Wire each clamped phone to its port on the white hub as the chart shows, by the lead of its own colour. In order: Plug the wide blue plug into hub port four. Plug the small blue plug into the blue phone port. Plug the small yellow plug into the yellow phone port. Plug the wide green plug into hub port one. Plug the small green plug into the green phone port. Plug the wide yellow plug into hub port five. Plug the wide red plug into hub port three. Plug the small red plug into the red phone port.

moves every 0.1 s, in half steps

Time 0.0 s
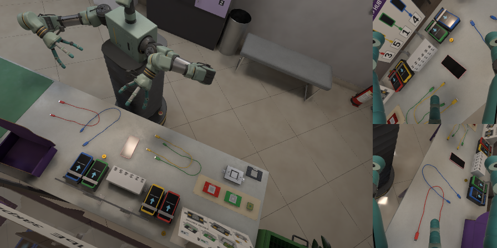C562 R373731462573560467467490406142t500418647i571541647m429541647e316742532 L464722393449560438428509568142t500582647i571459647m429459647e560709436

R500498504 L501498503
hold
hold
hold
hold
R499498502
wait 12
Rt500501500i499500500m501500500 Lt500499500i499501500m501501500
R500494504t500509500i492496500m508496500 L502494505t500491500i492505500m508505500
R500492504t500512500i490494500m510494500 L502492505t500488500i490506500m510506500
Rt500511500i491494500m509494500 Lt500489500i490505500m510505500
Rt500507499i491495499m509495499 L501494503t500492500i491505500m509505500
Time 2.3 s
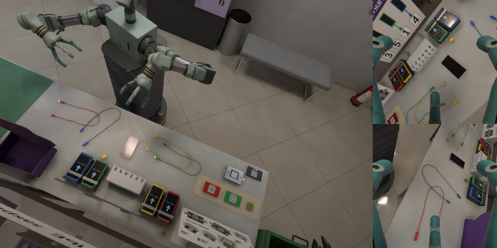C562 R373730462573560467467490406124t500430647i561535647m439535647e316741532 L464722393449560438428510568124t500570647i561465647m439465647e560708437

R501496503t500506500i491495500m509495500 Lt500494500i490506500m510505500
Rt500505500i491495500m509495500 Lt500495500i491506500m509506500
Rt500506500i490494500m510494500 Lt500495500i491506500m509506500
Rt500507500i490494500m510494500 Lt500493500i490505500m510506500
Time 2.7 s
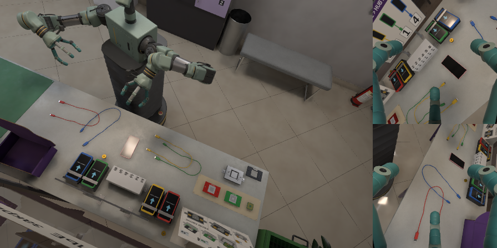C562 R373730462573560468467490406102t500438647i549529647m451529647e316741532 L464722393449560438428510568101t500562647i549472647m451472647e560708437

Rt500508500i490494500m510494500 Lt500492500i490505500m510505500
Rt500508500i490494497m510494497 Lt500492499i490506497m510506497
R500496504t500508500i490494493m510494493 L502496505t500492500i490506493m510506493
R500496506t500508500i490494489m510494489 L503494508t500492500i490506489m510506489
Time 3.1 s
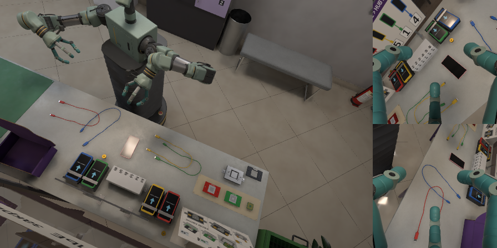C562 R373730462573560467467490406074t500448647i536521644m464521644e316741532 L464722393449560438428509568074t500552646i536479644m464479644e560708437

Rt500509499i490494489m510494489 Lt500490498i489506489m511506489
R500496506t500512493i490494493m510494493 Lt500488493i490506493m510505493
Rt500512490i491495497m509495497 Lt500488490i491505497m509505497
Rt500512488 Lt500488489
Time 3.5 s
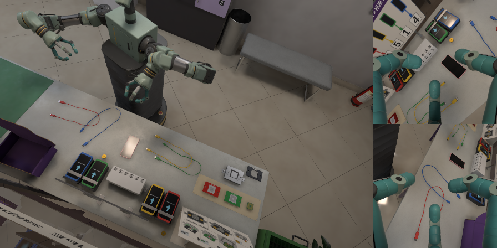C562 R373730463573560467467489406045t500462640i524513633m476513633e316741532 L464721393449560438428509568045t500537640i524486633m476486633e561708437

Rt500511492i495497499m505497499 Lt500490492i495503499m505503499
Rt500508496i495497500m505497500 Lt500492496i495503499m505503499
Rt500506499i496498500m504498500 Lt500494499i496502500
Rt500505500 Lt500495500
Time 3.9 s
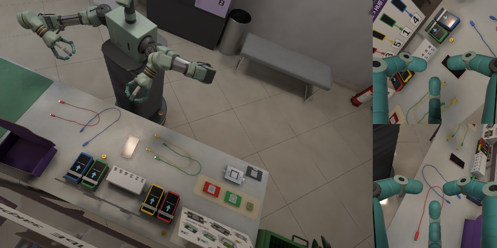C562 R373730463573560467467490406028t500474633i518510633m482510633e316741532 L464721393449560438428509568028t500526633i518490632m482490632e561708437

Rt500504500 Lt500496500m501501500
R500490504t500503499i498499499m502499499e501494498 L501490503i499501499e499492497
R500478504t500505497i494496496m506496496e501480498 L501478503t500494498i494504496m506503497e499478497
R501458503t500501500i499499500m501499500e501462498 L501458503t500499500i499501500m501500500e499460497
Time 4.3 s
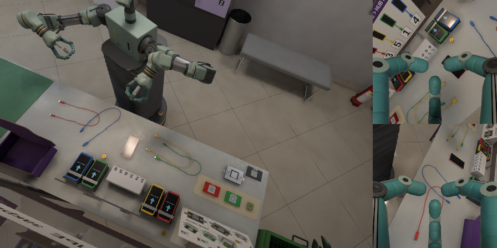C562 R373729463573560467467490406020t500479631i515509631m485509631e316740532 L464720393449560438428509568021t500521632i515491631m485491632e561707437

R501442503t500503499i496498498m504498498e501444498 L500440504t500496498i495503497m505503497e498440499
R501426503t500501502i503502502m497502502e500432496 L500426504t500500501i503498502m497499502e499426504
R500428504e500432496 L500428504e499426504
R500434504t500500501e501438498 L500432504e497434501
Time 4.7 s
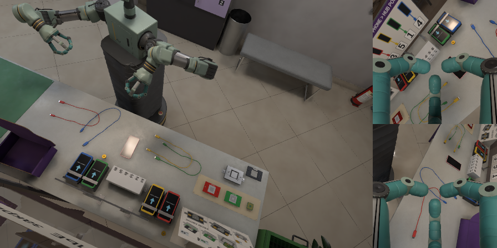C562 R374719463573560467467489406019t500481632i515509632m485509632e316731532 L464711393449560438428510568019t500519632i515492632m485492632e560697438

R500442504e501444498 L501440503e498440499
R499442502e501444498 L501442503e499442497
R499440502e501444498 L501442503e499442497
R499442502e500444500 L501442503e499442497
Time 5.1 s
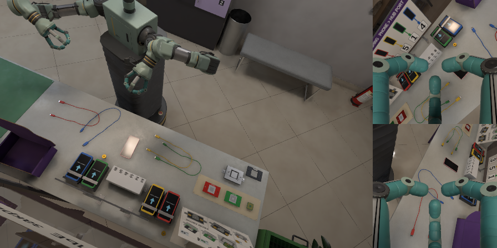C562 R373710463573560468467490406021t500481632i516509633m484509633e316722532 L464701393449560438428510568022t500519632i516491633m484491633e560688438

R500446504e499448502 L502446505e500446496
R500458504e500454504 L502456505e498456493
R500472504 L500472504
hold
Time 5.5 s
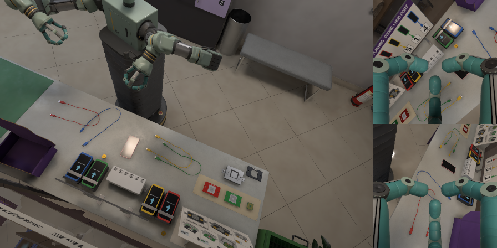C562 R373703463573560467467489406021t500481632i516509633m484509633e316714532 L464694393449560438428509568022t500519632i516491633m484491633e561681437

L501496503
hold
hold
hold
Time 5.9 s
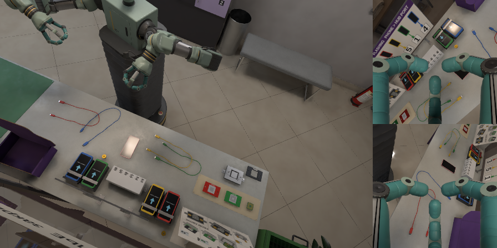C562 R373703463573560468467490406021t500481632i516509633m484509633e316714533 L464694393449560438428509568022t500519632i516491633m484491633e561681437

hold
hold
R501496503501500498500
R503496503501502496500
R506496502504504491500
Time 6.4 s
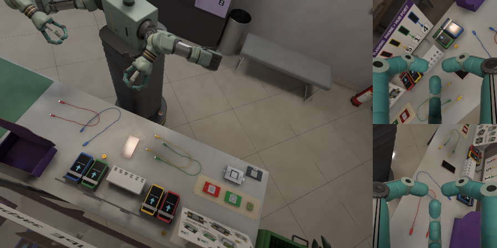C562 R374702463574559468466490406021t500481632i516509633m484509633e316714532 L464694393449560438428509568022t500519632i516491633m484491633e561681437

R507494503505506487500
R510492502507508481500e500514504
R512490502509510478500e500520511
R515488501511514472500e501520509
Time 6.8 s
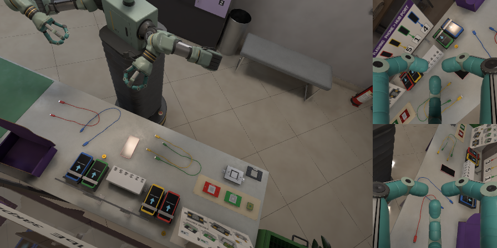C562 R375702462578553467462498408021t500481632i516509633m484509633e316716533 L464694393449560438428509568022t500519632i516491633m484491633e561681437

R515484501514516465500e503528508
R515482501516516459500e505536510
R515478501520518454500e506540513
R515476501524518449500e506544517
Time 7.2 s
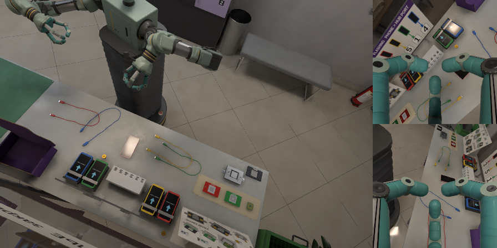C562 R378699462584539463455515412021t500481632i516509633m484509633e316721535 L464694393449560438428509568022t500519632i516491633m484491633e561681437

R512470502528518444500e507542516
R509466504531518437500e510550519
R503462503535518432500e510552523
R499460504539518427500e512554524
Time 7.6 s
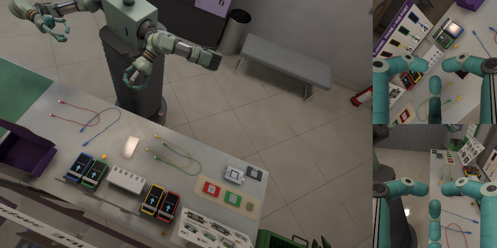C562 R379693462590517459456544422021t500481632i516509633m484509633e318728538 L464694393449560438428509568022t500519632i516491633m484491633e561681437

R490456505544516420500e513554527
R481454504548514416500e514556529
R471452504552510411500e517558532
R460452504554508405500e519556533
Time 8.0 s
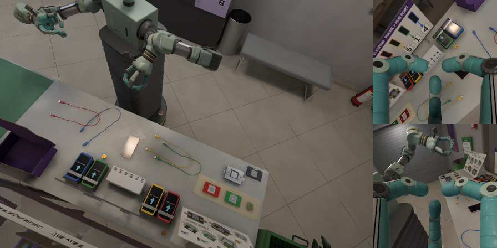C562 R376686461588488453478577440021t500481632i516509633m484509633e320736543 L464694393449560438428509568022t500519632i516491633m484491633e561681437

R447454503556504399500e522558538
R437460503558500394500
R426466503560496390500
R413474503559492386500
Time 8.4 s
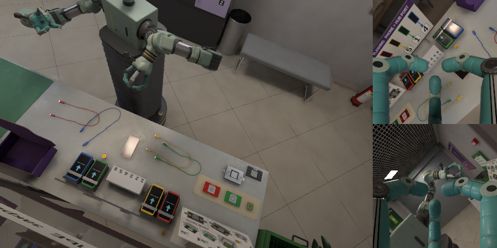C562 R366679461572459444527591468021t500481632i516509633m484509633e323744549 L464694393449560438428509568022t500519632i516491633m484491633e561681437

R402484503558488383500
R393498504556484378500e533556547
R385512505553482375500e534554550
R380528505550480371500e538552551
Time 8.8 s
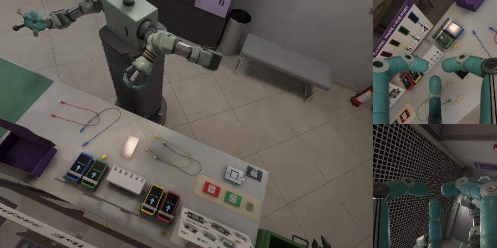C562 R349678461543440433579561497021t500481632i516509633m484509633e327752557 L464694393449560438428509568022t500519632i516491633m484491633e561681437

R378542506546478370500e537548555
R379558509542478368500e537542555
R382574512539478367500e537538555
R387588516534480367500
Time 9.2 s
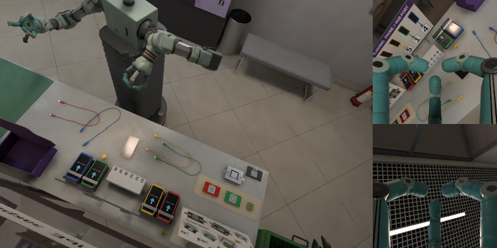C562 R329687461508439421599494515021t500481632i516509633m484509633e332759566 L464694393449560438428509568022t500519632i516491633m484491633e561681437

R391602520530482368500
R401614524525486368500e536526557
R412624528522488371500
R425630533519494374500
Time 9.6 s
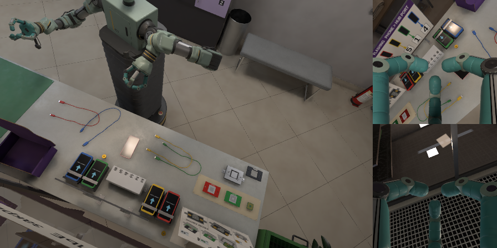C562 R312705464477457413569430517021t500481632i516509633m484509633e338763576 L464694393449560438428510568022t500519632i516491633m484491633e561681437

R435632539515498377500e535516554
R447636544514502381500e533512553
R460636549512504387500e531506553
R472634551510508392500e530504550
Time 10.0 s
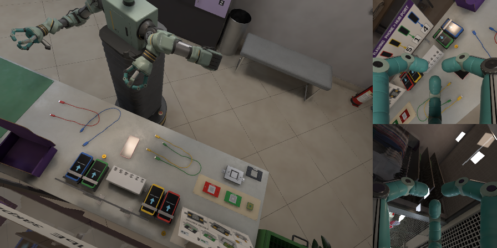C562 R303727471458485410514401510021t500481632i516509633m484509633e343765584 L464694393449560438428510568022t500519632i516491633m484491633e561681437

R481630555508512396500e529504548
R491624557508516402500e528502545
R498618559509518409500e525500542
R505610560508518417500e523498539
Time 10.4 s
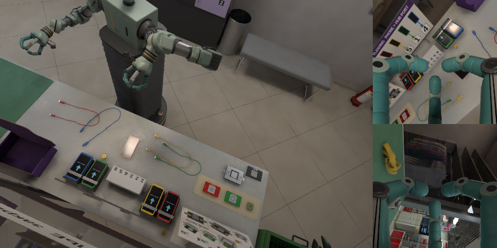C562 R301748479451513414463407507021t500481632i516509633m484509633e348765592 L464694393449560438428510568022t500519632i516491633m484491633e560681437

R510600557509520426500e522496537
R514590557509520433500e519496533
R518582554509520439500e516494530
R518572552508518445500
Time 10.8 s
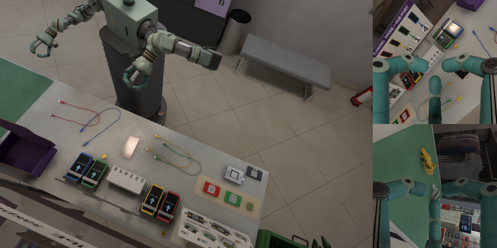C562 R303763488451535420433426509021t500481632i516509633m484509633e352765598 L464694393449560438428510568022t500519632i516491633m484491633e560681437

R519562546508518452500
R518552541507516460500
R516544536505514465500
R516536532505512472500
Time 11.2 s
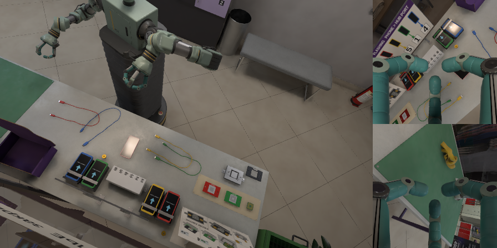C562 R306772494454548425420442512021t500481632i516509633m484509633e354764601 L464694393449560438428510568022t500519632i516491633m484491633e560681437

R511526526504510478500
R510518519504508484500
R506510513
hold
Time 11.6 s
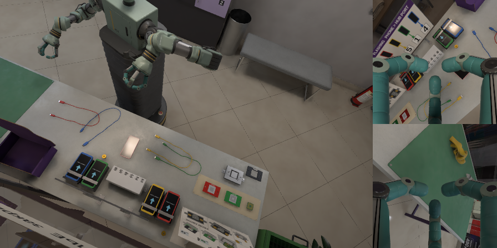C562 R307775497455553428415449515021t500481632i516509633m484509633e355764603 L464694393449560438428510568022t500519632i516491633m484491633e560681437

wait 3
L500498504
L496500505503502503500
L488504508506502507500
L480510512513504511500e497510490
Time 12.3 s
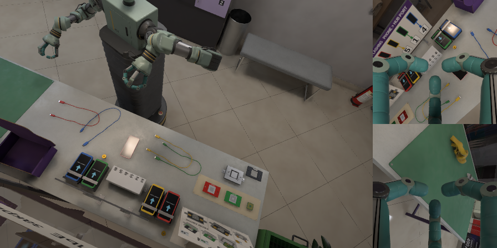C562 R308776497455554428415449515021t500481632i516509633m484509633e355764603 L463694394448560440428507569022t500519632i516491633m484491633e560681436

L471514514519506518500e495512490
L462518522526508523500e495520485
L453520527533510530500e490526481
L447522533540512535500e490538477
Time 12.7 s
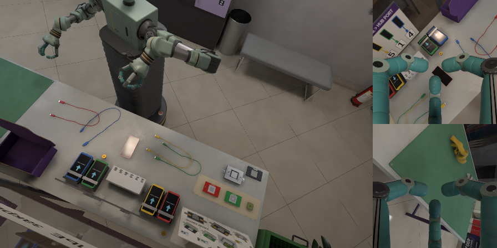C562 R307776497455554428415449515021t500481632i516509633m484509633e355764603 L457698397438561450431489572022t500519632i516491633m484491633e559684435

L438520538547512540500e490540475
L432516542555512547500e487546473
L428510547564510551500e486552471
L427500551571510555500e484558470
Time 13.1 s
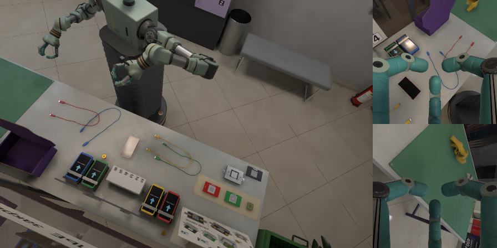C562 R308775497455554428415449515021t500481632i516509633m484509633e355764603 L446700404422555472442452566022t500519632i516491633m483491633e558690431

L427490551580508559500e480562469
L428480547588508562500e477568470
L432470538597506565500e475572471
L436460527605502566500e473580470
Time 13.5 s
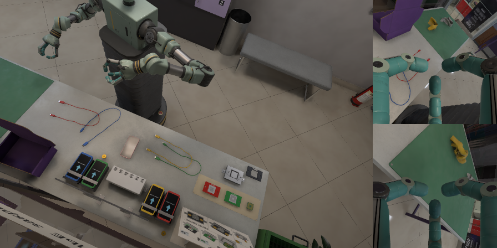C562 R307776497455554428415449515021t500481632i516509633m484509633e355764603 L434697412406534496467412535022t500519632i516491633m483491633e555699426

L444450511615500568500e468580473
L452446490621498568500e469588475
L463448468630496569500e463590479
L473458442635492567500e462594483
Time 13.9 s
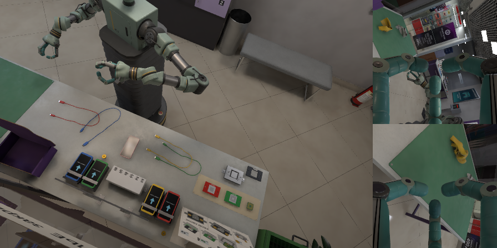C562 R307776497455554428415449515021t500481632i516509633m484509633e355764603 L426688410400496505502404472022t500519632i516491633m483491633e550712422

L482472418641490567500e458596488
L489496395644488564500
L494524376647486563500
L499560364650484560500
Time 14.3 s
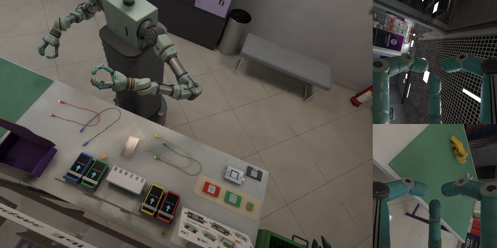C562 R308775497455554428415449515021t500481632i516509633m484509633e355764603 L424687393408466483531457416022t500519632i516491633m483491633e544726421

L501596359652480557500
L503636366651476552500
L502670379649474547500e450590513
L500704399647470542500e450588517
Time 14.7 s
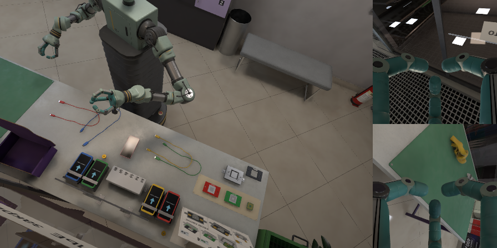C562 R307776497455554428415449515021t500481632i516509633m484509633e355764603 L425707371422471445542539418022t500519632i516491633m483491633e537741422

L498728426643468536500e449584521
L497744458639466530500e448582525
L493750491634464524500e443578525
L483742521630464525500e435576524
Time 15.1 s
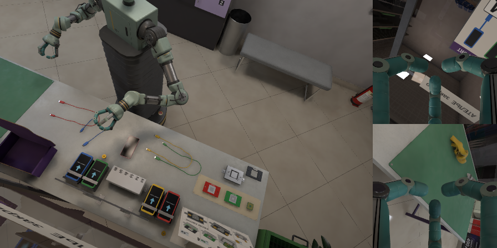C562 R307776497455554428415449515021t500481632i516509633m484509633e355764603 L424746363436509424540588476022t500519632i516491633m483491633e529754426

L466714545623464526500e424572520
L446672556613466531500e410564512
L427620562598470534500e400552504
L411572558586472538500e394538496
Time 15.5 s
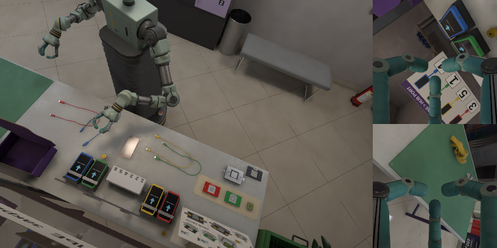C562 R307776497455554428415449515021t500481632i516509633m484509633e355764603 L416774371444544430524590537022t500519632i516491633m483491633e517765429

L404536555574476537500e393526489
L401510552565478536500e394516485
L403496551558480533500e399508484
L408486548550482530500e406504487
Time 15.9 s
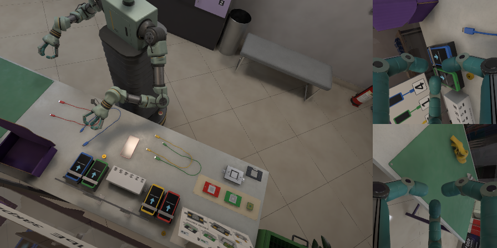C562 R307776497455554428415449515021t500481632i516509633m484509633e355764603 L401777379442556441501573568022t500519632i516491633m483491633e501768427

L416482545544486525500e414498488
L426480542539488521500e424496490
L438480538534490517500e433494491
L448480536527492515500e443494493
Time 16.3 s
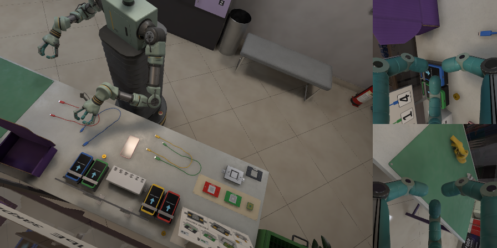C562 R307776497455554428415449515021t500481632i516509633m484509633e355764603 L389775386439561449488557581022t500519632i516491633m483491633e489768426

L459484529522494511500e455494495
L470486523516496508500e465494497
L479488515e475496497
L490492509507498505500
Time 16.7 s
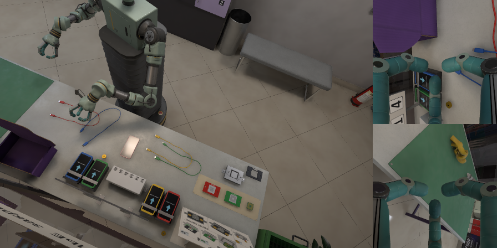C562 R307776497455554428415449515021t500481632i516509633m484509633e355764603 L383773389438562453484549586022t500519632i516491633m483491633e483767425

hold
L501496503502500501500
L502496501
hold
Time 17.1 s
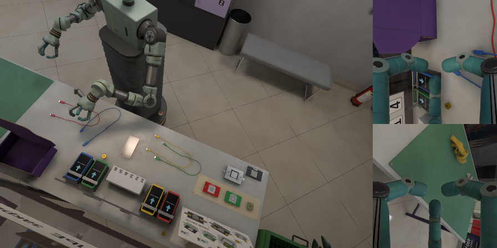C562 R307776497455554428415449515021t500481632i516509633m484509633e355764603 L383773389438562453484548586022t500519632i516491633m483491633e482767425

hold
hold
hold
L504498500
L505498498
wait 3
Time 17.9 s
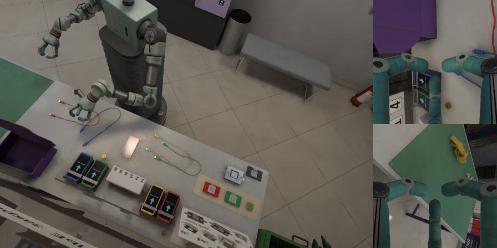C562 R307776497455554428415449515021t500481632i516509633m484509633e355764603 L383773389438562453484548586022t500519632i516491633m483491633e482767425

L506514490501498498500
L511532476503494497500
L520558460508488495500
L525576447514482492500
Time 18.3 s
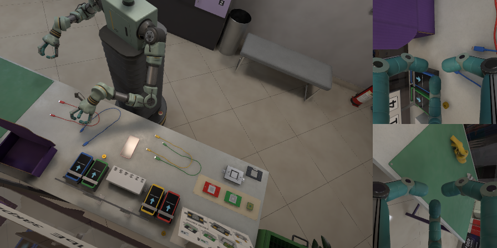C562 R307776497455554428415449515021t500481632i516509633m484509633e355764603 L384778385440565453482547587022t500519632i516491633m483491633e483768425

L529594436521474489500
L529604430527468485500
L529606430533466481500
L528602434537468478500
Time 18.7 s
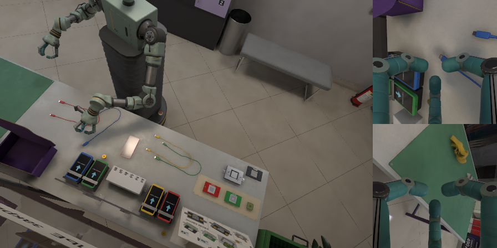C562 R307776497455554428415449515021t500481632i516509633m484509633e355764603 L389795375454576454471536589022t500519632i516491633m483491633e481768426

L520594448534474479500
L513584462529480481500
L507570477518488488500e460484493
L501556487
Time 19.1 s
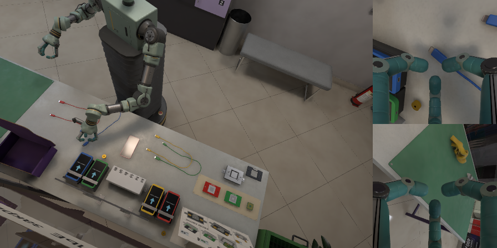C562 R307776497455554428415449515021t500481632i516509633m484509633e355764603 L391808368466586462464525590022t500519632i516491633m483491633e473766425

L500536494
L501518498
hold
hold
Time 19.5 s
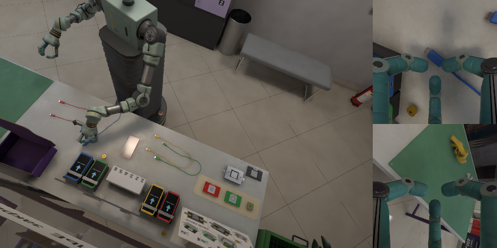C562 R307776497455554428415449515021t500481632i516509633m484509633e355764604 L391812368466586462464525590022t500519632i516491633m483491633e472766425

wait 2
L502510501
L504522501503502499500
L503528503
L504526501
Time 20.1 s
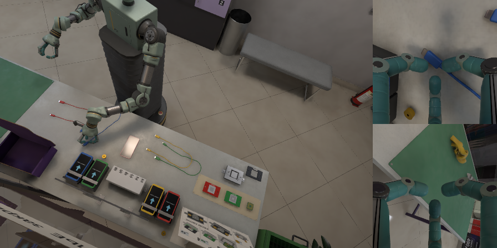C562 R307776497455554428415449515021t500481632i516509633m484509633e355764603 L391815368467587463465525590022t500519632i516491633m483491633e471766426

L502520501
L504516501
L502510501
hold
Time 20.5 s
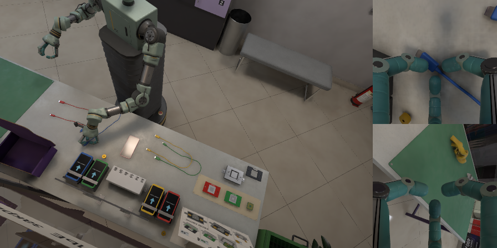C562 R307776497455554428415449515021t500481632i516509633m484509633e355764603 L391818368467587464465524590022t500519632i516491633m484491632e471766426

hold
Lt500495500i496502500m503502500
Lm504502500
Lt500495500i496503500m504502500
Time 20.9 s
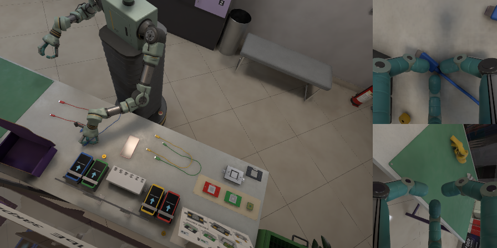C562 R307776497455554428415449515021t500481632i516509633m484509633e355764603 L391818368467587464465524590015t500515632i514492633m486492632e471766426

Lt500496501i496503500m504502501
Lt500497501i496503500m503503501
L504498501t500496500i495502500m504503500
Lt500498500i495502500m502502500
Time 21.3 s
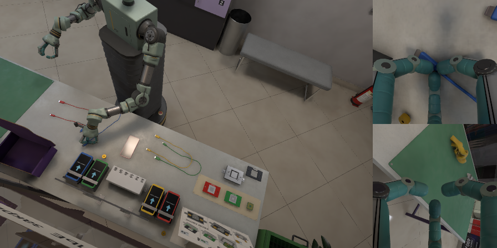C562 R307776497455554428415449515021t500481632i516509633m484509633e355764603 L391818368467587464465524590007t500512633i510495633m490493633e471766426

Lt500500499i495503499m500501499
Li495503499
Lt500496497i495503496m506504495
Lt500489493i489506490m514508489
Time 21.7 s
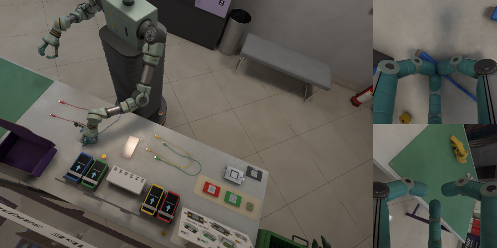C562 R307776497455554428415449515021t500481632i516509633m484509633e355764603 L391818368467587464465524590002t500511632i505497631m491494632e471766426

Lt500484489i483510484m521512482
hold
Lt500489492i488507490m515509488
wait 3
L502492501
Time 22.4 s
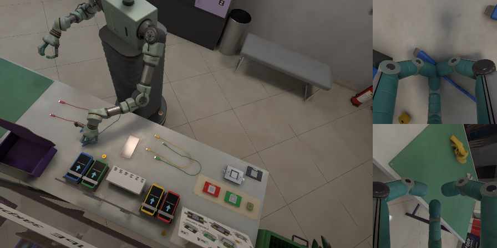C562 R307776497455554428415449515021t500481632i516509633m484509633e355764603 L391819368467587464465524590000t500509632i505497630m492495632e471766427

L502482501497500501500
L504462501490500509500
L505442504481500516500
L507416509474500522500
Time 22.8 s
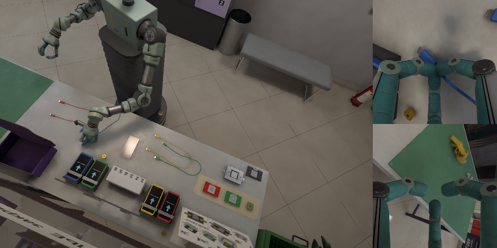C562 R307776497455554428415449515021t500481632i516509633m484509633e355764603 L391813368463583459464528589000t500509632i505497631m492495632e473767427

L509394514470500527500
L512376520469500531500e562514507
L514364525466500532500t500488491i486508488m516510486
L514356529470500529500t500486490i484509486m518511484
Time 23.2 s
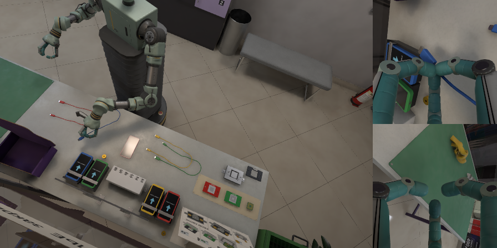C562 R307776497455554428415449515021t500481632i516509633m484509633e355764604 L392794371451568446459536584000t500509632i505497631m492495632e483770428

L517354534473500526500t500485488i483510483m519512481
L518352537479500520500t500484488i482511482m520513480e517496494
L517354539484500513500t500484487e501488485
L519352540490500509500e483478476
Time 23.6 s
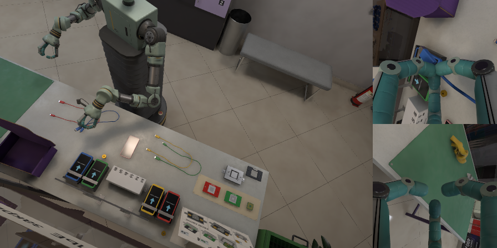C562 R307776497455554428415449515021t500481632i516509633m484509633e355764603 L394772376444557439455541579000t500508632i505497631m492495633e487771428

L518352541e468474473
L518352541496500505500e456468470
L518354541495500502500e445462466
L519354540495500502500e437454463
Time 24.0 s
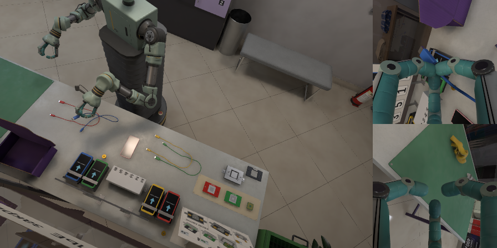C562 R307776497455554428415449515021t500481632i516509633m484509633e355764603 L396749382443553438454542578000t500508632i505497631m492495633e482766424

L517352539495502502500e430444460
L519350535496504505500e432430454
L516348532496508505500e439414446
L515348527496514505500
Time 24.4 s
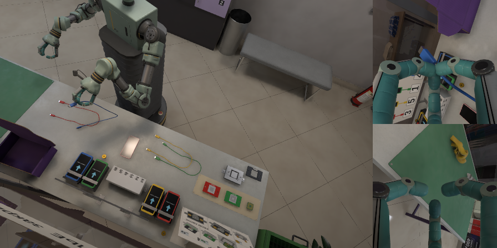C562 R307776497455554428415449515021t500481632i516509633m484509633e355764603 L398726388440551438455543578000t500508632i505497631m492495633e472757417

L513348522493520506500t500485489i483510484m519512482
L513348516493528508500t500488491i487508488m516510486e491390439
L512348509492534510500i486508488e494398448
L510348506491540512500e492408460
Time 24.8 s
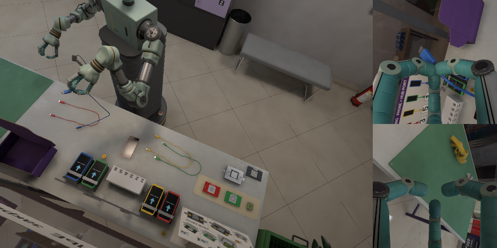C562 R307776497455554428415449515021t500481632i516509633m484509633e355764603 L399706390432547444463544582000t500508633i505497631m492495633e470740408

L509346504490544513500e486414469
L508346501490546515500e479418477
L506346500492546516500e470418482
L503348497493548519500e464416488
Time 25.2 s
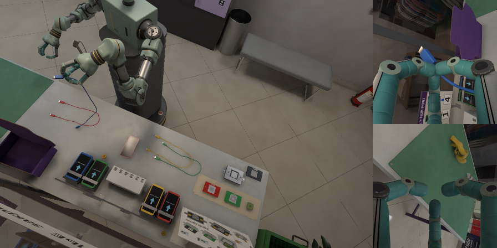C562 R307776497455554428415449515021t500481632i516509633m484509633e355764603 L400680390416538462482546587000t500508633i505497632m493495633e468725403

L496350494494548517500t500487491i485509487m517511485e455414493
L470368482494546515500t500488491i486508488m516510486e429418507
L439394470497544514500e406428522
L406438455499536508500t500487490i485509486m517511484e385444537
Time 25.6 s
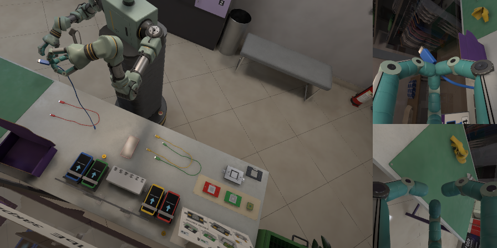C562 R308776497455554428415449515021t500481632i516509633m484509633e355764603 L394660388406530484500547588000t500508633i505497632m493495633e459712403

L389480449499528504500t500485489i483510484m519512482e388466545
L410536455499518497500t500484487i481511482m521513480e419504537
L449582465499510491500t500483486i481511480m521513478e461542523
L509610478499504487500i480512480m522514478e516580504
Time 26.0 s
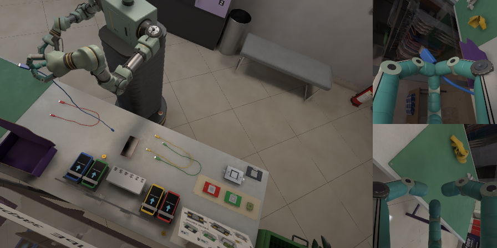C562 R307776497455554428415449515021t500481632i516509633m484509633e355764603 L380665381405532494511547587000t500508633i505497632m493495633e446709408

L557616490499502487500t500486489i484510485m518512483e553592490
L591614499501500487500t500487490i486509487m516511485e582594482
L606610504501500487500i485509486m517511484e596596486
L609606506501500487500t500485488i483510483m519512481e605590489
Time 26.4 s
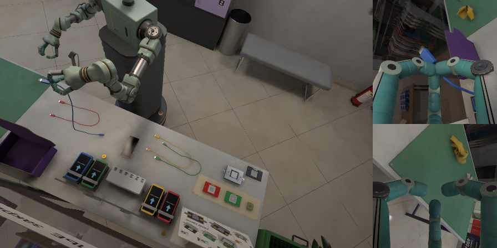C562 R308775497455554428415449515021t500481632i516509633m484509633e355764604 L393683380408538494514547587000t500508633i505497632m493495634e456724406

L609604508501500487500t500484487i481511481m521513479e609584495
L610602508501500487500t500483486i480512480m522514478e613578501
L610602508501500487500e612576509
L611602507501502487500e611574517
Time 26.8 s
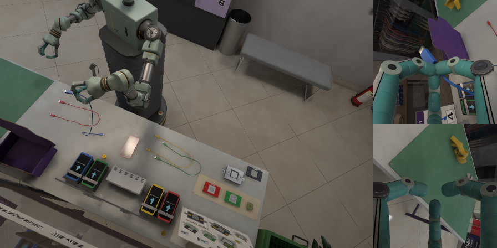C562 R307776497455554428415449515021t500481632i516509633m484509633e355764604 L410699381410544494516546587000t500508633i505497632m493495634e474737406

L610602508502502488500e608572525
L610602508502502488500e605570532
L604596508502500490500e596566539
L577570506e569548531
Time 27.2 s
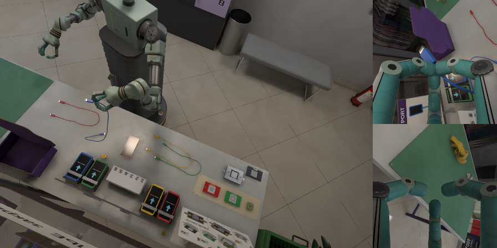C562 R307776497455554428415449515021t500481632i516509633m484509633e355764603 L426716382413549494519544588000t500508633i505497632m493495634e491749410

L545540505e538526519
Le512508507
Lt500486489i484510485m518512483
Lt500487490i485509487m517511485
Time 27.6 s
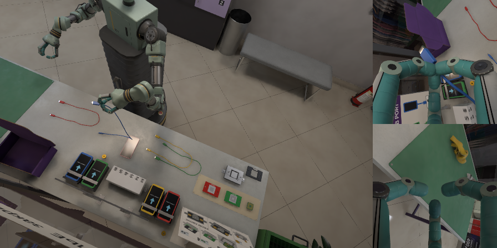C562 R307775497455554428415449515021t500481632i516509633m484509633e355764603 L430719382413550494520544588000t500508633i505497632m493495634e496752413

hold
hold
hold
hold
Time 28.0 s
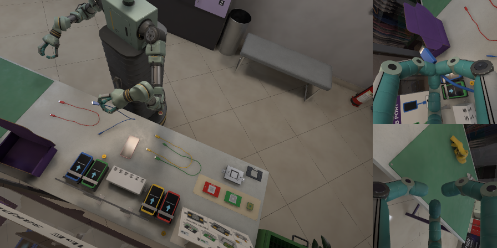C562 R307776497455554428415449515021t500481632i516509633m484509633e355764603 L430719382414550495520544588000t500508634i505497633m493495634e496752413

hold
L533528502501500498500
L566558502501500496500e547538533
L597586503500498494500e566558556
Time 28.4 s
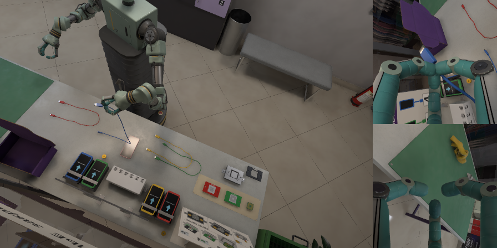C562 R307776497455554428415449515021t500481632i516509633m484509633e355764603 L435724382414551495520543588000t500508634i505497633m493495634e499754415

L609596506500496496500e568566567
L611602507500490496500t500486489i484509485m518511483e567568577
L610604508501484496500t500484488i482510483m520512481e571566588
L607604505502474494500t500483486i481511480m521513478e558568595
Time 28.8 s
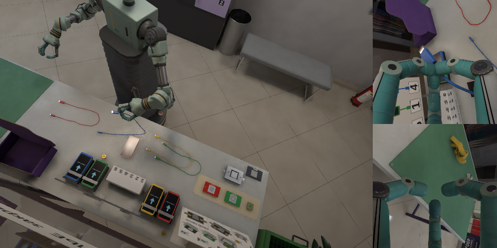C562 R308775497455554428415449515021t500481632i516509633m484509633e355764603 L452740383415552490516543589000t500508634i505497633m493495634e510765426

L606602498502464494500t500482485i480512479m522514477e535568597
L601598490500452494500t500485488i483510484m519512482e498572594
L592596480500444494500e465570585
L578588470502440494500t500484486i481511481m521513479e431564572
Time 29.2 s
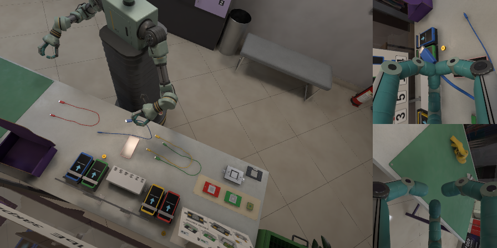C562 R308776497455554428415449515021t500481632i516509633m484509633e355764603 L467756380422554470495542591000t500508634i505497633m493495634e512776441

L565584461502436494500t500482485i480512479m522514477e407554556
L552578454502436494500e395544545
L540576447502436494500e376534533
L528576440504436495500e351518520
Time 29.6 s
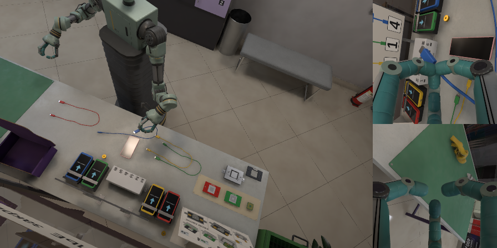C562 R307776497455554428415449515021t500481632i516509633m484509633e355764603 L475767373435556449469542586000t500508634i505497633m493495634e498784450

L517578434507436494500
L500584427512438492500
L488590420515440489500
L476596412521448485500
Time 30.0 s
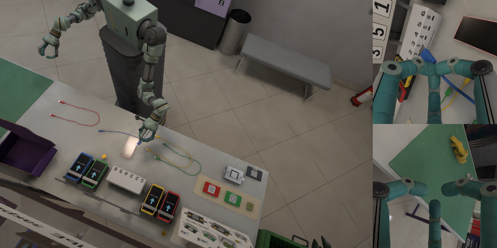C562 R307776497455554428415449515021t500481632i516509633m484509633e355764603 L477782360459562434442538572000t500508634i505497633m493495634e475784451

L468598406524456483500
L466594405528466483500
L464586411525476486500
L468574421520484488500
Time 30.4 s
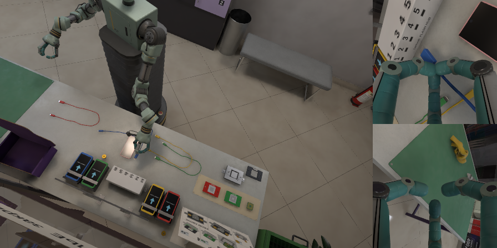C562 R307776497455554428415449515021t500481632i516509633m484509633e355764603 L472798346476575438432533566000t500508634i505497633m493495634e467780446

L473564432514490492500
L479550445
L482538457
L489522472
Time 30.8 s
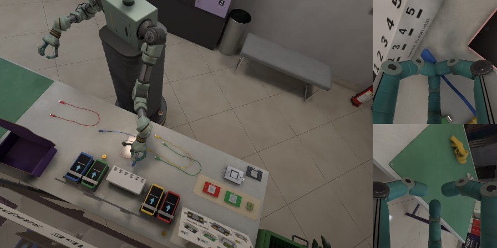C562 R307776497455554428415449515021t500481632i516509633m484509633e355764603 L469807338480578441431532565000t500508634i505497633m493495634e468777440

hold
Lt500485488i483510484m519512482
Lt500487489i485509486m517511484
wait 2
L497500492491498501500
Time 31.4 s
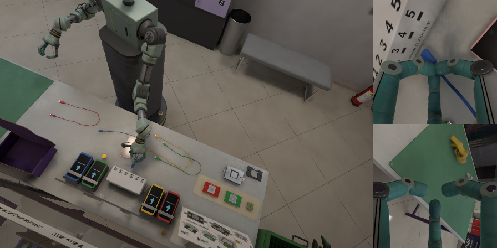C562 R307776497455554428415449515021t500481632i516509633m484509633e355764603 L468808337480578441431532565000t500508634i505497633m493495634e469776439

L489500485481498499500
L482502480472498500500
L480502479470498499500
L486502486478498500500
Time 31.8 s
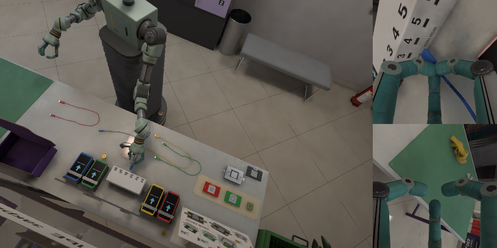C562 R307776497455554428415449515021t500481632i516509633m484509633e355764603 L466808334481571432430539560000t500508634i505497633m493495634e470778442

hold
hold
hold
L502498501
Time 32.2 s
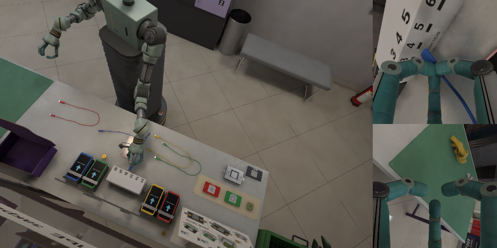C562 R307776497455554428415449515021t500481632i516509633m484509633e355764603 L465808332481567428430542558000t500508634i505497633m493495634e470779444

hold
hold
L502496501
hold
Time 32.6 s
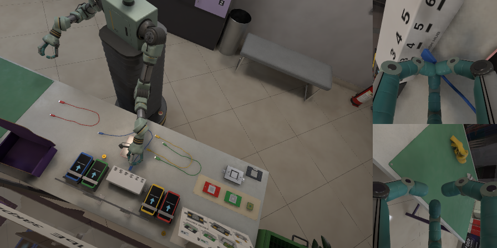C562 R307776497455554428415449515021t500481632i516509633m484509633e355764603 L465808332481567428430542558000t500508634i505497633m493495634e470779444

hold
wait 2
L500496500
L498494499498500499500
L496492499
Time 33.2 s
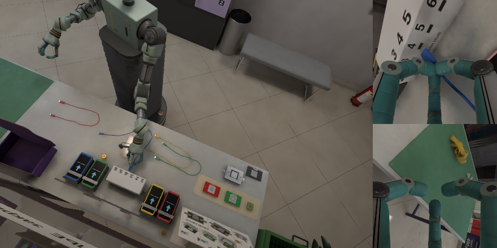C562 R307776497455554428415449515021t500481632i516509633m484509633e355764603 L465808332481567428430542557000t500508634i505497633m493495634e470779444

L496494499
L499496497
L501500496
L503504493
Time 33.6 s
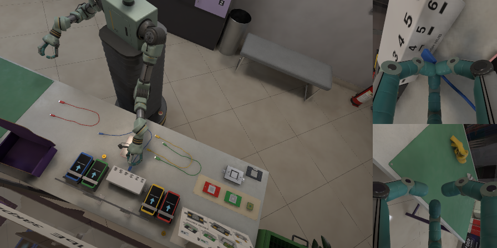C562 R307776497455554428415449515021t500481632i516509633m484509633e355764603 L464808332482567428430543557000t500508634i505497633m493495634e470779444

L504504491
L504506491
L504502491
L500500489t500485488i483510484m519512482
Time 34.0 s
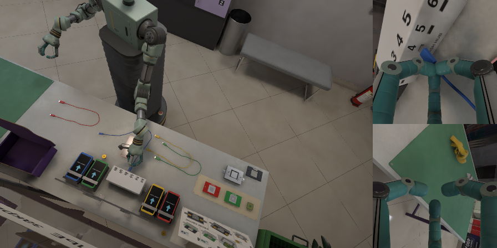C562 R307776497455553428415449515021t500481632i516509633m484509633e355764603 L465809331482567428430543557000t500508634i505497632m493495634e470779443

L498496489t500484487i481511482m521513480
L496494488t500482485i480512479m522514477
L494492487
L492492486
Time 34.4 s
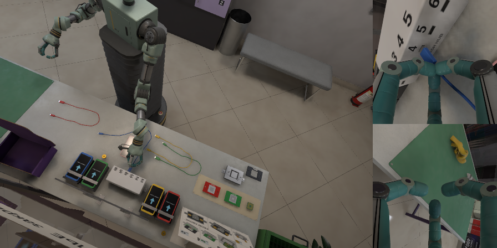C562 R307776497455553428415449515021t500481632i516509633m484509633e355764603 L465809330482567428430543558000t500508634i505497632m493495634e470778442

L491492484
L492492482
L491492479
L493496480
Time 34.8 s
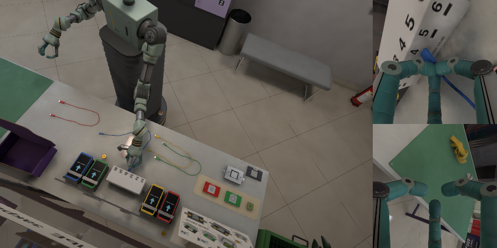C562 R307776497455553428415449515021t500481632i516509633m484509633e355764603 L464809329482567428430543558000t500508633i505497632m492495634e470777440

L492494477
L490494475
L501500498500500500500
hold
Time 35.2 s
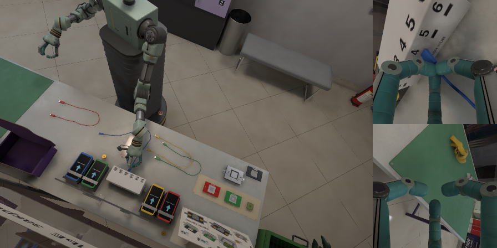C562 R307775498455553428415449515021t500481632i516509633m484509633e355764603 L464808329482567428430543558000t500508633i505497632m492495634e470777440

hold
hold
L501498498
hold
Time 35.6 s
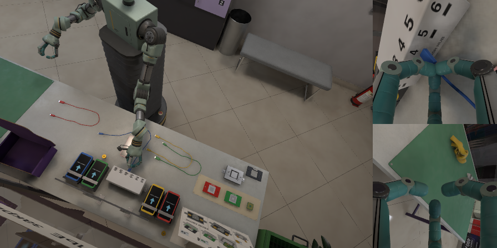C562 R307776497455554428415449515021t500481632i516509633m484509633e355764603 L464809329482568428431543558000t500508633i505497632m492495634e470777441

L502498501
hold
hold
hold
L502498501
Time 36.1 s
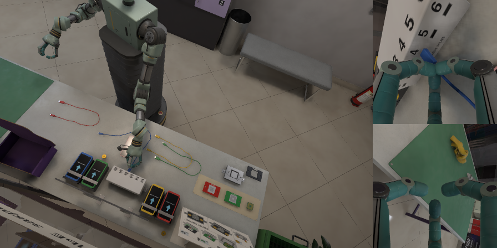C562 R307776497455554428415449515021t500481632i516509633m484509633e355764603 L464809329482567428430543558000t500508634i505497632m492495634e470777441

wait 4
Lt500484486i481511481m521513479
Lt500492492i491506490m512508488
L504500501t500503498i503498498m500500496
Lt500508499i509495500m494497498
Lt500508500i509494501m493496499
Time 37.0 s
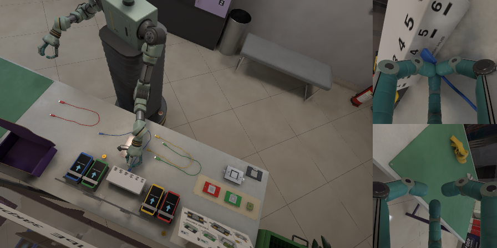C562 R307776497455554428415449515021t500481632i516509633m484509633e355764603 L464809329482568428430543558004t500511632i508496631m491495631e470777441

Li506496502m494497501
Lt500501500
Lm499500501
Lt500501500i502499500
hold
L502496505t500503500i503499500m498499500
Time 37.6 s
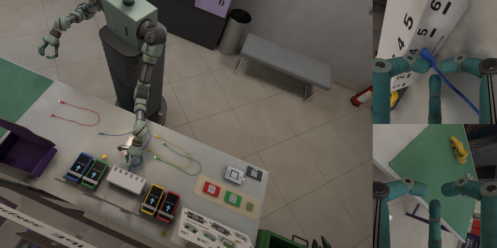C562 R307776497455554428415449515021t500481632i516509633m484509633e355764603 L464809329482568428430543558017t500517632i514491632m486492633e470777441

L503492508
L506486511
L508474514
L510458519
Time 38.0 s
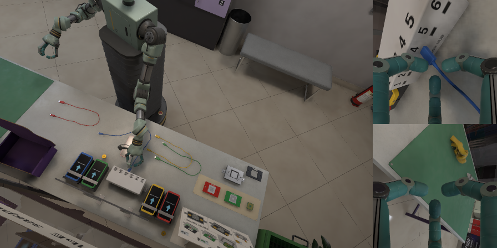C562 R307776497455554428415449515021t500481632i516509633m484509633e355764603 L465808330482568428430543558022t500519632i516491633m484491633e470778442

L510434523
L510428523
L509444516
hold
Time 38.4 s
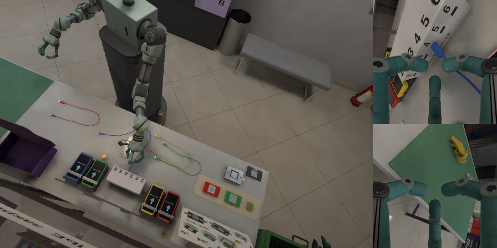C562 R307776497455554428415449515021t500481632i516509633m484509633e355764603 L466798333482567428430543558022t500519632i517491633m484491633e467778443

L503488503
hold
hold
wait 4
L500498500
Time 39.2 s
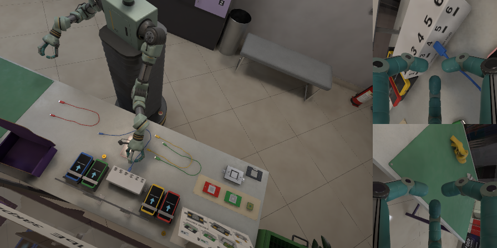C562 R307776497455554428415449515021t500481632i516509633m484509633e355764603 L466797334482568428430543558022t500519632i517491633m484491633e466777442

hold
hold
L501496503
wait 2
L488494515500504500500
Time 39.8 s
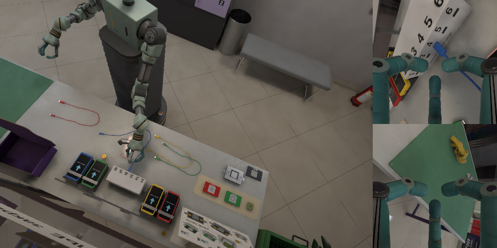C562 R307776497455554428415449515021t500481632i516509633m484509633e355764603 L466797334482568428431543558022t500519632i517491633m484491633e466777442

L473490530500510500500
L450486551499524502500
L438484566497536503500
L428484575493550508500
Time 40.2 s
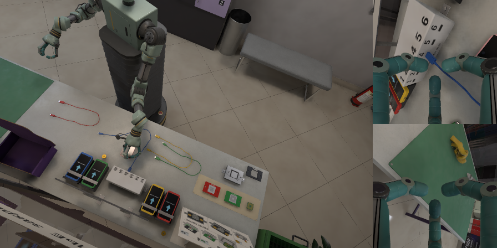C562 R307776497455554428415449515021t500481632i516509633m484509633e355764603 L458795341473567431438543566022t500519632i517491633m484491633e464779446

L424486580490558509500
L427490579489564513500
L427494577490566513500
L429498573492566514500
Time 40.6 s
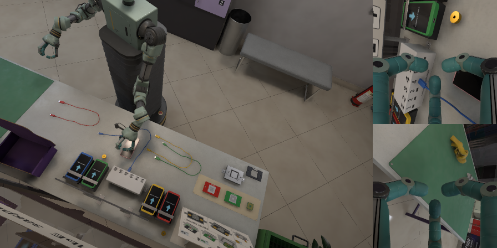C562 R307776497455554428415449515021t500481632i516509633m484509633e355764603 L445794353448561440459544580022t500519632i517491633m484491633e467783453

L430500571496568511500
L430502570500568506500
L430506570504568500500
L429512567511566489500e517488466
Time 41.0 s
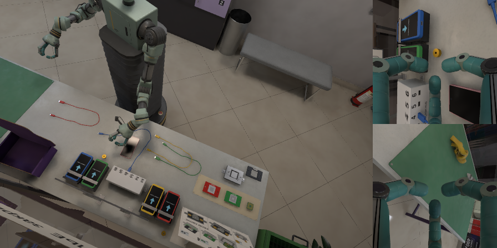C562 R307776497455554428415449515021t500481632i516509633m484509633e355764603 L433795365429559462489543589022t500519632i517491633m484491633e473784453

L432516566512562479500e505482459
L433520562514558469500e494476455
L436526561513556462500e487474456
L436534559508552458500e477474461
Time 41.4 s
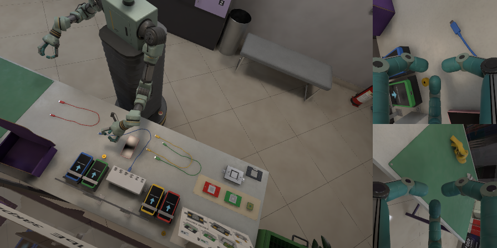C562 R307776497455554428415449515021t500481632i516509633m484509633e355764603 L422799375432572489524536590022t500519632i517491633m484491633e473782447

L440540556506548457500e467476468
L443546553503542460500
L450548545501534468500
L461548534500524478500
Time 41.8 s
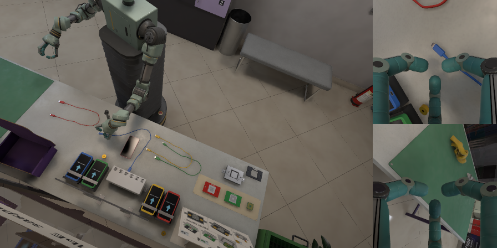C562 R307776497455554428415449515021t500481632i516509633m484509633e355764603 L414806384447585504549527583022t500519632i517491633m484491633e468779444

L472544521
L487532512
hold
hold
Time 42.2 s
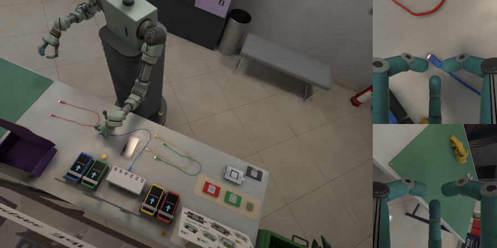C562 R307776497455554428415449515021t500481632i516509633m484509633e355764603 L411812385450587506553525581022t500519632i517491633m484491633e467779445

hold
hold
L501504498
L502512494
L504520491
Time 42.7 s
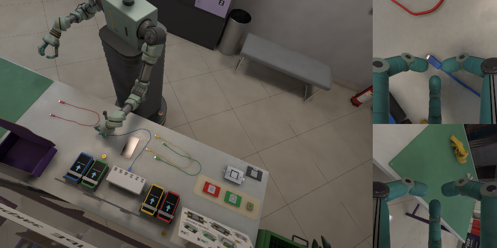C562 R307776497455554428415449515021t500481632i516509633m484509633e355764603 L411813385450586506553525581022t500519632i517491633m484491633e467779445

L506522490
L505522493
L503522497
L503520499
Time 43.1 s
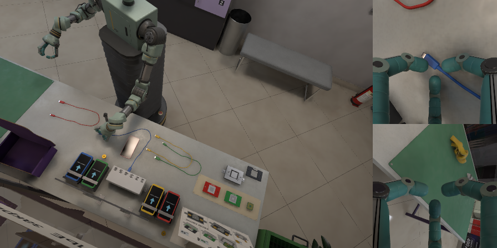C562 R307776497455554428415449515021t500481632i516509633m484509633e355764603 L411817384450587506553525581022t500519632i517491633m484491633e467779444

L504516501
L504510501
hold
Lt500500501
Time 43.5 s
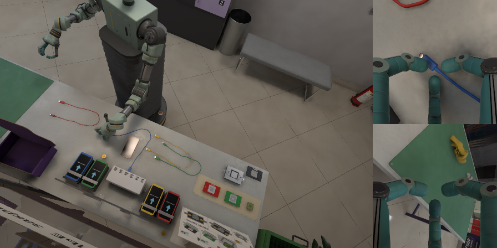C562 R307776497455554428415449515021t500481632i516509633m484509633e355764603 L411818384450586506553525581021t500518632i517491633m484490632e468779444

Lt500496501i496502500m503502501
Lt500495501
Li495502500m504503500
Lt500496500i495502500m504503500
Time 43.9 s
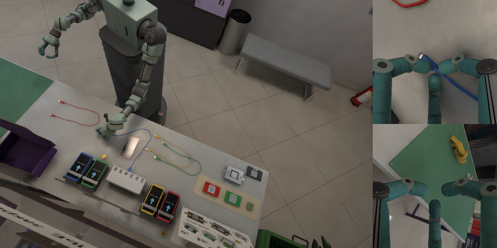C562 R307776497455554428415449515021t500481632i516509633m484509633e355764603 L411818384450587506553525581012t500514632i512493633m488492632e468779444

Lt500496500i495503500m504503500
Lt500496500i496503499m504503500
Lt500496500i495503499m504503500
Lt500501500i495503500m499500500
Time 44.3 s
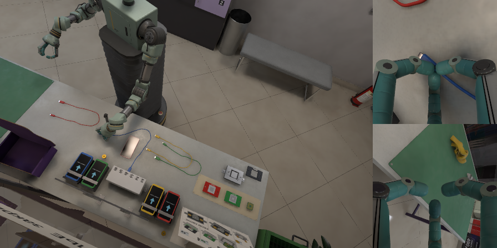C562 R307776497455554428415449515021t500481632i516509633m484509633e355764603 L411818384450587506553525581003t500510633i508496633m491494633e468779444

hold
Lt500497498i497502498m505503497
Lt500495498i496502497m506504496
hold
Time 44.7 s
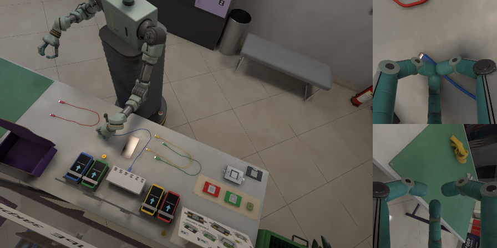C562 R307776497455554428415449515021t500481632i516509633m484509633e355764603 L411818384450586506553525581002t500510633i506497631m492494633e468779444

hold
Li497502498m506504496
Lt500495497i496502497m507505495
hold
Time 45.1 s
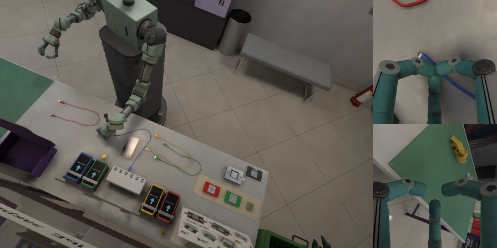C562 R307776497455554428415449515021t500481632i516509633m484509633e355764603 L411819384450586506553525581001t500509632i505497631m492494633e468779444

Lt500494496i495503496m508506494
L502500501
L502494501t500493496i493504496m509507493
L502484501t500493495i493504495m510507492
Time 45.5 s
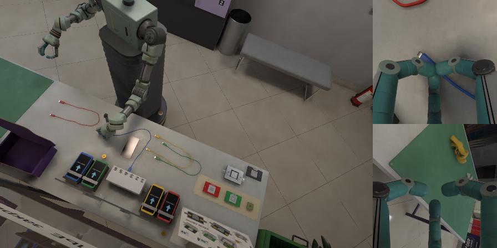C562 R307776497455554428415449515021t500481632i516509633m484509633e355764603 L412819384450587506553525581001t500509633i505497631m492494633e468779444

L502464501t500492495i492505494
L501444498502498501500t500491494i491505493m512508490
L500432494501488503500e481490495
L500432489500476504500t500491493i490506492m513509489
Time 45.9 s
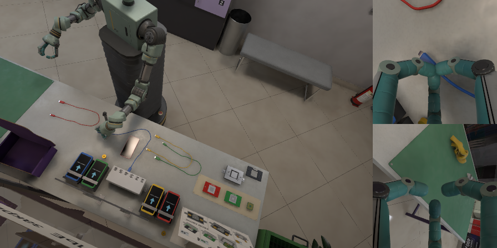C562 R307776497455554428415449515021t500481632i516509633m484509633e355764603 L411811383450586505551525582000t500509633i505497631m492494633e467778443

L497442486500460506500t500490493i489506491
L496454483499450508500i488507491m514510488
L495468479499442508500t500489492i488507490m515510487
L496478477499440508500t500488491i487507489m516510486
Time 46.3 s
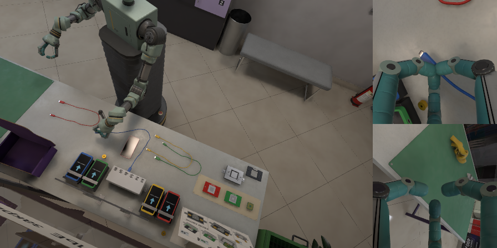C562 R307776497455554428415449515021t500481632i516509633m484509633e355764603 L410804380447584491527527592000t500509633i505497631m492494633e464779447

L494484476499438508500
L495490474497438507500
L492494476497438507500
L493498474495438507500
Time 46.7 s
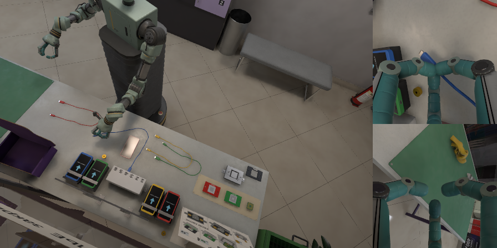C562 R307776497455554428415449515021t500481632i516509633m484509633e355764603 L409803376449582475499528596000t500509633i505497631m493494633e461781452

L492500476495438507500
L493500474496438505500
L491502473494438504500t500487490i486508487m517511484
L489502472495438502500
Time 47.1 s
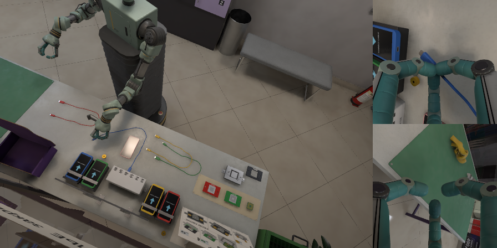C562 R307776497455554428415449515021t500481632i516509633m484509633e355764603 L408804371460580456463529588000t500508633i505497631m493494633e456781457

L490506470495438502500
L489506468495440502500t500486489i484509485m519513482
L487512463495446502500t500484488i482510483m521514480
L484516457495456502500t500484486i481511481m521514478
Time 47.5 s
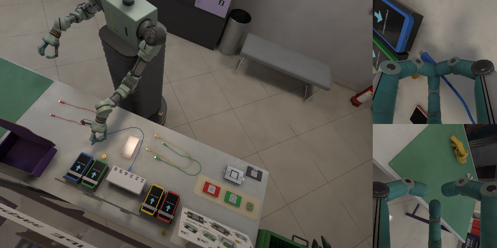C562 R307776497455554428415449515021t500481632i516509633m484509633e355764603 L406805365474579444437531572000t500508633i505497632m493494634e449779460

L484518457497470501500t500483486
L488518459m522514478
L492512471
Lt500486489i485509486m518512483
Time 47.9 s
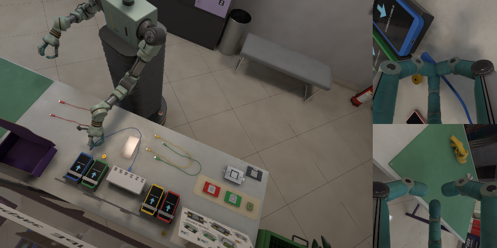C562 R307776497455554428415449515021t500481632i516509633m484509633e355764603 L404808359480578441430531565000t500508633i505497632m493494634e446776456

Lt500488491i486508488m516511485
hold
hold
hold
L496498488500498500500
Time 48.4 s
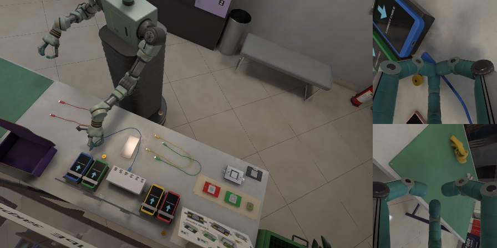C562 R307776497455554428415449515021t500481632i516509633m484509633e355764603 L403808359480578441430531565000t500508633i505497632m493494634e446776455

L492498476500494500500
L492496476
hold
hold
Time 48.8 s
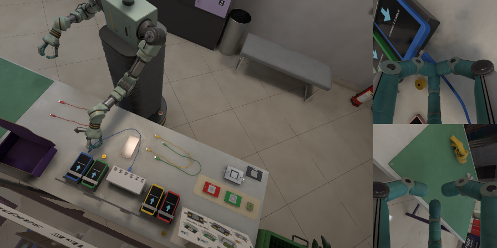C562 R307776497455554428415449515021t500481632i516509633m484509633e355764603 L402808356482578441429531563000t500508633i505497632m493494634e445774452

hold
hold
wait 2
L504500500
hold
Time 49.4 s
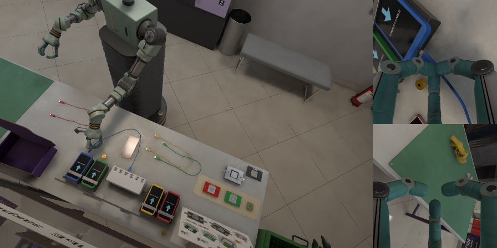C562 R307776497455554428415449515021t500481632i516509633m484509633e355764603 L402808355482578441429531563000t500508633i505497632m493494634e445773452

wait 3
L502496501
L500496500502500501500
L498494499
L498492499
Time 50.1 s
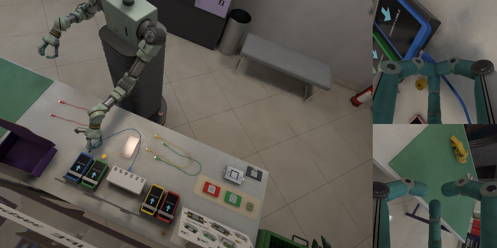C562 R307776497455554428415449515021t500481632i516509633m484509633e355764603 L402808355482579441429531563000t500508633i505497632m493494634e445773452

L498492499
L498492499
L499494497
L501498496
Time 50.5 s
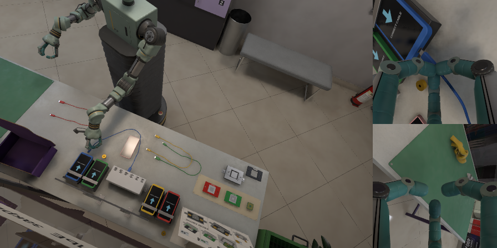C562 R307776497455554428415449515021t500481632i516509633m484509633e355764603 L401808355482579441429530563000t500508633i505497632m493494634e444773452

L504502495
L507504494
L507504494
L504504495
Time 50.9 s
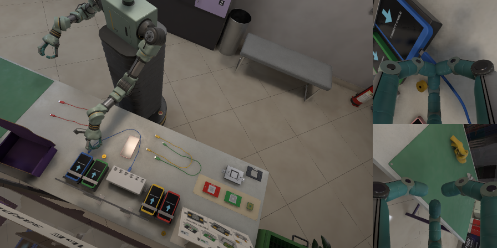C562 R307776497455554428415449515021t500481632i516509633m484509633e355764603 L402808354482579441429530563000t500508633i505497632m493494634e445772451

L504502495
L504504495
hold
L504504495
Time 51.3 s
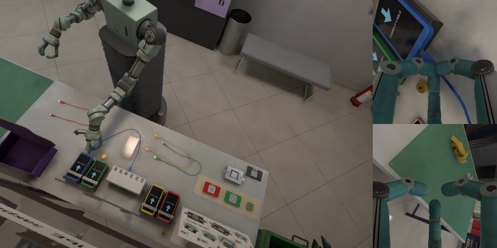C562 R307776497455554428415449515021t500481632i516509633m484509633e355764603 L402809353481579441429530563000t500508633i505497632m493494634e445772450

L502502494t500487490i485509487m517512484
L501500492t500485488i483510484m519513481
L499496491t500484487i482511482m521514479
L497494490t500483486i481511481m522514477
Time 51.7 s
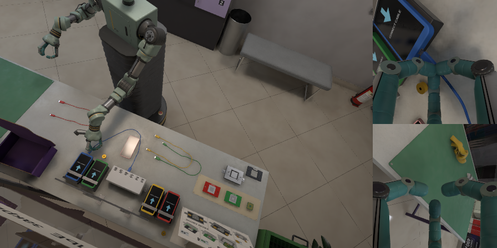C562 R307776497455554428415449515021t500481632i516509633m484509633e355764603 L402810353481579441429530563000t500509633i505497631m493494634e445772449

L495492490
L494490487500500500500
L493490484
L494490483
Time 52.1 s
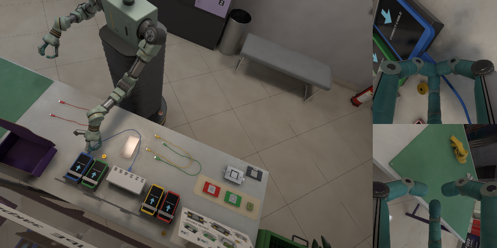C562 R307776497455553428415449515021t500481632i516509633m484509633e355764603 L401809353482579442429531564000t500509633i505497631m493494634e445771449

L493492480
L495494481
L495494481
L494494476
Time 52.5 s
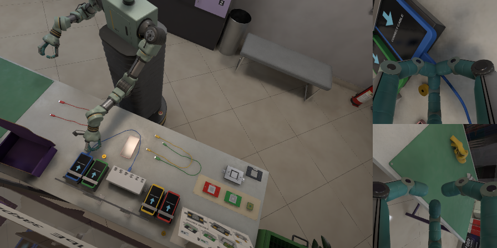C562 R307775498455553428415449515021t500481632i516509633m484509633e355764603 L401809352482579442429531564000t500509633i505497631m492494634e444770447

L491494473
L501498498500500500500
L503496499499500502500
hold
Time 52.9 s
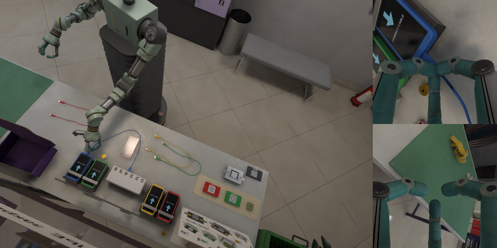C562 R307776497455553428415449515021t500481632i516509633m484509633e355764603 L401809352482579442429531564000t500509633i505497631m492495634e444770447

hold
hold
hold
L504496501
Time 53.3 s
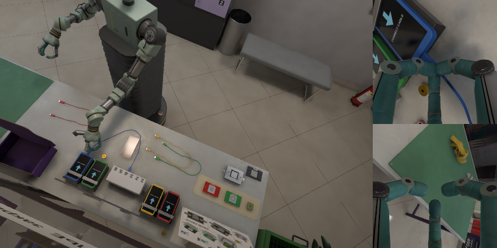C562 R307776497455554428415449515021t500481632i516509633m484509633e355764603 L401809352482579442429530564000t500509633i505497631m492495634e444771448

hold
hold
hold
Lm521514478
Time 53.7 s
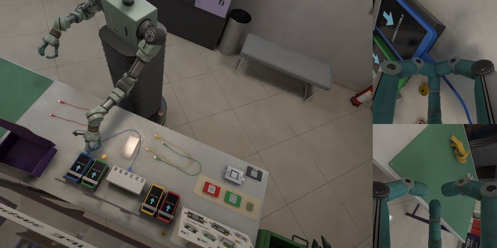C562 R307776497455554428415449515021t500481632i516509633m484509633e355764603 L401809352482579442429530564000t500509633i505497632m493494634e444771448

Lt500489491i488507488m515510485
L502496501t500500497i500500497m503503495
Lt500507500i508495501m494498499
Lt500508500i509494501m493497499
L502496501m492497500
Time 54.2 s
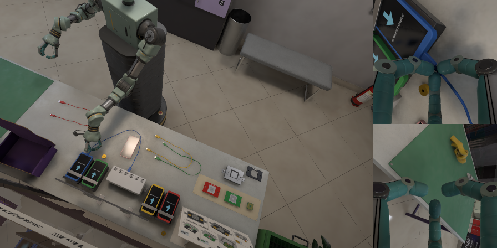C562 R307776497455554428415449515021t500481632i516509633m484509633e355764603 L401809352482579442429530564010t500514633i510494632m489493632e444771448

Lt500502500i503498501m497498500
hold
Lt500501500i501500501m500500501
L504498501i501500500
L505496504t500502500i503499500m498499500
L505494508t500502500
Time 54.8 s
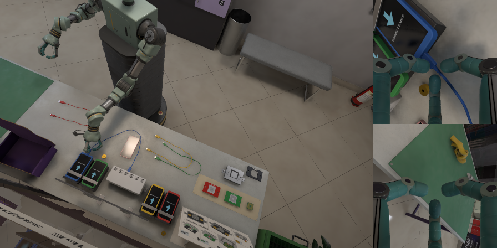C562 R307776497455554428415449515021t500481632i516509633m484509633e355764603 L401809352482579442429530564018t500518633i515492633m485491633e444771448

L506490511
L508478514
L509464516
L511440521
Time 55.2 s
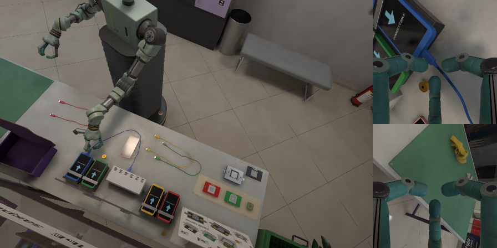C562 R307776497455554428415449515021t500481632i516509633m484509633e355764603 L402806354482579442429530564022t500519633i517491633m484491632e443771450

L515422527497500501500
L519420540490500503500
L525428551481498505500e505530560
L529438563469498509500e543556572
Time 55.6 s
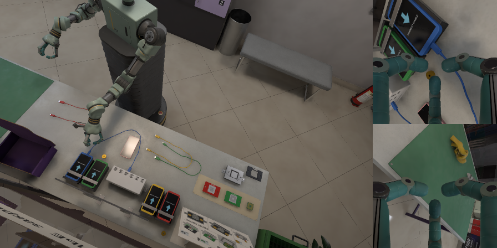C562 R307776497455554428415449515021t500481632i516509633m484509633e355764603 L404795359481577439429532563022t500519633i517491633m484491632e441773456

L532440568459498512500e571568577
L528444567458500514500e583566569
L523452558465500512500e577552551
L515466540477502508500
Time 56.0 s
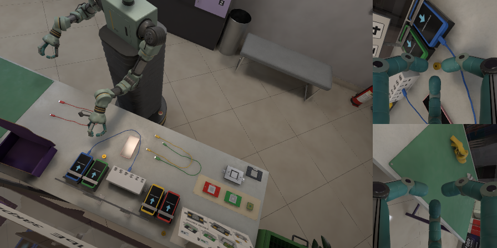C562 R307776497455553428415449515021t500481632i516509633m484509633e355764603 L408786368477561424426540555022t500519633i517491633m484491632e451783467

hold
hold
L502498501497500501500
hold
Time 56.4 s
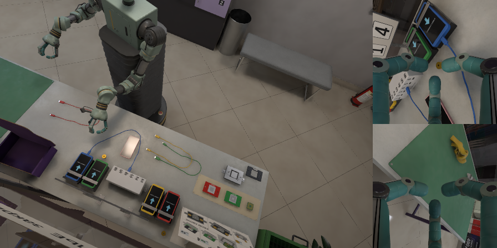C562 R307776497455554428415449515021t500481632i516509633m484509633e355764603 L408784371475557422426541553022t500519633i517491633m484491632e455785469

hold
hold
hold
Le511502487
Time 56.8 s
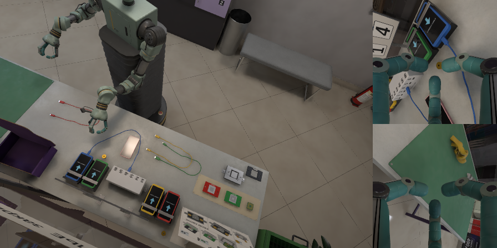C562 R307776497455554428415449515021t500481632i516509633m484509633e355764603 L408784371475556421426541553022t500519633i517491633m484491632e455785469

Le518502481
hold
hold
hold
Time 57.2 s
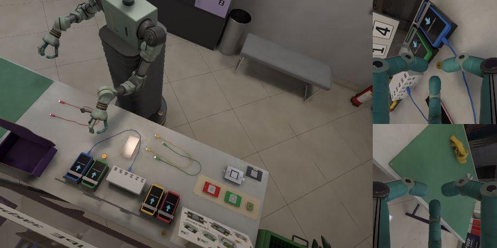C562 R307776497455554428415449515021t500481632i516509633m484509633e355764603 L408784371475556421426541553022t500519633i517491633m484491632e458785468

hold
hold
B501507502
B502520505
B502535508
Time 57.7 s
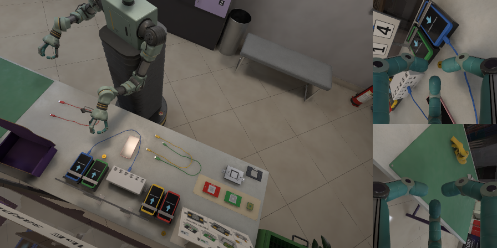C562 R308776495456553428415450515021t500481632i516509633m484509633e357764600 L410784370476556421426542552022t500519633i517491633m484491632e461785465

B503548511
B504558513
B504564514
B503566515
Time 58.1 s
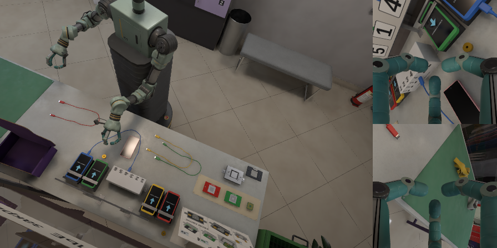C562 R328775474458554427415449511021t500481632i516509633m484509633e371764582 L434784352478557420424541550022t500519633i517491633m484491632e479785451

B503564515
B503557514
B503547511
B502535508
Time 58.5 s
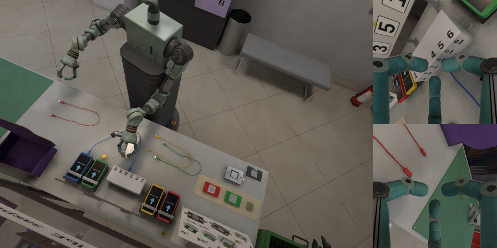C562 R348775454461554425415449508021t500481632i516509633m484509633e387764565 L458784336481557420422541547022t500519633i517491633m484491632e499785437

B502521505
hold
hold
hold
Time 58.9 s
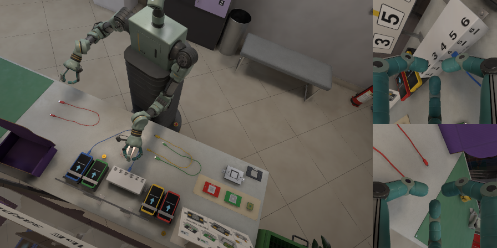C562 R352776450461554425414449508021t500481632i516509633m484509633e390764560 L463784333482557420421541546022t500519633i517491633m484491632e504785434

hold
hold
hold
hold
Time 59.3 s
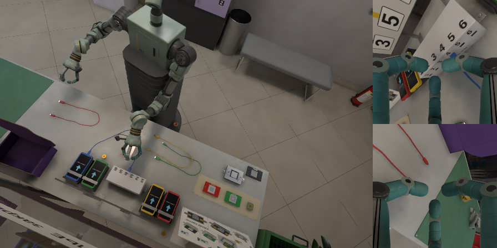C562 R351776450462554425414449508021t500481632i516509633m484509633e390764560 L463784333482556419421541546022t500519633i517491633m484491632e504785434

hold
hold
R501498503 L514506514503508499500
L530516522504518500500
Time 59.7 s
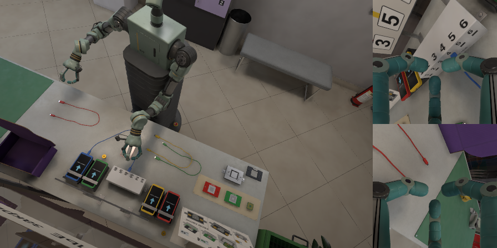C562 R351776450462554425414449508021t500481632i516509633m484509633e390764560 L463784333482557420422541547022t500519633i517491633m484491632e504785434

L546526531508536497500
L552526533510550497500
L550526532510560495500e626514474
L546524531510566495500
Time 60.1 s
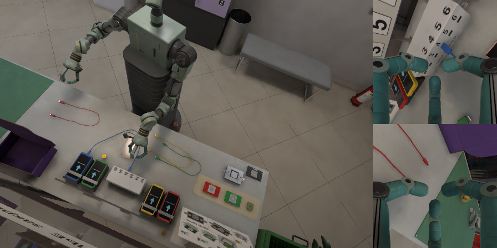C562 R351776450462554425414449508021t500481632i516509633m484509633e390764560 L469789338466561428434540564022t500519633i517491633m484491632e518789434

L542522529508568495500
L539520528508568495500
L539520528507568494500
L537520525507568494500
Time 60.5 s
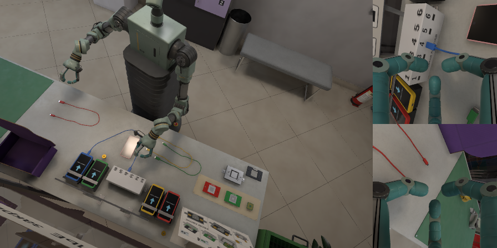C562 R351776450462554425414449508021t500481632i516509633m484509633e390764560 L474792343446565446463539584022t500519633i517491633m484490632e539787427

L537520525507568494500
L536518524507568492500
L536518524505568491500e579452440
L536518524504568489500e562452440
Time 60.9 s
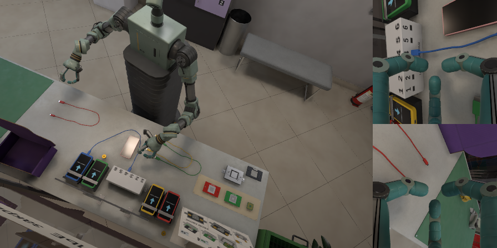C562 R351776450462554425414449508021t500481632i516509633m484509633e390764560 L479796348434569471497537593022t500519633i517491633m484490632e556781419

L534518524505568487500e545452440
L534518524504566484500
L534518524503564480500
L533520526500564477500
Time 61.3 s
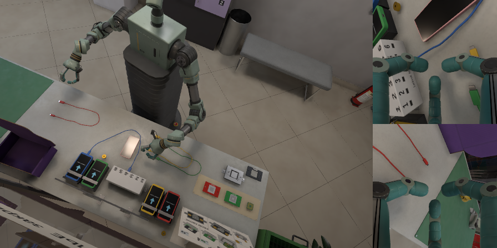C562 R351776450462554425414449508021t500481632i516509633m484509633e390764560 L483799351433574493528534590022t500519633i517491633m484490632e562774410

L533522526499564476500
L534524528497562475500e496464454
L532532529494558476500
L527540530493552478500
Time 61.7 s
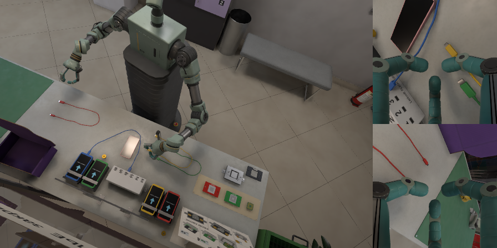C562 R352775450461554425414449508021t500481632i516509633m484509633e390764560 L489804357446583515564528572022t500519633i517491633m484490632e563768403

L520546525493538484500
L510544519
L504532512
L502518507501502498500
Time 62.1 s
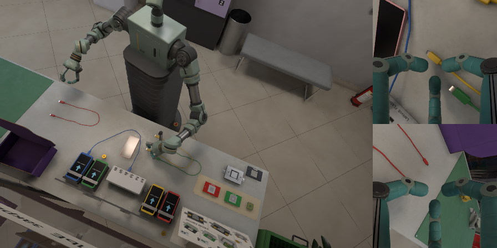C562 R351776450462554425414449508021t500481632i516509633m484509633e390764560 L492811360454586521576526559022t500519633i517491633m484490632e562768403

hold
hold
hold
L497504501500498500500
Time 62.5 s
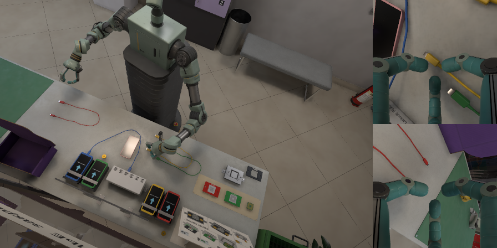C562 R352776450462554425414449508021t500481632i516509633m484509633e390764560 L492812360455587522576525560022t500519633i517491633m484490632e562768403

L494510498500496500500
L493518497500494500500
L493520497
L496520499498496499500
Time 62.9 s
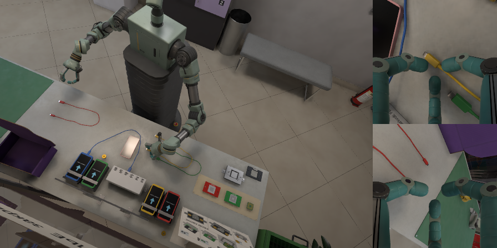C562 R351776450461554425414449508021t500481632i516509633m484509633e390764560 L491815360454587521575525561022t500519633i517491633m484490632e560769403

L498520499
L500520500
L502516501
L502510501
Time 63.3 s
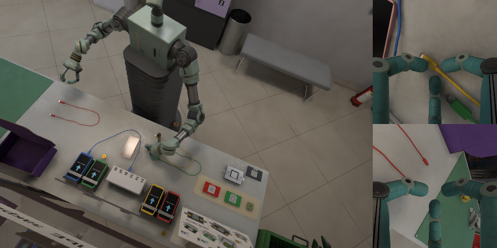C562 R351776450461554425414449508021t500481632i516509633m484509633e390764560 L490818359454587520575525562022t500519632i517491633m484491632e559771404

hold
hold
Lt500496501i496502500m503502501
Lt500495501
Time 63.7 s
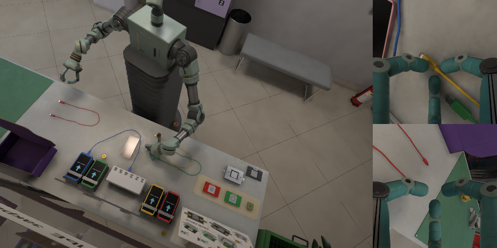C562 R351776450462554425414449508021t500481632i516509633m484509633e390764560 L490818359455587520574525562017t500516632i515492633m486491632e559771404

Li495502500m504503501
L501502503t500496500i495502500m504503500
Lt500496500i495503500m504503500
Lt500496500i496503500m504503500
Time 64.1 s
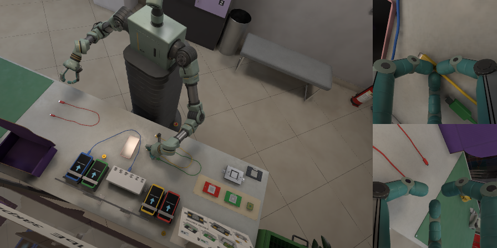C562 R351776450462554425414449508021t500481632i516509633m484509633e390764560 L490819359455587520575525562006t500511632i509494633m491494632e559771404

Lt500496500i495503499m504503500
Lt500501500i495503500m500501500
hold
Lt500496497i496502497m505503496
Lt500489493i489506489m514508489
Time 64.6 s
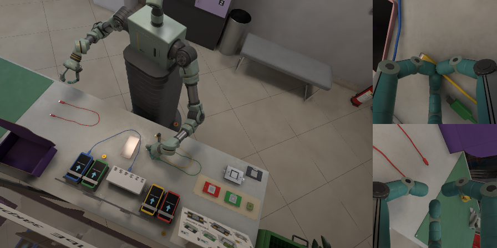C562 R351776450462554425414449508021t500481632i516509633m484509633e390764560 L490818359454587520574525562004t500511632i507496633m490495633e559771404

Lt500484489i482510482m521511481
Li484509485
Lt500485489m520512481
Lt500484487i482510483m521513479
hold
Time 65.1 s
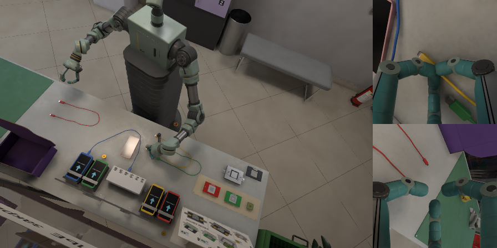C562 R351776450461554425414449508021t500481632i516509633m484509633e390764560 L490819359454587520574525562000t500508632i505497631m492494633e559771405

hold
L502492501
L502484501e497500497
L503464499
L503444497501498503500t500487490i486509487m517512484
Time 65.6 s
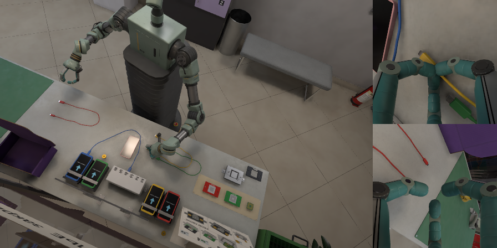C562 R351776450462554425414449508021t500481632i516509633m484509633e390764560 L490817359455587520574525562000t500508632i505497631m492494633e559771404

L511428489502488505500t500489492i487508489m516511486
L518422481505478510500
L525428473506464517500
L529438470506454524500e541498522
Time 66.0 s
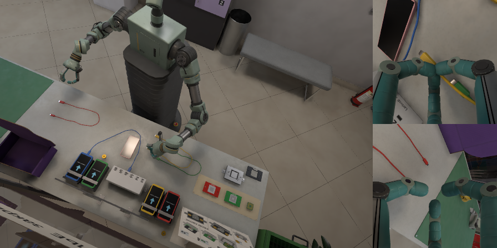C562 R351776450461554425414449508021t500481632i516509633m484509633e390764560 L492806357449585517567527569000t500509633i505497631m492494633e564767402

L531452469505448526500e537512538
L532462467504444527500
L533470465503442527500
L533476464500442523500
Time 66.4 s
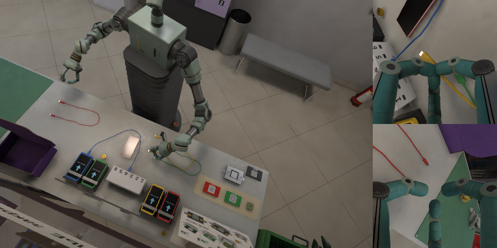C562 R352776450461554425414449508021t500481632i516509633m484509633e390764560 L496800351435576502541532585000t500509633i505497631m492494633e570769409

L533482464498440521500e508532557
L533488464498440516500e499534558
L534492462498438510500e490536554
L532496461498438506500
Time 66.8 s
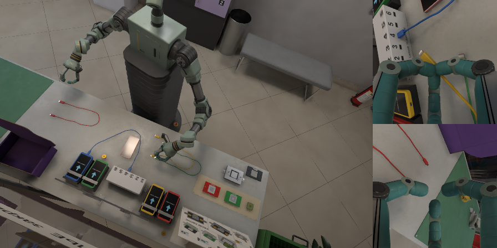C562 R352775450461554425414449508021t500481632i516509633m484509633e390764560 L501797344431570480509535593000t500509633i505497631m492494633e571774417

L532500461500436500500
L530502460501436498500
L530506460502438494500e462528522
L530508460505438493500e453526512
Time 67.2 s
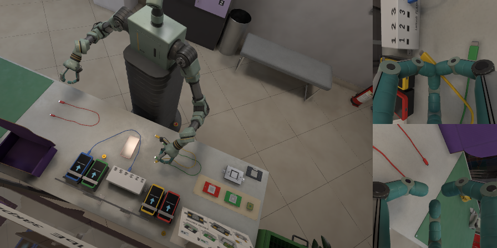C562 R352776450461554425414449508021t500481632i516509633m484509633e390764560 L506798337442570459477535591000t500509633i505497631m492494633e568778423

L531512458508438490500t500487490i486508487m517511484e444524502
L532516457510438491500t500488491i487508488m516510485
L531520454510438491500
L528526451509440493500t500486489i485509486m518512483
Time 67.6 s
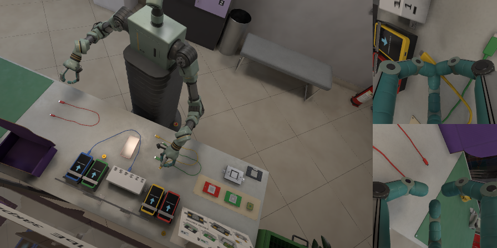C562 R351776450461554425414449508021t500481632i516509633m484509633e390764560 L512801330461575446450532581000t500509633i505497631m493494633e560781423

L518532447508446495500t500485488i483510484m520513481
L512534442506456496500t500484487i482511482m521514479
L500530444503470497500
L495524451m521514478
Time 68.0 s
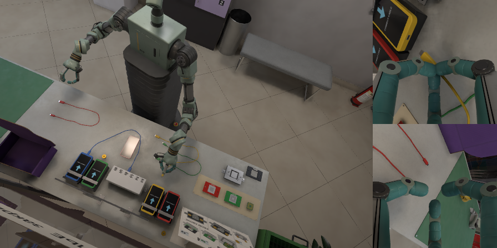C562 R351776450461554425414449508021t500481632i516509633m484509633e390764560 L514806321477578441432531567000t500509633i505497631m493494633e549782419

L493514467t500483486
Lt500485488i483510484m520513481
Lt500488491i486508488m516511485
hold
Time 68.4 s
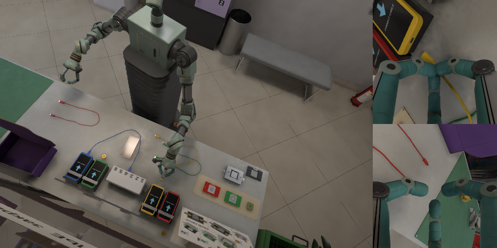C562 R351776450462554425414449508021t500481632i516509633m484509633e390764560 L513808317480578441430531565000t500509633i505497631m493495633e547782416

L501498503
hold
L500498500
L497498492502498501500
L494498483504496500500
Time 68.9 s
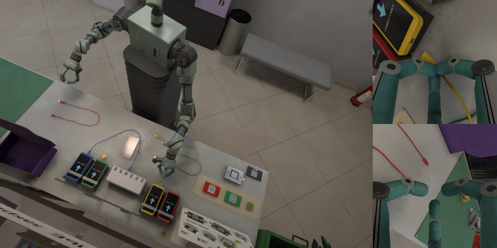C562 R351776450462554425414449508021t500481632i516509633m484509633e390764560 L513808316480578441430531565000t500509633i505497631m493495634e546782416

L490498477
L489498474507496498500
L490498481
hold
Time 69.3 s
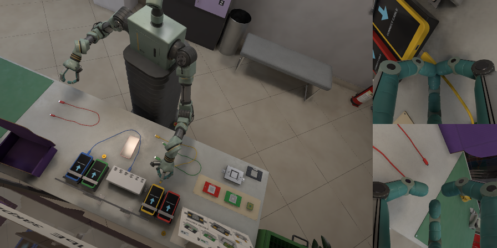C562 R351776450462554425414449508021t500481632i516509633m484509633e390764560 L511809312481580443429529564000t500509633i505497631m493495634e543780411

L499498497
hold
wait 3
L500496500
L500494500
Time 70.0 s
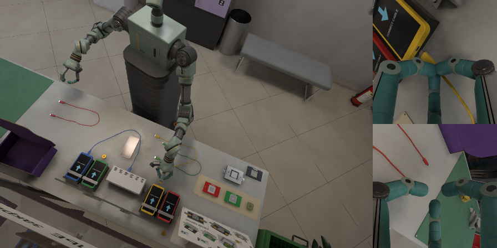C562 R351776450462554425414449508021t500481632i516509633m484509633e390764560 L511809312481580443429529564000t500509633i505497631m493495634e543779411

L498492499
L498492499
L498492499
L498494499
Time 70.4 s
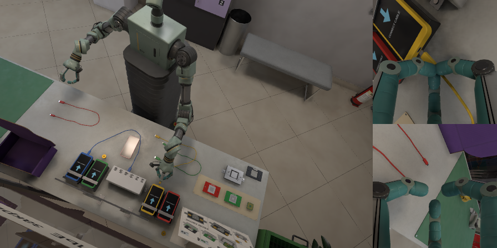C562 R351776450461554425414449508021t500481632i516509633m484509633e390764560 L511808312481580443429529564000t500509633i505497631m493495634e542779410

L501498498
L501502496
L504504495
L504504495
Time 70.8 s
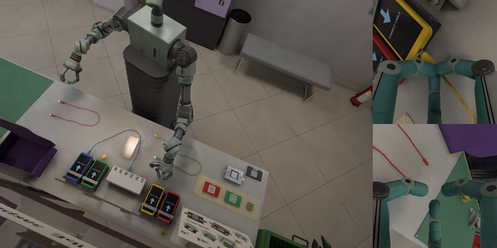C562 R351776450462554425414449508021t500481632i516509633m484509633e390764560 L511808311481580443429529564000t500509633i505497631m493495634e542779410

L504502495
L504502495
L504502495
L504504495
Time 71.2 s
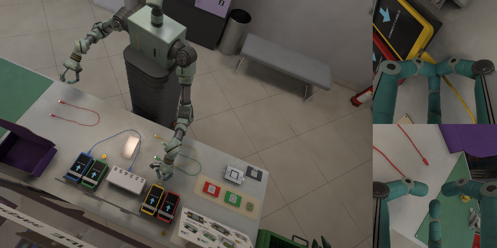C562 R351776450462554425414449508021t500481632i516509633m484509633e390764560 L511809310481580443429529564000t500509633i505497631m493495634e542778409

L504504495
L502504494
L500500494t500486489i485509486m518512483
L497498492t500484488i483510484m520513480
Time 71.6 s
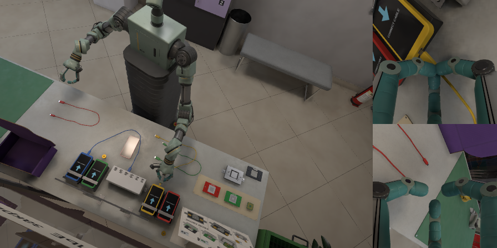C562 R351776450462554425414449508021t500481632i516509633m484509633e390764560 L511810310481580443429529564000t500509633i505497631m493495634e542778409

L495494492t500483487i481511482m521514478
L494492489
L492490488
L492490486
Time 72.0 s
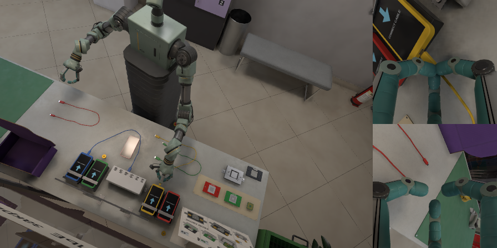C562 R352775450462553425414449508021t500481632i516509633m484509633e390764560 L511809309482581444429529564000t500509633i505497631m492495634e542778408

L491492484t500483486
L492492482
L490494481
L492494482m522513478
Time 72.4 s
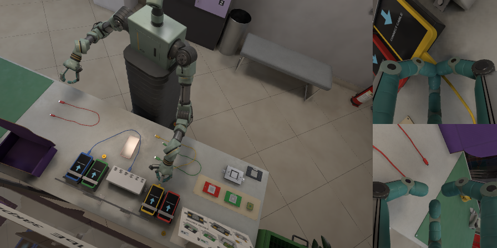C562 R351776450462553425414449508021t500481632i516509633m484509633e390764560 L510809308482581444429529565000t500509633i505498631m492495633e541777407

L492494477
L490494475
L501498498
hold
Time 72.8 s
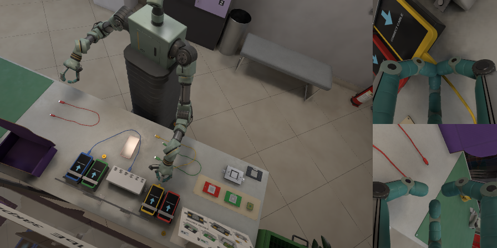C562 R352775451462553425414449508021t500481632i516509633m484509633e390764560 L510809308482581444429529565000t500510633i505498631m492495633e540777406

hold
L501500498500500500500
hold
hold
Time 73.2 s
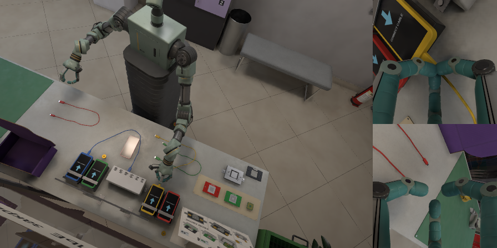C562 R351776450461554425414449508021t500481632i516509633m484509633e390764560 L510809308482581444429529564000t500509633i505498631m492495633e541777407

L502498501
hold
hold
hold
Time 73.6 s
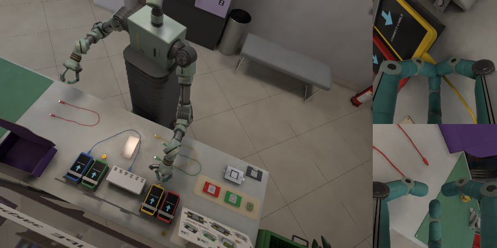C562 R351776450461554425414449508021t500481632i516509633m484509633e390764560 L510809309482580444429529564000t500509633i505498631m492495634e541777407

L502498501
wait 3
Li482510482
L502496501t500489490i488506488m515509485
L502496501499498502500t500499497i500500497m503502495
Lt500506500i508495501m495497499
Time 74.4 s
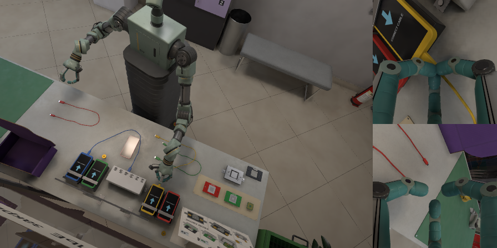C562 R351776450462554425414449508021t500481632i516509633m484509633e390764560 L510809309482580444429529564000t500509633i505497631m492495633e541777407

Lt500507501i509494502m493497500
Lt500507501
Lt500503500
Li501500500m499500500
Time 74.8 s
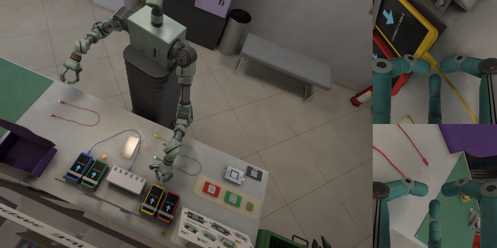C562 R351776450462554425414449508021t500481632i516509633m484509633e390764560 L510809308482580443428529564017t500517633i514492633m485492633e541778408

Li501500500m499499500
L501498503
L502496505t500502500i503498500m498499500
L503494508m498499500
L505490510i502499500
L508478514
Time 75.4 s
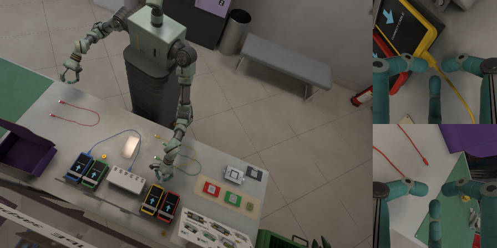C562 R351776450461554425414449508021t500481632i516509633m484509633e390764560 L511808309482580443428529564022t500519633i517490633m484491633e541778408

L508464518
L510440523
L510426525
L510438519
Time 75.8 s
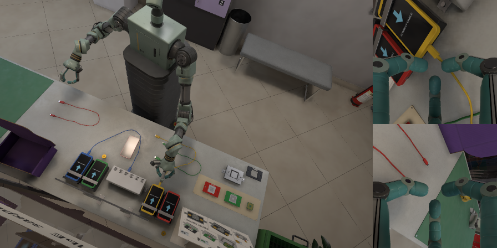C562 R351776450461554425414449508021t500481632i516509633m484509633e390764560 L512800313482580443428529564022t500519633i517491633m483491633e542778409

L506460511
hold
hold
hold
hold
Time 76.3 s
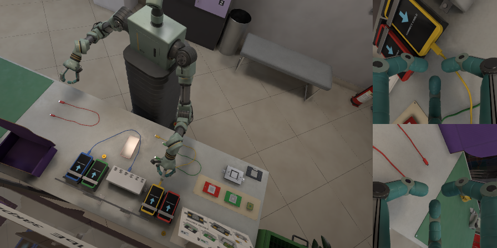C562 R351776450461554425414449508021t500481632i516509633m484509633e390764560 L512797313482580443428529564022t500519633i517491633m483491633e541778408

hold
L501498503
hold
L499498502
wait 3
L501500520500510500500
L499504536500520500500
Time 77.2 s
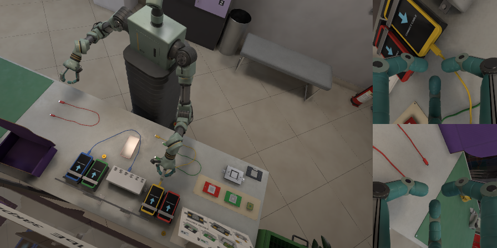C562 R351776450462554425414449508021t500481632i516509633m484509633e390764560 L512797314481580444430529565022t500519633i517491633m483491633e541778409

L500506549501536498500
L500506549501550498500
L501506548501562498500
L502508544501566498500
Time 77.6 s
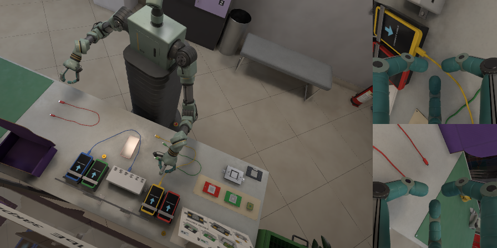C562 R351776450462554425414449508021t500481632i516509633m484509633e390764560 L511798321470581449445529578022t500519633i517491633m483490633e549779412

L501506541502568501500
L500508539502568501500
L501506537503568499500
L502506535503568499500
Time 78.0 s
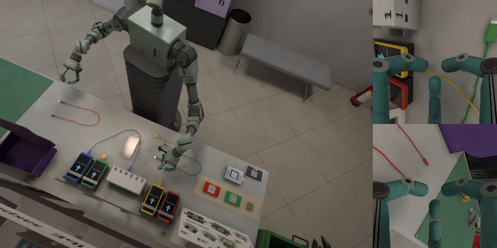C562 R352776450462554425414449508021t500481632i516509633m484509633e390764560 L511800328453581466481529594022t500519633i517491633m483490633e559776412

L502504535501568496500e530472473
L500506534501568496500e520472471
L498506533501568496500e510472468
L498508533502568494500e507470464
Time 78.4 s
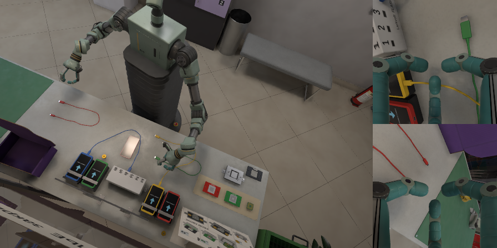C562 R352776450461554425414449508021t500481632i516509633m484509633e390764560 L510801333446582482512528595022t500519633i517491633m483490633e563772408

L497508535502568494500e503470465
L497508535500566494500e498472465
L498512538501566492500e493476467
L498516538499566491500
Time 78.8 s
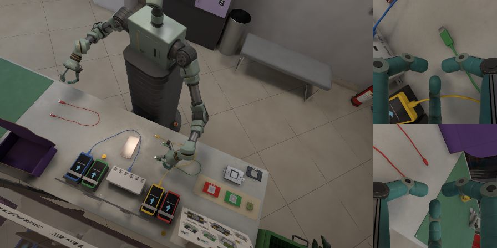C562 R352775450461554425414449508021t500481632i516509633m484509633e390764560 L510803340447585505550527583022t500519633i517491633m483490633e564767403

L496526539499564491500
L493532536498556493500
L491540529500540496500
L491540522
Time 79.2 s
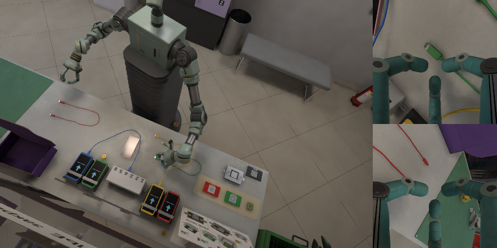C562 R352776450461554425414449508021t500481632i516509633m484509633e390764560 L509809345454587518572525565022t500519633i517491633m483490633e562766400

L494530515
hold
hold
hold
hold
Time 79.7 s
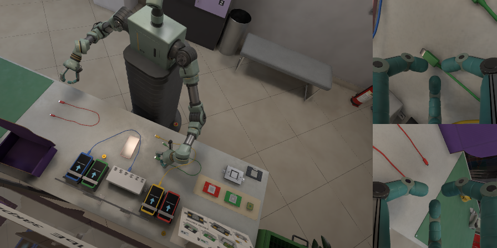C562 R352775450461554425414449508021t500481632i516509633m484509633e390764560 L508812346454587520573525563022t500519633i517491633m483490633e560767400

L496506499
L493512497498502499500
L489518496497504501500
L489520496
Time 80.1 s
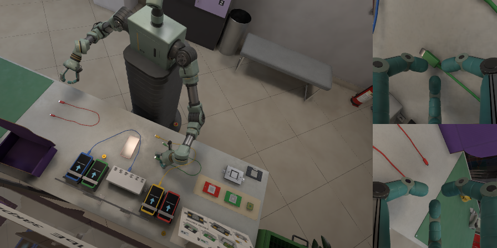C562 R352776450461554425414449508021t500481632i516509633m484509633e390764560 L507814346454587520574525562022t500519633i517491633m483490633e559768400

L493522497e470510499
L496522499
L500520500
L499516502
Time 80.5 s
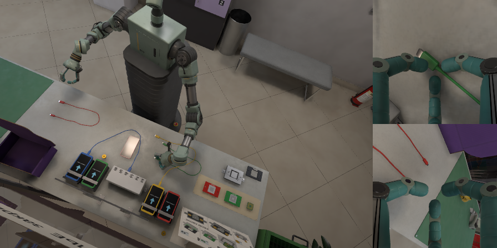C562 R351776450461554425414449508021t500481632i516509633m484509633e390764560 L506818345454587520574525562022t500519633i517491633m483490633e555769401

hold
hold
L501504503
Lt500496501i496502500m503502500
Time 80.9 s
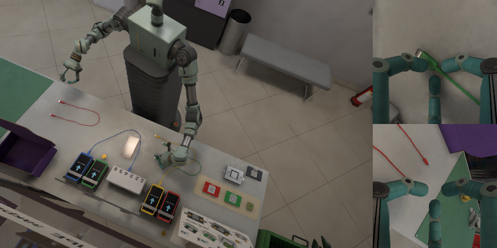C562 R351776450462554425414449508021t500481632i516509633m484509633e390764560 L506818345454587519574526562021t500518632i517491633m484490632e554769401

Lt500495501m504503500
Li495502500
Lt500496500i495503500m504503500
Lt500496500i496503500m504502500
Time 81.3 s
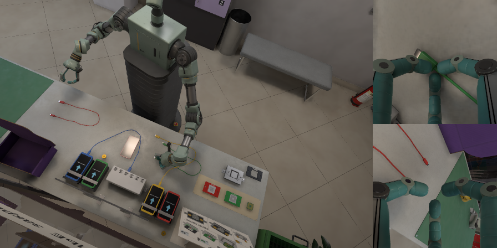C562 R352776450462554425414449508021t500481632i516509633m484509633e390764560 L506818345455587520575525562009t500512632i511494633m489494632e554769401

Lt500496500i495503499m504502500
Lt500496500m504502500
Lt500495500i495503499m500501500
Lt500500499i495503500
Lt500501499m499500499
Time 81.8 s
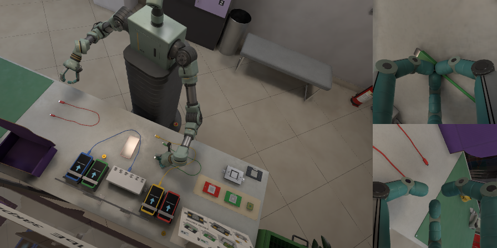C562 R352775450461554425414449508021t500481632i516509633m484509633e390764560 L506818345454587519574526562004t500510634i509495633m491495633e555769401

Li495503500
hold
Li495502500
hold
Lt500493496i491504493m508504495
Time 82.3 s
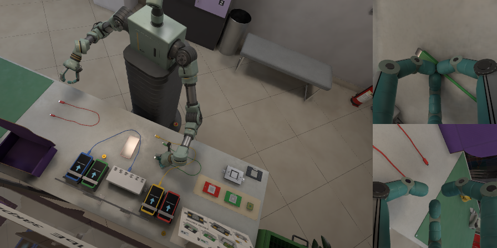C562 R351776450461554425414449508021t500481632i516509633m484509633e390764560 L506818345454587519574526562004t500512633i507496634m490495632e555769401

Lt500487491i484509485m515508488
Lt500483487i479512479m519511482
Li481510482m517510484
Lt500488491i483509485m515508487
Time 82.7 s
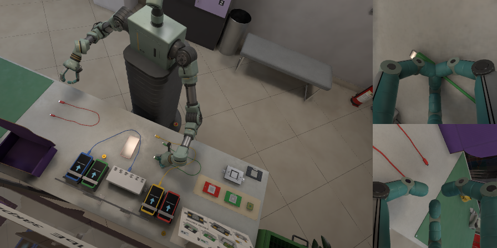C562 R352776450461554425414449508021t500481632i516509633m484509633e390764560 L506819345454587519574526562000t500508631i505498631m494497630e554769401

Lt500502502i499500502m502501503
hold
hold
Lt500494496i493502495m505503496
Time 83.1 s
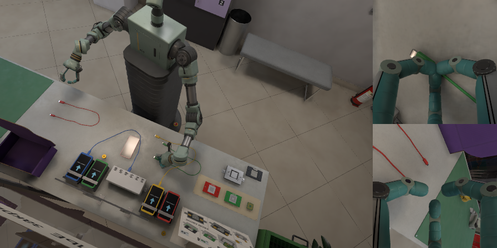C562 R352775450461554425414449508021t500481632i516509633m484509633e390764560 L507818345454587519574526562000t500510633i506498633m494497632e555769401

Lt500491494i489505491m509505493
L499502504t500495496i494502494m504502495
L499496504t500504500i503496499m496497500
L500488504t500510502i510492501m490494502
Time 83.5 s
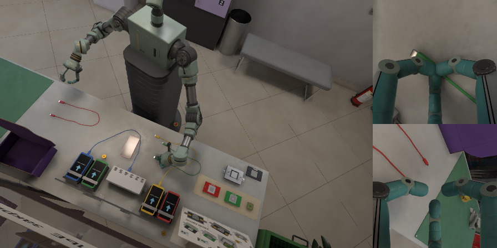C562 R351776450461554425414449508021t500481632i516509633m484509633e390764560 L506818345454587519574525562002t500511632i507497631m493496630e555769401

L501476503t500510502i510493502m490494503
L501468503t500506501m490494503
L502464501t500502499m496497501
L501472503m499499500
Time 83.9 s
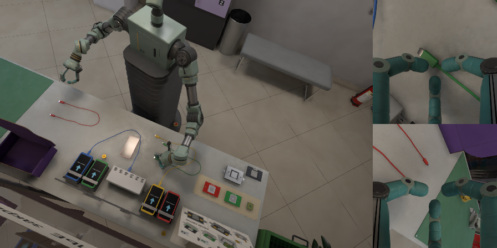C562 R351776450461554425414449508021t500481632i516509633m484509633e390764560 L506815345454587519574525562022t500519633i516491633m483490633e556768400

hold
hold
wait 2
L496506500502500501500
L492514499
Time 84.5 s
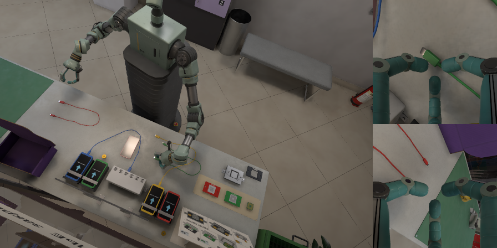C562 R352776450461554425414449508021t500481632i516509633m484509633e390764560 L506813345454587520574525562022t500519632i516491633m483490633e557768400

L491522501
L496522500
L499520502
L501516503
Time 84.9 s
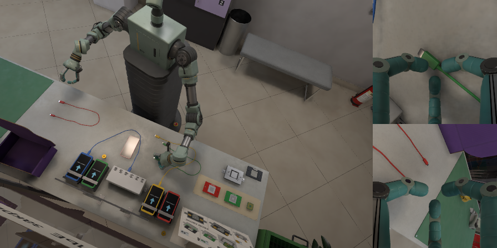C562 R351776450462554425414449508021t500481632i516509633m484509633e390764560 L505817345454586520574525562022t500519632i516491633m483490633e555769400

L501510503
hold
hold
Lt500496500i496502499m503502500
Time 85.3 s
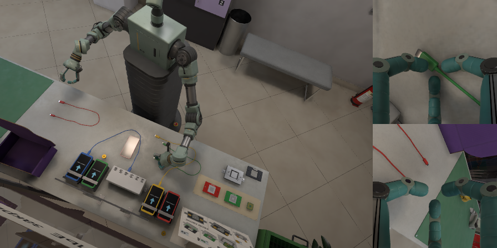C562 R352776450461554425414449508021t500481632i516509633m484509633e390764560 L505818345454586520574525562021t500519632i516491633m484490632e554769400

Lt500495501i495503500
Lm504503501
Lt500496500i496503500m504503500
Lt500496500i495503500m504503500
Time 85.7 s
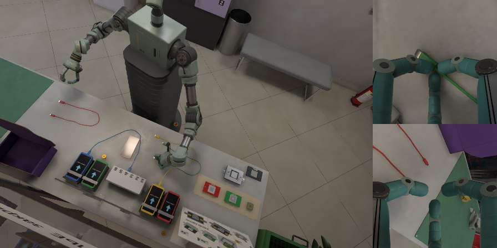C562 R352776450462554425414449508021t500481632i516509633m484509633e390764560 L505818345454587520574525562009t500513633i511494633m489493633e554769400

Lt500496500i495503500m504503500
Lt500501500i499500500m504503500
Lt500497497i495503496m505503496
hold
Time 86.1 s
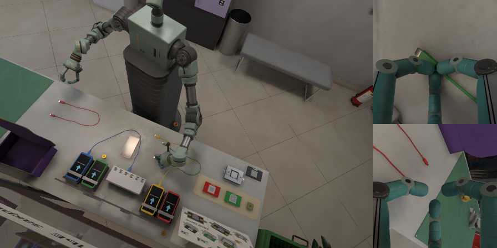C562 R352776450461554425414449508021t500481632i516509633m484509633e390764560 L505818345454586520574525562004t500512632i508496632m492495632e554769400

Lt500496498i495503497m504503496
Li496502498
Lt500496498m504503497
Lt500496498i496502498m505503497
Lt500495497i495502497m506504495
Lt500494497i495503497m507504495
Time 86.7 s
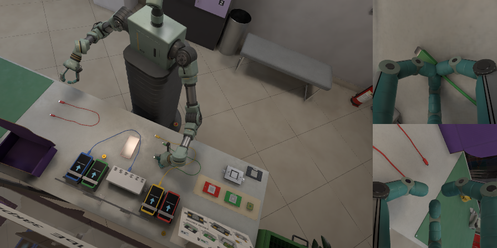C562 R352776450461554425414449508021t500481632i516509633m484509633e390764560 L505819345454586520574525562001t500510632i505497630m492495632e554769400

L502496501t500494496i494503496m508505494
L502490501
L502480501t500493495i492504495m509506493
L500462500t500492495i492505494m510507492
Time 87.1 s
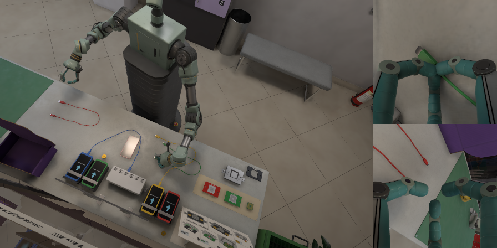C562 R351776450461554425414449508021t500481632i516509633m484509633e390764560 L505818345454586520574525562001t500510632i505497630m492495632e555769400

L498444499500498500500e511486489
L496434499501486503500t500491494i491505493m512507491e517488494
L493434495501470503500i490506492m512508490e521494502
L492446493502454505500t500490493i489506491m513508489e522506515
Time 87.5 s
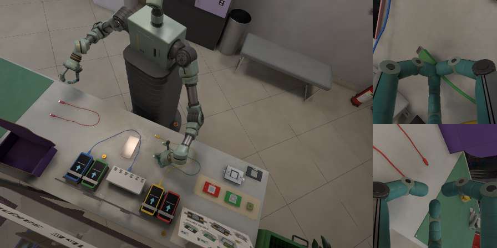C562 R351775450461554425414449508021t500481632i516509633m484509633e390764560 L504809344453586518571525566000t500509632i505497631m492495632e557767399

L488460491502444507500
L487472490502438507500t500489492i488507490m514509488
L485480490501436509500i487507489m515510487
L485486488499436508500e495532541
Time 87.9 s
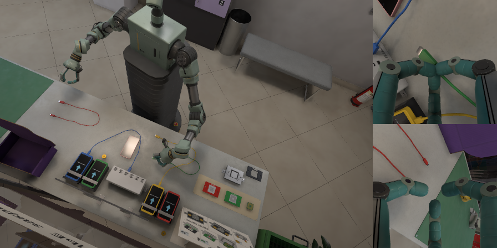C562 R352776450461554425414449508021t500481632i516509633m484509633e390764560 L502804342447585503546526585000t500509632i505497631m492495633e561770404

L485490488499436508500e487536544
L485494490498434506500e478540545
L483496489498434506500e472540545
L483498489498434506500e463540546
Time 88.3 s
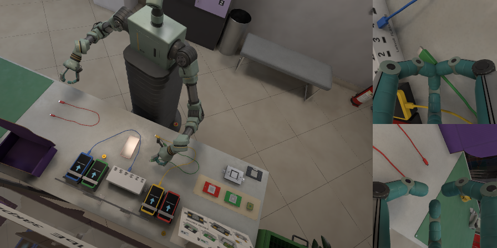C562 R352776450461554425414449508021t500481632i516509633m484509633e390764560 L500803339446583483514528595000t500509632i505497631m492495633e558776411

L483500489498434506500
L484500487496434505500
L482502486496434505500
L482502486494436504500
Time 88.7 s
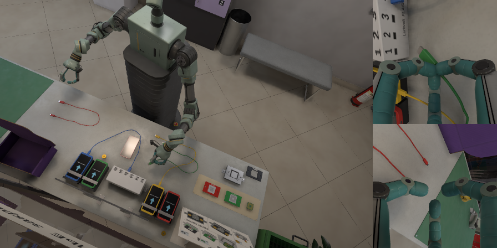C562 R351775450461554425414449508021t500481632i516509633m484509633e390764560 L497804337453581464479529593000t500509632i505497631m492495633e552781417

L480502486494436504500t500487491i486508488m516510486
L480502486495434502500t500488492i487508489m515510487
L479504481495436502500
L478508474495440502500t500488491i486508488m516510486
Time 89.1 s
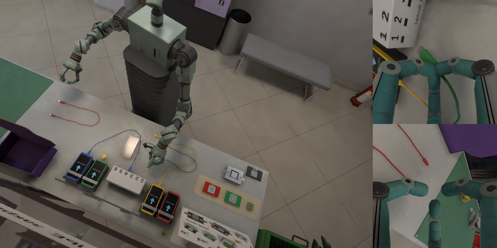C562 R351776450461554425414449508021t500481632i516509633m484509633e390764560 L494804334467579449448530580000t500509633i505497631m492494633e540786423

L478512468495448502500
L478516462497464501500t500486490i484509486m518511484
L483516461t500485488i483510483m520512481
L490512470t500488491i486508488m516510486
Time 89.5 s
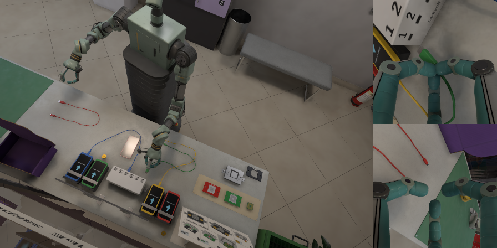C562 R351776450462554425414449508021t500481632i516509633m484509633e390764560 L491807329479578441432531566000t500509633i505497632m492494633e529786423

L496506483
hold
hold
hold
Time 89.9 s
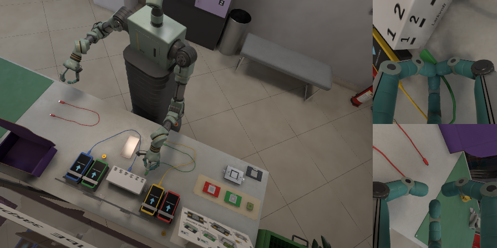C562 R351776450462554425414449508021t500481632i516509633m484509633e390764560 L490808326480578441430531565000t500509633i505497632m492494633e528785422

L497502490492496499500
L492504482488494498500
L490504481488494498500
L494500489492496499500
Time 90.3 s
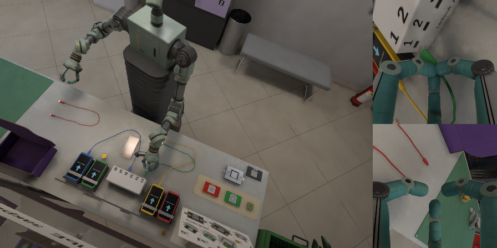C562 R351776450462554425414449508021t500481632i516509633m484509633e390764560 L489809323482575437429535561000t500509633i505497632m492494633e527785422

hold
hold
hold
hold
L500496500
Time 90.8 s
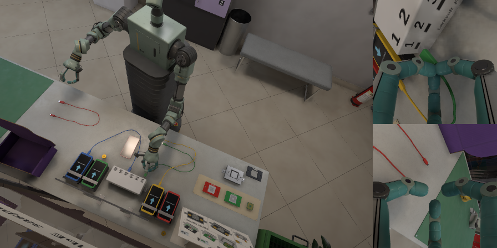C562 R351776450462554425414449508021t500481632i516509633m484509633e390764560 L489809323483574436429536561000t500509633i505497632m492494633e527785422

L498494499
L497494497501498503500
L497494497
L500496496
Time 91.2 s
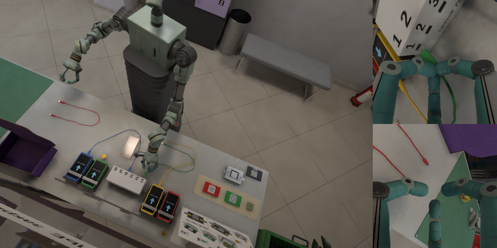C562 R351776450462554425414449508021t500481632i516509633m484509633e390764560 L488808322482575436428535560000t500509633i505497632m492494633e526785421

L501498496
L505502493
L505504491
L505506491
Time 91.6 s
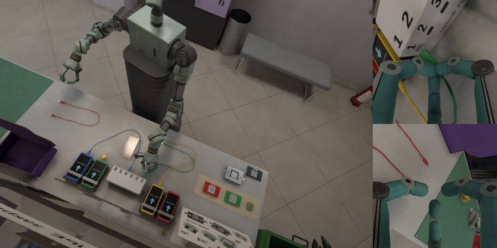C562 R351776450462554425414449508021t500481632i516509633m484509633e390764560 L488809321482575436428535560000t500509633i505497632m492494633e526785421

L505506491
L503504493
L499498491
L497496490t500486489i484509485m518512483
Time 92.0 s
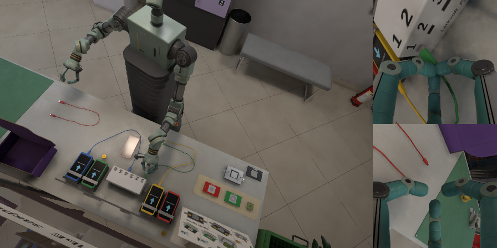C562 R351776450462554425414449508021t500481632i516509633m484509633e390764560 L488810320482575436428535560000t500509633i505497632m492494633e527785420

L495494490t500485488i482510483m520513481
L494492489t500483486i481511481m522514478
L492492486
L491492484
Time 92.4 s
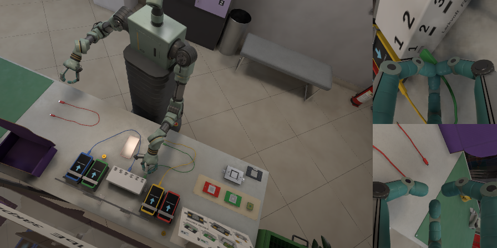C562 R351775450462553425414449508021t500481632i516509633m484509633e390764560 L488809320483575436428535560000t500509633i505497632m492494633e526784419

L492494482
L493494480
L492494477
L493496478
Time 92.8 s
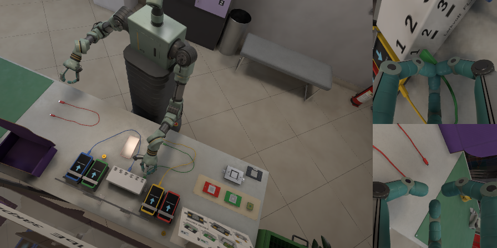C562 R351776450462553425414449508021t500481632i516509633m484509633e390764560 L487809319483575436428535560000t500509633i504497631m492495633e525783418

L492494476
L491494473
L501498498499500502500
hold
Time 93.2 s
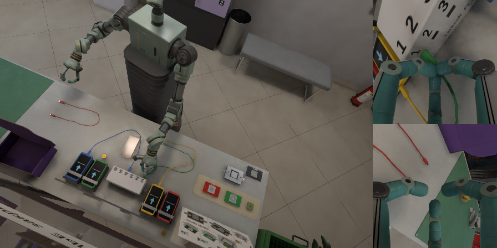C562 R352775451462553425414449508021t500481632i516509633m484509633e390764560 L487809319483575436428535561000t500509633i504498631m492495633e525783417

hold
hold
hold
hold
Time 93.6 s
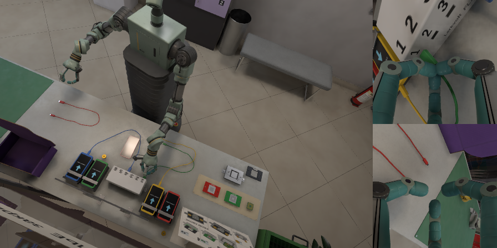C562 R351776450462554425414449508021t500481632i516509633m484509633e390764560 L487809319483575436428535561000t500509633i504497631m492495633e525784418

L500496500t500485488i483510484m520512481
Lt500491493i491505492m512507489
L501496503t500504498i506497499m498499497
L500496504t500503499i506497501m498499499
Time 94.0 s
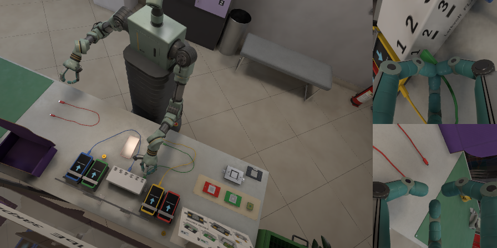C562 R351776450462554425414449508021t500481632i516509633m484509633e390764560 L487809319483575436428535560001t500509632i505497631m492495632e525784418

L503494508t500511501i513493502m491495500
L505488510t500508501i509495502m490495501
L508478514m493497501
L509466516m498499500
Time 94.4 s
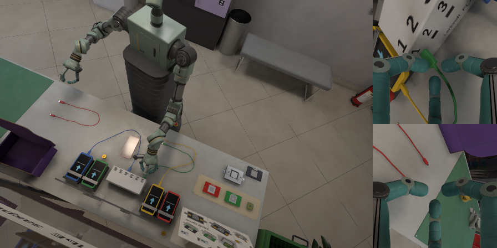C562 R351776450461554425414449508021t500481632i516509633m484509633e390764560 L487808320482575436428535560022t500519633i516491633m483490633e525784419

L511444521
L512428524
L512436520498500499500
hold
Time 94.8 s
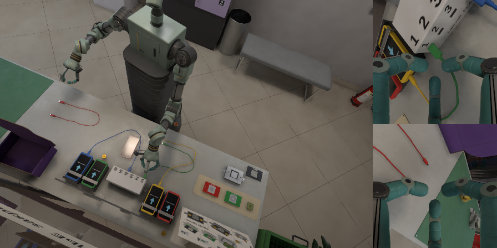C562 R351776450462554425414449508021t500481632i516509633m484509633e390764560 L489799323482575436428535560023t500519632i516491633m483490632e523784420

hold
hold
L502496501
hold
L504496506500502500500
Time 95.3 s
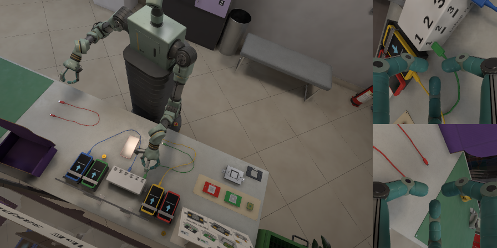C562 R351776450462554425414449508021t500481632i516509633m484509633e390764560 L489797324483575436428535560023t500519632i516491633m483490632e522784420

L514494520499508502500e522506509
L528490539499518502500e545512522
L542490557494534504500e584518532
L551488569492550505500e619516542
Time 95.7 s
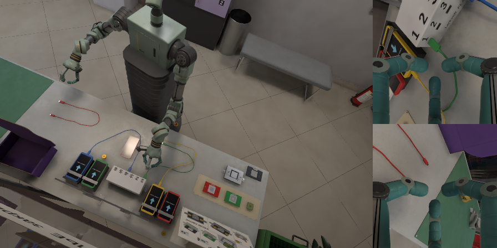C562 R351776450462554425414449508021t500481632i516509633m484509633e390764560 L491796328477574437433535565023t500519632i516491633m483490632e527786423

L554492572488562508500
L552492571487568510500
L549494568487570512500
L546496565489572513500
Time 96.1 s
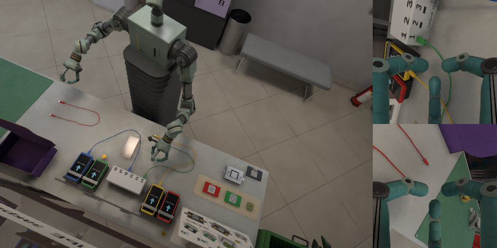C562 R352775450462554425414449508021t500481632i516509633m484509633e390764560 L499795339454569444456537582022t500519632i516491633m483490632e550786430

L545498560491572512500e634462515
L543500560495572509500e620454501
L542502557499572504500e604448487
L542502557503570499500e594442472
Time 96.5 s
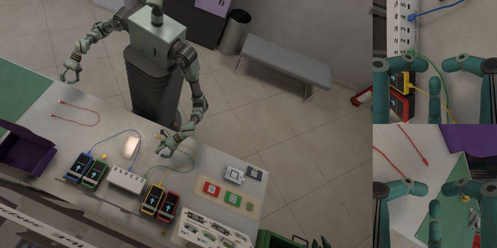C562 R352776450462554425414449508021t500481632i516509633m484509633e390764560 L504795349433564463488539591022t500519632i516491633m483490632e570780432

L540506556505570491500e582438459
L539510556506570485500e568436451
L537516555504568478500e555438446
L536520552503566471500e543440444
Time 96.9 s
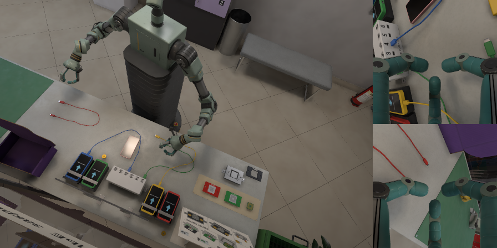C562 R352775450462554425414449508021t500481632i516509633m484509633e390764560 L510797358429569491524537590022t500519632i516491633m483490632e582771426

L533528553500564466500
L531534553498562465500
L529544552496558466500
L526552549494552470500
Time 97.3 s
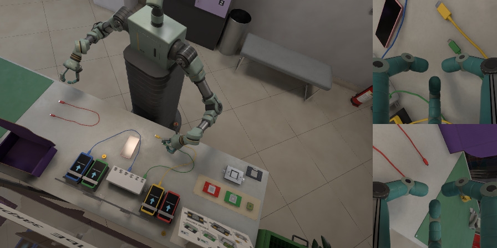C562 R352776450461554425414449508021t500481632i516509633m484509633e390764560 L515803367443581512559530575022t500519632i516491633m483490632e587763418

L516554541495536479500e491506496
L508550529
L502534518
L500520511
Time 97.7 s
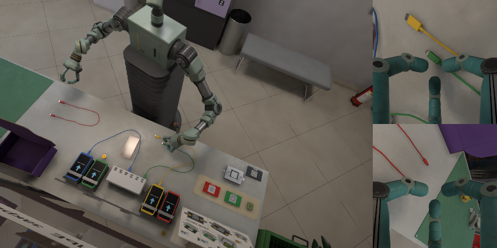C562 R352776450461554425414449508021t500481632i516509633m484509633e390764560 L518811372453586519572525565022t500519632i516491633m483490632e586765419

hold
hold
hold
hold
L496504499
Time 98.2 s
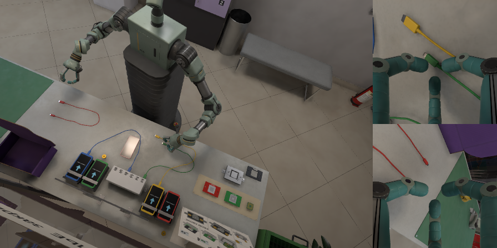C562 R352776450461554425414449508021t500481632i516509633m484509633e390764560 L518812373453586519572525565022t500519632i516491633m483490632e585765419

L493512495498498499500
L490518492
L490520492
L493520495
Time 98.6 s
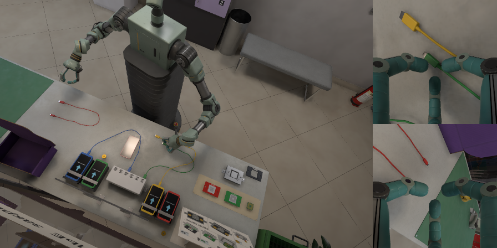C562 R352776450461554425414449508021t500481632i516509633m484509633e390764560 L516815371453587518572525565022t500519632i516491633m483490632e583767419

L496522499
L499520502
L499516502
L502510501
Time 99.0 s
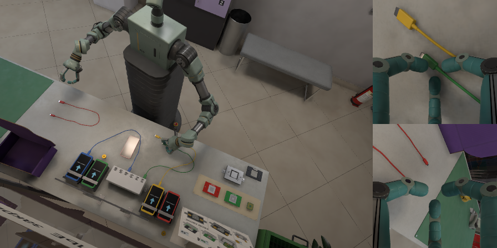C562 R352775450461554425414449508021t500481632i516509633m484509633e390764560 L516818371453587518572525565022t500519632i516491633m483490632e581768420

hold
hold
Lt500496501i496502500m503502500
L502504501500500500500t500495501m504503500
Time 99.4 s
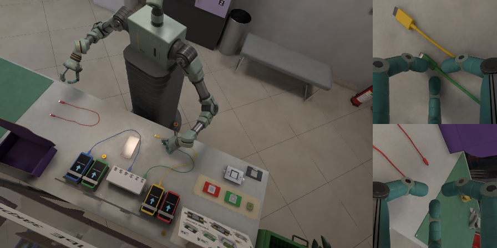C562 R351776450462554425414449508021t500481632i516509633m484509633e390764560 L516818371454587518572525565022t500518632i516491633m483490632e581768419

Li495502500
L499504502t500496501i495502500m504502501
Lt500496501i496503500m504502501
Lt500496500i496503500m504502500
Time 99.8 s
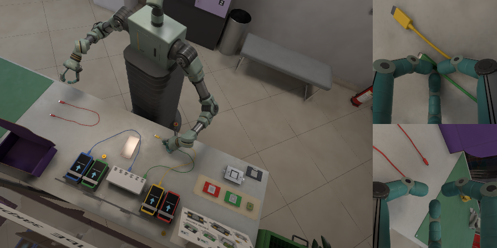C562 R352776450462554425414449508021t500481632i516509633m484509633e390764560 L516818371454587518572524565008t500512633i510494633m489493633e581768419

Lt500496500i496503500m504503500
Lt500496500i495503500m504503500
Lt500501500m500501500
Li494503499m500500499
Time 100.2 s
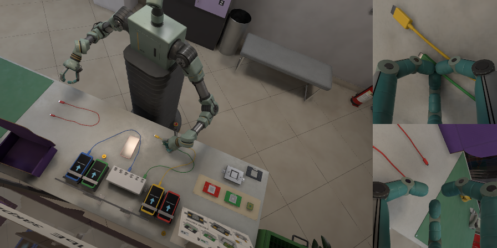C562 R352775450461554425414449508021t500481632i516509633m484509633e390764560 L516818371454587518572525565004t500510634i508496634m491495634e581768419

Li494503499
Li494503499
Li494503499
L504506501i494503499
Lt500494496i490505493m509505494
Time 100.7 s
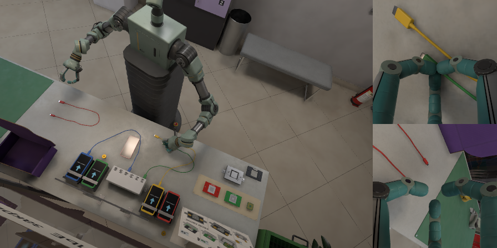C562 R351776450462554425414449508021t500481632i516509633m484509633e390764560 L515818371453586518572525565003t500512633i506498634m490494633e581768419

Lt500489493i485508487m514508489
Lt500492495i489505491m511506492
Lt500493496
Lt500492495i491505492m510508491
Lm511508491
Lt500491495i490506491
Lt500491494i489506490m512509490
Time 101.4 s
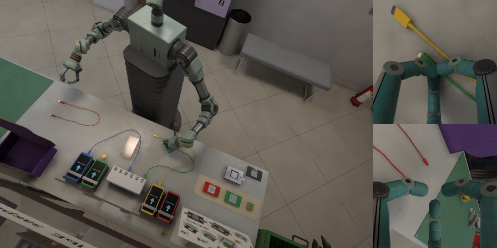C562 R351776450462554425414449508021t500481632i516509633m484509633e390764560 L516818371453587518572525565000t500510632i502499632m492493632e581769419

hold
Lt500490494i488507489m513510489
Lt500489493i487507488m514510488
hold
Lt500489492i486508487m515511487
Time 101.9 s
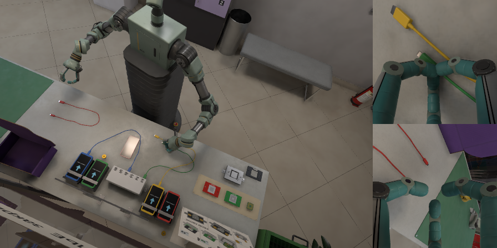C562 R351776450462554425414449508021t500481632i516509633m484509633e390764560 L516818371453587518572525565000t500509631i503499631m493494632e581768419

Lt500492495i489506491m511509491
Lt500494496i491505493m509508493
L501502503t500497497i496502495m505505495
L501498503t500504500i505497499m497501499
L501490503t500509502i512492501m491497501
L501478503t500510502i512492502m491497501e503494497
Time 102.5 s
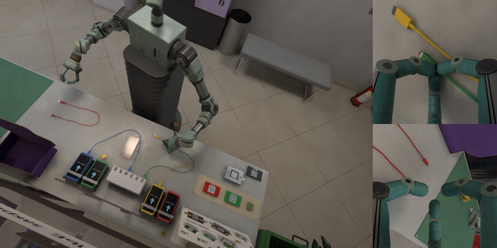C562 R351776450461554425414449508021t500481632i516509633m484509633e390764560 L516818371454587518572525565010t500515632i510494631m488493632e581768419

L503470503t500509502
L502466501
L501472503t500501500
Lt500499499
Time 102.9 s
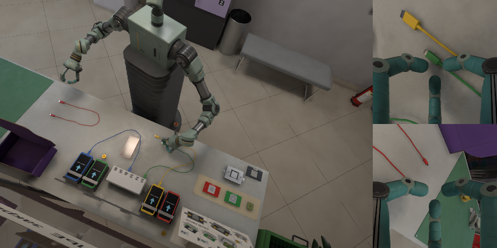C562 R352775450461554425414449508021t500481632i516509633m484509633e390764560 L516814371453587518572525565022t500521633i516490633m484491632e583767419

Lt500498500
hold
L502498501
hold
Lt500503500i503498500m497498501
L492500505500498500500t500504500
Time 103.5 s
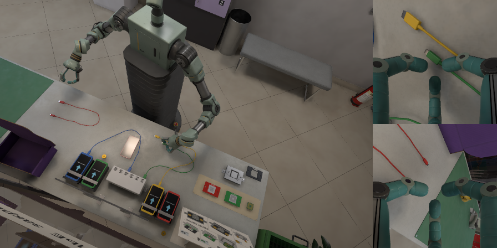C562 R352775450461554425414449508021t500481632i516509633m484509633e390764560 L516813371453587518572525565025t500521633i518490633m483490633e583766418

L482502508m497498500
L472504513
L469504514500498500500i501500500
L468504516
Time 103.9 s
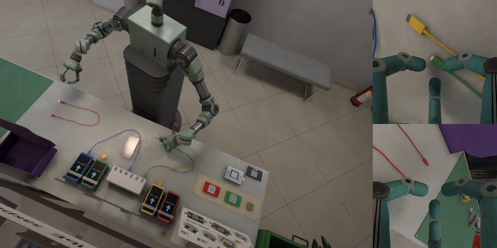C562 R352776450461554425414449508021t500481632i516509633m484509633e390764560 L512814373453587518571525566029t500523633i519489633m481489632e582767418

L469506514
L476512512499498502500
L486518508e481522510
L496520505e485520511
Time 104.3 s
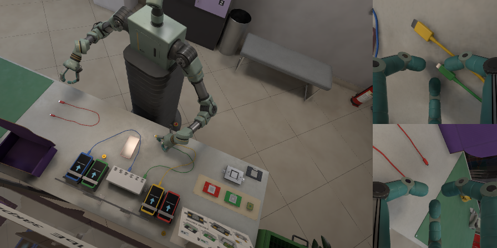C562 R352776450462554425414449508021t500481632i516509633m484509633e390764560 L508816374453586517570525567029t500523633i520489633m480489632e579770419

L501516503e486516508
L502510501
L502504501
hold
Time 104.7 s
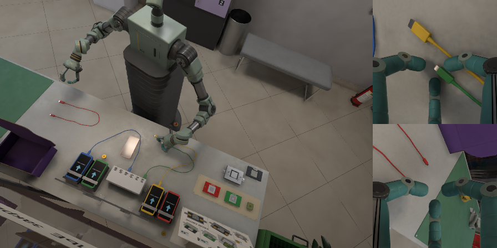C562 R351775450461554425414449508021t500481632i516509633m484509633e390764560 L508818374453586517570525567029t500523632i520489633m480489632e578771420

Lt500497500i497502500m503502500
Lt500495500i496503500m504503500
Li496502500
Lt500497501i495502500m504502500
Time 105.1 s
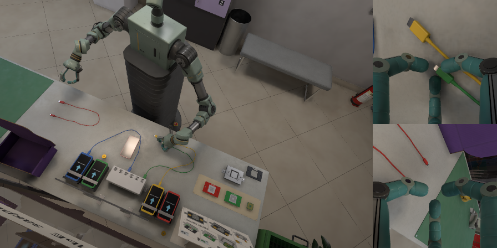C562 R351776450461554425414449508021t500481632i516509633m484509633e390764560 L508818374453586517570525567020t500518632i516491633m484491632e578771420

Lt500497501i495502500m504502500
Lt500497501i495503500m504502500
Lt500496500i496503500m504502500
Lt500501500i495503500m501500500
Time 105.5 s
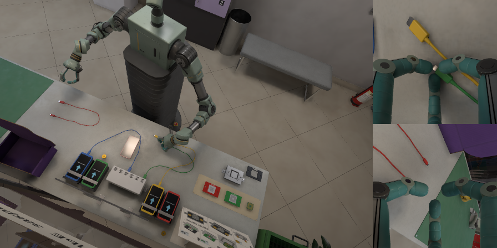C562 R352776450461554425414449508021t500481632i516509633m484509633e390764560 L508818374453586517570525567011t500515633i510494633m487492633e578771420

Li495503500m500501500
Li495503500
Li495503499
Li495503500
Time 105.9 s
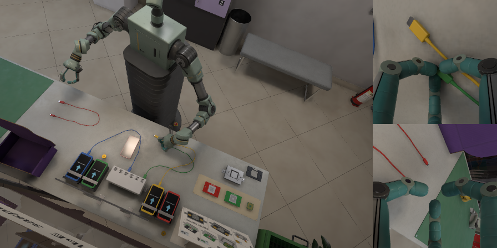C562 R351776450462554425414449508021t500481632i516509633m484509633e390764560 L508818374453586517570525567007t500516632i504498633m487492633e578771420

Li495503500
Lt500498500i498501498m503502498
Lt500496499i496502496m506504496
hold
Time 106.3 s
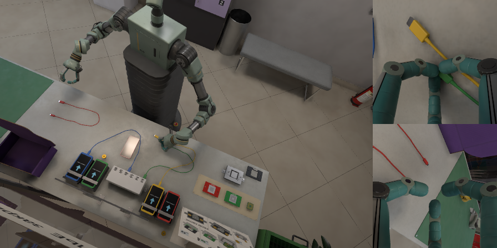C562 R351776450461554425414449508021t500481632i516509633m484509633e390764560 L508818374453586517570525567005t500515632i502499632m488492633e578771420

Lt500496498i496503496m507505496
Lt500495498i495503495m508505495
Li494504495m508506495
Lt500494497i494504494m508507494
Lt500493496i493504493m508508493
Li492505493m509508493
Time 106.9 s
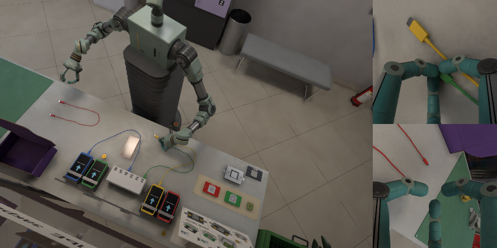C562 R351776450462554425414449508021t500481632i516509633m484509633e390764560 L508818374453586517570525567004t500515632i502499632m490491633e578771420

L499494497
L498486495501500498500t500492496i491505492m510509492
L495484485
L492486477t500493496i494503494m508507494
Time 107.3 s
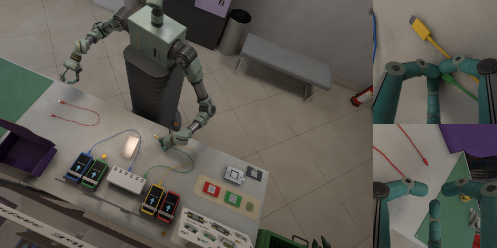C562 R352776450461554425414449508021t500481632i516509633m484509633e390764560 L508817373454587517570524567003t500515633i501500632m490491633e578771419

L492498477i494503495
L492510482
L495512490t500496497i499500497m504506496
Lt500503499i510494500m497501498
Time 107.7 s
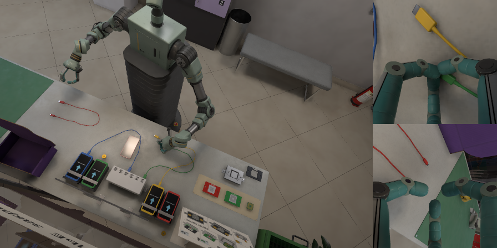C562 R351776450461554425414449508021t500481632i516509633m484509633e390764560 L506818370453587518570524567000t500513632i500501630m492493631e575771416

Lt500510502i518489502m489496501
Li517489503m488496502
Lt500505501m490496503
Lt500504501m496498501
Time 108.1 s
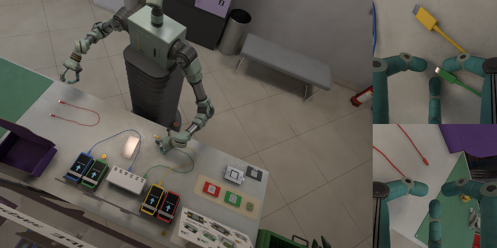C562 R351776450462554425414449508021t500481632i516509633m484509633e390764560 L506818369453587517570524567026t500521632i519489633m481489632e575771416

Lt500504501
hold
hold
Lt500503501
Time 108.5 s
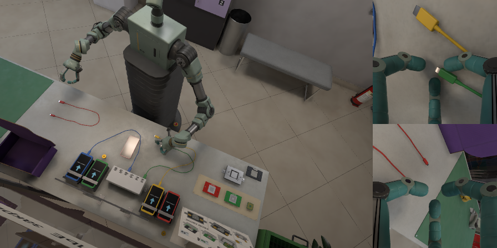C562 R351776450462554425414449508021t500481632i516509633m484509633e390764560 L506818370454587517570524567029t500522632i520489633m481489632e575771416

L502490501m498500501
L504478500t500498501i497502500m501501501
L514466497t500497499i496502498m503502499
L527462491t500493497i493504496m508504496e523480492
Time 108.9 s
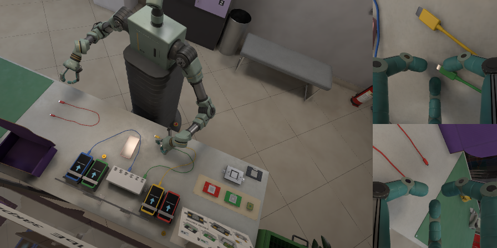C562 R351776450462554425414449508021t500481632i516509633m484509633e390764560 L507815369454587517570524567024t500521632i517490632m482490632e576770415

L539470487t500498500i499501500m502501500e523480496
L544482487t500499500i498501500m502501500
L536492490t500501501i502499502m498499502
hold
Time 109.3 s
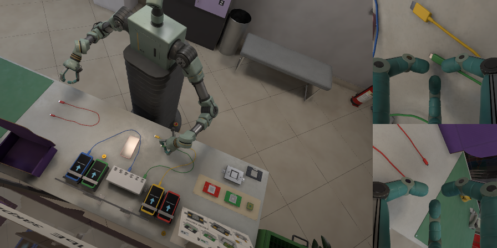C562 R352775450461554425414449508021t500481632i516509633m484509633e390764560 L513812367453587517570524567020t500519632i515491632m484491632e580767415

hold
hold
hold
L503504503497490501500
L504512506497480501500
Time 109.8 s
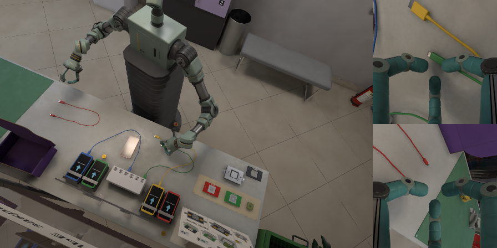C562 R352776450462554425414449508021t500481632i516509633m484509633e390764560 L514812367453587517570524567022t500519632i516491632m483490633e580766415

L507518509497472501500
L507520509499470502500
L505520508500476500500
L503520503
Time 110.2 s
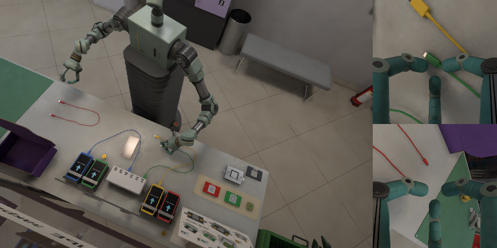C562 R352775450461554425414449508021t500481632i516509633m484509633e390764560 L514816368451587509559525576022t500519632i516491632m483490633e581769421

L501518503
L500516500
hold
hold
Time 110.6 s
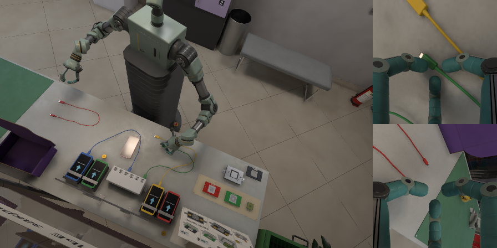C562 R351776450462554425414449508021t500481632i516509633m484509633e390764560 L514818368451587508557525578022t500519632i516491632m483490633e581770422

Lt500500501
L500506500t500495501i496502500m504502500
hold
Lt500495500i496502500m504503500
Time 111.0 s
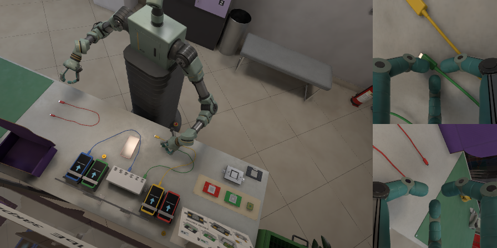C562 R352776450462554425414449508021t500481632i516509633m484509633e390764560 L515818368451587508557524578016t500516633i514492633m486492633e581770422

Lt500495500i496502500m504503500
Li496502500m504503500
Lt500496500i496503500m504502500
Lt500495500i496503500m505502500
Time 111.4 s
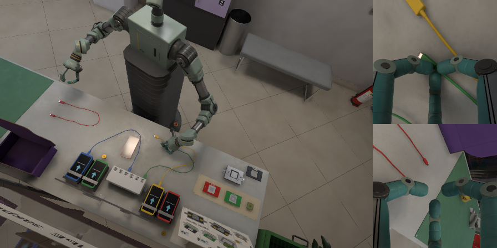C562 R351776450462554425414449508021t500481632i516509633m484509633e390764560 L514818368451587508557524578006t500512633i509494633m490495633e580770422

Lt500495500i496503500m505502500
Lt500500499i495502500m501500500
Lt500501499i495503500
Li495503499
Li495502500
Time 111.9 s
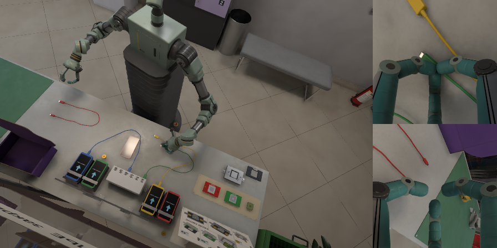C562 R351776450462554425414449508021t500481632i516509633m484509633e390764560 L514818367451587508557525578003t500512633i506497633m492495634e580770422

L503506503i494502500
hold
Lt500499499i498500498m502501498
Lt500493495i490505492m510506492
Lt500487491i483509484m517510485
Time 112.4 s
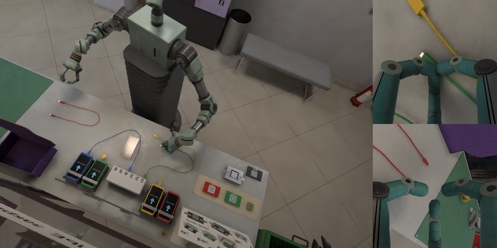C562 R351776450462554425414449508021t500481632i516509633m484509633e390764560 L514818368451587508557525578000t500511632i504499631m492494633e580771422

Lt500483488i480511480m522513479
Lm521514479
hold
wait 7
L502502501t500486489i483509483m518514482
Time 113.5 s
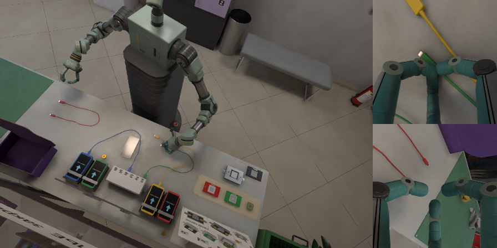C562 R351776450462554425414449508021t500481632i516509633m484509633e390764560 L514818368451587508557525578000t500510632i503499631m494493633e580771422

L502498501t500494494i493504492m509508490
L502488501t500505500i507496500m496501498e498502499
L501478503t500510502i513492502m489497501
L501468503t500510503
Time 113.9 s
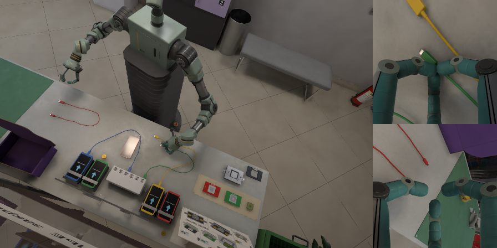C562 R351776450461554425414449508021t500481632i516509633m484509633e390764560 L514817368451587508557525578007t500514632i508496631m490493631e581771422

L501466503t500506501
L501474503t500501500
hold
L499492502i501499500
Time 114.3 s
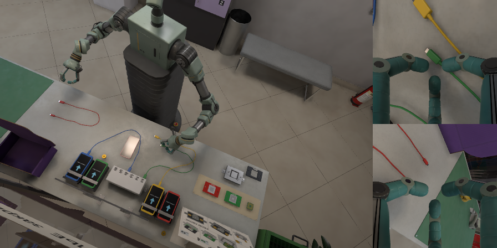C562 R352775450461554425414449508021t500481632i516509633m484509633e390764560 L514813368451587508557525578021t500519633i516491633m484490633e582769421

hold
hold
hold
L499508504500508500500
L498518506499514502500
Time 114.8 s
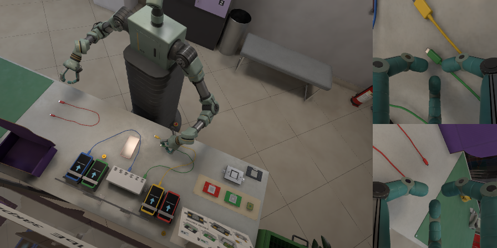C562 R352775450461554425414449508021t500481632i516509633m484509633e390764560 L514814368451587509558525577022t500519633i517490633m484490633e582769421

L498524506500516500500
L499524504
L499520502500504500500
L501518503
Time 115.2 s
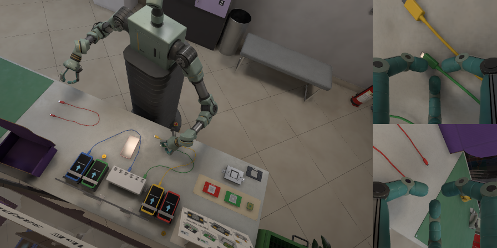C562 R352776450461554425414449508021t500481632i516509633m484509633e390764560 L514818368451587512563525574022t500519633i517490633m484490633e580770421

hold
hold
hold
Lt500497501i496502500m504502500
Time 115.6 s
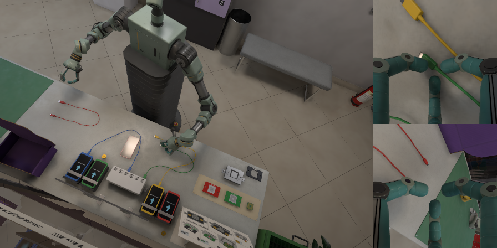C562 R351776450462554425414449508021t500481632i516509633m484509633e390764560 L514818368452587512562525574021t500518632i517491633m484490633e580770421

Lt500496501i495503500m504503500
Lt500496501m504503500
Lt500496500i495503499m504503500
Lt500496500i495503499m504502500
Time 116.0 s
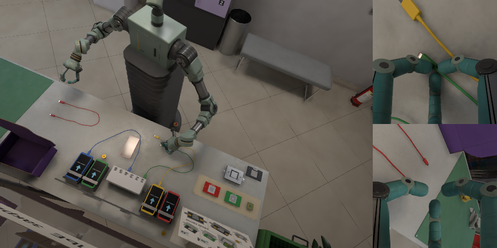C562 R352776450462554425414449508021t500481632i516509633m484509633e390764560 L514818368452587512563525574009t500513632i511494633m489494633e580770421

Lt500496500i495503500m504502500
Lt500496500i496502500m505502500
Lt500496501i496502500m505503500
Lt500501500i495503500m500500499
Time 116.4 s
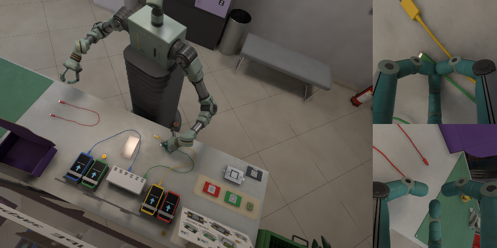C562 R351776450461554425414449508021t500481632i516509633m484509633e390764560 L514818368452587512562525574002t500510634i507496633m492495634e580770421

hold
L499504502i495503499
Li495503499
Li495502500
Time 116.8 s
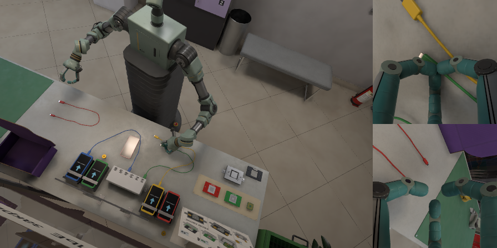C562 R351776450462554425414449508021t500481632i516509633m484509633e390764560 L514818368451587511562525574002t500512632i505498633m491495633e580770421

Lt500497498i496501497m504502497
Lt500491494i488506490m512507491
Lt500486490i482510482m518511484
Lt500485489i481510481m519512482
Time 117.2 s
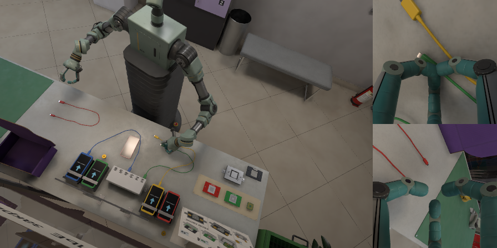C562 R351776450462554425414449508021t500481632i516509633m484509633e390764560 L514818368451587511562525574000t500510631i503499631m493495631e580770421

Lt500487491i483509483m517511484
Lt500486490i482509482m518511483
Lt500497502i497501502m503503502
hold
Lt500496501m503503501
Lt500494499m505504499
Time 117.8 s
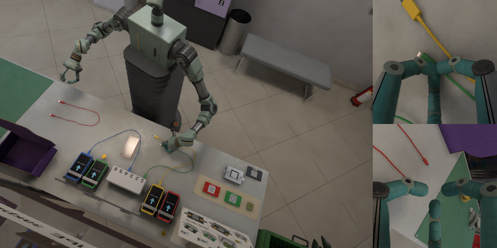C562 R352775450461553425414449508021t500481632i516509633m484509633e390764560 L514818368451587511562526574000t500510634i504499634m494495634e580770421

Lt500501499i505496499m497500499
L499506502t500511499i513492499m489495498
L499504502t500513499m486495498
Lt500512499
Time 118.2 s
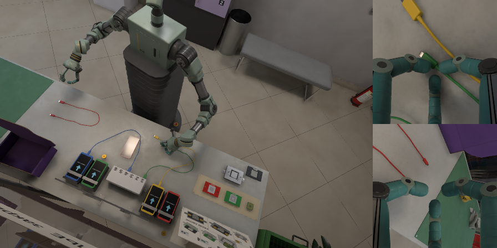C562 R351776450462554425414449508021t500481632i516509633m484509633e390764560 L514818368451587511562525574019t500517631i515492633m483491632e580770421

L502496505t500510500m497499500
L504478506t500507501i501499500m501500501
L502456505501500503500t500505502e513484490
L503436503501500509500e520476486
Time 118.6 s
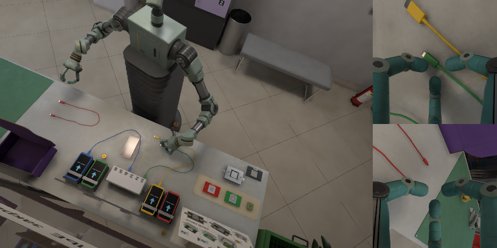C562 R352775450461554425414449508021t500481632i516509633m484509633e390764560 L514815368451586512562525574026t500525632i517491633m483490632e581769420

L502422501504500517500t500497501m501500500e524474488
L504412500507500531500t500495501e530472494
L504404500511500543500t500495500e529476498
L504400500513500550500t500497500e526480504
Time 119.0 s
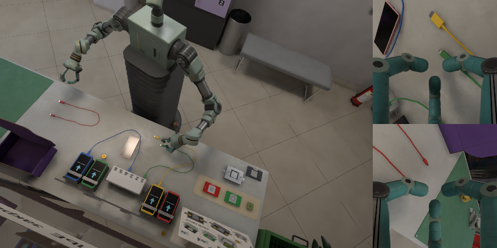C562 R351776450462554425414449508021t500481632i516509633m484509633e390764560 L514801368438577515558532575023t500520633i517491633m483490632e586765419

L504404500513500550500e520484503
L504412500511500545500e516486502
L504426500510500536500e511488498
L502448501
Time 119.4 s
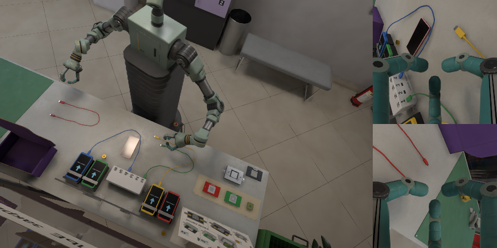C562 R352775450461554425414449508021t500481632i516509633m484509633e390764560 L514789368423562518550539577022t500519633i517491633m483490632e589762420

L501472503504500512500
hold
hold
hold
hold
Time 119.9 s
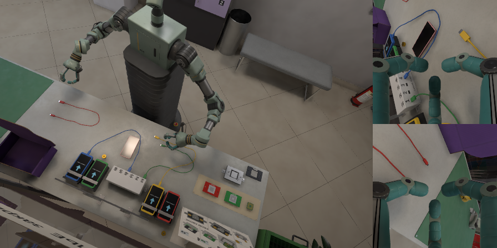C562 R352775450461554425414449508021t500481632i516509633m484509633e390764560 L514786368420557520548540578022t500519633i517491633m483490632e589762420

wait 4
L500516504500500496500
L500534504497500490500
L502556505492500476500
L500566504489500461500e489508496
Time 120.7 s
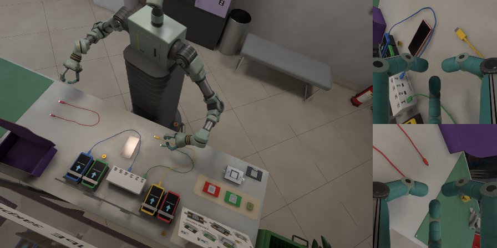C562 R352775450461554425414449508021t500481632i516509633m484509633e390764560 L514790368423561519550539577022t500519633i517491633m483490632e589763421

L500572504485500449500e487506489
L500574504485498445500e484506485
L498572506487498450500e481510488
L496568505490498460500
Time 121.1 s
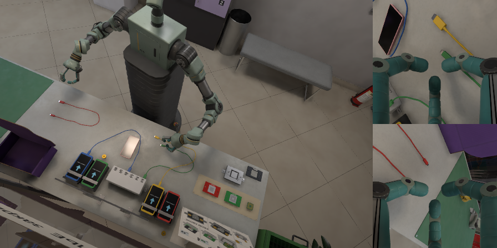C562 R352776450461554425414449508021t500481632i516509633m484509633e390764560 L514802369442580514559530575022t500519633i517491633m483490632e587764419

L496560505
L494550504496500488500
L497532503498500495500
hold
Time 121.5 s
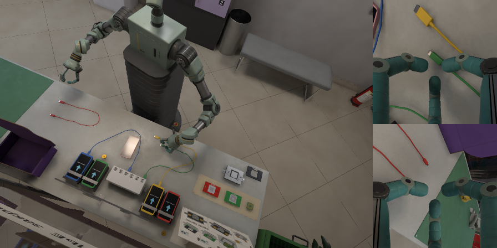C562 R352776450461554425414449508021t500481632i516509633m484509633e390764560 L514811369451586511562525575022t500519633i517491633m483490632e583767419

hold
L499500502
hold
hold
L492502503t500504500i503498500m497498500
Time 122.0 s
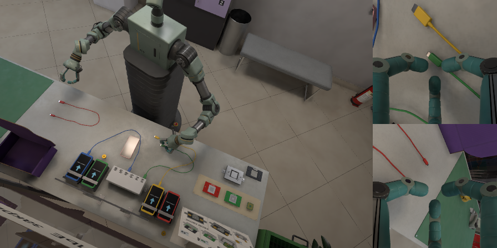C562 R352776450461554425414449508021t500481632i516509633m484509633e390764560 L513812369451587511562525575022t500519633i517491633m483490632e583767420

L483504504
L474508507
L469508507
L467510507500502500500
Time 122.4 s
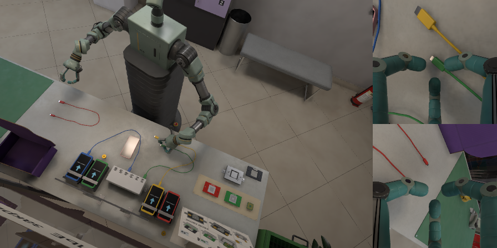C562 R352776450461554425414449508021t500481632i516509633m484509633e390764560 L510814370451587511562525575029t500523633i519489633m481488632e581769419

L470510506e471518497
L477514504
L488518504
L497518503
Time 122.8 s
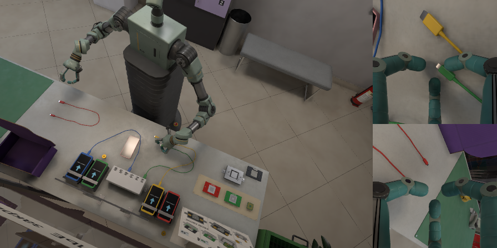C562 R351776450461554425414449508021t500481632i516509633m484509633e390764560 L506816370451587512562525574029t500523633i519489633m480488632e577771419

L499516502
hold
hold
hold
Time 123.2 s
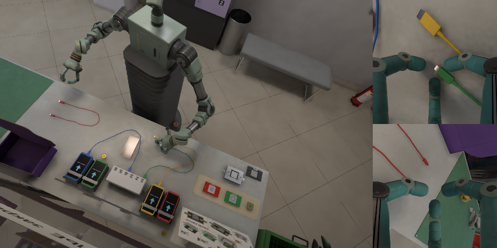C562 R352775450461554425414449508021t500481632i516509633m484509633e390764560 L506818370452587512562525574029t500522632i519489633m480488632e576772420

Lt500495501i496502500m503502500
Lt500494501i495503500m504503500
Lm504503500
Lt500495500i495503500m504503500
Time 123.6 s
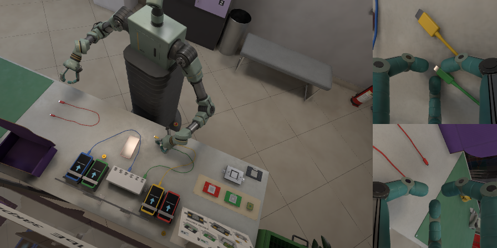C562 R352776450462554425414449508021t500481632i516509633m484509633e390764560 L506818370452587512563524574021t500518633i516491633m483490633e576772419

Lt500496500i495503500m504502500
Lt500496500i495503500m504502500
Lt500496500i495503500m504502500
Lt500501500i495503500m500500499
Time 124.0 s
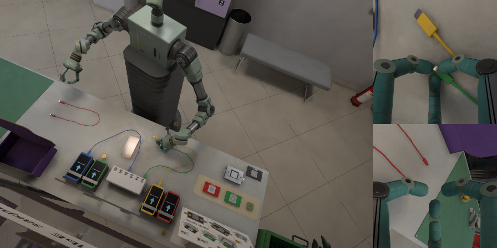C562 R351776450462554425414449508021t500481632i516509633m484509633e390764560 L506818370452587512562524574011t500514633i510494633m487492633e576772420

Li495503499m500501499
Li495503499
Li495503500
Li496502500
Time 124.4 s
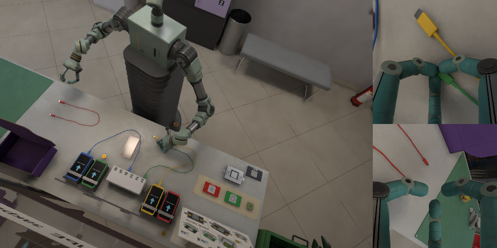C562 R351776450462554425414449508021t500481632i516509633m484509633e390764560 L506818370452587512562525574007t500515632i504498633m487492633e576772420

Lt500499499i499500499m501501499
Lt500496498i496502496m505503497
Lt500493496i493504493m509506494
Lt500491495i491505492m511507492
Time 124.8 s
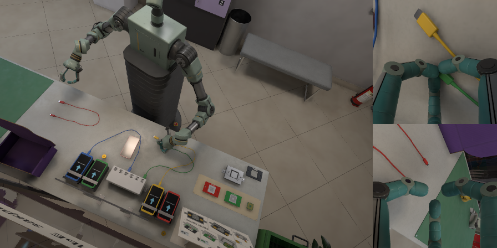C562 R351776450461554425414449508021t500481632i516509633m484509633e390764560 L506818370452587512562525574005t500514632i501499631m487492632e576772420

L502500501
Lm511508492
hold
hold
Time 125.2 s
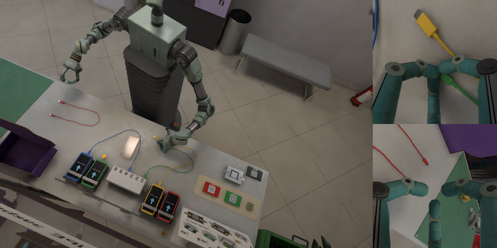C562 R351776450462554425414449508021t500481632i516509633m484509633e390764560 L506818370452587512562525574004t500514632i501499631m488491632e576772420

L500492496
L499486491
L495484481
L490486475t500493496i494504495m508508494
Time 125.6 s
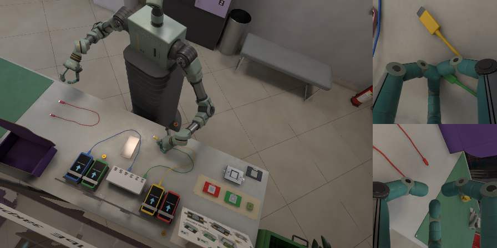C562 R351776450461554425414449508021t500481632i516509633m484509633e390764560 L505817369452587512562525574000t500511631i499500629m491493631e576771418

L487490472499500502500t500494497i494504495m508506495
L487494472t500499502i501500503m500502502
L490498481t500497502i504498503m502503502
Lt500496501i504498502m503503501
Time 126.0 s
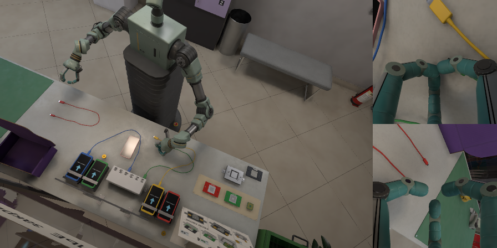C562 R351776450461554425414449508021t500481632i516509633m484509633e390764560 L503816364451586512562525574001t500511634i501499632m490493634e573771415

Lt500494499m505504499
Lt500493499m506504498
Lt500497498i498502499m504503497
L511496498t500500498i500501499m502501497
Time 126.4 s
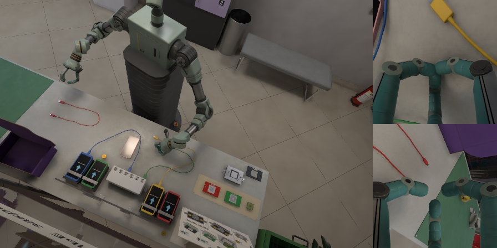C562 R352776450461554425414449508021t500481632i516509633m484509633e390764560 L503816364451586512562525574000t500509634i504497633m491495634e573771414

L524496492t500505498i506498499m497498497
L537496487t500509498i512494499m493496498
L543496484t500508499i512494500m493496499
L535502486
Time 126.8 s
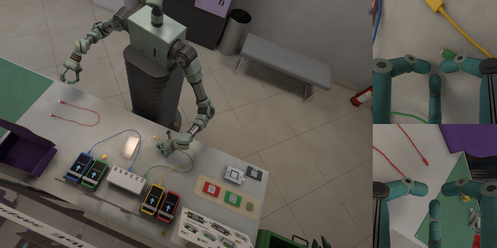C562 R352776450462554425414449508021t500481632i516509633m484509633e390764560 L508816362451586511562525574018t500518632i514492632m485492632e575769414

L522510493
L510514497t500501500
L504516501
L501512503
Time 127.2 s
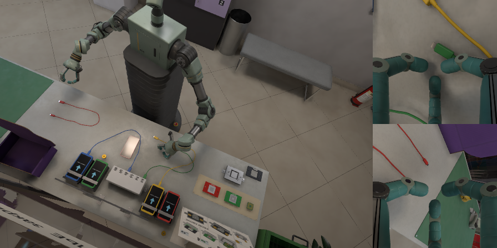C562 R352775450461554425414449508021t500481632i516509633m484509633e390764560 L510818361451586512562525574021t500518631i517491632m484491632e576769414

hold
L499508502t500502502
Lt500503503
L499506502500500500500
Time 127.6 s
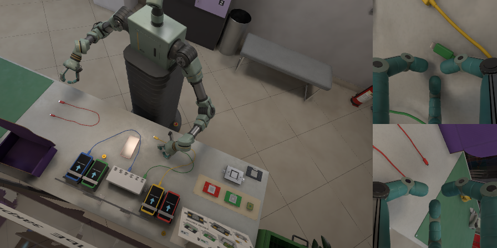C562 R351776450462554425414449508021t500481632i516509633m484509633e390764560 L510818361451587512562525574020t500517631i517491632m484491632e576769414

Lt500504504
Lt500504504
Lt500504504
Lt500505504
hold
L499510504t500505504
L499514504t500502503i499501500m501500500
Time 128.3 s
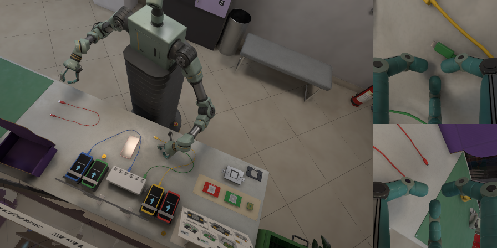C562 R351776450461554425414449508021t500481632i516509633m484509633e390764560 L510818361452587512562525574021t500518632i517491632m484491632e576769414

L498516506t500497501i496502500m504502500
Lt500496501
L497514503497500501500t500496501i496502500m504502500
Lt500497501i496502500m504502500
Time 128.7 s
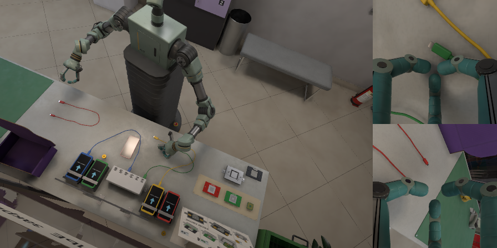C562 R352775450462553425414449508021t500481632i516509633m484509633e390764560 L511818361452587512562524574011t500513631i513493633m488493632e575769414

Lt500503502i496502500m504502500
Lt500503502i496502500m504502500
Li496503500m504503501
L498508506i496503500m504503500
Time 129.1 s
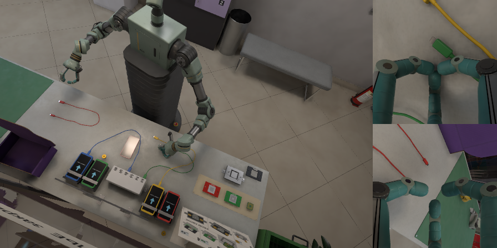C562 R351776450462554425414449508021t500481632i516509633m484509633e390764560 L510819361452587512562525574004t500513631i508496633m493496633e575769414

Li496503500m504503500
Li495502500m505503500
Li494502499m505503499
Li493502499m506503499
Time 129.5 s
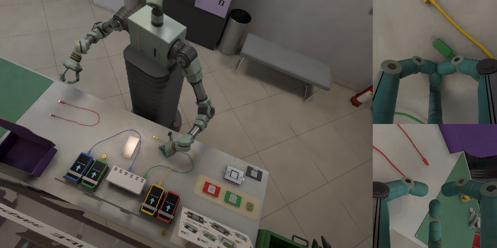C562 R351776450461554425414449508021t500481632i516509633m484509633e390764560 L510818361452587511562525574001t500513631i507498635m495498634e575769414

Lt500498500i494502495m505502496
Lt500493497i486506488m512506489
Lt500487493i480509480m519510481
Lt500486491i477511476m522511477
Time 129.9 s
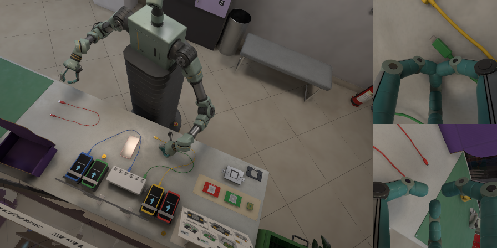C562 R352775450461554425414449508021t500481632i516509633m484509633e390764560 L510819361452587511562525574000t500510630i506499633m496499633e575769414

Li477511477m522511478
hold
Li477510478
L499506504t500490493i481508483m517508483
L499504504t500498498i494500493m504501493
L499496504t500507502i507493499m491493499e496506505
L499486504t500509503i511491501m488492501
L499474504t500511504i510493501m490493502
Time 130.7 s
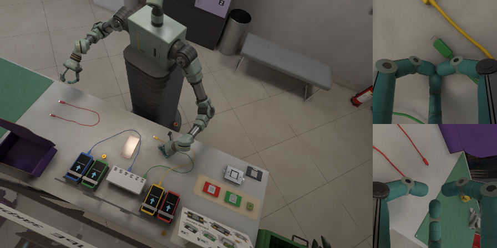C562 R351776450461554425414449508021t500481632i516509633m484509633e390764560 L510818361452587511562525574009t500513630i511494631m489494631e575770414

L500466504t500509503i506496501
L501468503t500506501
Lt500499500
hold
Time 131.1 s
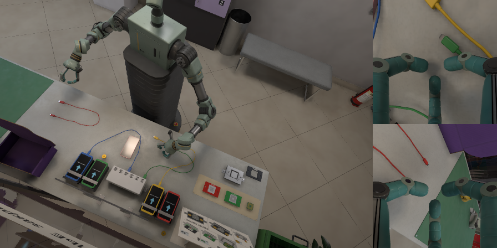C562 R352775450461554425414449508021t500481632i516509633m484509633e390764560 L510814361451587511562525574024t500522633i516491632m484490633e577768414

hold
hold
L501498503
Lt500498500i499501500m502501500
L502498511499502497500t500494500i496502500m504503500
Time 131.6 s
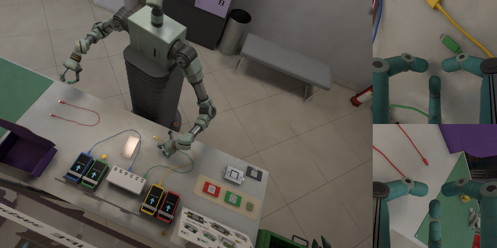C562 R351776450461554425414449508021t500481632i516509633m484509633e390764560 L510814361451587511562525574022t500519633i516491632m484491633e577768413

L500500522498504495500m504503500
L500502534498506493500t500495500i496502500m505503500
L499502540497508490500t500496500i496503500m504502500
L499502542497508490500t500498498i497502498m503502498
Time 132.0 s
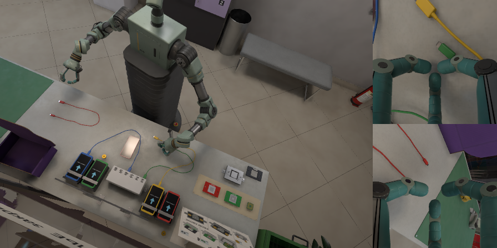C562 R352776450461554425414449508021t500481632i516509633m484509633e390764560 L510814365454588512565524572009t500512633i512493633m489494633e579767415

L499504542498508489500t500499500i499500500m501500500e505502510
L500506534499506491500t500498499i497502498m504502498
L500512522t500494496i492504495m508505494
L500516511t500499500i500500501m501500500
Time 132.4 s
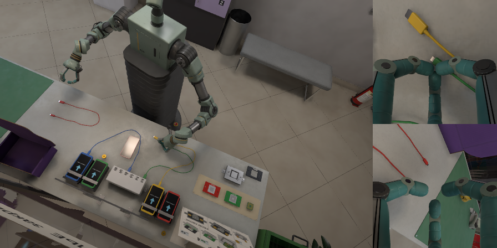C562 R352775450461554425414449508021t500481632i516509633m484509633e390764560 L510815371459591512569521570001t500509631i508496630m493496630e580768416

L500516504t500502501i501499502m498498502
Lt500502502
hold
L500502496500498500500m498500501
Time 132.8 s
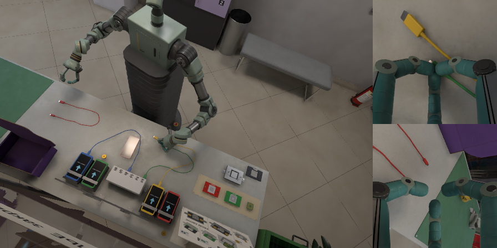C562 R352776450462554425414449508021t500481632i516509633m484509633e390764560 L510817371460591513569521569003t500510632i509495632m492495632e579769417

L497502486500492500500
L494502476500488500500
L494502472500484500500t500502502
L493502469500484500500m498500501
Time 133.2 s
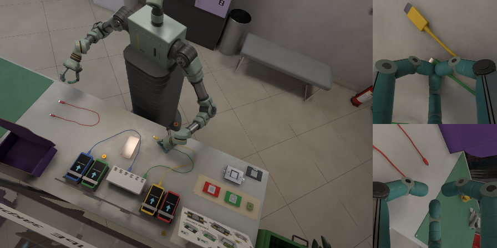C562 R351776450462554425414449508021t500481632i516509633m484509633e390764560 L509817368459591511565521573004t500509631i509495632m491495632e577769416

L493502469499484502500m500500501
L493502469499484502500
L492502471499484502500m501500500e478512496
L494500476498486499500t500502502
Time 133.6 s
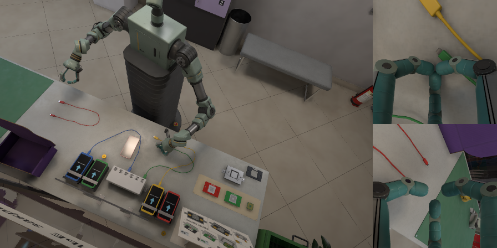C562 R351776450462554425414449508021t500481632i516509633m484509633e390764560 L508817364458591507559521578005t500511632i509495632m491495633e575769414

hold
L498496493
L501488498t500502501i502499500m499499499
L509476499499500508500t500510501i508496500m493496499
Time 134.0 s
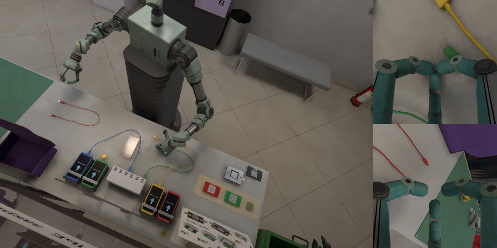C562 R351776450462554425414449508021t500481632i516509633m484509633e390764560 L507817362459591506556521580006t500512634i509495632m491495633e574770414

L518464498502500518500t500510500m493496500
L527466497501500520500t500505499
L529478498t500500499
L522488498t500498499
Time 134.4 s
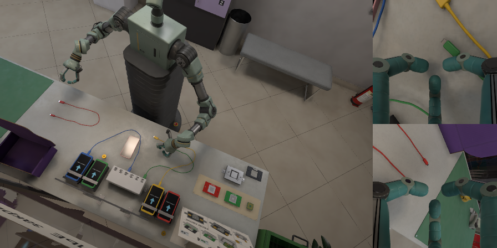C562 R352775450461554425414449508021t500481632i516509633m484509633e390764560 L510813361451587506554525580022t500520633i516491632m484491633e578768415

L515496501501500503500
L506496500
hold
hold
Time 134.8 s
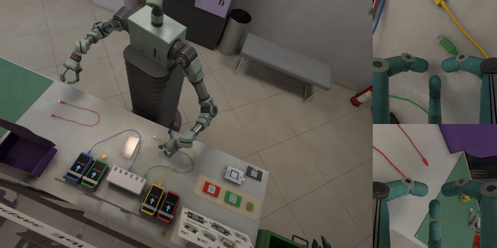C562 R351776450461554425414449507021t500481632i516509633m484509633e390764560 L511812361450587506554525580021t500519633i516491632m484491633e579767416

hold
L496500511498504493500t500503500i502499500m497498500
L491504518496506483500
L488506525494510476500t500502500m498499500e488500487
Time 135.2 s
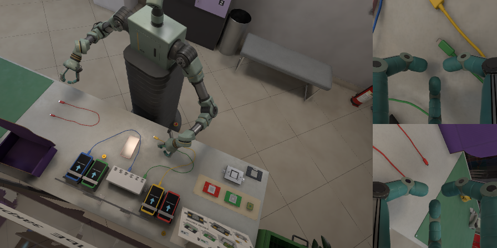C562 R352775450461554425414449508021t500481632i516509633m484509633e390764560 L511813362454589506556523579026t500521633i518490632m482489633e579767415

L487508527496510473500
L485506528496510473500
L484508530496510473500
L485506528493512474500
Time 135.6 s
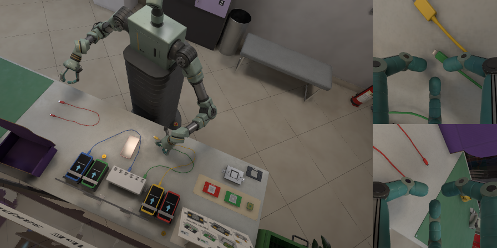C562 R351776450461554425414449508021t500481632i516509633m484509633e390764560 L509815367468595506564516575026t500522633i518490632m481489633e577767413

L487508529495510474500
L492512521496508481500
L497518514
L500520506
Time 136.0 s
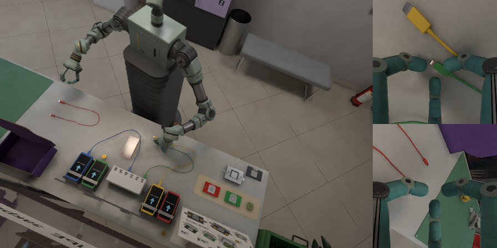C562 R351776450461554425414449508021t500481632i516509633m484509633e390764560 L508817369478597505568511572026t500522633i518490632m481489633e575767410

L500516504
L501510503
hold
hold
Lt500495500i497502500m504502500
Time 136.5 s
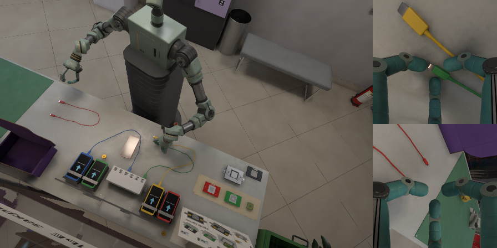C562 R352776450461554425414449508021t500481632i516509633m484509633e390764560 L508819370478597506568511572026t500522633i518490632m481489633e574768411

Lt500494500i496502500
Li496502500m505503500
Lt500496500i496502500m505503500
Lt500496500i496502500m505503500
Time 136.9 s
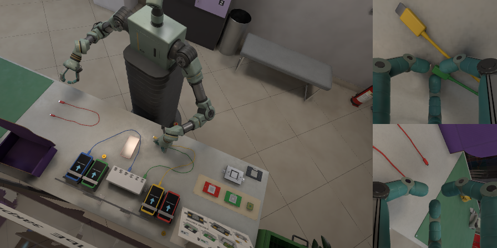C562 R351776450462554425414449508021t500481632i516509633m484509633e390764560 L508819370478597506568511572015t500515633i514492632m487492633e574768411

Lt500499500i496502500m502501500
Lt500502500i496502500m500500499
Li496502500
Li496502500
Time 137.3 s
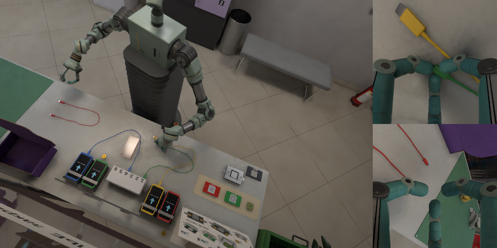C562 R351776450461554425414449508021t500481632i516509633m484509633e390764560 L507819370478597506568511572012t500516633i509494633m487492633e574768411

Li496503500
Li496503500
Lt500497499i498501498m503502498
Lt500495498i497502497m505504497
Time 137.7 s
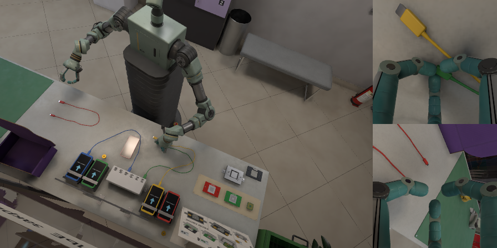C562 R351776450461554425414449508021t500481632i516509633m484509633e390764560 L507819370478597506568511572008t500516633i505497632m488492632e574768411

hold
Lt500495498i497502498m505504497
Lt500495497i496502497m506505496
Lt500494497m507505496
Lt500493496i495503496m508506495
Li494504495
Lt500492495i493504494m509507493
L500496500t500493496i494504495m508506494
L500494500
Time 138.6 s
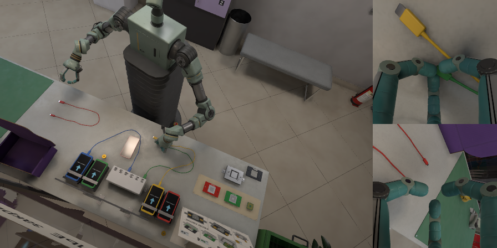C562 R351776450462554425414449508021t500481632i516509633m484509633e390764560 L507819370478597506568511572007t500515633i505497631m489491633e574768411

L497492492500496500500
L495492485500492500500i495503496
L492494477500490500500e480506490
L490496475500488500500
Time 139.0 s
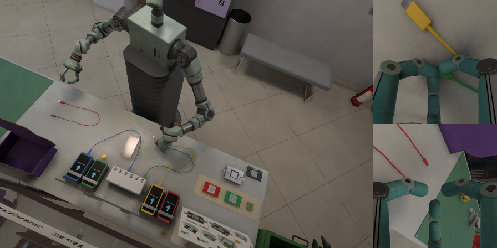C562 R352776450461554425414449508021t500481632i516509633m484509633e390764560 L506818367478597505566511575006t500515633i504497631m489491633e573767410

L491498473500488500500
L492496471498486499500
L491498473498488499500
L491498473498486499500
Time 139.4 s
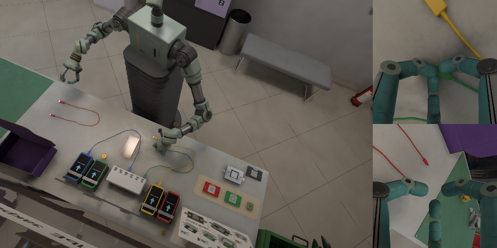C562 R351776450461554425414449508021t500481632i516509633m484509633e390764560 L505818363478597503560511579006t500515633i504497631m489491633e570768408

L491498473499488502500
L491498473500488500500
L493500480499490502500
L496504488500494500500t500495497i496502497m505505496
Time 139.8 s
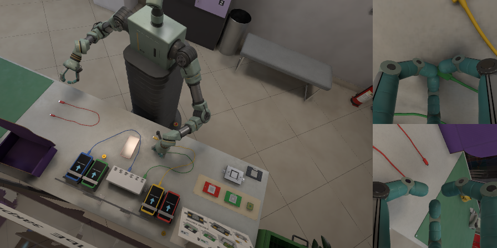C562 R351776450461554425414449508021t500481632i516509633m484509633e390764560 L503818359478597502555511583006t500515633i504497631m489491633e567768406

Lt500498499i499501499m502502499
Lt500501500i501500500m499500500
Lt500502500i502499500m498499500
Lt500504500i503498500m497498500
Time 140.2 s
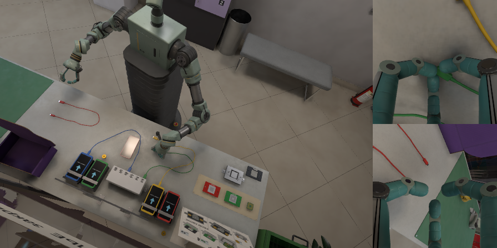C562 R351776450461554425414449508021t500481632i516509633m484509633e390764560 L503819358478597502555511583009t500516633i505497631m488491633e567769406

Lt500505500i504497500m496497500
L501498503t500506500i512493501m494498500
Lt500503500
Lm497500500
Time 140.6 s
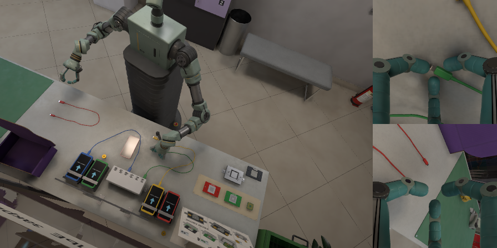C562 R351776450461554425414449508021t500481632i516509633m484509633e390764560 L503819358478597502555511583023t500522633i514491631m483489633e567769406

Li504498501
L502496501m499501500
L502486501
L504476501499500502500t500499500m500501500
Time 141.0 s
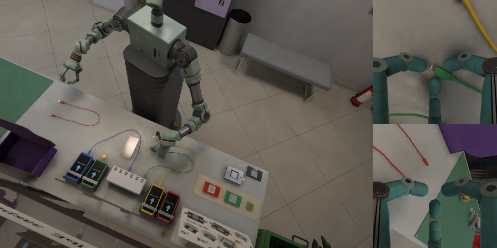C562 R351776450462554425414449508021t500481632i516509633m484509633e390764560 L503818358478597502555511583026t500522633i518489632m482489633e567769406

L511468500500502511500t500496498i497502498m503502498e516492502
L518468498502502522500t500497500i498501500m502501500
L525474497503504531500t500497498i497502498m504502498
L529482496503504536500t500501501i501499501m499500501
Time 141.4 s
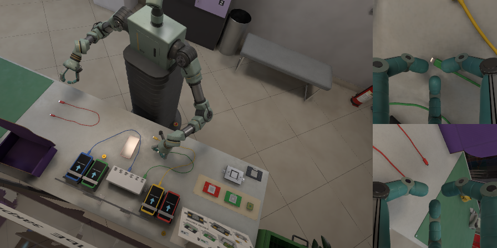C562 R351776450462554425414449508021t500481632i516509633m484509633e390764560 L505814358467594503554516582020t500518632i516491631m485491631e571767407

L529488496503504537500t500501501i501500501m499500501
L527490496502504535500t500501501
L520492497501504526500i500500501
hold
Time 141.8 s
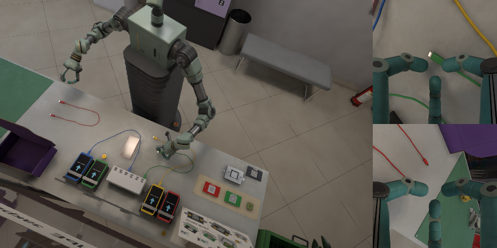C562 R352775450461554425414449508021t500481632i516509633m484509633e390764560 L509813357452587505553525581022t500519633i517491633m483491633e576768412

hold
hold
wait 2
L503504503500492500500
L506510507500486500500
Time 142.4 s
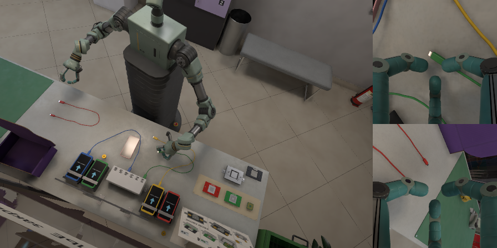C562 R351776450461554425414449508021t500481632i516509633m484509633e390764560 L509812357450587505552525581022t500519633i517490633m483491633e576768413

L507516509502478501500
L507518509502478501500e497520531
L503520508500484500500
L502522505
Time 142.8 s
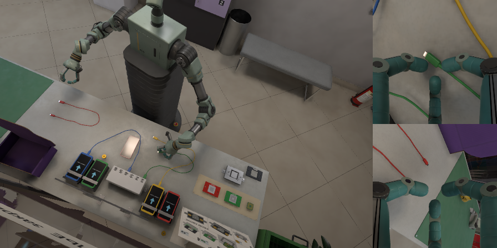C562 R352775450461554425414449508021t500481632i516509633m484509633e390764560 L510816358450587500543525587022t500519633i517490633m483491633e576771418

L501520503
L501516503500498500500
L502510501
hold
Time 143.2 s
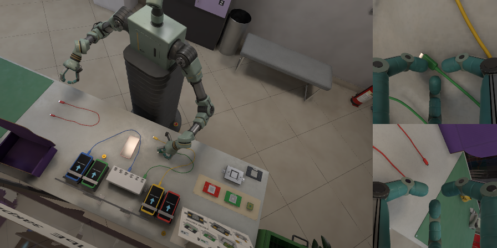C562 R351776450462554425414449508021t500481632i516509633m484509633e390764560 L510818358450587499542525587022t500519632i517490633m484491632e575772419

hold
Lt500496501i496502500m503502501
Lm504502501
Lt500496501i495503500
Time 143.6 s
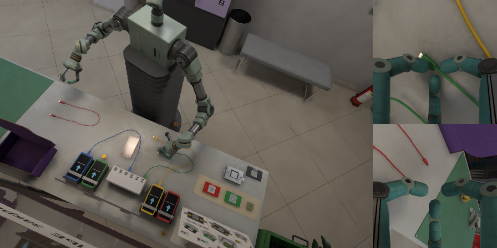C562 R351776450462554425414449508021t500481632i516509633m484509633e390764560 L510818358450587499541525588016t500516632i514492633m487492632e575772419

Lt500496500i495503500m504503500
Lt500496500i495503500m504503500
Lt500496500i495503500m504503500
Lt500496500i495503499m504503500
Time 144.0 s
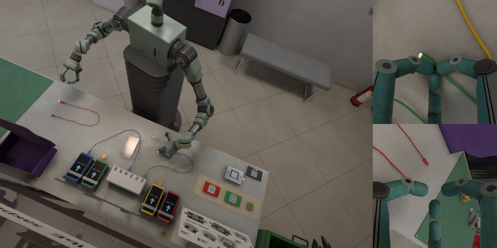C562 R351776450462554425414449508021t500481632i516509633m484509633e390764560 L510818358450587499541525588005t500511632i509495633m491494633e575772419

Lt500501500i495503500m504503500
L501502503t500500499i497502499m501501499
Lt500496497i495502496m505503495
Lt500495497i496502496
Li497502498
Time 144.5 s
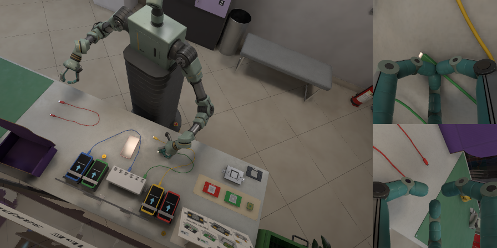C562 R351776450462554425414449508021t500481632i516509633m484509633e390764560 L510819358450587499541525588001t500510632i506497631m492495633e575772419

Li497502498
Lt500496498i496502498m506504496
Lt500495497i495503497m506504495
Lm507505495
Lt500494496i494503496m508506494
L501498503
L501494503t500493496i493504495m509506493
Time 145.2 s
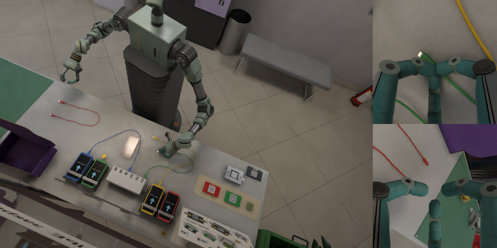C562 R352776450461554425414449508021t500481632i516509633m484509633e390764560 L510819358450587499541525588001t500510632i505497631m492495633e575772419

L501484503t500492495i492504494m510507492
L497466501m511507491
L493446502t500492494i491505493m512508490
L476426501500494504500t500491494i490506493e509482478
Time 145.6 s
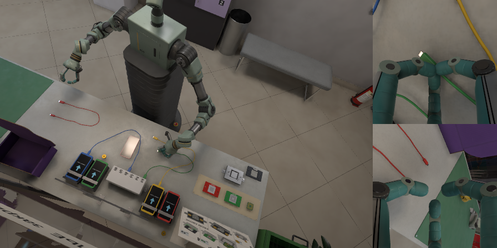C562 R352776450461554425414449508021t500481632i516509633m484509633e390764560 L509814358450587499541525588000t500509632i505497631m492495633e577770418

L456414502500486511500t500491493i489506492m513509489
L435410503498474521500t500490493i489506491m514509488
L418414502495464530500t500489492i488507490m515509487
L406428504493458536500e452546531
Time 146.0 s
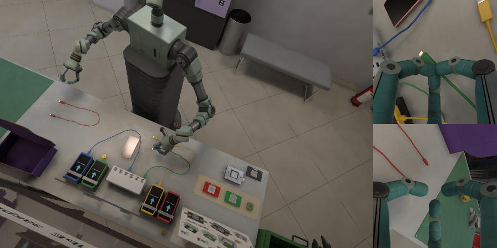C562 R352776450461554425414449508021t500481632i516509633m484509633e390764560 L499801358442581491526530592000t500509633i505497631m492495633e576770416

L400440504491454535500t500488491i487507489m516510486e429564545
L393456506491452533500
L389466504488448530500
L383478504489444524500
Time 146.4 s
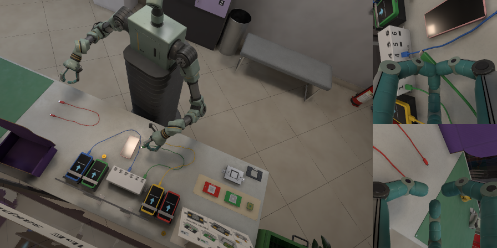C562 R352775450461554425414449508021t500481632i516509633m484509633e390764560 L483794358434569471497536593000t500509633i505497631m492495633e564780423

L378486504492442516500e332570568
L374494503495440507500t500487490i485509487m518511484e308556565
L373500502501440498500t500485488i483510484m520512481
L373508502507440492500
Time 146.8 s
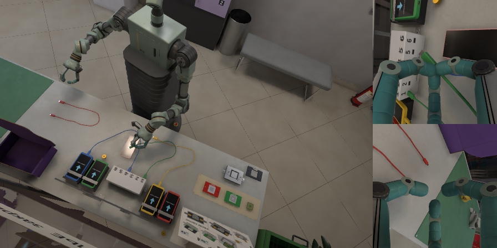C562 R351776450461554425414449508021t500481632i516509633m484509633e390764560 L463794357444566450467537587000t500509633i505497631m493495633e538790433

L373514502511442489500t500484487i482510482m521513479
L373524502516442487500e327476515
L374534503516444487500i481511482e359464488
L383542498516450487500e382458474
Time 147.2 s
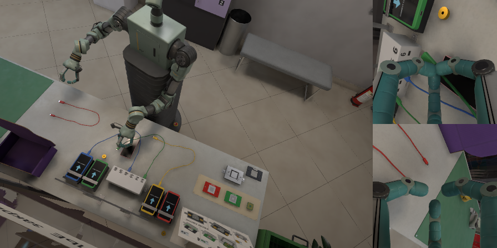C562 R351776450462554425414449508021t500481632i516509633m484509633e390764560 L444798357465574442444533576000t500509633i505497631m493495633e509788437

L394546491513456490500e400456464
L411544481508466495500e425458456
L429540473505476498500e446462451
L451532466e467468453
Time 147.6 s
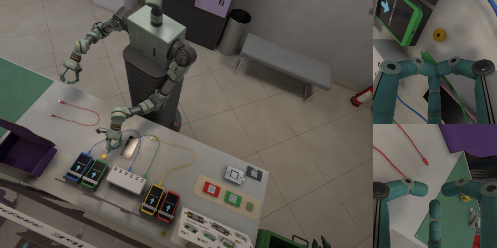C562 R351776450462554425414449508021t500481632i516509633m484509633e390764560 L430806354479578441432532566000t500509633i505497631m493495633e496781431

L468526466e479474460
L483514476e490484470
L494506487
hold
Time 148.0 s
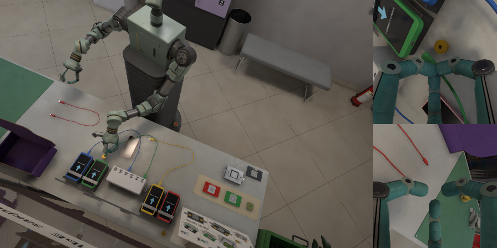C562 R351776450462554425414449508021t500481632i516509633m484509633e390764560 L426808350480578440431532565000t500509633i505497631m493495633e493778427

L503498499
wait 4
L504498500
hold
hold
L501496492500498500500
L499496487499496502500
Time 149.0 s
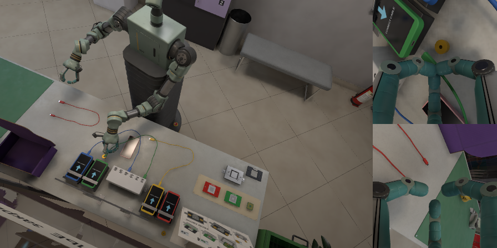C562 R351776450462554425414449508021t500481632i516509633m484509633e390764560 L427809350480578441431532565000t500509633i505497631m493495633e494778426

L495496479499494502500
L495498479499494504500
L498498484
hold
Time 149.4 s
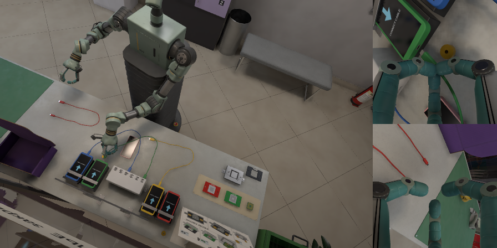C562 R351776450462554425414449508021t500481632i516509633m484509633e390764560 L425808346480577440429531563000t500509633i505497631m493495633e492777424

hold
hold
hold
L502496501
L500496500
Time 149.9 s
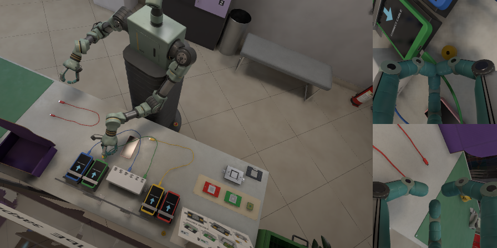C562 R351776450462554425414449508021t500481632i516509633m484509633e390764560 L426808346480577439428531562000t500509633i505497631m493495633e492777424

L498494499
L498494499
L498492499501500498500
L498492499
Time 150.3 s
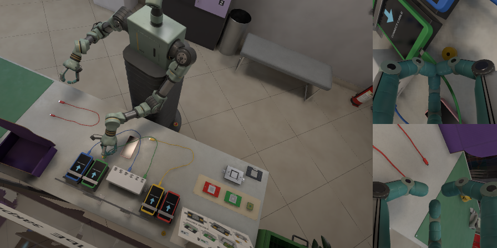C562 R351776450462554425414449508021t500481632i516509633m484509633e390764560 L425808346480577439428531563000t500509633i505497631m493495633e492776424

L499494497
L501498496
L504502495
L504502495
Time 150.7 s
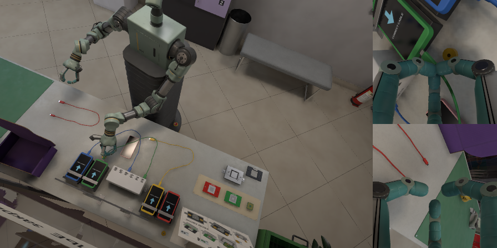C562 R351776450462554425414449508021t500481632i516509633m484509633e390764560 L425808345481577440429532563000t500509633i505497631m493495633e491775423

L506502496
L504502495
L506504496
L504504495
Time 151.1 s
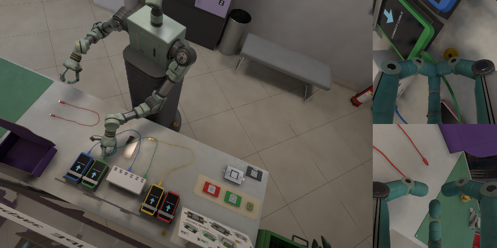C562 R351776450462554425414449508021t500481632i516509633m484509633e390764560 L425809344481577440429532563000t500509633i505497631m493495633e491775422

L504502495
L505504493
L503502493
L501500492
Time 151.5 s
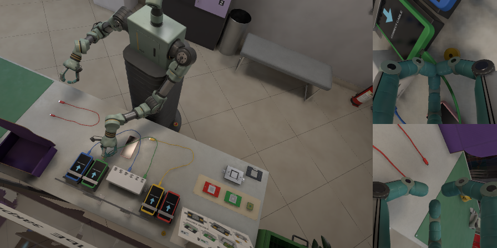C562 R351776450462554425414449508021t500481632i516509633m484509633e390764560 L425810344481577440429532563000t500509633i505497631m493495633e492775422

L499496491t500483486m522514478
L495494490
L494492489
L494490487
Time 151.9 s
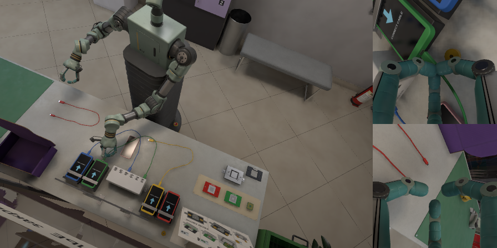C562 R351776450462553425414449508021t500481632i516509633m484509633e390764560 L425809344481578440429532563000t500509633i505498631m492495633e491775421

L495490485
L494492483
L493492478
L493494478m522513478
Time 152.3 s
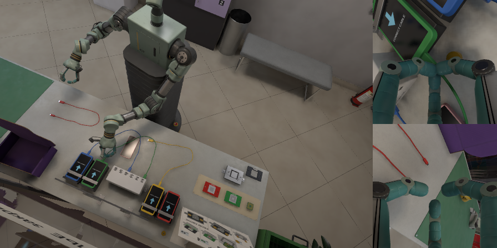C562 R351776450462553425414449508021t500481632i516509633m484509633e390764560 L424809343481578440429532563000t500509633i505498631m492495633e490774420

L495492479
L492492476
L501500498500500500500
L503498499499500502500
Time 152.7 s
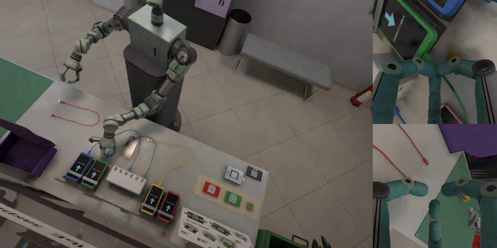C562 R352775451461553425414449508021t500481632i516509633m484509633e390764560 L424809343482578440429532563000t500509633i505498631m492495633e489773420

hold
hold
hold
hold
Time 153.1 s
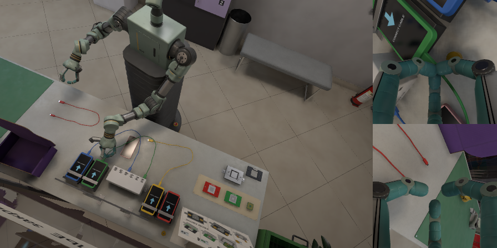C562 R351776450462554425414449508021t500481632i516509633m484509633e390764560 L424809343481578440429531563000t500509633i505498631m492495633e490774421

L504496501
hold
hold
hold
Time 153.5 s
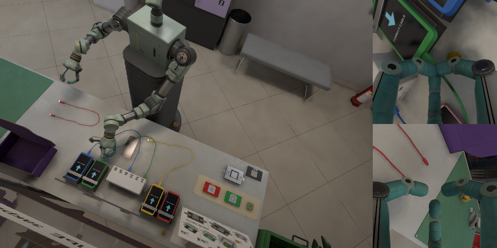C562 R351776450462554425414449508021t500481632i516509633m484509633e390764560 L424809343481578440429531563000t500509633i505498631m492495634e490774421

Li481511481
Lt500486489i485509485m519511482
L502496501t500495494i495502493m508505491
Lt500505499i506496500m497499498
L502496501497500501500t500507500i509494501m494497499
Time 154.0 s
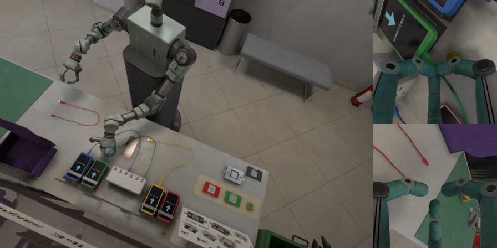C562 R351776450462554425414449508021t500481632i516509633m484509633e390764560 L424809343481578440429531563000t500509632i505497631m492495633e490774421

Lt500507501m493497500
Lt500503501i505497502
L503496499500500500500m498499501
Lt500501500i502499501m499499501
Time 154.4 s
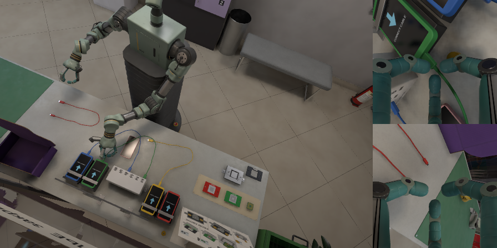C562 R351776450462554425414449508021t500481632i516509633m484509633e390764560 L424809343481577439429532563016t500516633i513492633m486492632e490774421

L504498501i501500500
L505498504i501499500m499500500
L505496508t500502500i502499500m498499500
L505492508
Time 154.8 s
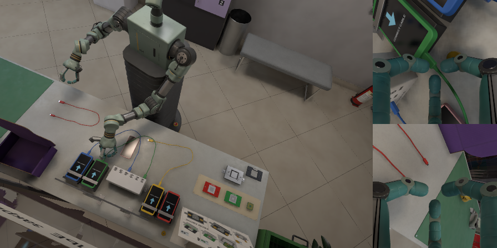C562 R351776450462554425414449508021t500481632i516509633m484509633e390764560 L424809343481577439429532563019t500517633i515491633m485491633e490775422

L506482511
L509470514
L512450520
L512428524
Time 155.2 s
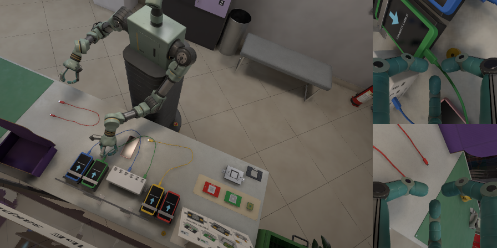C562 R351776450462554425414449508021t500481632i516509633m484509633e390764560 L425805345481577440429532563021t500519633i516491633m484491633e490775424

L511430521
L509450516
hold
hold
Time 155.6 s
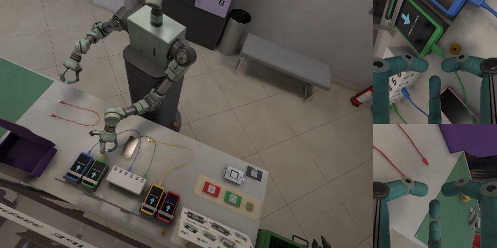C562 R351776450462554425414449508021t500481632i516509633m484509633e390764560 L426797348481577440429531563021t500519633i516491633m484491633e488775427

hold
hold
L522494509497504501500e519512501
L542490518497510501500e541526510
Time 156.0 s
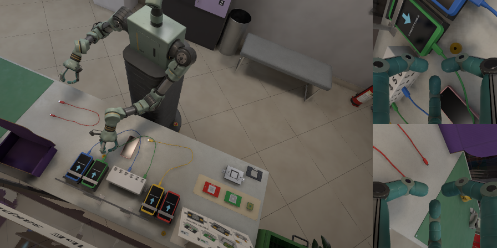C562 R351776450462554425414449508021t500481632i516509633m484509633e390764560 L427796348480577439429532563021t500519633i516491633m484491633e488775427

L573490528492526505500
L593488538484540507500
L604490540479552511500
L606490543475558514500
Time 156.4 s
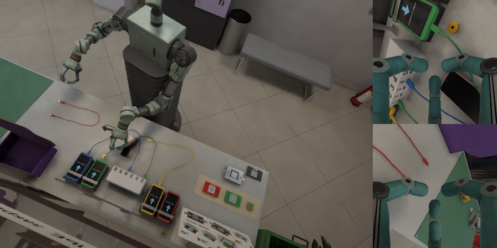C562 R351776450462554425414449508021t500481632i516509633m484509633e390764560 L440795353465571439442535574021t500519633i516491633m484491633e504784430

L602492542476562517500e714534490
L600494541478564517500e729510479
L598498540483566517500e733482464
L596500539488568515500e728454453
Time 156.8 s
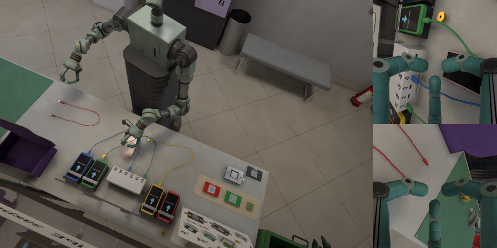C562 R351776450462554425414449508021t500481632i516509633m484509633e390764560 L454794360440561448466540585022t500519633i516491633m484491633e538788429

L597502538495568507500
L598504536501568498500
L594506534507566488500
L591510531509564478500
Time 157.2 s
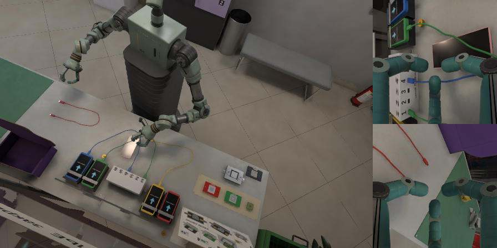C562 R352775450462554425414449508021t500481632i516509633m484509633e390764560 L468796367426562472499540592022t500519633i516491633m484491633e569776419

L585514529510560469500
L584518528508558462500
L581524529506554457500
L580532531505552455500
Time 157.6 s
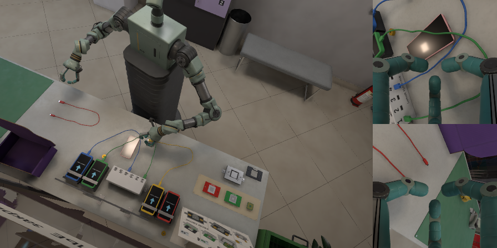C562 R351776450461554425414449508021t500481632i516509633m484509633e390764560 L481799372435576496534534588022t500519633i516491633m484490633e582759407

L574540531501546460500
L565548527500540466500
L545550522500526478500e501498498
L526548516e496514509
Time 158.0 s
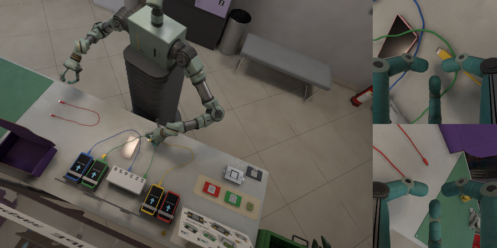C562 R352776450461554425414449508021t500481632i516509633m484509633e390764560 L491807376449586508556526579022t500519633i516491633m484490633e584752402

L513534511500506496500e495518513
hold
hold
hold
hold
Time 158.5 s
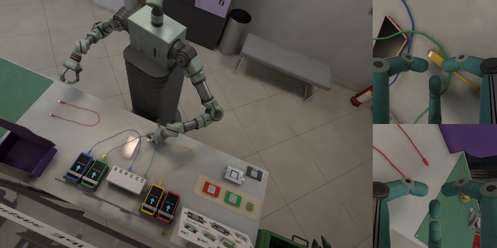C562 R352776450461554425414449508021t500481632i516509633m484509633e390764560 L492811377451586509557525578022t500519633i516491633m484490633e583755404

hold
hold
L499498502
L497498501
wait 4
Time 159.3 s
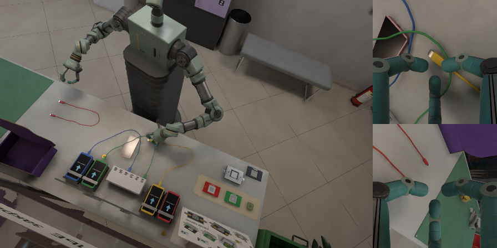C562 R352776450461554425414449508021t500481632i516509633m484509633e390764560 L491811377451586509557525578022t500519633i516491633m484490633e583755404

L492502503498500489500t500503500i502499500m498499500
L483508504496498477500
L474512505495498468500t500502500
L471514504494498466500
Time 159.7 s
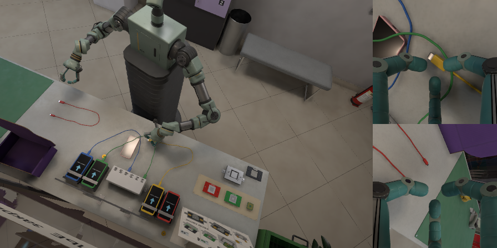C562 R352775450461554425414449508021t500481632i516509633m484509633e390764560 L489812378460591507559520578026t500521633i518490633m482490633e579756401

L471514502493498463500
L473516503494498466500
L480518503495498474500
L490520503
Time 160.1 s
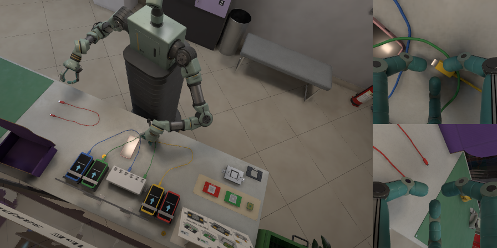C562 R351776450461554425414449508021t500481632i516509633m484509633e390764560 L485816378476597504561512578026t500521633i518490633m482490633e568759396

L497520501
L502516501
hold
hold
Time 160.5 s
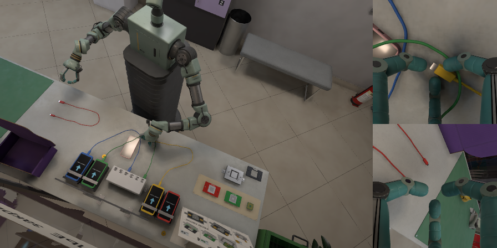C562 R352776450461554425414449508021t500481632i516509633m484509633e390764560 L485818378478597504561511578026t500521633i518490633m482490633e566760396

hold
Lt500495500i496502500m504502500
Lt500494500i495503500m505503500
hold
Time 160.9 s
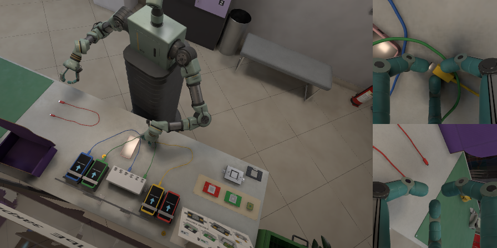C562 R351776450462554425414449508021t500481632i516509633m484509633e390764560 L485818378478597504561511578018t500517633i515492633m485491633e566760396

Lt500496500i495503499m505503499
Lt500501500i495503500m501501500
Li495503500m500501499
Li496503500
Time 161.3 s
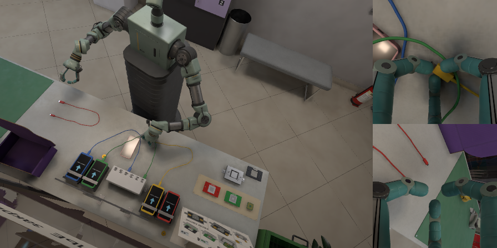C562 R351776450462554425414449508021t500481632i516509633m484509633e390764560 L485818378478597504561511578014t500517633i509495633m486491633e566760396

Li495503500
Li495503500
Li495502500
Li495502500
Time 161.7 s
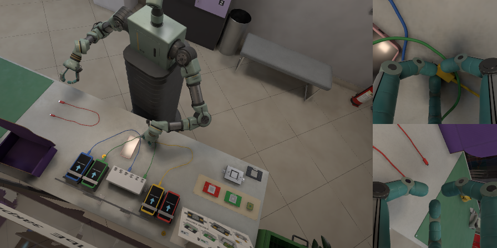C562 R351776450461554425414449508021t500481632i516509633m484509633e390764560 L485818378478597504561511578010t500518633i504498633m485492633e566760396

Lt500496498i497502497m505503497
L502500501t500495498i496502496m506503497
Lt500495498
Lt500495497i496503496m507505496
Lt500494497i495503495
Li494504495m508506495
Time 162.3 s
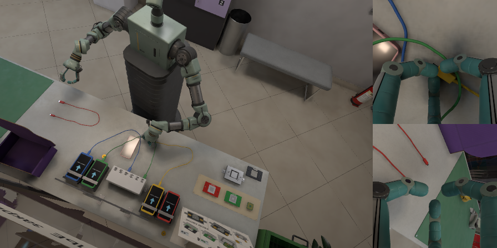C562 R351776450462554425414449508021t500481632i516509633m484509633e390764560 L485818378478597504561511578008t500517633i503498632m487491633e566760396

hold
Lt500493496i493505494m509507494
L502496501t500492495i492505493m509508493
L498484499t500491495m510508492
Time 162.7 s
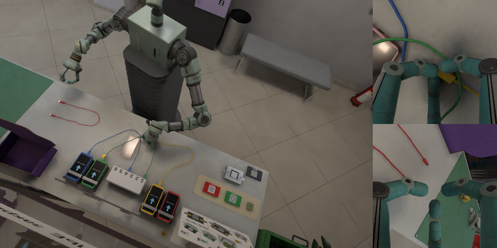C562 R351776450462554425414449508021t500481632i516509633m484509633e390764560 L485818378478597504561511578007t500516633i502498632m487490633e566760396

L494466498500498500500i491506492m511508492
L490448494500488500500
L485436490500476500500
L481434484500464500500
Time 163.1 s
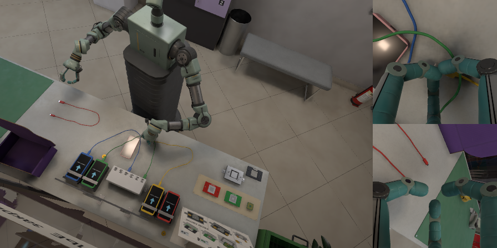C562 R351776450461554425414449508021t500481632i516509633m484509633e390764560 L484812376478597502558511581002t500513631i498502628m491493631e565758393

L476436478500456500500t500493496m508507494e476484474
L478448468500452500500i496502497
L481462467500456500500t500496501i506496505m501503502
hold
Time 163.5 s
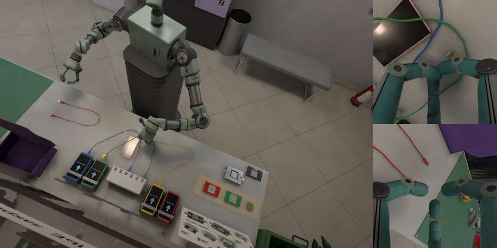C562 R351776450462554425414449508021t500481632i516509633m484509633e390764560 L480804372478597497537511592001t500513632i499501629m491492632e561755389

Lt500495501i505497504m503504501
Lt500494500m505505499
Lt500494499m506505498
L502496501t500496497i500501499m504504496
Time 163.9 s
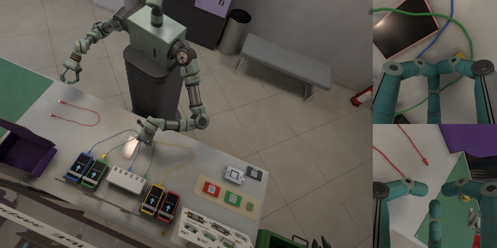C562 R351776450461554425414449508021t500481632i516509633m484509633e390764560 L479803370478597496531511594000t500509635i503497633m491493635e560755389

Lt500496496i497502497m505505495
L502498501
L507506505501504498500t500498497i499501498m503502497
L515516510500512496500t500505499i507497500m497498499
L522526515500518494500t500511500i513493500m492494499
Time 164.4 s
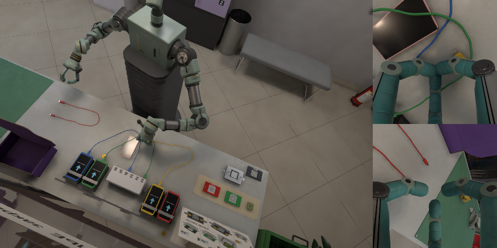C562 R351776450462554425414449508021t500481632i516509633m484509633e390764560 L480804371479598496533511594001t500510633i505497632m491496633e561755389

L525530518500522494500t500511500i513493501m491494500
L527532519501524492500
L527532519501524492500
L527532519501524492500
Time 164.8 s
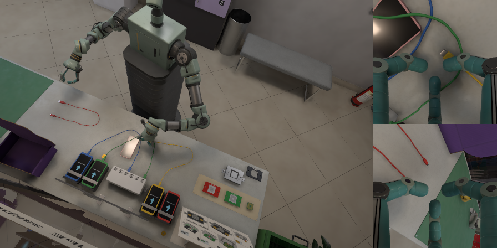C562 R351776450461554425414449508021t500481632i516509633m484509633e390764560 L484809373482598499544509589025t500521633i517490632m483490633e562756390

L527534519500524494500
L522526515500518494500
hold
L507504505
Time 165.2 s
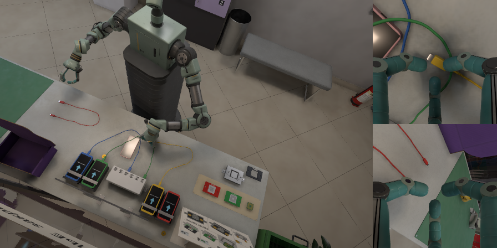C562 R351776450462554425414449508021t500481632i516509633m484509633e390764560 L487813376486599501554507584026t500521633i518490633m482490633e564757392

hold
hold
L495504502499502502500t500499500
L489508502
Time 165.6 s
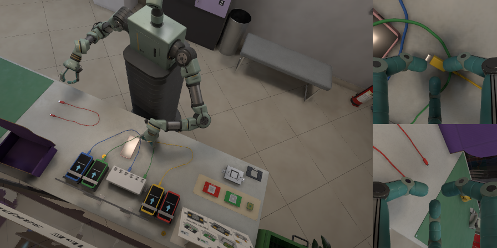C562 R351776450462554425414449508021t500481632i516509633m484509633e390764560 L487814376486599501554507584025t500521633i518490633m482490633e564757392

L485512501499502504500
L485514501
L489516500
L493518502
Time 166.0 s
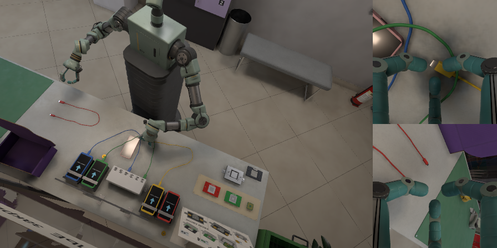C562 R351776450462554425414449508021t500481632i516509633m484509633e390764560 L485817376485599501555508583025t500520633i518490633m482490633e562759393

L497518501
L501514503
L502508501
hold
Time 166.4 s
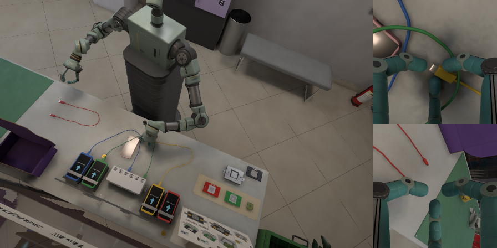C562 R351776450462554425414449508021t500481632i516509633m484509633e390764560 L485819376485599501555508583025t500520633i518490633m482490633e562760394

hold
Lt500496500i496502500m504502500
Lt500498498i497502498m503502498
Lt500493496i490506494m510506494
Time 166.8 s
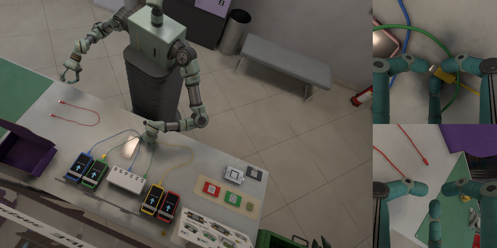C562 R351776450462554425414449508021t500481632i516509633m484509633e390764560 L485819376485599501555508583019t500518632i515491631m485491632e561760394

Lt500499500i498501499m502501499
Lt500494497i493504496m508505495
Lt500489493i489507492m514510489
Lt500487492i487507490m516511487
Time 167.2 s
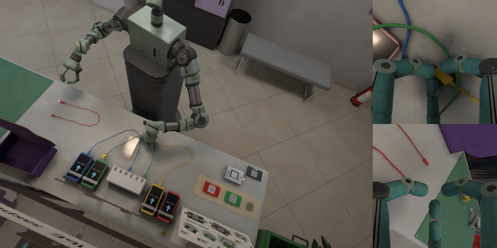C562 R351776450461554425414449508021t500481632i516509633m484509633e390764560 L484819376485599500555508583010t500517631i507496627m490489631e561760394

Lt500489494i493504496m512511490
Lt500491496i496502499m508510494
Lt500494498i500499502m502508498
Lt500495498i501499502m500507499
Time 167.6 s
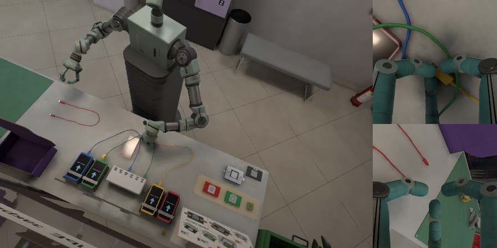C562 R351776450462554425414449508021t500481632i516509633m484509633e390764560 L484819376485599500555508583009t500516632i507496628m492488631e561760394

Lt500496498i502498502m500507499
Lt500496499i503498502m499507499
hold
L496490499t500497499i502499501m499506499
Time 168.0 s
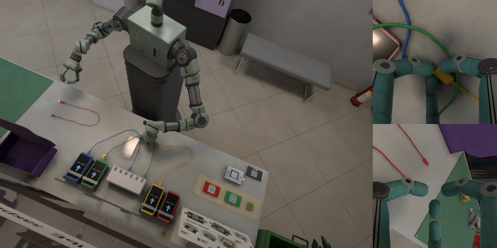C562 R351776450462554425414449508021t500481632i516509633m484509633e390764560 L484819376485599500555508583011t500516633i509495630m491489632e561760394

L489482496501496503500i502499501
L479474488501486503500m499505499
L473472481501472503500t500497499i501499501
L474478473500462500500m500504499e468502490
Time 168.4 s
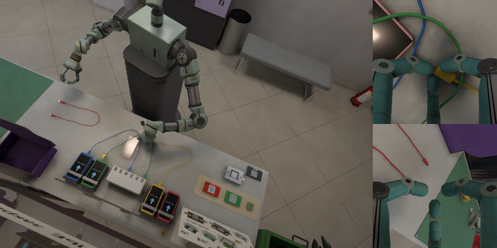C562 R351776450461554425414449508021t500481632i516509633m484509633e390764560 L481816374484599500548508587014t500516634i511494631m488490633e559759392

L480484469500458500500t500498499e469504492
L486492465500456500500i501500501
L493496463500456500500
L497498464500454500500
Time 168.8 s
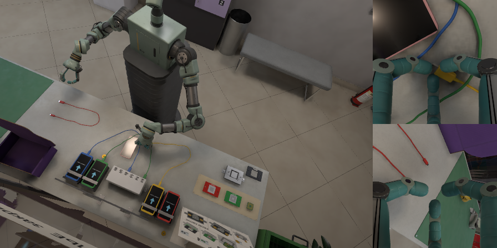C562 R351776450462554425414449508021t500481632i516509633m484509633e390764560 L479815368485599496526508596014t500517634i511494632m488490633e556760391

L499500463500454500500
L499502463500454500500
L498504461499456502500
L496508460499456502500
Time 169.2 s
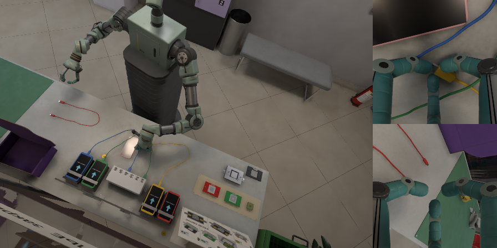C562 R351776450462554425414449508021t500481632i516509633m484509633e390764560 L479816362486599493502507600014t500517634i511494632m488490633e553760390

L494512461499458502500
L492518465500468500500
L490518470500478500500
L493512480
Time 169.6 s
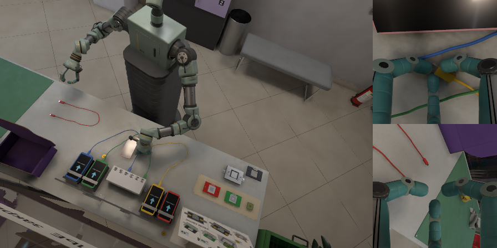C562 R351776450462554425414449508021t500481632i516509633m484509633e390764560 L477818356487599491485507599014t500517634i511494632m488490633e550761390

L495506490
Lt500500498i502499500m499502499
Lt500503499i505497501m496500500
Lt500505499i507496500m494499499
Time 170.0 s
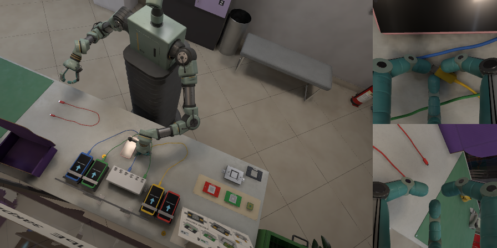C562 R351776450462554425414449508021t500481632i516509633m484509633e390764560 L477819355487599490484507598019t500519633i514492633m486491633e548761390

Lm494498500
hold
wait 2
L502494501
L502486501
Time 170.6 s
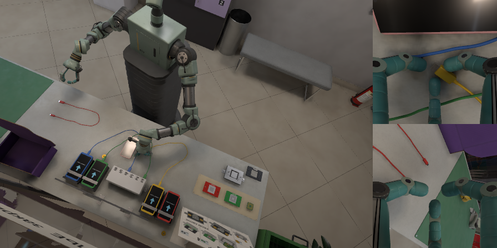C562 R351776450461554425414449508021t500481632i516509633m484509633e390764560 L477819355487599490484507598028t500522633i519490632m481489633e548761390

L504474501497500501500t500497500i498501500m503502500
L512468509492500510500t500496498i496502498m504503497
L519466516483500521500t500498500i498501500m502501500
L527472523478500530500t500497499i496502498m504503498
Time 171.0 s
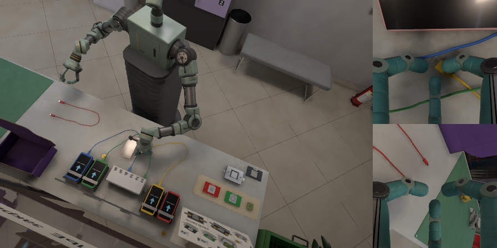C562 R351776450462554425414449508021t500481632i516509633m484509633e390764560 L477815356484598487483510598021t500519632i516491631m484491631e552760391

L531476525472500534500t500501501i501499501m499499501
L533480526471500536500t500498499i496502498m504502498
L531484525472500534500t500501501i502499502m499499502e589512562
L523488518480500524500m499499501e565510549
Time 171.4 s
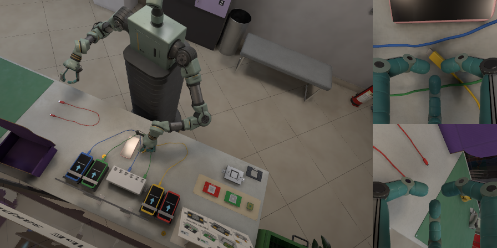C562 R352775450462554425414449508021t500481632i516509633m484509633e390764560 L482812359466590473480521596018t500518632i514492631m486492631e568762399

L513492511488500515500
hold
hold
hold
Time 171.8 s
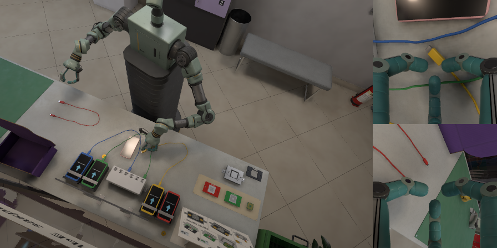C562 R351776450462554425414449508021t500481632i516509633m484509633e390764560 L483811360461586469479525595022t500519633i517490633m484490632e572763403

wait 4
L501498503
hold
hold
L494502498500504500500t500503500i502499500m497499500
L488508493500510500500
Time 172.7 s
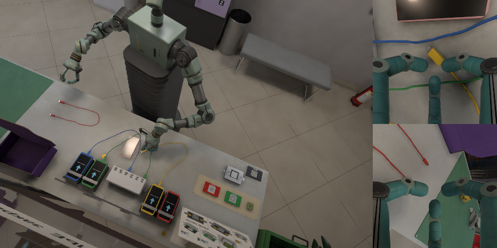C562 R351776450462554425414449508021t500481632i516509633m484509633e390764560 L483811360461586469479525595023t500520633i517490633m483490632e572763403

L481512488500514500500
L477514487500514500500
L475514486500514500500
L477514487500514500500
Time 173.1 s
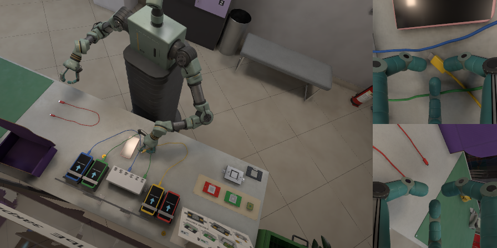C562 R351776450461554425414449508021t500481632i516509633m484509633e390764560 L479814358459587472486525596027t500522633i518489633m481489632e569763401

L484518492
L491520496
L496518499
L502512501
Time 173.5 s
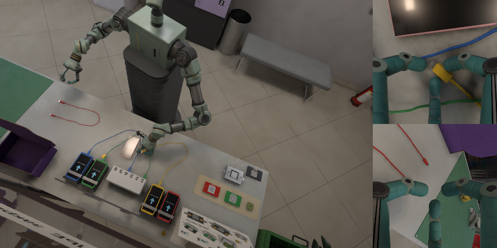C562 R351776450462554425414449508021t500481632i516509633m484509633e390764560 L477817357458587474490525596027t500522633i518489633m481489632e567764401

L510506506
L517502511
L524500516
L528500517
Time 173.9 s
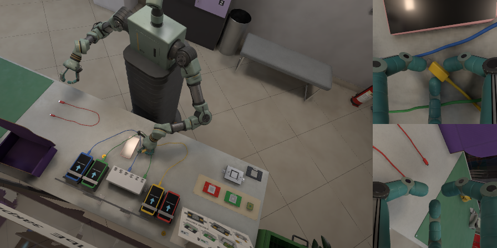C562 R351776450462554425414449508021t500481632i516509633m484509633e390764560 L479818358458587473490525596027t500522632i518489633m481489632e568764402

L530500518
L528500517
L519502512m499500501
Lt500501501
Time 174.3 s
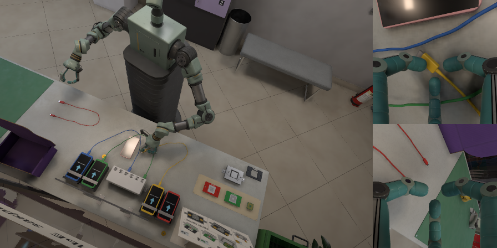C562 R351776450462554425414449508021t500481632i516509633m484509633e390764560 L483818360458587473490525596027t500521632i518489633m482489632e573763403

L503504503m499500501
Lt500502501
Lt500496501i495503500m504503501
Lm504503500
Lt500496500m504503500
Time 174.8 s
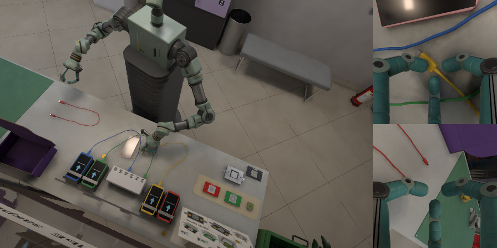C562 R351776450462554425414449508021t500481632i516509633m484509633e390764560 L483818361458587474490525596020t500518633i515491633m485490633e573763403

Lt500496500i495503500m504503500
Li495503500m504503500
Lt500496500i495503499m504503500
Lt500496500i495503499m504503500
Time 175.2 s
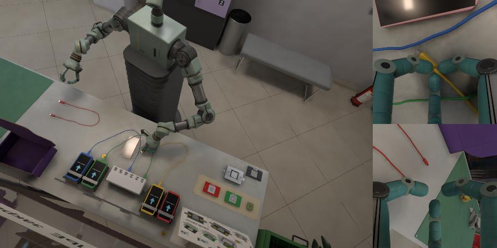C562 R351776450462554425414449508021t500481632i516509633m484509633e390764560 L483818361458587474490525596009t500514632i510494633m489493633e573763403

Lt500496500i495503500m504503500
Lt500496500m501500500
Lt500501500i495502499
Lt500496498i494503496m507503496
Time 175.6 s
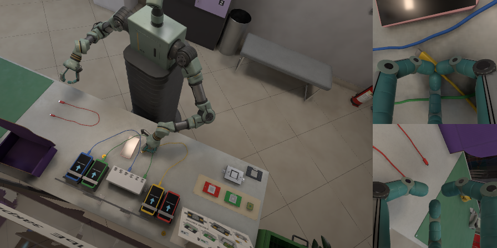C562 R352775450461554425414449508021t500481632i516509633m484509633e390764560 L483818361457586473490525596005t500511633i508495633m489494634e573763403

Lm508504495
Lt500496498
L500500500i496502498
Lt500496497i495502497m507504495
Lt500495497i495503497
Lt500495496i494503496m508505494
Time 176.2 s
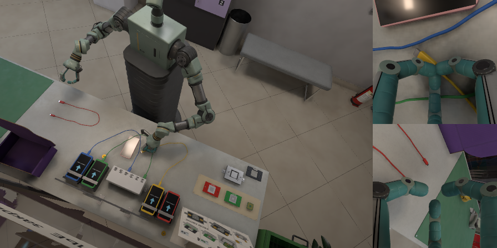C562 R351776450461554425414449508021t500481632i516509633m484509633e390764560 L483819361458587473490525596001t500510633i505497631m492495633e573763403

Lt500494496m509505494
Li493504495m510506493
L499496502t500493495i492504494m510506492
L499488502t500492495i491505494m511507492
L499474502t500492494i491505493m512507490
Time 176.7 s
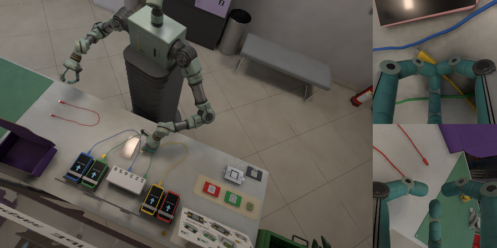C562 R351776450461554425414449508021t500481632i516509633m484509633e390764560 L483818361458587473490525596000t500510633i505497631m492495633e573763403

L500452500t500491494i490506493
L493432495499494504500t500490493i489506491m513508489
L482416486495484509500m514508489
L467418479490470513500t500489492i488507490m515509487
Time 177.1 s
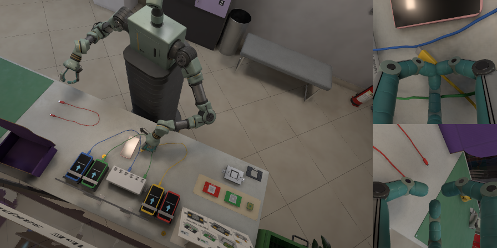C562 R351776450461554425414449508021t500481632i516509633m484509633e390764560 L482810360457586472488525596000t500509633i505498631m492495633e573761401

L451432470487458516500
L441454464485448516500t500488491i487507488m516510486
L432476459486442514500
L429494456488438508500
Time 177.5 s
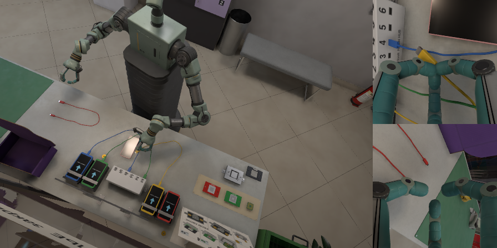C562 R352776450461554425414449508021t500481632i516509633m484509633e390764560 L474802354459580456463530588000t500509633i505497631m492495633e563767402

L426508452492436503500t500487490i485509487m518511484
L427518450496440500500i484509486m518511483
L435526447497450501500t500486489i484509485m519511482
L450528446498466499500i483510484m520512481
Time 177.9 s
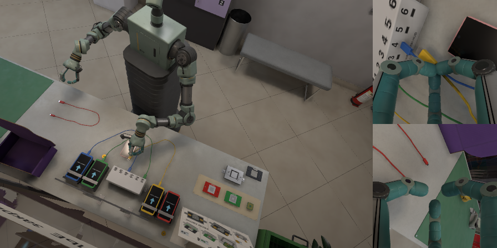C562 R351776450461554425414449508021t500481632i516509633m484509633e390764560 L463804346475578443437531571000t500509633i505498631m492495633e541775404

L466526450t500485488i482510483
L479520460500492500500m521512480
Lt500484487i481510482m521513479
Lt500487490i485508486m518511484
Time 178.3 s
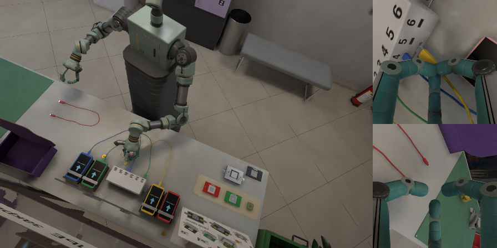C562 R351776450462554425414449508021t500481632i516509633m484509633e390764560 L458808339480578441431531565000t500509633i505498632m492495633e533775403

Lt500488491i486508488m517510485
hold
hold
L498500489504496500500e484490487
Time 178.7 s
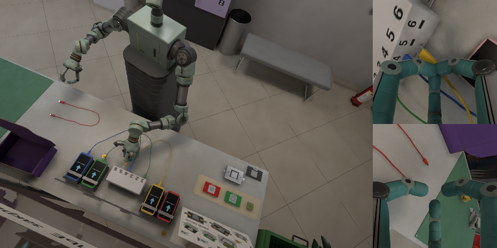C562 R351776450462554425414449508021t500481632i516509633m484509633e390764560 L458808338479578441431531565000t500509633i505498632m492495633e533775403

L495502479508492497500e469484481
L494500476510492497500
hold
hold
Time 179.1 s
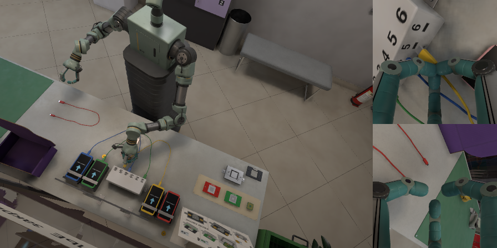C562 R351776450462554425414449508021t500481632i516509633m484509633e390764560 L457809335483581443429529564000t500509633i505498632m492495633e529773401

hold
hold
hold
L502498501
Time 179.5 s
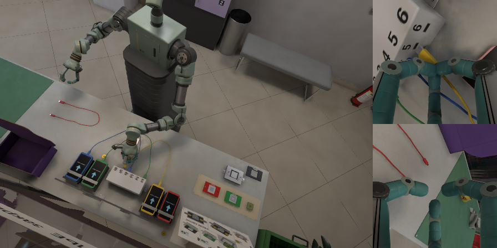C562 R351776450462554425414449508021t500481632i516509633m484509633e390764560 L457809335483581444429529564000t500509633i505498632m492495633e529773401

L503500499
hold
L503498499
hold
hold
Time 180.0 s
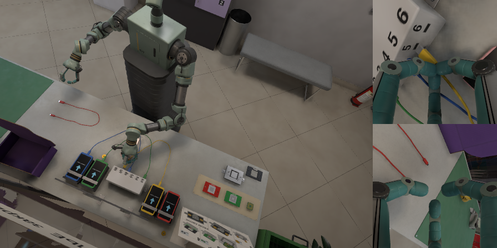C562 R351776450462554425414449508021t500481632i516509633m484509633e390764560 L457809335483581444429529564000t500509633i505498632m492495633e529773400

L502496501500498500500
hold
L500494500
L500492500498498499500
L498490499
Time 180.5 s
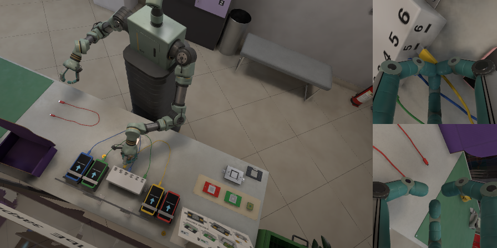C562 R351776450462554425414449508021t500481632i516509633m484509633e390764560 L457808335483581444428529563000t500509633i505498632m492495634e528773400

L497490501
L498494499501498498500
L501498498
L504502495
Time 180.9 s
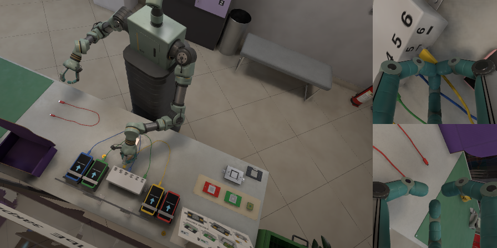C562 R351776450462554425414449508021t500481632i516509633m484509633e390764560 L456808334485581443428530563000t500509633i505498632m492495634e527773400

L506504496500500500500
L506504496
L506504496
L504504495
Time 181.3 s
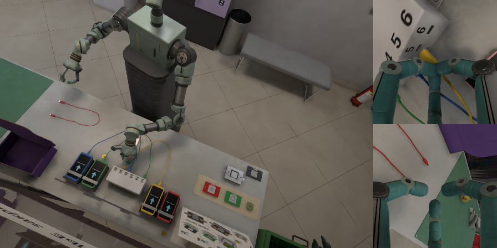C562 R351776450462554425414449508021t500481632i516509633m484509633e390764560 L457809334485581443428530562000t500509633i505498632m492495634e527772400

L504504495
L504504495
L505504493t500487490i485508487m518511484
Lt500485488i483509484m520512481
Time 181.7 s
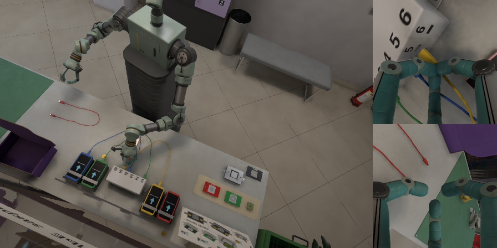C562 R351776450462554425414449508021t500481632i516509633m484509633e390764560 L457809333485581443428530563000t500509633i505498632m492495634e527772400

L502500490t500484487i481510482m521513479
L500496489t500483486i480511480m522513477
L496494488
L496492488
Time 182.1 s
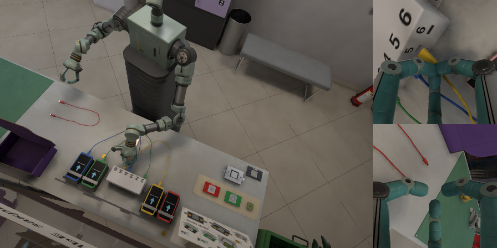C562 R351776450462553425414449508021t500481632i516509633m484509633e390764560 L457810333485581443428530563000t500509633i505498632m492495634e527772400

L494490487
L493490484
L495492481
L493492478
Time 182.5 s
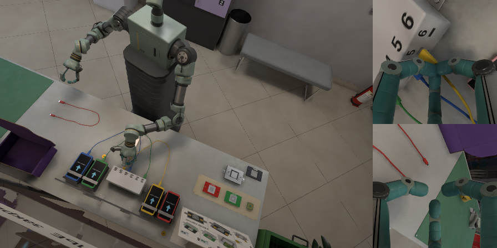C562 R351775450462553425414449508021t500481632i516509633m484509633e390764560 L456809332485581444428530563000t500509633i505498632m492495634e525771399

L494494476
L493494478
L492494476
L503498499500500500500i481511481
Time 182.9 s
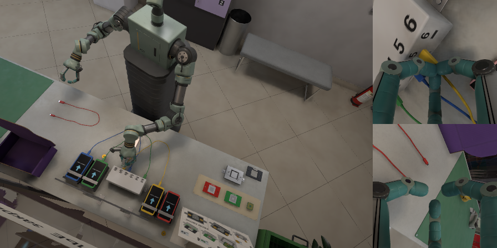C562 R352775451462553425414449508021t500481632i516509633m484509633e390764560 L456809331485581444428530563000t500510633i504498631m492495634e524771398

L503498499499500502500
hold
hold
hold
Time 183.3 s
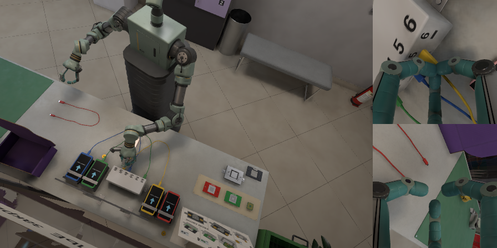C562 R351776450462554425414449508021t500481632i516509633m484509633e390764560 L456809331485581444428530563000t500509633i504498632m492495634e525771399

hold
L504496501
hold
hold
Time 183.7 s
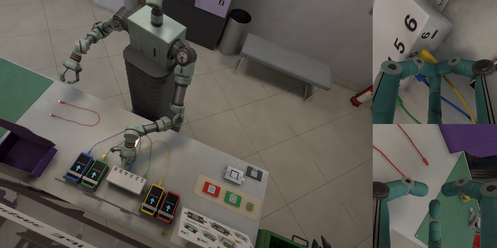C562 R351776450462554425414449508021t500481632i516509633m484509633e390764560 L456809331484581444428530563000t500509633i505498632m492495634e525772399

hold
Lm522513478
Lt500487489i486508486m517510483
L502496501t500497495i498501495m506503492
Lt500505499i508495500m496498498
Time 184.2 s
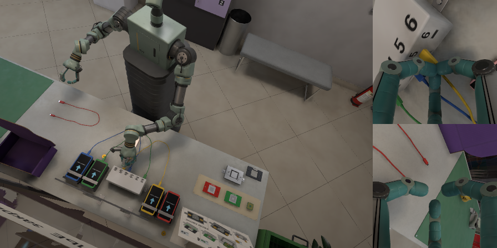C562 R351776450462554425414449508021t500481632i516509633m484509633e390764560 L456809331484581444428530563000t500510633i505498631m492495633e526772399

Lt500507500i510494501m494497499
Lm493496501
Li504497502m494497502
Li501499501m495497501
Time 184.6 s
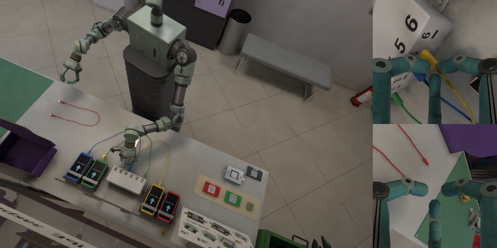C562 R351776450462554425414449508021t500481632i516509633m484509633e390764560 L456809331484581444428530563015t500516633i514492632m487492632e525772399

Lt500501500i501499500m495498501
L503498503
L505498504t500502500i502499500m495498500
L506496507t500502500m496498500
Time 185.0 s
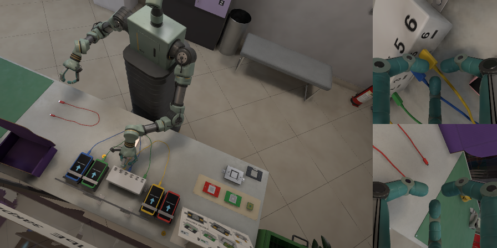C562 R351776450462554425414449508021t500481632i516509633m484509633e390764560 L456809332484581444428530563021t500518633i515491632m482490632e525772399

L507492509
L508480512m499499501
L509468516
L511444521m502501500
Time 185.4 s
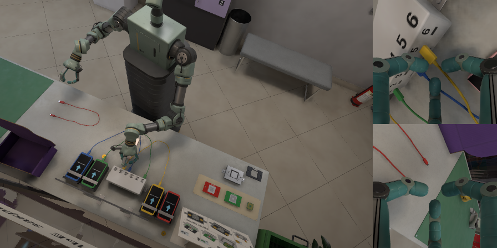C562 R351776450462554425414449508021t500481632i516509633m484509633e390764560 L457806333484581444428530563024t500519633i516491633m480489633e526772400

L514424525m503501500
L534424528495502502500m503501500e524504505
L557438531488504504500e561510509
L592452533476510508500
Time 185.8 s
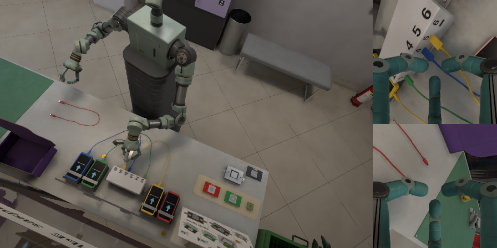C562 R351776450462554425414449508021t500481632i516509633m484509633e390764560 L462795338483579441429531563022t500519633i516491633m483490633e529773401

L616456538465516512500
L637456544460522515500
L650456551459526516500e736458549
L655458554466530515500e745418548
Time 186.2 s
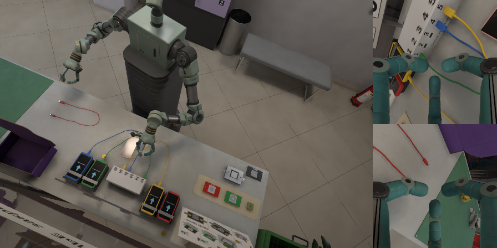C562 R351776450462554425414449508021t500481632i516509633m484509633e390764560 L482789344470564429433539563022t500519633i516491633m484490633e558773407

L655460554477532510500e743376543
L648464551489532506500e718342535
L638466547497530501500e688314523
L620470540503526499500e649302508
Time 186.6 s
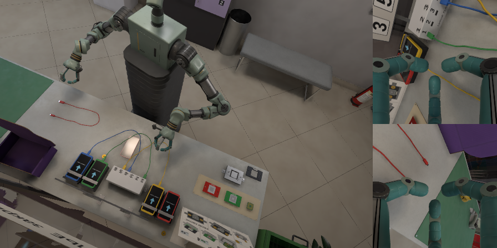C562 R352775450462554425414449507021t500481632i516509633m484509633e390764560 L505783351457558431442541570022t500519633i516491633m484490633e594752414

L595476532503520499500e605320500
L573482528503516499500e568352501
L559486525502514501500e548392514
L555488524502512501500e539428532
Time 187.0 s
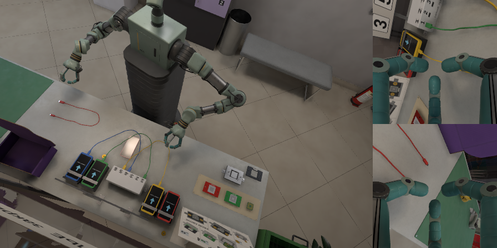C562 R352775450462554425414449507021t500481632i516509633m484509633e390764560 L517781355451559436449540576022t500519633i516491633m484490633e609727414

L562488524500512500500e543458562
L577486528500512500500e548476593
L589482530497512501500e550484616
L592480529495512502500e543496626
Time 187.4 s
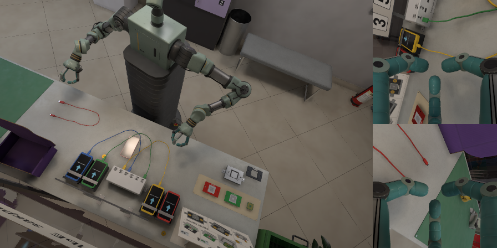C562 R352775450462554425414449507021t500481632i516509633m484509633e390764560 L528779360446559440454540579022t500519633i516491633m484490633e616721426

L579480524494510504500e530512617
L551484513495506502500
L525490508
hold
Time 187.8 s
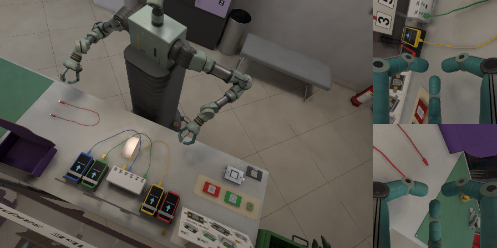C562 R352775450461554425414449508021t500481632i516509633m484509633e390764560 L536777362443556440456541580022t500519633i516491633m484490633e620722441

hold
hold
hold
hold
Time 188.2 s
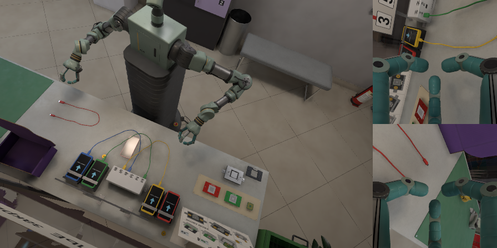C562 R352776450461554425414449508021t500481632i516509633m484509633e390764560 L536777362443556440456541580022t500519633i516491633m484490633e620723442

hold
L499496504
hold
hold
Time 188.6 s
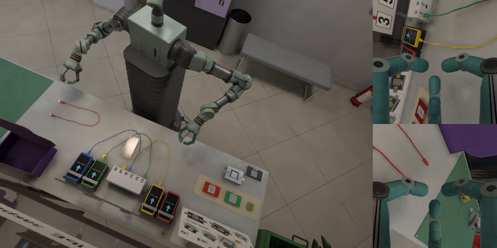C562 R352776450461554425414449507021t500481632i516509633m484509633e390764560 L536777362443557440456541580022t500519633i516491633m484490633e620723442

hold
hold
B500506504
B498518513
B496532524
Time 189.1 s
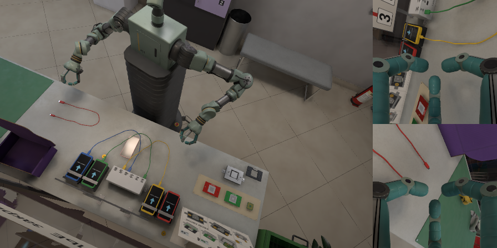C562 R355776446464554424414450506021t500481632i516509633m484509633e391764557 L540776362445557439455542579022t500519633i516491633m484490633e623723442

B494544533
B493553539
B493558542
B493556541
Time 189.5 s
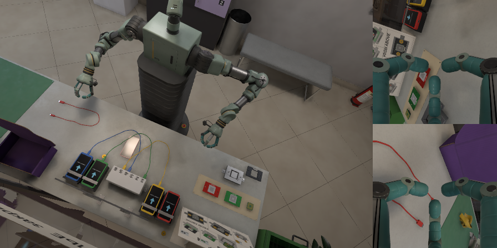C562 R383775421472554420414449496021t500481632i516509633m484509633e404764538 L577777358452557433446541574022t500519633i516491633m484490633e646722447

B494549536
B495538529
B497524519
hold
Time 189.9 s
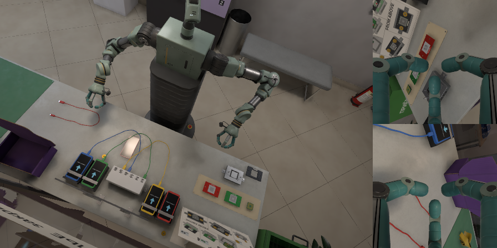C562 R401775407477554419415448490021t500481632i516509633m484509633e415764524 L599777358456556430441541570022t500519633i516491633m484490633e664723453

hold
hold
hold
hold
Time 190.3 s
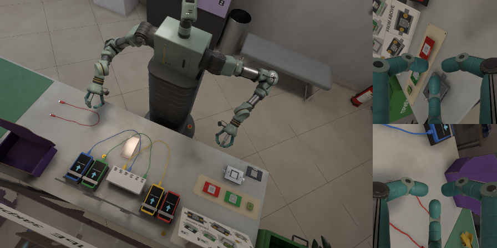C562 R399776408478554419414449490021t500481632i516509633m484509633e415764523 L596777359457557430441541570022t500519633i516491633m484490633e664723453

hold
hold
hold
hold
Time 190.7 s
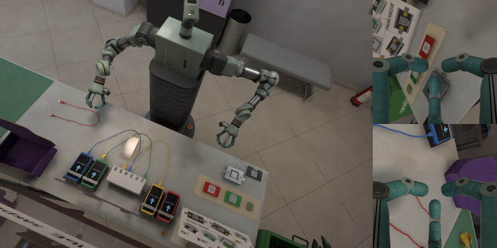C562 R400775408477554419415449490021t500481632i516509633m484509633e415764523 L598777358456556430441541570022t500519633i516491633m484490633e664723453

hold
hold
hold
hold
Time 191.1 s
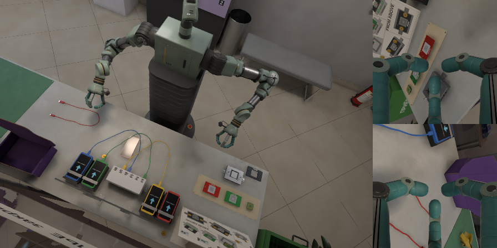C562 R400776408477554419415449490021t500481632i516509633m484509633e415764523 L597777358457557430441541570022t500519633i516491633m484490633e664723453

R485504511500504500500
R466512521503512499500
R443524531506526496500
R427530538508542495500
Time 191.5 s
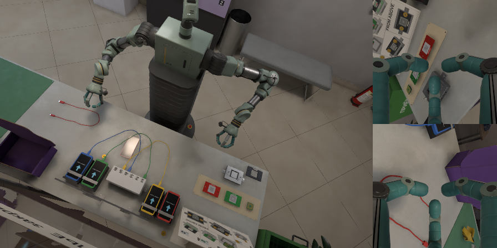C562 R394778411472555421414450496021t500481632i516509633m484509633e416764524 L598777358456556430441541570022t500519633i516491633m484490633e664723453

R418534541509554493500
R417536543507562492500
R419534544502566494500
R421534543497568497500
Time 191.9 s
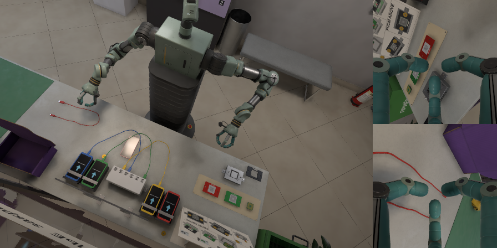C562 R381784417451559436414453522021t500481632i516509633m484509633e422771521 L598777358457557430441541570022t500519633i516491633m484490633e664723453

R424534541494570500500
R425532538494568500500
R426532536496568500500e561554421
R428532536496568499500e549544412
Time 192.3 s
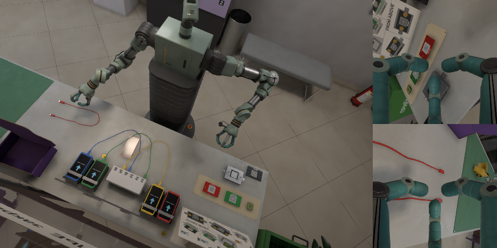C562 R368789423432558455428455552021t500481632i516509633m484509633e433781511 L598777358457556430441541570022t500519633i516491633m484490633e664723453

R428532536500568494500e538534401
R429532535500568489500e527524392
R429532533503566482500
R429532533503562475500
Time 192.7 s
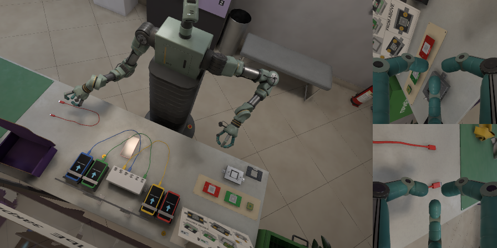C562 R357794429424562482448458575021t500481632i516509633m484509633e438785496 L598777358457557430441541570022t500519633i516491633m484490633e664723453

R431534533501560468500
R431534533499556463500
R432538532498554461500e456462391
R432540532495550457500e442450405
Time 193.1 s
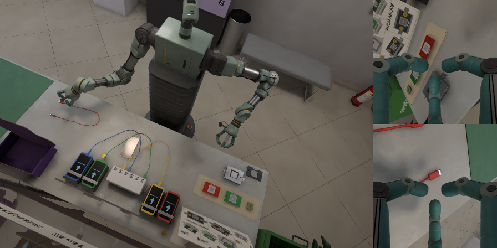C562 R346801435435576503466467588021t500481632i516509633m484509633e435783477 L598777358457557430441541570022t500519633i516491633m484490633e664723453

R436546531494546461500e438446427
R442548529493538467500e440448449
R455550523495526479500e453462478
R468544516
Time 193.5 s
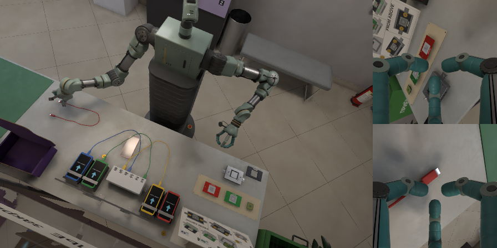C562 R338809439451586513479474594021t500481632i516509633m484509633e426775468 L597777358457557430441541570022t500519633i516491633m484490633e664723453

R483532511
R492516505
hold
hold
hold
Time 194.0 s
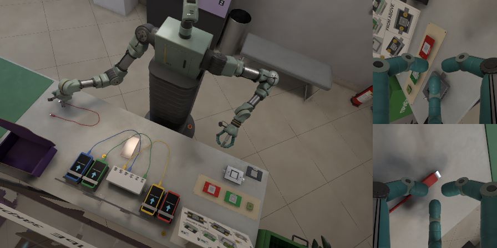C562 R336812440451587513480475595021t500481632i516509633m484509633e424774469 L598777358457556430441541570022t500519633i516491633m484490633e664723453

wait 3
R502498501
hold
hold
R503504497498500499500
R505510491498502499500
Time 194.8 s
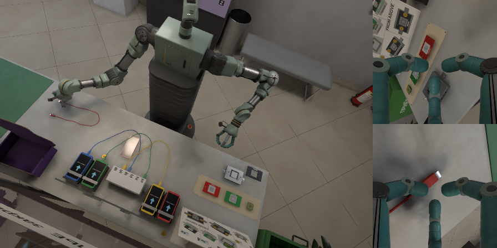C562 R337812439451586513480475595021t500481632i516509633m484509633e424774469 L598777358457556430441541570022t500519633i516491633m484490633e664723453

R508516486
R508520484
R507522488500502500500
R505522493
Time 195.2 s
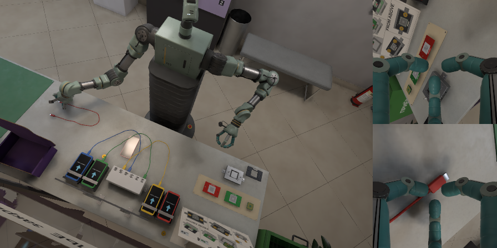C562 R338815437452587513480475595021t500481632i516509633m484509633e424774467 L598777358457557430441541570022t500519633i516491633m484490633e664723453

R503520499
R501516503
hold
hold
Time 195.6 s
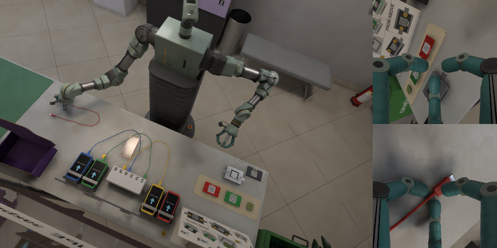C562 R338818436452587513481475595021t500481632i516509633m484509632e425774467 L598777358457556430441541570022t500519633i516491633m484490633e664723453

hold
Rt500505500i496497500m504497500
hold
Rt500505500i496497500m504497500
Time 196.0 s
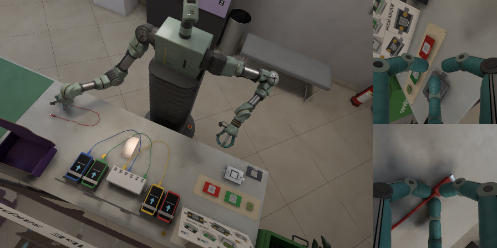C562 R338818436452587513481475595013t500486632i513507633m488507632e425774467 L598777358457557430441541570022t500519633i516491633m484490633e664723453

Rt500504501i495498500m504498501
Rt500504501i495498500m504498501
R499500502t500504500i495498500m504497500
Rt500505500i495497500m505497500
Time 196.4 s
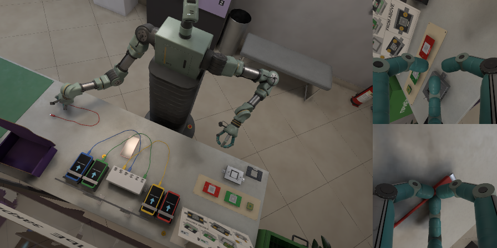C562 R338818437452587513481475595005t500490633i509505633m490505634e425774468 L598777358456556430441541570022t500519633i516491633m484490633e664723453

R499502502t500500499m501500499
Rt500500499i495497499
Rt500502499i498499499m503498498
Rt500505498i495497496m508496495
hold
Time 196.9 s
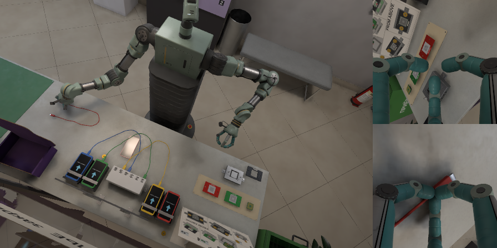C562 R338818437451586513481475595003t500491633i507504633m491506634e425774467 L598777358456556430441541570022t500519633i516491633m484490633e664723453

Rt500505497i494497496
Ri495497497m507495495
Rt500506496m508495494
Ri494497496m508494494
Rt500507495i493496495m509494493
Rm510493492
Rt500508494i492495494
R499496502m511493491
R499490502t500509494i491495493m512492490
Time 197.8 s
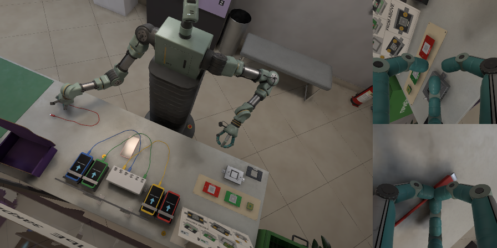C562 R338818437452587513481475595000t500491633i505503631m492505633e425774468 L598777358456556430441541570022t500519633i516491633m484490633e664723453

R499474502500500504500
R502454501502500516500t500510493i490494492m513491489
R504430500507498526500t500510492i489493491m514491488e520516510
R509408499508494535500t500511492
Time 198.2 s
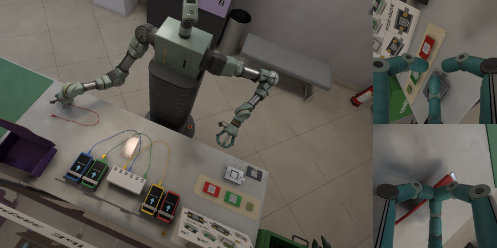C562 R338812437445582514483472594000t500492633i505503631m492506633e427775468 L597777358457557430441541570022t500519633i516491633m484490633e664723453

R512386496510488540500i488493490m515490487
R517372494509478544500t500512491i487492489m516490486e523524535
R521364491507468543500i486492488m516489485e514522548
R523364492505458538500t500513490m517489484e501516565
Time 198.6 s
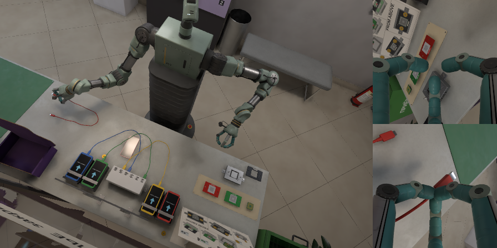C562 R340792435426567510479464591000t500492633i505503631m492506634e430779473 L598777358457557430441541570022t500519633i516491633m484490633e664723453

R523366492503450531500i485491487m518489484e489508568
R523368492501444524500t500514489i485491486m518488483e477498566
R523372490500442517500i484491485m519488482e467488558
R523376490498440510500t500515488i483490484m519488481e457478550
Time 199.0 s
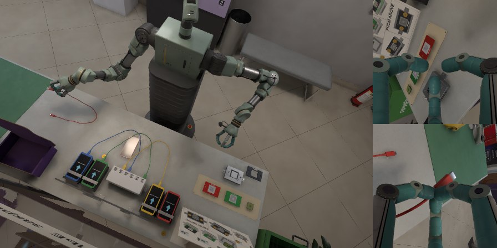C562 R343772433419557487459459582000t500492633i505503631m492506634e428780483 L598777358456556430441541570022t500519633i516491633m484490633e664723453

R524378488497438507500m520487481e449470543
R521378489498438506500t500516487i482490483m521487480e442462538
R521376489498438506500e436452533
R521372489499438504500t500517486i481489481m522486478e426442531
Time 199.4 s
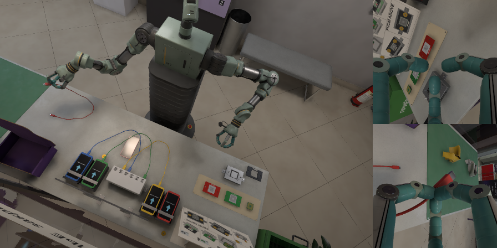C562 R347755430424554464439458567000t500492633i505503632m493506634e420775489 L598777358457557430441541570022t500519633i516491633m484490633e664723453

R523366490497438503500
R524356488497438503500
R522348487496444505500
R521342489494452504500
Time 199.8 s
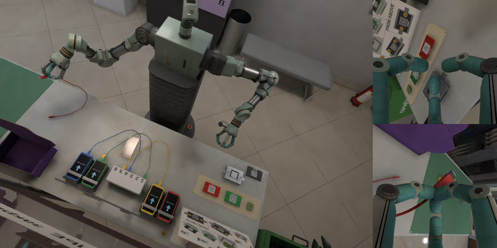C562 R351731427440552439420457542000t500492633i505503632m493506634e406762494 L597777358457556430441541570022t500519633i516491633m484490633e664723453

R519340490493462506500e413378526
R515338495492470505500e423378522
R511338498489472506500t500516487i482490483m520487480e435380513
R506338500486472508500t500513490i486492488m517489485e444384511
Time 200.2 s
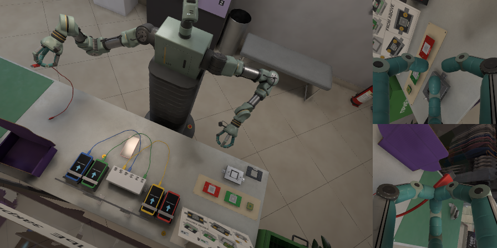C562 R353707425450547427415456530000t500492633i505503632m493506634e393743498 L597777358457557430441541570022t500519633i516491633m484490633e664723453

R503338503484470509500e454388508
R500338504484466509500e460390508
R500338506482462508500t500514488i484491485m519488482e466388504
R500338506482456508500t500514489i485491486m518488483e472386500
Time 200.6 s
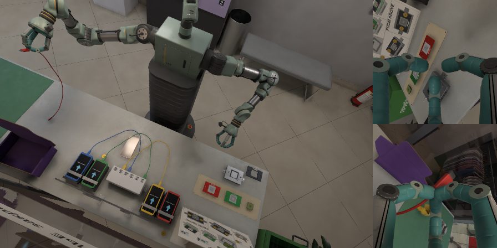C562 R353682425463539416413454518000t500492633i505503632m493506634e387725499 L597777358457556430441541570022t500519633i516491633m484490633e664723453

R510344502480452507500t500515488i483490484m520487481e478388496
R527354496481448505500t500517486i481489482m521486478e484398485
R558382482484446502500i481489480m522486477e490420477
R594420468489446502500e494450466
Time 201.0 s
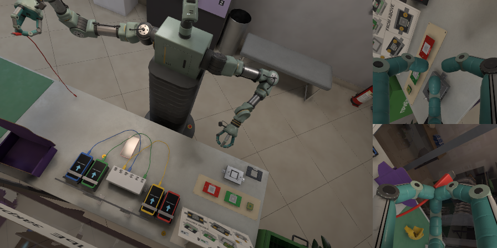C562 R359661423487531406412453497000t500492633i505503632m493506634e384709498 L597777359457556430441541570022t500519633i516491633m484490633e664723453

R623456453493450502500e497476464
R641480447497454501500e499496459
R644492444497460501500t500516487i482489483m520487480e500506455
R641496447500466500500t500517485i481489480m522486477e501504449
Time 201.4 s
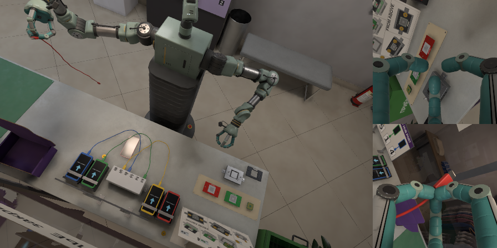C562 R380657414509529405415452477000t500492633i505503632m493506634e383706492 L597777358457557430441541570022t500519633i516491633m484490633e664723453

R633496451498474499500e502504451
R622496457500480500500t500516487i482489483m520487480e502500449
R604490463498486499500t500513490i486492487m517489484
R584482470498490499500
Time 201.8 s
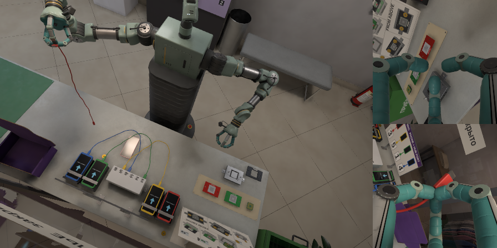C562 R398657407519529406418452469000t500492633i505503632m493506634e383706485 L597777358457557430441541570022t500519633i516491633m484490633e664723453

R559480480
R536484490
hold
hold
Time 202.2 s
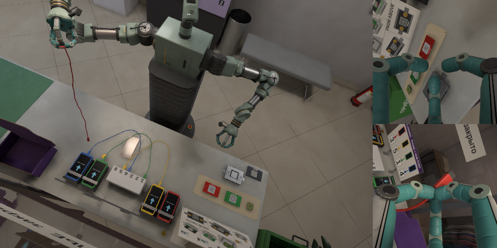C562 R404655405521528406418453467000t500492633i505503632m493506634e384704481 L598777358457556430441541570022t500519633i516491633m484490633e664723453

hold
hold
hold
hold
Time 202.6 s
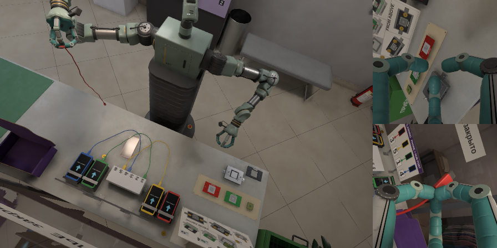C562 R404655405521528406418453467000t500492633i505503632m493506634e384704481 L597777358457557430441541570022t500519633i516491633m484490633e664723453

hold
B500504500
B500511500
R504496501 B500520500
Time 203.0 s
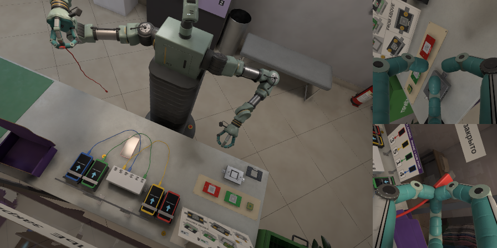C562 R405655405521528406418453467000t500492633i505503632m493506634e385704481 L599776358457557430441542570022t500519633i516491633m484490633e666723453

R511494498499500502500 B500528500
B500536501
B500543501
B501550501
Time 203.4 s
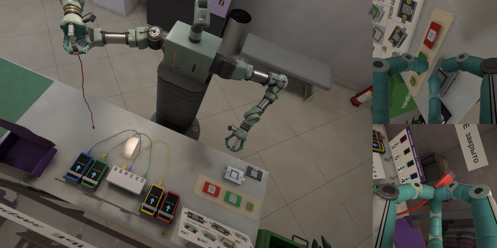C562 R421655398521528406419452467000t500492633i505503632m493506634e398704475 L614777352457557430441541569022t500519633i516491633m484490633e678722448

B501555501
B500560501
B500564501
B500567501
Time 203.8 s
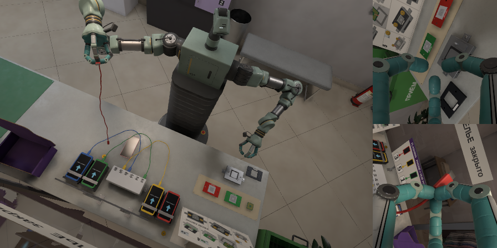C562 R443655389522528406418452467000t500492633i505503632m493506634e419704466 L636777343457557430441541569022t500519633i516491633m484490633e700723439

B501569502
B500571502
B501572501
B500571501
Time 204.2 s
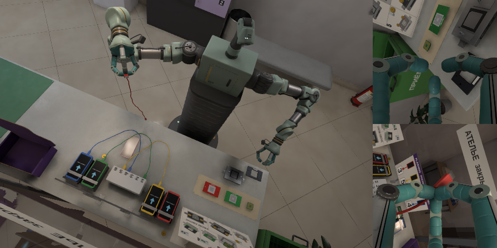C562 R470654377522528406419452467000t500492633i505503632m493506634e446704455 L664777332457556430441541569022t500519633i516491633m484490633e726723429

B501569501
B500566501
B500563501
B500558501
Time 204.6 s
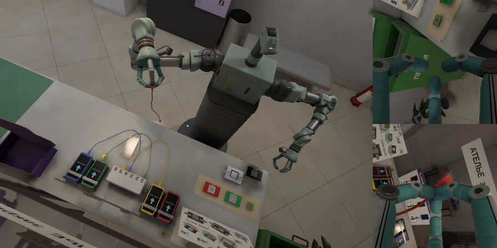C562 R495654367522528407419452466000t500492633i505503632m493506634e470704444 L689777323457556429440541569022t500519633i516491633m484490633e751723419

B501553501
B501547501
B500541501
B500533500
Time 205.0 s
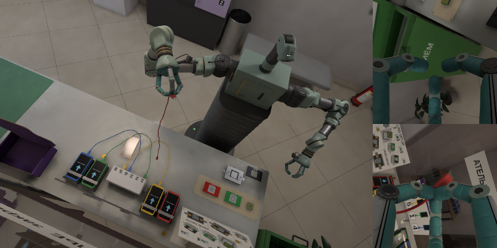C562 R513654359522528407419452466000t500492633i505503632m493506634e489704437 L706777316457557429440541569022t500519633i516491633m484490633e769723413

B500526500
B500518500
B500509501
hold
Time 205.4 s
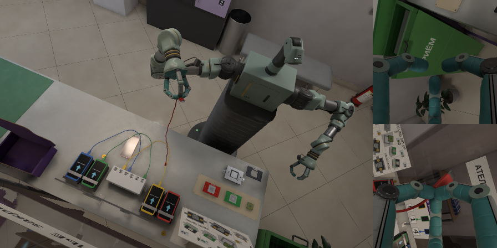C562 R519654357522528407419452466000t500492633i505503632m493506634e496704434 L712777314457556429440541569022t500519633i516491633m484490633e777723410

hold
hold
hold
hold
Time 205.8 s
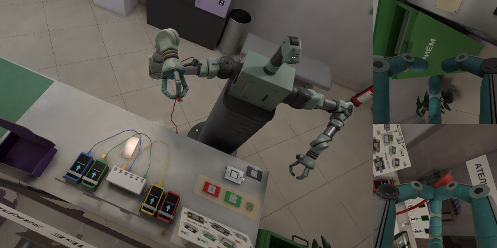C562 R517655358522528407419452466000t500492633i505503632m493506634e496704434 L711777314458557429440541569022t500519633i516491633m484490633e777723410

hold
hold
hold
hold
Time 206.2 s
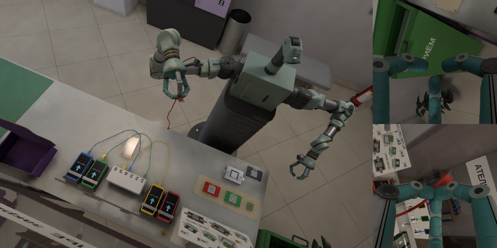C562 R518654357522528407419452466000t500492633i505503632m493506634e496704434 L712777314458556429440541569022t500519633i516491633m484490633e777723410

hold
hold
hold
hold
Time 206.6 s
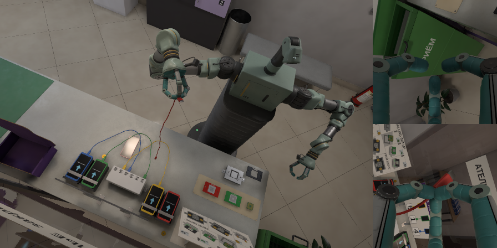C562 R518655358522528407419452466000t500492633i505503632m493506634e496704434 L711777314458557429440541569022t500519633i516491633m484490633e777723410

R524504494
R549510485502498501500
R583512474502492501500e506498462
R609508467502484501500e510496440
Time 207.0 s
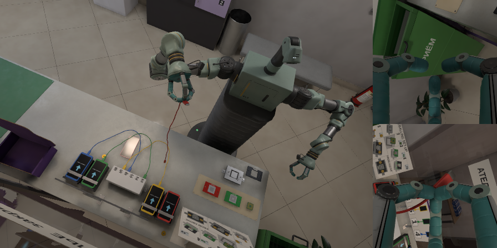C562 R525656355524529407420452465000t500492633i505503632m493506634e496704432 L711777314458557429440541569022t500519633i516491633m484490633e777723410

R630504462502474501500e517496418
R644502459500466500500
R650498457500458500500
R651498458500454500500e539494389
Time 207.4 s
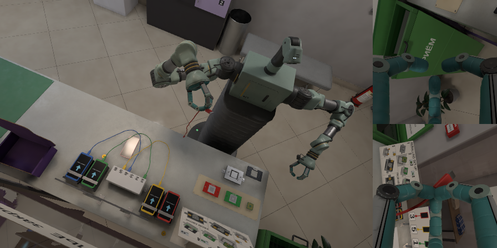C562 R547657348540529413427452451000t500492633i505503632m493506634e499703419 L712777314458557429440541569022t500519633i516491633m484490633e777723410

R651500458500456500500e547494383
R647510463500460500500e551500389
R625540476503470503500e539522421
R591576497507478505500e525544458
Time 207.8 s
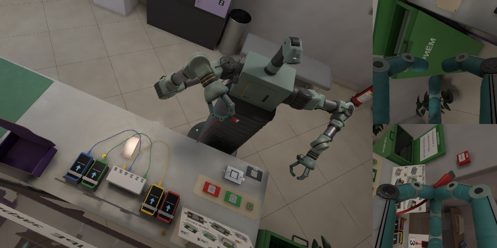C562 R570660342556531423439452436000t500492633i505503632m493506634e506703403 L712777314458557429440541569022t500519633i516491633m484490633e777723410

R535604526510488508500e496568516
R486618553510494508500e478584562
R446618573510498508500e463592606
R427616583510500508500t500515488i484490485m519488482e465586628
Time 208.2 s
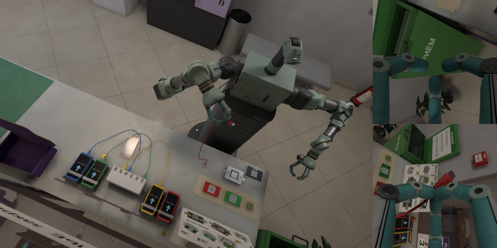C562 R569678349558536427443453432000t500492633i505503632m493506634e504714408 L712777314458556429440541569022t500519633i516491633m484490633e777723410

R422614586512500509500t500516487i482489483m520487480e470582643
R424610586512500509500t500517485i481489480m522486477e479580648
R424610586512504509500e493578652
R424608586512508509500e505578648
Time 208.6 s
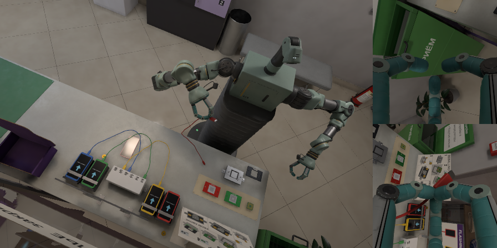C562 R556696362555543428444455430000t500492633i505503632m493506634e500728431 L712777314458556429440541569022t500519633i516491633m484490633e777723410

R420608585512512509500e520580643
R419608582512518509500e535586631
R413610576510524506500e551594618
R409610570509532505500e564600602
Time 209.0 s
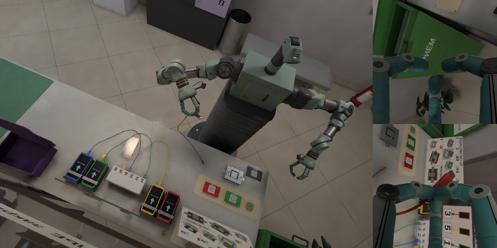C562 R543713374547548426440456434000t500492633i505503632m493506634e504741452 L712777314458556429440541569022t500519633i516491633m484490633e777723410

R402612559509538505500e575604585
R398612548507544503500e584602567
R393612534507546503500e586598544
R390612519506550502500e588596521
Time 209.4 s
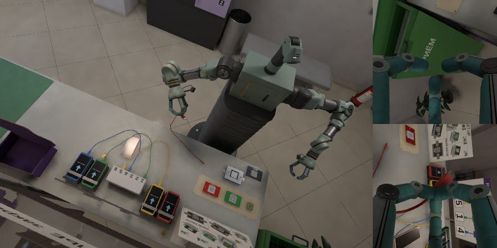C562 R527730381529551419427457447000t500492633i505503632m493506634e517758464 L712777314458556429440541569022t500519633i516491633m484490633e777723410

R390614502506550502500e588592495
R391614488506552500500e588590467
R392614473506552500500e586586439
R397614460506552500500e588582410
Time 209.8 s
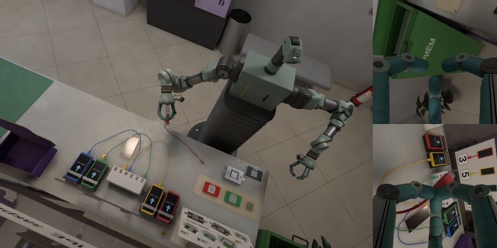C562 R510748379506553416416458467000t500492633i505503632m493506634e530772461 L712777314458557429440541569022t500519633i516491633m484490633e777723409

R405614446506552500500e594578384
R414614435506552500500e599568360
R425614422507550498500e606554344
R436614411509546499500e605538339
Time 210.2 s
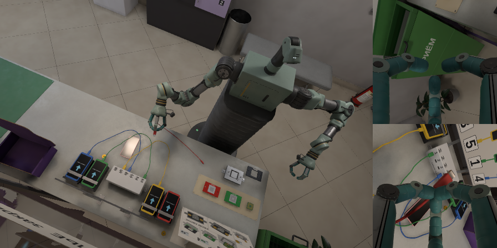C562 R495766370484556419410459489000t500492633i505503632m493506634e544783443 L712777314458557429440541569022t500519633i516491633m484490633e777723410

R446614402512540496500e593518347
R454614397517534496500e573502365
R458612394522526493500e545486384
R460610392529520492500e517476401
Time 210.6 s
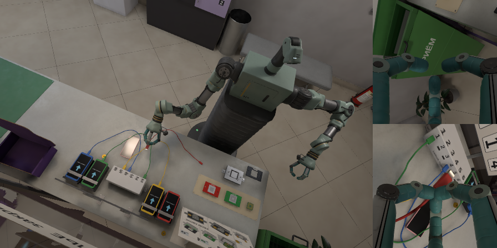C562 R487784355473563428408462502000t500492633i505503632m493506634e557785423 L712777314458557429440541569022t500519633i516491633m484490633e777723410

R462604393532514489500
R464598398530510488500
R468586410525506490500
R472574423517504494500
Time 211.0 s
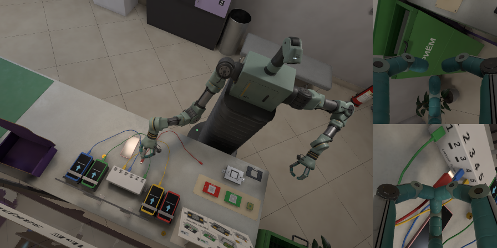C562 R481800340473576440405467501000t500492633i505503632m493506634e554780411 L712777314458557429440541569022t500519633i516491633m484490633e777723410

R477558437
R483544450
R490526466
R494512483500500500500
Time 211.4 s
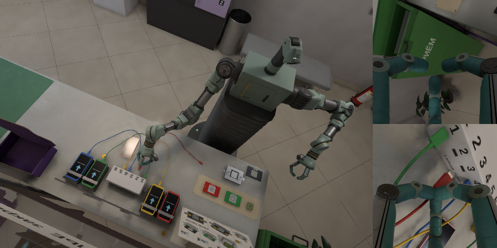C562 R479808333474578443405468500000t500492633i505503632m493506634e550776407 L712777314458556429440541569022t500519633i516491633m484490633e777723410

R498502493t500514489i484491486m518488483
Rt500513490i486491487m517489484
hold
hold
hold
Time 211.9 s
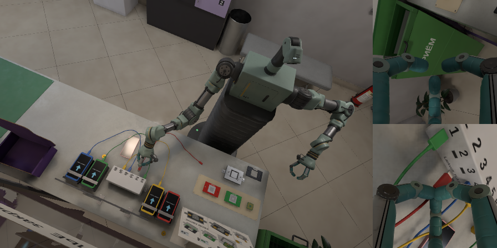C562 R479808332474578443405468500000t500492633i505503632m493506634e550775406 L712777314458556429440541569022t500519633i516491633m484490633e777723410

R489500496503504499500
R478502489504506495500
R467502485507510494500
R465502484507510494500
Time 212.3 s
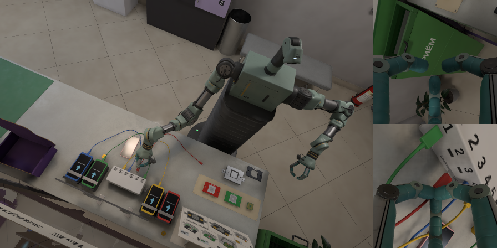C562 R476808330474579445405470503000t500492633i505503632m493506634e548773404 L712777314458556429440541569022t500519633i516491633m484490633e777723410

R473500487
hold
R494498500
hold
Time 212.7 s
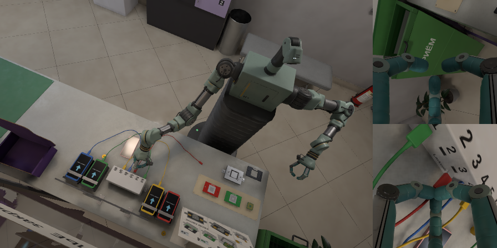C562 R473809329473581447404471505000t500492633i505503632m493506634e545770402 L712777314458557429440541569022t500519633i516491633m484490633e777723410

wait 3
R500496500
hold
R503494499
R503492499498500499500
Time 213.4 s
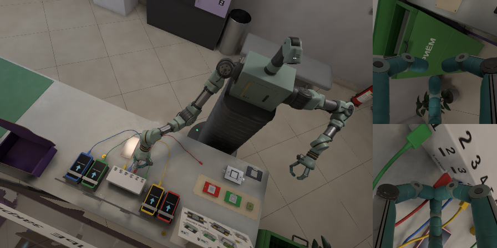C562 R473808329473581447404471505000t500492633i505503632m493506634e545770401 L712777314458557429440541569022t500519633i516491633m484490633e777723410

R503492499
R503492499
R498498499
R496500499
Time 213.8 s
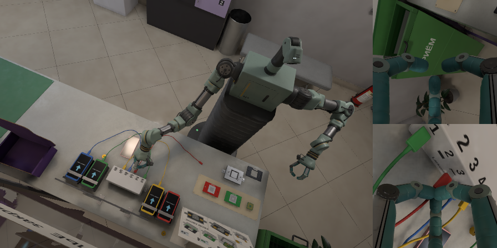C562 R473808328473580447404472505000t500492633i505503632m493506634e545770401 L712777314458556429440541569022t500519633i516491633m484490633e777723410

R494504500
R494504500
R494504500
R496504500
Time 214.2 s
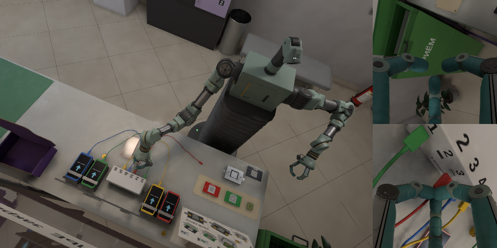C562 R473809327473580447404472505000t500492633i505503632m493506634e544769401 L712777314458556429440541569022t500519633i516491633m484490633e777723410

R496504500
R496504500
R494504500
R494504498t500514489i485491486m518488483
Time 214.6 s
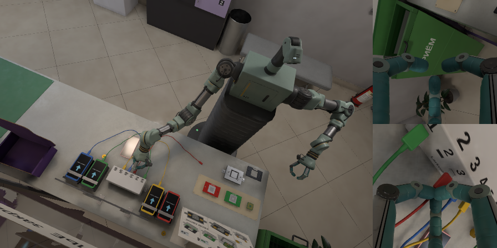C562 R472809327473580447404471505000t500492633i505503632m493506634e543769401 L712777314458556429440541569022t500519633i516491633m484490633e777723410

R495500496t500515488i483490484m519487481
R497498492t500517486i481489482m521486478
R497494490i481489481m522486477
R498492489
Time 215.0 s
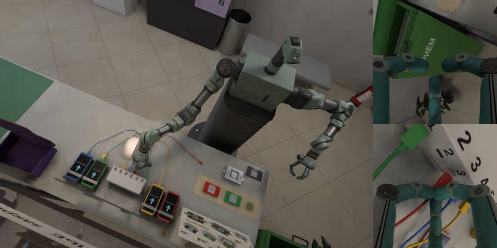C562 R472810327473581447404471505000t500492633i505503632m493506634e543768401 L712777314458556429440541569022t500519633i516491633m484490633e777723410

R497490486
R498490484
R496490481
R495492481
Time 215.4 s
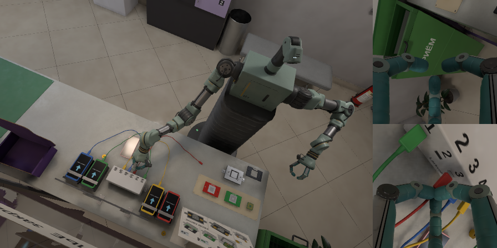C562 R472809326473581447404472505000t500492633i505503632m493506634e543767400 L712777314458556429440541569022t500519633i516491633m484490633e777723410

R492492477
R492494477
R492494477
R490492475
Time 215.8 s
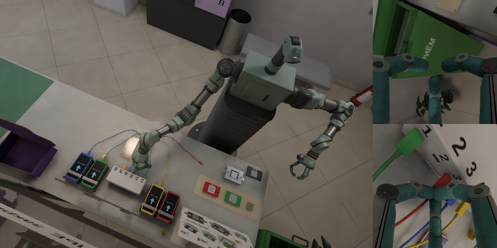C562 R471809325474581448404472504000t500492633i505503632m492505634e542766399 L712777314457556429440541569022t500519633i516491633m484490633e777723409

R497500501500500500500
Ri481489481
hold
hold
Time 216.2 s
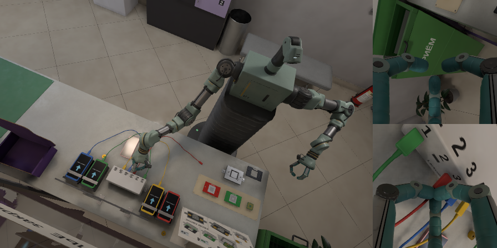C562 R471809325473581448404471504000t500492633i505503632m492505634e542766399 L712777314458557429440541569022t500519633i516491633m484490633e777723410

hold
hold
Rt500517486i482489482m522487478
R500500500t500512491i488493489m515490486
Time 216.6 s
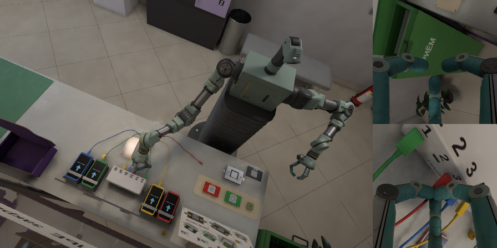C562 R471809325473581448404472504000t500492633i505503632m492505634e542766399 L712777314458556429440541569022t500519633i516491633m484490633e777723410

R501500503t500498497i502501497m501499495
R500500504t500497499i504503501m498500499
R502496507t500489501i512507502m490505499
R504490512t500490502m489505501
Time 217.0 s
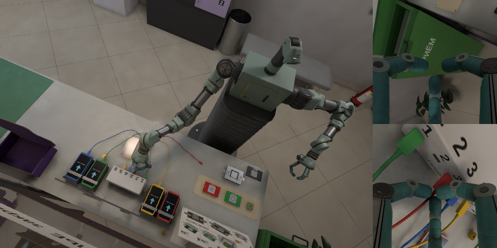C562 R471809325474581448404472504013t500484633i512507632m488507632e542767399 L712777314458557429440541569022t500519633i516491633m484490633e777723410

R504480517t500494500m489505500
R505466519m492504500
R506442524i501500500m495503501
R510426525m501500501
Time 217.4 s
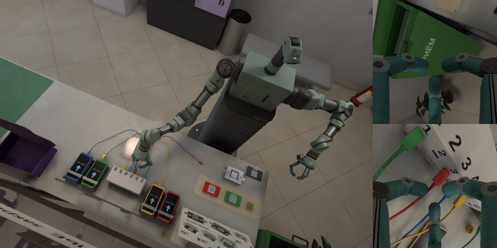C562 R472804328473581448404472504026t500481632i517510633m479512632e544768400 L712777314458556429440541569022t500519633i516491633m484490633e777723410

R507436522m504498500
Ri499500500m504498500
R502482507
hold
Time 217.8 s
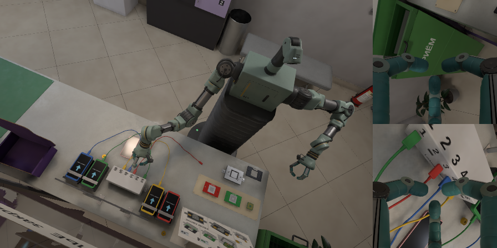C562 R473798330473581448404472504023t500481632i516510633m483510633e545768399 L712777314458556429440541569022t500519633i516491633m484490633e777723410

hold
hold
R519494505498496499500
R541492510497492501500
R571488515492484503500
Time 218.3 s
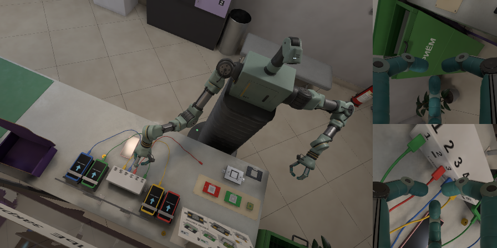C562 R477797331475581447404471503022t500481632i516510633m483510633e547769399 L712777314458557429440541569022t500519633i516491633m484490633e777723410

R595486520487474506500
R615486525477462508500
R627486528471452508500
R631490527467446509500
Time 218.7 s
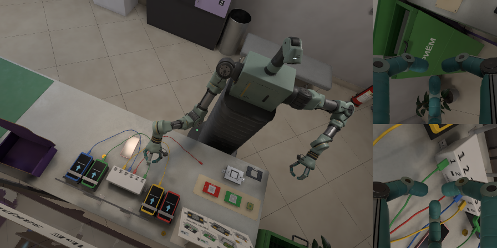C562 R494795333483573434407467488022t500481632i516510633m483510633e558778405 L712777314458556429440541569022t500519633i516491633m484490633e777723410

R631492527466442506500
R631496527469440503500
R629498526472438500500
R632500525479434498500
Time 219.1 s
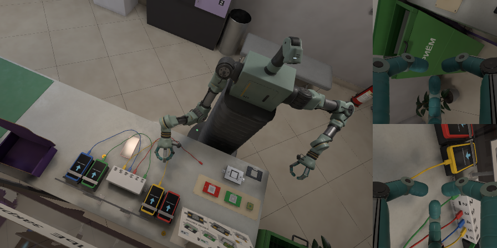C562 R515794337504561421415461465022t500481632i516510633m483510633e567786416 L712777314458556429440541569022t500519633i516491633m484490633e777723410

R632502523488432498500e504518555
R632504523500432500500e491510546
R629508522511434504500e480504535
R627512521522436509500e471500525
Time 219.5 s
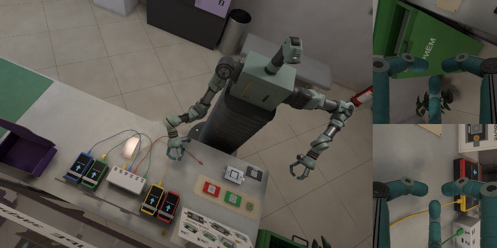C562 R536795340530561427432460438022t500481632i516510633m483510633e567788424 L712777314458556429440541569022t500519633i516491633m484490633e777723410

R623518520529440513500e466496517
R621526519533442519500e467494507
R618532518534446524500e475492499
R616538517532450527500e488494491
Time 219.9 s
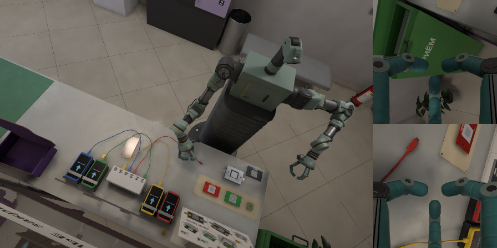C562 R556799343542576450458467415022t500481632i516510633m483510633e563788426 L712777314458557429440541569022t500519633i516491633m484490633e777723410

R609542517529454526500e503498486
R597546514522462521500e521502485
R581548512515472517500e535506488
R559546508509482510500e545510494
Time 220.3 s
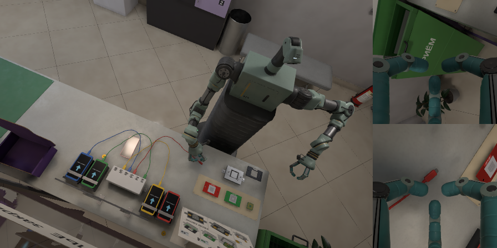C562 R570806345541585467478474406022t500481632i516510633m483510633e565788424 L712777314458556429440541569022t500519633i516491633m484490633e777723410

R539542504e546510496
R521530502
hold
hold
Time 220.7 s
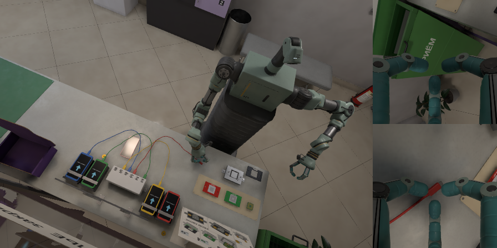C562 R575812346540587470483475405022t500481632i516510633m483510633e571789424 L712777314458556429440541569022t500519633i516491633m484490633e777723410

hold
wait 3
R504500495t500496500i503502500m497502500
R507504488500502500500
R512508481
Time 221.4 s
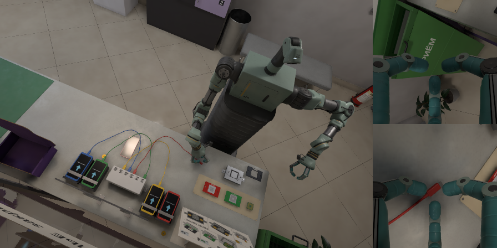C562 R575812345540587470483475405027t500478632i518511633m481511633e572789424 L712777314458556429440541569022t500519633i516491633m484490633e777723410

R512510479
R513510477500502500500i501500500
R512510479
R508514486499502502500
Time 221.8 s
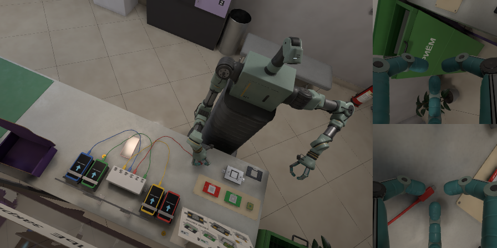C562 R577814341540587470482475405030t500477632i519511633m480512633e574789421 L712777314458557429440541569022t500519633i516491633m484490633e777723410

R505518493
R500518500
R499516502498502499500
Re513500501
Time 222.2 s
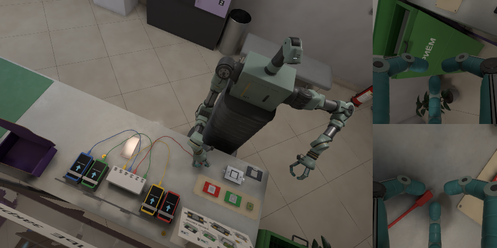C562 R578817340539587470481475405030t500477632i520511633m480512633e576789421 L712777314458556429440541569022t500519633i516491633m484490633e777723410

hold
R499500502500500500500
Rt500504500i496498499m503498500
Rt500505500m504497500
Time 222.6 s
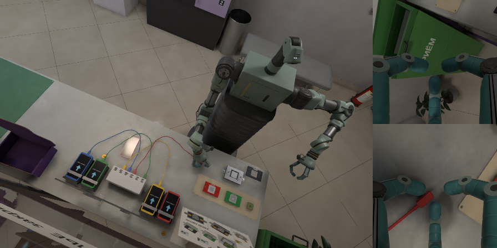C562 R578818340539587469481475405028t500478632i519511633m481511632e577789421 L712777314458556429440541569022t500519633i516491633m484490633e777723410

Ri495497500
Rt500504500i496498500m504497500
Ri496498500m504498500
Rt500503500i496497500m504498500
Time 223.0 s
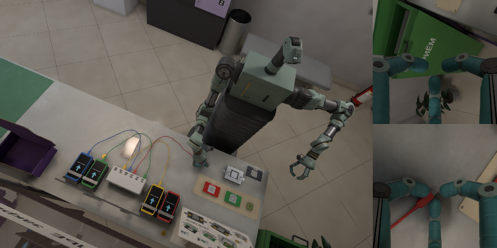C562 R578818340539587469481475405016t500483632i514508633m486508632e577789421 L712777314458556429440541569022t500519633i516491633m484490633e777723410

Rt500504500i496497500m504498500
Ri496498500m504497500
Rt500499500i495498500m500499500
Ri495498500m499499499
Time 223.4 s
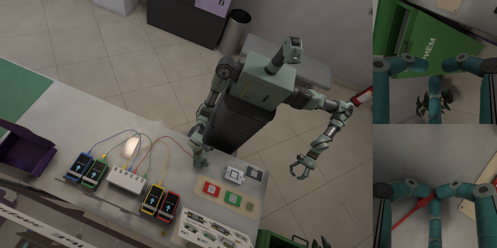C562 R578818340539587469481475405010t500485633i509505633m488508634e577789421 L712777314458556429440541569022t500519633i516491633m484490633e777723410

Ri496497500
Rt500502499i499499498m503498498
Rt500505498i496497496m507496496
Rt500508496i493496493m510494493
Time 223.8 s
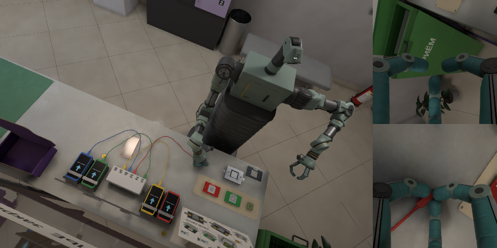C562 R578818340539587469481475405007t500485633i505503631m489508632e577789421 L712777314458557429440541569022t500519633i516491633m484490633e777723410

hold
Rt500508495i496498497m509491493
Rt500508495i497499499m507489493
Ri497499499
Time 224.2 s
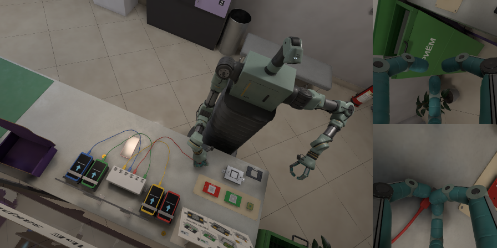C562 R578818340539587469481475405002t500486633i500500627m492509632e577789421 L712777314458556429440541569022t500519633i516491633m484490633e777723410

hold
Rt500509495m507488493
Rt500509494
R499496502i497499499m507487492
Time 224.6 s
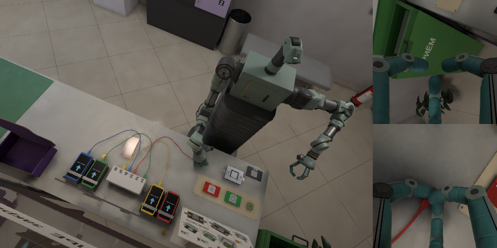C562 R578818340539587469481475405002t500486633i499499627m492509633e577789421 L712777314458556429440541569022t500519633i516491633m484490633e777723410

R504490500
R508482497
R516482491
R523486485
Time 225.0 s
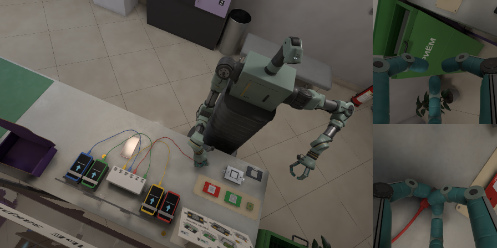C562 R579816339539587469481475405003t500486633i498499626m492509633e577789420 L712777314458556429440541569022t500519633i516491633m484490633e777723410

R527492480m506486492
R528496479
R524504482
R518512486t500507495i499500499m506492494
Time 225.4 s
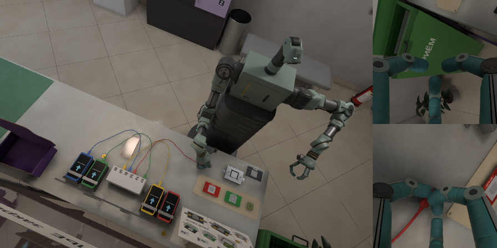C562 R583816336539587469481475405003t500486633i498499626m492509633e580788417 L712777314458557429440541569022t500519633i516491633m484490633e777723410

R511512494t500502499m502496499
R505508498t500499500i501500500m499500500
Rt500497500i502501500m498501500
Rt500496500i503502501m497502500
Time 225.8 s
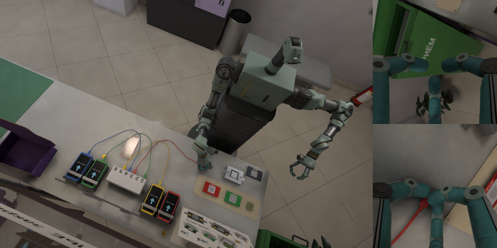C562 R585818334539587469481475405004t500484633i499499626m491510633e581788417 L712777314458556429440541569022t500519633i516491633m484490633e777723410

Rt500493500i512507503m493503500
Rt500492500i517510505m491503500
Rt500496500i516509504m492501499
Rt500498500i510506503
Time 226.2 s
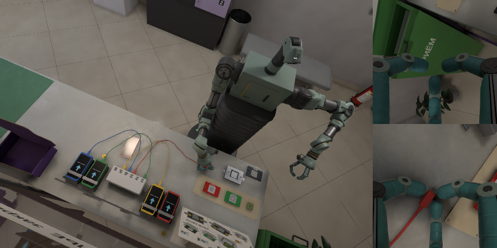C562 R585818334539587469481475405024t500477632i514508630m483512633e581788417 L712777314458556429440541569022t500519633i516491633m484490633e777723410

Rm498499500
Ri503502501
Rt500499501
R499496504i501501501
R499486504
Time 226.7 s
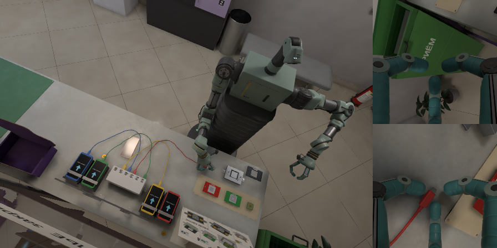C562 R585818335539587469481475405029t500477632i519511632m481512633e581788417 L712777314458556429440541569022t500519633i516491633m484490633e777723410

R497474503t500503501i497499501m503498500e502498490
R487464510t500503499i497498498m503498498e494498493
R478462519t500506497i493496496m507496496e485500499
R468474528t500501499i498499499m501499499e477502510
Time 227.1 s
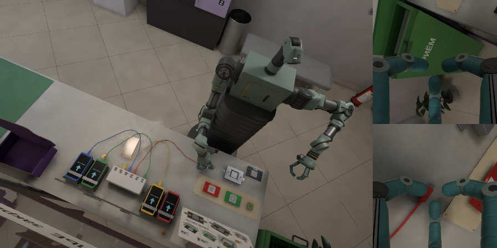C562 R584814335539587469481475405022t500480632i516509631m484509631e580788416 L712777314458556429440541569022t500519633i516491633m484490633e777723410

R462486531t500503499i496498499m504498499e475502516
R472494523t500499501i501500501m499500501
Rt500503499i496498499m504498499
R493498506t500499501i503502502m497501502
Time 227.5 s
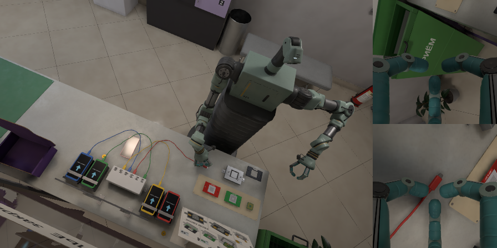C562 R579812339539587469481475405017t500482631i514508631m486508630e577788419 L712777314458556429440541569022t500519633i516491633m484490633e777723410

R499498504i503502502
Rm497502502
hold
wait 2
R499498504
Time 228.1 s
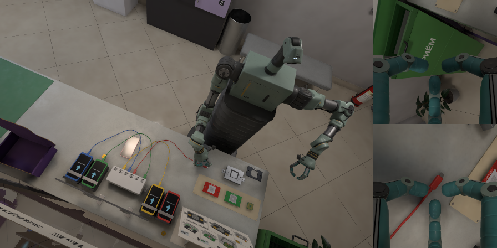C562 R579812339539587469481475405022t500481632i516510632m484509632e577788419 L712777314458556429440541569022t500519633i516491633m484490633e777723410

hold
hold
R496498499500486500500
R496498494500470500500
R495498492500458500500
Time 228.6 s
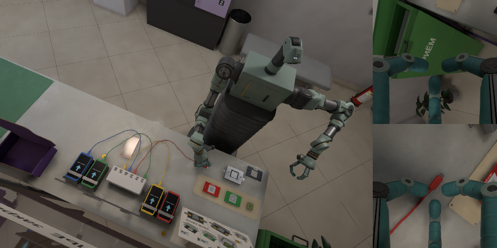C562 R579812339542587473489475404022t500481632i516510632m484509632e575788418 L712777314458556429440541569022t500519633i516491633m484490633e777723410

R495498492500454500500
R496496494499466497500e473484470
hold
hold
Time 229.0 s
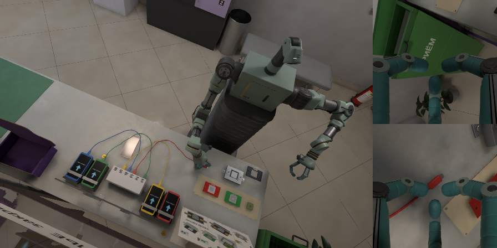C562 R578812338547586480506475403022t500481632i516510632m484509632e569785413 L712777314458557429440541569022t500519633i516491633m484490633e777723410

R499498502500498500500
R499498502
hold
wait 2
R499510502
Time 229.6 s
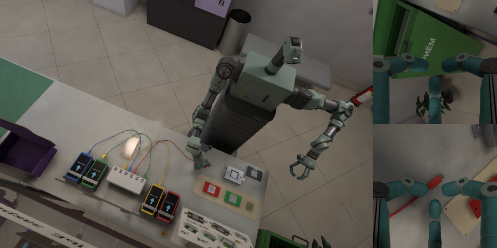C562 R578812338546586481506475403022t500481632i516510632m484509632e569785413 L712777314458557429440541569022t500519633i516491633m484490633e777723410

R501522503
R501530503
R501528503499500502500
R499522502
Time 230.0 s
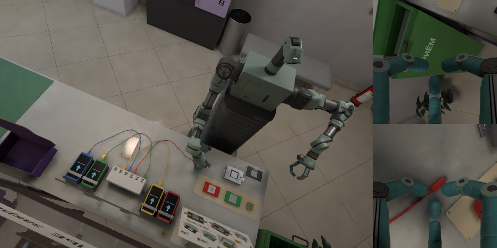C562 R578816338546587481506475403022t500481632i516510632m484509632e571786413 L712777314458556429440541569022t500519633i516491633m484490633e777723410

R499516502
R499510502
hold
hold
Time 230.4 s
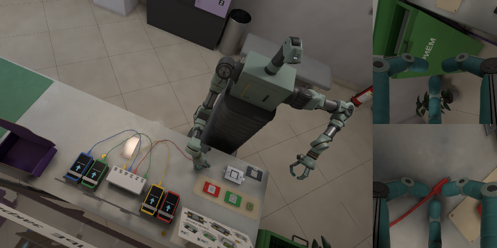C562 R579818338546587480506475403021t500482632i516510632m484510632e572786414 L712777314458556429440541569022t500519633i516491633m484490633e777723410

Rt500504501i497498500m503498500
Rt500505501i496498500
Ri496497500m503497501
Rt500504500i496497500m504497500
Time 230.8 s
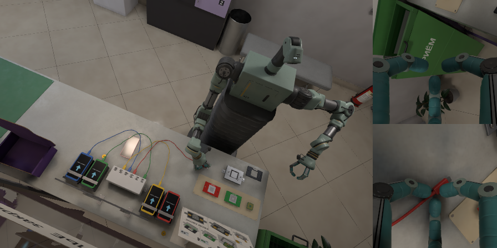C562 R579818338546587481506475403013t500486632i513508633m487508632e572786413 L712777314458556429440541569022t500519633i516491633m484490633e777723410

Rt500504500i496498500
Rt500504500i496498500m504497500
R499500504t500504500i496498500m504498500
Rt500504500i496497500m504498500
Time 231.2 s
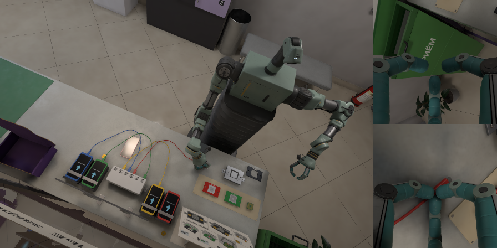C562 R578819337545587480506475403005t500490633i509505633m491506633e572786414 L712777314458556429440541569022t500519633i516491633m484490633e777723410

Rt500499500i495497500m499500500
hold
Rt500505497i495497496m506496496
Rt500511493i488493489m514492489
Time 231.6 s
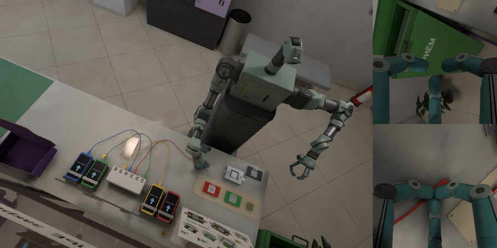C562 R579818337546587480506475404003t500490633i507504633m490506633e572786414 L712777314458556429440541569022t500519633i516491633m484490633e777723410

Rt500516488i482490482m521488481
Ri484491485
Rt500516488i483490484m520487481
Rt500516487i482489483m521487479
Rm521486479
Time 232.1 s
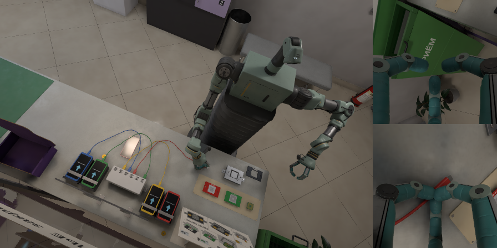C562 R578819338546587480506475403000t500492633i505503631m492506633e572786414 L712777314458556429440541569022t500519633i516491633m484490633e777723410

Rt500516487
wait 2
R499492502
R499484502
R497464501
R494446500499502497500t500514490i485491487m517488484
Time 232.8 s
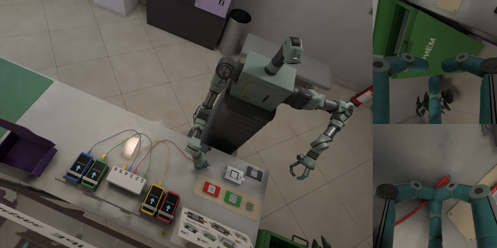C562 R578816337546587480506475403000t500492633i505503631m493506633e572786414 L712777314458557429440541569022t500519633i516491633m484490633e777723410

R485428494498510495500t500513491i487492489m516489486e444486495
R476422491495520490500i487492488m516489485
R466424487491534484500
R462436483487544478500
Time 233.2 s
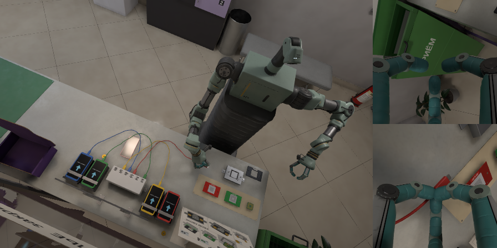C562 R575805335547584473494472404000t500492633i505503632m493506634e564784413 L712777314458556429440541569022t500519633i516491633m484490633e777723410

R458448482484550475500e513510516
R457458479482552476500e533514515
R457466479481554478500e549516512
R453472478481556482500e556516511
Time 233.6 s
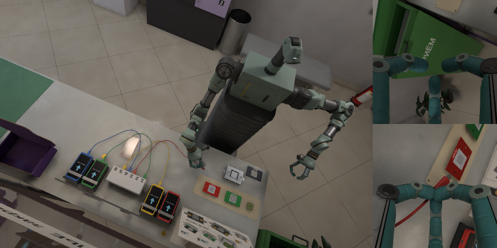C562 R569798331547574452464466413000t500492633i505503632m493506634e566786416 L712777314458556429440541569022t500519633i516491633m484490633e777723410

R453480478484558485500e562514507
R449486476487560490500e566512502
R450492474490562494500t500514490i485491487m517488484e568508496
R451498472493562497500e569504488
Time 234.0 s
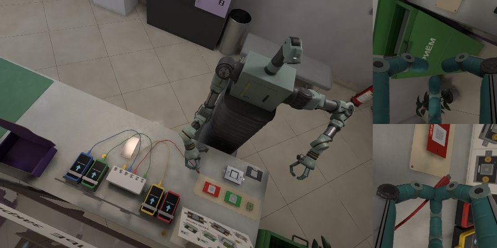C562 R561796326533568434437464431000t500492633i505504632m493506634e576788417 L712777314458557429440541569022t500519633i516491633m484490633e777723410

R451500472498562499500t500515488i484490484m519487481e567498481
R453504473504562501500t500517486i482489481m521486478
R451508472507562503500t500517485i481488480m522485477
R451510470512562502500e535490471
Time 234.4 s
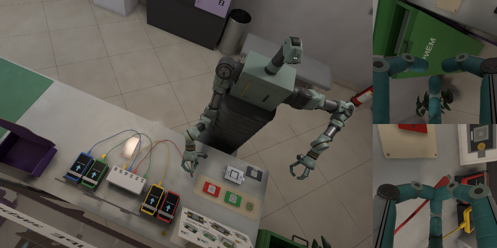C562 R553797321510569428418465455000t500492633i505504632m493506634e585787414 L712777314458556429440541569022t500519633i516491633m484490633e777723410

R452516469515560501500e515490472
R452520469515560499500e496490471
R452526464515560499500e489486468
R451530462513560499500e492482460
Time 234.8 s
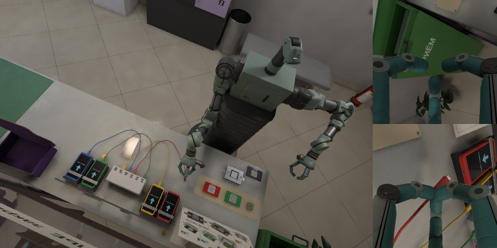C562 R544801316488575435407468480000t500492633i505504632m493506634e587785409 L712777314458557429440541569022t500519633i516491633m484490633e777723410

R451532455511552498500
R456534453507542498500
R465530452504526500500
R473526459502514501500
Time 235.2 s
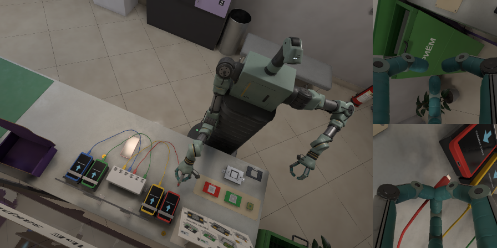C562 R538807309475578442405469499000t500492633i505504632m493506634e585782402 L712777314458557429440541569022t500519633i516491633m484490633e777723410

R482516474
Rt500516487i482489483m520486480
Rt500513490i486491487m517488484
hold
hold
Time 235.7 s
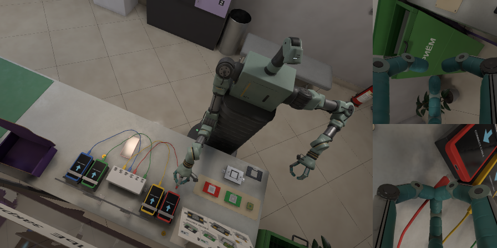C562 R536808306474578443405469500000t500492634i505504632m493506634e583781400 L712777314458556429440541569022t500519633i516491633m484490633e777723410

R496496488503504497500
R492498476507508494500
R492496476508508495500
R495498485
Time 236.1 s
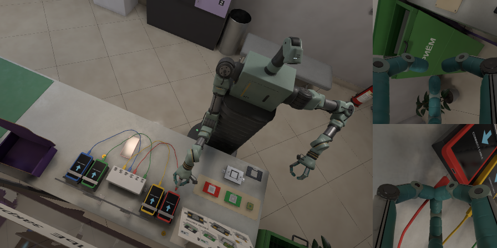C562 R535809303474580446404471502000t500492634i505504632m493506634e582778396 L712777314458556429440541569022t500519633i516491633m484490633e777723410

hold
hold
hold
hold
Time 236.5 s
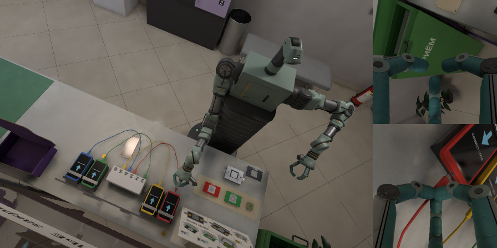C562 R535809302474581447404471503000t500492634i505504632m493506634e582777394 L712777314458556429440541569022t500519633i516491633m484490633e777723410

R499496502
R498494499
R498492499497500501500
R498492499
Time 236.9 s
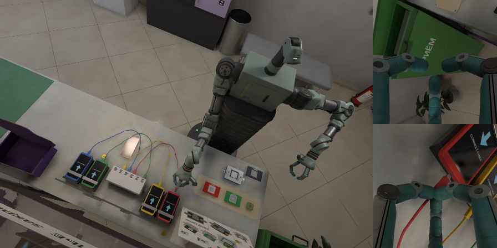C562 R535808302474580447404471503000t500492634i505504632m493506634e582777394 L712777314458557429440541569022t500519633i516491633m484490633e777723410

R498496499
R494500500
R494504500
R492504499
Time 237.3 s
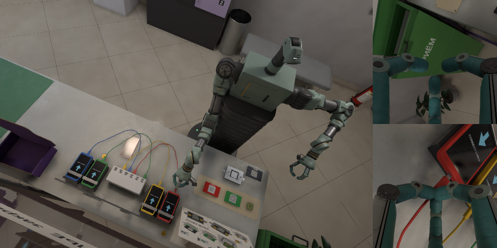C562 R534808302474580446405470503000t500492634i505504632m493506634e582777394 L712777314458556429440541569022t500519633i516491633m484490633e777723410

R494504500
R494504500
R494504500
R494504500
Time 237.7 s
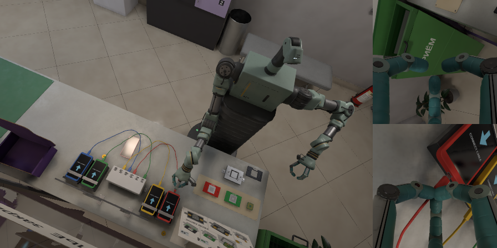C562 R534809301474580446405470503000t500492633i505503632m493506634e581777394 L712777314458556429440541569022t500519633i516491633m484490633e777723410

R494504500t500514489i485491486m518488483
R494504498t500515488i483490484m519487481
R495500496t500517486i482489482m521486478
R496496494t500517485i481488480m522485477
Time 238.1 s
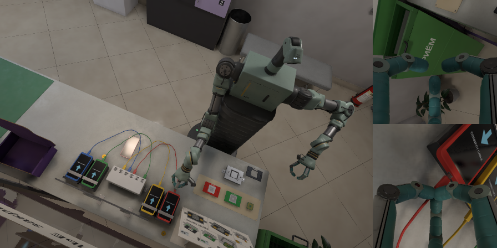C562 R533810301474580446405470503000t500492633i505504632m493506634e580777394 L712777314458556429440541569022t500519633i516491633m484490633e777723410

R495494490
R496492488
R497490486
R498488484
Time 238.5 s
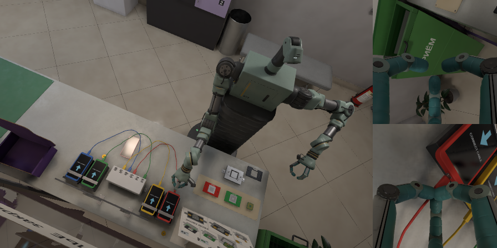C562 R533810301474580447404470503000t500492633i505503632m493506634e580776393 L712777314458556429440541569022t500519633i516491633m484490633e777723410

R496488483
R495490481
R493492480
R490494481
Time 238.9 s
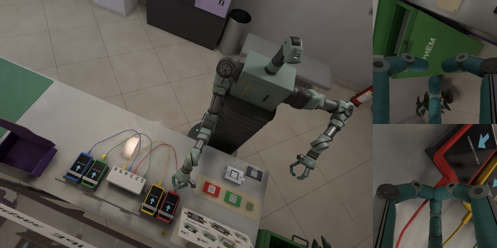C562 R533809300474581447404471503000t500492633i505503632m492506634e579775392 L712777314458556429440541569022t500519633i516491633m484490633e777723410

R489492479i481489481
R488492476
R498500499500500500500
hold
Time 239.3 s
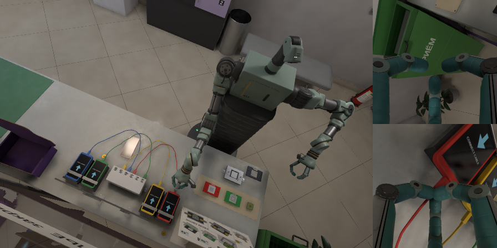C562 R533809299474581447404470503000t500491633i505503632m492505634e579775391 L712777315458556429440541569022t500519633i516491633m484490633e777723410

hold
hold
hold
hold
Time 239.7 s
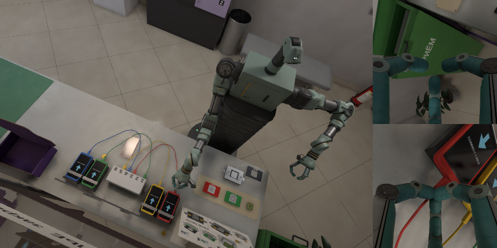C562 R533809299474581447405470502000t500492633i505503631m492506634e580775392 L712777314458556429440541569022t500519633i516491633m484490633e777723410

R499498504
hold
hold
hold
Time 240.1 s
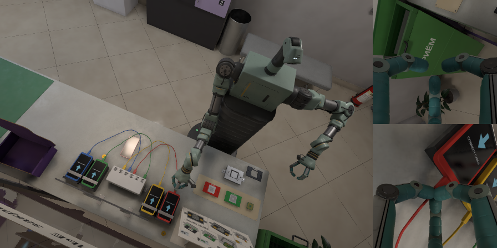C562 R533809300474581447405470502000t500492633i505503632m492506634e580775392 L712777314458557429440541569022t500519633i516491633m484490633e777723410

R499498502
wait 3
Rt500518486
Rt500512490i487492487m516489484
R497500501t500501496i499499496m504496493
Rt500493499i508504500m495502498
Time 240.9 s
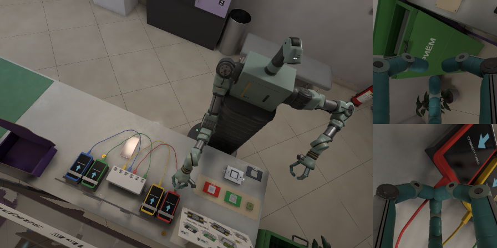C562 R533809300474581447404470503000t500491633i505503631m493506633e580775392 L712777314458556429440541569022t500519633i516491633m484490633e777723410

Rt500492500i509505501m493502499
Rt500492501i508505503m493503501
Rt500497501i504502502m496502501
Ri501501501
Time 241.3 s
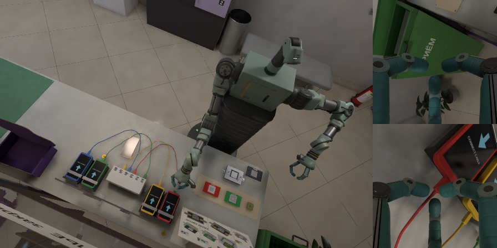C562 R533809299474581447404470502017t500483633i514508633m486508633e580775392 L712777314458556429440541569022t500519633i516491633m484490633e777723410

Ri501501500
R500498504
R502498507t500498500i502501500m498501500
R501496509i502501500
R502490511
R503480514
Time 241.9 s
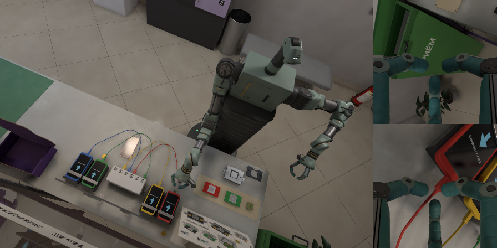C562 R533809300474581447404471502021t500481633i516509633m484509633e580776393 L712777314458556429440541569022t500519633i516491633m484490633e777723410

R504466517
R507442522
R506424530
R498424549495498502500
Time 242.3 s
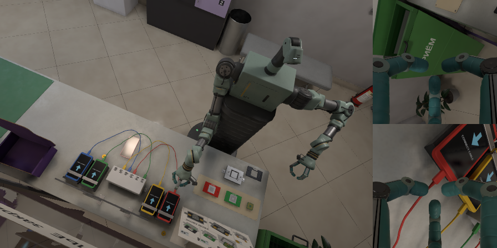C562 R534802303474581447404470502022t500481633i516509633m484509633e584776392 L712777314458556429440541569022t500519633i516491633m484490633e777723410

R489440568490498505500
R473454597481496510500e509546570
R463458619472492513500
R455458639466490517500
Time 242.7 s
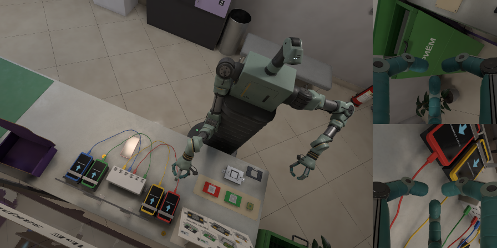C562 R532794315472575440406467503022t500481633i516509633m484509633e586781400 L712777314458556429440541569022t500519633i516491633m484490633e777723410

R450458650464488516500e455568665
R451460655467486513500e438556678
R450464657474484511500e424542679
R450466657483484506500e425522666
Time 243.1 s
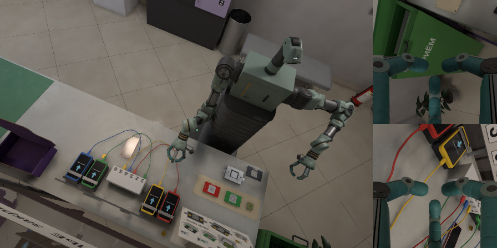C562 R524788338471561426408461503022t500481633i516509633m484509633e579790426 L712777314458556429440541569022t500519633i516491633m484490633e777723410

R449468658492484503500e422508658
R448470658498484499500e415492654
R448470658503484499500e414478655
R449472654503484499500e422468657
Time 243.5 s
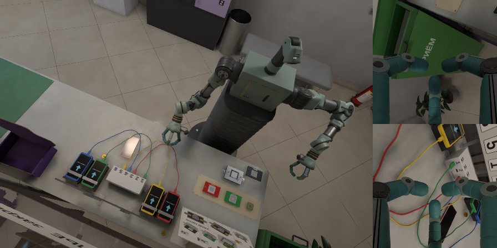C562 R516783362477558422409459497022t500481633i516509633m484509633e567791450 L712777314458556429440541569022t500519633i516491633m484490633e777723410

R451472648503486499500e439460652
R456474635498488499500e462458637
R461478622496490500500e480460619
R467482603e495466597
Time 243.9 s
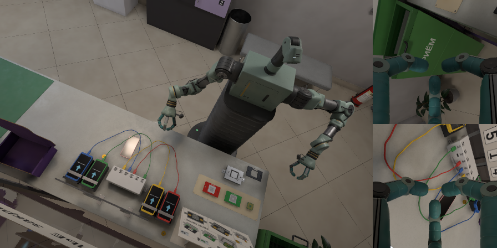C562 R509779383482558421409460491022t500481633i516509633m484509633e559785472 L712777314458556429440541569022t500519633i516491633m484490633e777723410

R472484584496494500500e502472574
R480488557e503482548
R490492532497498501500e503490525
hold
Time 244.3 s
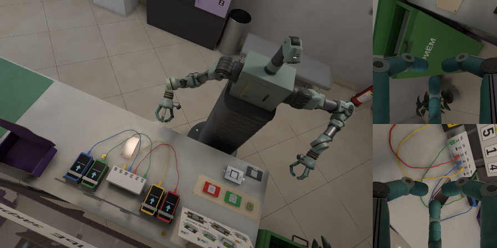C562 R506777394484557419409459489022t500481633i516509633m484509633e559781482 L712777314458556429440541569022t500519633i516491633m484490633e777723409

hold
hold
hold
hold
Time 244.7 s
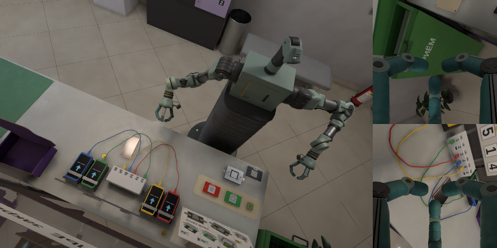C562 R506777394484557419409459489022t500481633i516509633m484509633e559781482 L712777314458556429440541569022t500519633i516491633m484490633e777723409

hold
R500500500
hold
hold
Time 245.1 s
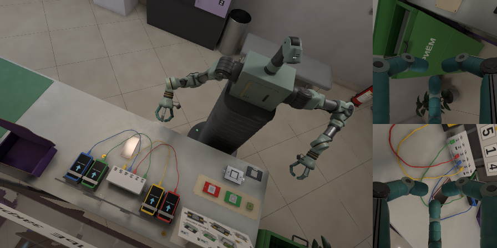C562 R506778394484557419409459489022t500481633i516509633m484509633e559781482 L712777314458556429440541569022t500519633i516491633m484490633e777723409

R500500500
hold
hold
hold
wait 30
done
